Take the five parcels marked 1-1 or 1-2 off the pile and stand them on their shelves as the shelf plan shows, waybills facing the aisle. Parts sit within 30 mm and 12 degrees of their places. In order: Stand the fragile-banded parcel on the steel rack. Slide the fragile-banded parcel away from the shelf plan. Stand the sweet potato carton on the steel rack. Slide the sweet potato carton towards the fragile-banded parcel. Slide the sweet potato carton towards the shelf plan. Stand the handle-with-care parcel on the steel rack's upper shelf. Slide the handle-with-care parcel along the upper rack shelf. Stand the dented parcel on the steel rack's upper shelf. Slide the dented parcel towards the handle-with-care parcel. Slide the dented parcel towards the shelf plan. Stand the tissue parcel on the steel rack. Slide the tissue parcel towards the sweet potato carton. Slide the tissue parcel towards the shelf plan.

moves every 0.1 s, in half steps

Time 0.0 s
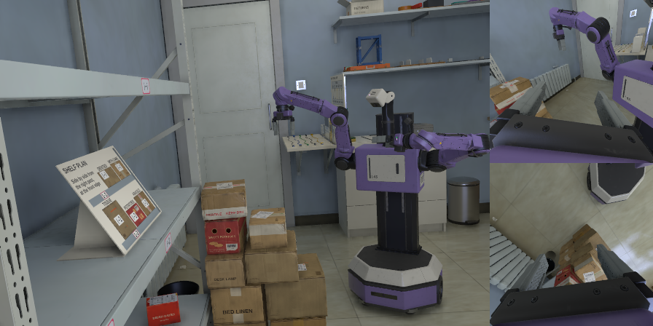C510 R548568828500600500585500447094e624549819 L648575726438507578575534557094e757586719

hold
R500498500 L500498500
R500490500e500490500 L500490500e500490500
R500480500e500480500 L500480500e500480500
R500470500e500468498 L500470500e500468500
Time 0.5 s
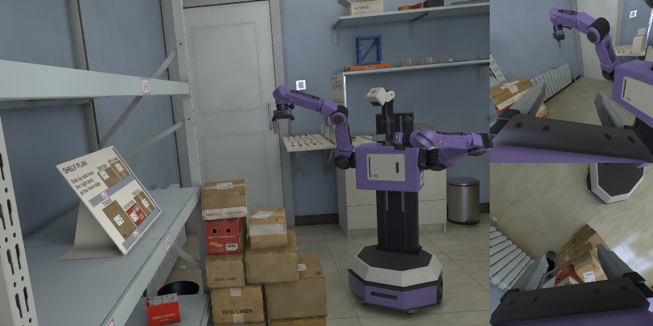C510 R548566828500600500585500447094e624547819 L648573726438507578575534557094e757585719

R500460500e500460498 L500462500e500460500
R500450500e500452500 L500452500e500452500
R500442500e499446506 L500442500e500446500
R502438502e499444510 L502436502e498444502
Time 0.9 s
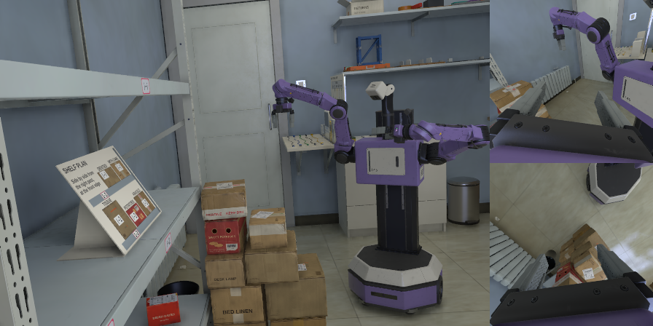C510 R548557827500600500585500447094e624539819 L648564726438507578575534557094e757577719

R500442502e499448506 L502440502e500446502
R500448500e500450502 L500446500e500450500
R500450500e500450500 L500452500e500452500
R500450500e500450500 L500452500e500450500
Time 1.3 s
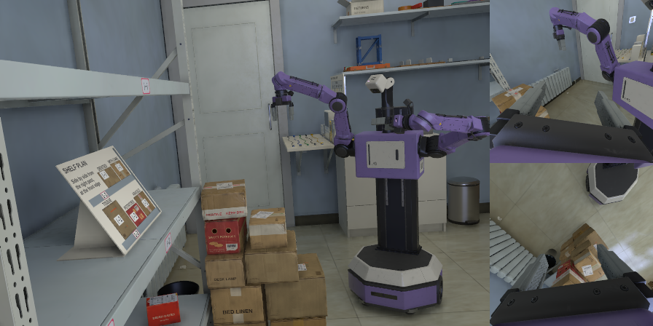C510 R548547828500600500585500447094e624530820 L648554726438507578575534557094e757567719

R500448500e500450502 L500448500e500450500
R500450500e500450500 L500450500e500450500
R500450500e500450500 L500450500e500450500
R500452500e500450498 L500452500e500450500
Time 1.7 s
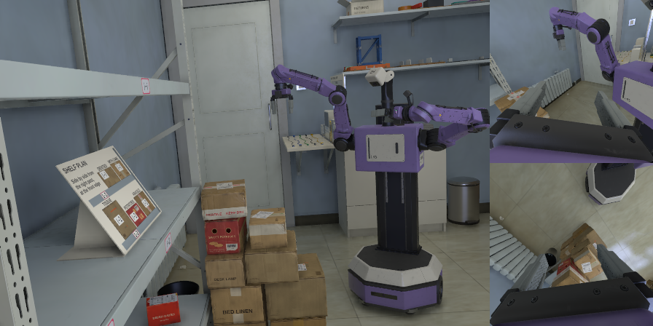C510 R548538828500600500585500447094e624521820 L648545726438507578575534557094e757558719

R500450500e500450500 L500448500e500450500
R500450500e500450498 L500450500e500450500
R500448500e500450500 L500450500e500450500
R500448500e500450500 L500448500e500450500
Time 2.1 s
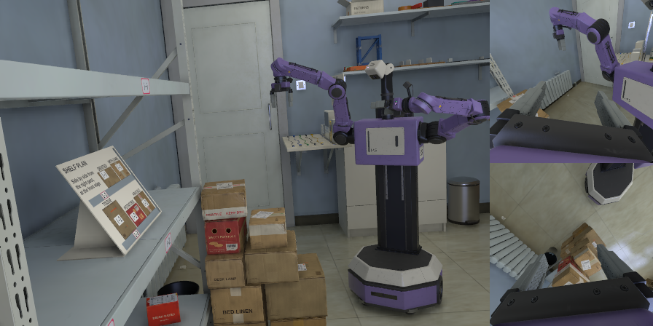C510 R548529828500600500585500447094e623512820 L648536726438507578575534557094e757549719

R500452500e500450500 L500450500e500450500
R500452500e500450500 L500450500e500450500
R500452500e500450498 L500452500e500450500
R500448500e500450500 L500450500e500450500
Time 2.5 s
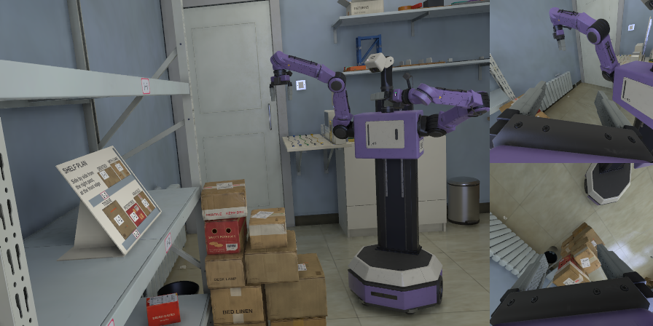C510 R548520827500600500585500447094e624503820 L648527726438507578575534557094e757540719

R502450500e500450498 L500452500e500450500
R502448502e500450500 L500450500e500450500
R500452502e500450498 L500450502e502450500
R500450500e500448500 L500448502e500450500
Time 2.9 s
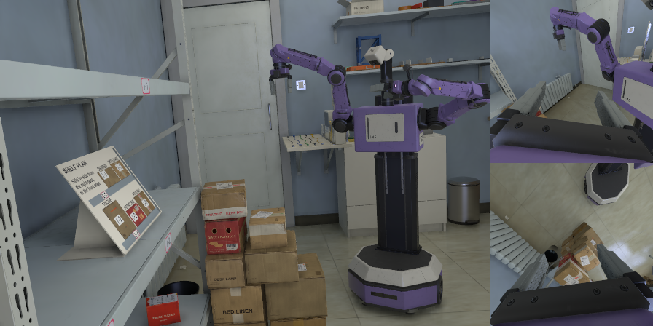C510 R548511828500600500585500447094e624493820 L648518726438507578575534557094e757531719

R500452500e500450500 L500450500e502450500
R500454500e503452496 L500454500e502452500
R500462500e503456490 L502464500e502456498
R500474500e503468490 L502476500e502468498
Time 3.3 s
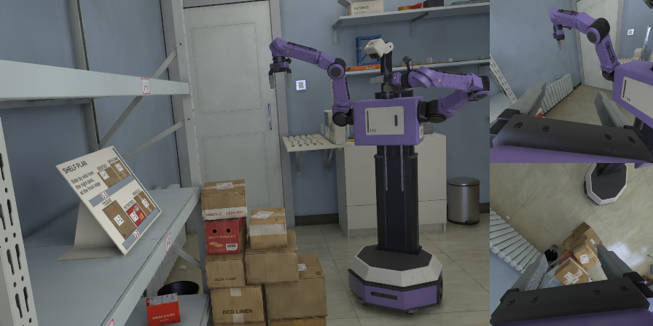C510 R548503828500600500585500447094e624485819 L648510726438507578575534557094e757522719

R500486500 L500486500
hold
hold
L500498500
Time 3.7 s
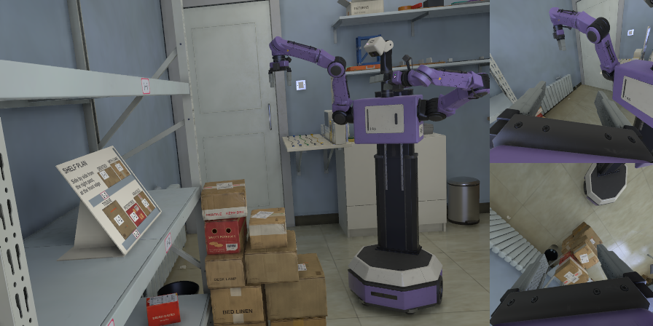C510 R548502828500600500585500447094e624483819 L648509726438507578575534557094e757520719

hold
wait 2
R500502498
R501508494505500497500
R502516488507502495500
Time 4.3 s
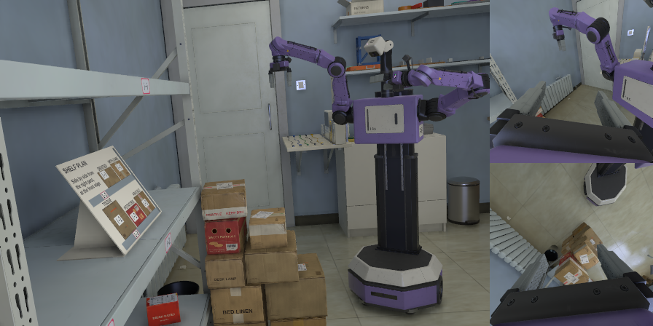C510 R548502827500600500585500447094e624483818 L648509726438507578575534557094e757520719

R502526482511502491500e499502492
R503536478516502488500e499502492
R504544474520502487500e499504490
R506552471524502485500e498508486
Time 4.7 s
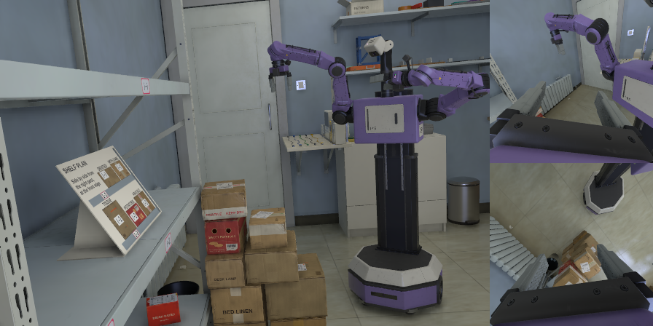C510 R549510823508599511584500446094e624483816 L648509726438507578575534557094e757520719

R509560465530502486500e499512482
R513566461534500485500e499514478
R516572458540500485500e499514476
R518576458544496486500e500516474
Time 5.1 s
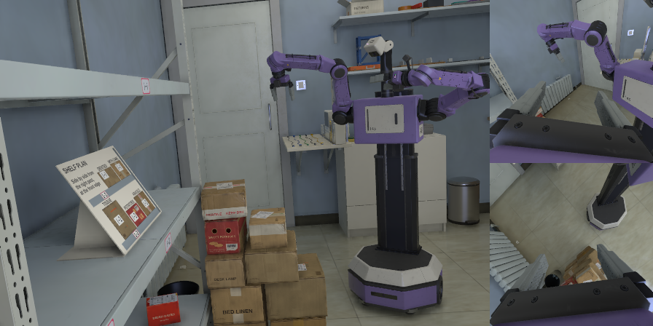C510 R552522816517593533584504446094e624486813 L648509726438507578575534557094e757520719

R520580456550492491500e500518472
R525584453553488493500e502520470
R527590449553484497500e500520470
R530604444547482498500e496520471
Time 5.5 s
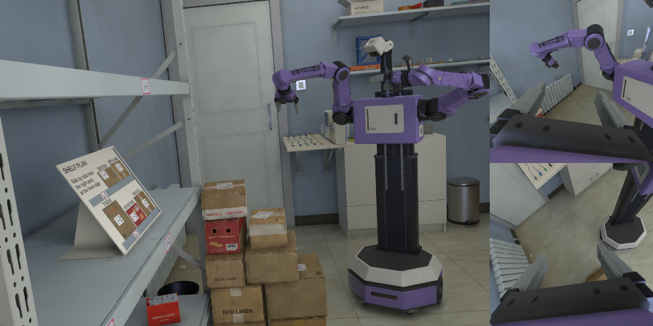C510 R556538808516576563588517456094e624489807 L648509726438507578575534557094e757520719

R539630435533482498500e487520476
R561670424509490491500e469516488
R602714405477512479500e443512504
R654728382446544464500e416510525
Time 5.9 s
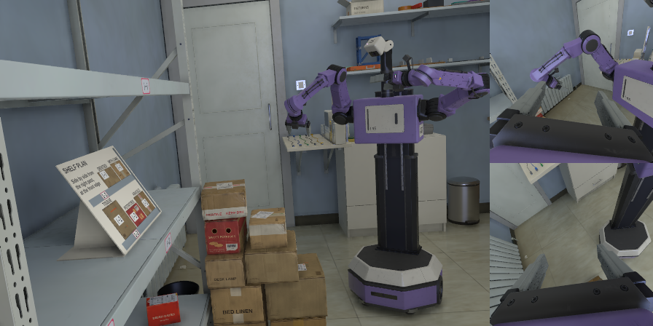C510 R569570793521573565590511458094e619493804 L648509726438507578575534557094e757520719

R694698353428578454500e399510545
R707634329427604443500e391512560
R695564313440620439500e390518568
R663508315458626436500e391528570
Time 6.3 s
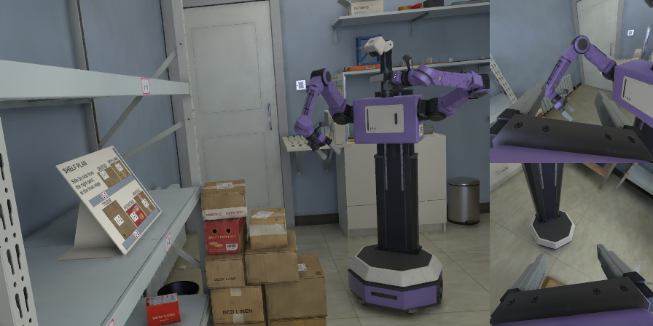C510 R606594763569572505545463419094e601495812 L648509726438507578575534557094e757520719

R627478330479620436500e398540569
R593468355494610441500e404550563
R569476382507596448500e413560557
R549486408514582458500e422566552
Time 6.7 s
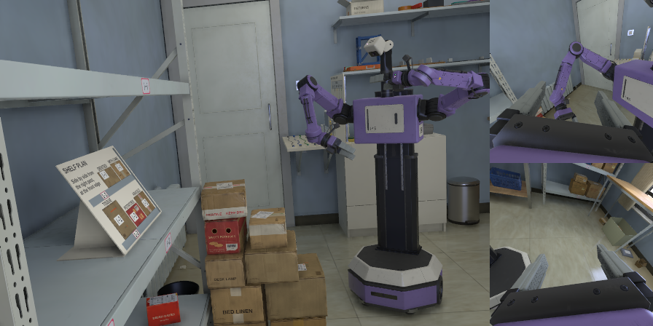C510 R624590738576546455474459413094e584504822 L648509726438507578575534557094e757520719

R534496430519570466500e431572545
R520502446520564474500e437572544
R506504456521560481500e446574541
R491502466520556485500e452572542
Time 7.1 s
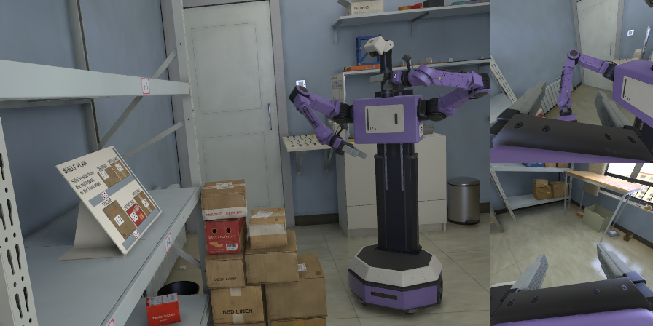C510 R628590728562543434437476426094e573516828 L648509726438507578575534557094e757520719

R474500472518556486500e460572541
R459496478516556488500e463570545
R447496487516556490500e472564545
R436490493513554492500e478556545
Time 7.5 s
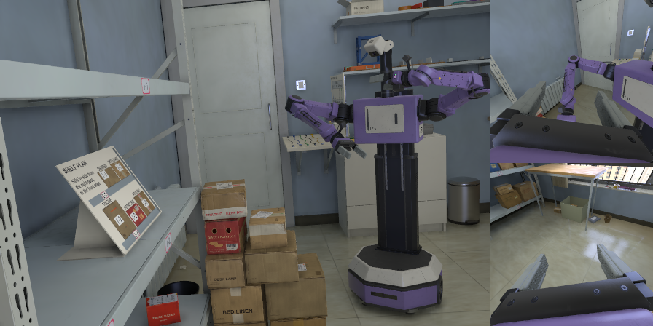C510 R623590725543546423417487446094e566528836 L648509726438507578575534557094e757520719

R429488500513554492500e482552546
R426488508513552492500e486548544
R423490514511550493500e490540541
R425490520509548495500e492536541
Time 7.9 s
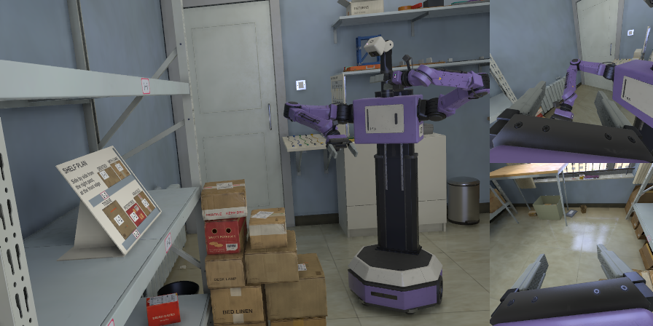C510 R608587726516552416403495478094e563536844 L648509726438507578575534557094e757520719

R428490522509544495500e495530538
R432490525507540495500e497526534
R438492526507536495500e498522532
R446492525505532497500e501514524
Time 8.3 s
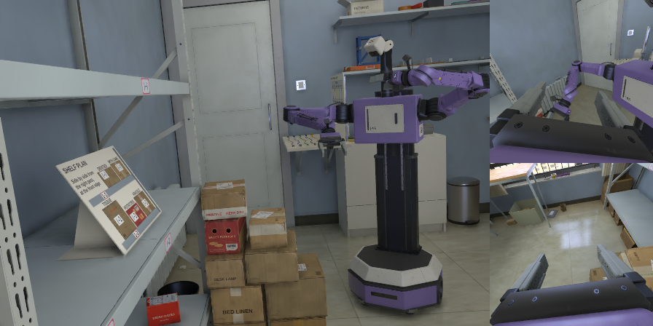C510 R596586730497555417400499503094e563541851 L648509726438507578575534557094e757520719

R455494522505528497500e499512524
R465496519504522499500e500508518
R474498515502516498500e500510512
R483498510502510498500
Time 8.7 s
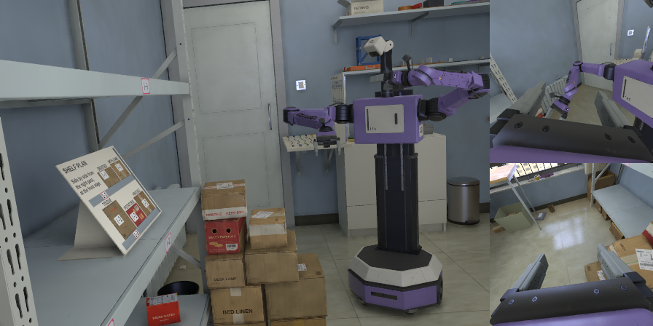C510 R590585734487557419401500516094e563543854 L648509726438507578575534557094e757520719

hold
hold
R500500500
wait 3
L496500499502498500500
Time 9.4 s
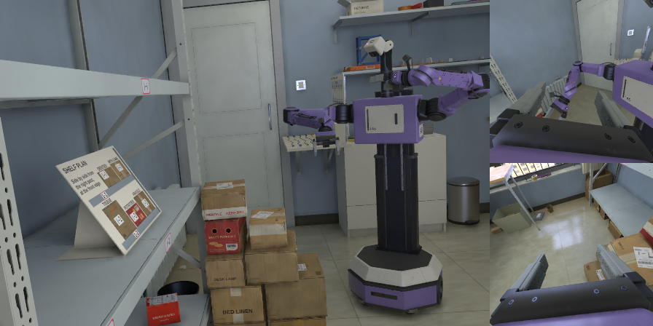C510 R589585734486558419401500517094e563544855 L648509726438507578575534557094e757520719

L490502499504494499500
L480508495508488497500
L473512492513482494500
L463518487517476492500
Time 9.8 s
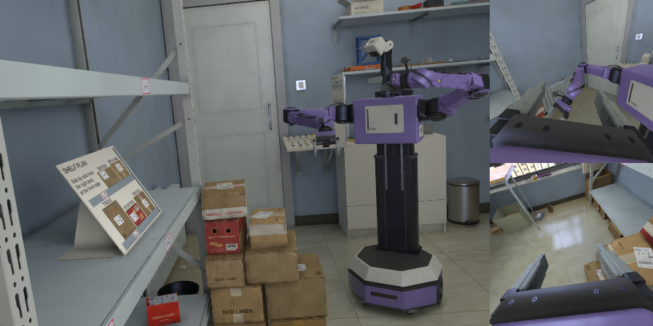C510 R589585734486558419401500517094e563544855 L644510725432504573571528564094e757520719

L456524482519468491500e511494506
L451536473520462489500
L448548465520454487500
L449562457521450483500
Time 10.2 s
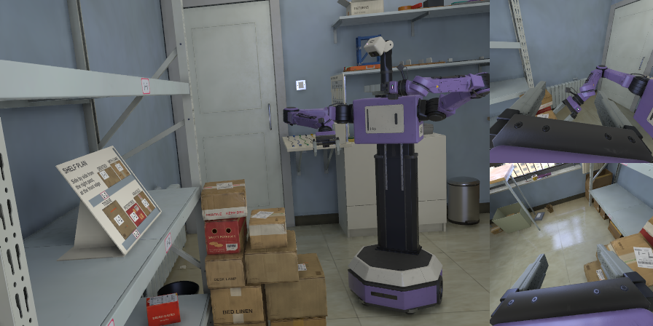C510 R589585734486558419401500517094e563544854 L635517720417501555555515582094e759520720

L455576447521444481500
L466592441519440476500e519494509
L479606434518436474500e521494509
L493616432516436472500e519494509
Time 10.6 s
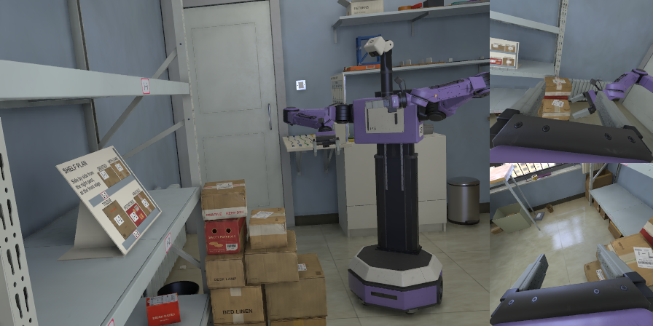C510 R589585734486558419401500517094e563543854 L630534709403509522522498597094e762519721

L510626431513436467500
L527630435511436465500
L544630442507438465500
L559626450507442465500
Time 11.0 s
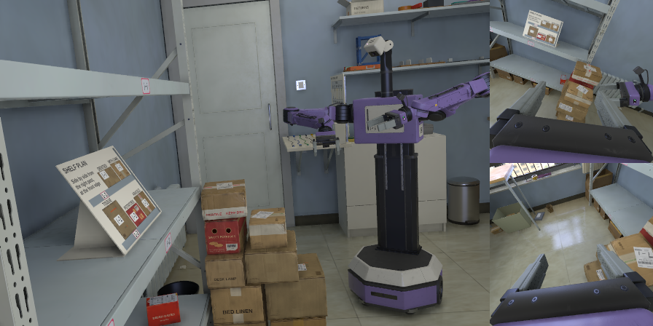C510 R589585734486558419401500517094e563543854 L635557698405528486483491598094e766520722

L569620457505446462500
L573610468505452464500e511492510
L574596476503458466500e509496507
L571582484502464470500e509500505
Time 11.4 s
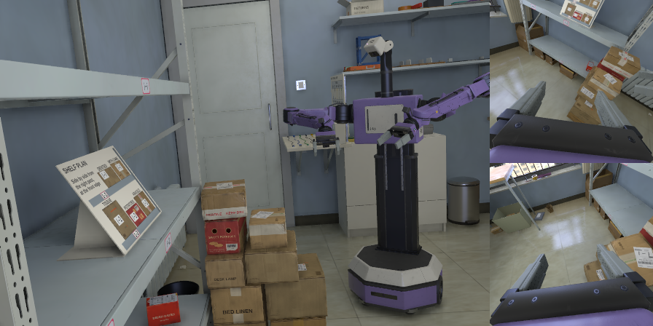C510 R589585734486558419401500517094e563544854 L646574693419546464456494590094e769520724

L564566491502470474500e507496505
L553550495503476480500e503494505
L537534497502484486500e502496502
L520518499501490490500e500498500
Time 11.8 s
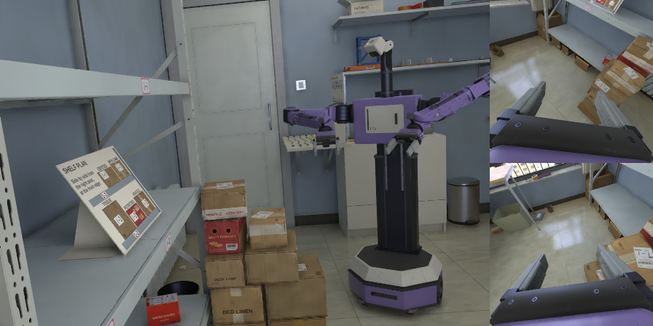C510 R589585734486558419401500517094e563544855 L656584692432556453442499582094e770520724

Le496498499
hold
hold
B501500502
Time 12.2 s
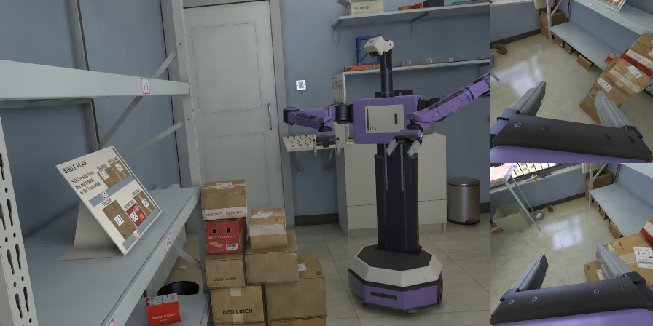C510 R589585734486558419401500517094e563544854 L657585691434558452441500581094e770519724

B507500508
B516500519
L501504496 B526501532
R499504492 B535501543
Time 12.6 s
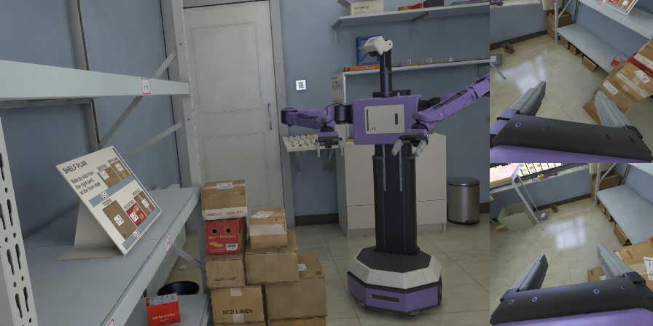C510 R591584724491557419401500512094e558544842 L662584685437557448436500577094e772519723

L503504494 B543502551
B550503560
R503500496 B556503568
L503502496 B561504571
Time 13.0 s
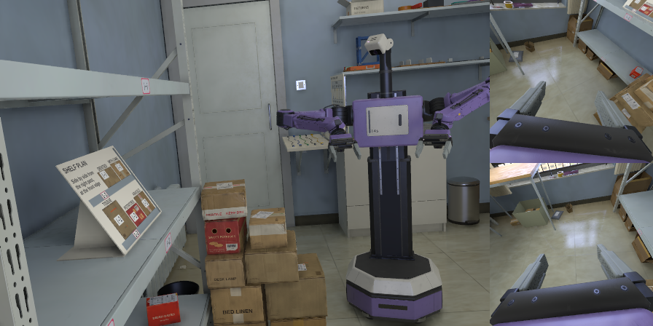C510 R604585682507557418400500492094e549543799 L681585659449557436422500563094e781519719

B564504576
B566505578
B566505578
B564505577
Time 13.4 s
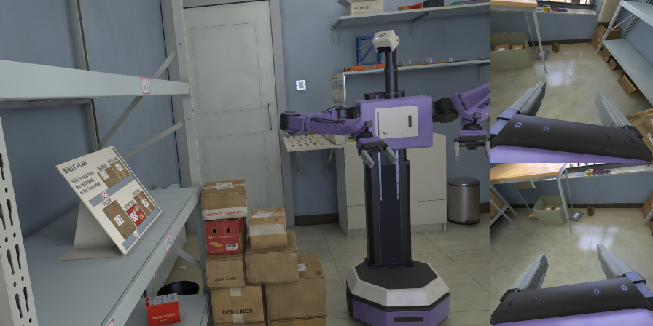C510 R630585638526558423405500468094e549543739 L711585634465558426410500543094e793519717

B561504573
B558504567
B553503561
B546503554
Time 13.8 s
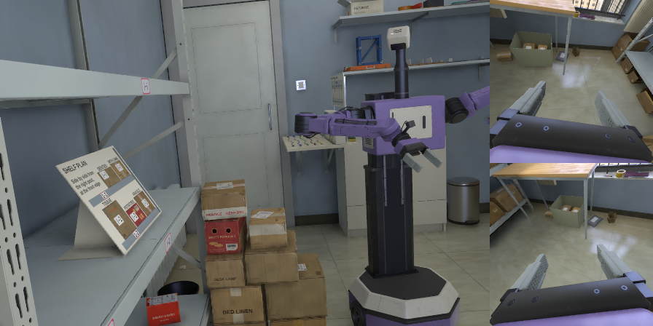C510 R659585607541558429413500450094e560543688 L739585618480558421403500524094e804519717

R499498504 B537502545
B529502534
R497496506498500500500 L497496506 B520501522
R495498503 L495496503 B510501511
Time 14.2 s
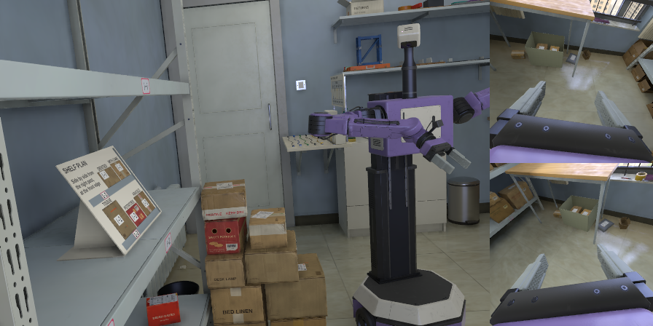C510 R675585595547558433418500442094e571543662 L754585614488558419401500515094e809519718

R494498503 L494498501 B504501501
B506501492
B512501483
B519500474
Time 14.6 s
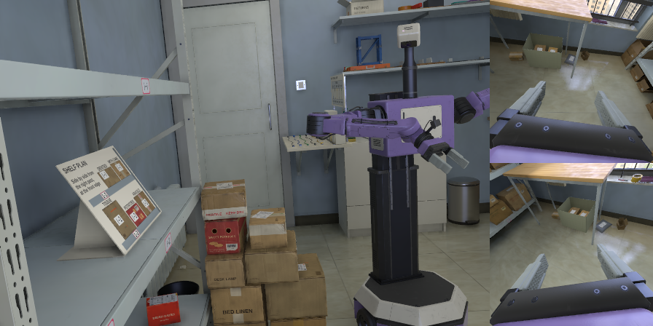C510 R671584593545557432417500445094e570544661 L750584609485557419402500518094e809519712

R501506494 L499504492 B526500464
R499504496 B532499455
R496502499 B537499446
R496500499 B542498439
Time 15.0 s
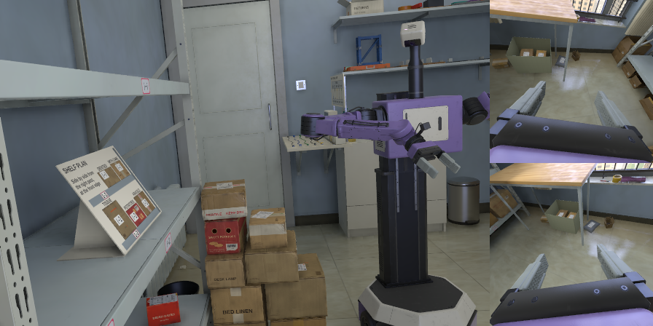C510 R655585581536557426410500456094e563544662 L735585586475557422405500530094e807519684

B547497433
L498502498500502500500 B551497427
B555496424
R496500499 B558495419
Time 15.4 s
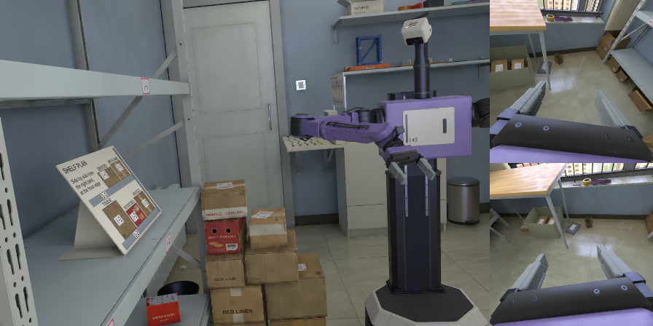C510 R625585567520557421403500476094e553544666 L704585556459557429414500550094e797519638

B560495416
L496500499 B562495417
B563494416
B563494415
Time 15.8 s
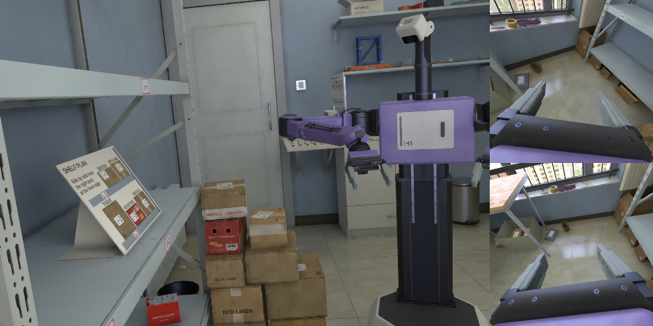C510 R586585561499557418400500501094e542544675 L660585530442557442429500571094e771519586

B562494418
B561494421
B559495423
B556495428
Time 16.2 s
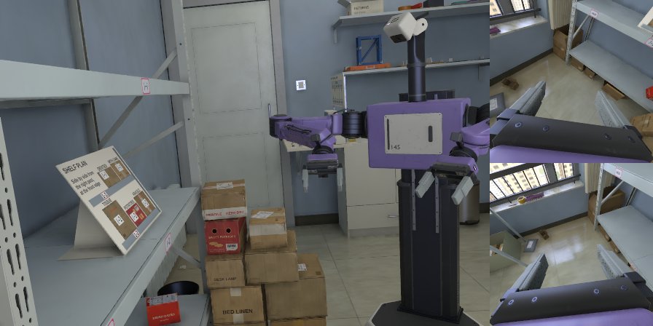C510 R549585563480557421403500525094e534544685 L613585515430558458448500585094e733519543

B553495432
R502500502 L502498502 B549496437
B545497445
B540497450
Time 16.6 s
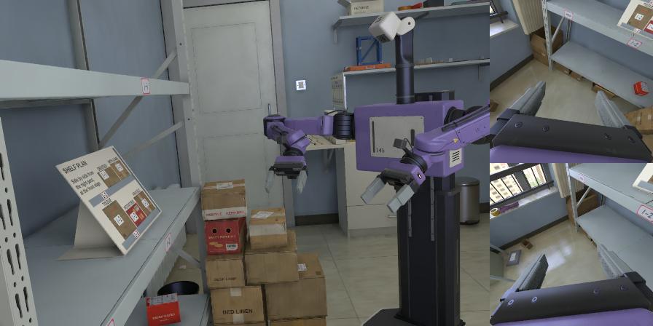C510 R520585571465557426409500542094e528544694 L575585512423558472465500594094e697519515

L504498501 B534497455
R502498500 B528498464
B523498474
R504496499 B517498481
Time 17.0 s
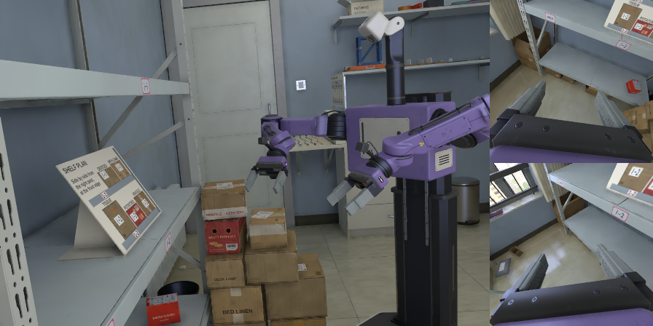C510 R505585578457557430415500552094e526544699 L553585513421558480476500597094e672519503

L504498499 B510499488
R504498499 L504498499500498500500
hold
hold
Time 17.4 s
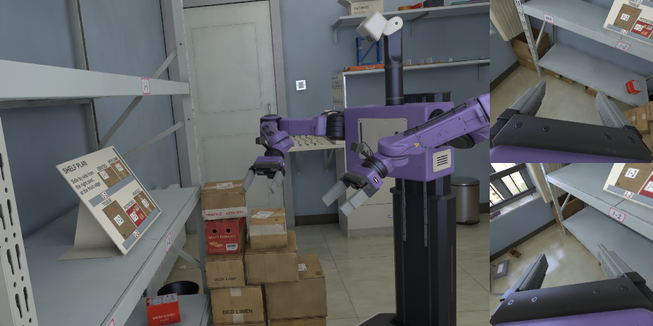C510 R504585578457557430415500553094e525544699 L551585513421558480476500597094e668519501

hold
hold
hold
hold
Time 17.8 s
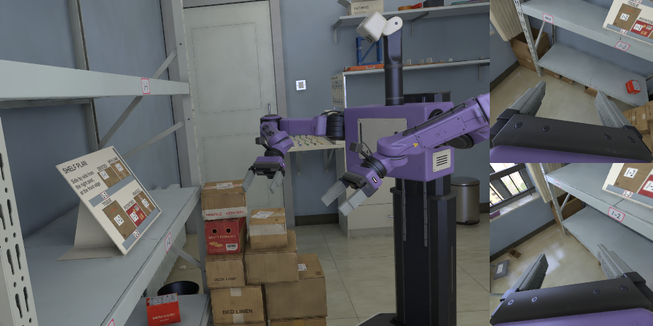C510 R503585578456557431415500553094e525544700 L550585513421558480476500597094e667519501

hold
hold
hold
B501500499
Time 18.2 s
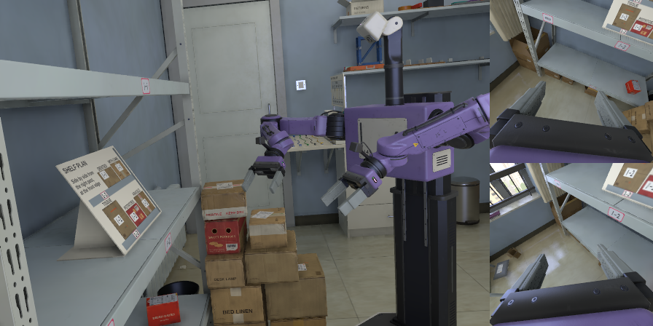C510 R503585579456557431415500553094e525544700 L550585513421558480476500597094e667519500

B505500494
B512500485
B520500475
R494504501 B528499467
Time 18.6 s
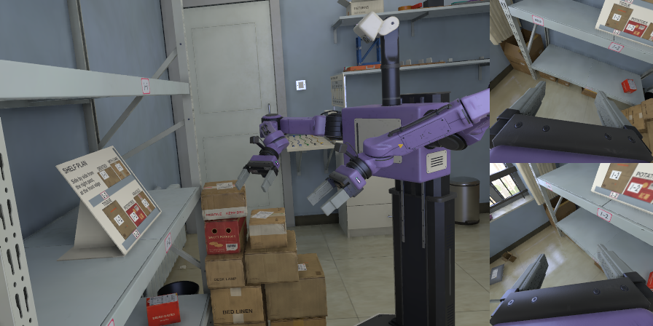C510 R495585585451557434419500559094e526544704 L538584517419557486483500599094e656519496

L494502501 B535499459
L496502501 B542499452
B547498443
B551498434
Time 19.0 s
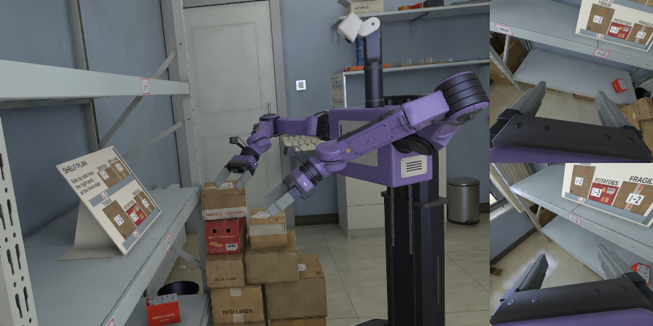C510 R474585601441557443431500572094e524544712 L504585526418558500500500600094e620519487

R497502504 L496500501 B555497429
B557497425
B558497422
L500500502 B558496422
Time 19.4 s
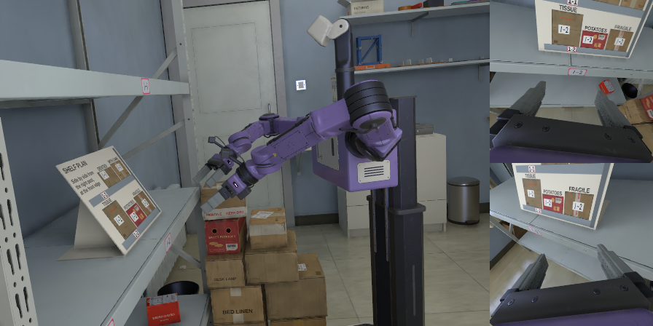C510 R450585627430557458449500586094e525544724 L462585548420558519523500597094e567519483

B558496421
B556497425
B552497431
B547497435
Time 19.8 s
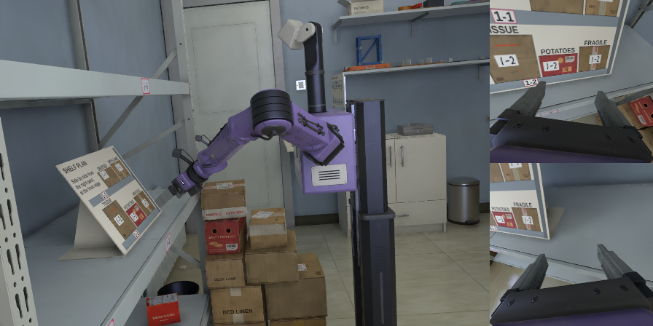C510 R434585658422557474469500595094e528544736 L428585577427558536544500590094e515519491

B542498442
B536498452
R502498498 B528499461
B521499471
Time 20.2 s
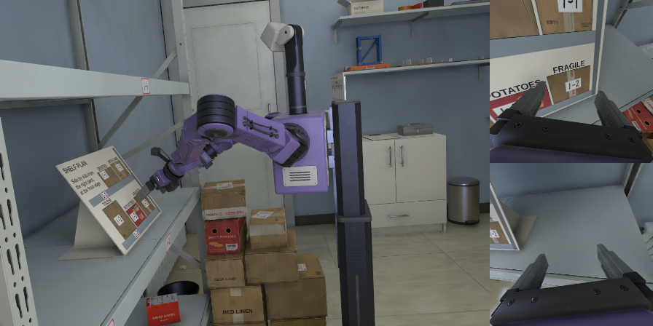C510 R428585678420557485482500598094e533544743 L411585599432558545555500583094e482519503

R503496496 L505496497 B513499482
L505496495 B505499493
R501498496 B501500506
B500500516
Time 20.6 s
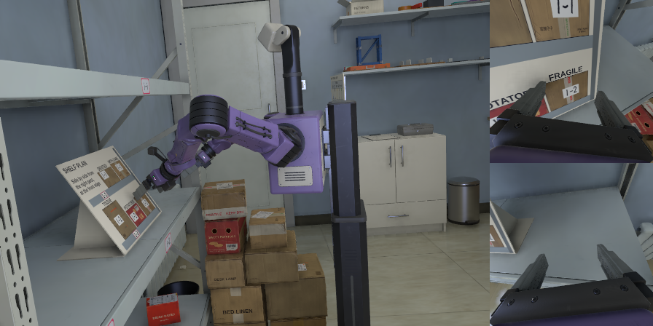C510 R426585679419557486483500599094e531544744 L409585601432558546556500583094e477519505

L500500498 B499500518
B499500510
hold
R502498502
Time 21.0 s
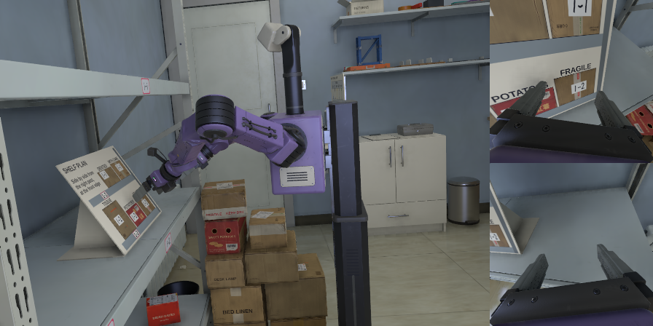C510 R424585674420557483480500598094e526544743 L409585595431558544553500585094e481519502

hold
hold
hold
L503504490500494500500
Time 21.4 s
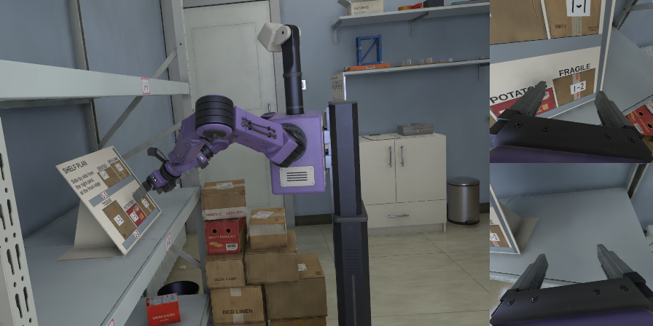C510 R424585675420557484480500598094e527544743 L409585596431558544553500585094e481519503

L507510479500486498500
L514520459499474496500
L520528446499466494500
L523532435497458494500
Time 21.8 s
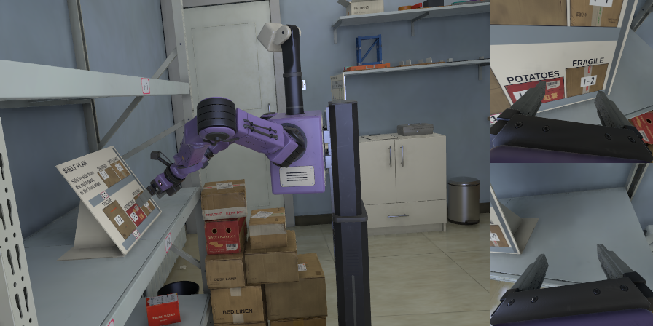C510 R424585675420557483480500598094e527544743 L412588588426560532539499592094e482521501

L524536431497456494500
L524536431497454494500
L519536434497456494500
L503534446497464494500
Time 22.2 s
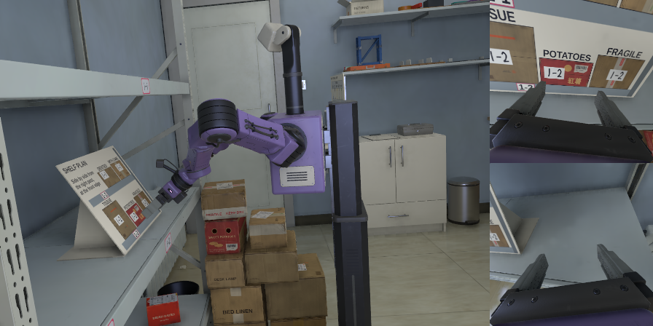C510 R424585675420557483480500598094e527544743 L416595576423563510513499599094e483522500

L483530461499474496500
L456526480
L438518493
L425512502498498500500
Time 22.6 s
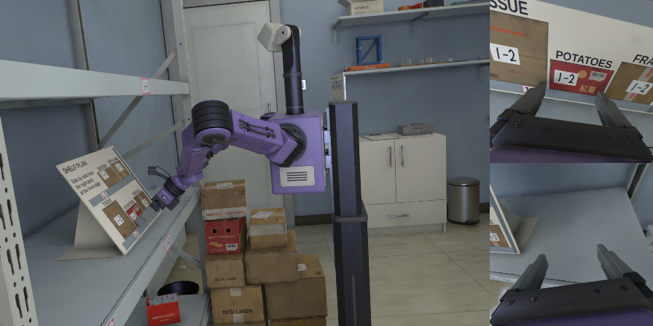C510 R424585675420557484480500598094e527544743 L408599573423564503504500600094e479522503

L419506503
L415502504
L413500504
L413500504
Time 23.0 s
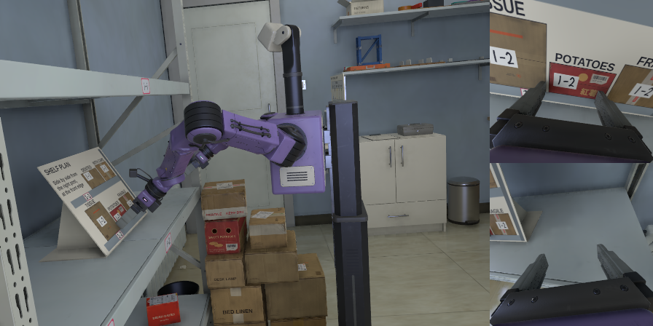C510 R424585675420557484480500598094e527544743 L392600573424564502504501600094e473523509

L413500504
L415498504
L415498504
L415498504
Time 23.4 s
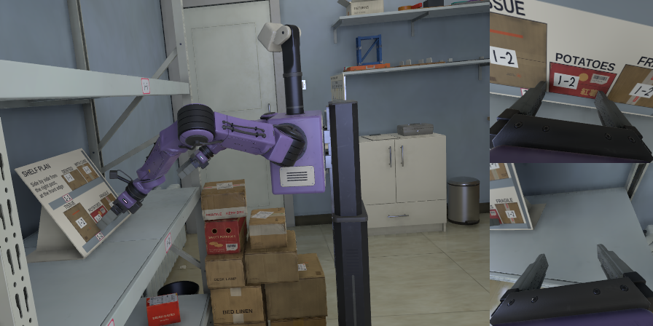C510 R424585675420557484480500598094e527544743 L377600574424565502504501600094e468524515

L419498503
L433498503
L453498502
R500500500 L492492501
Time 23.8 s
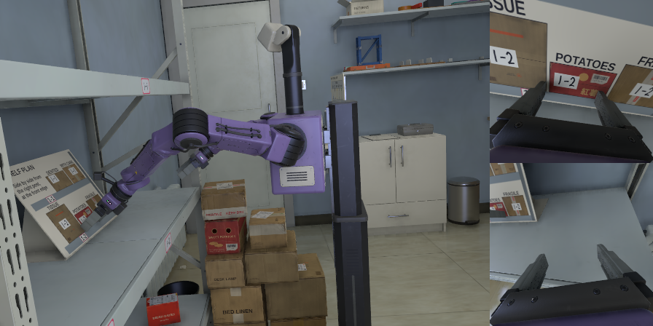C510 R424585675420557484480500598094e527544743 L366600574424565502504501600094e463527522

L527484498
L563474495
L583470495
L579472497
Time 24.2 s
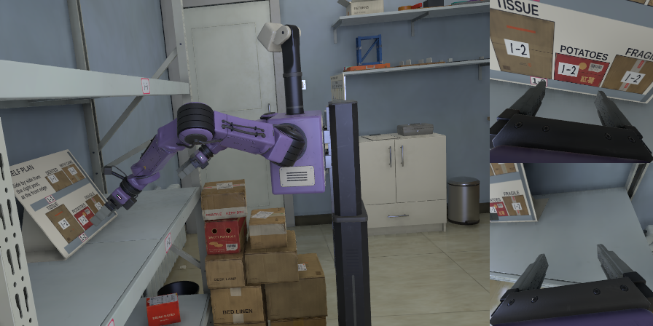C510 R424585675420557483480500598094e527544743 L377595574423564503504500600094e467523516

L561480498e528478472
L535490499e516484486
L514498500500500498500
L504500499
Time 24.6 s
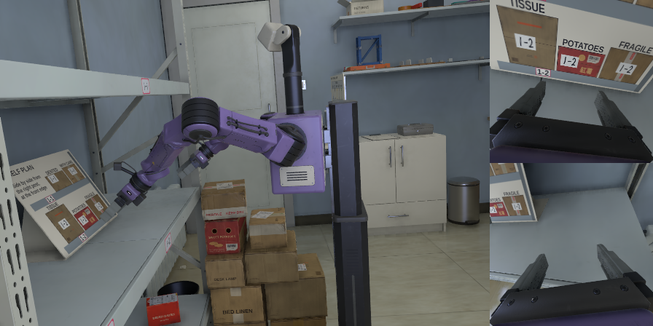C510 R424585675420557483480500598094e527543743 L383594574424564503504500600094e471521513

hold
hold
hold
hold
R508502515498500498460 L512502516502500498460
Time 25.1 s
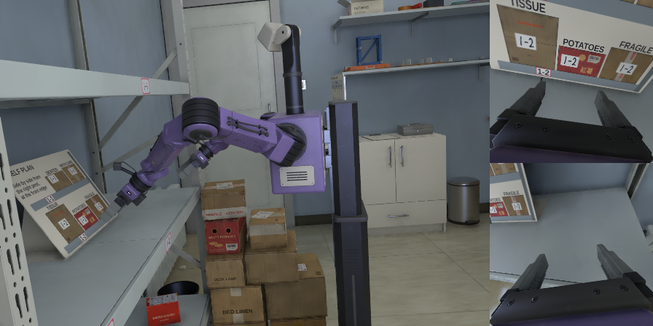C510 R424585675420557483480500598093e527543743 L383593573424565503504500600094e471520512

R518504531499500496460 L528504534503502496460
R534508559497500492460 L550506563505504495460
R546512579495500489460 L567506584507506493460
R554514594496500487460 L579508600509506491460
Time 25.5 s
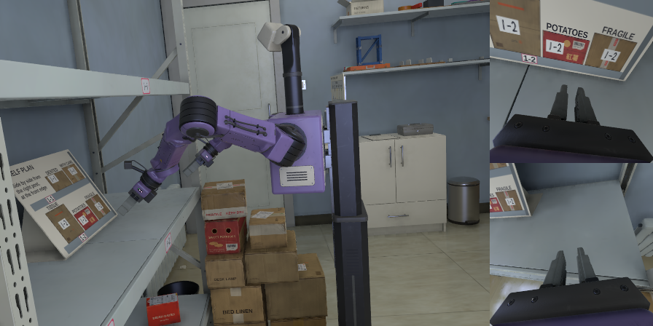C510 R430587686423561482480503598014e537545746 L392595585426567507506496600008e470519515

R557516601496500485476 L584510605512506489482
R559516601496498485500 L586512607512506488500
R557516601494498485500 L586512607512506488500
R557516601494498485500 L588510607510506487500
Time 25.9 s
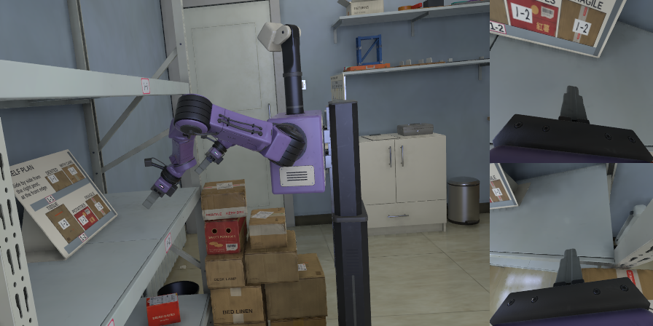C510 R440589704429567480480508598000e556549746 L407597604431571515509488599000e466518524

R559516601496500485500 L586510607510506489500
R559516601496500485500 L586510609510506489500
R559516601496498485500 L586510607512506489500
R558516603496498485500 L586510607512506488500e483502578
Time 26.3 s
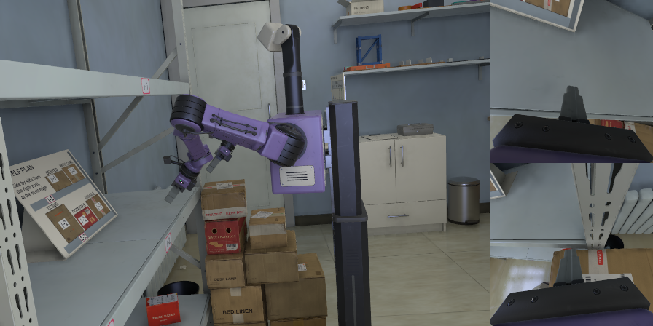C510 R451592722435572477480512597000e569552743 L423598624437574521511482598000e461518537

R559514601496498485500 L586510607512508488500
R559514601496500485500e530500488 L588510609512508489500
R557516601494500483500 L588508607512508489500
R555518600494500483500 L586510607512506488500
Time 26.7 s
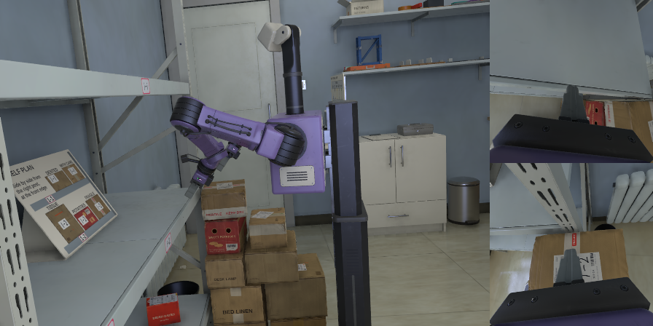C510 R461595741442577475481517597000e576553741 L438600644443577529514474596000e459519552

R551518600494498483500 L584510607514508486500
R541524597493498479500 L584516611517510482500
R530530593492498473500 L583520612521512479500
R516538587491498466500 L581524614526514475500
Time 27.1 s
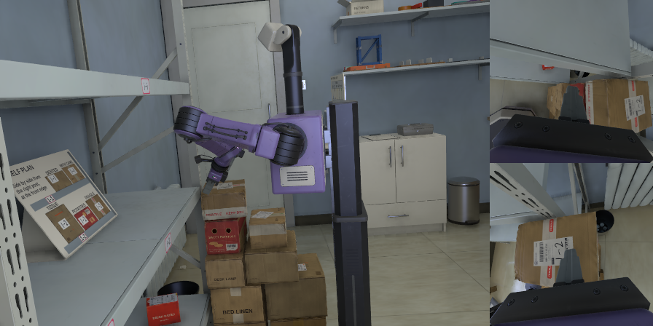C510 R468599758453583470482524595000e573552742 L454603664454579540516463591000e457526566

R508542586491498464500 L579526614528516472500e497568554
R505542583491498462500 L577526612528516472500
R503538577491498464500 L574524607528516474500
R504530561492498471500 L561520587523512477500
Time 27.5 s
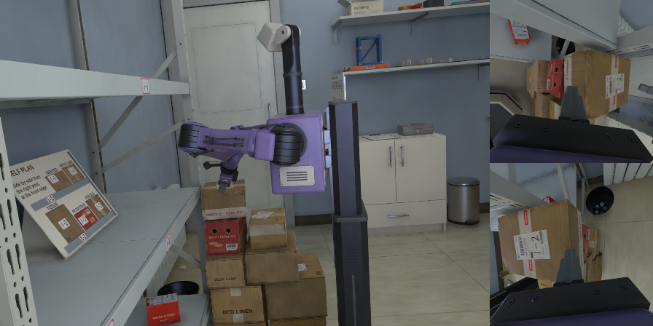C510 R469606773472589463487534593000e556549746 L467608684472577557516445582000e457538576

R502522545495500479500 L544514563518510484500
R501512524498500488500 L524508534511506491500
hold
hold
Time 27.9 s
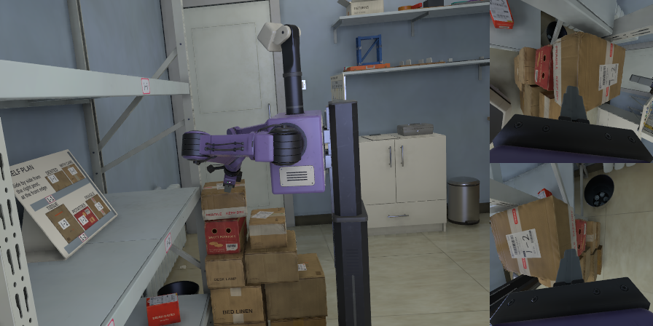C510 R469609777479590461489537592000e546548746 L472609691478575562515440578000e458545580

hold
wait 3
L498500498
hold
hold
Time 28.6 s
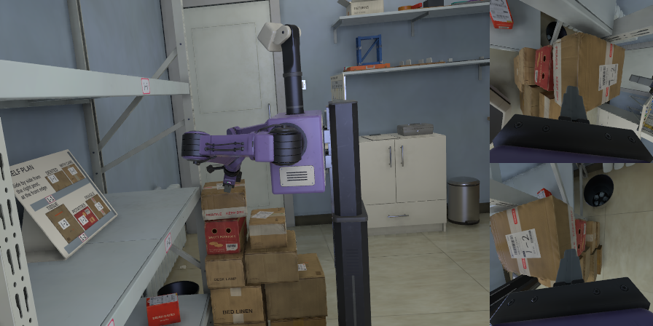C510 R469609777479590462489537592000e546548746 L471609690478575563515439578000e458545579

hold
R496512497 L495512503
R493528493 L493526505
R488550488 L486548510
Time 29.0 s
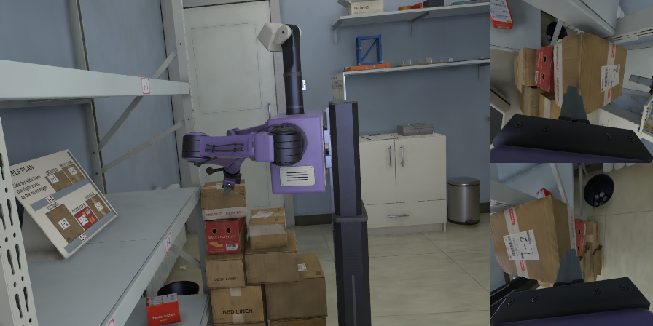C510 R469612777479590462490537592000e545548746 L471612691478575562515439578000e458547580

R484566486 L482566514
R482576481 L477576517
R482574481502502500500 L479574519500502498500
R485562478 L483562520
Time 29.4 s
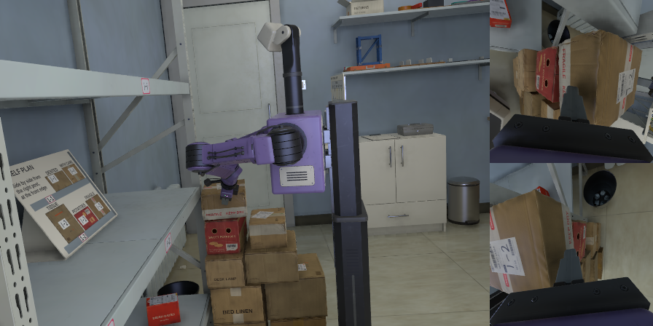C510 R465625774479590462490537593000e541550746 L467625694479575562515440578000e460555583

R489544478 L489544521
R493522477500500500500 L495524520
R497506475498498500500 L497506520502500500500
R499492476496498501500 L501488518504500501500
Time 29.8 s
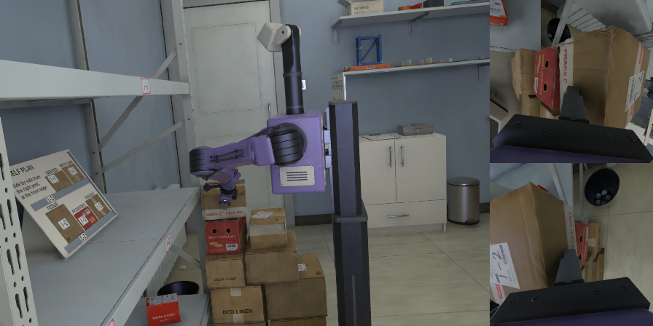C510 R464629770479590462490536593000e541551746 L465629698479575563515439578000e462559586

R501482476494498501500 L503476521506502501500
R502466472 L506460517
R505450464 L507446507
R510438445494500501500 L508434483506504501500e483460475
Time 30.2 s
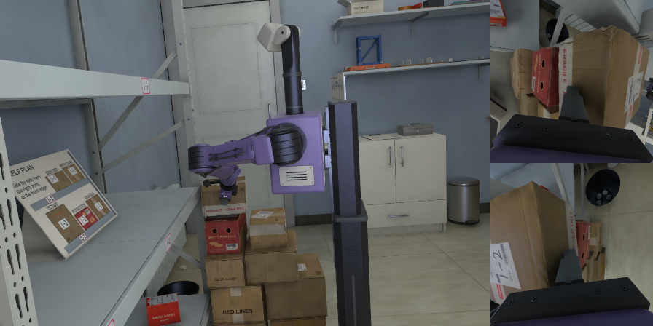C510 R465625769479590462490537592000e545550746 L466625698479575563515439578000e461557585

R517432424494502501500 L507428461506508501500e474454454
R522430400494506501500 L509426435506510501500e467448431
R526428383494506501500 L507426418506512501500
R528426371494508501500 L509424408506512501500
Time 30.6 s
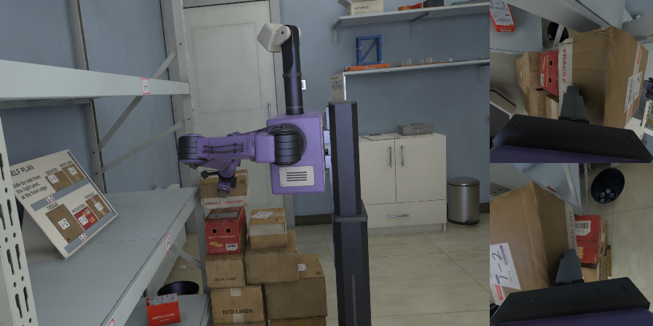C510 R470612754478591464495536593000e559550746 L467612683481575564520439577000e456547573

R530426369492508501500e575504484 L507424406506512499500
R530428369492508501500e565500483 L507426406506512499500
R530428369492506501500 L507428406506512501500
R526430370494506503500 L505428408506512503500
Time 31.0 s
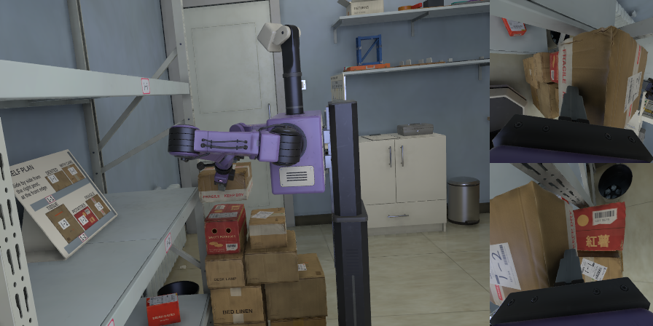C510 R475600734475591466501536593000e571550743 L468600664485574565525439575000e453538553

R516430373493506507500 L496428409505512505500
R488436381496502516500 L473432416506510513500
R457440389496500526500 L450438422507508523500
R425446397497498536500 L425444429509504534500
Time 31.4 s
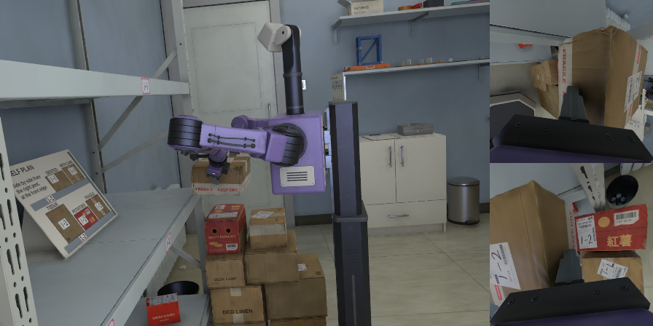C510 R472589716465588468501534594000e575551741 L462589647481572567534441573000e458531532

R407448400498496542500 L410446433511502540500
R396448403500494546500 L402446434510502542500
R394446403502494547500 L400446434510502544500
R394444405502494547500 L400446434510502544500
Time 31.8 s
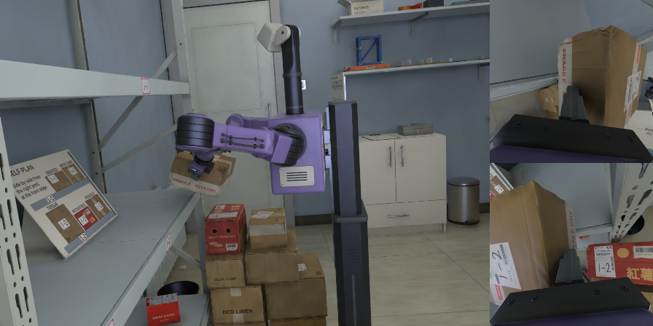C510 R456582704446579470493531595000e566550744 L446581634465564569547448572000e467529514

R394444403501494549500 L402446434510502546500
R394444405501494549500 L402444434510502546500
R396444403501492549500 L404446436508502544500
R398444403502492547500 L406446436508502544500
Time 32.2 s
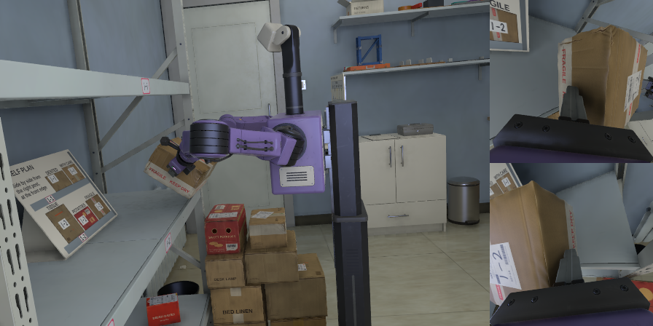C510 R437573690427562472484525596000e550546746 L428573620449549571559460570000e477533501

R404446406502492545500e398482496 L411450441508502542500
R424454419501492538500 L430456454507504535500
R447464434500492530500 L450468471507504525500
R472476454500492518500 L477478493504504515500
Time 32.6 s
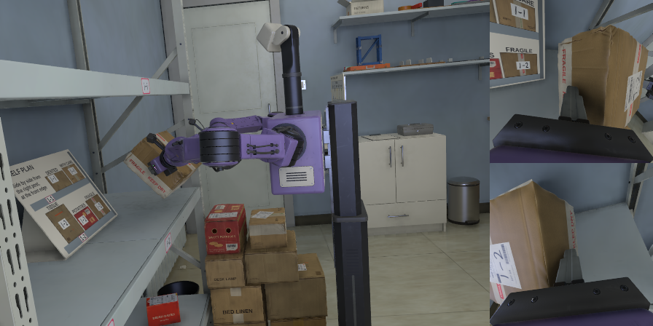C510 R421566678415544472478518596000e535543745 L412566608439534571566472570000e483537494

L495486507
hold
hold
hold
R499488480499494510500 L508488515503506506500
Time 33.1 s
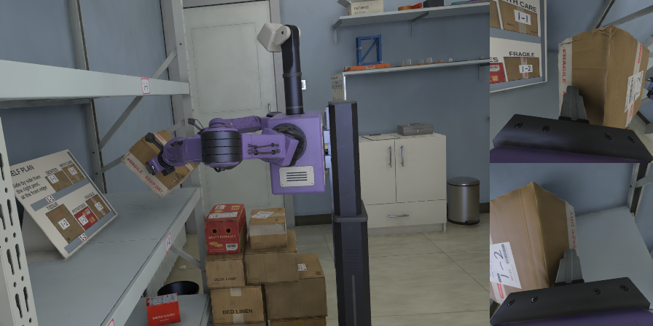C510 R420565677414543472478517596000e533543745 L411565607438533571566473570000e484537494

R499482478500494516500 L508482515504506515500
R499472476502492529500 L508470513507506525500
R502462474503492537500 L509460511508504533500
R502454472504492543500 L511452510509504540500
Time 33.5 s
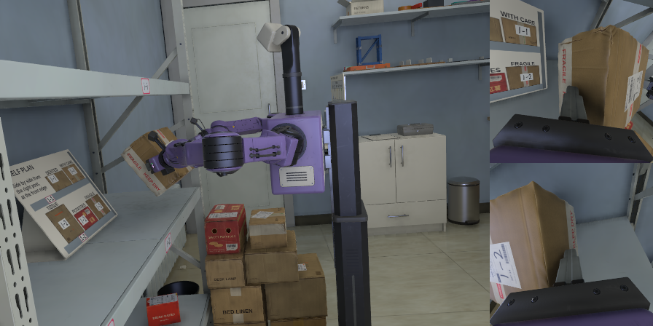C510 R420562676409532473476513596000e535545745 L411562607434524572569481570000e485541493

R504448470504492545500 L511448508508504544500
R502448470506492547500 L511448508506506545500
R502448468506492547500 L511448510506506545500
R502450470506492545500 L509448509506506545500
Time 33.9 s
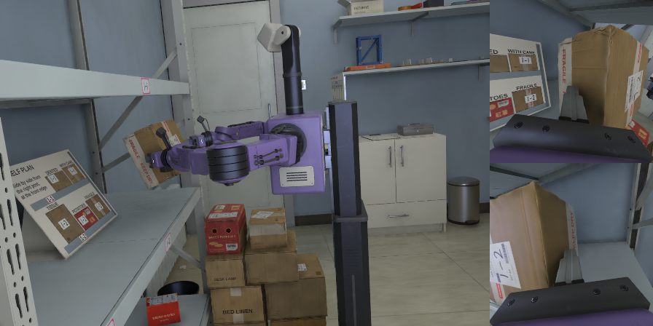C510 R420554675404507473473502596000e536548745 L411554605430504572572498570000e487546491

R504452470504492545500 L511452512506506543500
R503470478505490539500 L512468516507504539500
R504492488504490533500 L515492526506502531500
R501526504503490523500 L519524541503502521500
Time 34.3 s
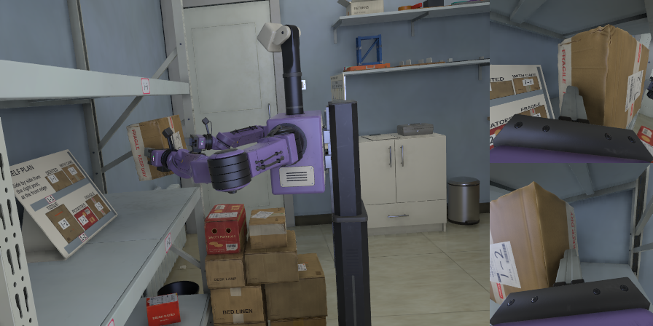C510 R420549674405487472473494596000e535552745 L412549604431487571570511570000e487551491

R502554516502490512500 L521552553502502512500
R503574525501488506500 L522572562501500508500
R502584529501488504500 L523582564501500506500
R502586529501488504500 L523582564501500504500
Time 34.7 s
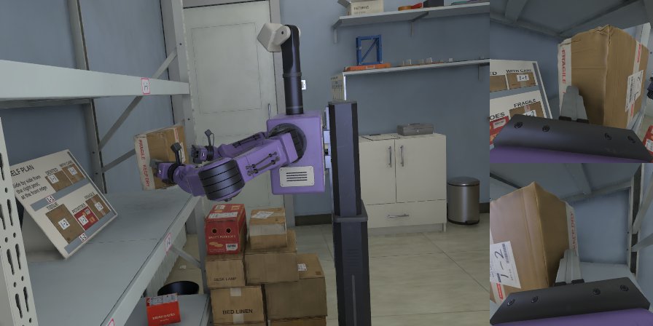C510 R420561682407479469470492595000e539556745 L414561611430481568567516573000e481557496

R500584526 L521582564501500504500
R495574522500490502500 L514572557
R488564512500490502500 L507560549500502502500
R482546500 L495540538500502502500
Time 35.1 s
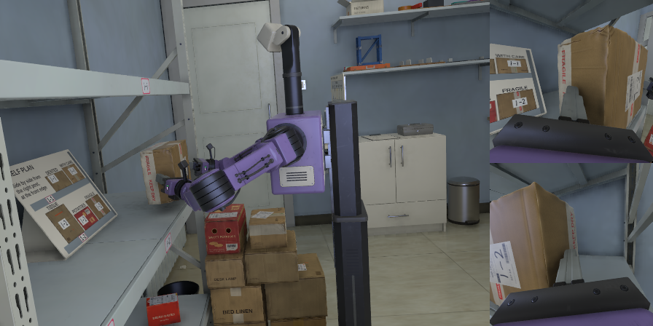C510 R419576689408478467468491594000e539559745 L415576619428479567565517574000e475565503

R477530489 L486528526
R480518483e475520492 L485518520
R486514482e483520494 L492514517
R492514485e487518494 L498510514
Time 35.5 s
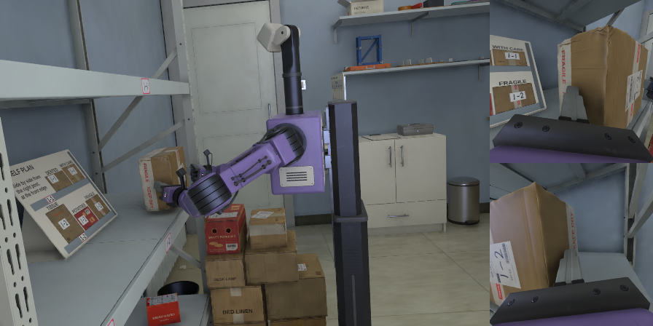C510 R415582691408479466467491594000e535562744 L412582620428480566564517575000e473568506

R497512490500496502500e488510496 L501508510500502500500
R498510498500498500500 L502506502
R499506506500500500500 L501506494502500500500
R498506512 L497506490
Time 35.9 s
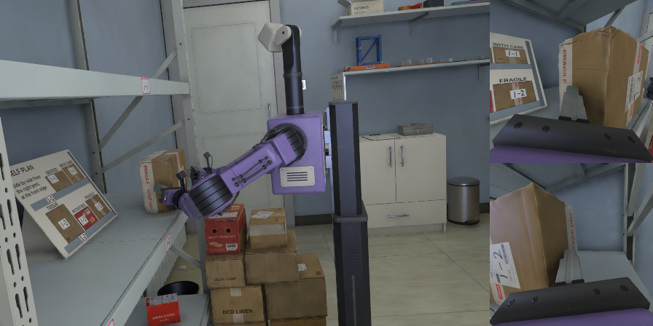C510 R415584691408478466467492594000e535563744 L412584620428479566564517575000e473569507

R496504514 L495504489
hold
hold
hold
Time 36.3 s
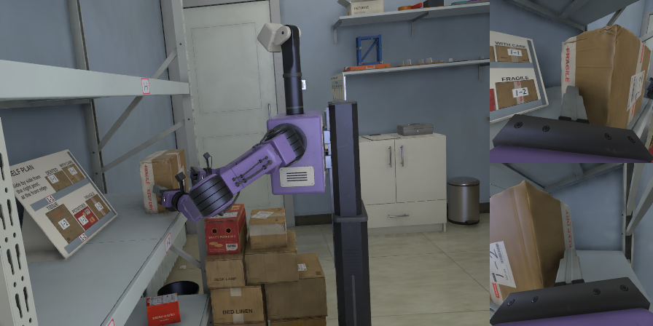C510 R415585693408478466467491594000e535563744 L411585618428479566564516575000e474569506

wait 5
L502498500
hold
hold
hold
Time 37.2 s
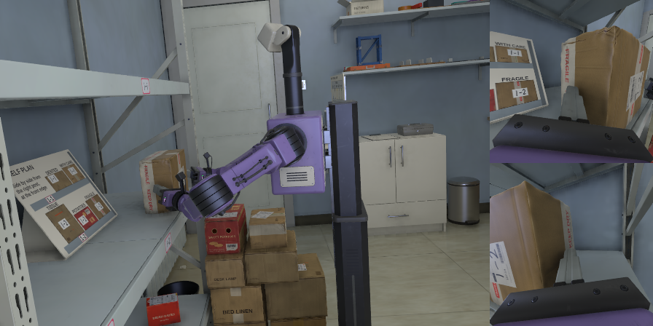C510 R415585693408478466467491594000e535563744 L412584618428479566564516575000e474569506

R514500500
R530500500500502500500
R559498500 L500500502
R579496499 L500498502
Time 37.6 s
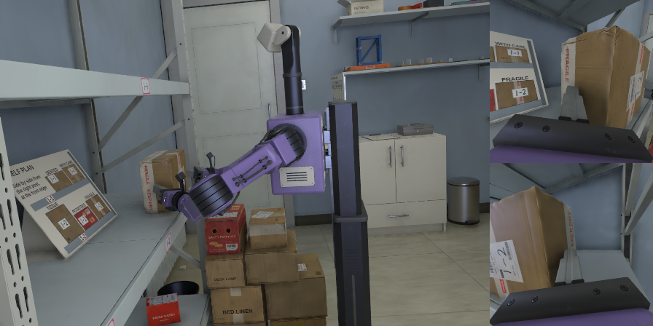C510 R420585693408479467468491594000e539561745 L411584618428479566564516575000e474569506

R595496499 L499498504
R599496498 L499498504
R593496499 L500498512
R579498499 L499498520498500500500
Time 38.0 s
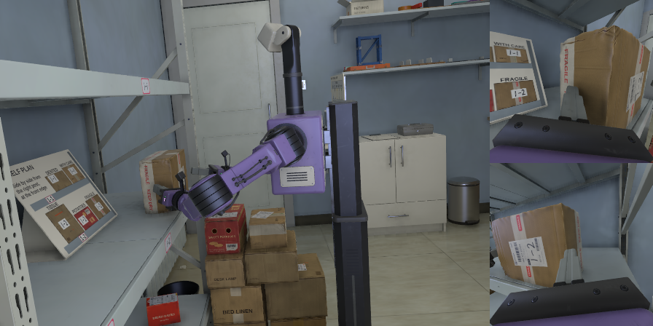C510 R437584693408479467468491594000e552554746 L411584619428479566564516575000e473569507

R557498498 L501498536
R536500499 L503498551e479518537
R520500501 L505498563500500500500e475522547
R512500502 L505498567e474524553
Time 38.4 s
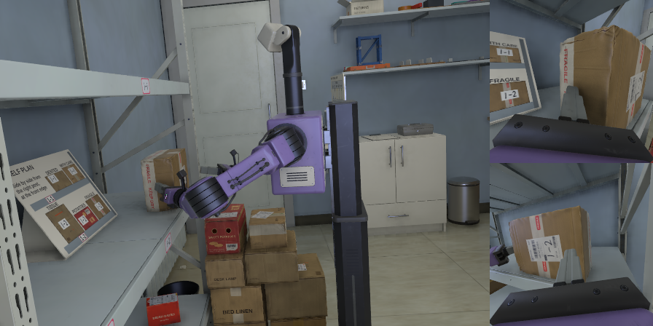C510 R445584693408479467468491594000e558551746 L412584627427480566564517575000e470571512

R510500499 L505498569
R510500499 L505498569
R510500499 L505498569
R510500499 L505498569
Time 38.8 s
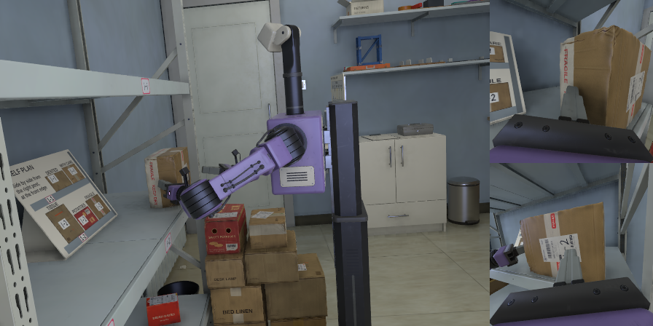C510 R447584693408478467468491594000e559550746 L412584639427480566564517575000e465574523

R510500499 L505498567
R510500499 L507500566500500500500
R508498501 L506500557
R506498501 L504500543
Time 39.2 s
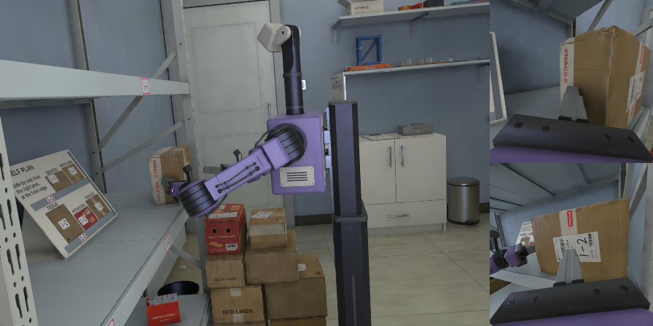C510 R448584693408478467468491594000e560550745 L413584650427480566563517575000e461576533

L504500515
L510500487
R502500498 L523500467e513504465
R504500499 L540500459
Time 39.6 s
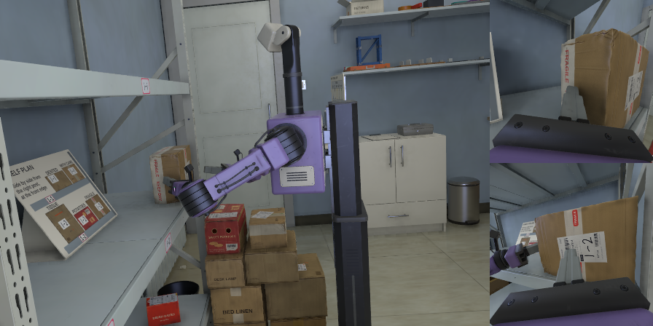C510 R449584693408478467468491594000e560549745 L415584651427480566564517575000e462577533

R506500499 L565500467
R508500499 L588498478
R510500499 L601500488
R510500499 L602500494e519532495
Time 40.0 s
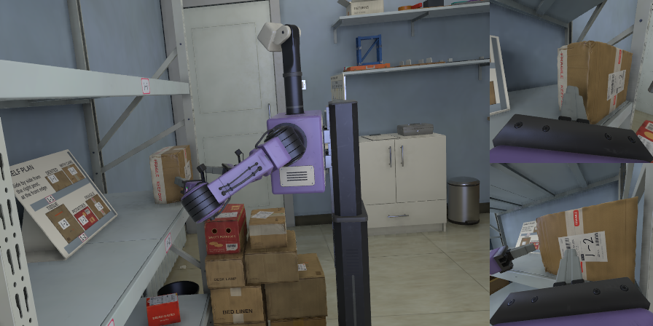C510 R450584693408478467468491594000e561549745 L429584646427480566564517575000e465579528

R508500499 L583500495
L561498496
R502500500 L533498498
L514500500
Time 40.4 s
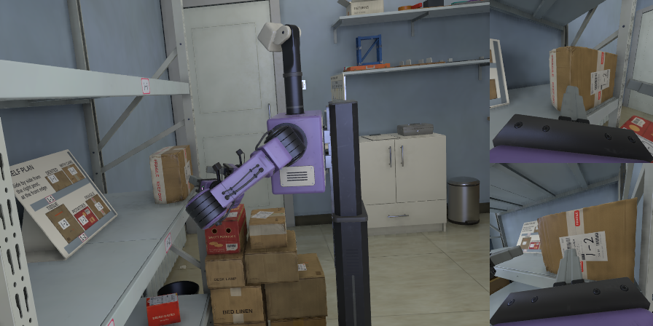C510 R451584693408478467468491594000e562548745 L441584645427480566563517575000e467583527

hold
hold
hold
R500508500499502494500 L502502502501502496500
R498522498498504488500 L501504506499504490500
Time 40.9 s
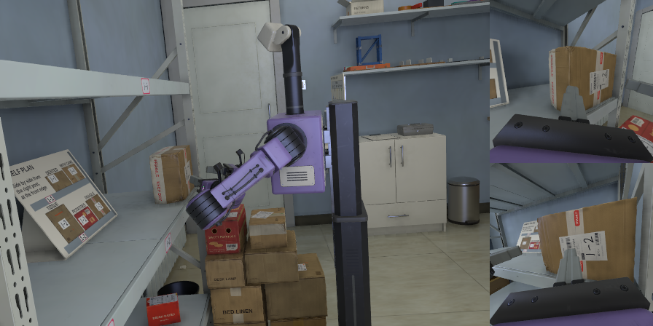C510 R451584693408479467468492594000e562548745 L441584646427480566564516575000e467583527

R495540495495508477500 L502508512497508481500
R493554493492512467500 L502510516495512475500
R493564493491514460500 L501514518494514469500
R495570493490514458500 L501514520492514467500
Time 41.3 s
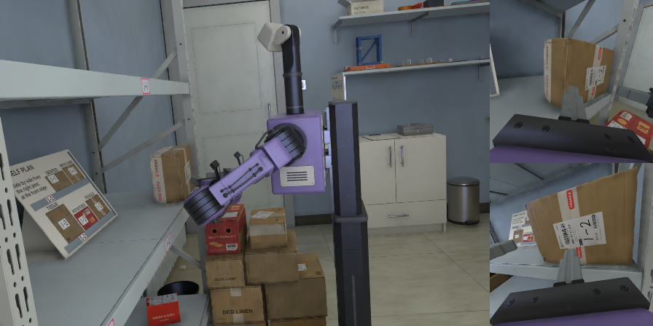C510 R450592692404492473473499596000e561549745 L442586648429490570569510572000e465580527

R495570491490514458500 L503514521493514465500
R495572493490514456500 L505514521492514467500
R497572494490514456500 L505514521494516467500
R497572492490512456500 L505516521494516467500
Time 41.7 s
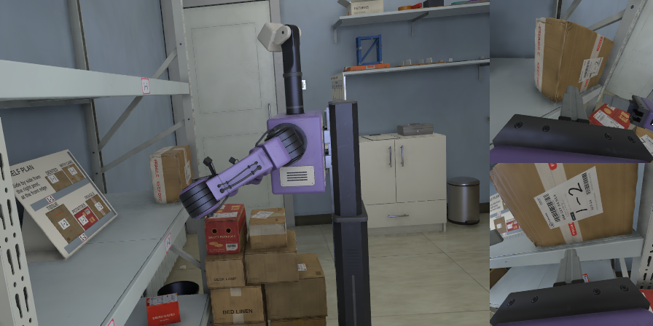C510 R449606691403519482484513598000e558551746 L442589652436509577577496564000e463575528

R499572492490512456500 L503514519493516465500
R499570492490514456500 L505514519493514465500
R499570492490514456500 L505514519492514467500
R501570492490514454500 L507514521492516467500
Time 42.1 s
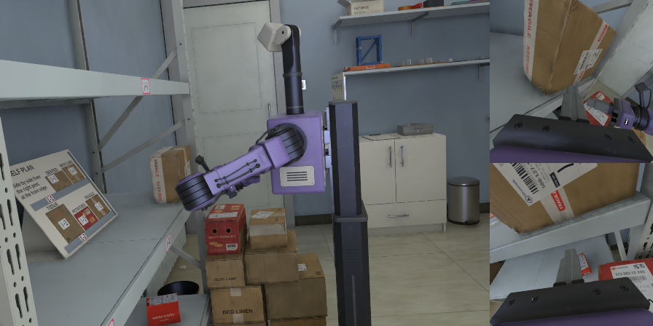C510 R449619689411543487496521598000e552555746 L443591656447524581580481557000e460570528

R501572490490514454500e462528499 L505512519492516467500
R503572490490514456500 L507512519494516467500
R504572488490514456500 L507512519494514467500
R503568490490514456500 L507512519494514467500
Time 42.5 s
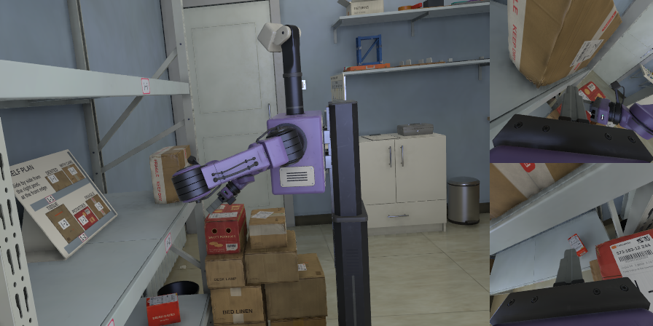C510 R449630688422562491509526596000e545560745 L444593659460535584580468551000e458564530

R503564492490514456500 L508510517492514467500
R505556497492512458500 L508508517492514467500
R507526509492508467500 L508496513494510471500
R511490526491502475500 L511484510493504475500
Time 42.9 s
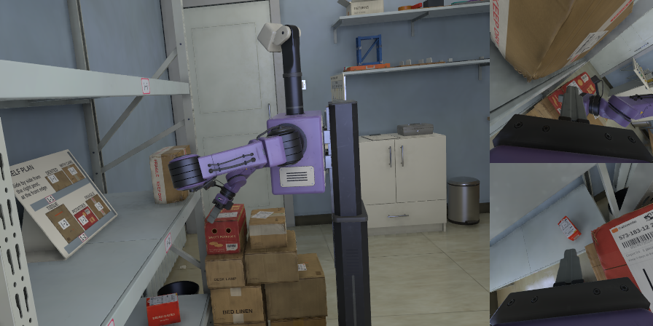C510 R450642687442581492525526593000e537562744 L445595663477546586575453546000e456556533

R516446547492496485500 L513468506493496481500
R520416561493490491500 L516458502492492485500
R521398569493486495500 L516450502494490487500
R520392573492486497500 L516450502493490489500
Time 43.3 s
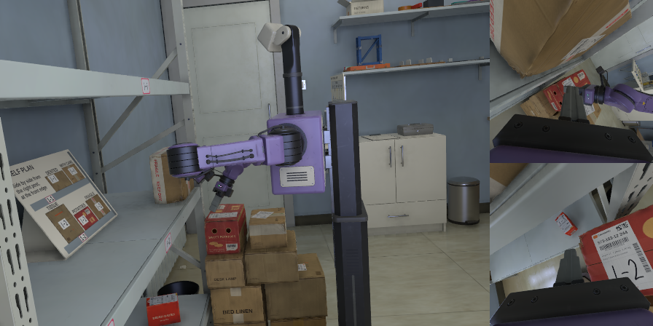C510 R453630697449585486523529593000e547554746 L448588664479552583568447551000e455548535

R518390573492486499500 L514450502491488489500
R520394573492486499500 L514450502491488489500
R520398575492486499500 L514454502491488489500
R522408578492486497500e554478487 L516466504493490489500
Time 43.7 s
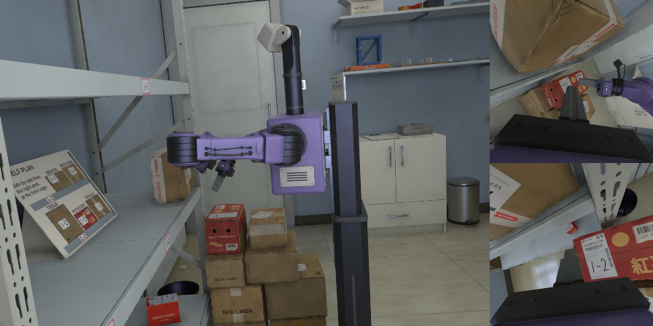C510 R456613708451585479516533593000e562548745 L450580664477557579561445557000e455541537

R525442582494486497500e542480490 L518498513493490489500e496494528
R530484589494486497500 L523536521493490489500
R533528595494488497500 L528576532493490489500
R536554602494490499500 L531600539495490491500
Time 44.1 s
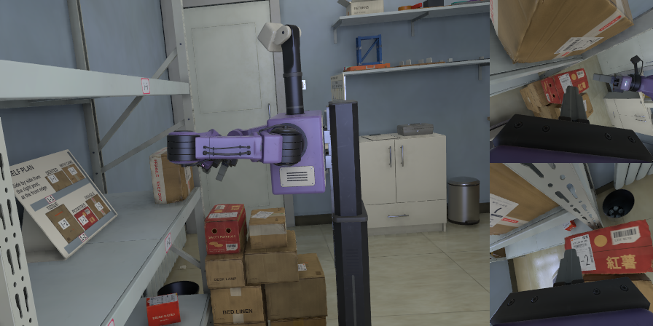C510 R461605726455584470508537593000e569545743 L454583667476562575552443564000e454542544

R538570604494490499500 L535616541495490491500
R540574602494490499500 L535618539495490491500
R540574602496488497500 L535618539495492491500
R541574601496488497500 L535620539495492491500
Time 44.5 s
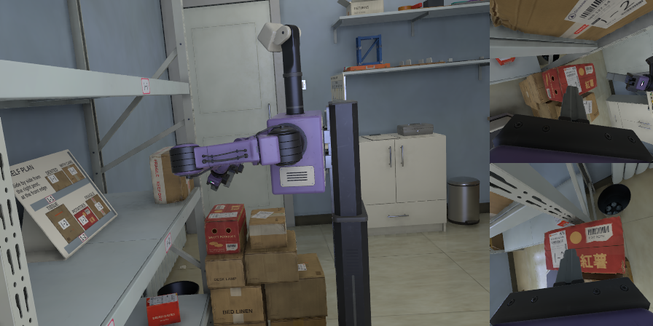C510 R468618744458583464502541591000e568546743 L460604675476566571545443568000e453553556

R540574602496488497500 L535620539495492491500
R538572602496490497500 L535620539493490491500
R539570600496490499500 L535616539493490491500
R535568594496490499500 L533610537495492491500
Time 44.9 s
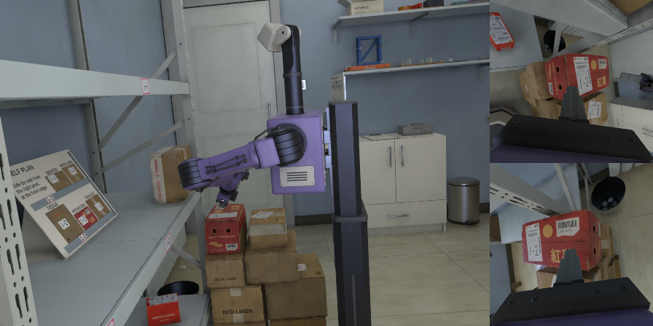C510 R475631763462583458496544590000e560550745 L466626682476570567537443573000e457567567

R530556577496492499500 L526590530497494494500
R521540555498494498500 L519566521499496496500
R512520530 L511536510498496498500
hold
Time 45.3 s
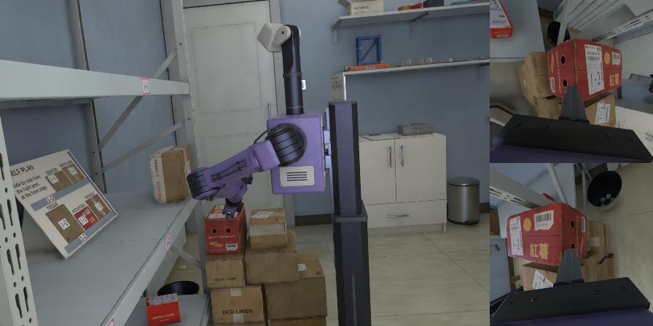C510 R479639774464582455493546589000e550554746 L470639687476572565533443575000e461575574

R502500502502500500500
R502500500
L500500500
hold
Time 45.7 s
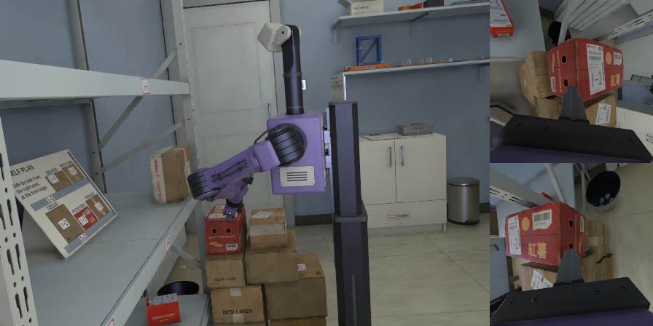C510 R479639775464582455493545589000e550554746 L470640687476572565532443576000e462575574

hold
R496508497 L496508501
R492520497 L492520503
R484540496 L485540506
R478556495 L479556509500502500500
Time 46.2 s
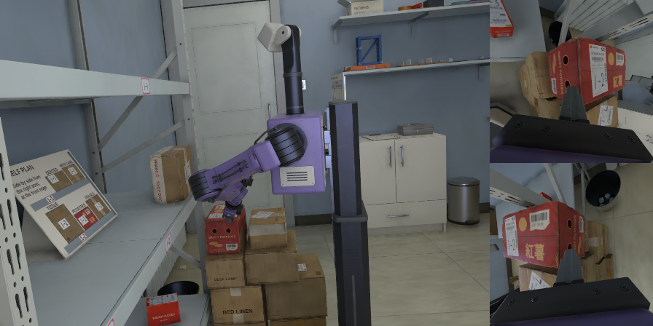C510 R478642774464582455493545589000e548555746 L469643688476572565533443576000e463577575

R473570492 L472570512
R471578490 L468576514
R469578490500502500500e442558482 L470576516
R471574488 L470572516
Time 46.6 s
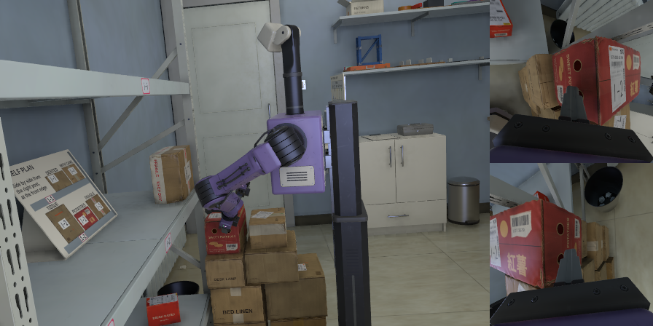C510 R473656773464582455493545589000e537563744 L464656690477573565533443575000e467583578

R476562487 L477560517
R482546483500500500500 L481544518
R487526480 L491526519502502500500
R491512477498500500500 L499508522504502501500
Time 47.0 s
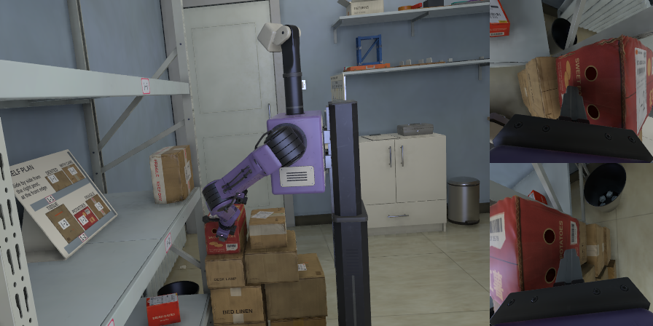C510 R469665770464582455493546589000e530571741 L460665694477572565533443575000e472588583

R491494475496500501500 L505490523506502501500
R493482475494498501500 L507476521506502501500
R492470473492498501500 L509462521508504501500
R489456464490498503500 L512446518
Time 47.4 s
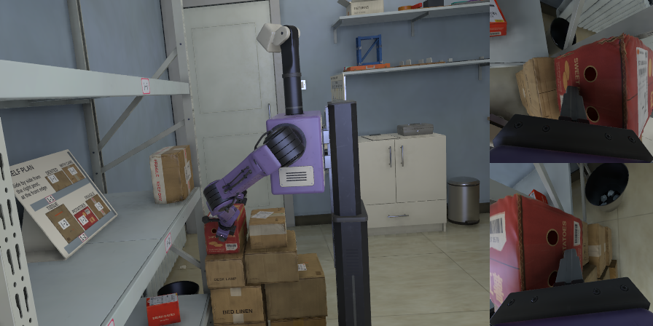C510 R469665768465582454493546588000e533568742 L460665695477572565533443575000e473588583

R489448446 L512438504
R488450428 L512442486510504501500
R485462407492496503500 L511456465
R485474393490494503500 L509466451e473496436
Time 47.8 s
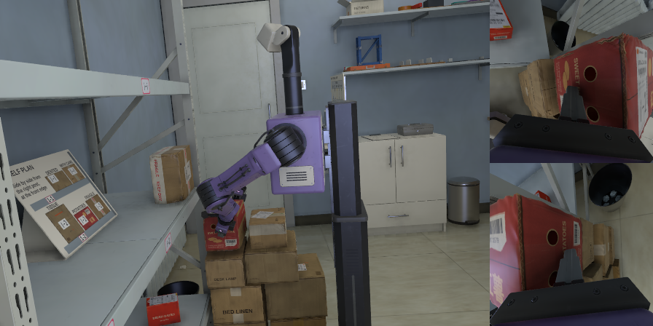C510 R468659762465582455494546589000e539561745 L460658689476572565533443575000e467585576

R486480381 L508472441512504502500e476498428
R487482377489494505500 L511474437512502502500
R489482373 L511476435
R489482373489494505500 L509478435
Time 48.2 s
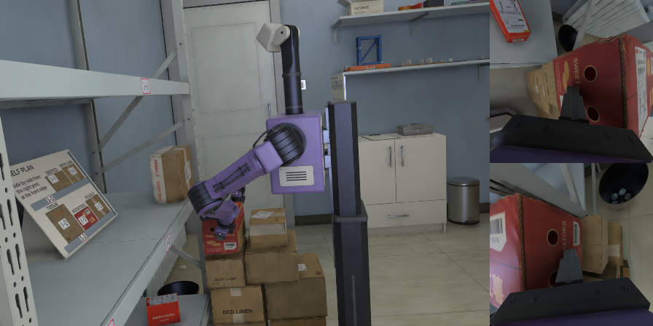C510 R467658747465582455492546589000e545557746 L460657674475572565532443575000e463584561

R505496523500500500500 L501498522500500500510
L502500557500502500505
R504498559
hold
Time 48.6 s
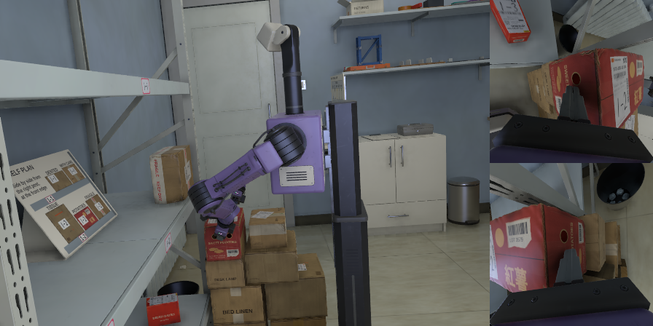C510 R468658751466582455493545589000e544558746 L460657677475573564533444576000e463583565

hold
R499500496 L503500496504500499500
R498504500 L503506496
R498514502498498502500 L505518495502498500500
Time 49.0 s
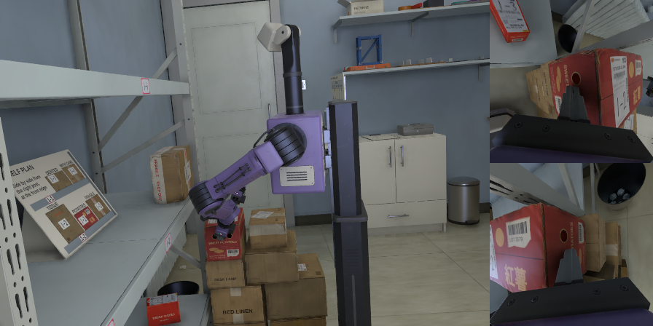C510 R468658750465582455492545589000e544558746 L460657676475572565532443575000e464584564

R495526503500496502500 L505528493
R494532503 L506536497502496498500
R494532499500494502500 L508534503502496498500
R495522491498496502500 L509522511502496498500
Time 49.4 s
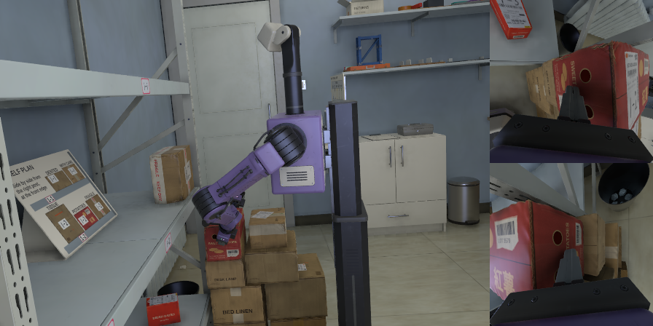C510 R467663751466582454490546588000e539562745 L461663676474571566531442575000e466589564

R494508483496496501500 L506506513504498499500
R495490477496498501500 L506486517506500501500
R494478471494496501500 L505472519506502501500
R492466469 L505460521506504501500
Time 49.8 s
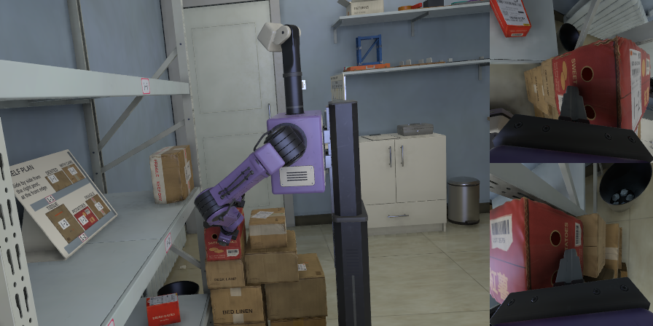C510 R467664750466582453488546588000e539562744 L462664677473570566530441575000e467590564

R492454467 L507446523
R492450467492498503500 L507442523510504501500
R503496494500500500500 L503498494502500500500
hold
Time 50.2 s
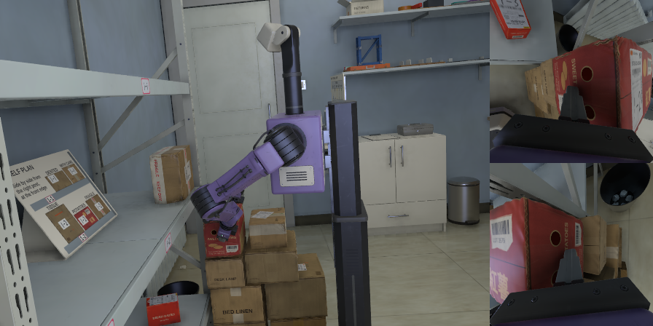C510 R466659750466582454489545588000e541559745 L462659676474571565529442576000e465587564

R502514498
L500500502
hold
hold
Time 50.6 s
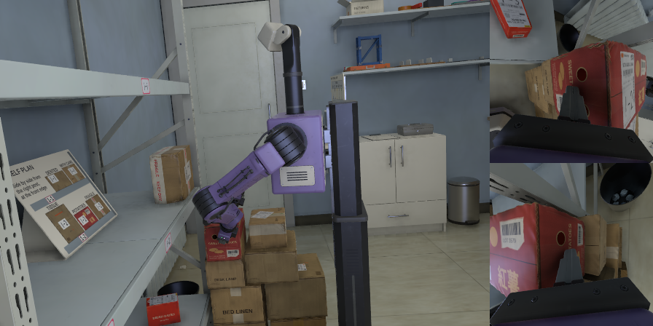C510 R467661750466582454488545588000e540560745 L462661676474571565529441575000e466588564

R499502504 L500502498500500500500
R501506508 L499506494
R500514514 L499514490498498502500
R500520518500498500500 L500522488
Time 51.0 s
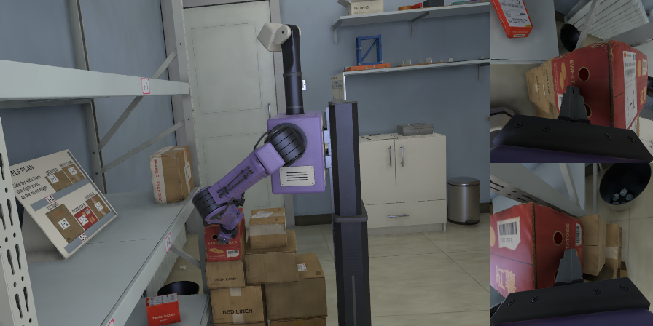C510 R467662751466582453488546588000e539561745 L462662675473571565529442576000e466589563

R498522516 L502524488498498502500
R498520512 L501520492498498500500
R499514508 L501512496498498500500
hold
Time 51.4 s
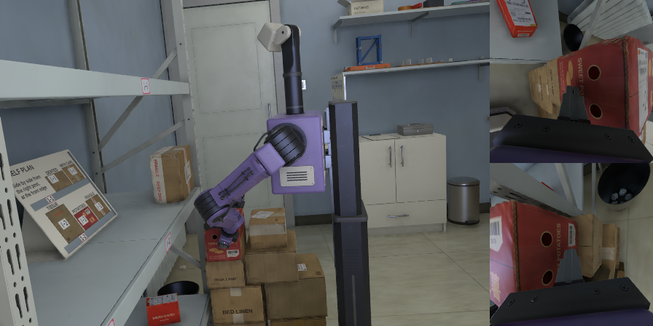C510 R466666753467582453488546588000e536564743 L462666674472572564529443577000e468590563

L500502500
R500500500
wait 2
R501500496 L500500502
R499500494 L499500504
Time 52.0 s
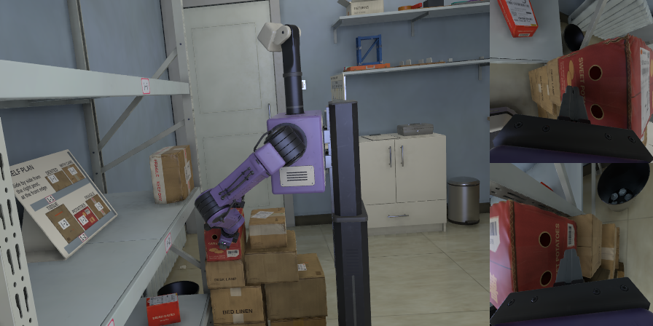C510 R466666753467582453488546588000e535565743 L462666674472572564528443577000e468591563

R498500488500498502500 L501500508
R497500481 L502496514
R497494475 L501490518502502500500
R498488473498500500500 L501482518
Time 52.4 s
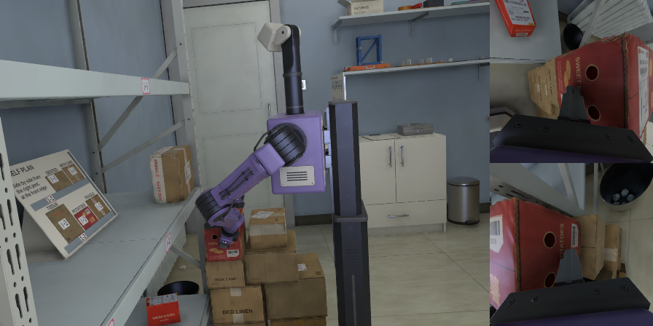C510 R466666751467581452486546588000e536564744 L462666676472572564528443577000e468590565

R497476475494500499500 L503472519504502501500
R495464477492498501500 L503456521506502501500
R495446475 L505438523
R496438471 L507428519510504501500
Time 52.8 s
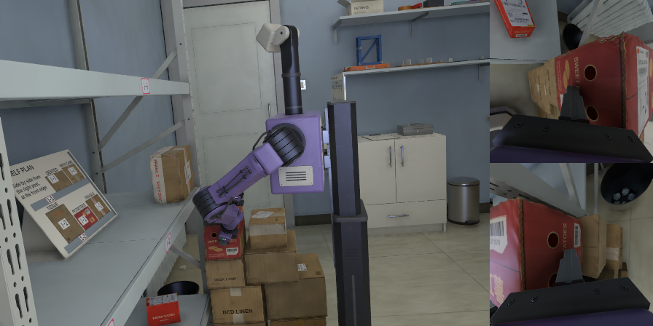C510 R466662750467582452488546588000e539561745 L462662677473573563529444578000e466588565

R496444471 L507434519
R494456473 L503448521
R494472473 L503462523510502501500
R496482473
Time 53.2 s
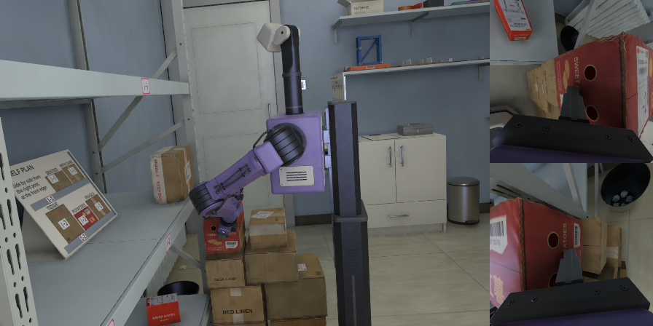C510 R466656750467582453488545588000e543558746 L462656677473573563529444577000e464584565

R496486471
hold
hold
hold
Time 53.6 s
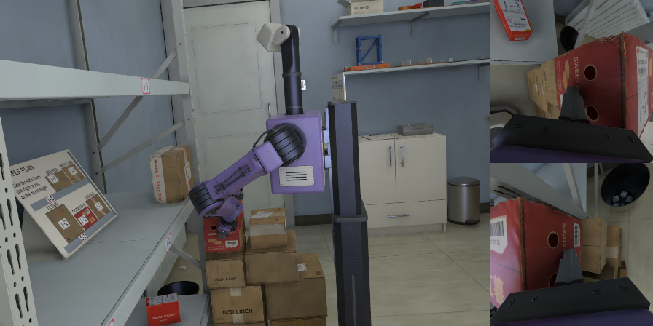C510 R466655750467582453488545588000e543557746 L462655677473573563529444577000e464584565

R495492465 L504482513
R494492455 L503482505
R493490436 L504482486
R493488422492494503500 L504480472
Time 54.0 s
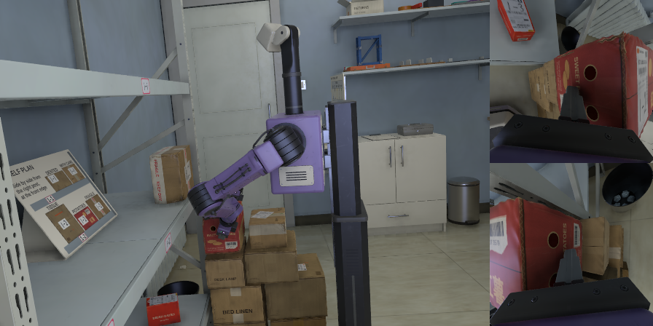C510 R465656747467582453488546588000e544557746 L462656673473573563529444578000e463584562

R495486408 L504480458
R496486400 L505480450
R496486396 L503480448
R496488396 L503482446
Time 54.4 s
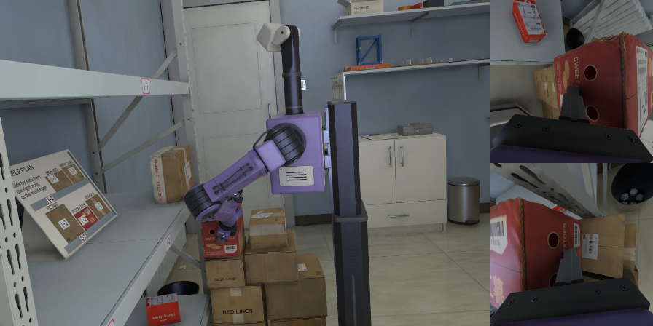C510 R465656734467582453488545588000e546556746 L462655660472573563529444577000e462583551

R496486396492494503500 L503482448510502501500
R496486396 L503482446
R496486396 L503482446
R498486397 L503482446
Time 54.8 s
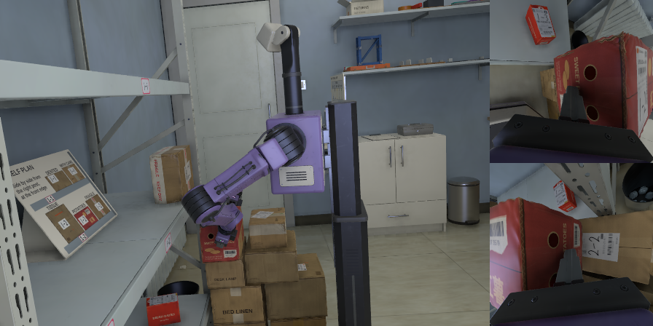C510 R465655722467582453487545588000e547555746 L462655649472572563529444578000e463582538

R498486397492494503500 L503482448
R498486397 L503482448
R498486397 L503484448510502501500
R498486397 L503484446
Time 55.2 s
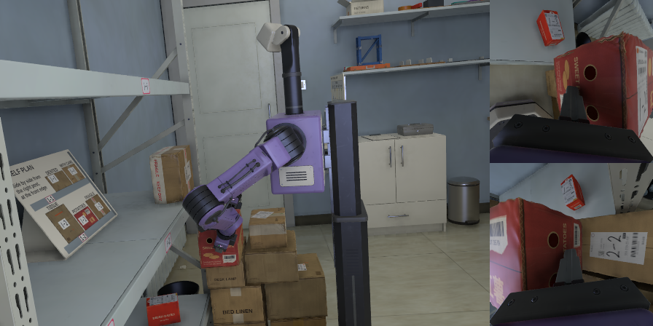C510 R464655707467582453487545588000e546556746 L462655634471572563528444578000e466580525

R498486397494494503500 L503484446
R498486397 L503482446
R498486397 L503484448
R500486397492494503500e474514496 L503484448
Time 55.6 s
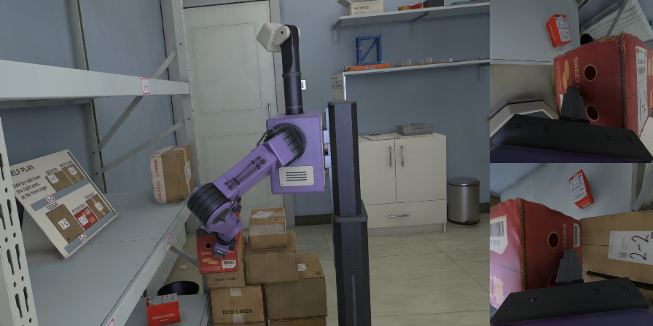C510 R464655694467582453487545588000e542556746 L462655620471572563528443578000e471576513

R498484397 L503484448
R498484397491492505500 L503482448
R498484397 L503484448
R496486396493494507500 L503486450510502503500
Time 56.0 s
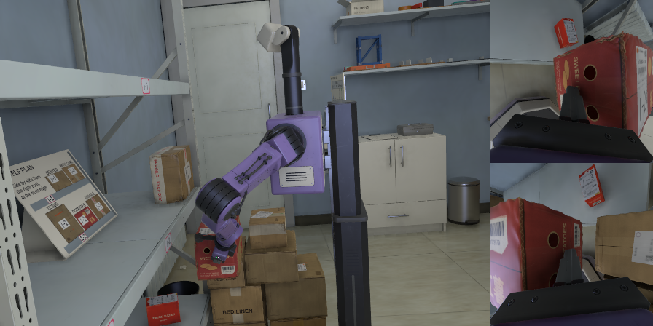C510 R463655681467582453486545588000e537558745 L461655607471572563528443578000e479571502

R492488398493494509500 L497488451509502505500
R486490399492492513500 L494490453509502509500
R479492400491490519500 L488492456508500515500
R473494401491490523500 L484494457509500519500
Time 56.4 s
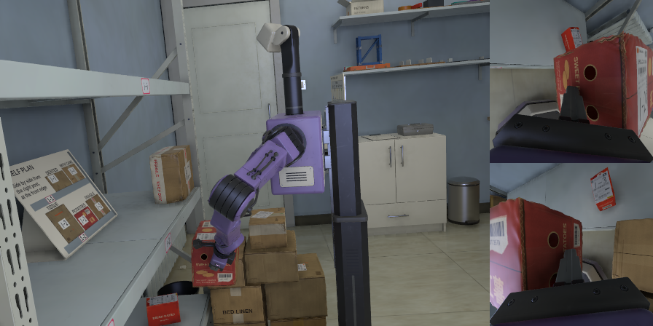C510 R460656668463580453481544588000e529562743 L459656594465570562530445578000e488568494

R471496401490488525500 L480496457509500521500
R469496403490488525500 L479496459509500521500
R472494407490488525500 L479496465507500521500
R476492414491490523500 L482496471507500519500
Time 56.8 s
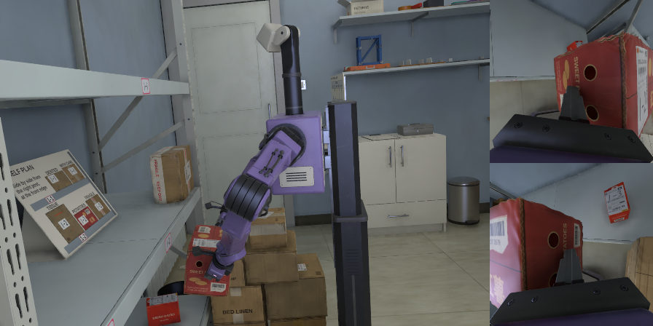C510 R454658656454574451473541587000e525571739 L455658583455565561534449579000e497567488

R482492429491490519500 L486492484508502515500
R490490442 L492490497509502511500
R496488455491492509500 L496488512
hold
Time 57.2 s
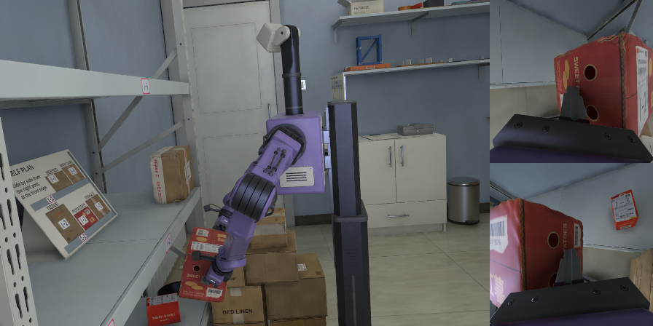C510 R451658651451571450470540587000e523577736 L453659577450562561536451579000e500567487

hold
hold
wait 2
B498500499
R504484472 L502482529 B496500497
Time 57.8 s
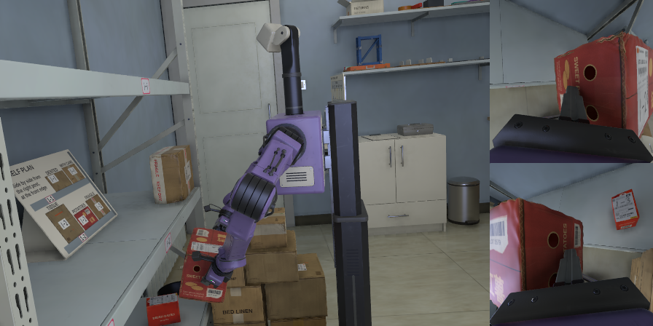C510 R451659651451571450470540587000e524577736 L453659577451562561536451579000e501567487

B495500496
B494500496
B493500495
B492500494
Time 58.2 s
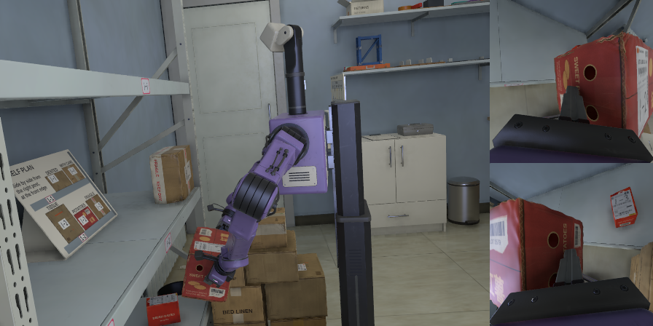C510 R455658652450571451471540587000e528577736 L456659578451562561537451579000e502567487

B491500494
B490500494
B489500493
B489500493
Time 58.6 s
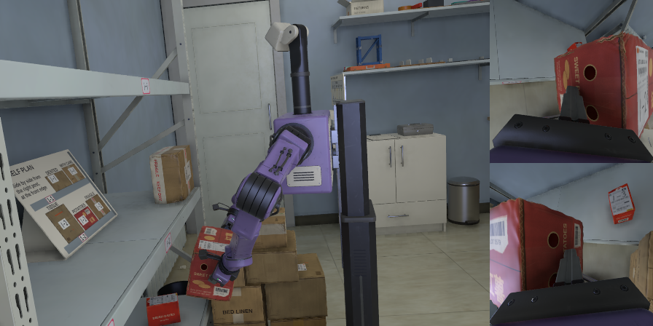C510 R460658653449571452473540587000e534577735 L460659579453562562539451578000e503567487

B490500493
B490500494
B490500494
R502486472493494505500 B491500494
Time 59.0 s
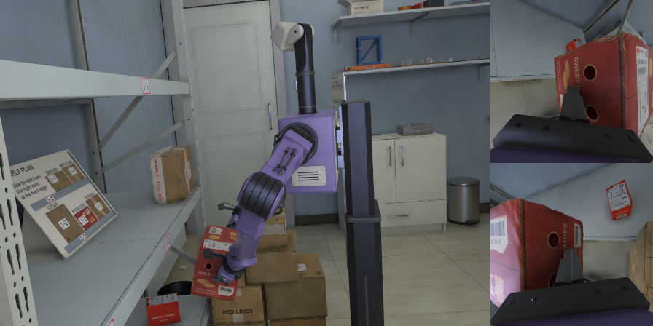C510 R465658654448571453474540588000e541577735 L463659580454562563540451577000e506567487

B492500494
B492500495
B493500496
B495500497
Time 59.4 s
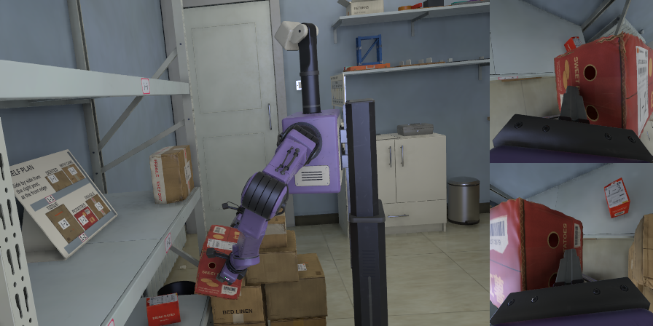C510 R469658655447571454476540589000e546577734 L466659581455562564541451577000e507567487

R502484472 B497500498
B498500498
hold
B499500499
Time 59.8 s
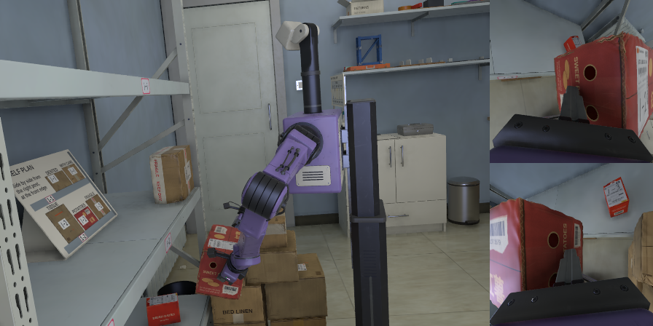C510 R470658655447571454476540589000e548577734 L467659581455562564542451577000e507567488

B498500499
B496500498
B495500497
B494500496
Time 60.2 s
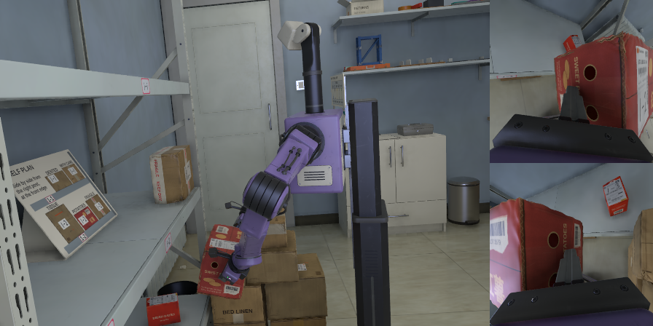C510 R472658655447571454477540589000e550577734 L468659582455562564542451576000e508567488

B493500495
B492500494
B491500494
B490500494
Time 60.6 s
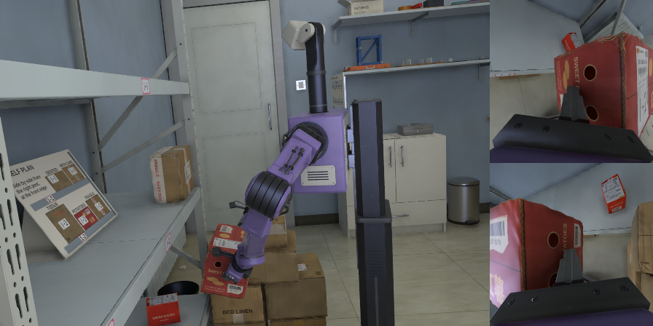C510 R476658656446571455478540589000e555577733 L471659582456562565543451576000e509567488

B489500493
B489500493
B490500493
B490500494
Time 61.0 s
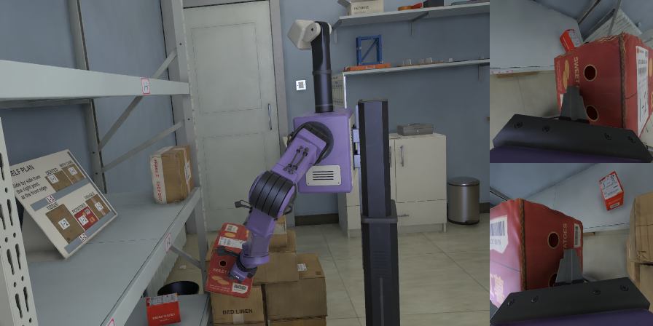C510 R482658657445571456480539590000e562577732 L475659583458562566545451575000e511567488

B490500494
B491500494
B492500494
B492500495
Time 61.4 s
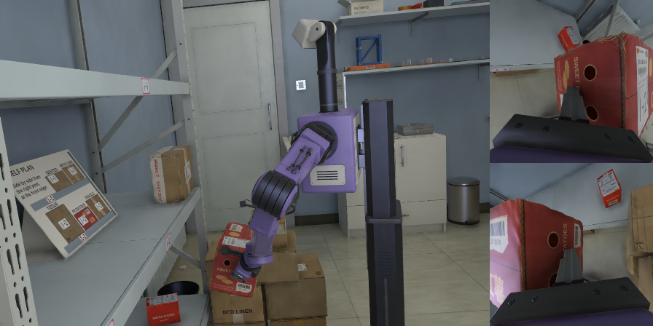C510 R486658657444571457481539590000e568577732 L478659584459562567546451574000e513566488

B493500496
B495500497
B497500498
B498500498
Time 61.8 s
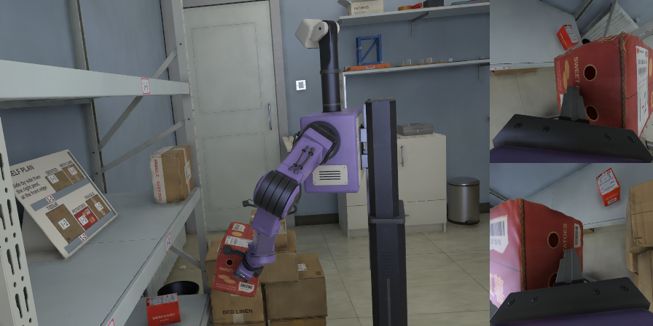C510 R489658657444571458482539590000e572577731 L480659584460562567547451574000e514566488

hold
B498500499
hold
B498500499
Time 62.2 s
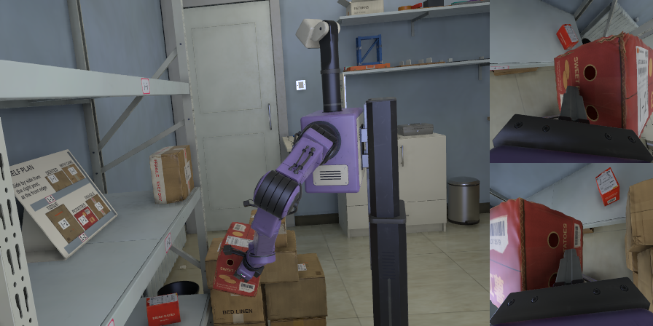C510 R489658657444571458483540590000e573577731 L481659584460562567547451573000e514567488

hold
hold
hold
R497480465495494509500 L503478521509506505500
R494472459496494514500 L498470514509506511500
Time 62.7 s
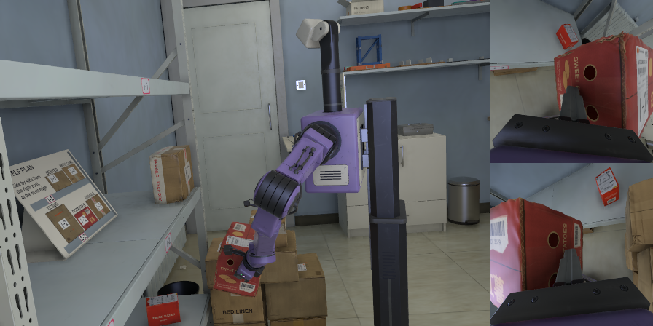C510 R489658657443571458483539590000e574577731 L481659584460562567548451573000e515566488

R489454448497494522500 L492454503509504519500
R486436442496494530500 L486436496510504528500
R481420435497494538500 L481422489513504534500
R479412432498492542500 L480412485515506538500
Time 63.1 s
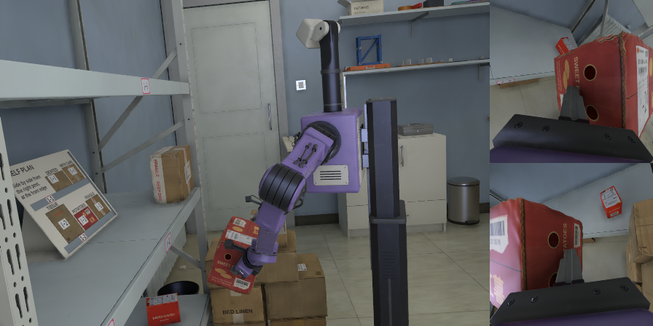C510 R487651652434563460478534591000e578582729 L478651579451554568554458573000e518561484

R479408432500494544500 L478410483515506540500
R477408430500494544500 L478408483513504540500
R477408430500494542500 L476410483513504540500
R477408430500492542500 L476408481513504540500
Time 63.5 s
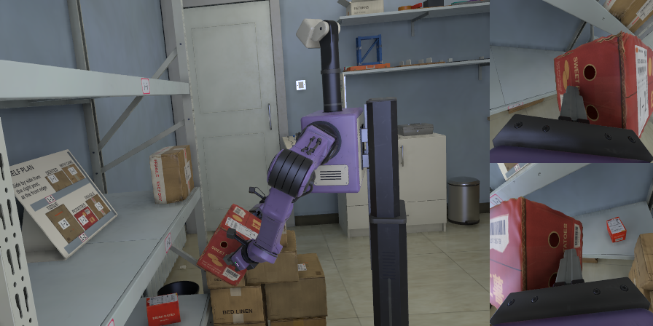C510 R483637644420547462471524592000e581589725 L473638571440539570563470571000e524552481

R479408432500492544500 L476408481513506540500
R479410432502494545500 L478408481512506542500
R481408433502494543500 L478408481512506542500
R481408433502494543500e492550453 L478408481512506542500
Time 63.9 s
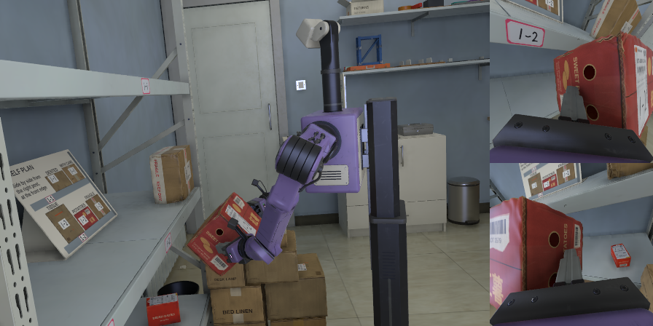C510 R478623636411527464466514593000e582596720 L468624563433521572570484570000e529545479

R481408433502494543500e491548450 L476408481512506542500
R481410435504494543500e487548446 L478408481512506542500
R481410435504494543500 L478406481512506542500e506480501
R481410435504494543500 L478408481512506542500
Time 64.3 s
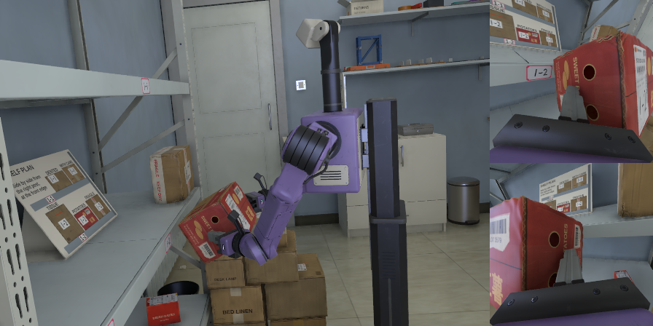C510 R475611629407508465465503594000e581604711 L464612556431504572572497569000e532540479

R481412435504494541500 L479408479510506542500
R480412437504494541500 L478408481510506542500
R480414439504494541500 L478408481510506542500
R477416444505494539500 L478410487511506540500
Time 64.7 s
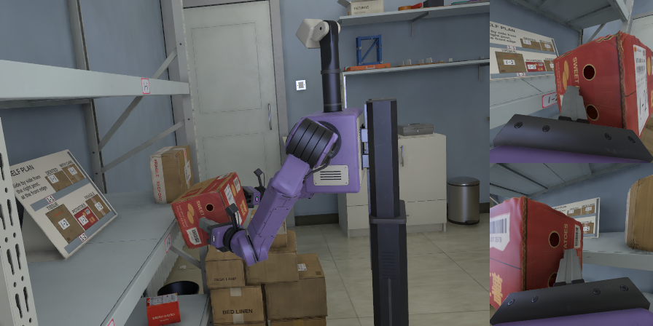C510 R470596620408483465466490594000e578611701 L459597547433483572571514569000e534537479

R472426456506494533500 L474420498509506536500
R463440473505492525500e451502473 L468434514508504527500
R452456495504490517500e451492491 L461450535505502519500
R442468512e449482505 L456462553505500511500
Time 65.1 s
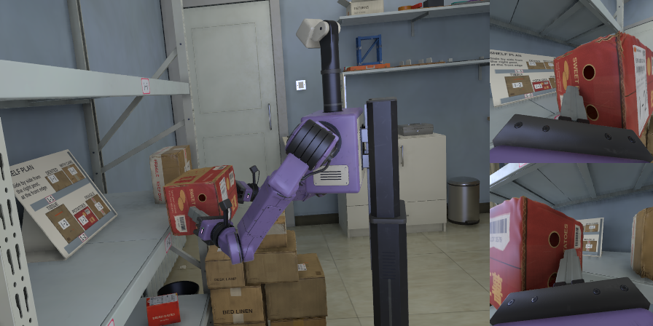C510 R463587617412470463467483593000e571612697 L453587545436471571568523570000e534538479

R436476523501490504500e445474515 L453470564503500506500
R436480527502488502500e445470519 L452474568503500505500
R434480527 L452476570503500506500
R434478527502490502500 L452476570505500507500
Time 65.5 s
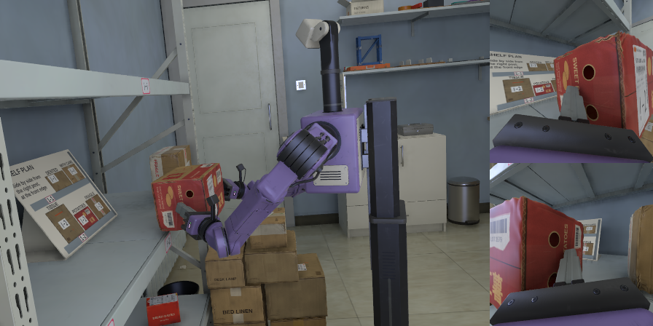C510 R451586625414469460464482592000e563607701 L442586552434470569565524572000e529544479

R434478527499490504500 L454474570503500505500
R436480527499488504500 L454474570503500505500
R436480527e434438521 L454474570
R436478523502490502500e436438513 L454476568503502505500
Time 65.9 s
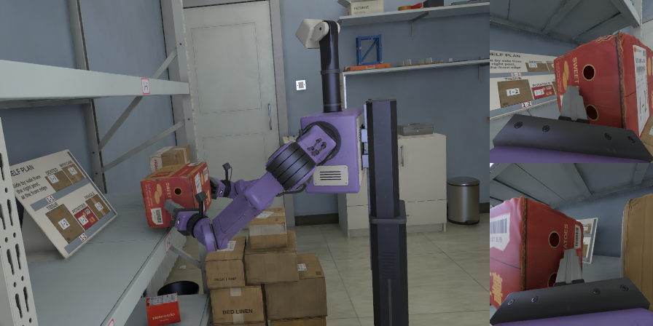C510 R438585634415468457461483590000e553597706 L432585560432470567562525574000e523550481

R441482516502490502500e439444504 L455478560503502505500
R447486507e444450496 L461482551505502505500
R458492496e451462489 L468490542
R469496488e458474482 L475496533
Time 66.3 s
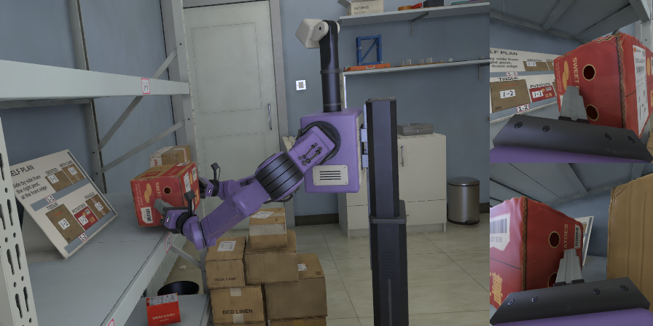C510 R427585640416469455459483589000e545589707 L423586566430470565561524576000e516556485

R480502481500494502500e468484481 L484498526503504505500
R489502478e476490483 L491498521
R496504483e484494486 L498500516
R502502488502498502500 L503500510503502505500
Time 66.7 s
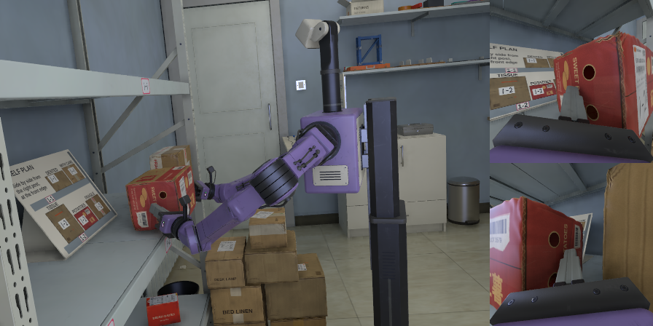C510 R423588640417468455458483589000e542587705 L420589567430470565560524576000e513559486

R502508498502500500500 L504500503
R501508506 L501500496502500502500
R498506512500500498500 L499500492
R498506514 L497504490500500500500
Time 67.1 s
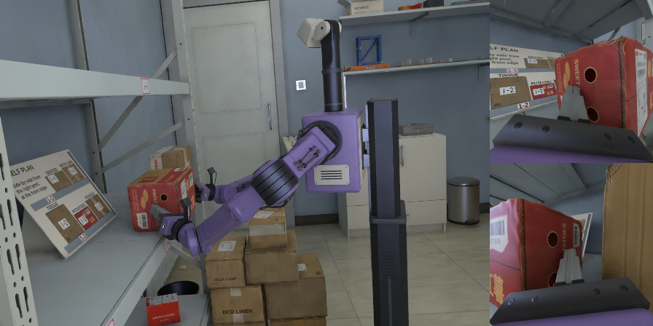C510 R424590641416469455458482589000e541587704 L420590566430469565560525576000e513559487

R499504510 L499502492
hold
hold
hold
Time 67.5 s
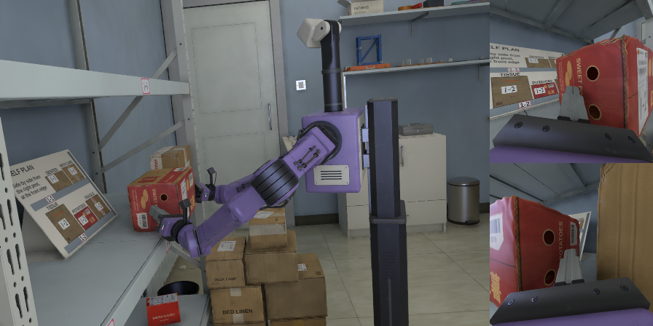C510 R423590642416469455458483589000e541587705 L420590565430469565560524576000e513559487

hold
R514498500 L498500502
R532496502 L497498504
R557496508 L496496512
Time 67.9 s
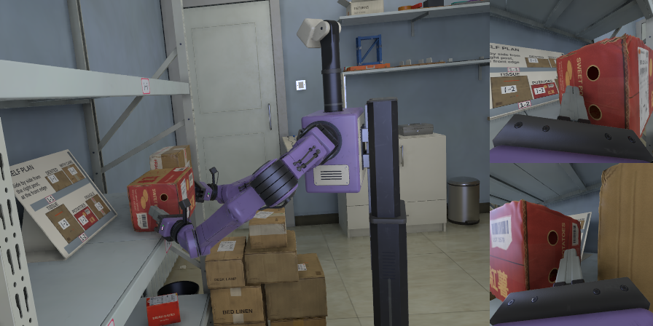C510 R427590643416469455458483589000e543587707 L420590565430469565560524576000e513559487

R575496514e565522541 L498496518500500498500
R575496525 L500496532
R566496537 L502498543
R549496551 L503496563
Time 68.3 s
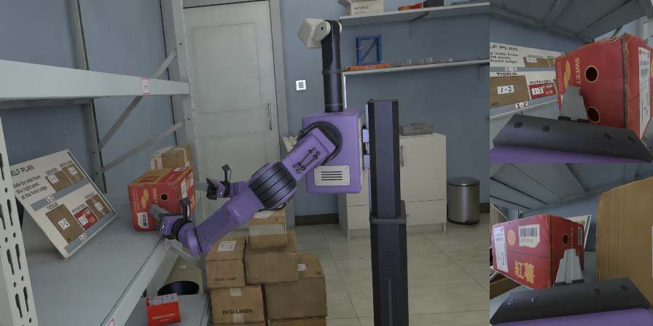C510 R439589647416470455458482589000e554590714 L420590569430469564559524577000e512561488

R542500564 L503496577
R540500560e543478538 L504496575
R540500548e542484530 L504494557
R541498526e537492521 L505494525
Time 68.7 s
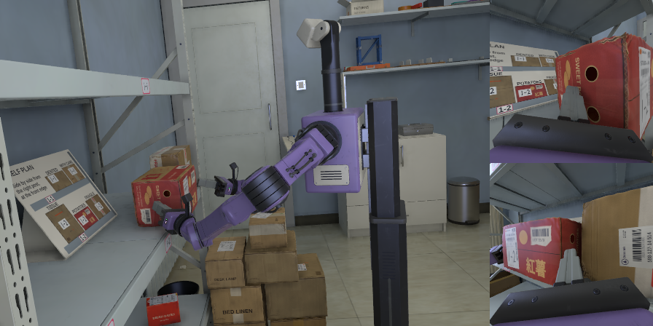C510 R446590657416470455458483589000e562586722 L420590579430470564560524577000e508564491

R537498509 L504494499
R531498496 L508496475
R524498489 L518498460
R514498472 L544500462
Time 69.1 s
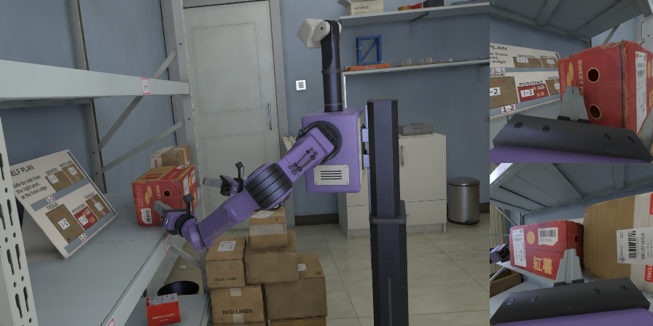C510 R452589656416469455459483589000e567586724 L422589575430469565560524576000e509562490

R504498454 L571500471
R496500439e486534470 L599500485
R493500432e481540463 L614498496
R493500436e481538463 L610498511
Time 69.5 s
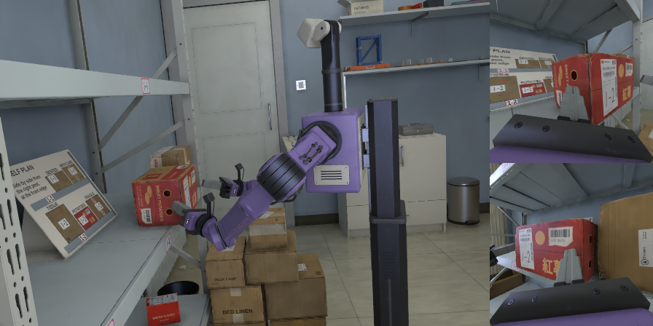C510 R451589645416469455458483589000e565591720 L439589573430470564560524576000e517556484

R493500447e484528468 L589498526
R495500465 L557500552
R497500481 L528500573
R493500493 L505500579e466546524
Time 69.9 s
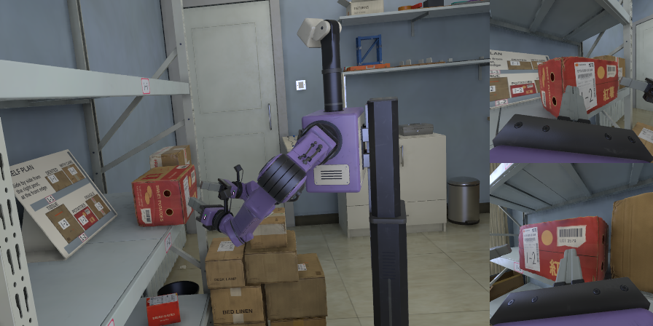C510 R450589639416469455458483589000e562594715 L449589582430469564560524576000e517557484

R486500500 L488500571
R471500502 L471500548
R459498502 L458498528
R449500501 L448498513
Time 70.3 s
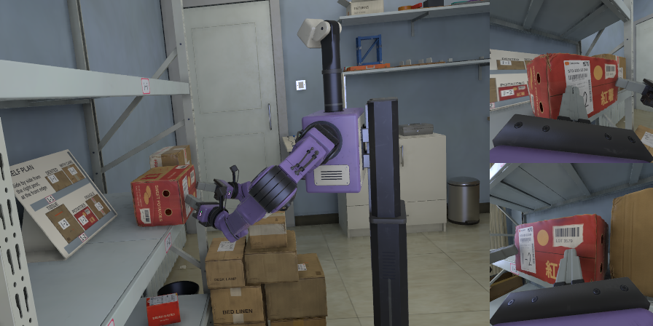C510 R445589640416469455458483589000e559594714 L444589591430469565560524576000e512564489

R441500502 L443500506
R437500501e455488478 L439500504
R439500502 L439500504
R445500503 L445500503
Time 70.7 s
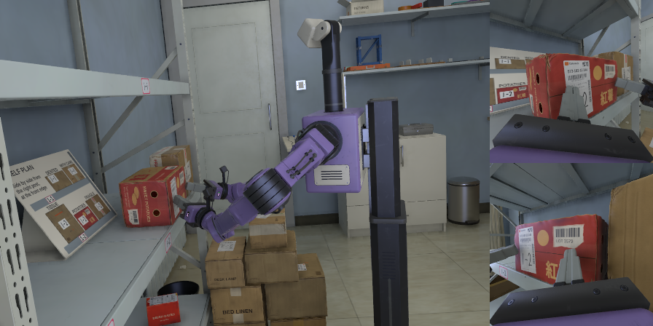C510 R435589640416469455458483589000e551591710 L433589591430469565560524576000e508565491

R453500502 L453500502
R477500505 L478500497
R507500509 L507500491
R546500516e543512526 L545502480
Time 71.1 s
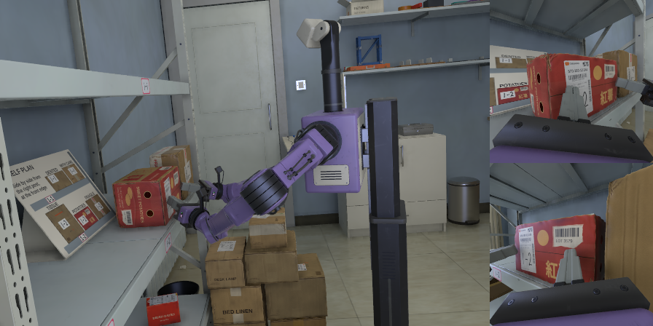C510 R432589641416469455458483589000e547589709 L430589590430469565560524576000e507566492

R574500520e566516537 L572500474
R576498519 L572498474
R561498514 L557498480
R533500509 L532502488
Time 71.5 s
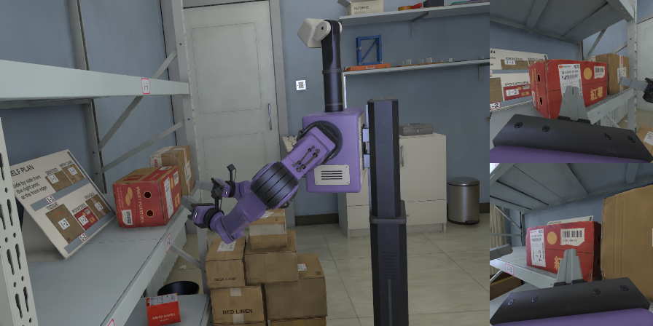C510 R443589644416469455458483589000e558591715 L441589586430470565560524576000e512561488

hold
hold
hold
hold
hold
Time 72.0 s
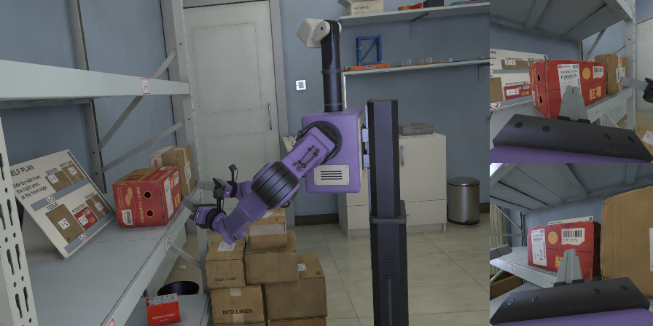C510 R445589644416469455458483589000e559591716 L443589586430469565560524576000e513561487

R506506517501502494500 L503506508499500496500
R513514536501506490500 L505516519499500490500
R525528568504512482500e557498528 L511530536499502480500
R536538592506518475500 L515542549500504472500
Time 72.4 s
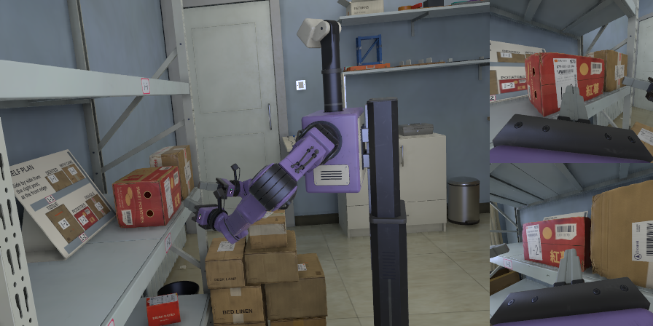C510 R448593652412477459462484591000e564590719 L444593590428475565562519576000e512562488

R541546609508522471500 L518548559501504466500e485532518
R545548613506522469500 L518552561499504464500
R546550617506522469500 L520554561499504464500
R546550617507522467500 L520554561499504464500
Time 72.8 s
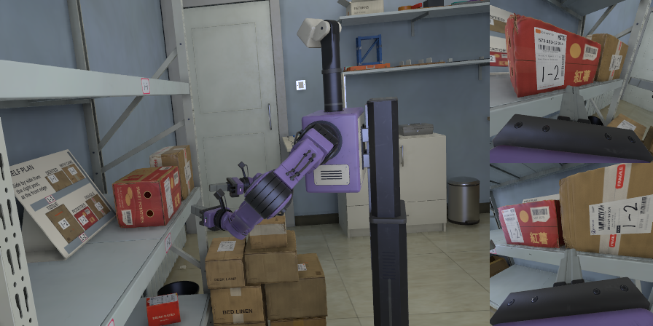C510 R456602673404496471471487595000e578585727 L447603601426491567567505574000e509568492

R546552619509524467500 L520554563499504464500
R548552620509524467500 L520554563499504462500
R548552620509524467500 L522556562499504462500
R548550622507524467500 L522556562499504462500
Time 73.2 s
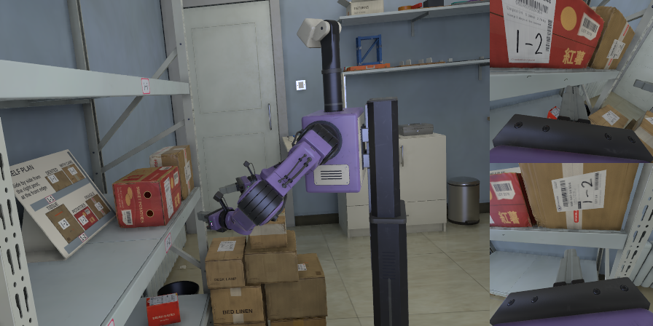C510 R464611695403518485483486598000e588572734 L451613612428508569568488573000e504574498

R550550620507522467500 L522554562499502464500
R552550620507522467500 L522554562499504464500
R552550620507522467500 L524554562499504464500
R552550620509524467500 L522552562499504464500e477526547
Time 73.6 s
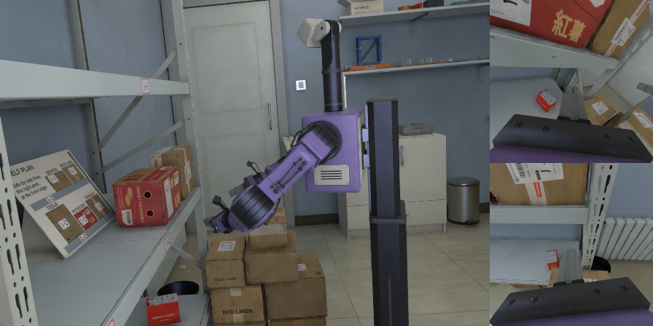C510 R473620716407538500493485599000e595562737 L454622624433524570565473571000e499579506

R552550620509524467500 L524554562497504461500
R554550621509524465500 L524554562499504462500
R554550621507524467500 L524554560499504464500
R556550619507524467500 L524552560499504464500
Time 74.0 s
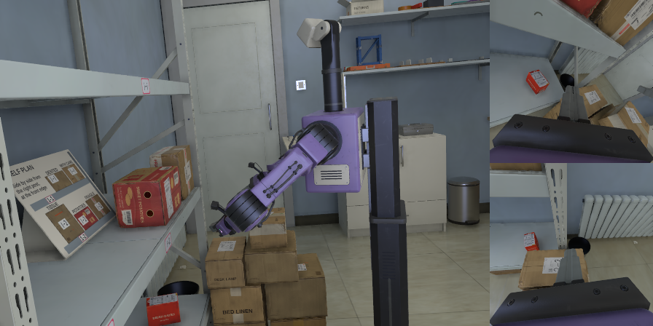C510 R483629738418555515504480598000e600556737 L458632635442539572559459570000e495583515

R556550619507522467500 L524552560499504464500
R556548619507522465500 L526550562499504464500
R556548619507522465500 L526552562499504464500
R557548615507524467500 L526550562499504464500
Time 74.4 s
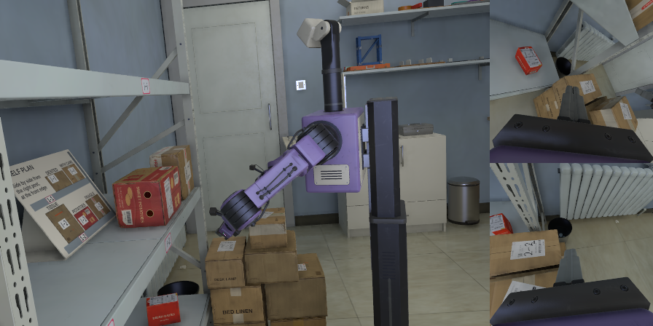C510 R493638760434570528513473596000e600555737 L463642646454551573549447569000e491585526

R554544604505522466500e486512500 L526546558499504464500
R548536587502518468500 L530538559499502465500
R538524546492510473500 L537522556496502469500
R522508501481502477500 L545504551494502473500
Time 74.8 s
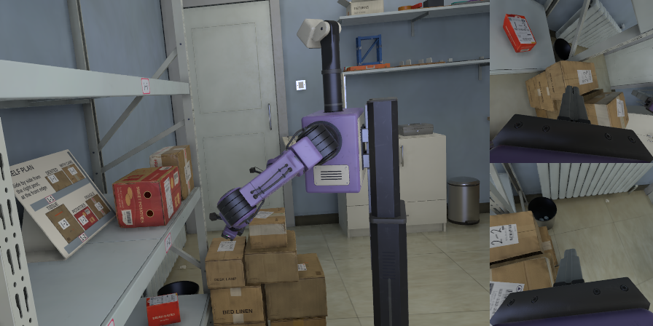C510 R501644774451581532517472595000e597556737 L468648657466560573538438569000e488586537

R509494461470494480500 L550486547493502477500
R505486438464490483500 L556478544493500479500
R503486432460488484500 L562478547493500481500
R510490439460488484500 L568482550491500481500
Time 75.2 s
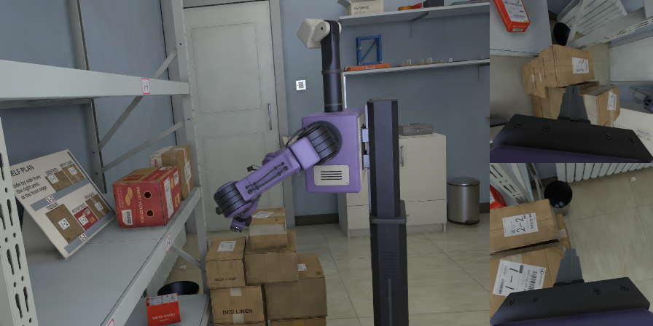C510 R502642764460591511509492599000e597555738 L479645666475567570530436571000e485582546

R525498465460488484500 L579490555493500481500
R540508491462488485500 L590500561493500481500
R552514517461488487500 L602508567492500483500
R560520531463488487500 L608514569492500483500
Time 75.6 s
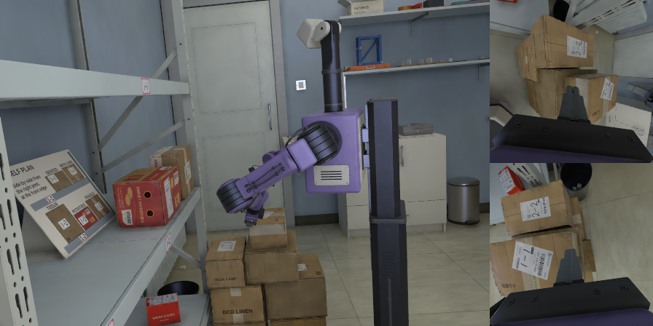C510 R509643763469594486502515599000e596555738 L495645677483572567523437574000e486583559

R564520537463488487500 L610516568492500485500
R560520535467490487500 L604516563494500485500
R548514529473492490500 L584510550496500487500
R536510519481494493500 L560508537497500490500
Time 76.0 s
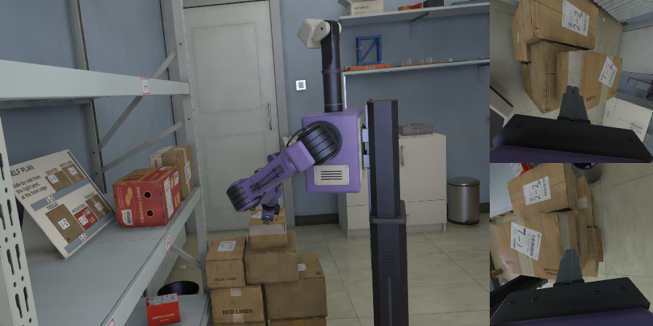C510 R518647768476592468499532595000e590559738 L511647687489576564517438576000e492587574

R519506511 L531504521
R508502503496498497500 L515502508
L504500501
hold
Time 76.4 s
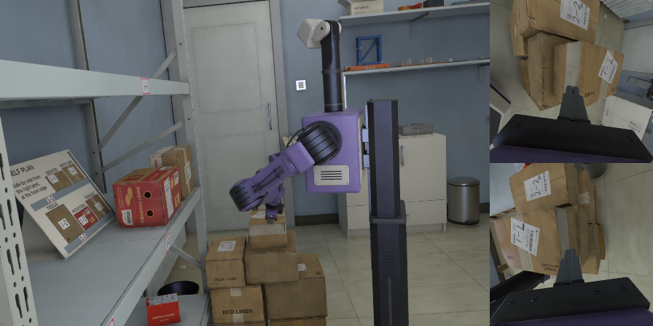C510 R521647770478590464498537593000e587560737 L515648690491576564516438577000e494588577

hold
R496512497 L498512502
R495528495 L495526505
R489550490 L492548511
R488564488 L488562514
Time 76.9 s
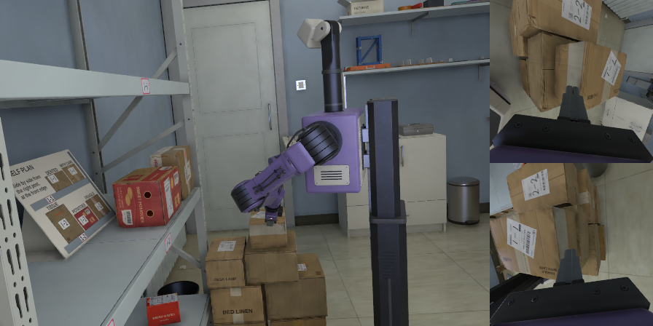C510 R520651769478591464498537593000e585562737 L514652691491576564516438577000e496589578

R484574486 L488572516
R486574486502502500500 L488572516
R488562486 L490562515500500500500
R491544491 L492546511
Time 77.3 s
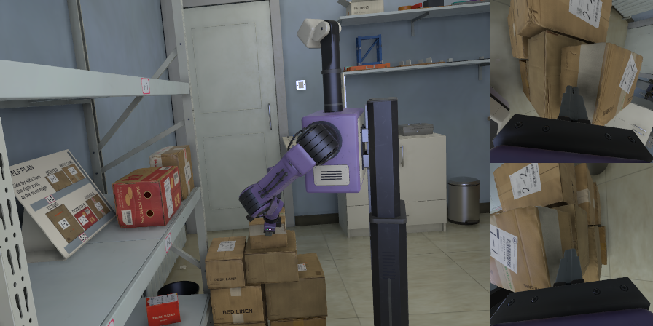C510 R517664766478591464498537593000e578569734 L512665694491577564516438577000e502594581

R495524495 L495524505
hold
hold
L498500500
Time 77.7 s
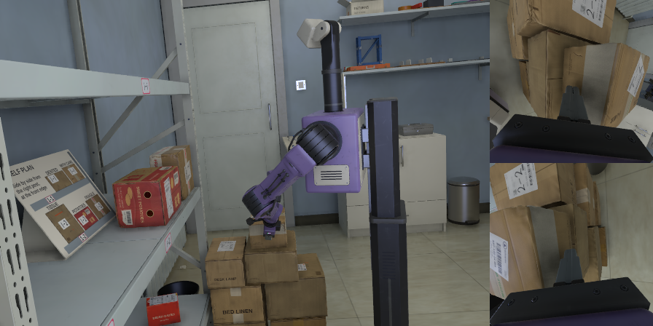C510 R517667766478591464498536593000e576571733 L512668695491577564516438577000e504595583

hold
hold
R499502496 L499502504
R499502492 L499502508
R498502486498500500500 L502502514
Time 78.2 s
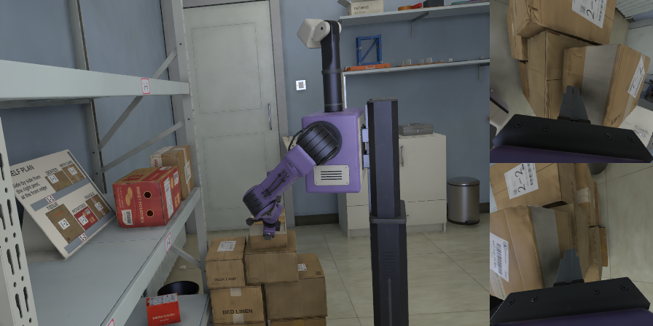C510 R516668765478591464498536593000e576571734 L511668696491577564516438577000e505595583

R499500482498500502500 L503498519502502500500
R499494478496500501500 L505492519
R499486476496498501500 L508482517504502501500
R501474478494498501500 L512470518
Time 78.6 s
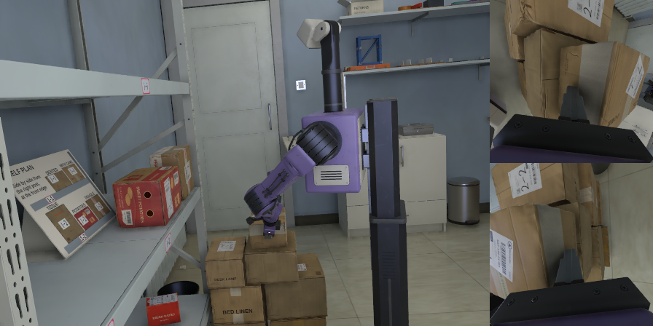C510 R517667763477590463498537593000e579570734 L512668698491576564516438577000e506594585

R503460476 L516454516506502499500
R500444474 L511436512506502501500
R492428471 L503420508
R476408466494498503500 L485402504506502503500
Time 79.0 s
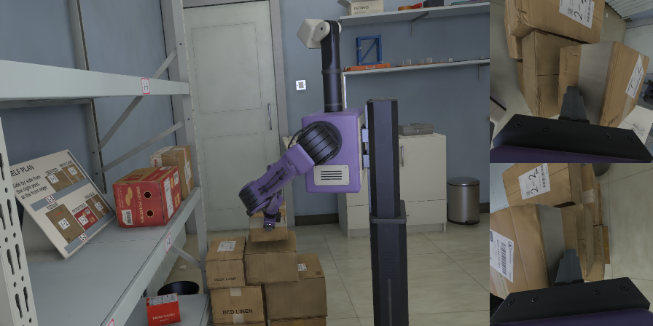C510 R517657762477590464498537593000e585564737 L512657697491576564517438577000e502591584

R465392463493498505500 L474386500506504503500
R455382459 L462378497508504503500
R453378459493498507500 L458372494507504505500
R451376459493500507500 L458372494
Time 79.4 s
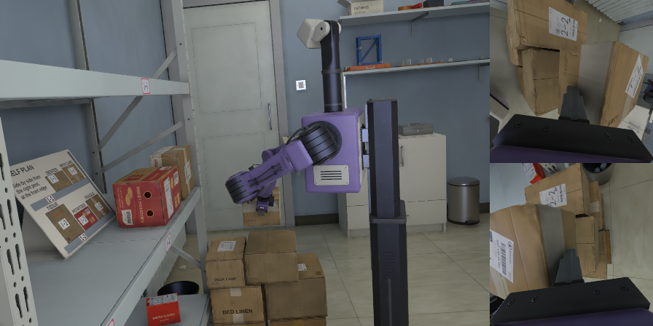C510 R511636758475590464498536593000e591556738 L505637694489576565519438576000e492582579

R451376459493500509500 L458370494505502507500
R454376453494498515500 L461372489507502511500
R457376448495496522500 L464372481507502519500
R460376438494496529500 L467372473507500525500
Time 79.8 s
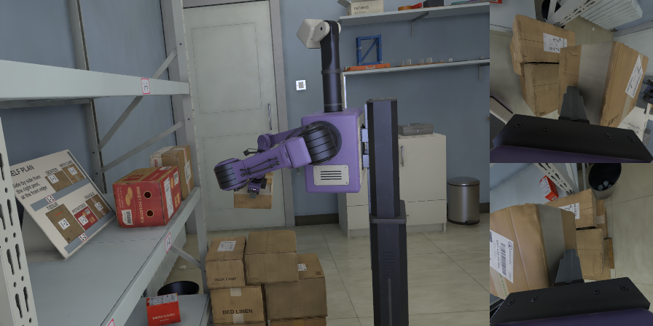C510 R503615753468588465495535593000e596551738 L498615689482574565525440576000e484569574

R463376434495494536500 L472372468508500531500
R463376430495494540500 L473372464507500535500
R463376430496494540500 L475374464507500537500
R463376428496494540500 L473374464507500537500
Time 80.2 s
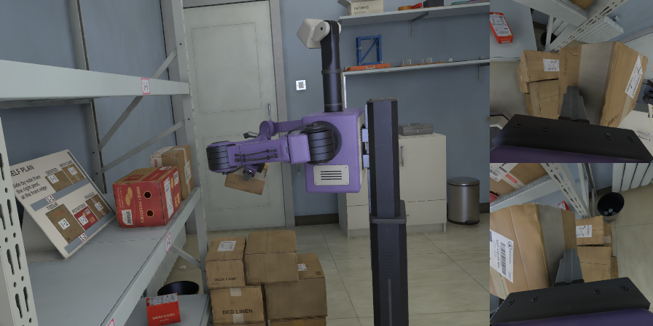C510 R497594745449579466487532594000e604549737 L492593680466568565537446575000e479554568

R465376429496494540500 L473374464507500537500
R465376429496492540500 L473374462507502537500
R465376429496492540500 L473374462507502537500
R465374429496492540500 L473374462507500537500
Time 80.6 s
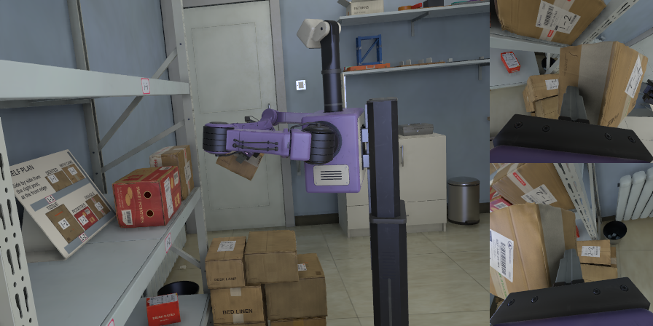C510 R492573736433566466479527594000e609547735 L487572671451557566548454575000e478538560

R465374429496492540500e508492497 L473374462507500539500
R465374429496492540500e502492498 L473374462505500539500
R467376429498492540500e496492499 L473374462505502539500
R468376427498492540500e490496503 L473374462505502539500
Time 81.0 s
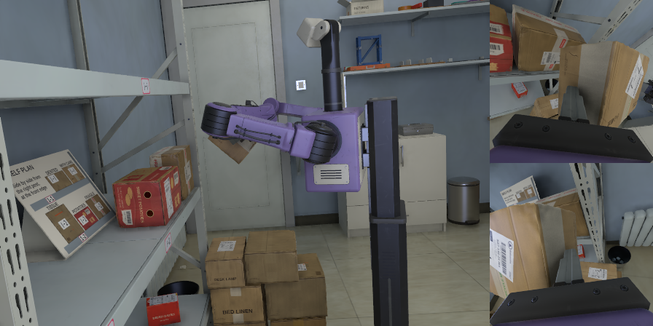C510 R486551727420548466472520594000e611546735 L482550663438543566556466575000e480524552

R468374427498492540500e483496504 L473374460507502539500
R466374427498492540500 L475374460507502539500
R466374427500492540500 L473374460505500537500
R467376429500492540500 L475378462505500537500
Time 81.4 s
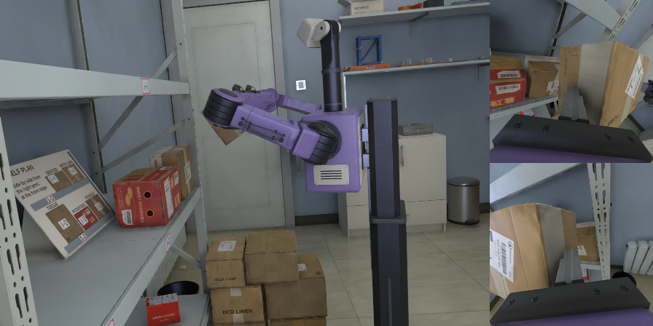C510 R480529718411529465467512594000e608545736 L477529653429527565562479576000e484515541

R471384431501492538500 L477384464505502535500
R476404440500492530500 L481406473504502529500
R483428451501492524500 L488430482503502523500
R491458464e477498507 L495460495
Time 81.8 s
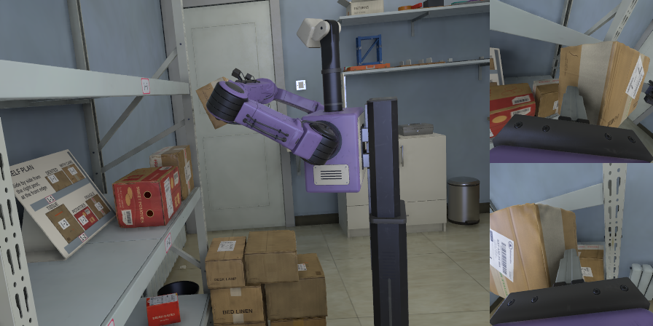C510 R476514711408514465465505594000e603544737 L474514647425514565564489576000e488511532

R496480473e485502504 L499480506
R499492478e490502503
Re492500503
hold
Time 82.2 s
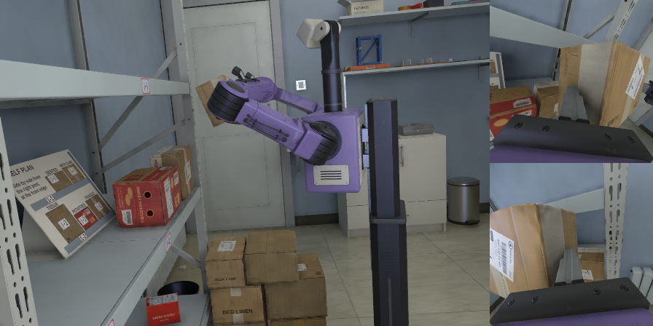C510 R476513711407513465465505594000e602544737 L473512647425513565564489576000e489511531

hold
hold
hold
R493480475499494504500 L497480508501506504500
R486460470499494506500 L490462503501506506500
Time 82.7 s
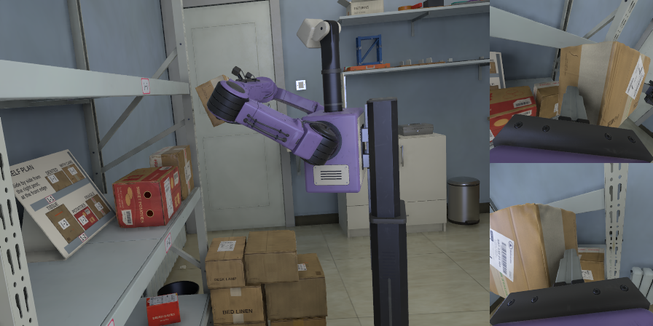C510 R476513711407512465465505594000e601544737 L473512647425513565564490576000e489511531

R475428462501494510500 L479430493503504510500
R468404455500494514500 L472406486502504512500
R464384451500494516500 L466386483502504516500
R465376449500496518500 L462380481502506516500
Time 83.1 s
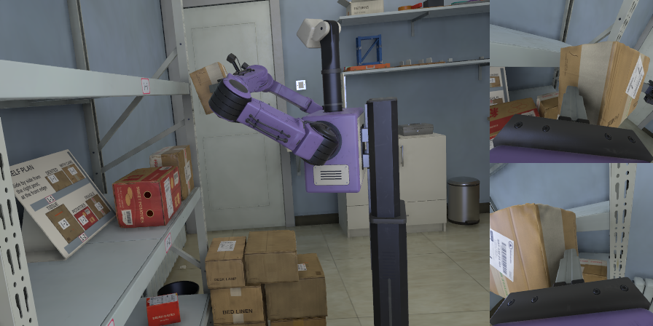C510 R471498708407507465465503594000e591541738 L468498643424508565565494576000e491510527

R463372448501496520500 L462376481502506516500
R463374446501496520500 L463376479502506516500
R461376446501496520500 L462380481502504516500
R459382448501496518500e413456474 L460388480502504516500
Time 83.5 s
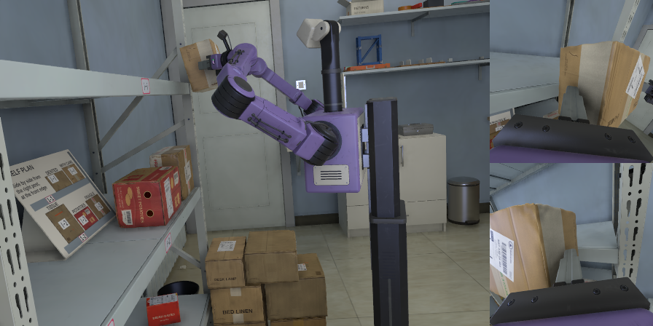C510 R464477702406497465466499594000e577533736 L460476638425501566566500575000e493508524

R446404450501494518500 L450408485502504516500
R432428454500494516500 L435434489500506514500
R415460458500494514500 L418464493500504512500
R403480458500496512500 L408484495501504510500
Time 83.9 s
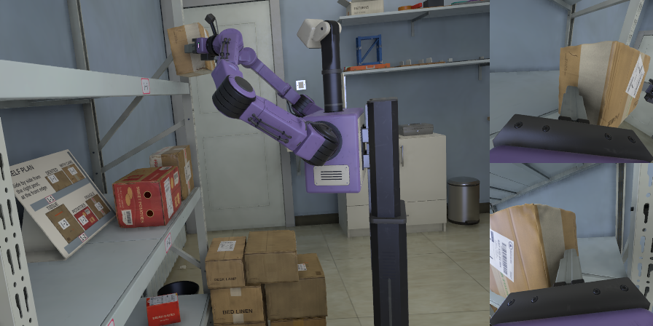C510 R452463698407490465466496594000e563527730 L449463633425494566566506575000e493509524

R399492460500496512500 L404496497501504510500
R397494459500494512500 L404498497501504510500
R399494460500494512500 L404498497501504510500
R401496460503494510500 L407500499501504510500
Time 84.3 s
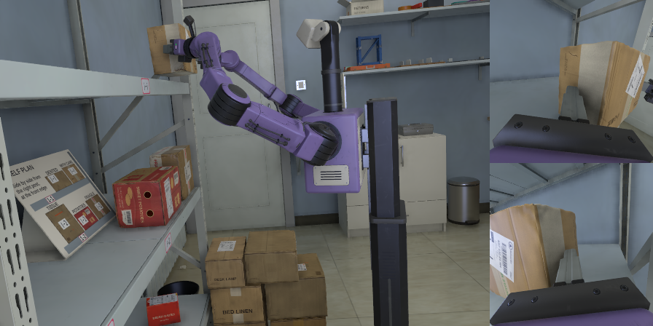C510 R434463695408484465466494594000e549525722 L430462630426490566566509575000e489514525

R410498461501496510500 L415504502501504508500e476524527
R422502465501496508500 L429508504501504506500
R442508470 L448510509
R459512474 L466514513
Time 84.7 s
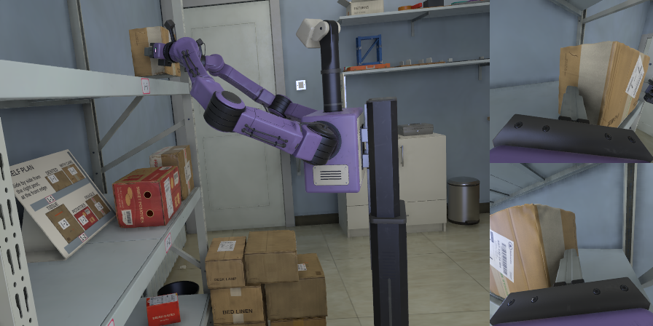C510 R418464692408481465466492594000e537525711 L415464628426486566565511575000e486518528

R477514477 L484516516
R489514478 L494518517
R495514481 L500518514
R500512486500496502500 L501518508500502500500
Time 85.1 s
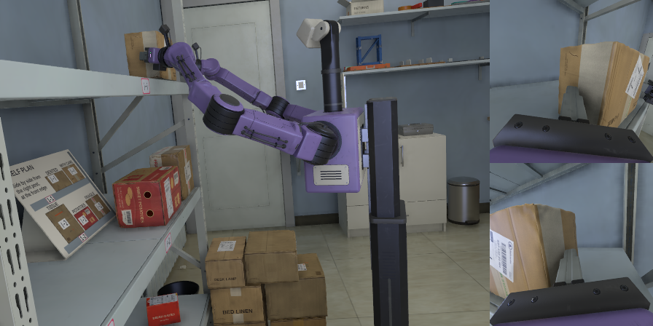C510 R415467692408480466467492594000e535526709 L412467628426486566565511575000e485520528

R501510494500498502500 L502512500500500500500
R503506505500500500500 L503508494
R503502510 L503504490500500500500
R502502512500500500500 L502504488
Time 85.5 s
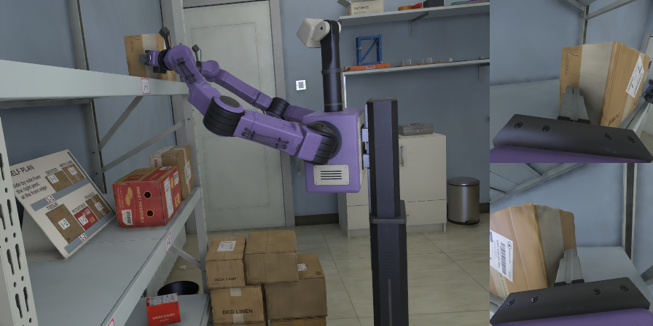C510 R415469693408480466467492594000e535528710 L412469627426486566565511575000e485521527

R501502510 L497502490
hold
hold
hold
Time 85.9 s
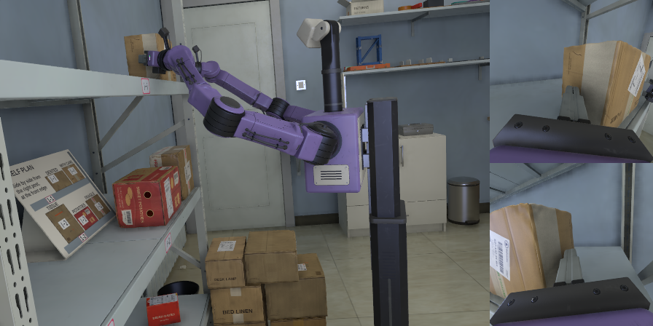C510 R415470695408480466467492594000e535528710 L411469626426486566565511575000e485521526

hold
hold
R516498498
R535498499 L500498502
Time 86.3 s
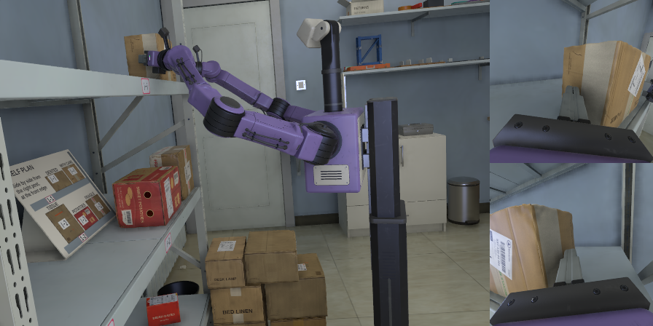C510 R416470694408480466467492594000e535528711 L411470625426486566565511575000e485521526

R563496499 L501498504
R585496500 L503496506
R601496498500502500500 L501496508500502498500
R604496494 L499496508
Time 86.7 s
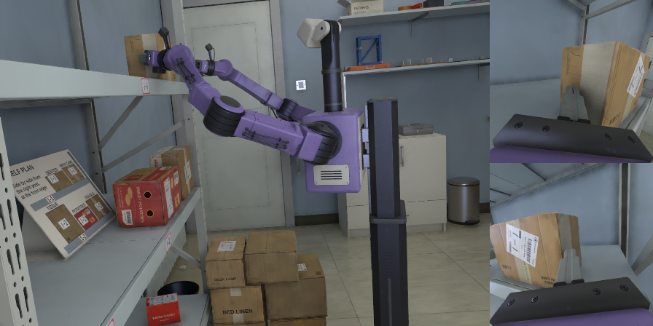C510 R431469695408480467468492594000e547530722 L411469627426487566565511575000e485521527

R594498493 L498496514
R575498494 L501498524
R551498497 L504498545
R528500502 L505498563
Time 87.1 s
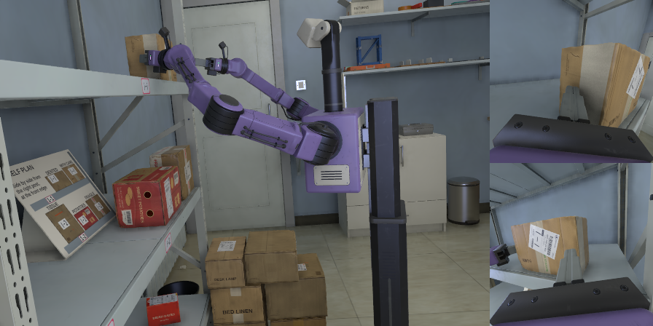C510 R444468693408480467468492594000e559530730 L411469631426487566566510575000e484520530

R516502502 L506500572
R512500502 L506500574
R512500500 L506500572
R512498500 L506500572
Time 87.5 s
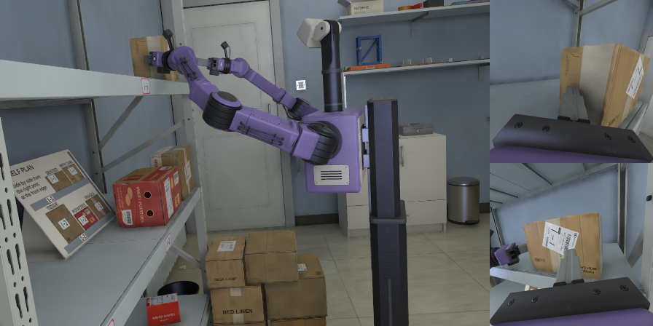C510 R446469693408480467468492594000e561530731 L412469644426487566566510575000e483517540

R510500501 L508500574
R510500501 L508502574498498500500
R510500501 L507502568
R510500501 L506502557
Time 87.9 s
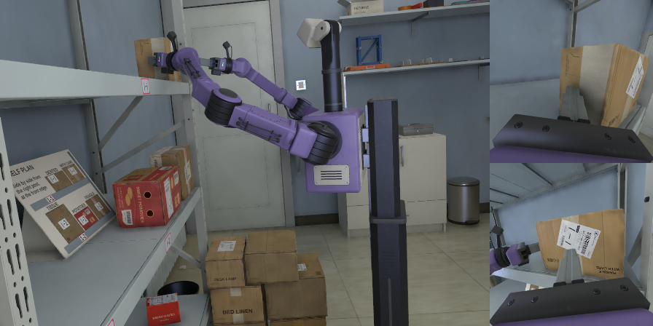C510 R448469694408480467468492594000e562531731 L413468657426487566565511575000e484515552

R506500501 L506502531500500500500
L509502505
R502500500 L519502476
R504498499 L534500460
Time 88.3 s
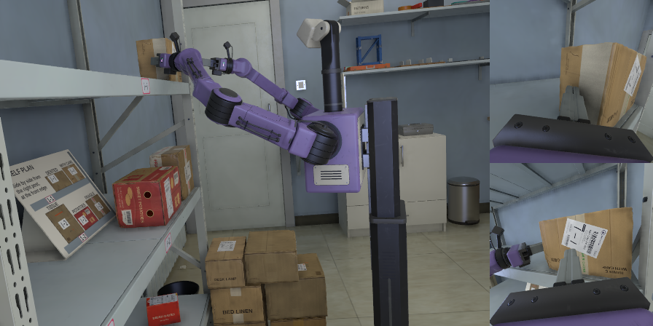C510 R448469694408480467468492594000e563531731 L415469658426487566565511575000e484515553

R506498497 L562496460e498502443
R508498497 L586498474
R510500499 L603498486
R512500502 L606500494
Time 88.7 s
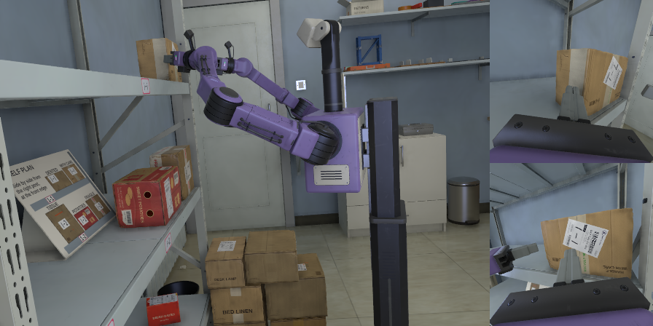C510 R450469694408480467468492594000e564531732 L431469653426487566565511575000e484514544

R510500499 L589500496
L565500497
R502500498 L535500497
hold
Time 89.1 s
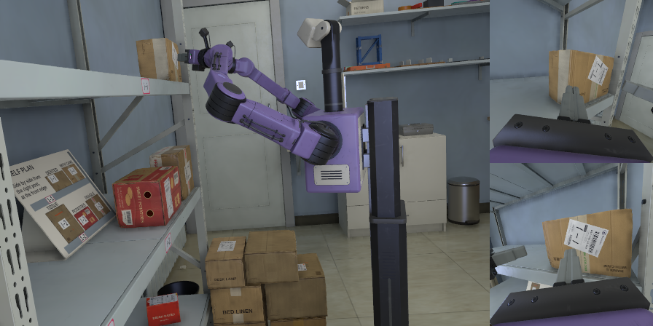C510 R451469693408480467468492594000e565531732 L442469652426487566565511575000e486512540

hold
hold
hold
hold
hold
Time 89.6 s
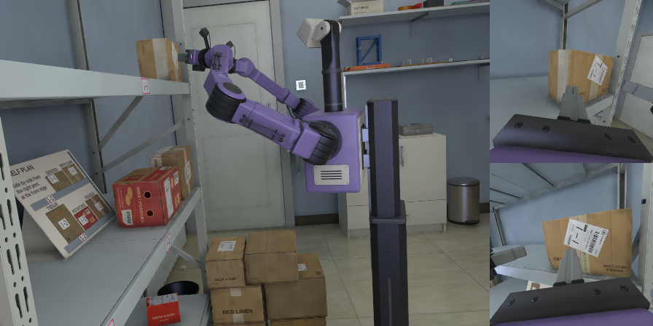C510 R451469693408480467468492594000e565531732 L442469652426487566565511575000e486511540

R503512508500500498500 L512504504500500498500
R507528519501500496500 L527510508499500494500
R515554536499498492500 L550520515498500488500
R522574547499498490500 L572526522498500484500
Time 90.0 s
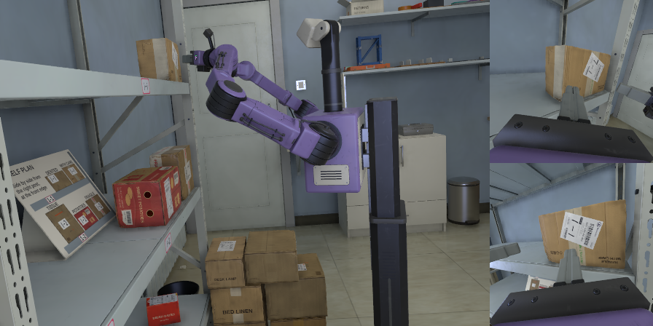C510 R452475698407483467467493594000e568533734 L447471654425491566566508575000e487510541

R524590558498496488500 L585532528497498479500
R526596562498496488500 L591534529497498477500
R523600564498496486500 L591536527497498475500
R525600564500496486500 L591536527497500475500
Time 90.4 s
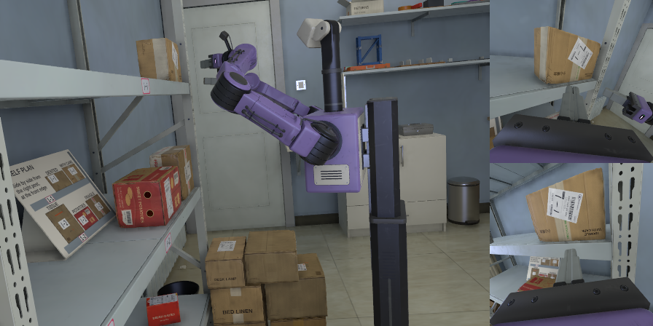C510 R457492709407490465465497594000e578541737 L463477659424502565565499576000e490505544

R523600564500496486500 L593536527497500475500
R525600564498496486500 L593536527497500475500
R524596562498498486500 L591534527497498477500
R522590558498498486500 L586532524497498479500
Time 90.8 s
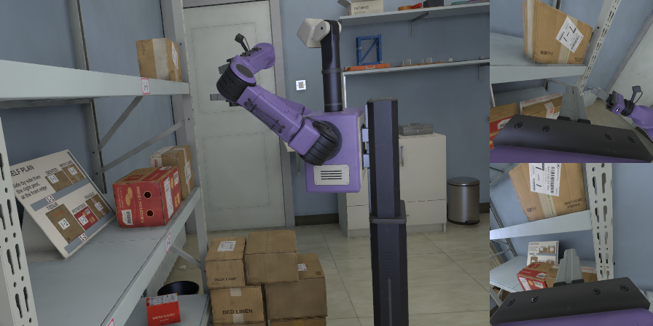C510 R461510720407498463463501593000e588546738 L480484664425514565564491576000e495499551

R518572545499498490500 L568526519496498483500
R514552532499498492500 L547518513498500488500
R506528517 L523510505
R501512506
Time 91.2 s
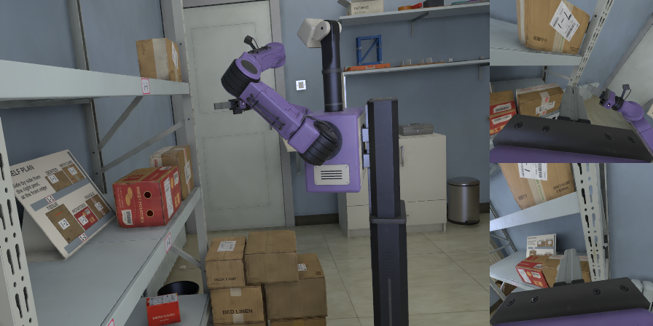C510 R464519726407501463463503593000e593548738 L488487667426520564563487576000e498496555

hold
hold
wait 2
R500504500e500508500 L500504500
R500512498e498518500 L500512500e498516502
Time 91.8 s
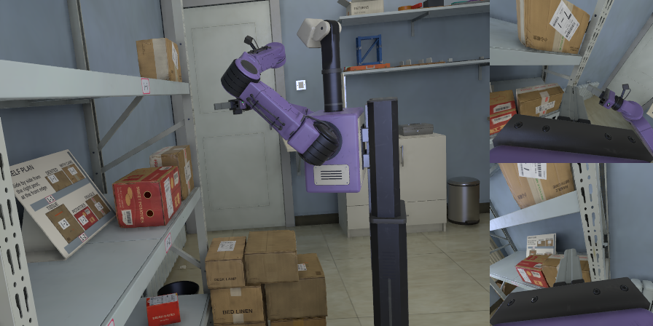C510 R464519726407502463463503593000e593548738 L488487666426520565563487576000e498497555

R500524498e498528500 L500524500e498526502
R500536500e498536500 L500534500e498536502
R500546500e500544500 L500546500e500544500
R500554500e502550500 L500556500e498550500
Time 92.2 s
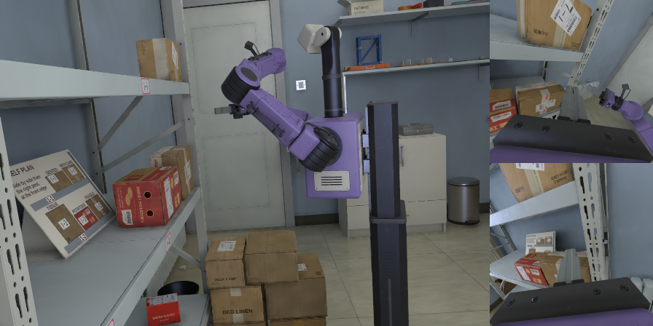C510 R464525726407502463463503593000e593554738 L488493666426520565563487576000e498502556

R500556500e502550500 L500558500e498550500
R500554500e502548500 L500554500e498550500
R500552500e500548500 L500552498e500550500
R500550498e500550500 L500550498e500550500
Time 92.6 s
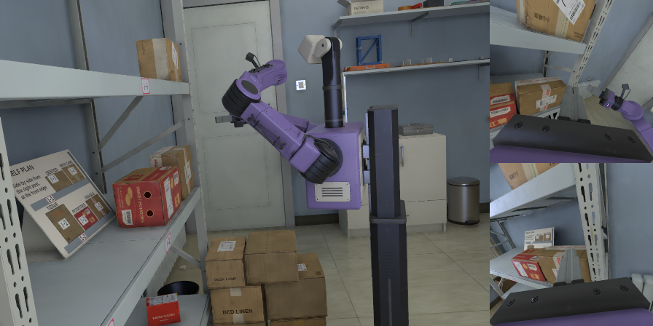C510 R464535726407502463463503593000e593563738 L488503667426520565563488576000e497512556

R500548500e498548500 L500548498e500550500
R500548500e498548500 L500548500e500548500
R500546500e498548500 L500546500e500548500
R500550498e500548500 L500550500e500548500
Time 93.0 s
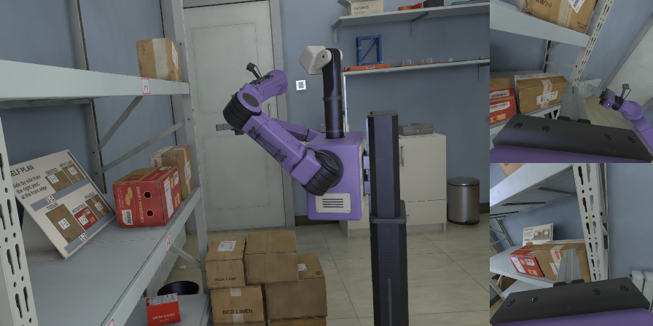C510 R464544726407502463463503593000e593572738 L488512666426520565563487576000e497520556

R500548498e500548500 L500548500e500548500
R500546500e500548500 L498546500e500548500
R500544500e498548500 L500544500e502548500
R500548500e498550500 L500548500e502550500
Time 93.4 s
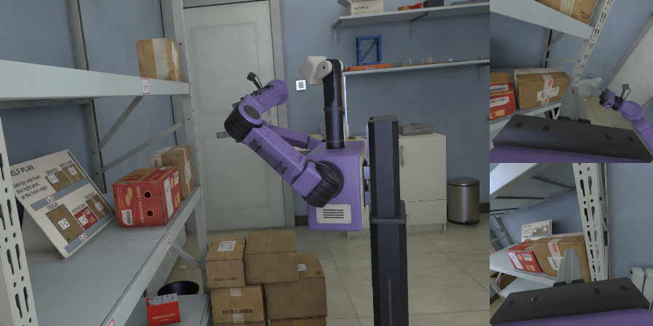C510 R464552726407502463463503593000e593581738 L488520666426520565563487576000e497529556

R500550500e500552500 L500550500e500552500
R500552500e500552500 L500552500e500552500
R500552500e500552500 L500552498e500552500
R500552500e500552500 L500554498e500552500
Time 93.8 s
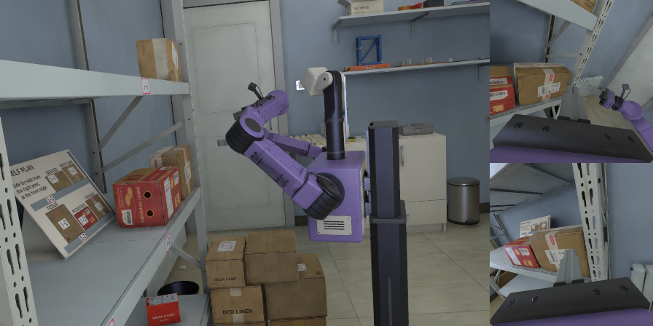C510 R464562726407502463463503593000e593590738 L488530667426520565563488576000e497539556

R500554500e500552500 L500552498e500552500
R500552500e500552500 L500552500e500552500
R500552498e500552500 L500552500e500552502
R500548498e500550500 L500550500e500550502
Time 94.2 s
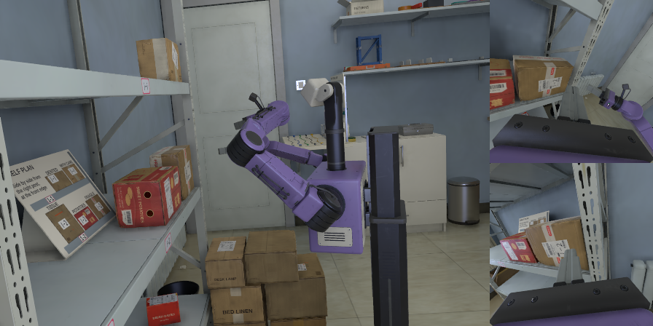C510 R464572726407502463463503593000e593600738 L488540666426520565563487576000e497548556

R500548498e500548500 L500548500e500548500
R500544500e498548500 L500544500e502546500
R500538500e496548499 L500538500e504546501
R500528500e496538499 L500526500e504538503
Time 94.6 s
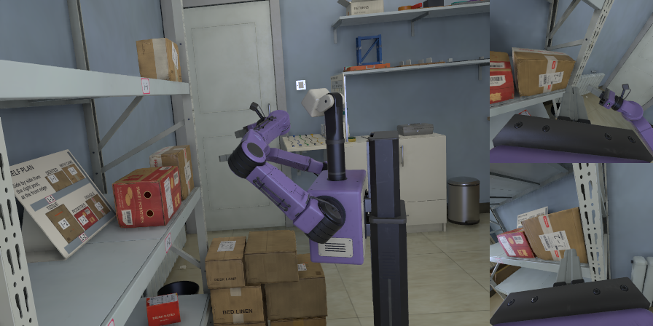C510 R464579726407502463463503593000e593608738 L488547667426520565563487576000e497557556

Re496522499 L500514498
L500506498
hold
R500502500
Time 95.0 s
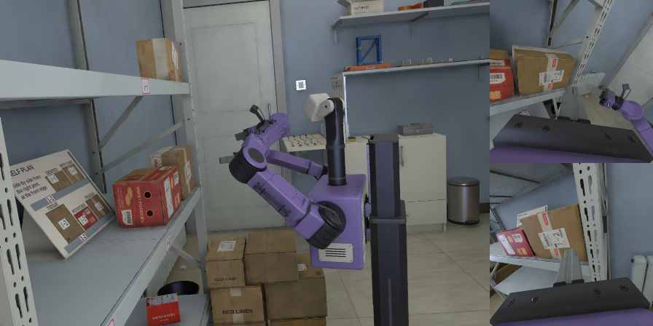C510 R464581726407501463463503593000e592611738 L488549666426520565563487576000e498560556

hold
hold
R502502500 L502502500500500498500
R511512506501498496500 L504516503501500496500
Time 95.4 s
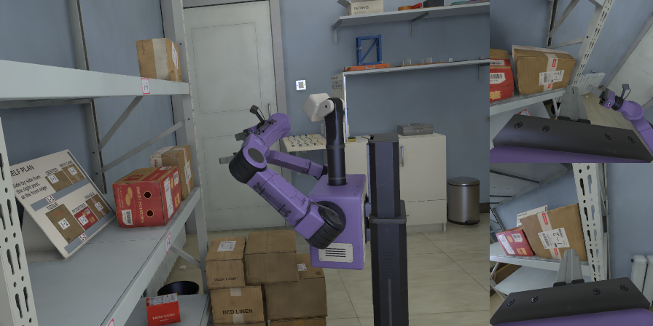C510 R464582726407502463463503593000e593611738 L488550666426520565563487576000e498560556

R522526515499498492500 L505538509499500490500
R542546532498498486500 L508570515498500484500
R558564544499498482500 L513596522497500475500
R572576552497496477500 L517614527498500471500
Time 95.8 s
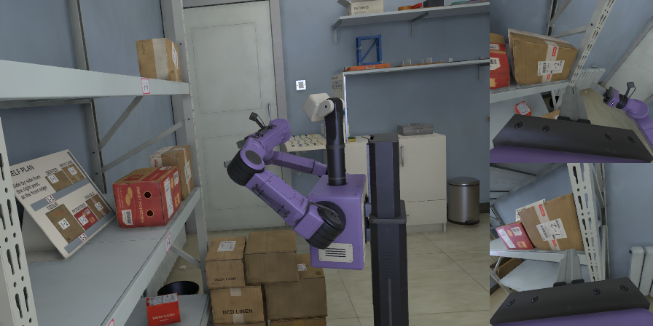C510 R470589731408508462462507592000e599610738 L489560669429527564562482576000e496562558

R577580555497496475500 L518622529496500469500
R579584557497496475500 L516624528496500467500
R579586557497496475500 L519626527496500467500
R579586555497496475500 L519626525496500469500
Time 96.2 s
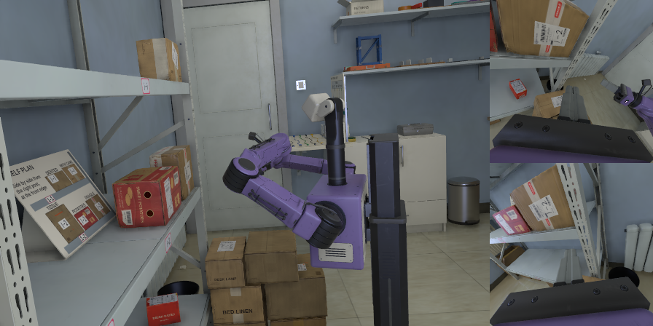C510 R484604741411521460462514591000e610608735 L492582674435542564557471577000e491570564

R579586553495496475500 L523626523496500471500
R580588547497496477500e534480485 L528624518498500473500
R581592542497496479500e534484485 L533622513497500475500
R580596533499496482500e532486484 L538620505499500478500
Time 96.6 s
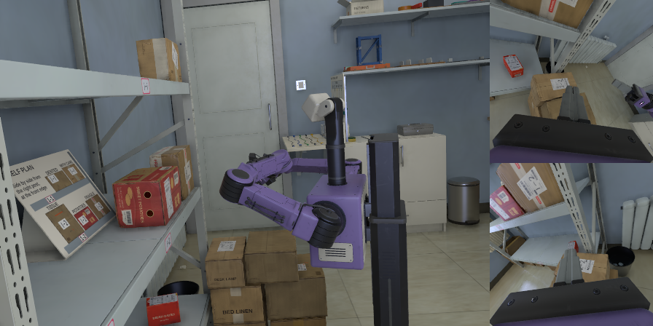C510 R498619750415532457462521590000e618605732 L497605678443553563551463577000e487579570

R580596531498496484500e528490486 L540620502499500480500
R578598531498496484500e522488487 L544620500499500480500
R578596531498496484500 L542620500497500481500
R580596531498498484500 L542620502497500481500
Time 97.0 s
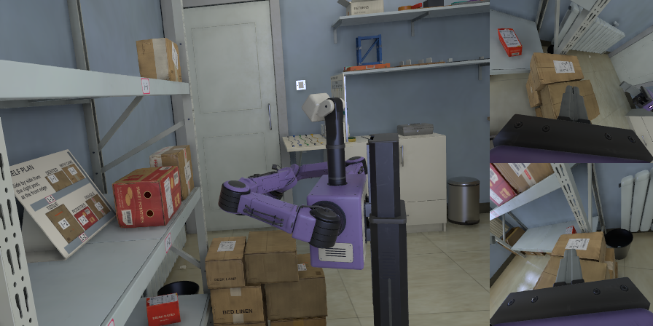C510 R513637756420539455463526589000e622603730 L505627678450560562546458578000e484589575

R581596529498498484500 L542620502499500482500
R581596529498498484500 L544620500499500480500
R579596529498496484500 L544620500499500480500
R579596529500496484500e491500505 L542620500499502482500
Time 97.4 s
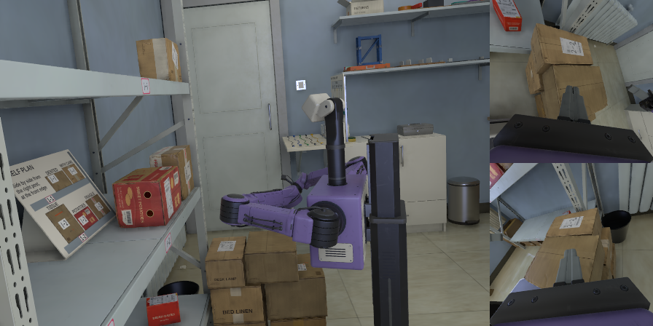C510 R527654762424546454465530588000e624603729 L512649679458566562541453578000e483601580

R579596529500496484500 L542618502499502482500
R577592529498498486500 L540616500499500482500
R573586526498498486500 L540608500499500482500
R559570522500498488500 L532588500498500486500
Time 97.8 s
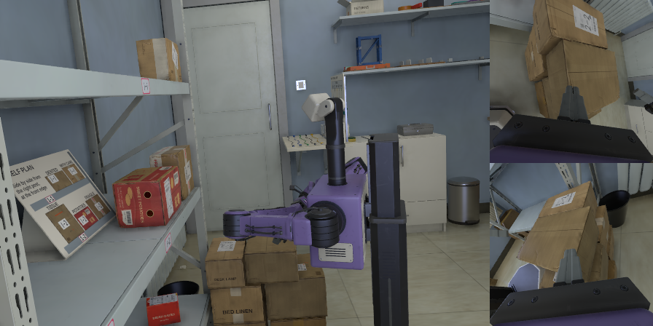C510 R541671767430552452466534588000e621605731 L520670679466571561535450579000e484615583

R542550516 L524562499499500490500
R523528507501500494500 L512534500
L506514499
R502502500
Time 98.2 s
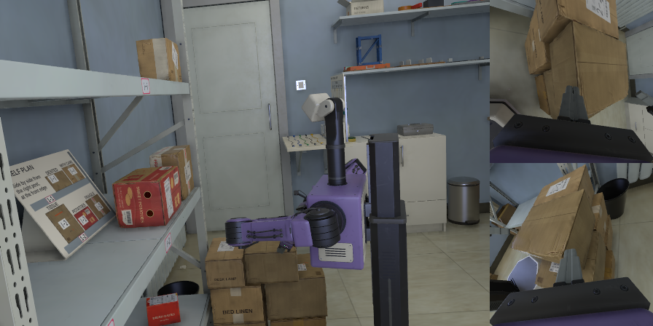C510 R547678769432555452467536587000e620606731 L523678679469573561533448579000e486620584

R500500500500500500500
hold
hold
R490508499 L494508501
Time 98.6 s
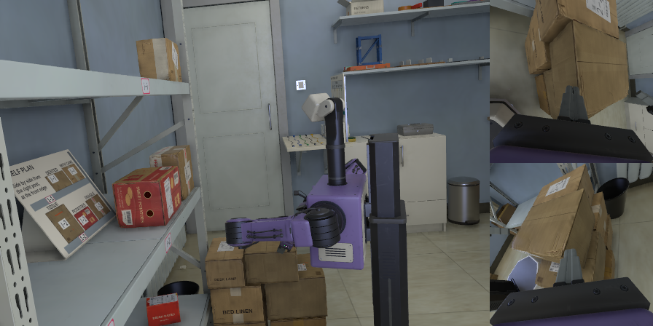C510 R547678769432555452467536587000e619606731 L523678679469573561533448579000e486620584

R478518499 L489518505
R460532496 L483534508
R448544497 L481544509
R438552495 L476550511
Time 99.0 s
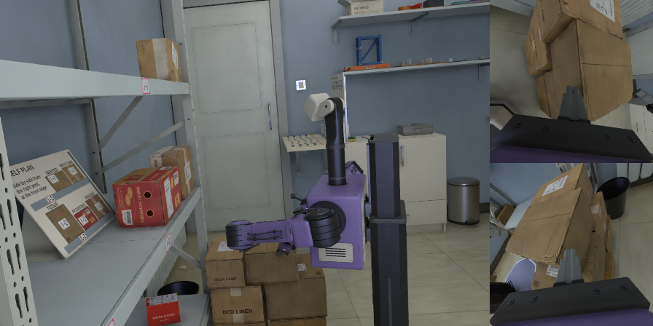C510 R541683769432555452467536587000e615610733 L520683680469573561533448579000e486624583

R436554497500500500500 L474554511
R436554495 L474554513
R436552495500500500500 L476554511498500498500
R438552495 L476552511
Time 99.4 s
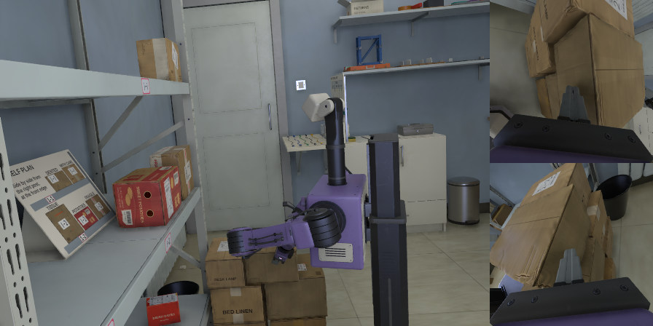C510 R529693768432555451467536587000e605616736 L516693682469573561533448579000e487629583

R440552496500500500500 L476550511
R450544497 L481542509
R462532499 L487532506
R480518499 L494518503
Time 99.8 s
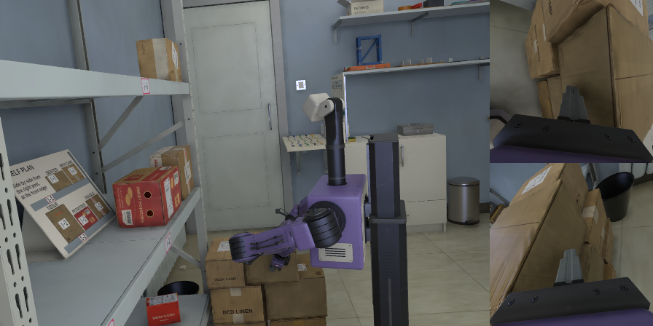C510 R521700768432555451466536587000e595623737 L512700684470574560533449579000e488634582

hold
hold
hold
hold
hold
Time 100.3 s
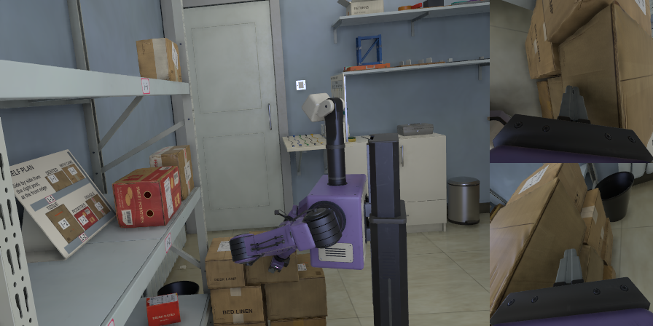C510 R519702768432555451467536587000e595624737 L512702684470574560533449579000e489635582

R499500496 L499500504502498502500
R497500492 L499500508
R496500485500498500500 L500500514
R495498481 L501498518502500500500
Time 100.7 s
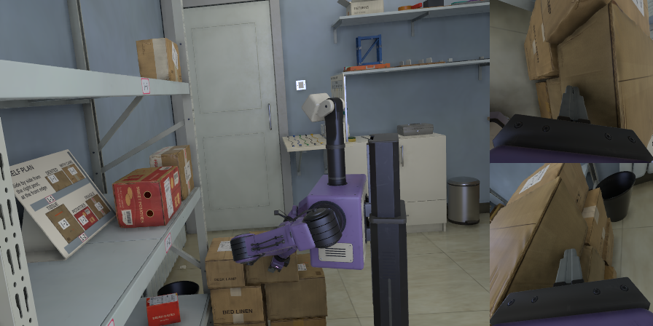C510 R518702766433555451466536587000e595623737 L512702686468573560532448579000e489635583

R495492477498496502500 L505490521
R499486478496496501500 L507482519504502501500
R505474478 L514470518506502501500
R511462475 L522456517e500480512
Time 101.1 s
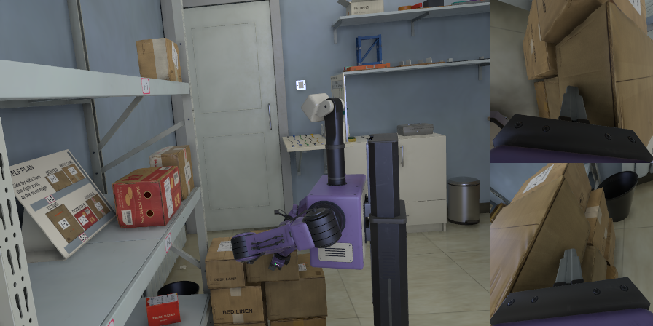C510 R519699765433555450466536587000e598621737 L513700688468573560532448579000e490635585

R514448474496496501500 L528442514e500472516
R514438474494494503500 L529430512e498464516
R506416473494490503500 L527410510508500501500
R496394471494488503500 L521390507508496501500
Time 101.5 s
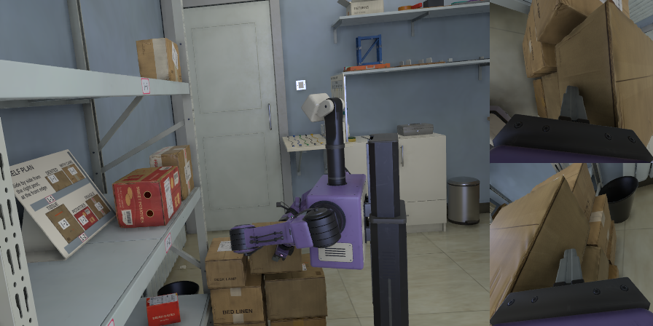C510 R523688764434555450465536586000e606616736 L517688687467573560531448580000e489628587

R488376468495486503500 L518374504508494501500
R485370466494486503500 L516366504506492499500
R483368465494486503500 L514364504506494499500
R483368463494486503500e519478493 L512364500506494499500e497460506
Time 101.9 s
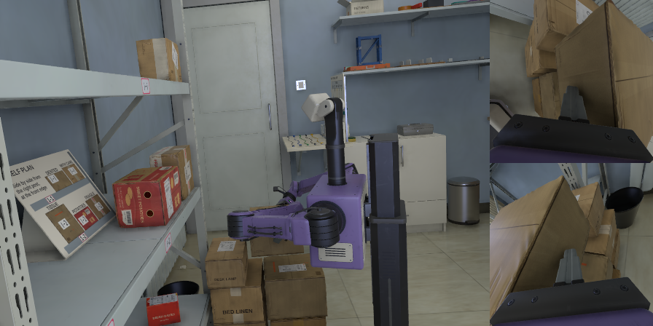C510 R521666762437556446461537584000e612611734 L520666685464573558527449582000e487616588

R477374450495486503500e508484499 L501370490508494501500e493432489
R470382437495488503500e515482494 L489380476
R463392418 L472390458508498501500
R457398405494492503500 L461396444
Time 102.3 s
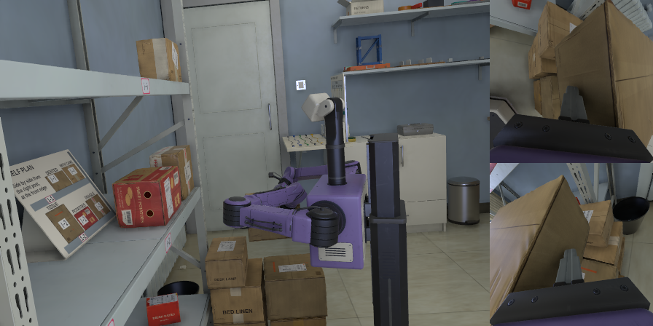C510 R517646754438556445458536583000e616607733 L518646677462573557524449582000e485603584

R452404394 L453402433
R450406392 L451404431
R450406392 L449406430
R452406392495494503500 L449406430
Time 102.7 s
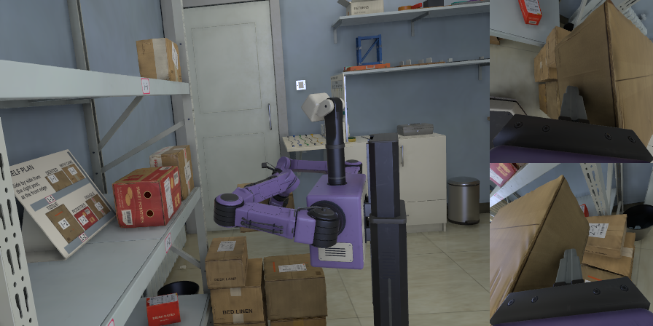C510 R508630739439556444458537583000e617607732 L510630662462573557524449582000e480596567

R452406392 L449406430
R454406393 L449406428
R454406393 L451406429
R454408393 L451408429
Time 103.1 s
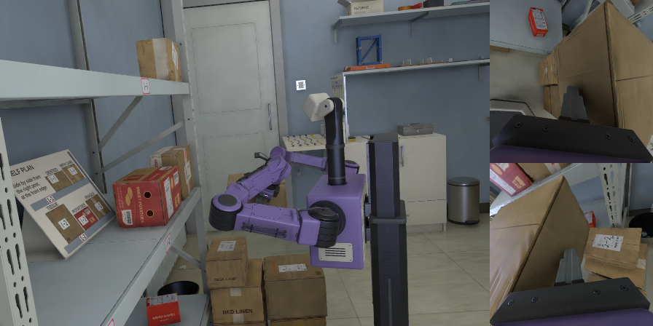C510 R500614724439556445458536583000e613607734 L502614647462573557524448582000e478592548

R454408393 L451408429
R454408393 L450408426
R454406395497494504500 L450408426
R454406395 L452408427506502501500
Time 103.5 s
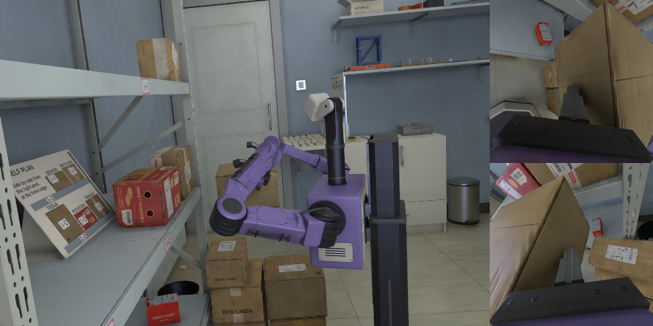C510 R493601711439556445458537583000e602607737 L494600633462573557525448582000e481590531

R456408397 L453410429
R459414401 L455414433
R467430417e417490501 L465430447
R477448434e438490497 L475448464
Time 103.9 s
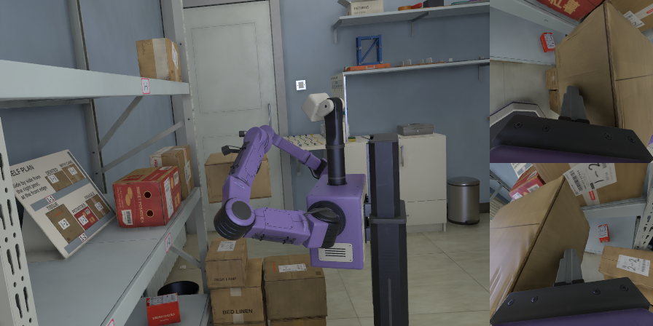C510 R485585695438556445458536583000e587604738 L486585618462573558525448582000e486589519

R488468456 L486470486
hold
hold
R503496480497494504500 L501496510504500501500
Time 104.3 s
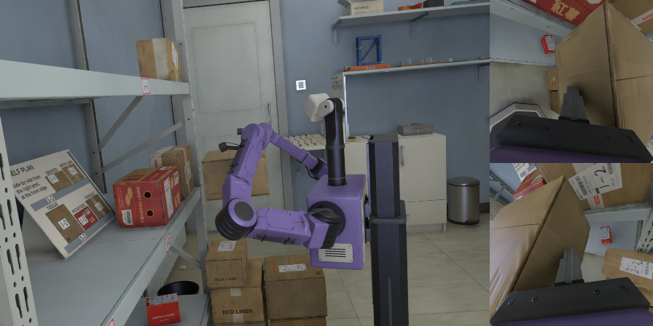C510 R484583693438556444458536583000e583604738 L485583616462573558525448582000e488589517

hold
hold
R502494482
R502492482 L503494510
R502486482e494492499 L503486510e495496505
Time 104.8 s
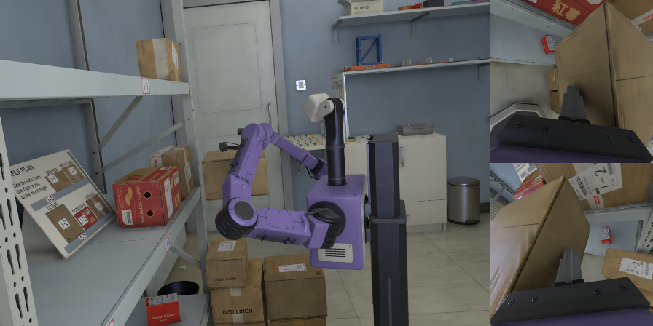C510 R484583693438556444458536583000e583604738 L485583616462573557525449582000e488588517

R503478480e496484499 L501478510e495486505
R503468480e496474499 L501470510e495478505
R503462480e496466499 L501464510e495470503
R503456480e496460499 L501456510e495464505
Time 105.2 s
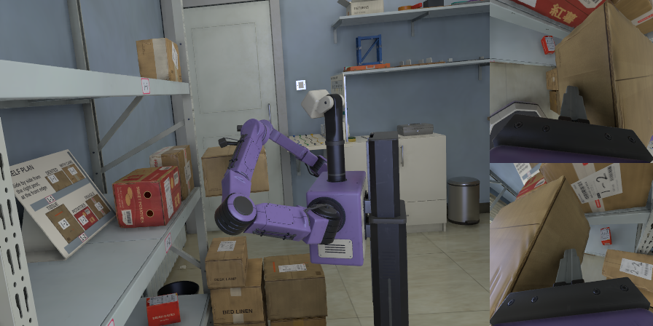C510 R484578693438556445458536583000e583599738 L485578616462573557525448582000e487584517

R503448480e494456499 L501448510e495456505
R503440480e492450499 L503442510e497452506
R503438480e490450499 L503440510e497452508
R503444480e492454499 L501446510e497456506
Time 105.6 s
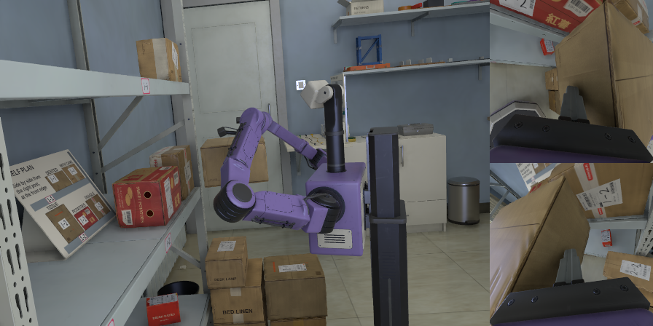C510 R484569693438556445458536583000e582591738 L485569616462573557525448582000e488575517

R502450482e494458499 L501450510e495458505
R502448482e494454499 L501448510e495456503
R503448480e496452499 L501446510e495454503
R503446480e496450499 L501446510e497454504
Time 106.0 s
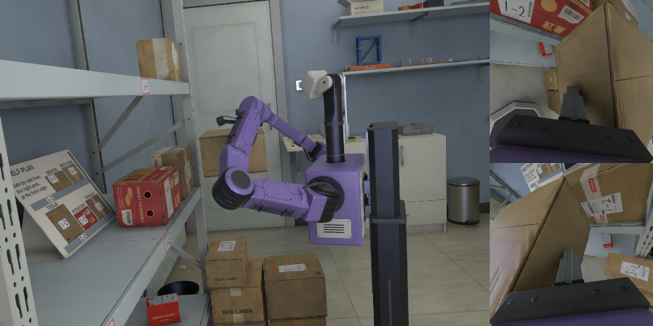C510 R484560693438556444458536583000e582582738 L485560616462573557525448582000e487567518

R503450480e496454499 L501450510e497458504
R503454480e496458499 L501456510e495462503
R502452482e496456499 L501452510e495460503
R503450480e494456499 L501452510e495458503
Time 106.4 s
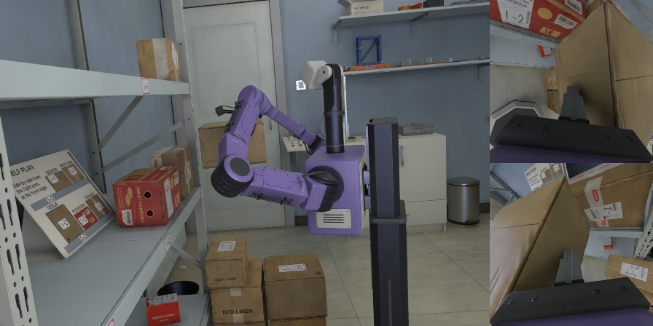C510 R484553693438556444458536583000e582574738 L485553616462573557525448582000e487558518

R503448480e494454499 L501450510e495456503
R503446480e494450499 L501448510e495454503
R501444480e496448499 L501444510e497452504
R503448480e496452499 L501448510e497456504
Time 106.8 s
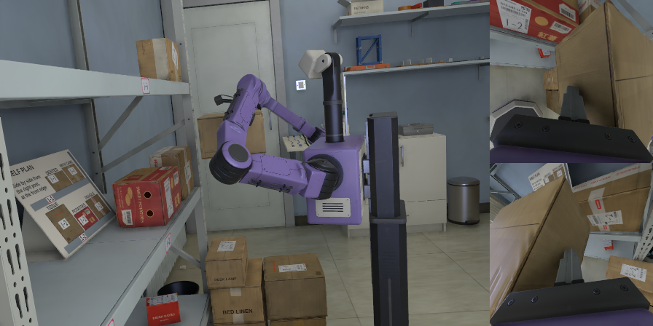C510 R484543693438556444458536583000e582565738 L485543616462573557525448582000e487549517

R503450480e494456499 L501450510e497458506
R503454480e496458499 L501454510e495460505
R502450482e494454499 L501448510e495456505
R503448480e496452499 L501448510e495454503
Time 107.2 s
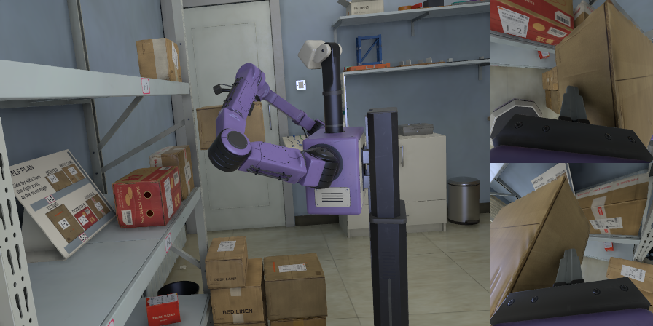C510 R484535693438555444458536583000e582557738 L485535616462573557525449582000e487541518

R503442480e494448499 L503444510e497452504
R503448480e494452499 L503448510e497456504
R503454480e496458499 L501454510e495460503
R503452480e496456499 L501452510e495458503
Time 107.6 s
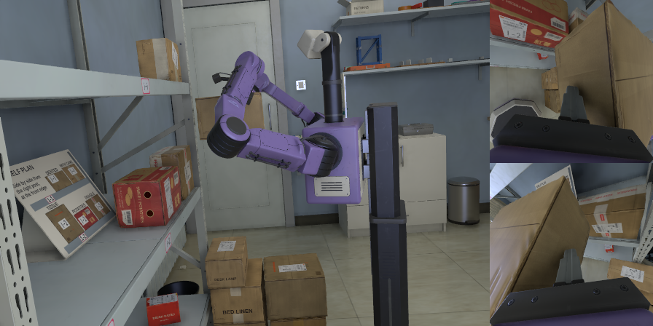C510 R484526693438555445458536583000e582548738 L485526616462573557525448582000e488532518

R503450480e496452499 L501450510e495456503
R503444480e494450499 L501446510e497454504
R503446480e494454499 L501448508e497456506
R503448480e494456499 L501450510e495458505
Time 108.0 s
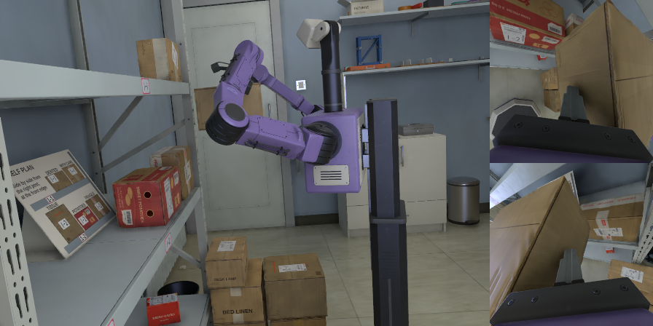C510 R484517693438555444458536583000e582539738 L485517616462573557525448582000e488524517

R503450480e494454499 L501448510e495456505
R502448482e496452499 L501448510e495454503
R503444480e496448499 L503444510e497452504
R503448480e496452499 L503448510e497456504
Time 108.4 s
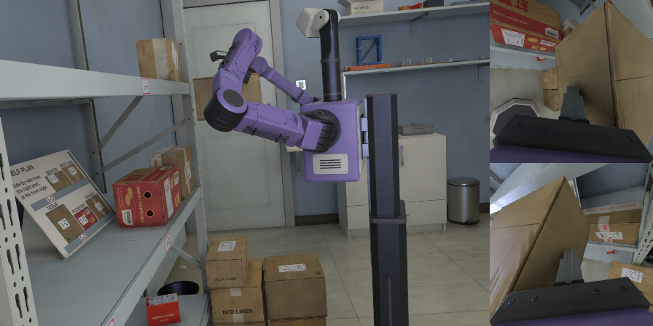C510 R484510694438555444458536583000e582530738 L485509616462573557525448582000e487515518

R503452480e496458499 L501454508e497460504
R503454480e494458499 L501454510e495460503
R503450480e496456499 L501452510e495458503
R503448480e494452499 L501448510e495454505
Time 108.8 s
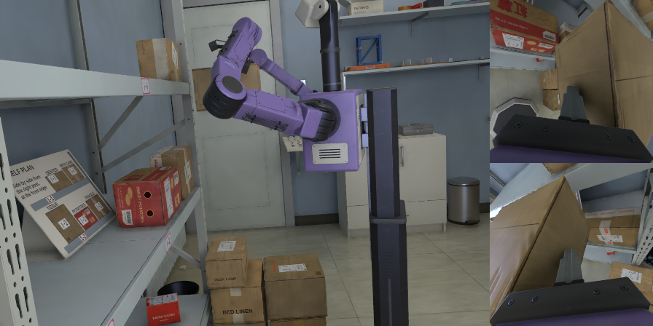C510 R484500693438555444458536583000e582522738 L485500616462573557525448582000e487507517

R505446480e496450499 L503446510e495454503
R505446480e496450499 L503444508e497452504
R503448480e496452499 L501448510e497456504
R503454480e496458499 L501454510e495460503
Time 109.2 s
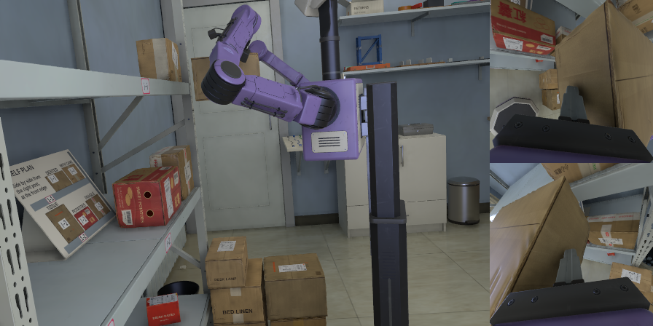C510 R484491693438555444458536583000e582513738 L485491616462573557525448582000e488498517

R503460480e500458500 L501462510e496464501
R503470480e500466500 L501470510e496472501
R503478480e498478500 L501478510e496482501
R505486480
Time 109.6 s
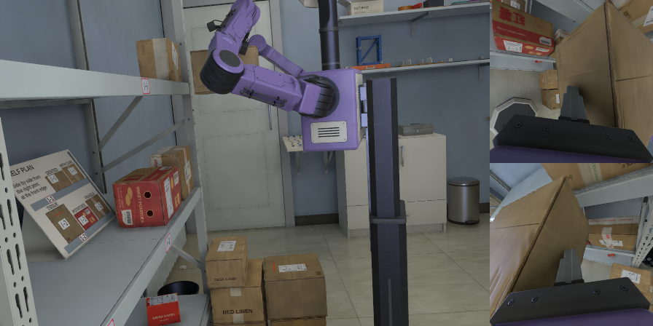C510 R484486693438555445458536583000e583507738 L485486616462573557525448582000e487492517

hold
hold
R496486469 L492486497
R486474452498496502500 L482474481
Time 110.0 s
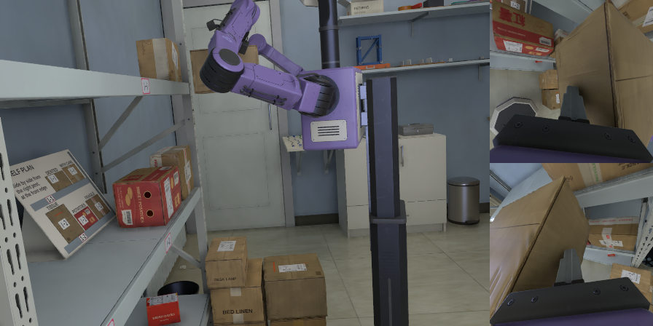C510 R483485693438555444458536583000e582506738 L484485616462573557525449582000e488491517

R474456428 L466456455506504501500
R465440406498498502500 L452444435506506501500
R459430391498498502500 L444432420
R455426387498500502500 L443428415504506501500
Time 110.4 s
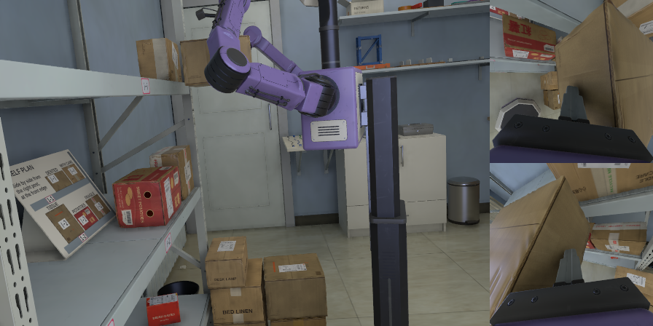C510 R477477682437556446460536584000e571501735 L477477605464573558527448581000e492492509

R457424389497500504500 L443426415
R456424393497500504500 L443428419504506501500
R449436400 L439440429
R440450407497498504500 L432454436504504501500
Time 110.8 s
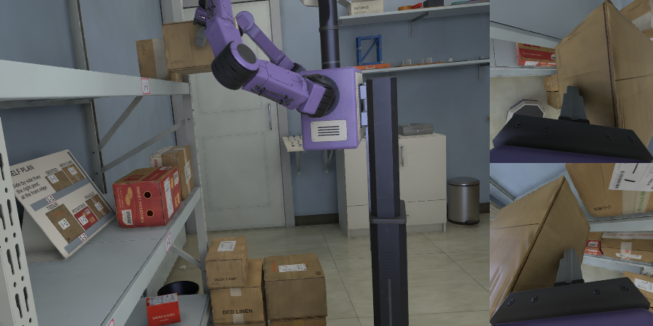C510 R469465666436556448462536585000e557491727 L466465588465573559529448581000e497490504

R424474421 L420476451
R412490433 L410494463
R405504444 L407506473
R402510448 L404510479
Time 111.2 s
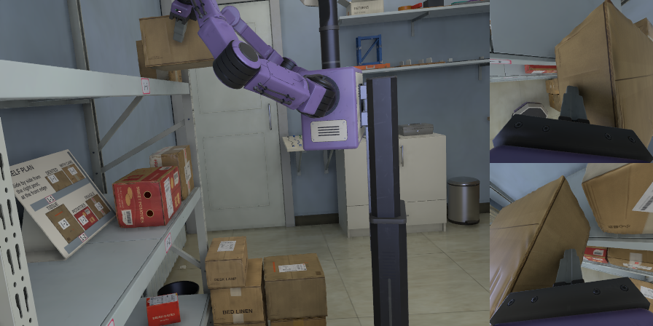C510 R454462656436556448463536585000e545485716 L450463578466573559529448580000e497490504

R402512448 L406510479
R406510447 L408512479
R412510449497494504500 L416512482
R422510453 L425514488
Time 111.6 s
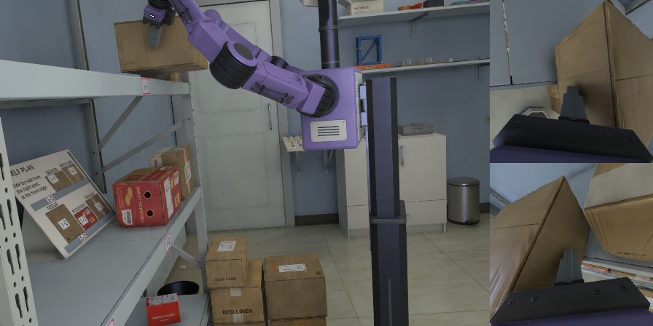C510 R438465650436556448462536585000e534484704 L435465573466573559529448580000e495490507

R438514463 L442516498
R455516474 L458516508
R474516480 L476516515e484512514
R488514482 L490514517
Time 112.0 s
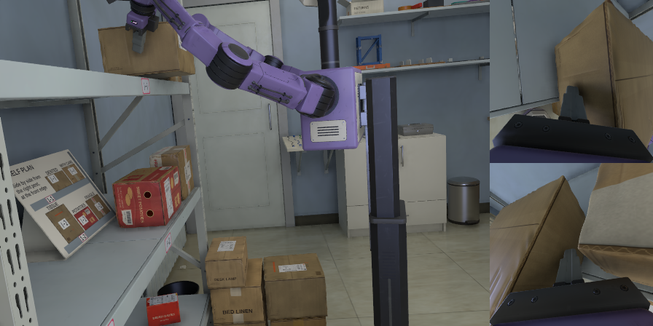C510 R425469647436556447462536585000e529484695 L422469570465573559529448581000e493490509

R498514484 L498514512
R502514488497498504500 L503512508502502500500
R501512496500498502500 L504510501500500498500
R501508504500500502500 L503508494
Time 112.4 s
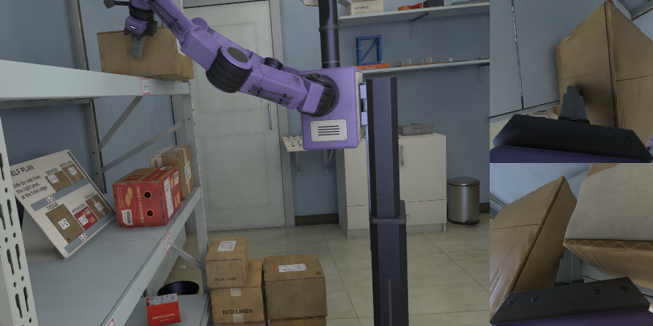C510 R424472648435555448462536585000e529486696 L422472570465573559529449581000e492492509

R501504510 L501506490
R500506512 L500504488
R498502512
hold
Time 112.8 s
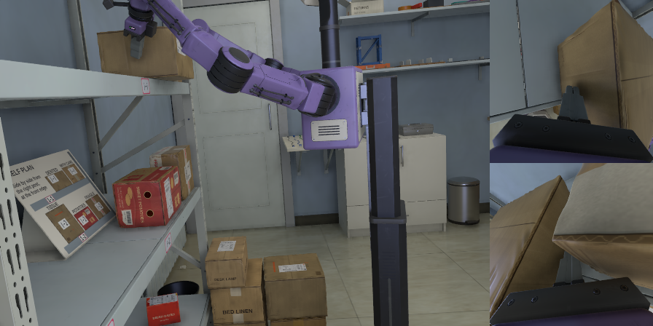C510 R424473649435555448462536585000e529486698 L422473568466573559529448581000e493492508

hold
hold
hold
L500500500
R508498499500500498500
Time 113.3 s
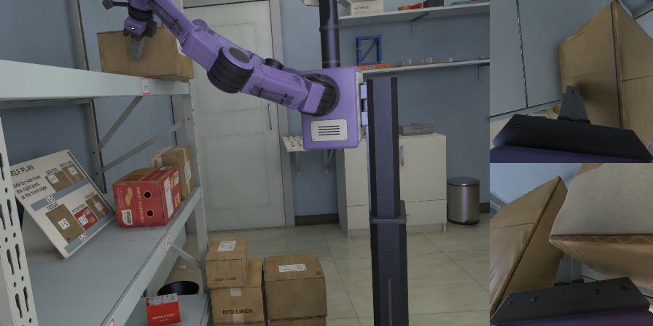C510 R424473650435555448462536585000e529486698 L422473568466573559529448581000e493492508

R522498501 L500500502
R546496504 L501498506
R569496510e534518563 L502496512498500500500
R580496519 L503496523
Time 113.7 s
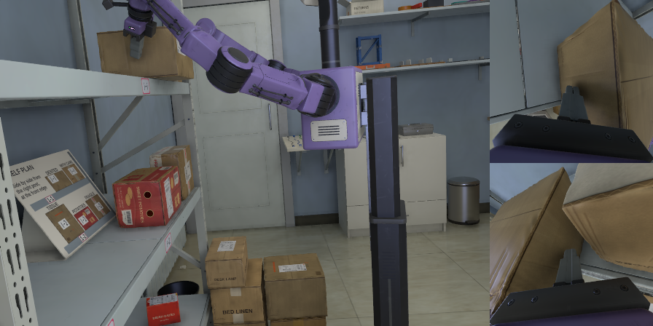C510 R431472650435555448462536585000e533488704 L421473569466573559529448581000e492492508

R576498535 L503496535
R564498545 L504498547
R551500555 L502498559
R551500555 L502498557
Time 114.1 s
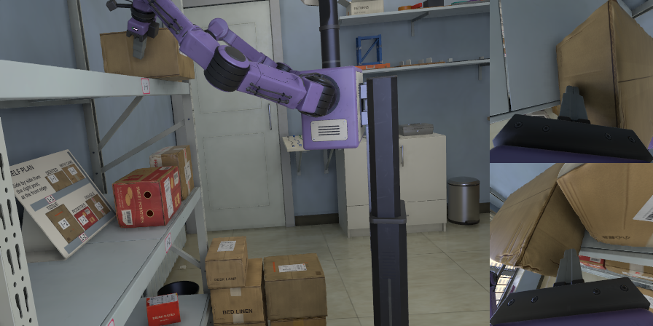C510 R444472658435555448462536585000e540491715 L422473577466574558528449581000e491491511

R562500545 L504498547
R573500526 L503498523
R577498511 L503498494
R567498497 L508498473
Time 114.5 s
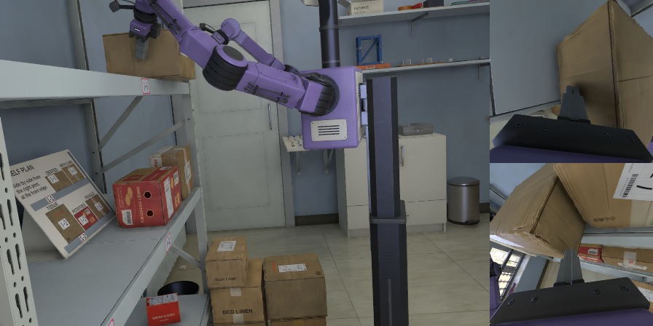C510 R456472663435555448462536585000e549493723 L422472580466574558528449581000e489491514

R552500487 L516500460
R534500474 L540500461
R517500462 L571500471
R505500450 L599500483
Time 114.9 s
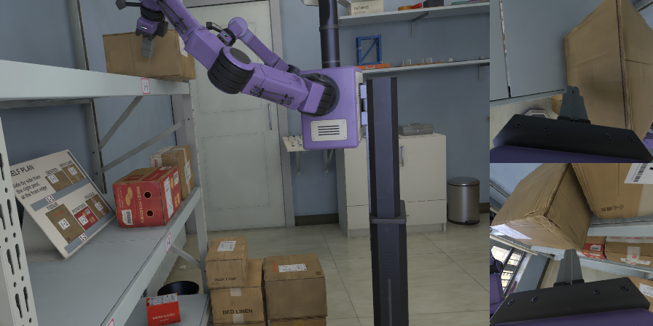C510 R462472658435555448462536585000e552493725 L431472575465573559529449581000e493493507

R498500443 L618500492
R496498443 L625500499e535522454
R494498445 L621500503
R494500453 L600502520
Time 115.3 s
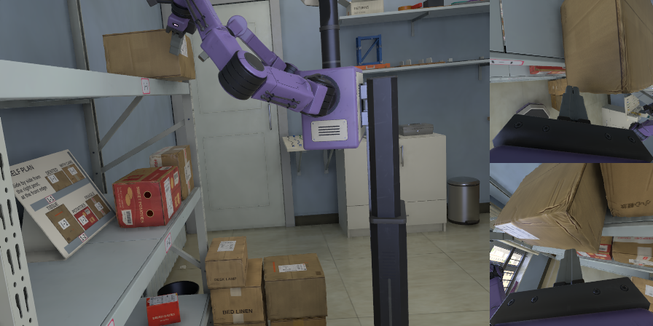C510 R461472648435556448462536585000e548491722 L452472574465573559529449581000e500497498

R494500467 L571500542
R495500481 L540500564
R495500495 L515500581
R488500502 L493500578
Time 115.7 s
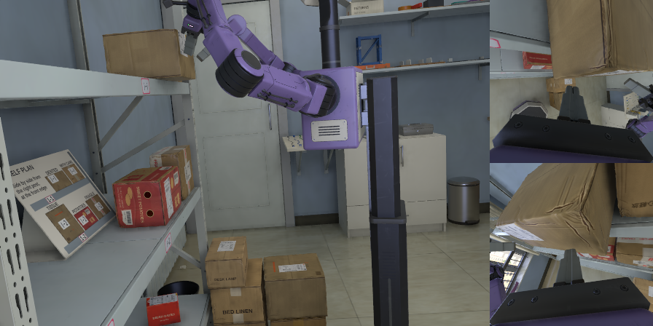C510 R460472645435556448462536585000e546490720 L459472586466573558528449581000e498495500

R475500503 L475500561
R462500501 L461500535
R450500499 L449500515
R443500500 L443500504
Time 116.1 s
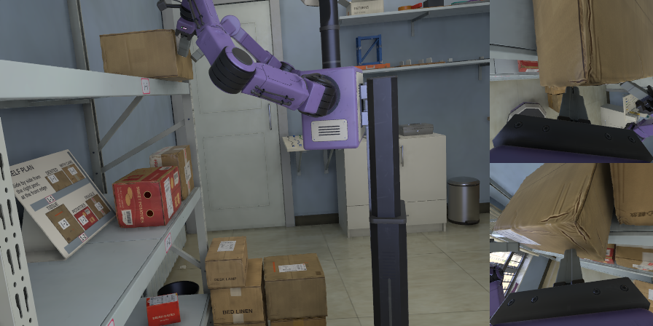C510 R454472645435556448462536585000e543490717 L452472592466574558528449581000e494493506

R439500502 L437502503
R439500504 L437502503
R439502504 L437502503
R439502504 L439502504
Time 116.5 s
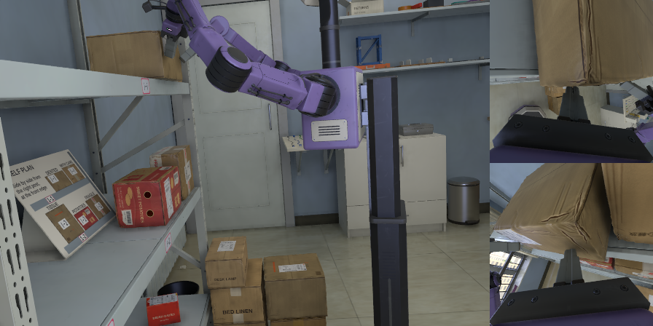C510 R443472645436556448462536585000e538489711 L441472592466574559529449581000e491492510

R439502502 L439502504e484498526
R439502502500502500500 L441500502e484498528
R443500502 L443500502
R461500505 L460500500
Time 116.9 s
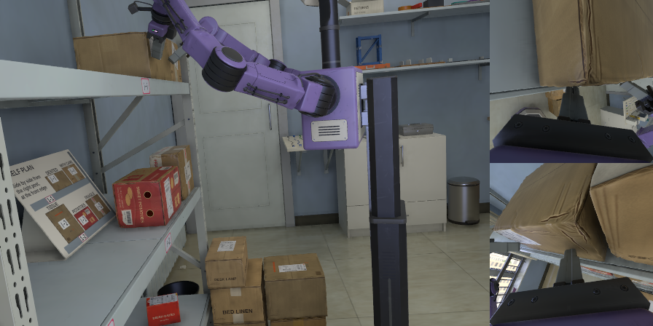C510 R433472646435556448462536585000e533487704 L431472593466574559529449581000e489491515

R489500507 L489500494
R524500513 L524500487
R560500520 L560500476
R578498521 L574498474
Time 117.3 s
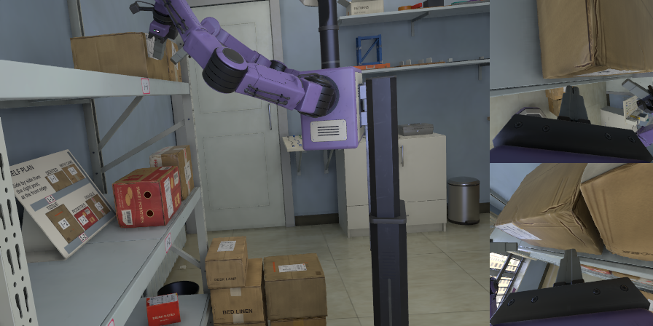C510 R437472648435556448463536586000e534488707 L435473590466573559528449581000e490492512

R572498518 L570498475
R551498511 L549498485
hold
hold
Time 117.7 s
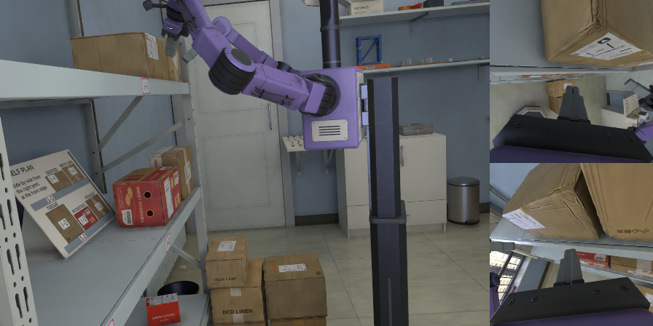C510 R446472650435555448463536586000e540489714 L444472587465573559529449581000e493493507

L498502500
hold
hold
hold
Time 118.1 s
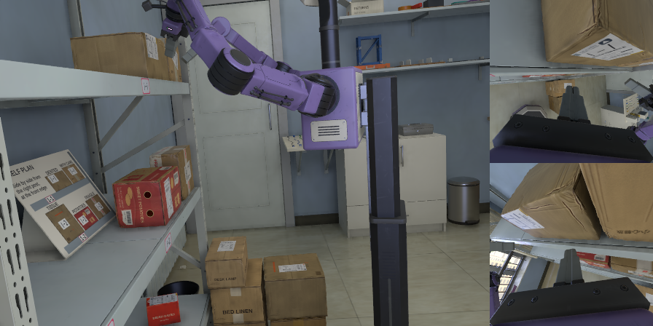C510 R446472650435556448463536585000e540489714 L444472587466573559529449581000e493493507

hold
R502500500 L500500500
hold
hold
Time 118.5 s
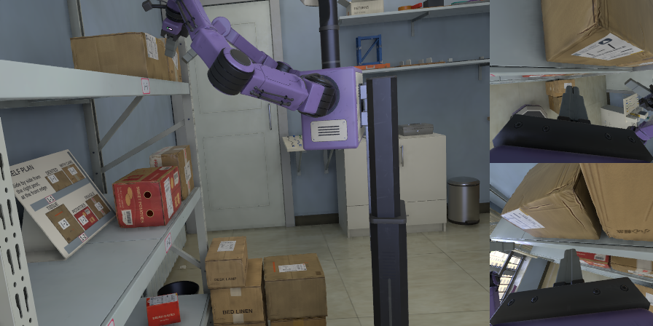C510 R446472650435556448463536585000e540489714 L444472587466573559528449581000e493493507

R502498500
R502498500
hold
R502502502 L502500502
R506510513500500498500 L515506510
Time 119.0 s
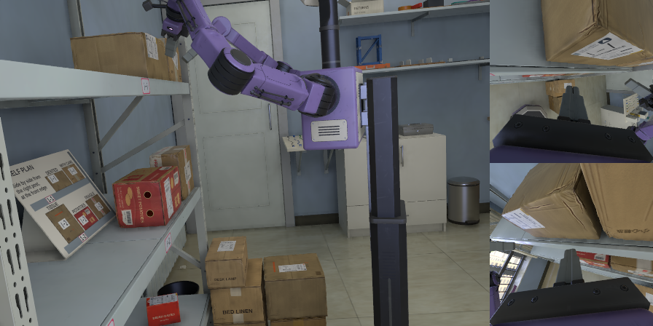C510 R446472650435556448463536585000e541489715 L444472587466573559528449581000e493493507

R516520530 L531512521500500498500
R529536554499500494500 L558524536501500494500
R540550578499500492500 L578534551501500492500
R548562593500498488500 L594542562499500492500
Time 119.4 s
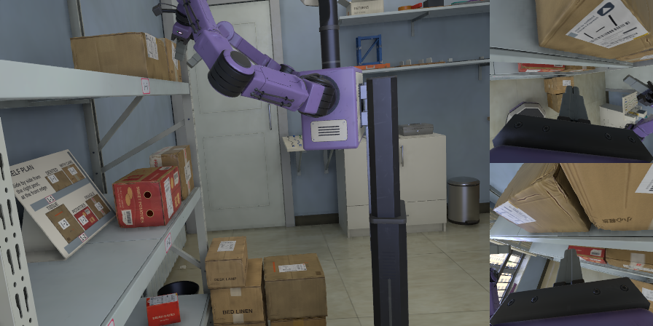C510 R450477658437557448464537585000e546493721 L452476593467574559527447581000e493495506

R551566600500498488500e559546553 L600544566499500490500
R551568600500498488500 L602544567499500490500
R549570598500498488500 L602546565502500488500e481508524
R549570598500498486500 L602544565501500490500e478504531
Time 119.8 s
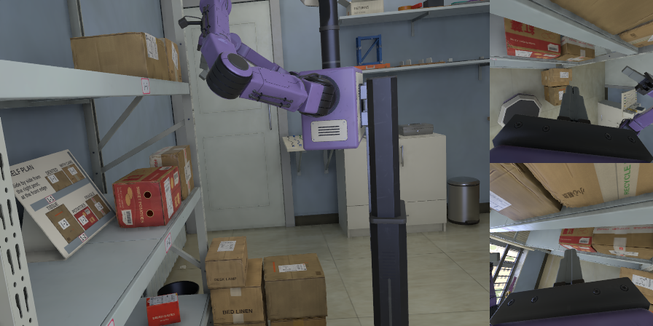C510 R459490676441561447466540585000e557501730 L470484605471576559524446581000e491496508

R551568598500500486500 L602546565501500490500e474502539
R551568598500500486500 L604546565499500490500e473496549
R551568600500498488500 L604546565499500490500
R551568600500498488500 L602544565501500490500
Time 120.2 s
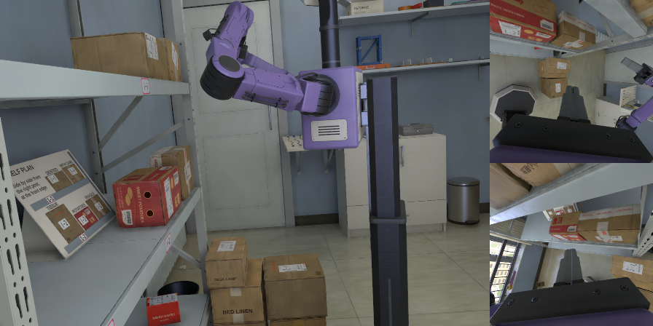C510 R468502694446566447469543585000e570507736 L489493617475577559520445581000e486496516

R551568600500498488500 L602544565501500490500
R549566596500500486500 L600544564502502488500
R546562589502500488500 L595540560501502490500
R539550572501500490500 L574534549501500492500
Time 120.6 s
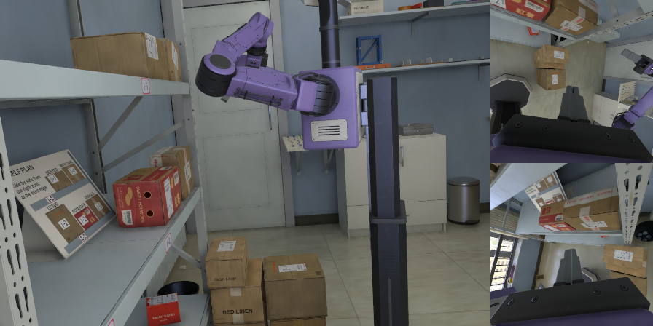C510 R477514712452569446471545584000e580509738 L507500629480578559516443581000e482493529

R527536552501498492500 L554524534501500494500
R514520528 L530512518
R505508509
hold
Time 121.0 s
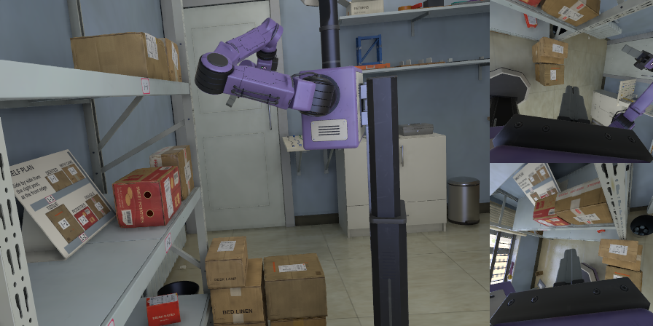C510 R480519719454571446472546584000e583510738 L514504634482578559515443581000e480492536

hold
hold
hold
L500500500
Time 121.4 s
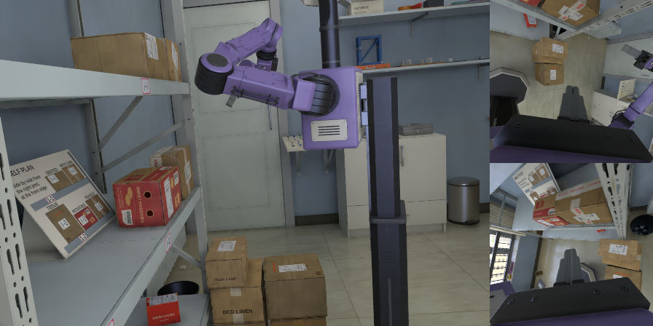C510 R480519719454571446472546584000e583510738 L514504634482578560515442580000e480492536

R498500500 L498500500
L496502499
R498500500
hold
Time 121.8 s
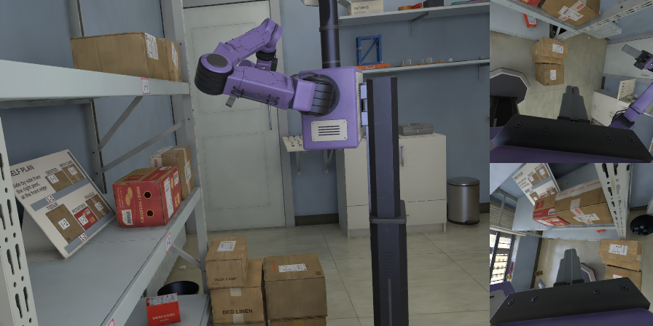C510 R480519719454571446472546584000e583510738 L513504634482578560515442580000e480493536

hold
hold
R500502500 L500502498
R500508498e500512500 L500508498e500510502
R500518500e500522500 L500516498e500520502
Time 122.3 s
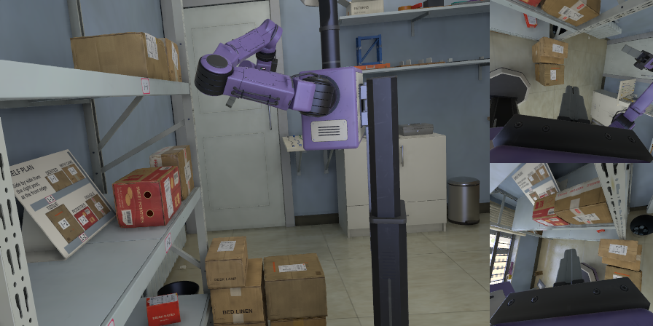C510 R480520719454571446472546584000e583510738 L513505633482578560515442580000e480493536

R500528500e500534500 L500528500e499530504
R500538500e500540500 L500538502e500538502
R500548500e502546500 L500548500e500546500
R500556500e504550501 L500558500e500552500
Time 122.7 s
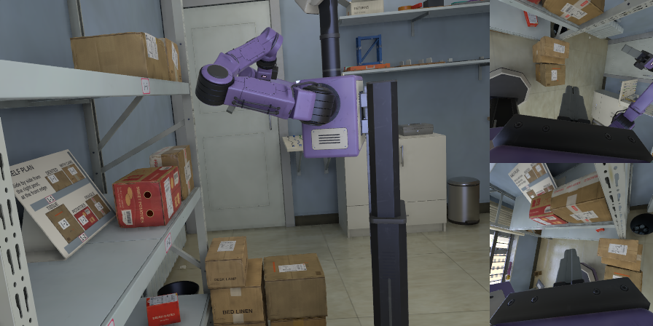C510 R480527719454571446472546584000e583517738 L513512634482578559515442580000e480500536

R500556500e504550501 L500556498e500552500
R500552498e502548500 L500552500e500548500
R500548500e502546500 L500548500e500546500
R500544500e500546500 L500544500e500544500
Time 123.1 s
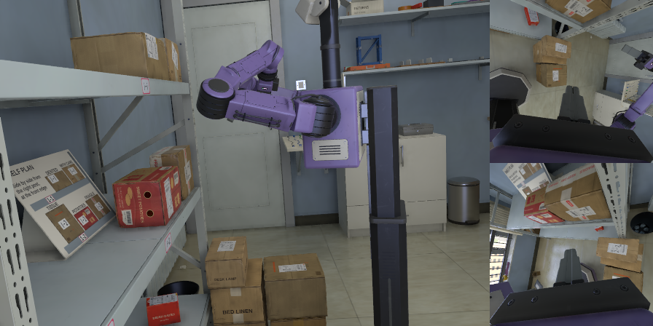C510 R480537719454571446472546584000e583526738 L513522634482578560515442580000e480509536

R500542500e500544500 L500542498e500544500
R500542500e500544500 L500542498e500542500
R500540500e502540500 L500540500e500540500
R500540498e502540500 L500540500e502540502
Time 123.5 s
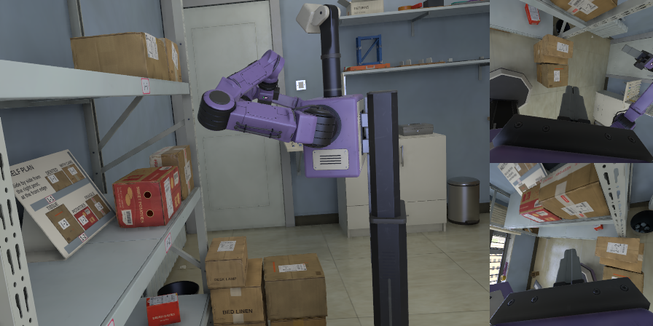C510 R480544719454571446472546584000e583534738 L513529634482578560515442580000e480517536

R500542500e500544500 L500542500e502542502
R500544500e500546500 L500544500e500544500
R500542500e500544500 L500542500e500542500
R500542500e502542500 L500542500e500542500
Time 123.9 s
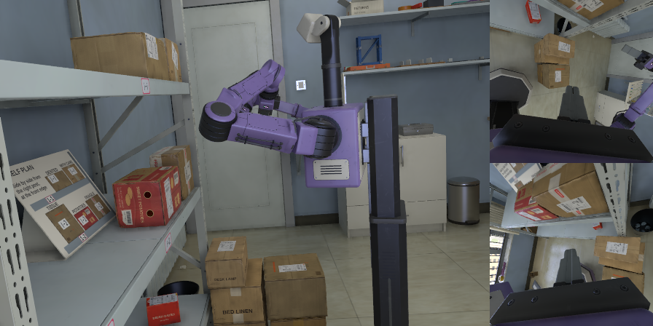C510 R480551719454571446472546584000e583542738 L513536634482578560515442580000e480524536

R500542498e502542500 L500544498e500544500
R500540500e502542500 L500542498e500542500
R500538500e500540500 L500538500e500538500
R500540500e502540500 L500538500e502538500
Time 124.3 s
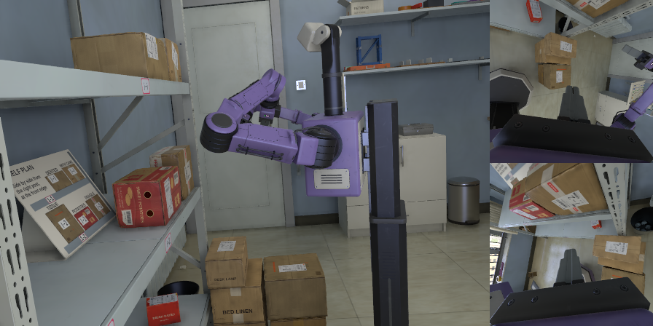C510 R480559719454571446472546584000e583549738 L513544634482578560515442580000e480532536

R500546500e502544500 L500544500e502544502
R500548500e502548500 L500548500e500548502
R500542500e500546500 L500544500e500544502
R500540498e500542500 L500540500e500540500
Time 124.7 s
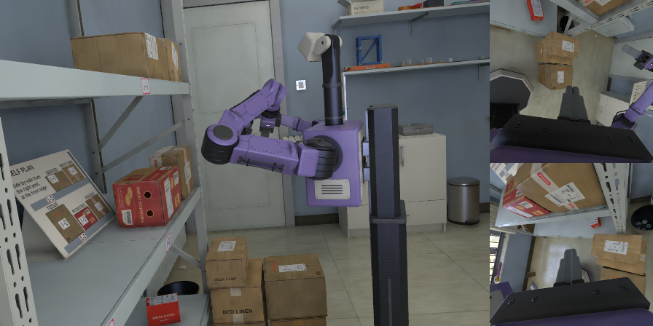C510 R480568719454571446472546584000e583557738 L513553634482578560515442580000e480540536

R500540498e502540500 L500540498e500540500
R500538500e502538500 L500536498e502538500
R500542500e502542500 L500542500e502542500
R500546500e500548500 L500546500e502546502
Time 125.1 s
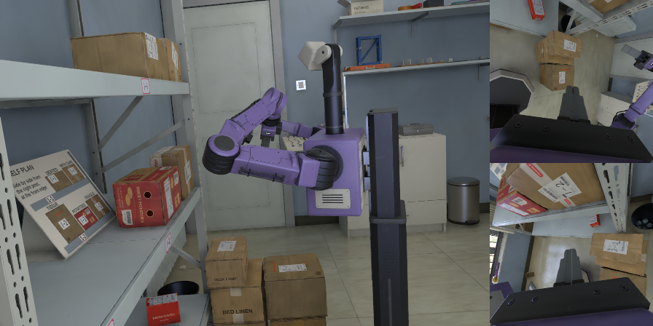C510 R480574719454571446472546584000e583564738 L513559633482578560515442580000e480547536

R500548500e500550500 L500548500e500548502
R500544500e500546500 L500544500e500544502
R500540500e500542500 L500540500e500540500
R500534498e500540500 L500536500e502536502
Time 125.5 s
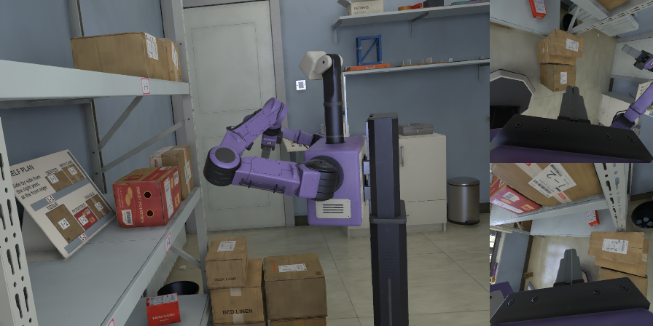C510 R480583719454571446472546584000e583573738 L513568634482578560515442580000e480555536

R500526500e498536500 L500526500e502532502
R500516500e498524500 L500516500e502522502
hold
hold
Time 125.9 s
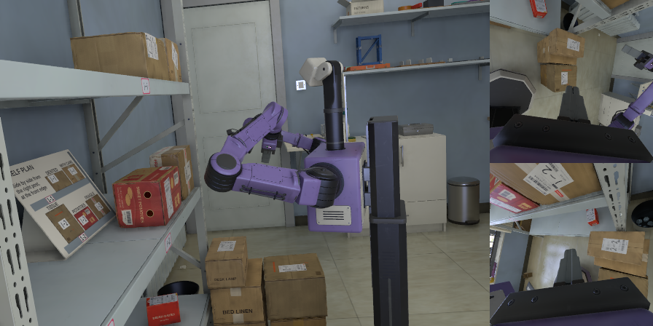C510 R480586719454571446472546584000e582578738 L513571634482578559515442580000e480560536

hold
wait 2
R500502500 L500504500
R500508500e500508500 L500508498e500508500
R500518500e500518500 L500518498e500518500
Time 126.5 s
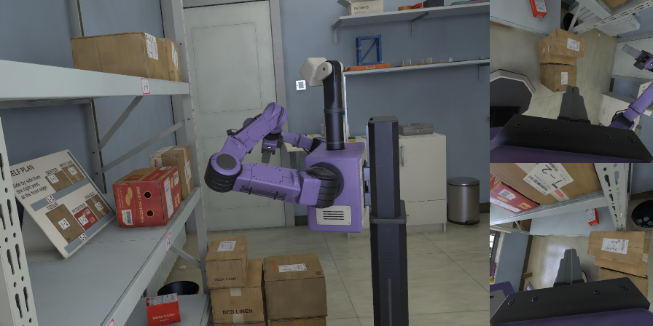C510 R480586719454571446472546584000e582578738 L513571634482578560515442580000e480560536

R500528500e500530500 L500528500e502528500
R500538500e500540500 L500540500e502538500
R500548500e502548500 L500548500e500546500
R500558500e504548501 L500556500e498552500
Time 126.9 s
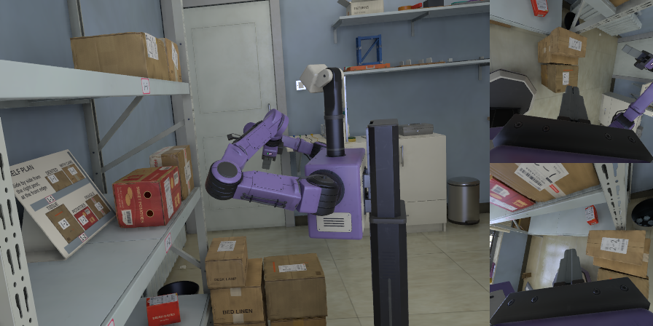C510 R480593719454571446472546584000e583584738 L513578633482578559515442580000e480566536

R500554500e504548501 L500554500e498550500
R500548500e504544501 L500550500e500546500
R500542498e502544500 L500544498e502542498
R500548498e502546500 L500548498e500546500
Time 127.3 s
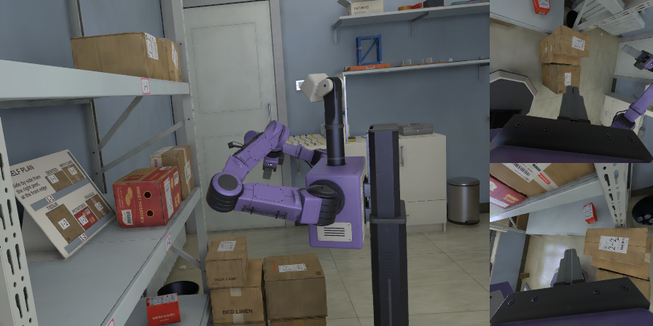C510 R480602719454571446472546584000e583592738 L513587634482578560515442580000e480575536

R500544500e502544500 L500544500e500544500
R500544500e500544500 L500542500e500544502
R500542500e500544500 L500542500e502542502
R500542500e500546500 L500542500e500544502
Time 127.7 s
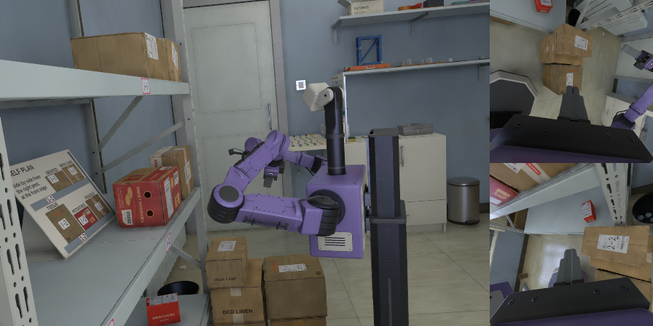C510 R480610719454571446472546584000e583601738 L513595634482578560515442580000e480583536

R500544500e500544500 L500544500e500542500
R500542500e502542500 L500542500e500540500
R500540500e502538500 L500540500e502538500
R500540500e500542500 L500540498e502542500
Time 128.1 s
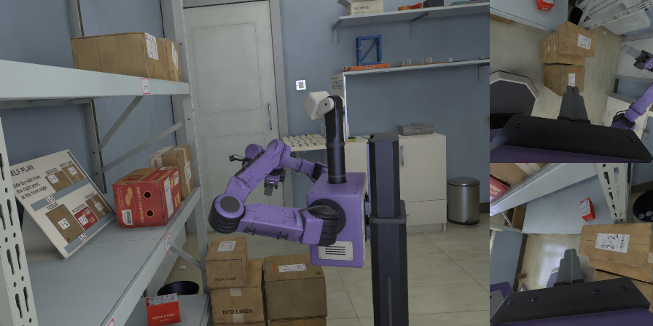C510 R480618719454571446472546584000e583608738 L513603634482578560515442580000e480591536

R500546500e500546500 L500546498e500546500
R500544500e500544500 L500544500e500544502
R500540500e500542500 L500540500e500540502
R500536500e500538500 L500536500e502538502
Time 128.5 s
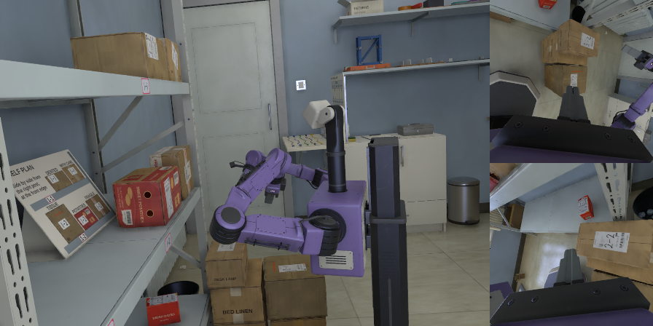C510 R480626719454571446472546584000e583616738 L513610634482578559515442580000e480599536

R500542498e500542500 L500542500e502542500
R500546500e502548500 L500548500e502546500
R500548500e502550500 L500550500e500548500
R500546500e500546500 L500546500e500546502
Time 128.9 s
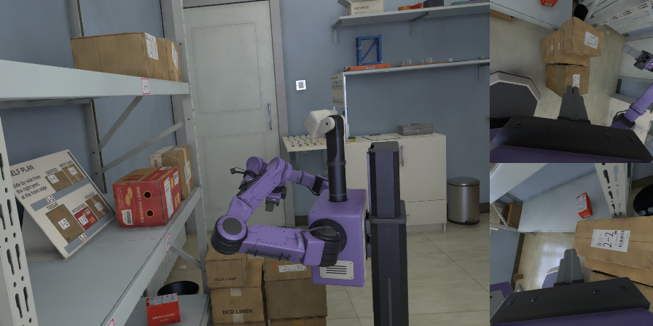C510 R480634719454571446472546584000e583624738 L513619634482578559515442580000e480607536

R500544498e502544500 L500544500e500544502
R500542500e502542500 L500542498e500542500
R500540500e500540500 L500540498e500540500
R500538500e500538500 L500538500e500538500
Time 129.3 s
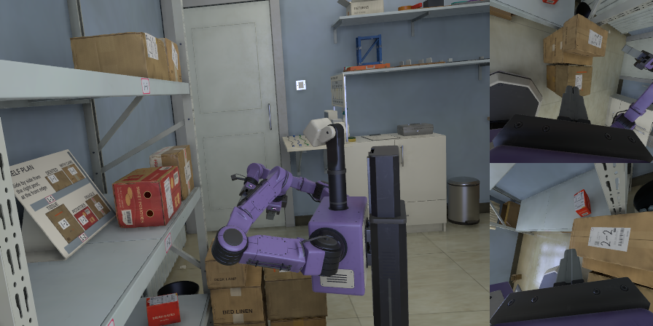C510 R480641719454571446472546584000e583632738 L513626633482578560515442580000e480614536

R500536500e500538500 L500536500e502536502
R500538500e500540500 L500538500e502538502
R500540500e500542500 L500540500e502540500
R500538500e500544500 L500538500e502542502
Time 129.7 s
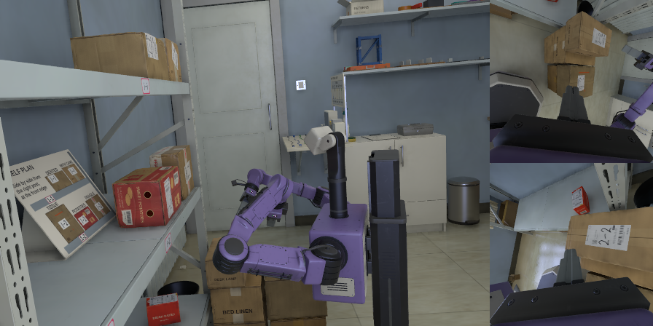C510 R480648719454571446472546584000e583639738 L513633633482578559515442580000e480621536

R500530500e498542500 L500530500e502536502
R500520500e498528500 L500520500e502524502
Le502512502
hold
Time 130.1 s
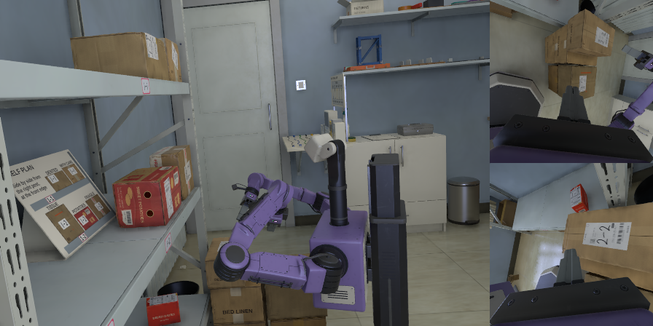C510 R480652719454571446472546584000e582644738 L513637634482578559515442580000e480626536

hold
hold
R513508508 L507510511
R528518518500500498500 L515524526500500498500
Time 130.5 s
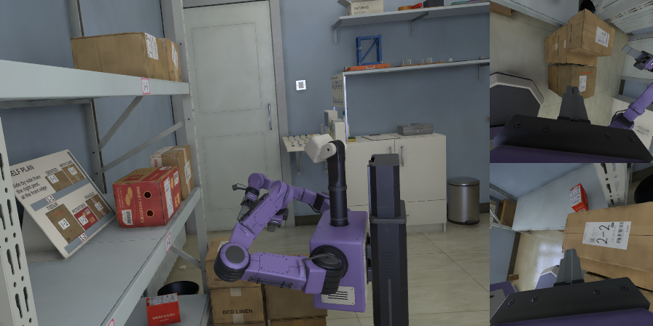C510 R481653719455571446472546584000e583645738 L514638635482578560515442580000e480627537

R551534537499500496500 L527544550499500496500
R570546552499500494500 L535558567499500494500
R584554562499500492500 L543568581501500494500
R590558563501500490500 L547574585501500494500
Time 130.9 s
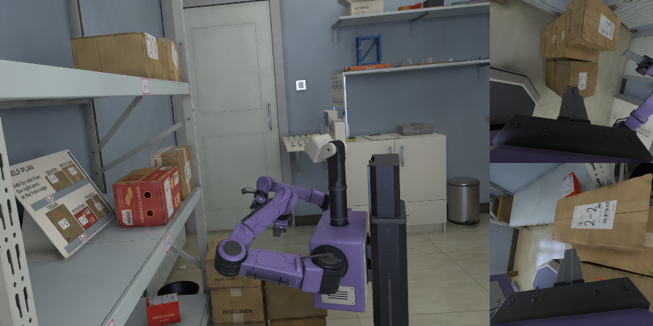C510 R494661729457573446474547584000e593646738 L520649647485579559513442581000e479628549

R592558565501500490500 L548576587501500492500
R592560565499500490500 L546576589501500492500
R592560567499500490500 L546576589501500492500
R590560567499500490500 L546578587503500494500
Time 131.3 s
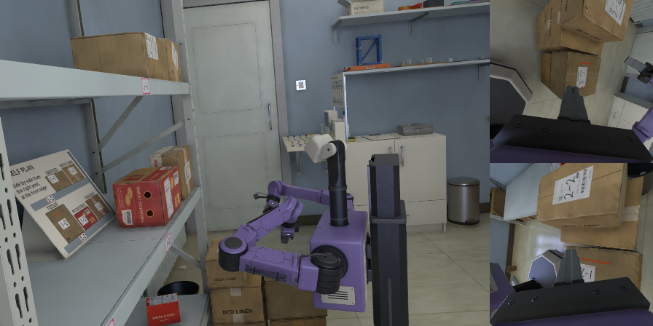C510 R510672741461575446477549584000e605646736 L528663663489580559510442581000e480632566

R588564567499500490500 L542580578503500492500
R584568566499498490500 L537586570503500492500
R576576567501498490500 L527592556501500492500
R570580566501498490500 L520598545501500494500
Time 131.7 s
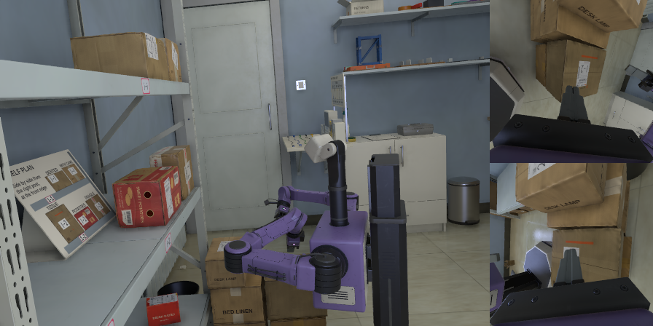C510 R525685753465577446479550584000e612646735 L534678675492580559507441581000e483640579

R566584566499500490500 L517602539501500492500
R565586568499500490500 L515604536501500492500
R565586568501500490500 L515604534501500492500
R565586568501498490500 L513604534501500492500
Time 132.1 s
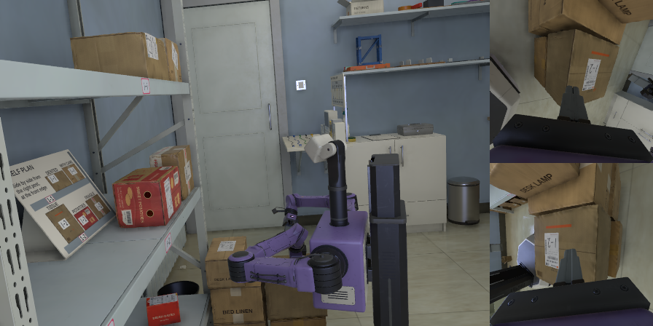C510 R536700766470578446482551584000e611647735 L537697682496580559504441580000e485652584

R564584565501498490500 L512602532
R560578563501500490500 L512596530501500494500
R547564551501500492500 L509578523501500494500
R534544535 L508556517
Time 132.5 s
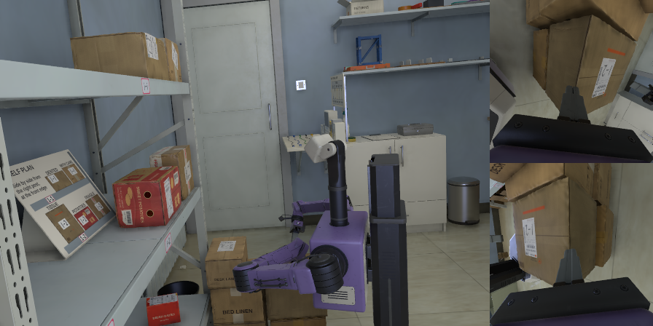C510 R546713776474580445484552584000e604650737 L539713687499580560502440580000e489662588

R518524519 L503530508
hold
L500502500
hold
hold
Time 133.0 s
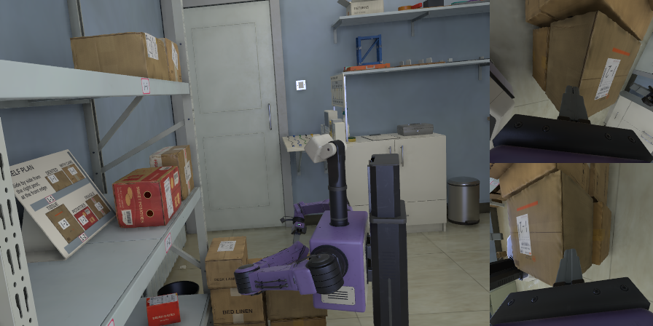C510 R548716778475580446485552584000e602651737 L539716688499580560502440580000e490665588

R496514497500500498500 L500514502
R490530497 L499530506
R485554494 L499554510
R481570491 L498570512
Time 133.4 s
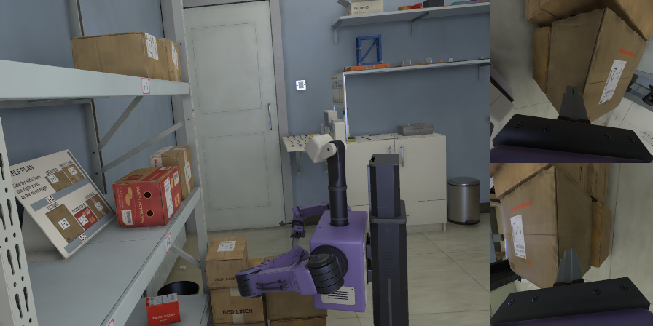C510 R546722777476580446485552584000e600652737 L539722689499580560502440580000e491668588

R479580489 L498580512502500498500
R477584489 L498584512
R477584489e460542498 L498584512
R477582491 L500580512
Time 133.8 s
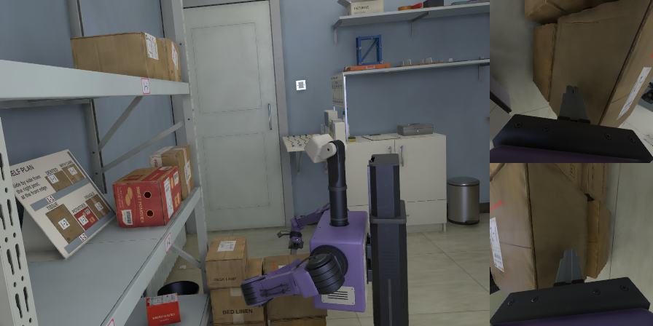C510 R542737775476580445485553584000e592657738 L539737692500580560501440580000e495676588

R481568491 L499568510e522528505
R485550494502502498500 L499550508
R492528497 L499528504
hold
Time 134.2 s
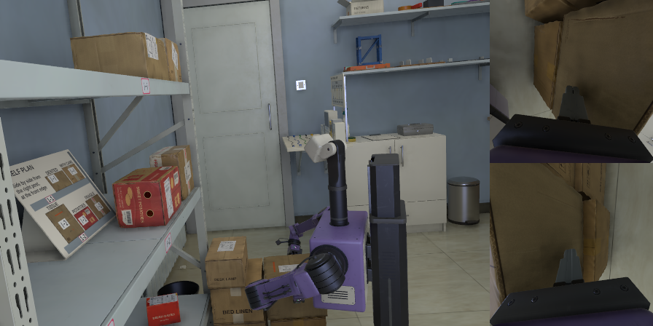C510 R540746774476581446486552584000e587663736 L539746693500580560501440580000e498681589

R498502500500500500500
hold
hold
R501500496 L499500504
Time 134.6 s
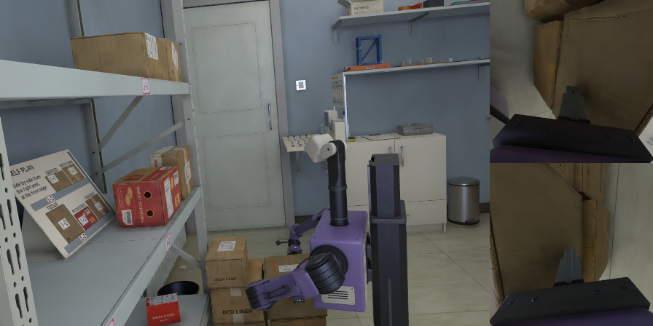C510 R540746774476581446486552584000e586664736 L539746693500580560501440580000e498681589

R499500490 L499502508
R500500484500500502500 L500500514
R499498480498498502500 L501496518502500500500
R501490478496498501500 L505486519504500501500
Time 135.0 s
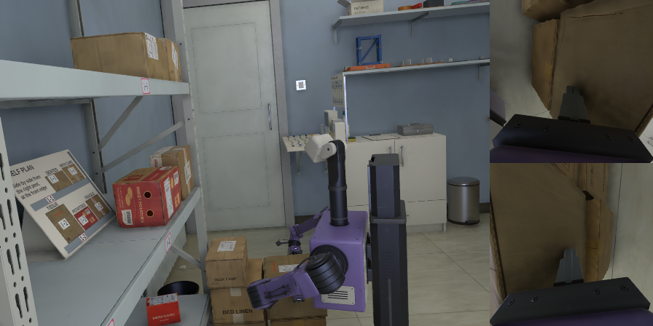C510 R539746771476580445485553584000e589662737 L539746695500580561501439580000e500681591

R503482478496498501500 L508478517504500501500
R511470481494500501500 L516466518506500501500
R517456480 L520450515
R518440474 L523432511508502499500
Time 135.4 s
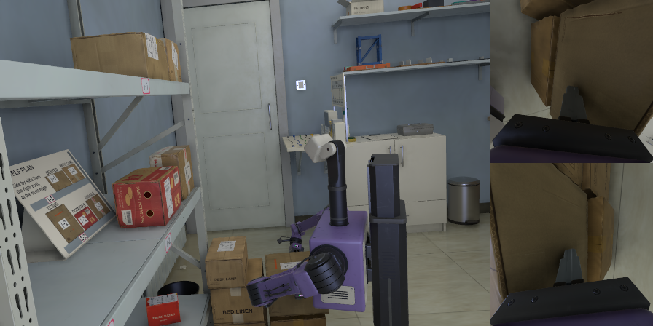C510 R542741770476580445486553584000e595659737 L542741696499580560502440580000e500679592

R517426468494500503500 L518418504
R506404456494500503500 L505396493508504499500
R499386447494502503500 L492380485
R494372443494502503500 L483368479508504499500
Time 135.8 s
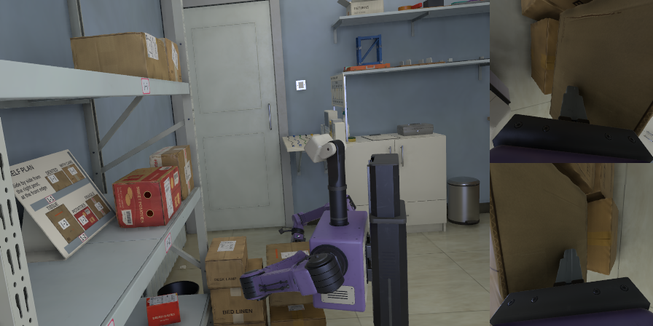C510 R544725766475581447488552584000e607650736 L542724691501580560503440580000e494672591

R492368440494502503500 L481364477508506499500
R492366438492502503500e560464474 L481362477
R490366438492502503500e552466475 L479362475510504501500
R487368436493502507500e546468476 L475364474509504505500
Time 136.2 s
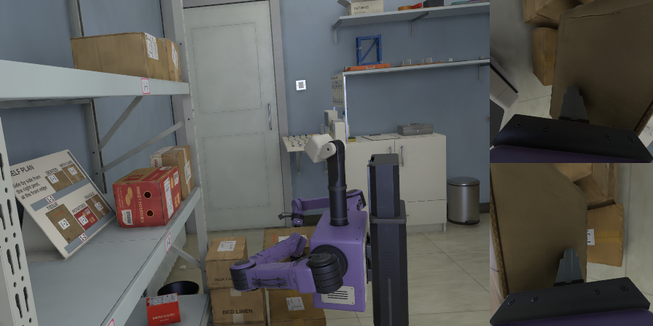C510 R544702759473581448491552585000e619643732 L539702684502580560507440579000e487660585

R477370434492500513500 L470368472509504511500
R504538513500498498500 L509538511500498498500
hold
L522586529
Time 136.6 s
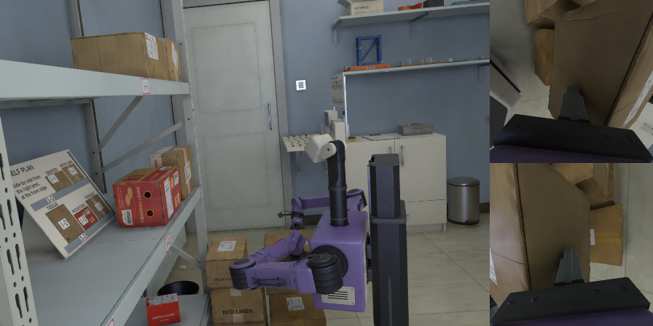C510 R544705760473581448491551585000e619642731 L539704685502581559507441581000e486658585

hold
hold
hold
hold
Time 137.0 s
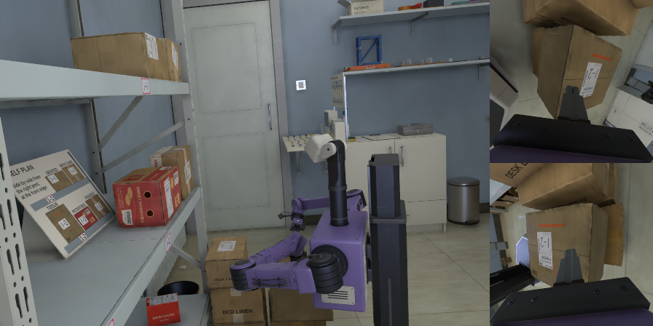C510 R544704759473581448491552585000e619643732 L539704685502580560506440580000e487659585

R510504503 L503504496
R521508509500502502500 L503510492500502500500
R540520520 L507522491500504500500
R551528525498504502500 L510530487502504500500
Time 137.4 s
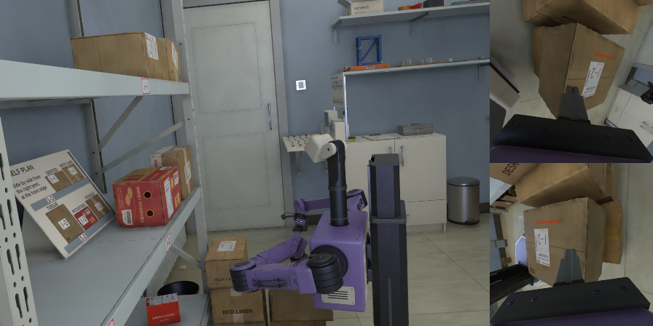C510 R548706762472581448491552585000e620643731 L540706684503580561507439579000e487661584

R560532531500504500500 L512536486502504498500
R562536531500506500500 L512540486502504498500
R553544527 L512546489502504498500
R536554519500504502500 L511554493502504500500
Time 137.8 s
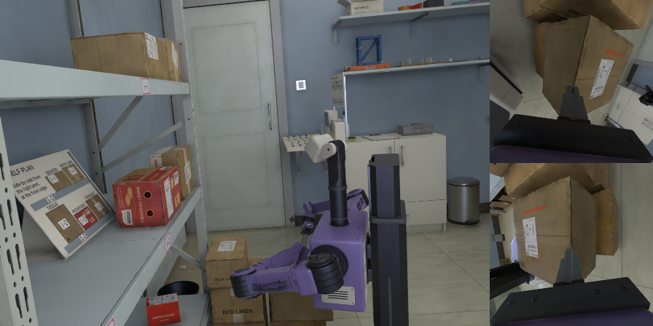C510 R559713767470580448493552585000e622642730 L542714681505579562509438578000e487665582

R511566508 L506568501
R490576499 L503578506500502500500
R479584493 L501584510
R475588492 L502586512
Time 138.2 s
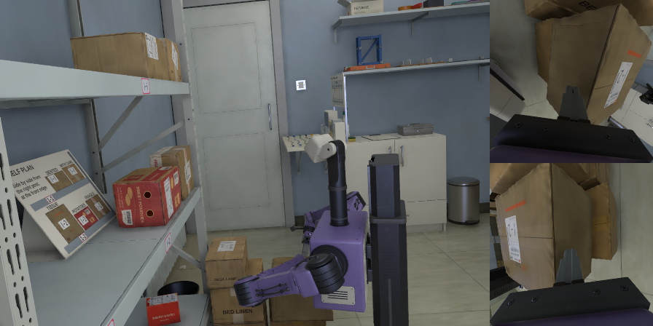C510 R557728767469580448493553585000e617646732 L543728683506579562510438578000e489673582

R473586492 L500586512
R475582492 L500582512
R479566493 L499568510
R487548494 L501548506
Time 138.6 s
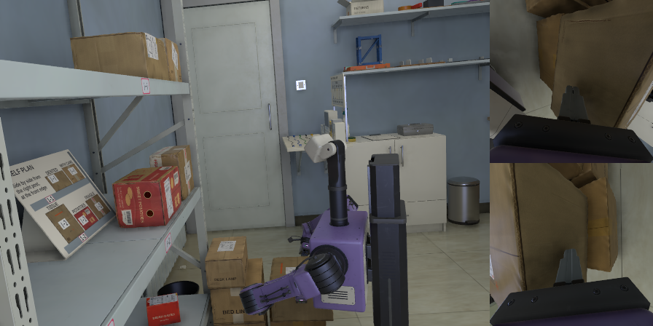C510 R553740766469580448493553585000e609651735 L543741685506579562510438578000e494681583

R492526497 L499526504
L500510500
hold
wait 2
R498502498 L499502504
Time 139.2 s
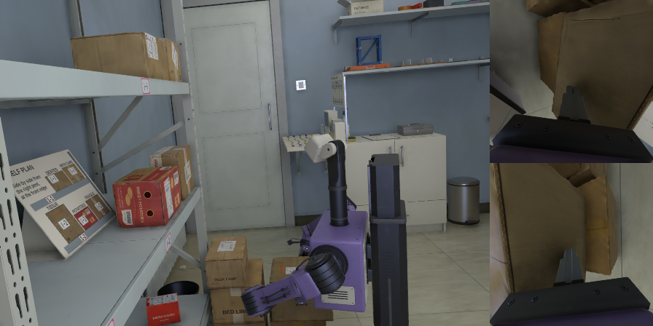C510 R552744765469580449494552585000e607652736 L543744685506578562510438578000e495683583

R498504498 L499504506
R497508494500500498500 L500506512498500500500
R497510492498500498500 L502506516
R496506485 L503502519
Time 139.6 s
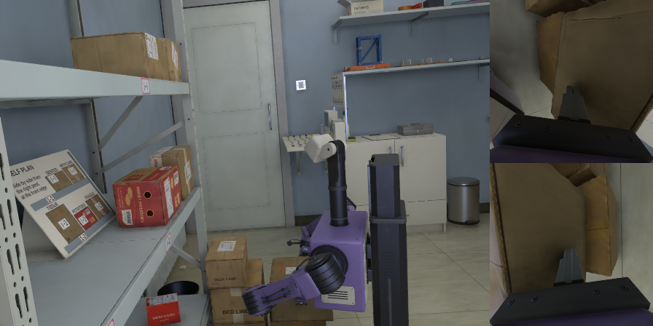C510 R552745764470580448494552585000e607652736 L543745687506579561510439578000e496683584

R496500485496500499500 L503496519
R496486483 L502482516502500500500e502486514
R495476481494498501500 L502472516504500501500
R493460481 L502456516
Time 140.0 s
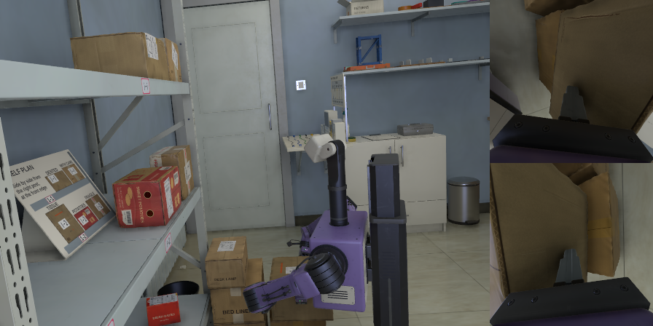C510 R552745763470580448494553585000e608651736 L543745689506580560510440579000e496681586

R492450483 L501444518508502499500
R490454483 L502448516
R492466483 L502458516
R493478481 L502472514
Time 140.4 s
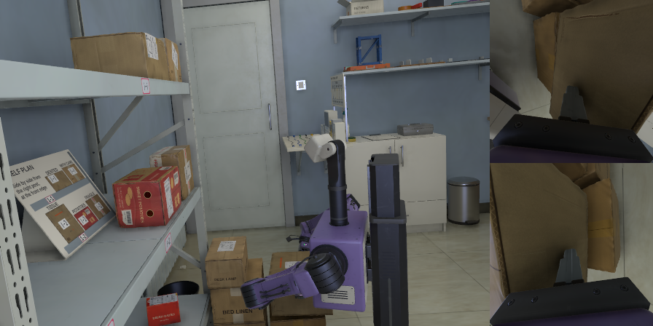C510 R552738763471580448495553585000e612649735 L543738689506580560510440579000e495678587

L502480516
hold
hold
R491484481 L500476514
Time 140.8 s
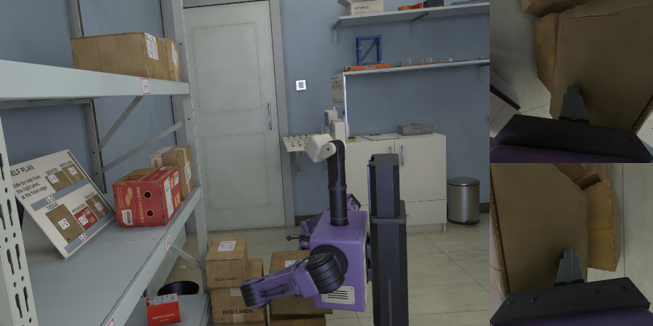C510 R552737763470580448495553585000e612649734 L543737689506580560510440579000e494677587

R489470478 L498464512
R483448473 L497442508508498499500
R482430469494496503500 L495426503
R478414467e526478489 L492410501e488482496
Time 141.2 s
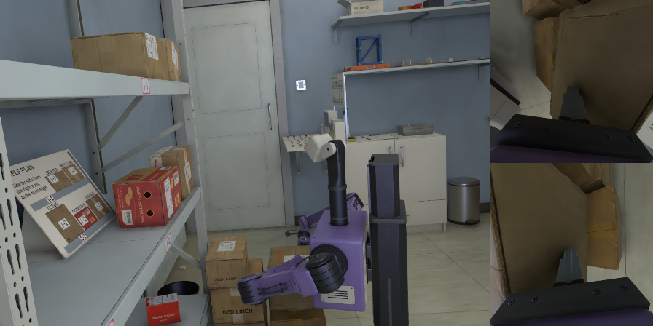C510 R550728762471581448494552585000e615647733 L542728687506580560509440579000e492673586

R479404465 L490402501e477456493
R479400465494496503500 L488396498508498499500
R477398464 L488394498
R477398464492494503500 L488394498
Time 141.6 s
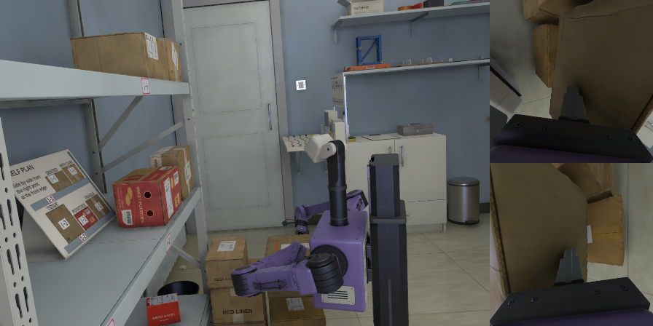C510 R547712759472581448494552585000e620643731 L540712684505580560509440579000e487665584

R477398464 L488396498508498499500
R477398464493494505500 L486396498508498501500
R475400462495496507500 L484396496508498503500
R470402457494496513500e513490492 L479398491509498509500
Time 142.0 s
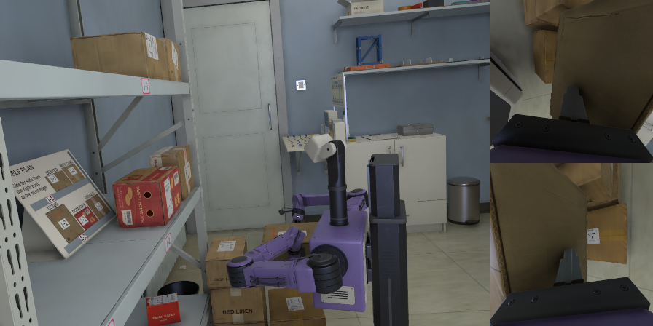C510 R544695756471581448492552585000e623642730 L537695681503580560509440580000e484655582

R462404452493496519500e513492492 L471402488510498514500
R455408449494494525500e513494492 L464406483509498521500
R449410445496494532500 L457408478510498528500
R447412442495494536500 L453410475510498532500
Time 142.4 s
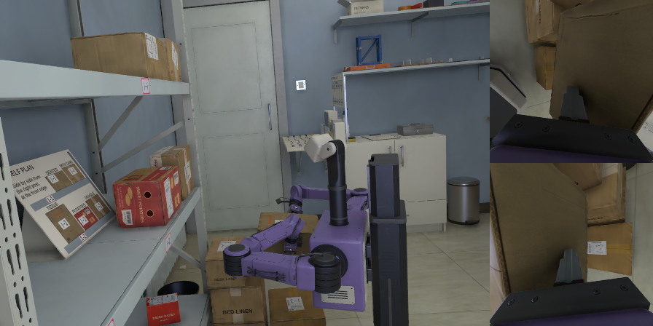C510 R536680750461576448484549585000e625641728 L531680675491579561517441579000e482643578

R446412440495494536500 L451410475510498532500
R446412440495494536500 L453410475510498532500
R446412440497494536500 L453410475510500532500
R446412440497494536500 L451410475509500534500
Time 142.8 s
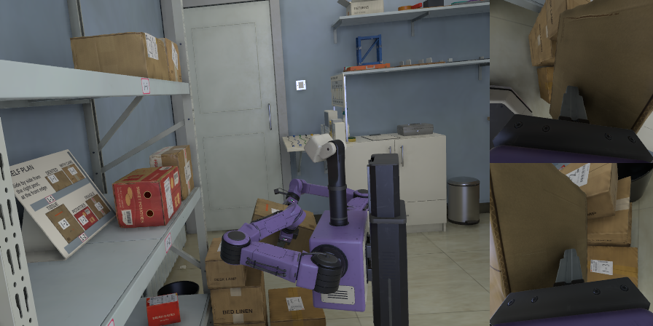C510 R527666743446567449474544586000e627643727 L522665668475575561528445579000e482629571

R446412440497492536500 L451410475509500534500
R446412440497492536500e494504503 L453410473509500534500
R446412440497492536500 L453410473509500534500
R448412438497492536500 L453408473509500534500
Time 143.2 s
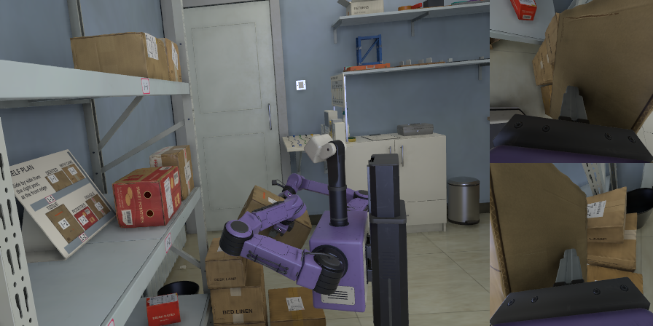C510 R518652736434555449464537586000e627644727 L514651661459567562538451578000e484618562

R448412438497492536500 L451410473509500534500
R448412438497492536500 L451410473509500534500
R448412438499492536500 L451410473509500534500
R448410438499492536500 L453410471509500534500
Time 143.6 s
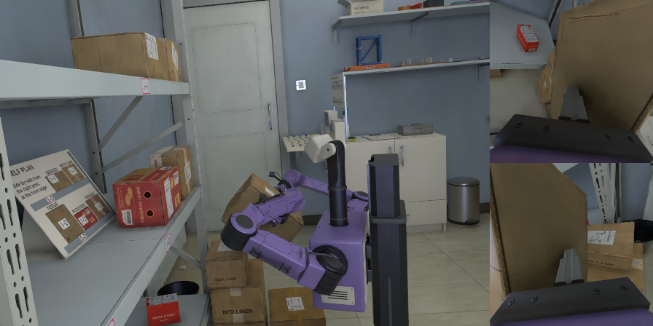C510 R509638729424541449457528586000e624645729 L505637654446557562547459578000e487609552

R448410438499490536500 L453410471509500534500
R448410438499490536500 L453410471508500533500
R448412438501492536500 L453410471508502533500
R448410438501492536500 L453412471507502535500
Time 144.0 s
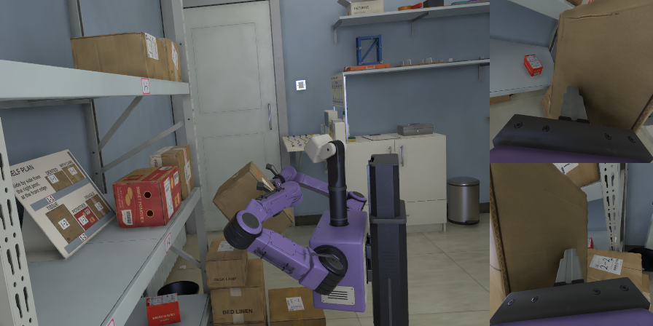C510 R499624722418525448451517585000e619646732 L497623647435544562554468578000e490605541

R450410437501492535500 L453412471509502536500
R454416439502492533500 L457418472508500533500
R459424444502492531500 L461424476508502529500
R468438451501492524500 L472438484507502523500
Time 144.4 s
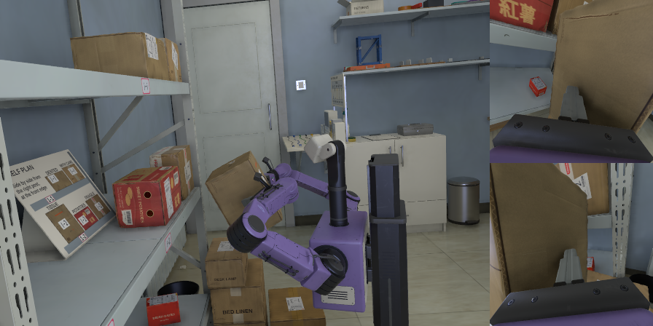C510 R492612716416512448448508585000e612645735 L490611641428532562558477578000e494603531

R479454459500492518500 L479454491506502517500
R489470466 L490470501
hold
hold
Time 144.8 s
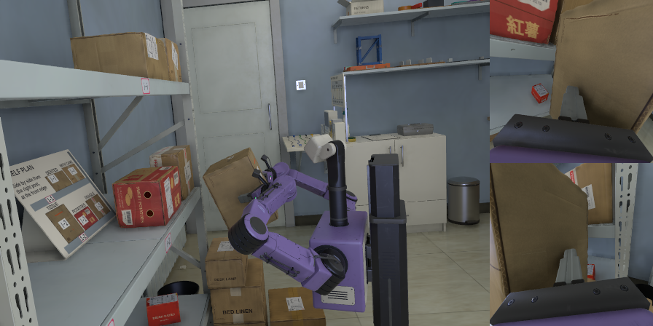C510 R489607713415506447447505585000e609644736 L487606639426527562558480579000e494604528

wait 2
B500500502
B500500505
B500500508
B500500511
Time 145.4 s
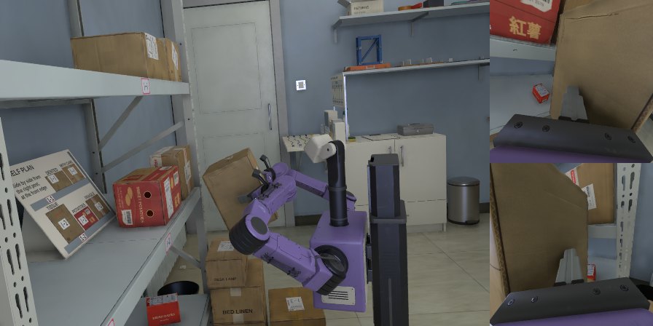C510 R487607712416506446446505584000e607644736 L486606637425527561557480580000e495604527

B500500513
B500500515
B500500516
B500500517
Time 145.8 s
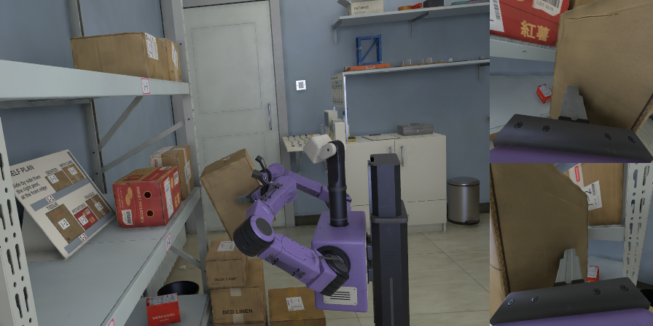C510 R483607708418506443443505582000e601644737 L485606633423527557554480582000e499604523

L503490510 B500500516
B500500515
B500500513
B500500511
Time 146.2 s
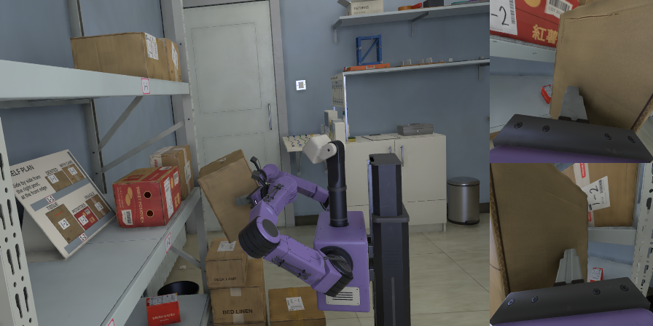C510 R478607703421506439439505579000e595644737 L484606629420527554550480584000e502604520

B500500508
B500500505
hold
hold
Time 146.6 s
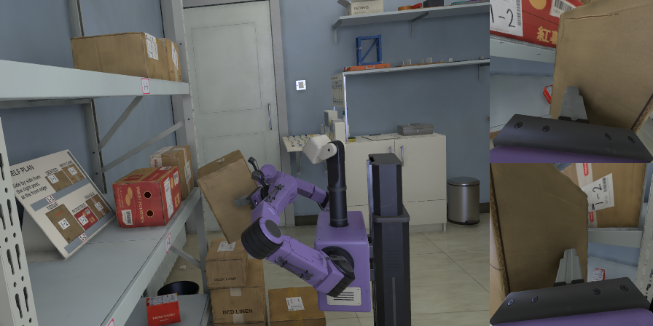C510 R476607701422506438438505578000e593644737 L483606627419527552549480585000e504604518

R500488468501494504500 L498488500
R498486453 L494486487505504505500
R495478433501496506500 L489480464505506507500
R493472416 L485472447
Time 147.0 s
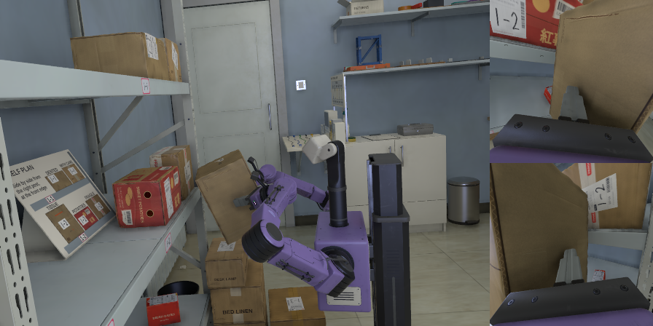C510 R475606698422505438438504578000e592644738 L482606623419526553549481585000e504606514

R491464402499496506500 L483464433503506506500
R490460396499496506500 L480462425503506506500
R491458392501498508500 L479462420503506506500
R491458390501498508500 L477462418505506507500
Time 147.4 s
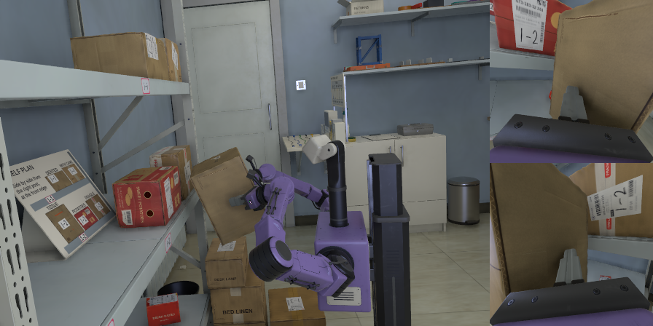C510 R473601684421504439439503579000e586642738 L479601609420525554551482584000e509614500

R491458390501498510500 L477460418503506506500
R491460390 L479460420503506506500
R491460392499496508500 L479462420503506506500
R491458392501498508500 L479462420503506506500
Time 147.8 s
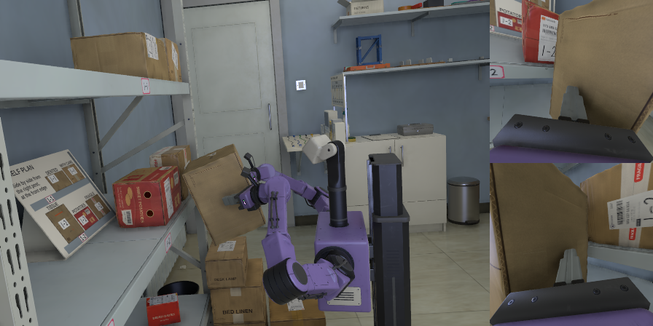C510 R470595668419502441441501581000e576637737 L474595593420522556554483583000e517623488

R491458390501498510500 L479462418503506506500
R493458390501498510500e430458480 L481462419503506506500
R493458392499496510500 L481464421503506506500
R493458392499496510500 L480462423503506506500
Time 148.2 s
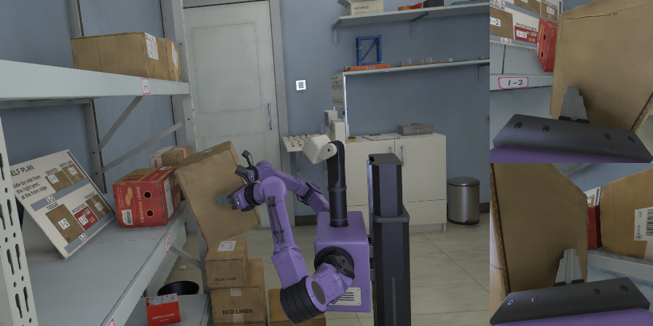C510 R468589651418499442442499582000e565630734 L471590576421520558556485582000e526632481

R493458392501498510500 L478462422501504506500
R493458392 L480462423501506506500
R493458392501498508500 L480464423501506506500
R493460392499496508500 L480464423503506506500
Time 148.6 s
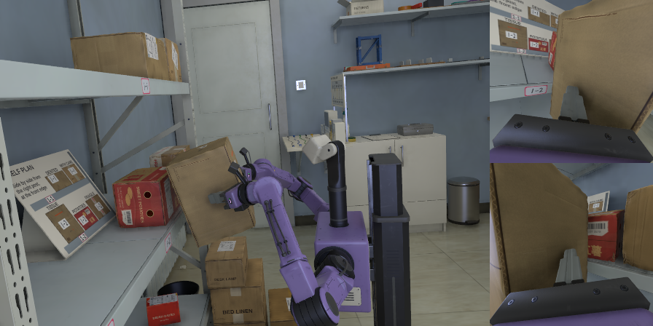C510 R465583635417498444444498583000e554621728 L466584560421518559557486581000e532637477

R492460394499496510500 L480464425501506506500
R492458394499498510500 L480462425501506506500
R492458394 L482462425501506506500
R494458394501498508500 L482462425501506504500
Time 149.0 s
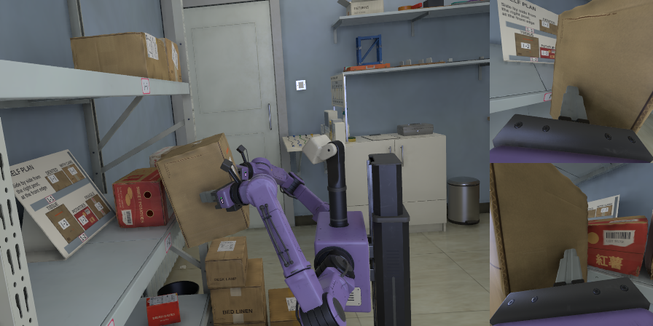C510 R462578619416495445445496584000e544613718 L462578544422516560559488580000e535640476

R494460394501498508500 L482462427501508504500
R494458396499498510500 L480462429501508506500
R492460396 L480462429
R492460394499498510500 L482462427501506506500
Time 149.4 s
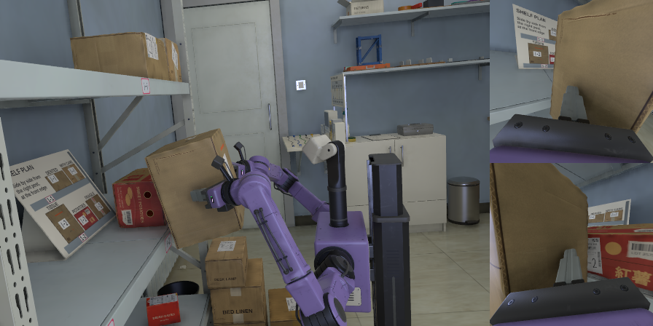C510 R459572603416493447447495585000e536605705 L458573528423515562561489579000e535639476

R494460394 L482460429501506506500
R494460396501498510500 L481460431501508506500
R485464403501496510500 L473464436501508506500
R474472410500496512500 L463470444501506508500
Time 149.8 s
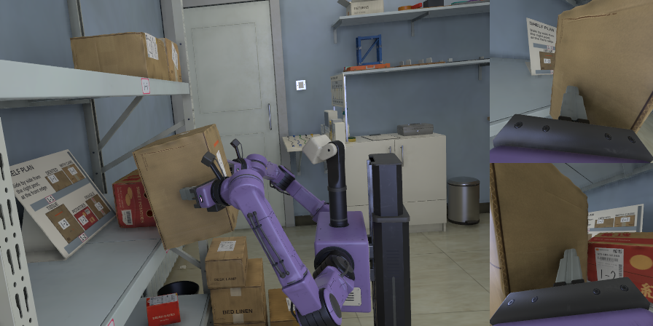C510 R456567587415491448449493585000e531600689 L454567512424512563563491577000e532636477

R456482421500496514500 L449482457501504510500
R443492432500496514500 L436490467500504512500
R432500440500496516500 L426496478502506514500
R425504445500494516500 L420500483502506514500e461488521
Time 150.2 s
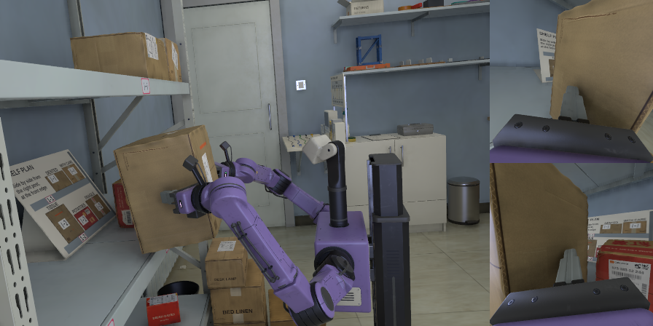C510 R445566576415485449449490586000e526602676 L443566501423507564564494577000e528633479

R425506447500494516500 L417502485502504514500
R426508449502494516500 L419504487500504514500
R434510454502496514500 L426504492500504512500
R443510460500496512500 L436504499501504510500
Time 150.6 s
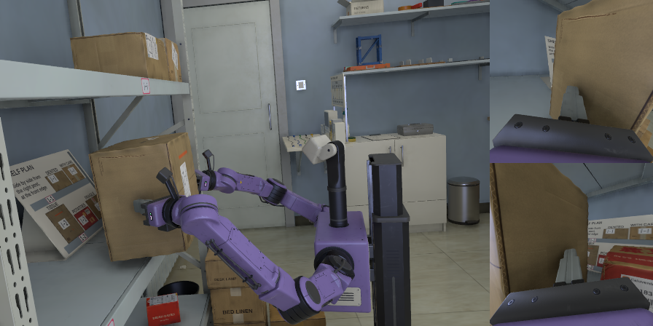C510 R430568569417479448450485585000e520608664 L428569495423501564564499577000e521630483

R456512470 L448504509
R469514476501494506500 L461506517501504506500
R484514482 L477508523
R496514485499496504500 L489508523
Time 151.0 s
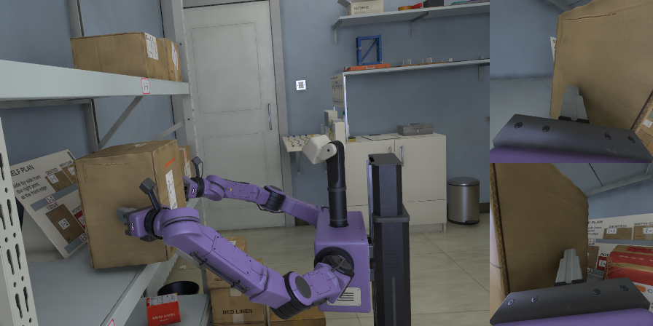C510 R422571567418477448450484585000e518613657 L419572493423499564564501577000e517629486

R503512490 L496506518500504502500
R505510495500498502500 L500504512500502500500
R506504503500498502500 L501504504
R503506510500500500500 L500504498500500500500
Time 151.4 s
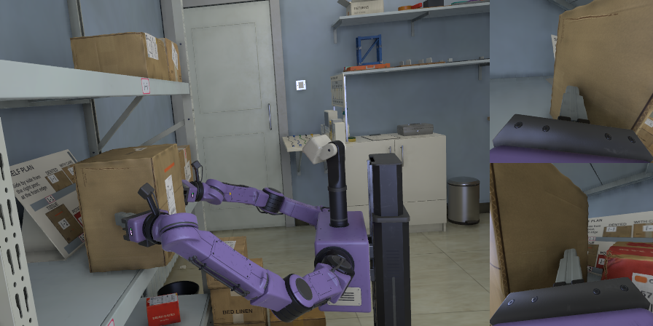C510 R421574568418476448451484585000e516615658 L418575492423499563563501577000e518631485

R500504512 L499502494
R498502514 L499504490
R499500510
hold
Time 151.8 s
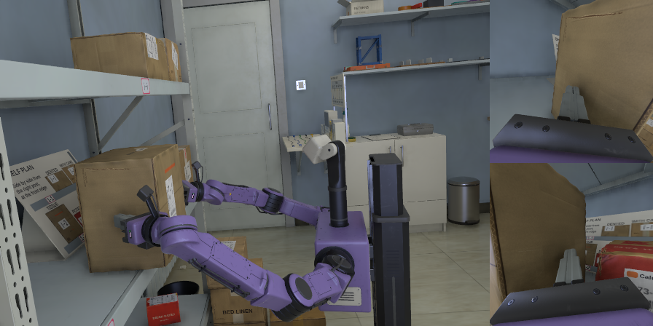C510 R421575569418476448451484586000e516616660 L418575491423499563563501577000e517631485

hold
L500498500
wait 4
L502498500
hold
R500498498
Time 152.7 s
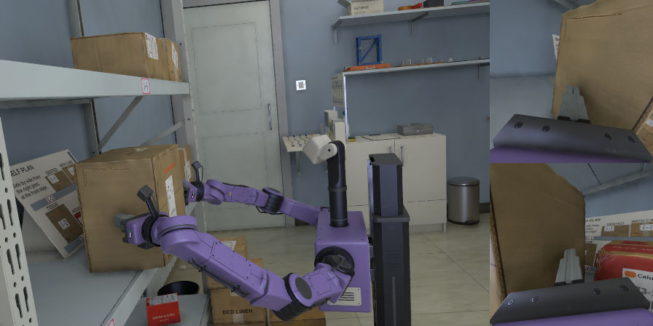C510 R421575570418476448451484585000e516616660 L418575491423499563563501577000e517630486

L500498500
hold
hold
hold
R516498502498502500500
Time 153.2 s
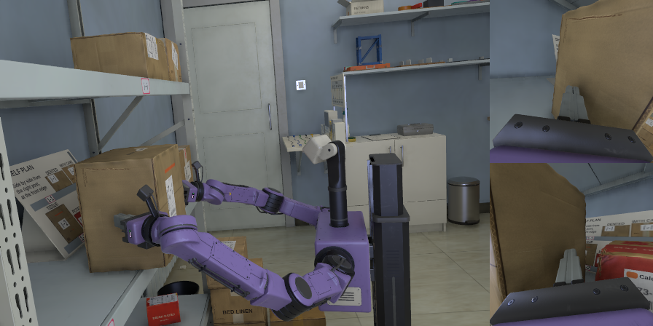C510 R421575569418476448451484585000e516616660 L418575491423499563563501577000e517630486

R534498505 L500498502500500498500
R560498506 L499498508
R575496512 L500496514
R575496525 L500498528
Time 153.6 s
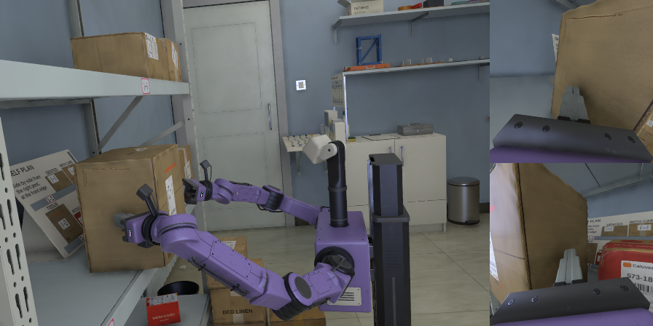C510 R428575570417476449451485586000e517614667 L418575491423499563563500577000e517630486

R566496537 L502498541
R551500552 L502498559
R542502560 L503498569
R543508556 L503498563
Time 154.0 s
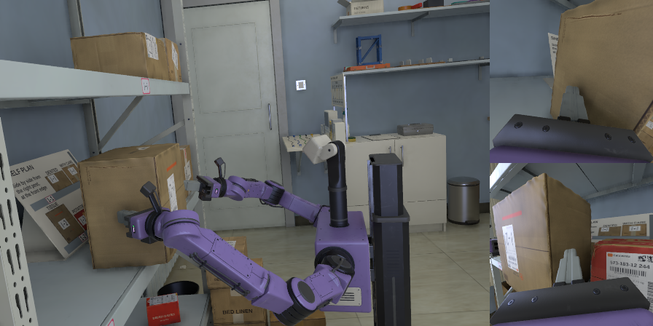C510 R440575579417476449451485586000e519612680 L418575499422499563563500578000e519633484

R549516541 L506498547
R553524524 L503498521
R553528509 L503498496
R547526498 L508500475
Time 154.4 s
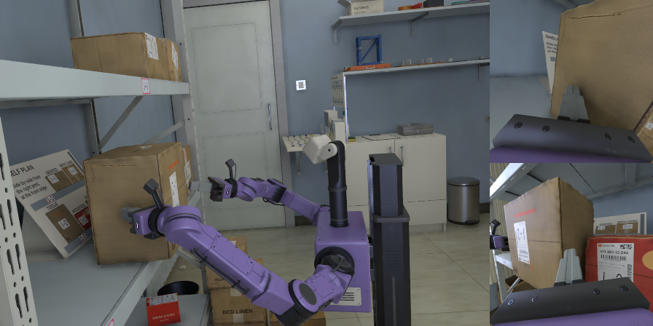C510 R449578584417476449451485586000e522613689 L418575504422499563563501578000e519634483

R536522489 L518504460
R520516470 L546510462
R508510455 L577516472
R500504441 L603522486
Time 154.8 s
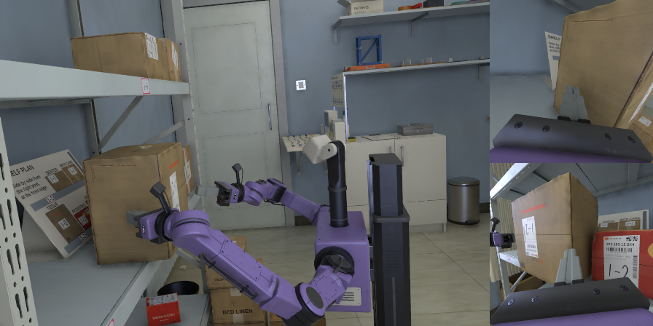C510 R454582580417476449451485586000e521612687 L425576498422499563563501578000e525636480

R497500437 L616526494
R494500439 L614526506
R493500447 L602524520
R495500463 L573518544
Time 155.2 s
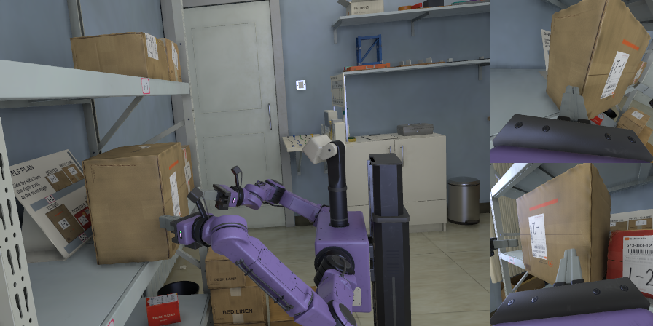C510 R453582569417476449451485586000e519611677 L445581498422499563563501578000e542645474

R497500479 L544510565
R495500493 L513504579e514504498
R490500499 L495502578e500496500
R476500501 L477502561e487490504
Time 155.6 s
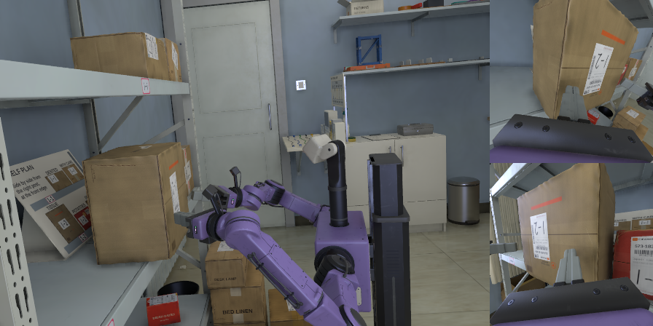C510 R452582566417476449451485586000e519611674 L450582511422499563563501578000e546647473

R464502501 L462502539
R451502501 L451500521
R445500504 L444500508
R439500506 L439500506
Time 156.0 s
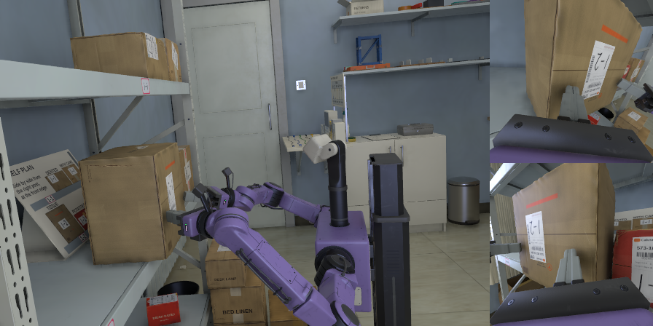C510 R445582566417476449451485586000e517613672 L442582516423499563563500577000e541644474

R439500506 L437500505
R439500504 L439502504
R439500504 L439502504
R443502504 L443500502
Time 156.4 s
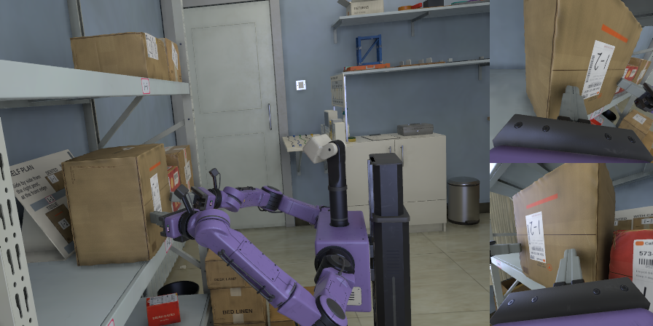C510 R434582567417476449451485586000e515616667 L432582516423500564564500577000e533641476

R451502503 L449500503
R475502507 L474502498
R505502509 L503502492
R544500516 L541500479
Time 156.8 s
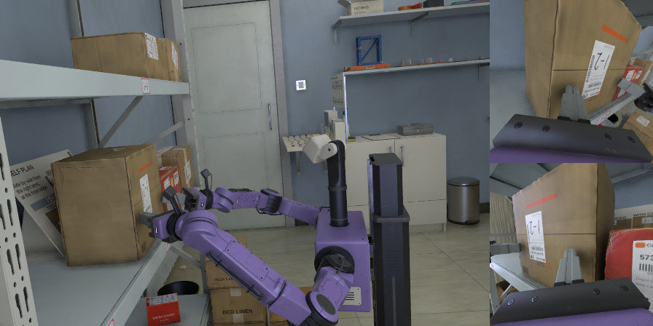C510 R428582568417476449451485586000e515618666 L426582516423499564564500577000e530640477

R572498520 L570498473
R576496521 L574496474
R561498514 L560498478
R533500507 L532500486
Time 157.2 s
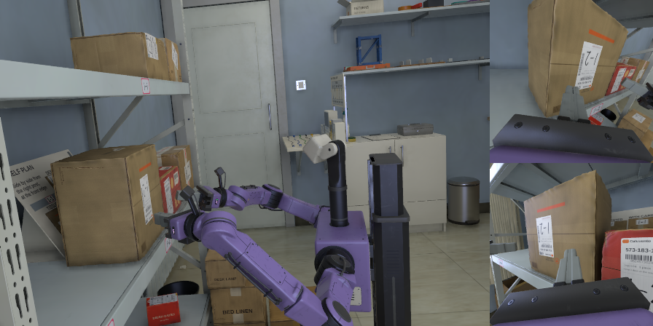C510 R439582571418476449451485586000e517615675 L437582512422499563563501578000e538643475

hold
hold
L500500502
L500500502
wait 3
L500500502
hold
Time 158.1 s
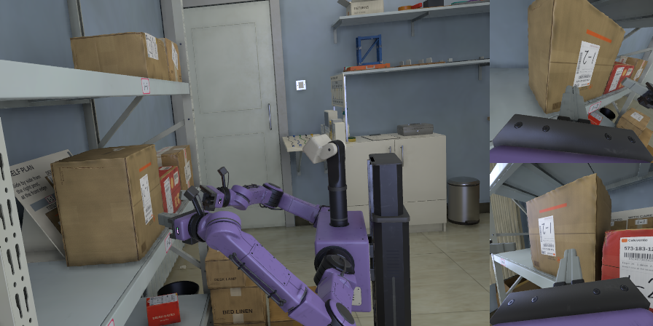C510 R442582571417476449451485586000e517614676 L439582511423499563563500577000e539644474

hold
R512500504500500500540 L508500497500500500540
R523500507500500500540 L521500493500500500540
R543498510500500500540 L540500485500500500540
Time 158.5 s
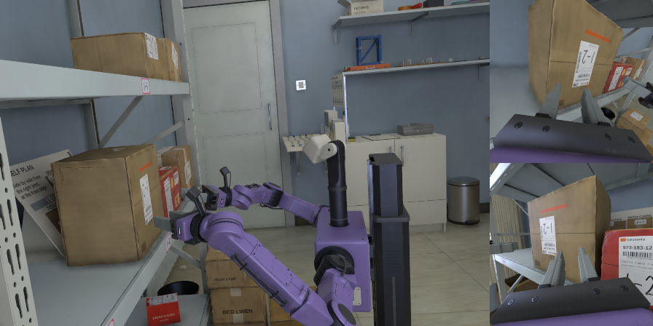C510 R444582572417476449451485586040e517614677 L441582510423499563563500577045e540644474

R557498512500500500540 L557500482500500500540
R567498515500500500540e511488520 L566500477500500502534e547516492
R567500515500500500526e516488532 L566498479
R555500514 L553500483
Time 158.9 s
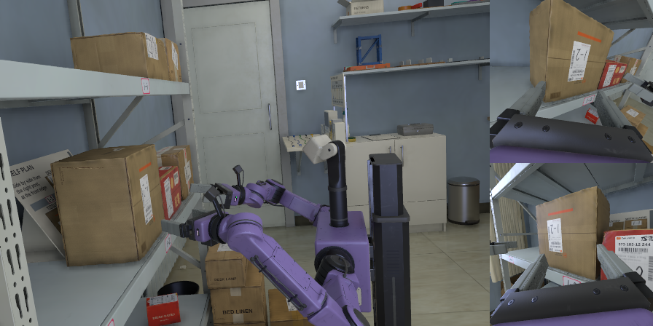C510 R456582575417476449451485586094e520612682 L453582507422498563563501578094e548648473

R539500509 L538498489500500500500
R522500505 L521500495
hold
hold
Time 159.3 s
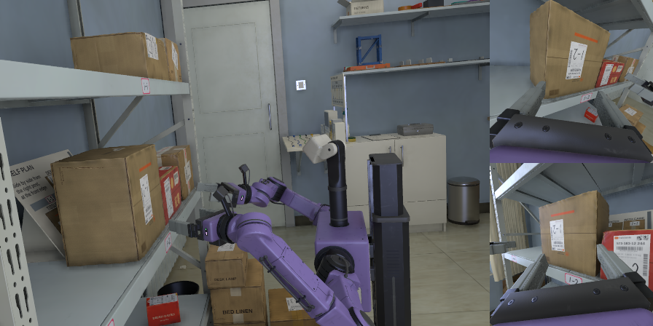C510 R460582576417476449451485586094e521610685 L456582506422499563563501578094e551649473

L500500500
hold
hold
hold
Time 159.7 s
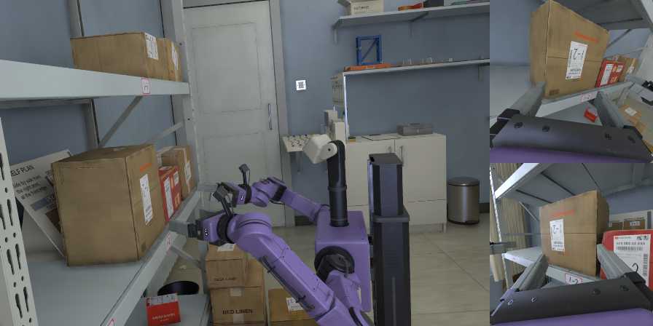C510 R460582576417476449451485586094e521610685 L456582505422499563563501578094e551649473

hold
hold
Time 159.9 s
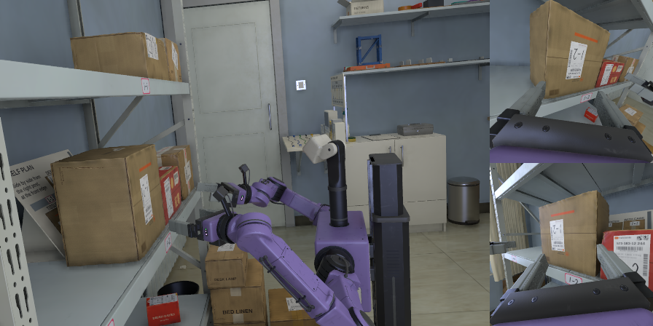C510 R460582576417476449451485586094e521610685 L456582505422499563563501578094e551649473

hold
R500500500
done
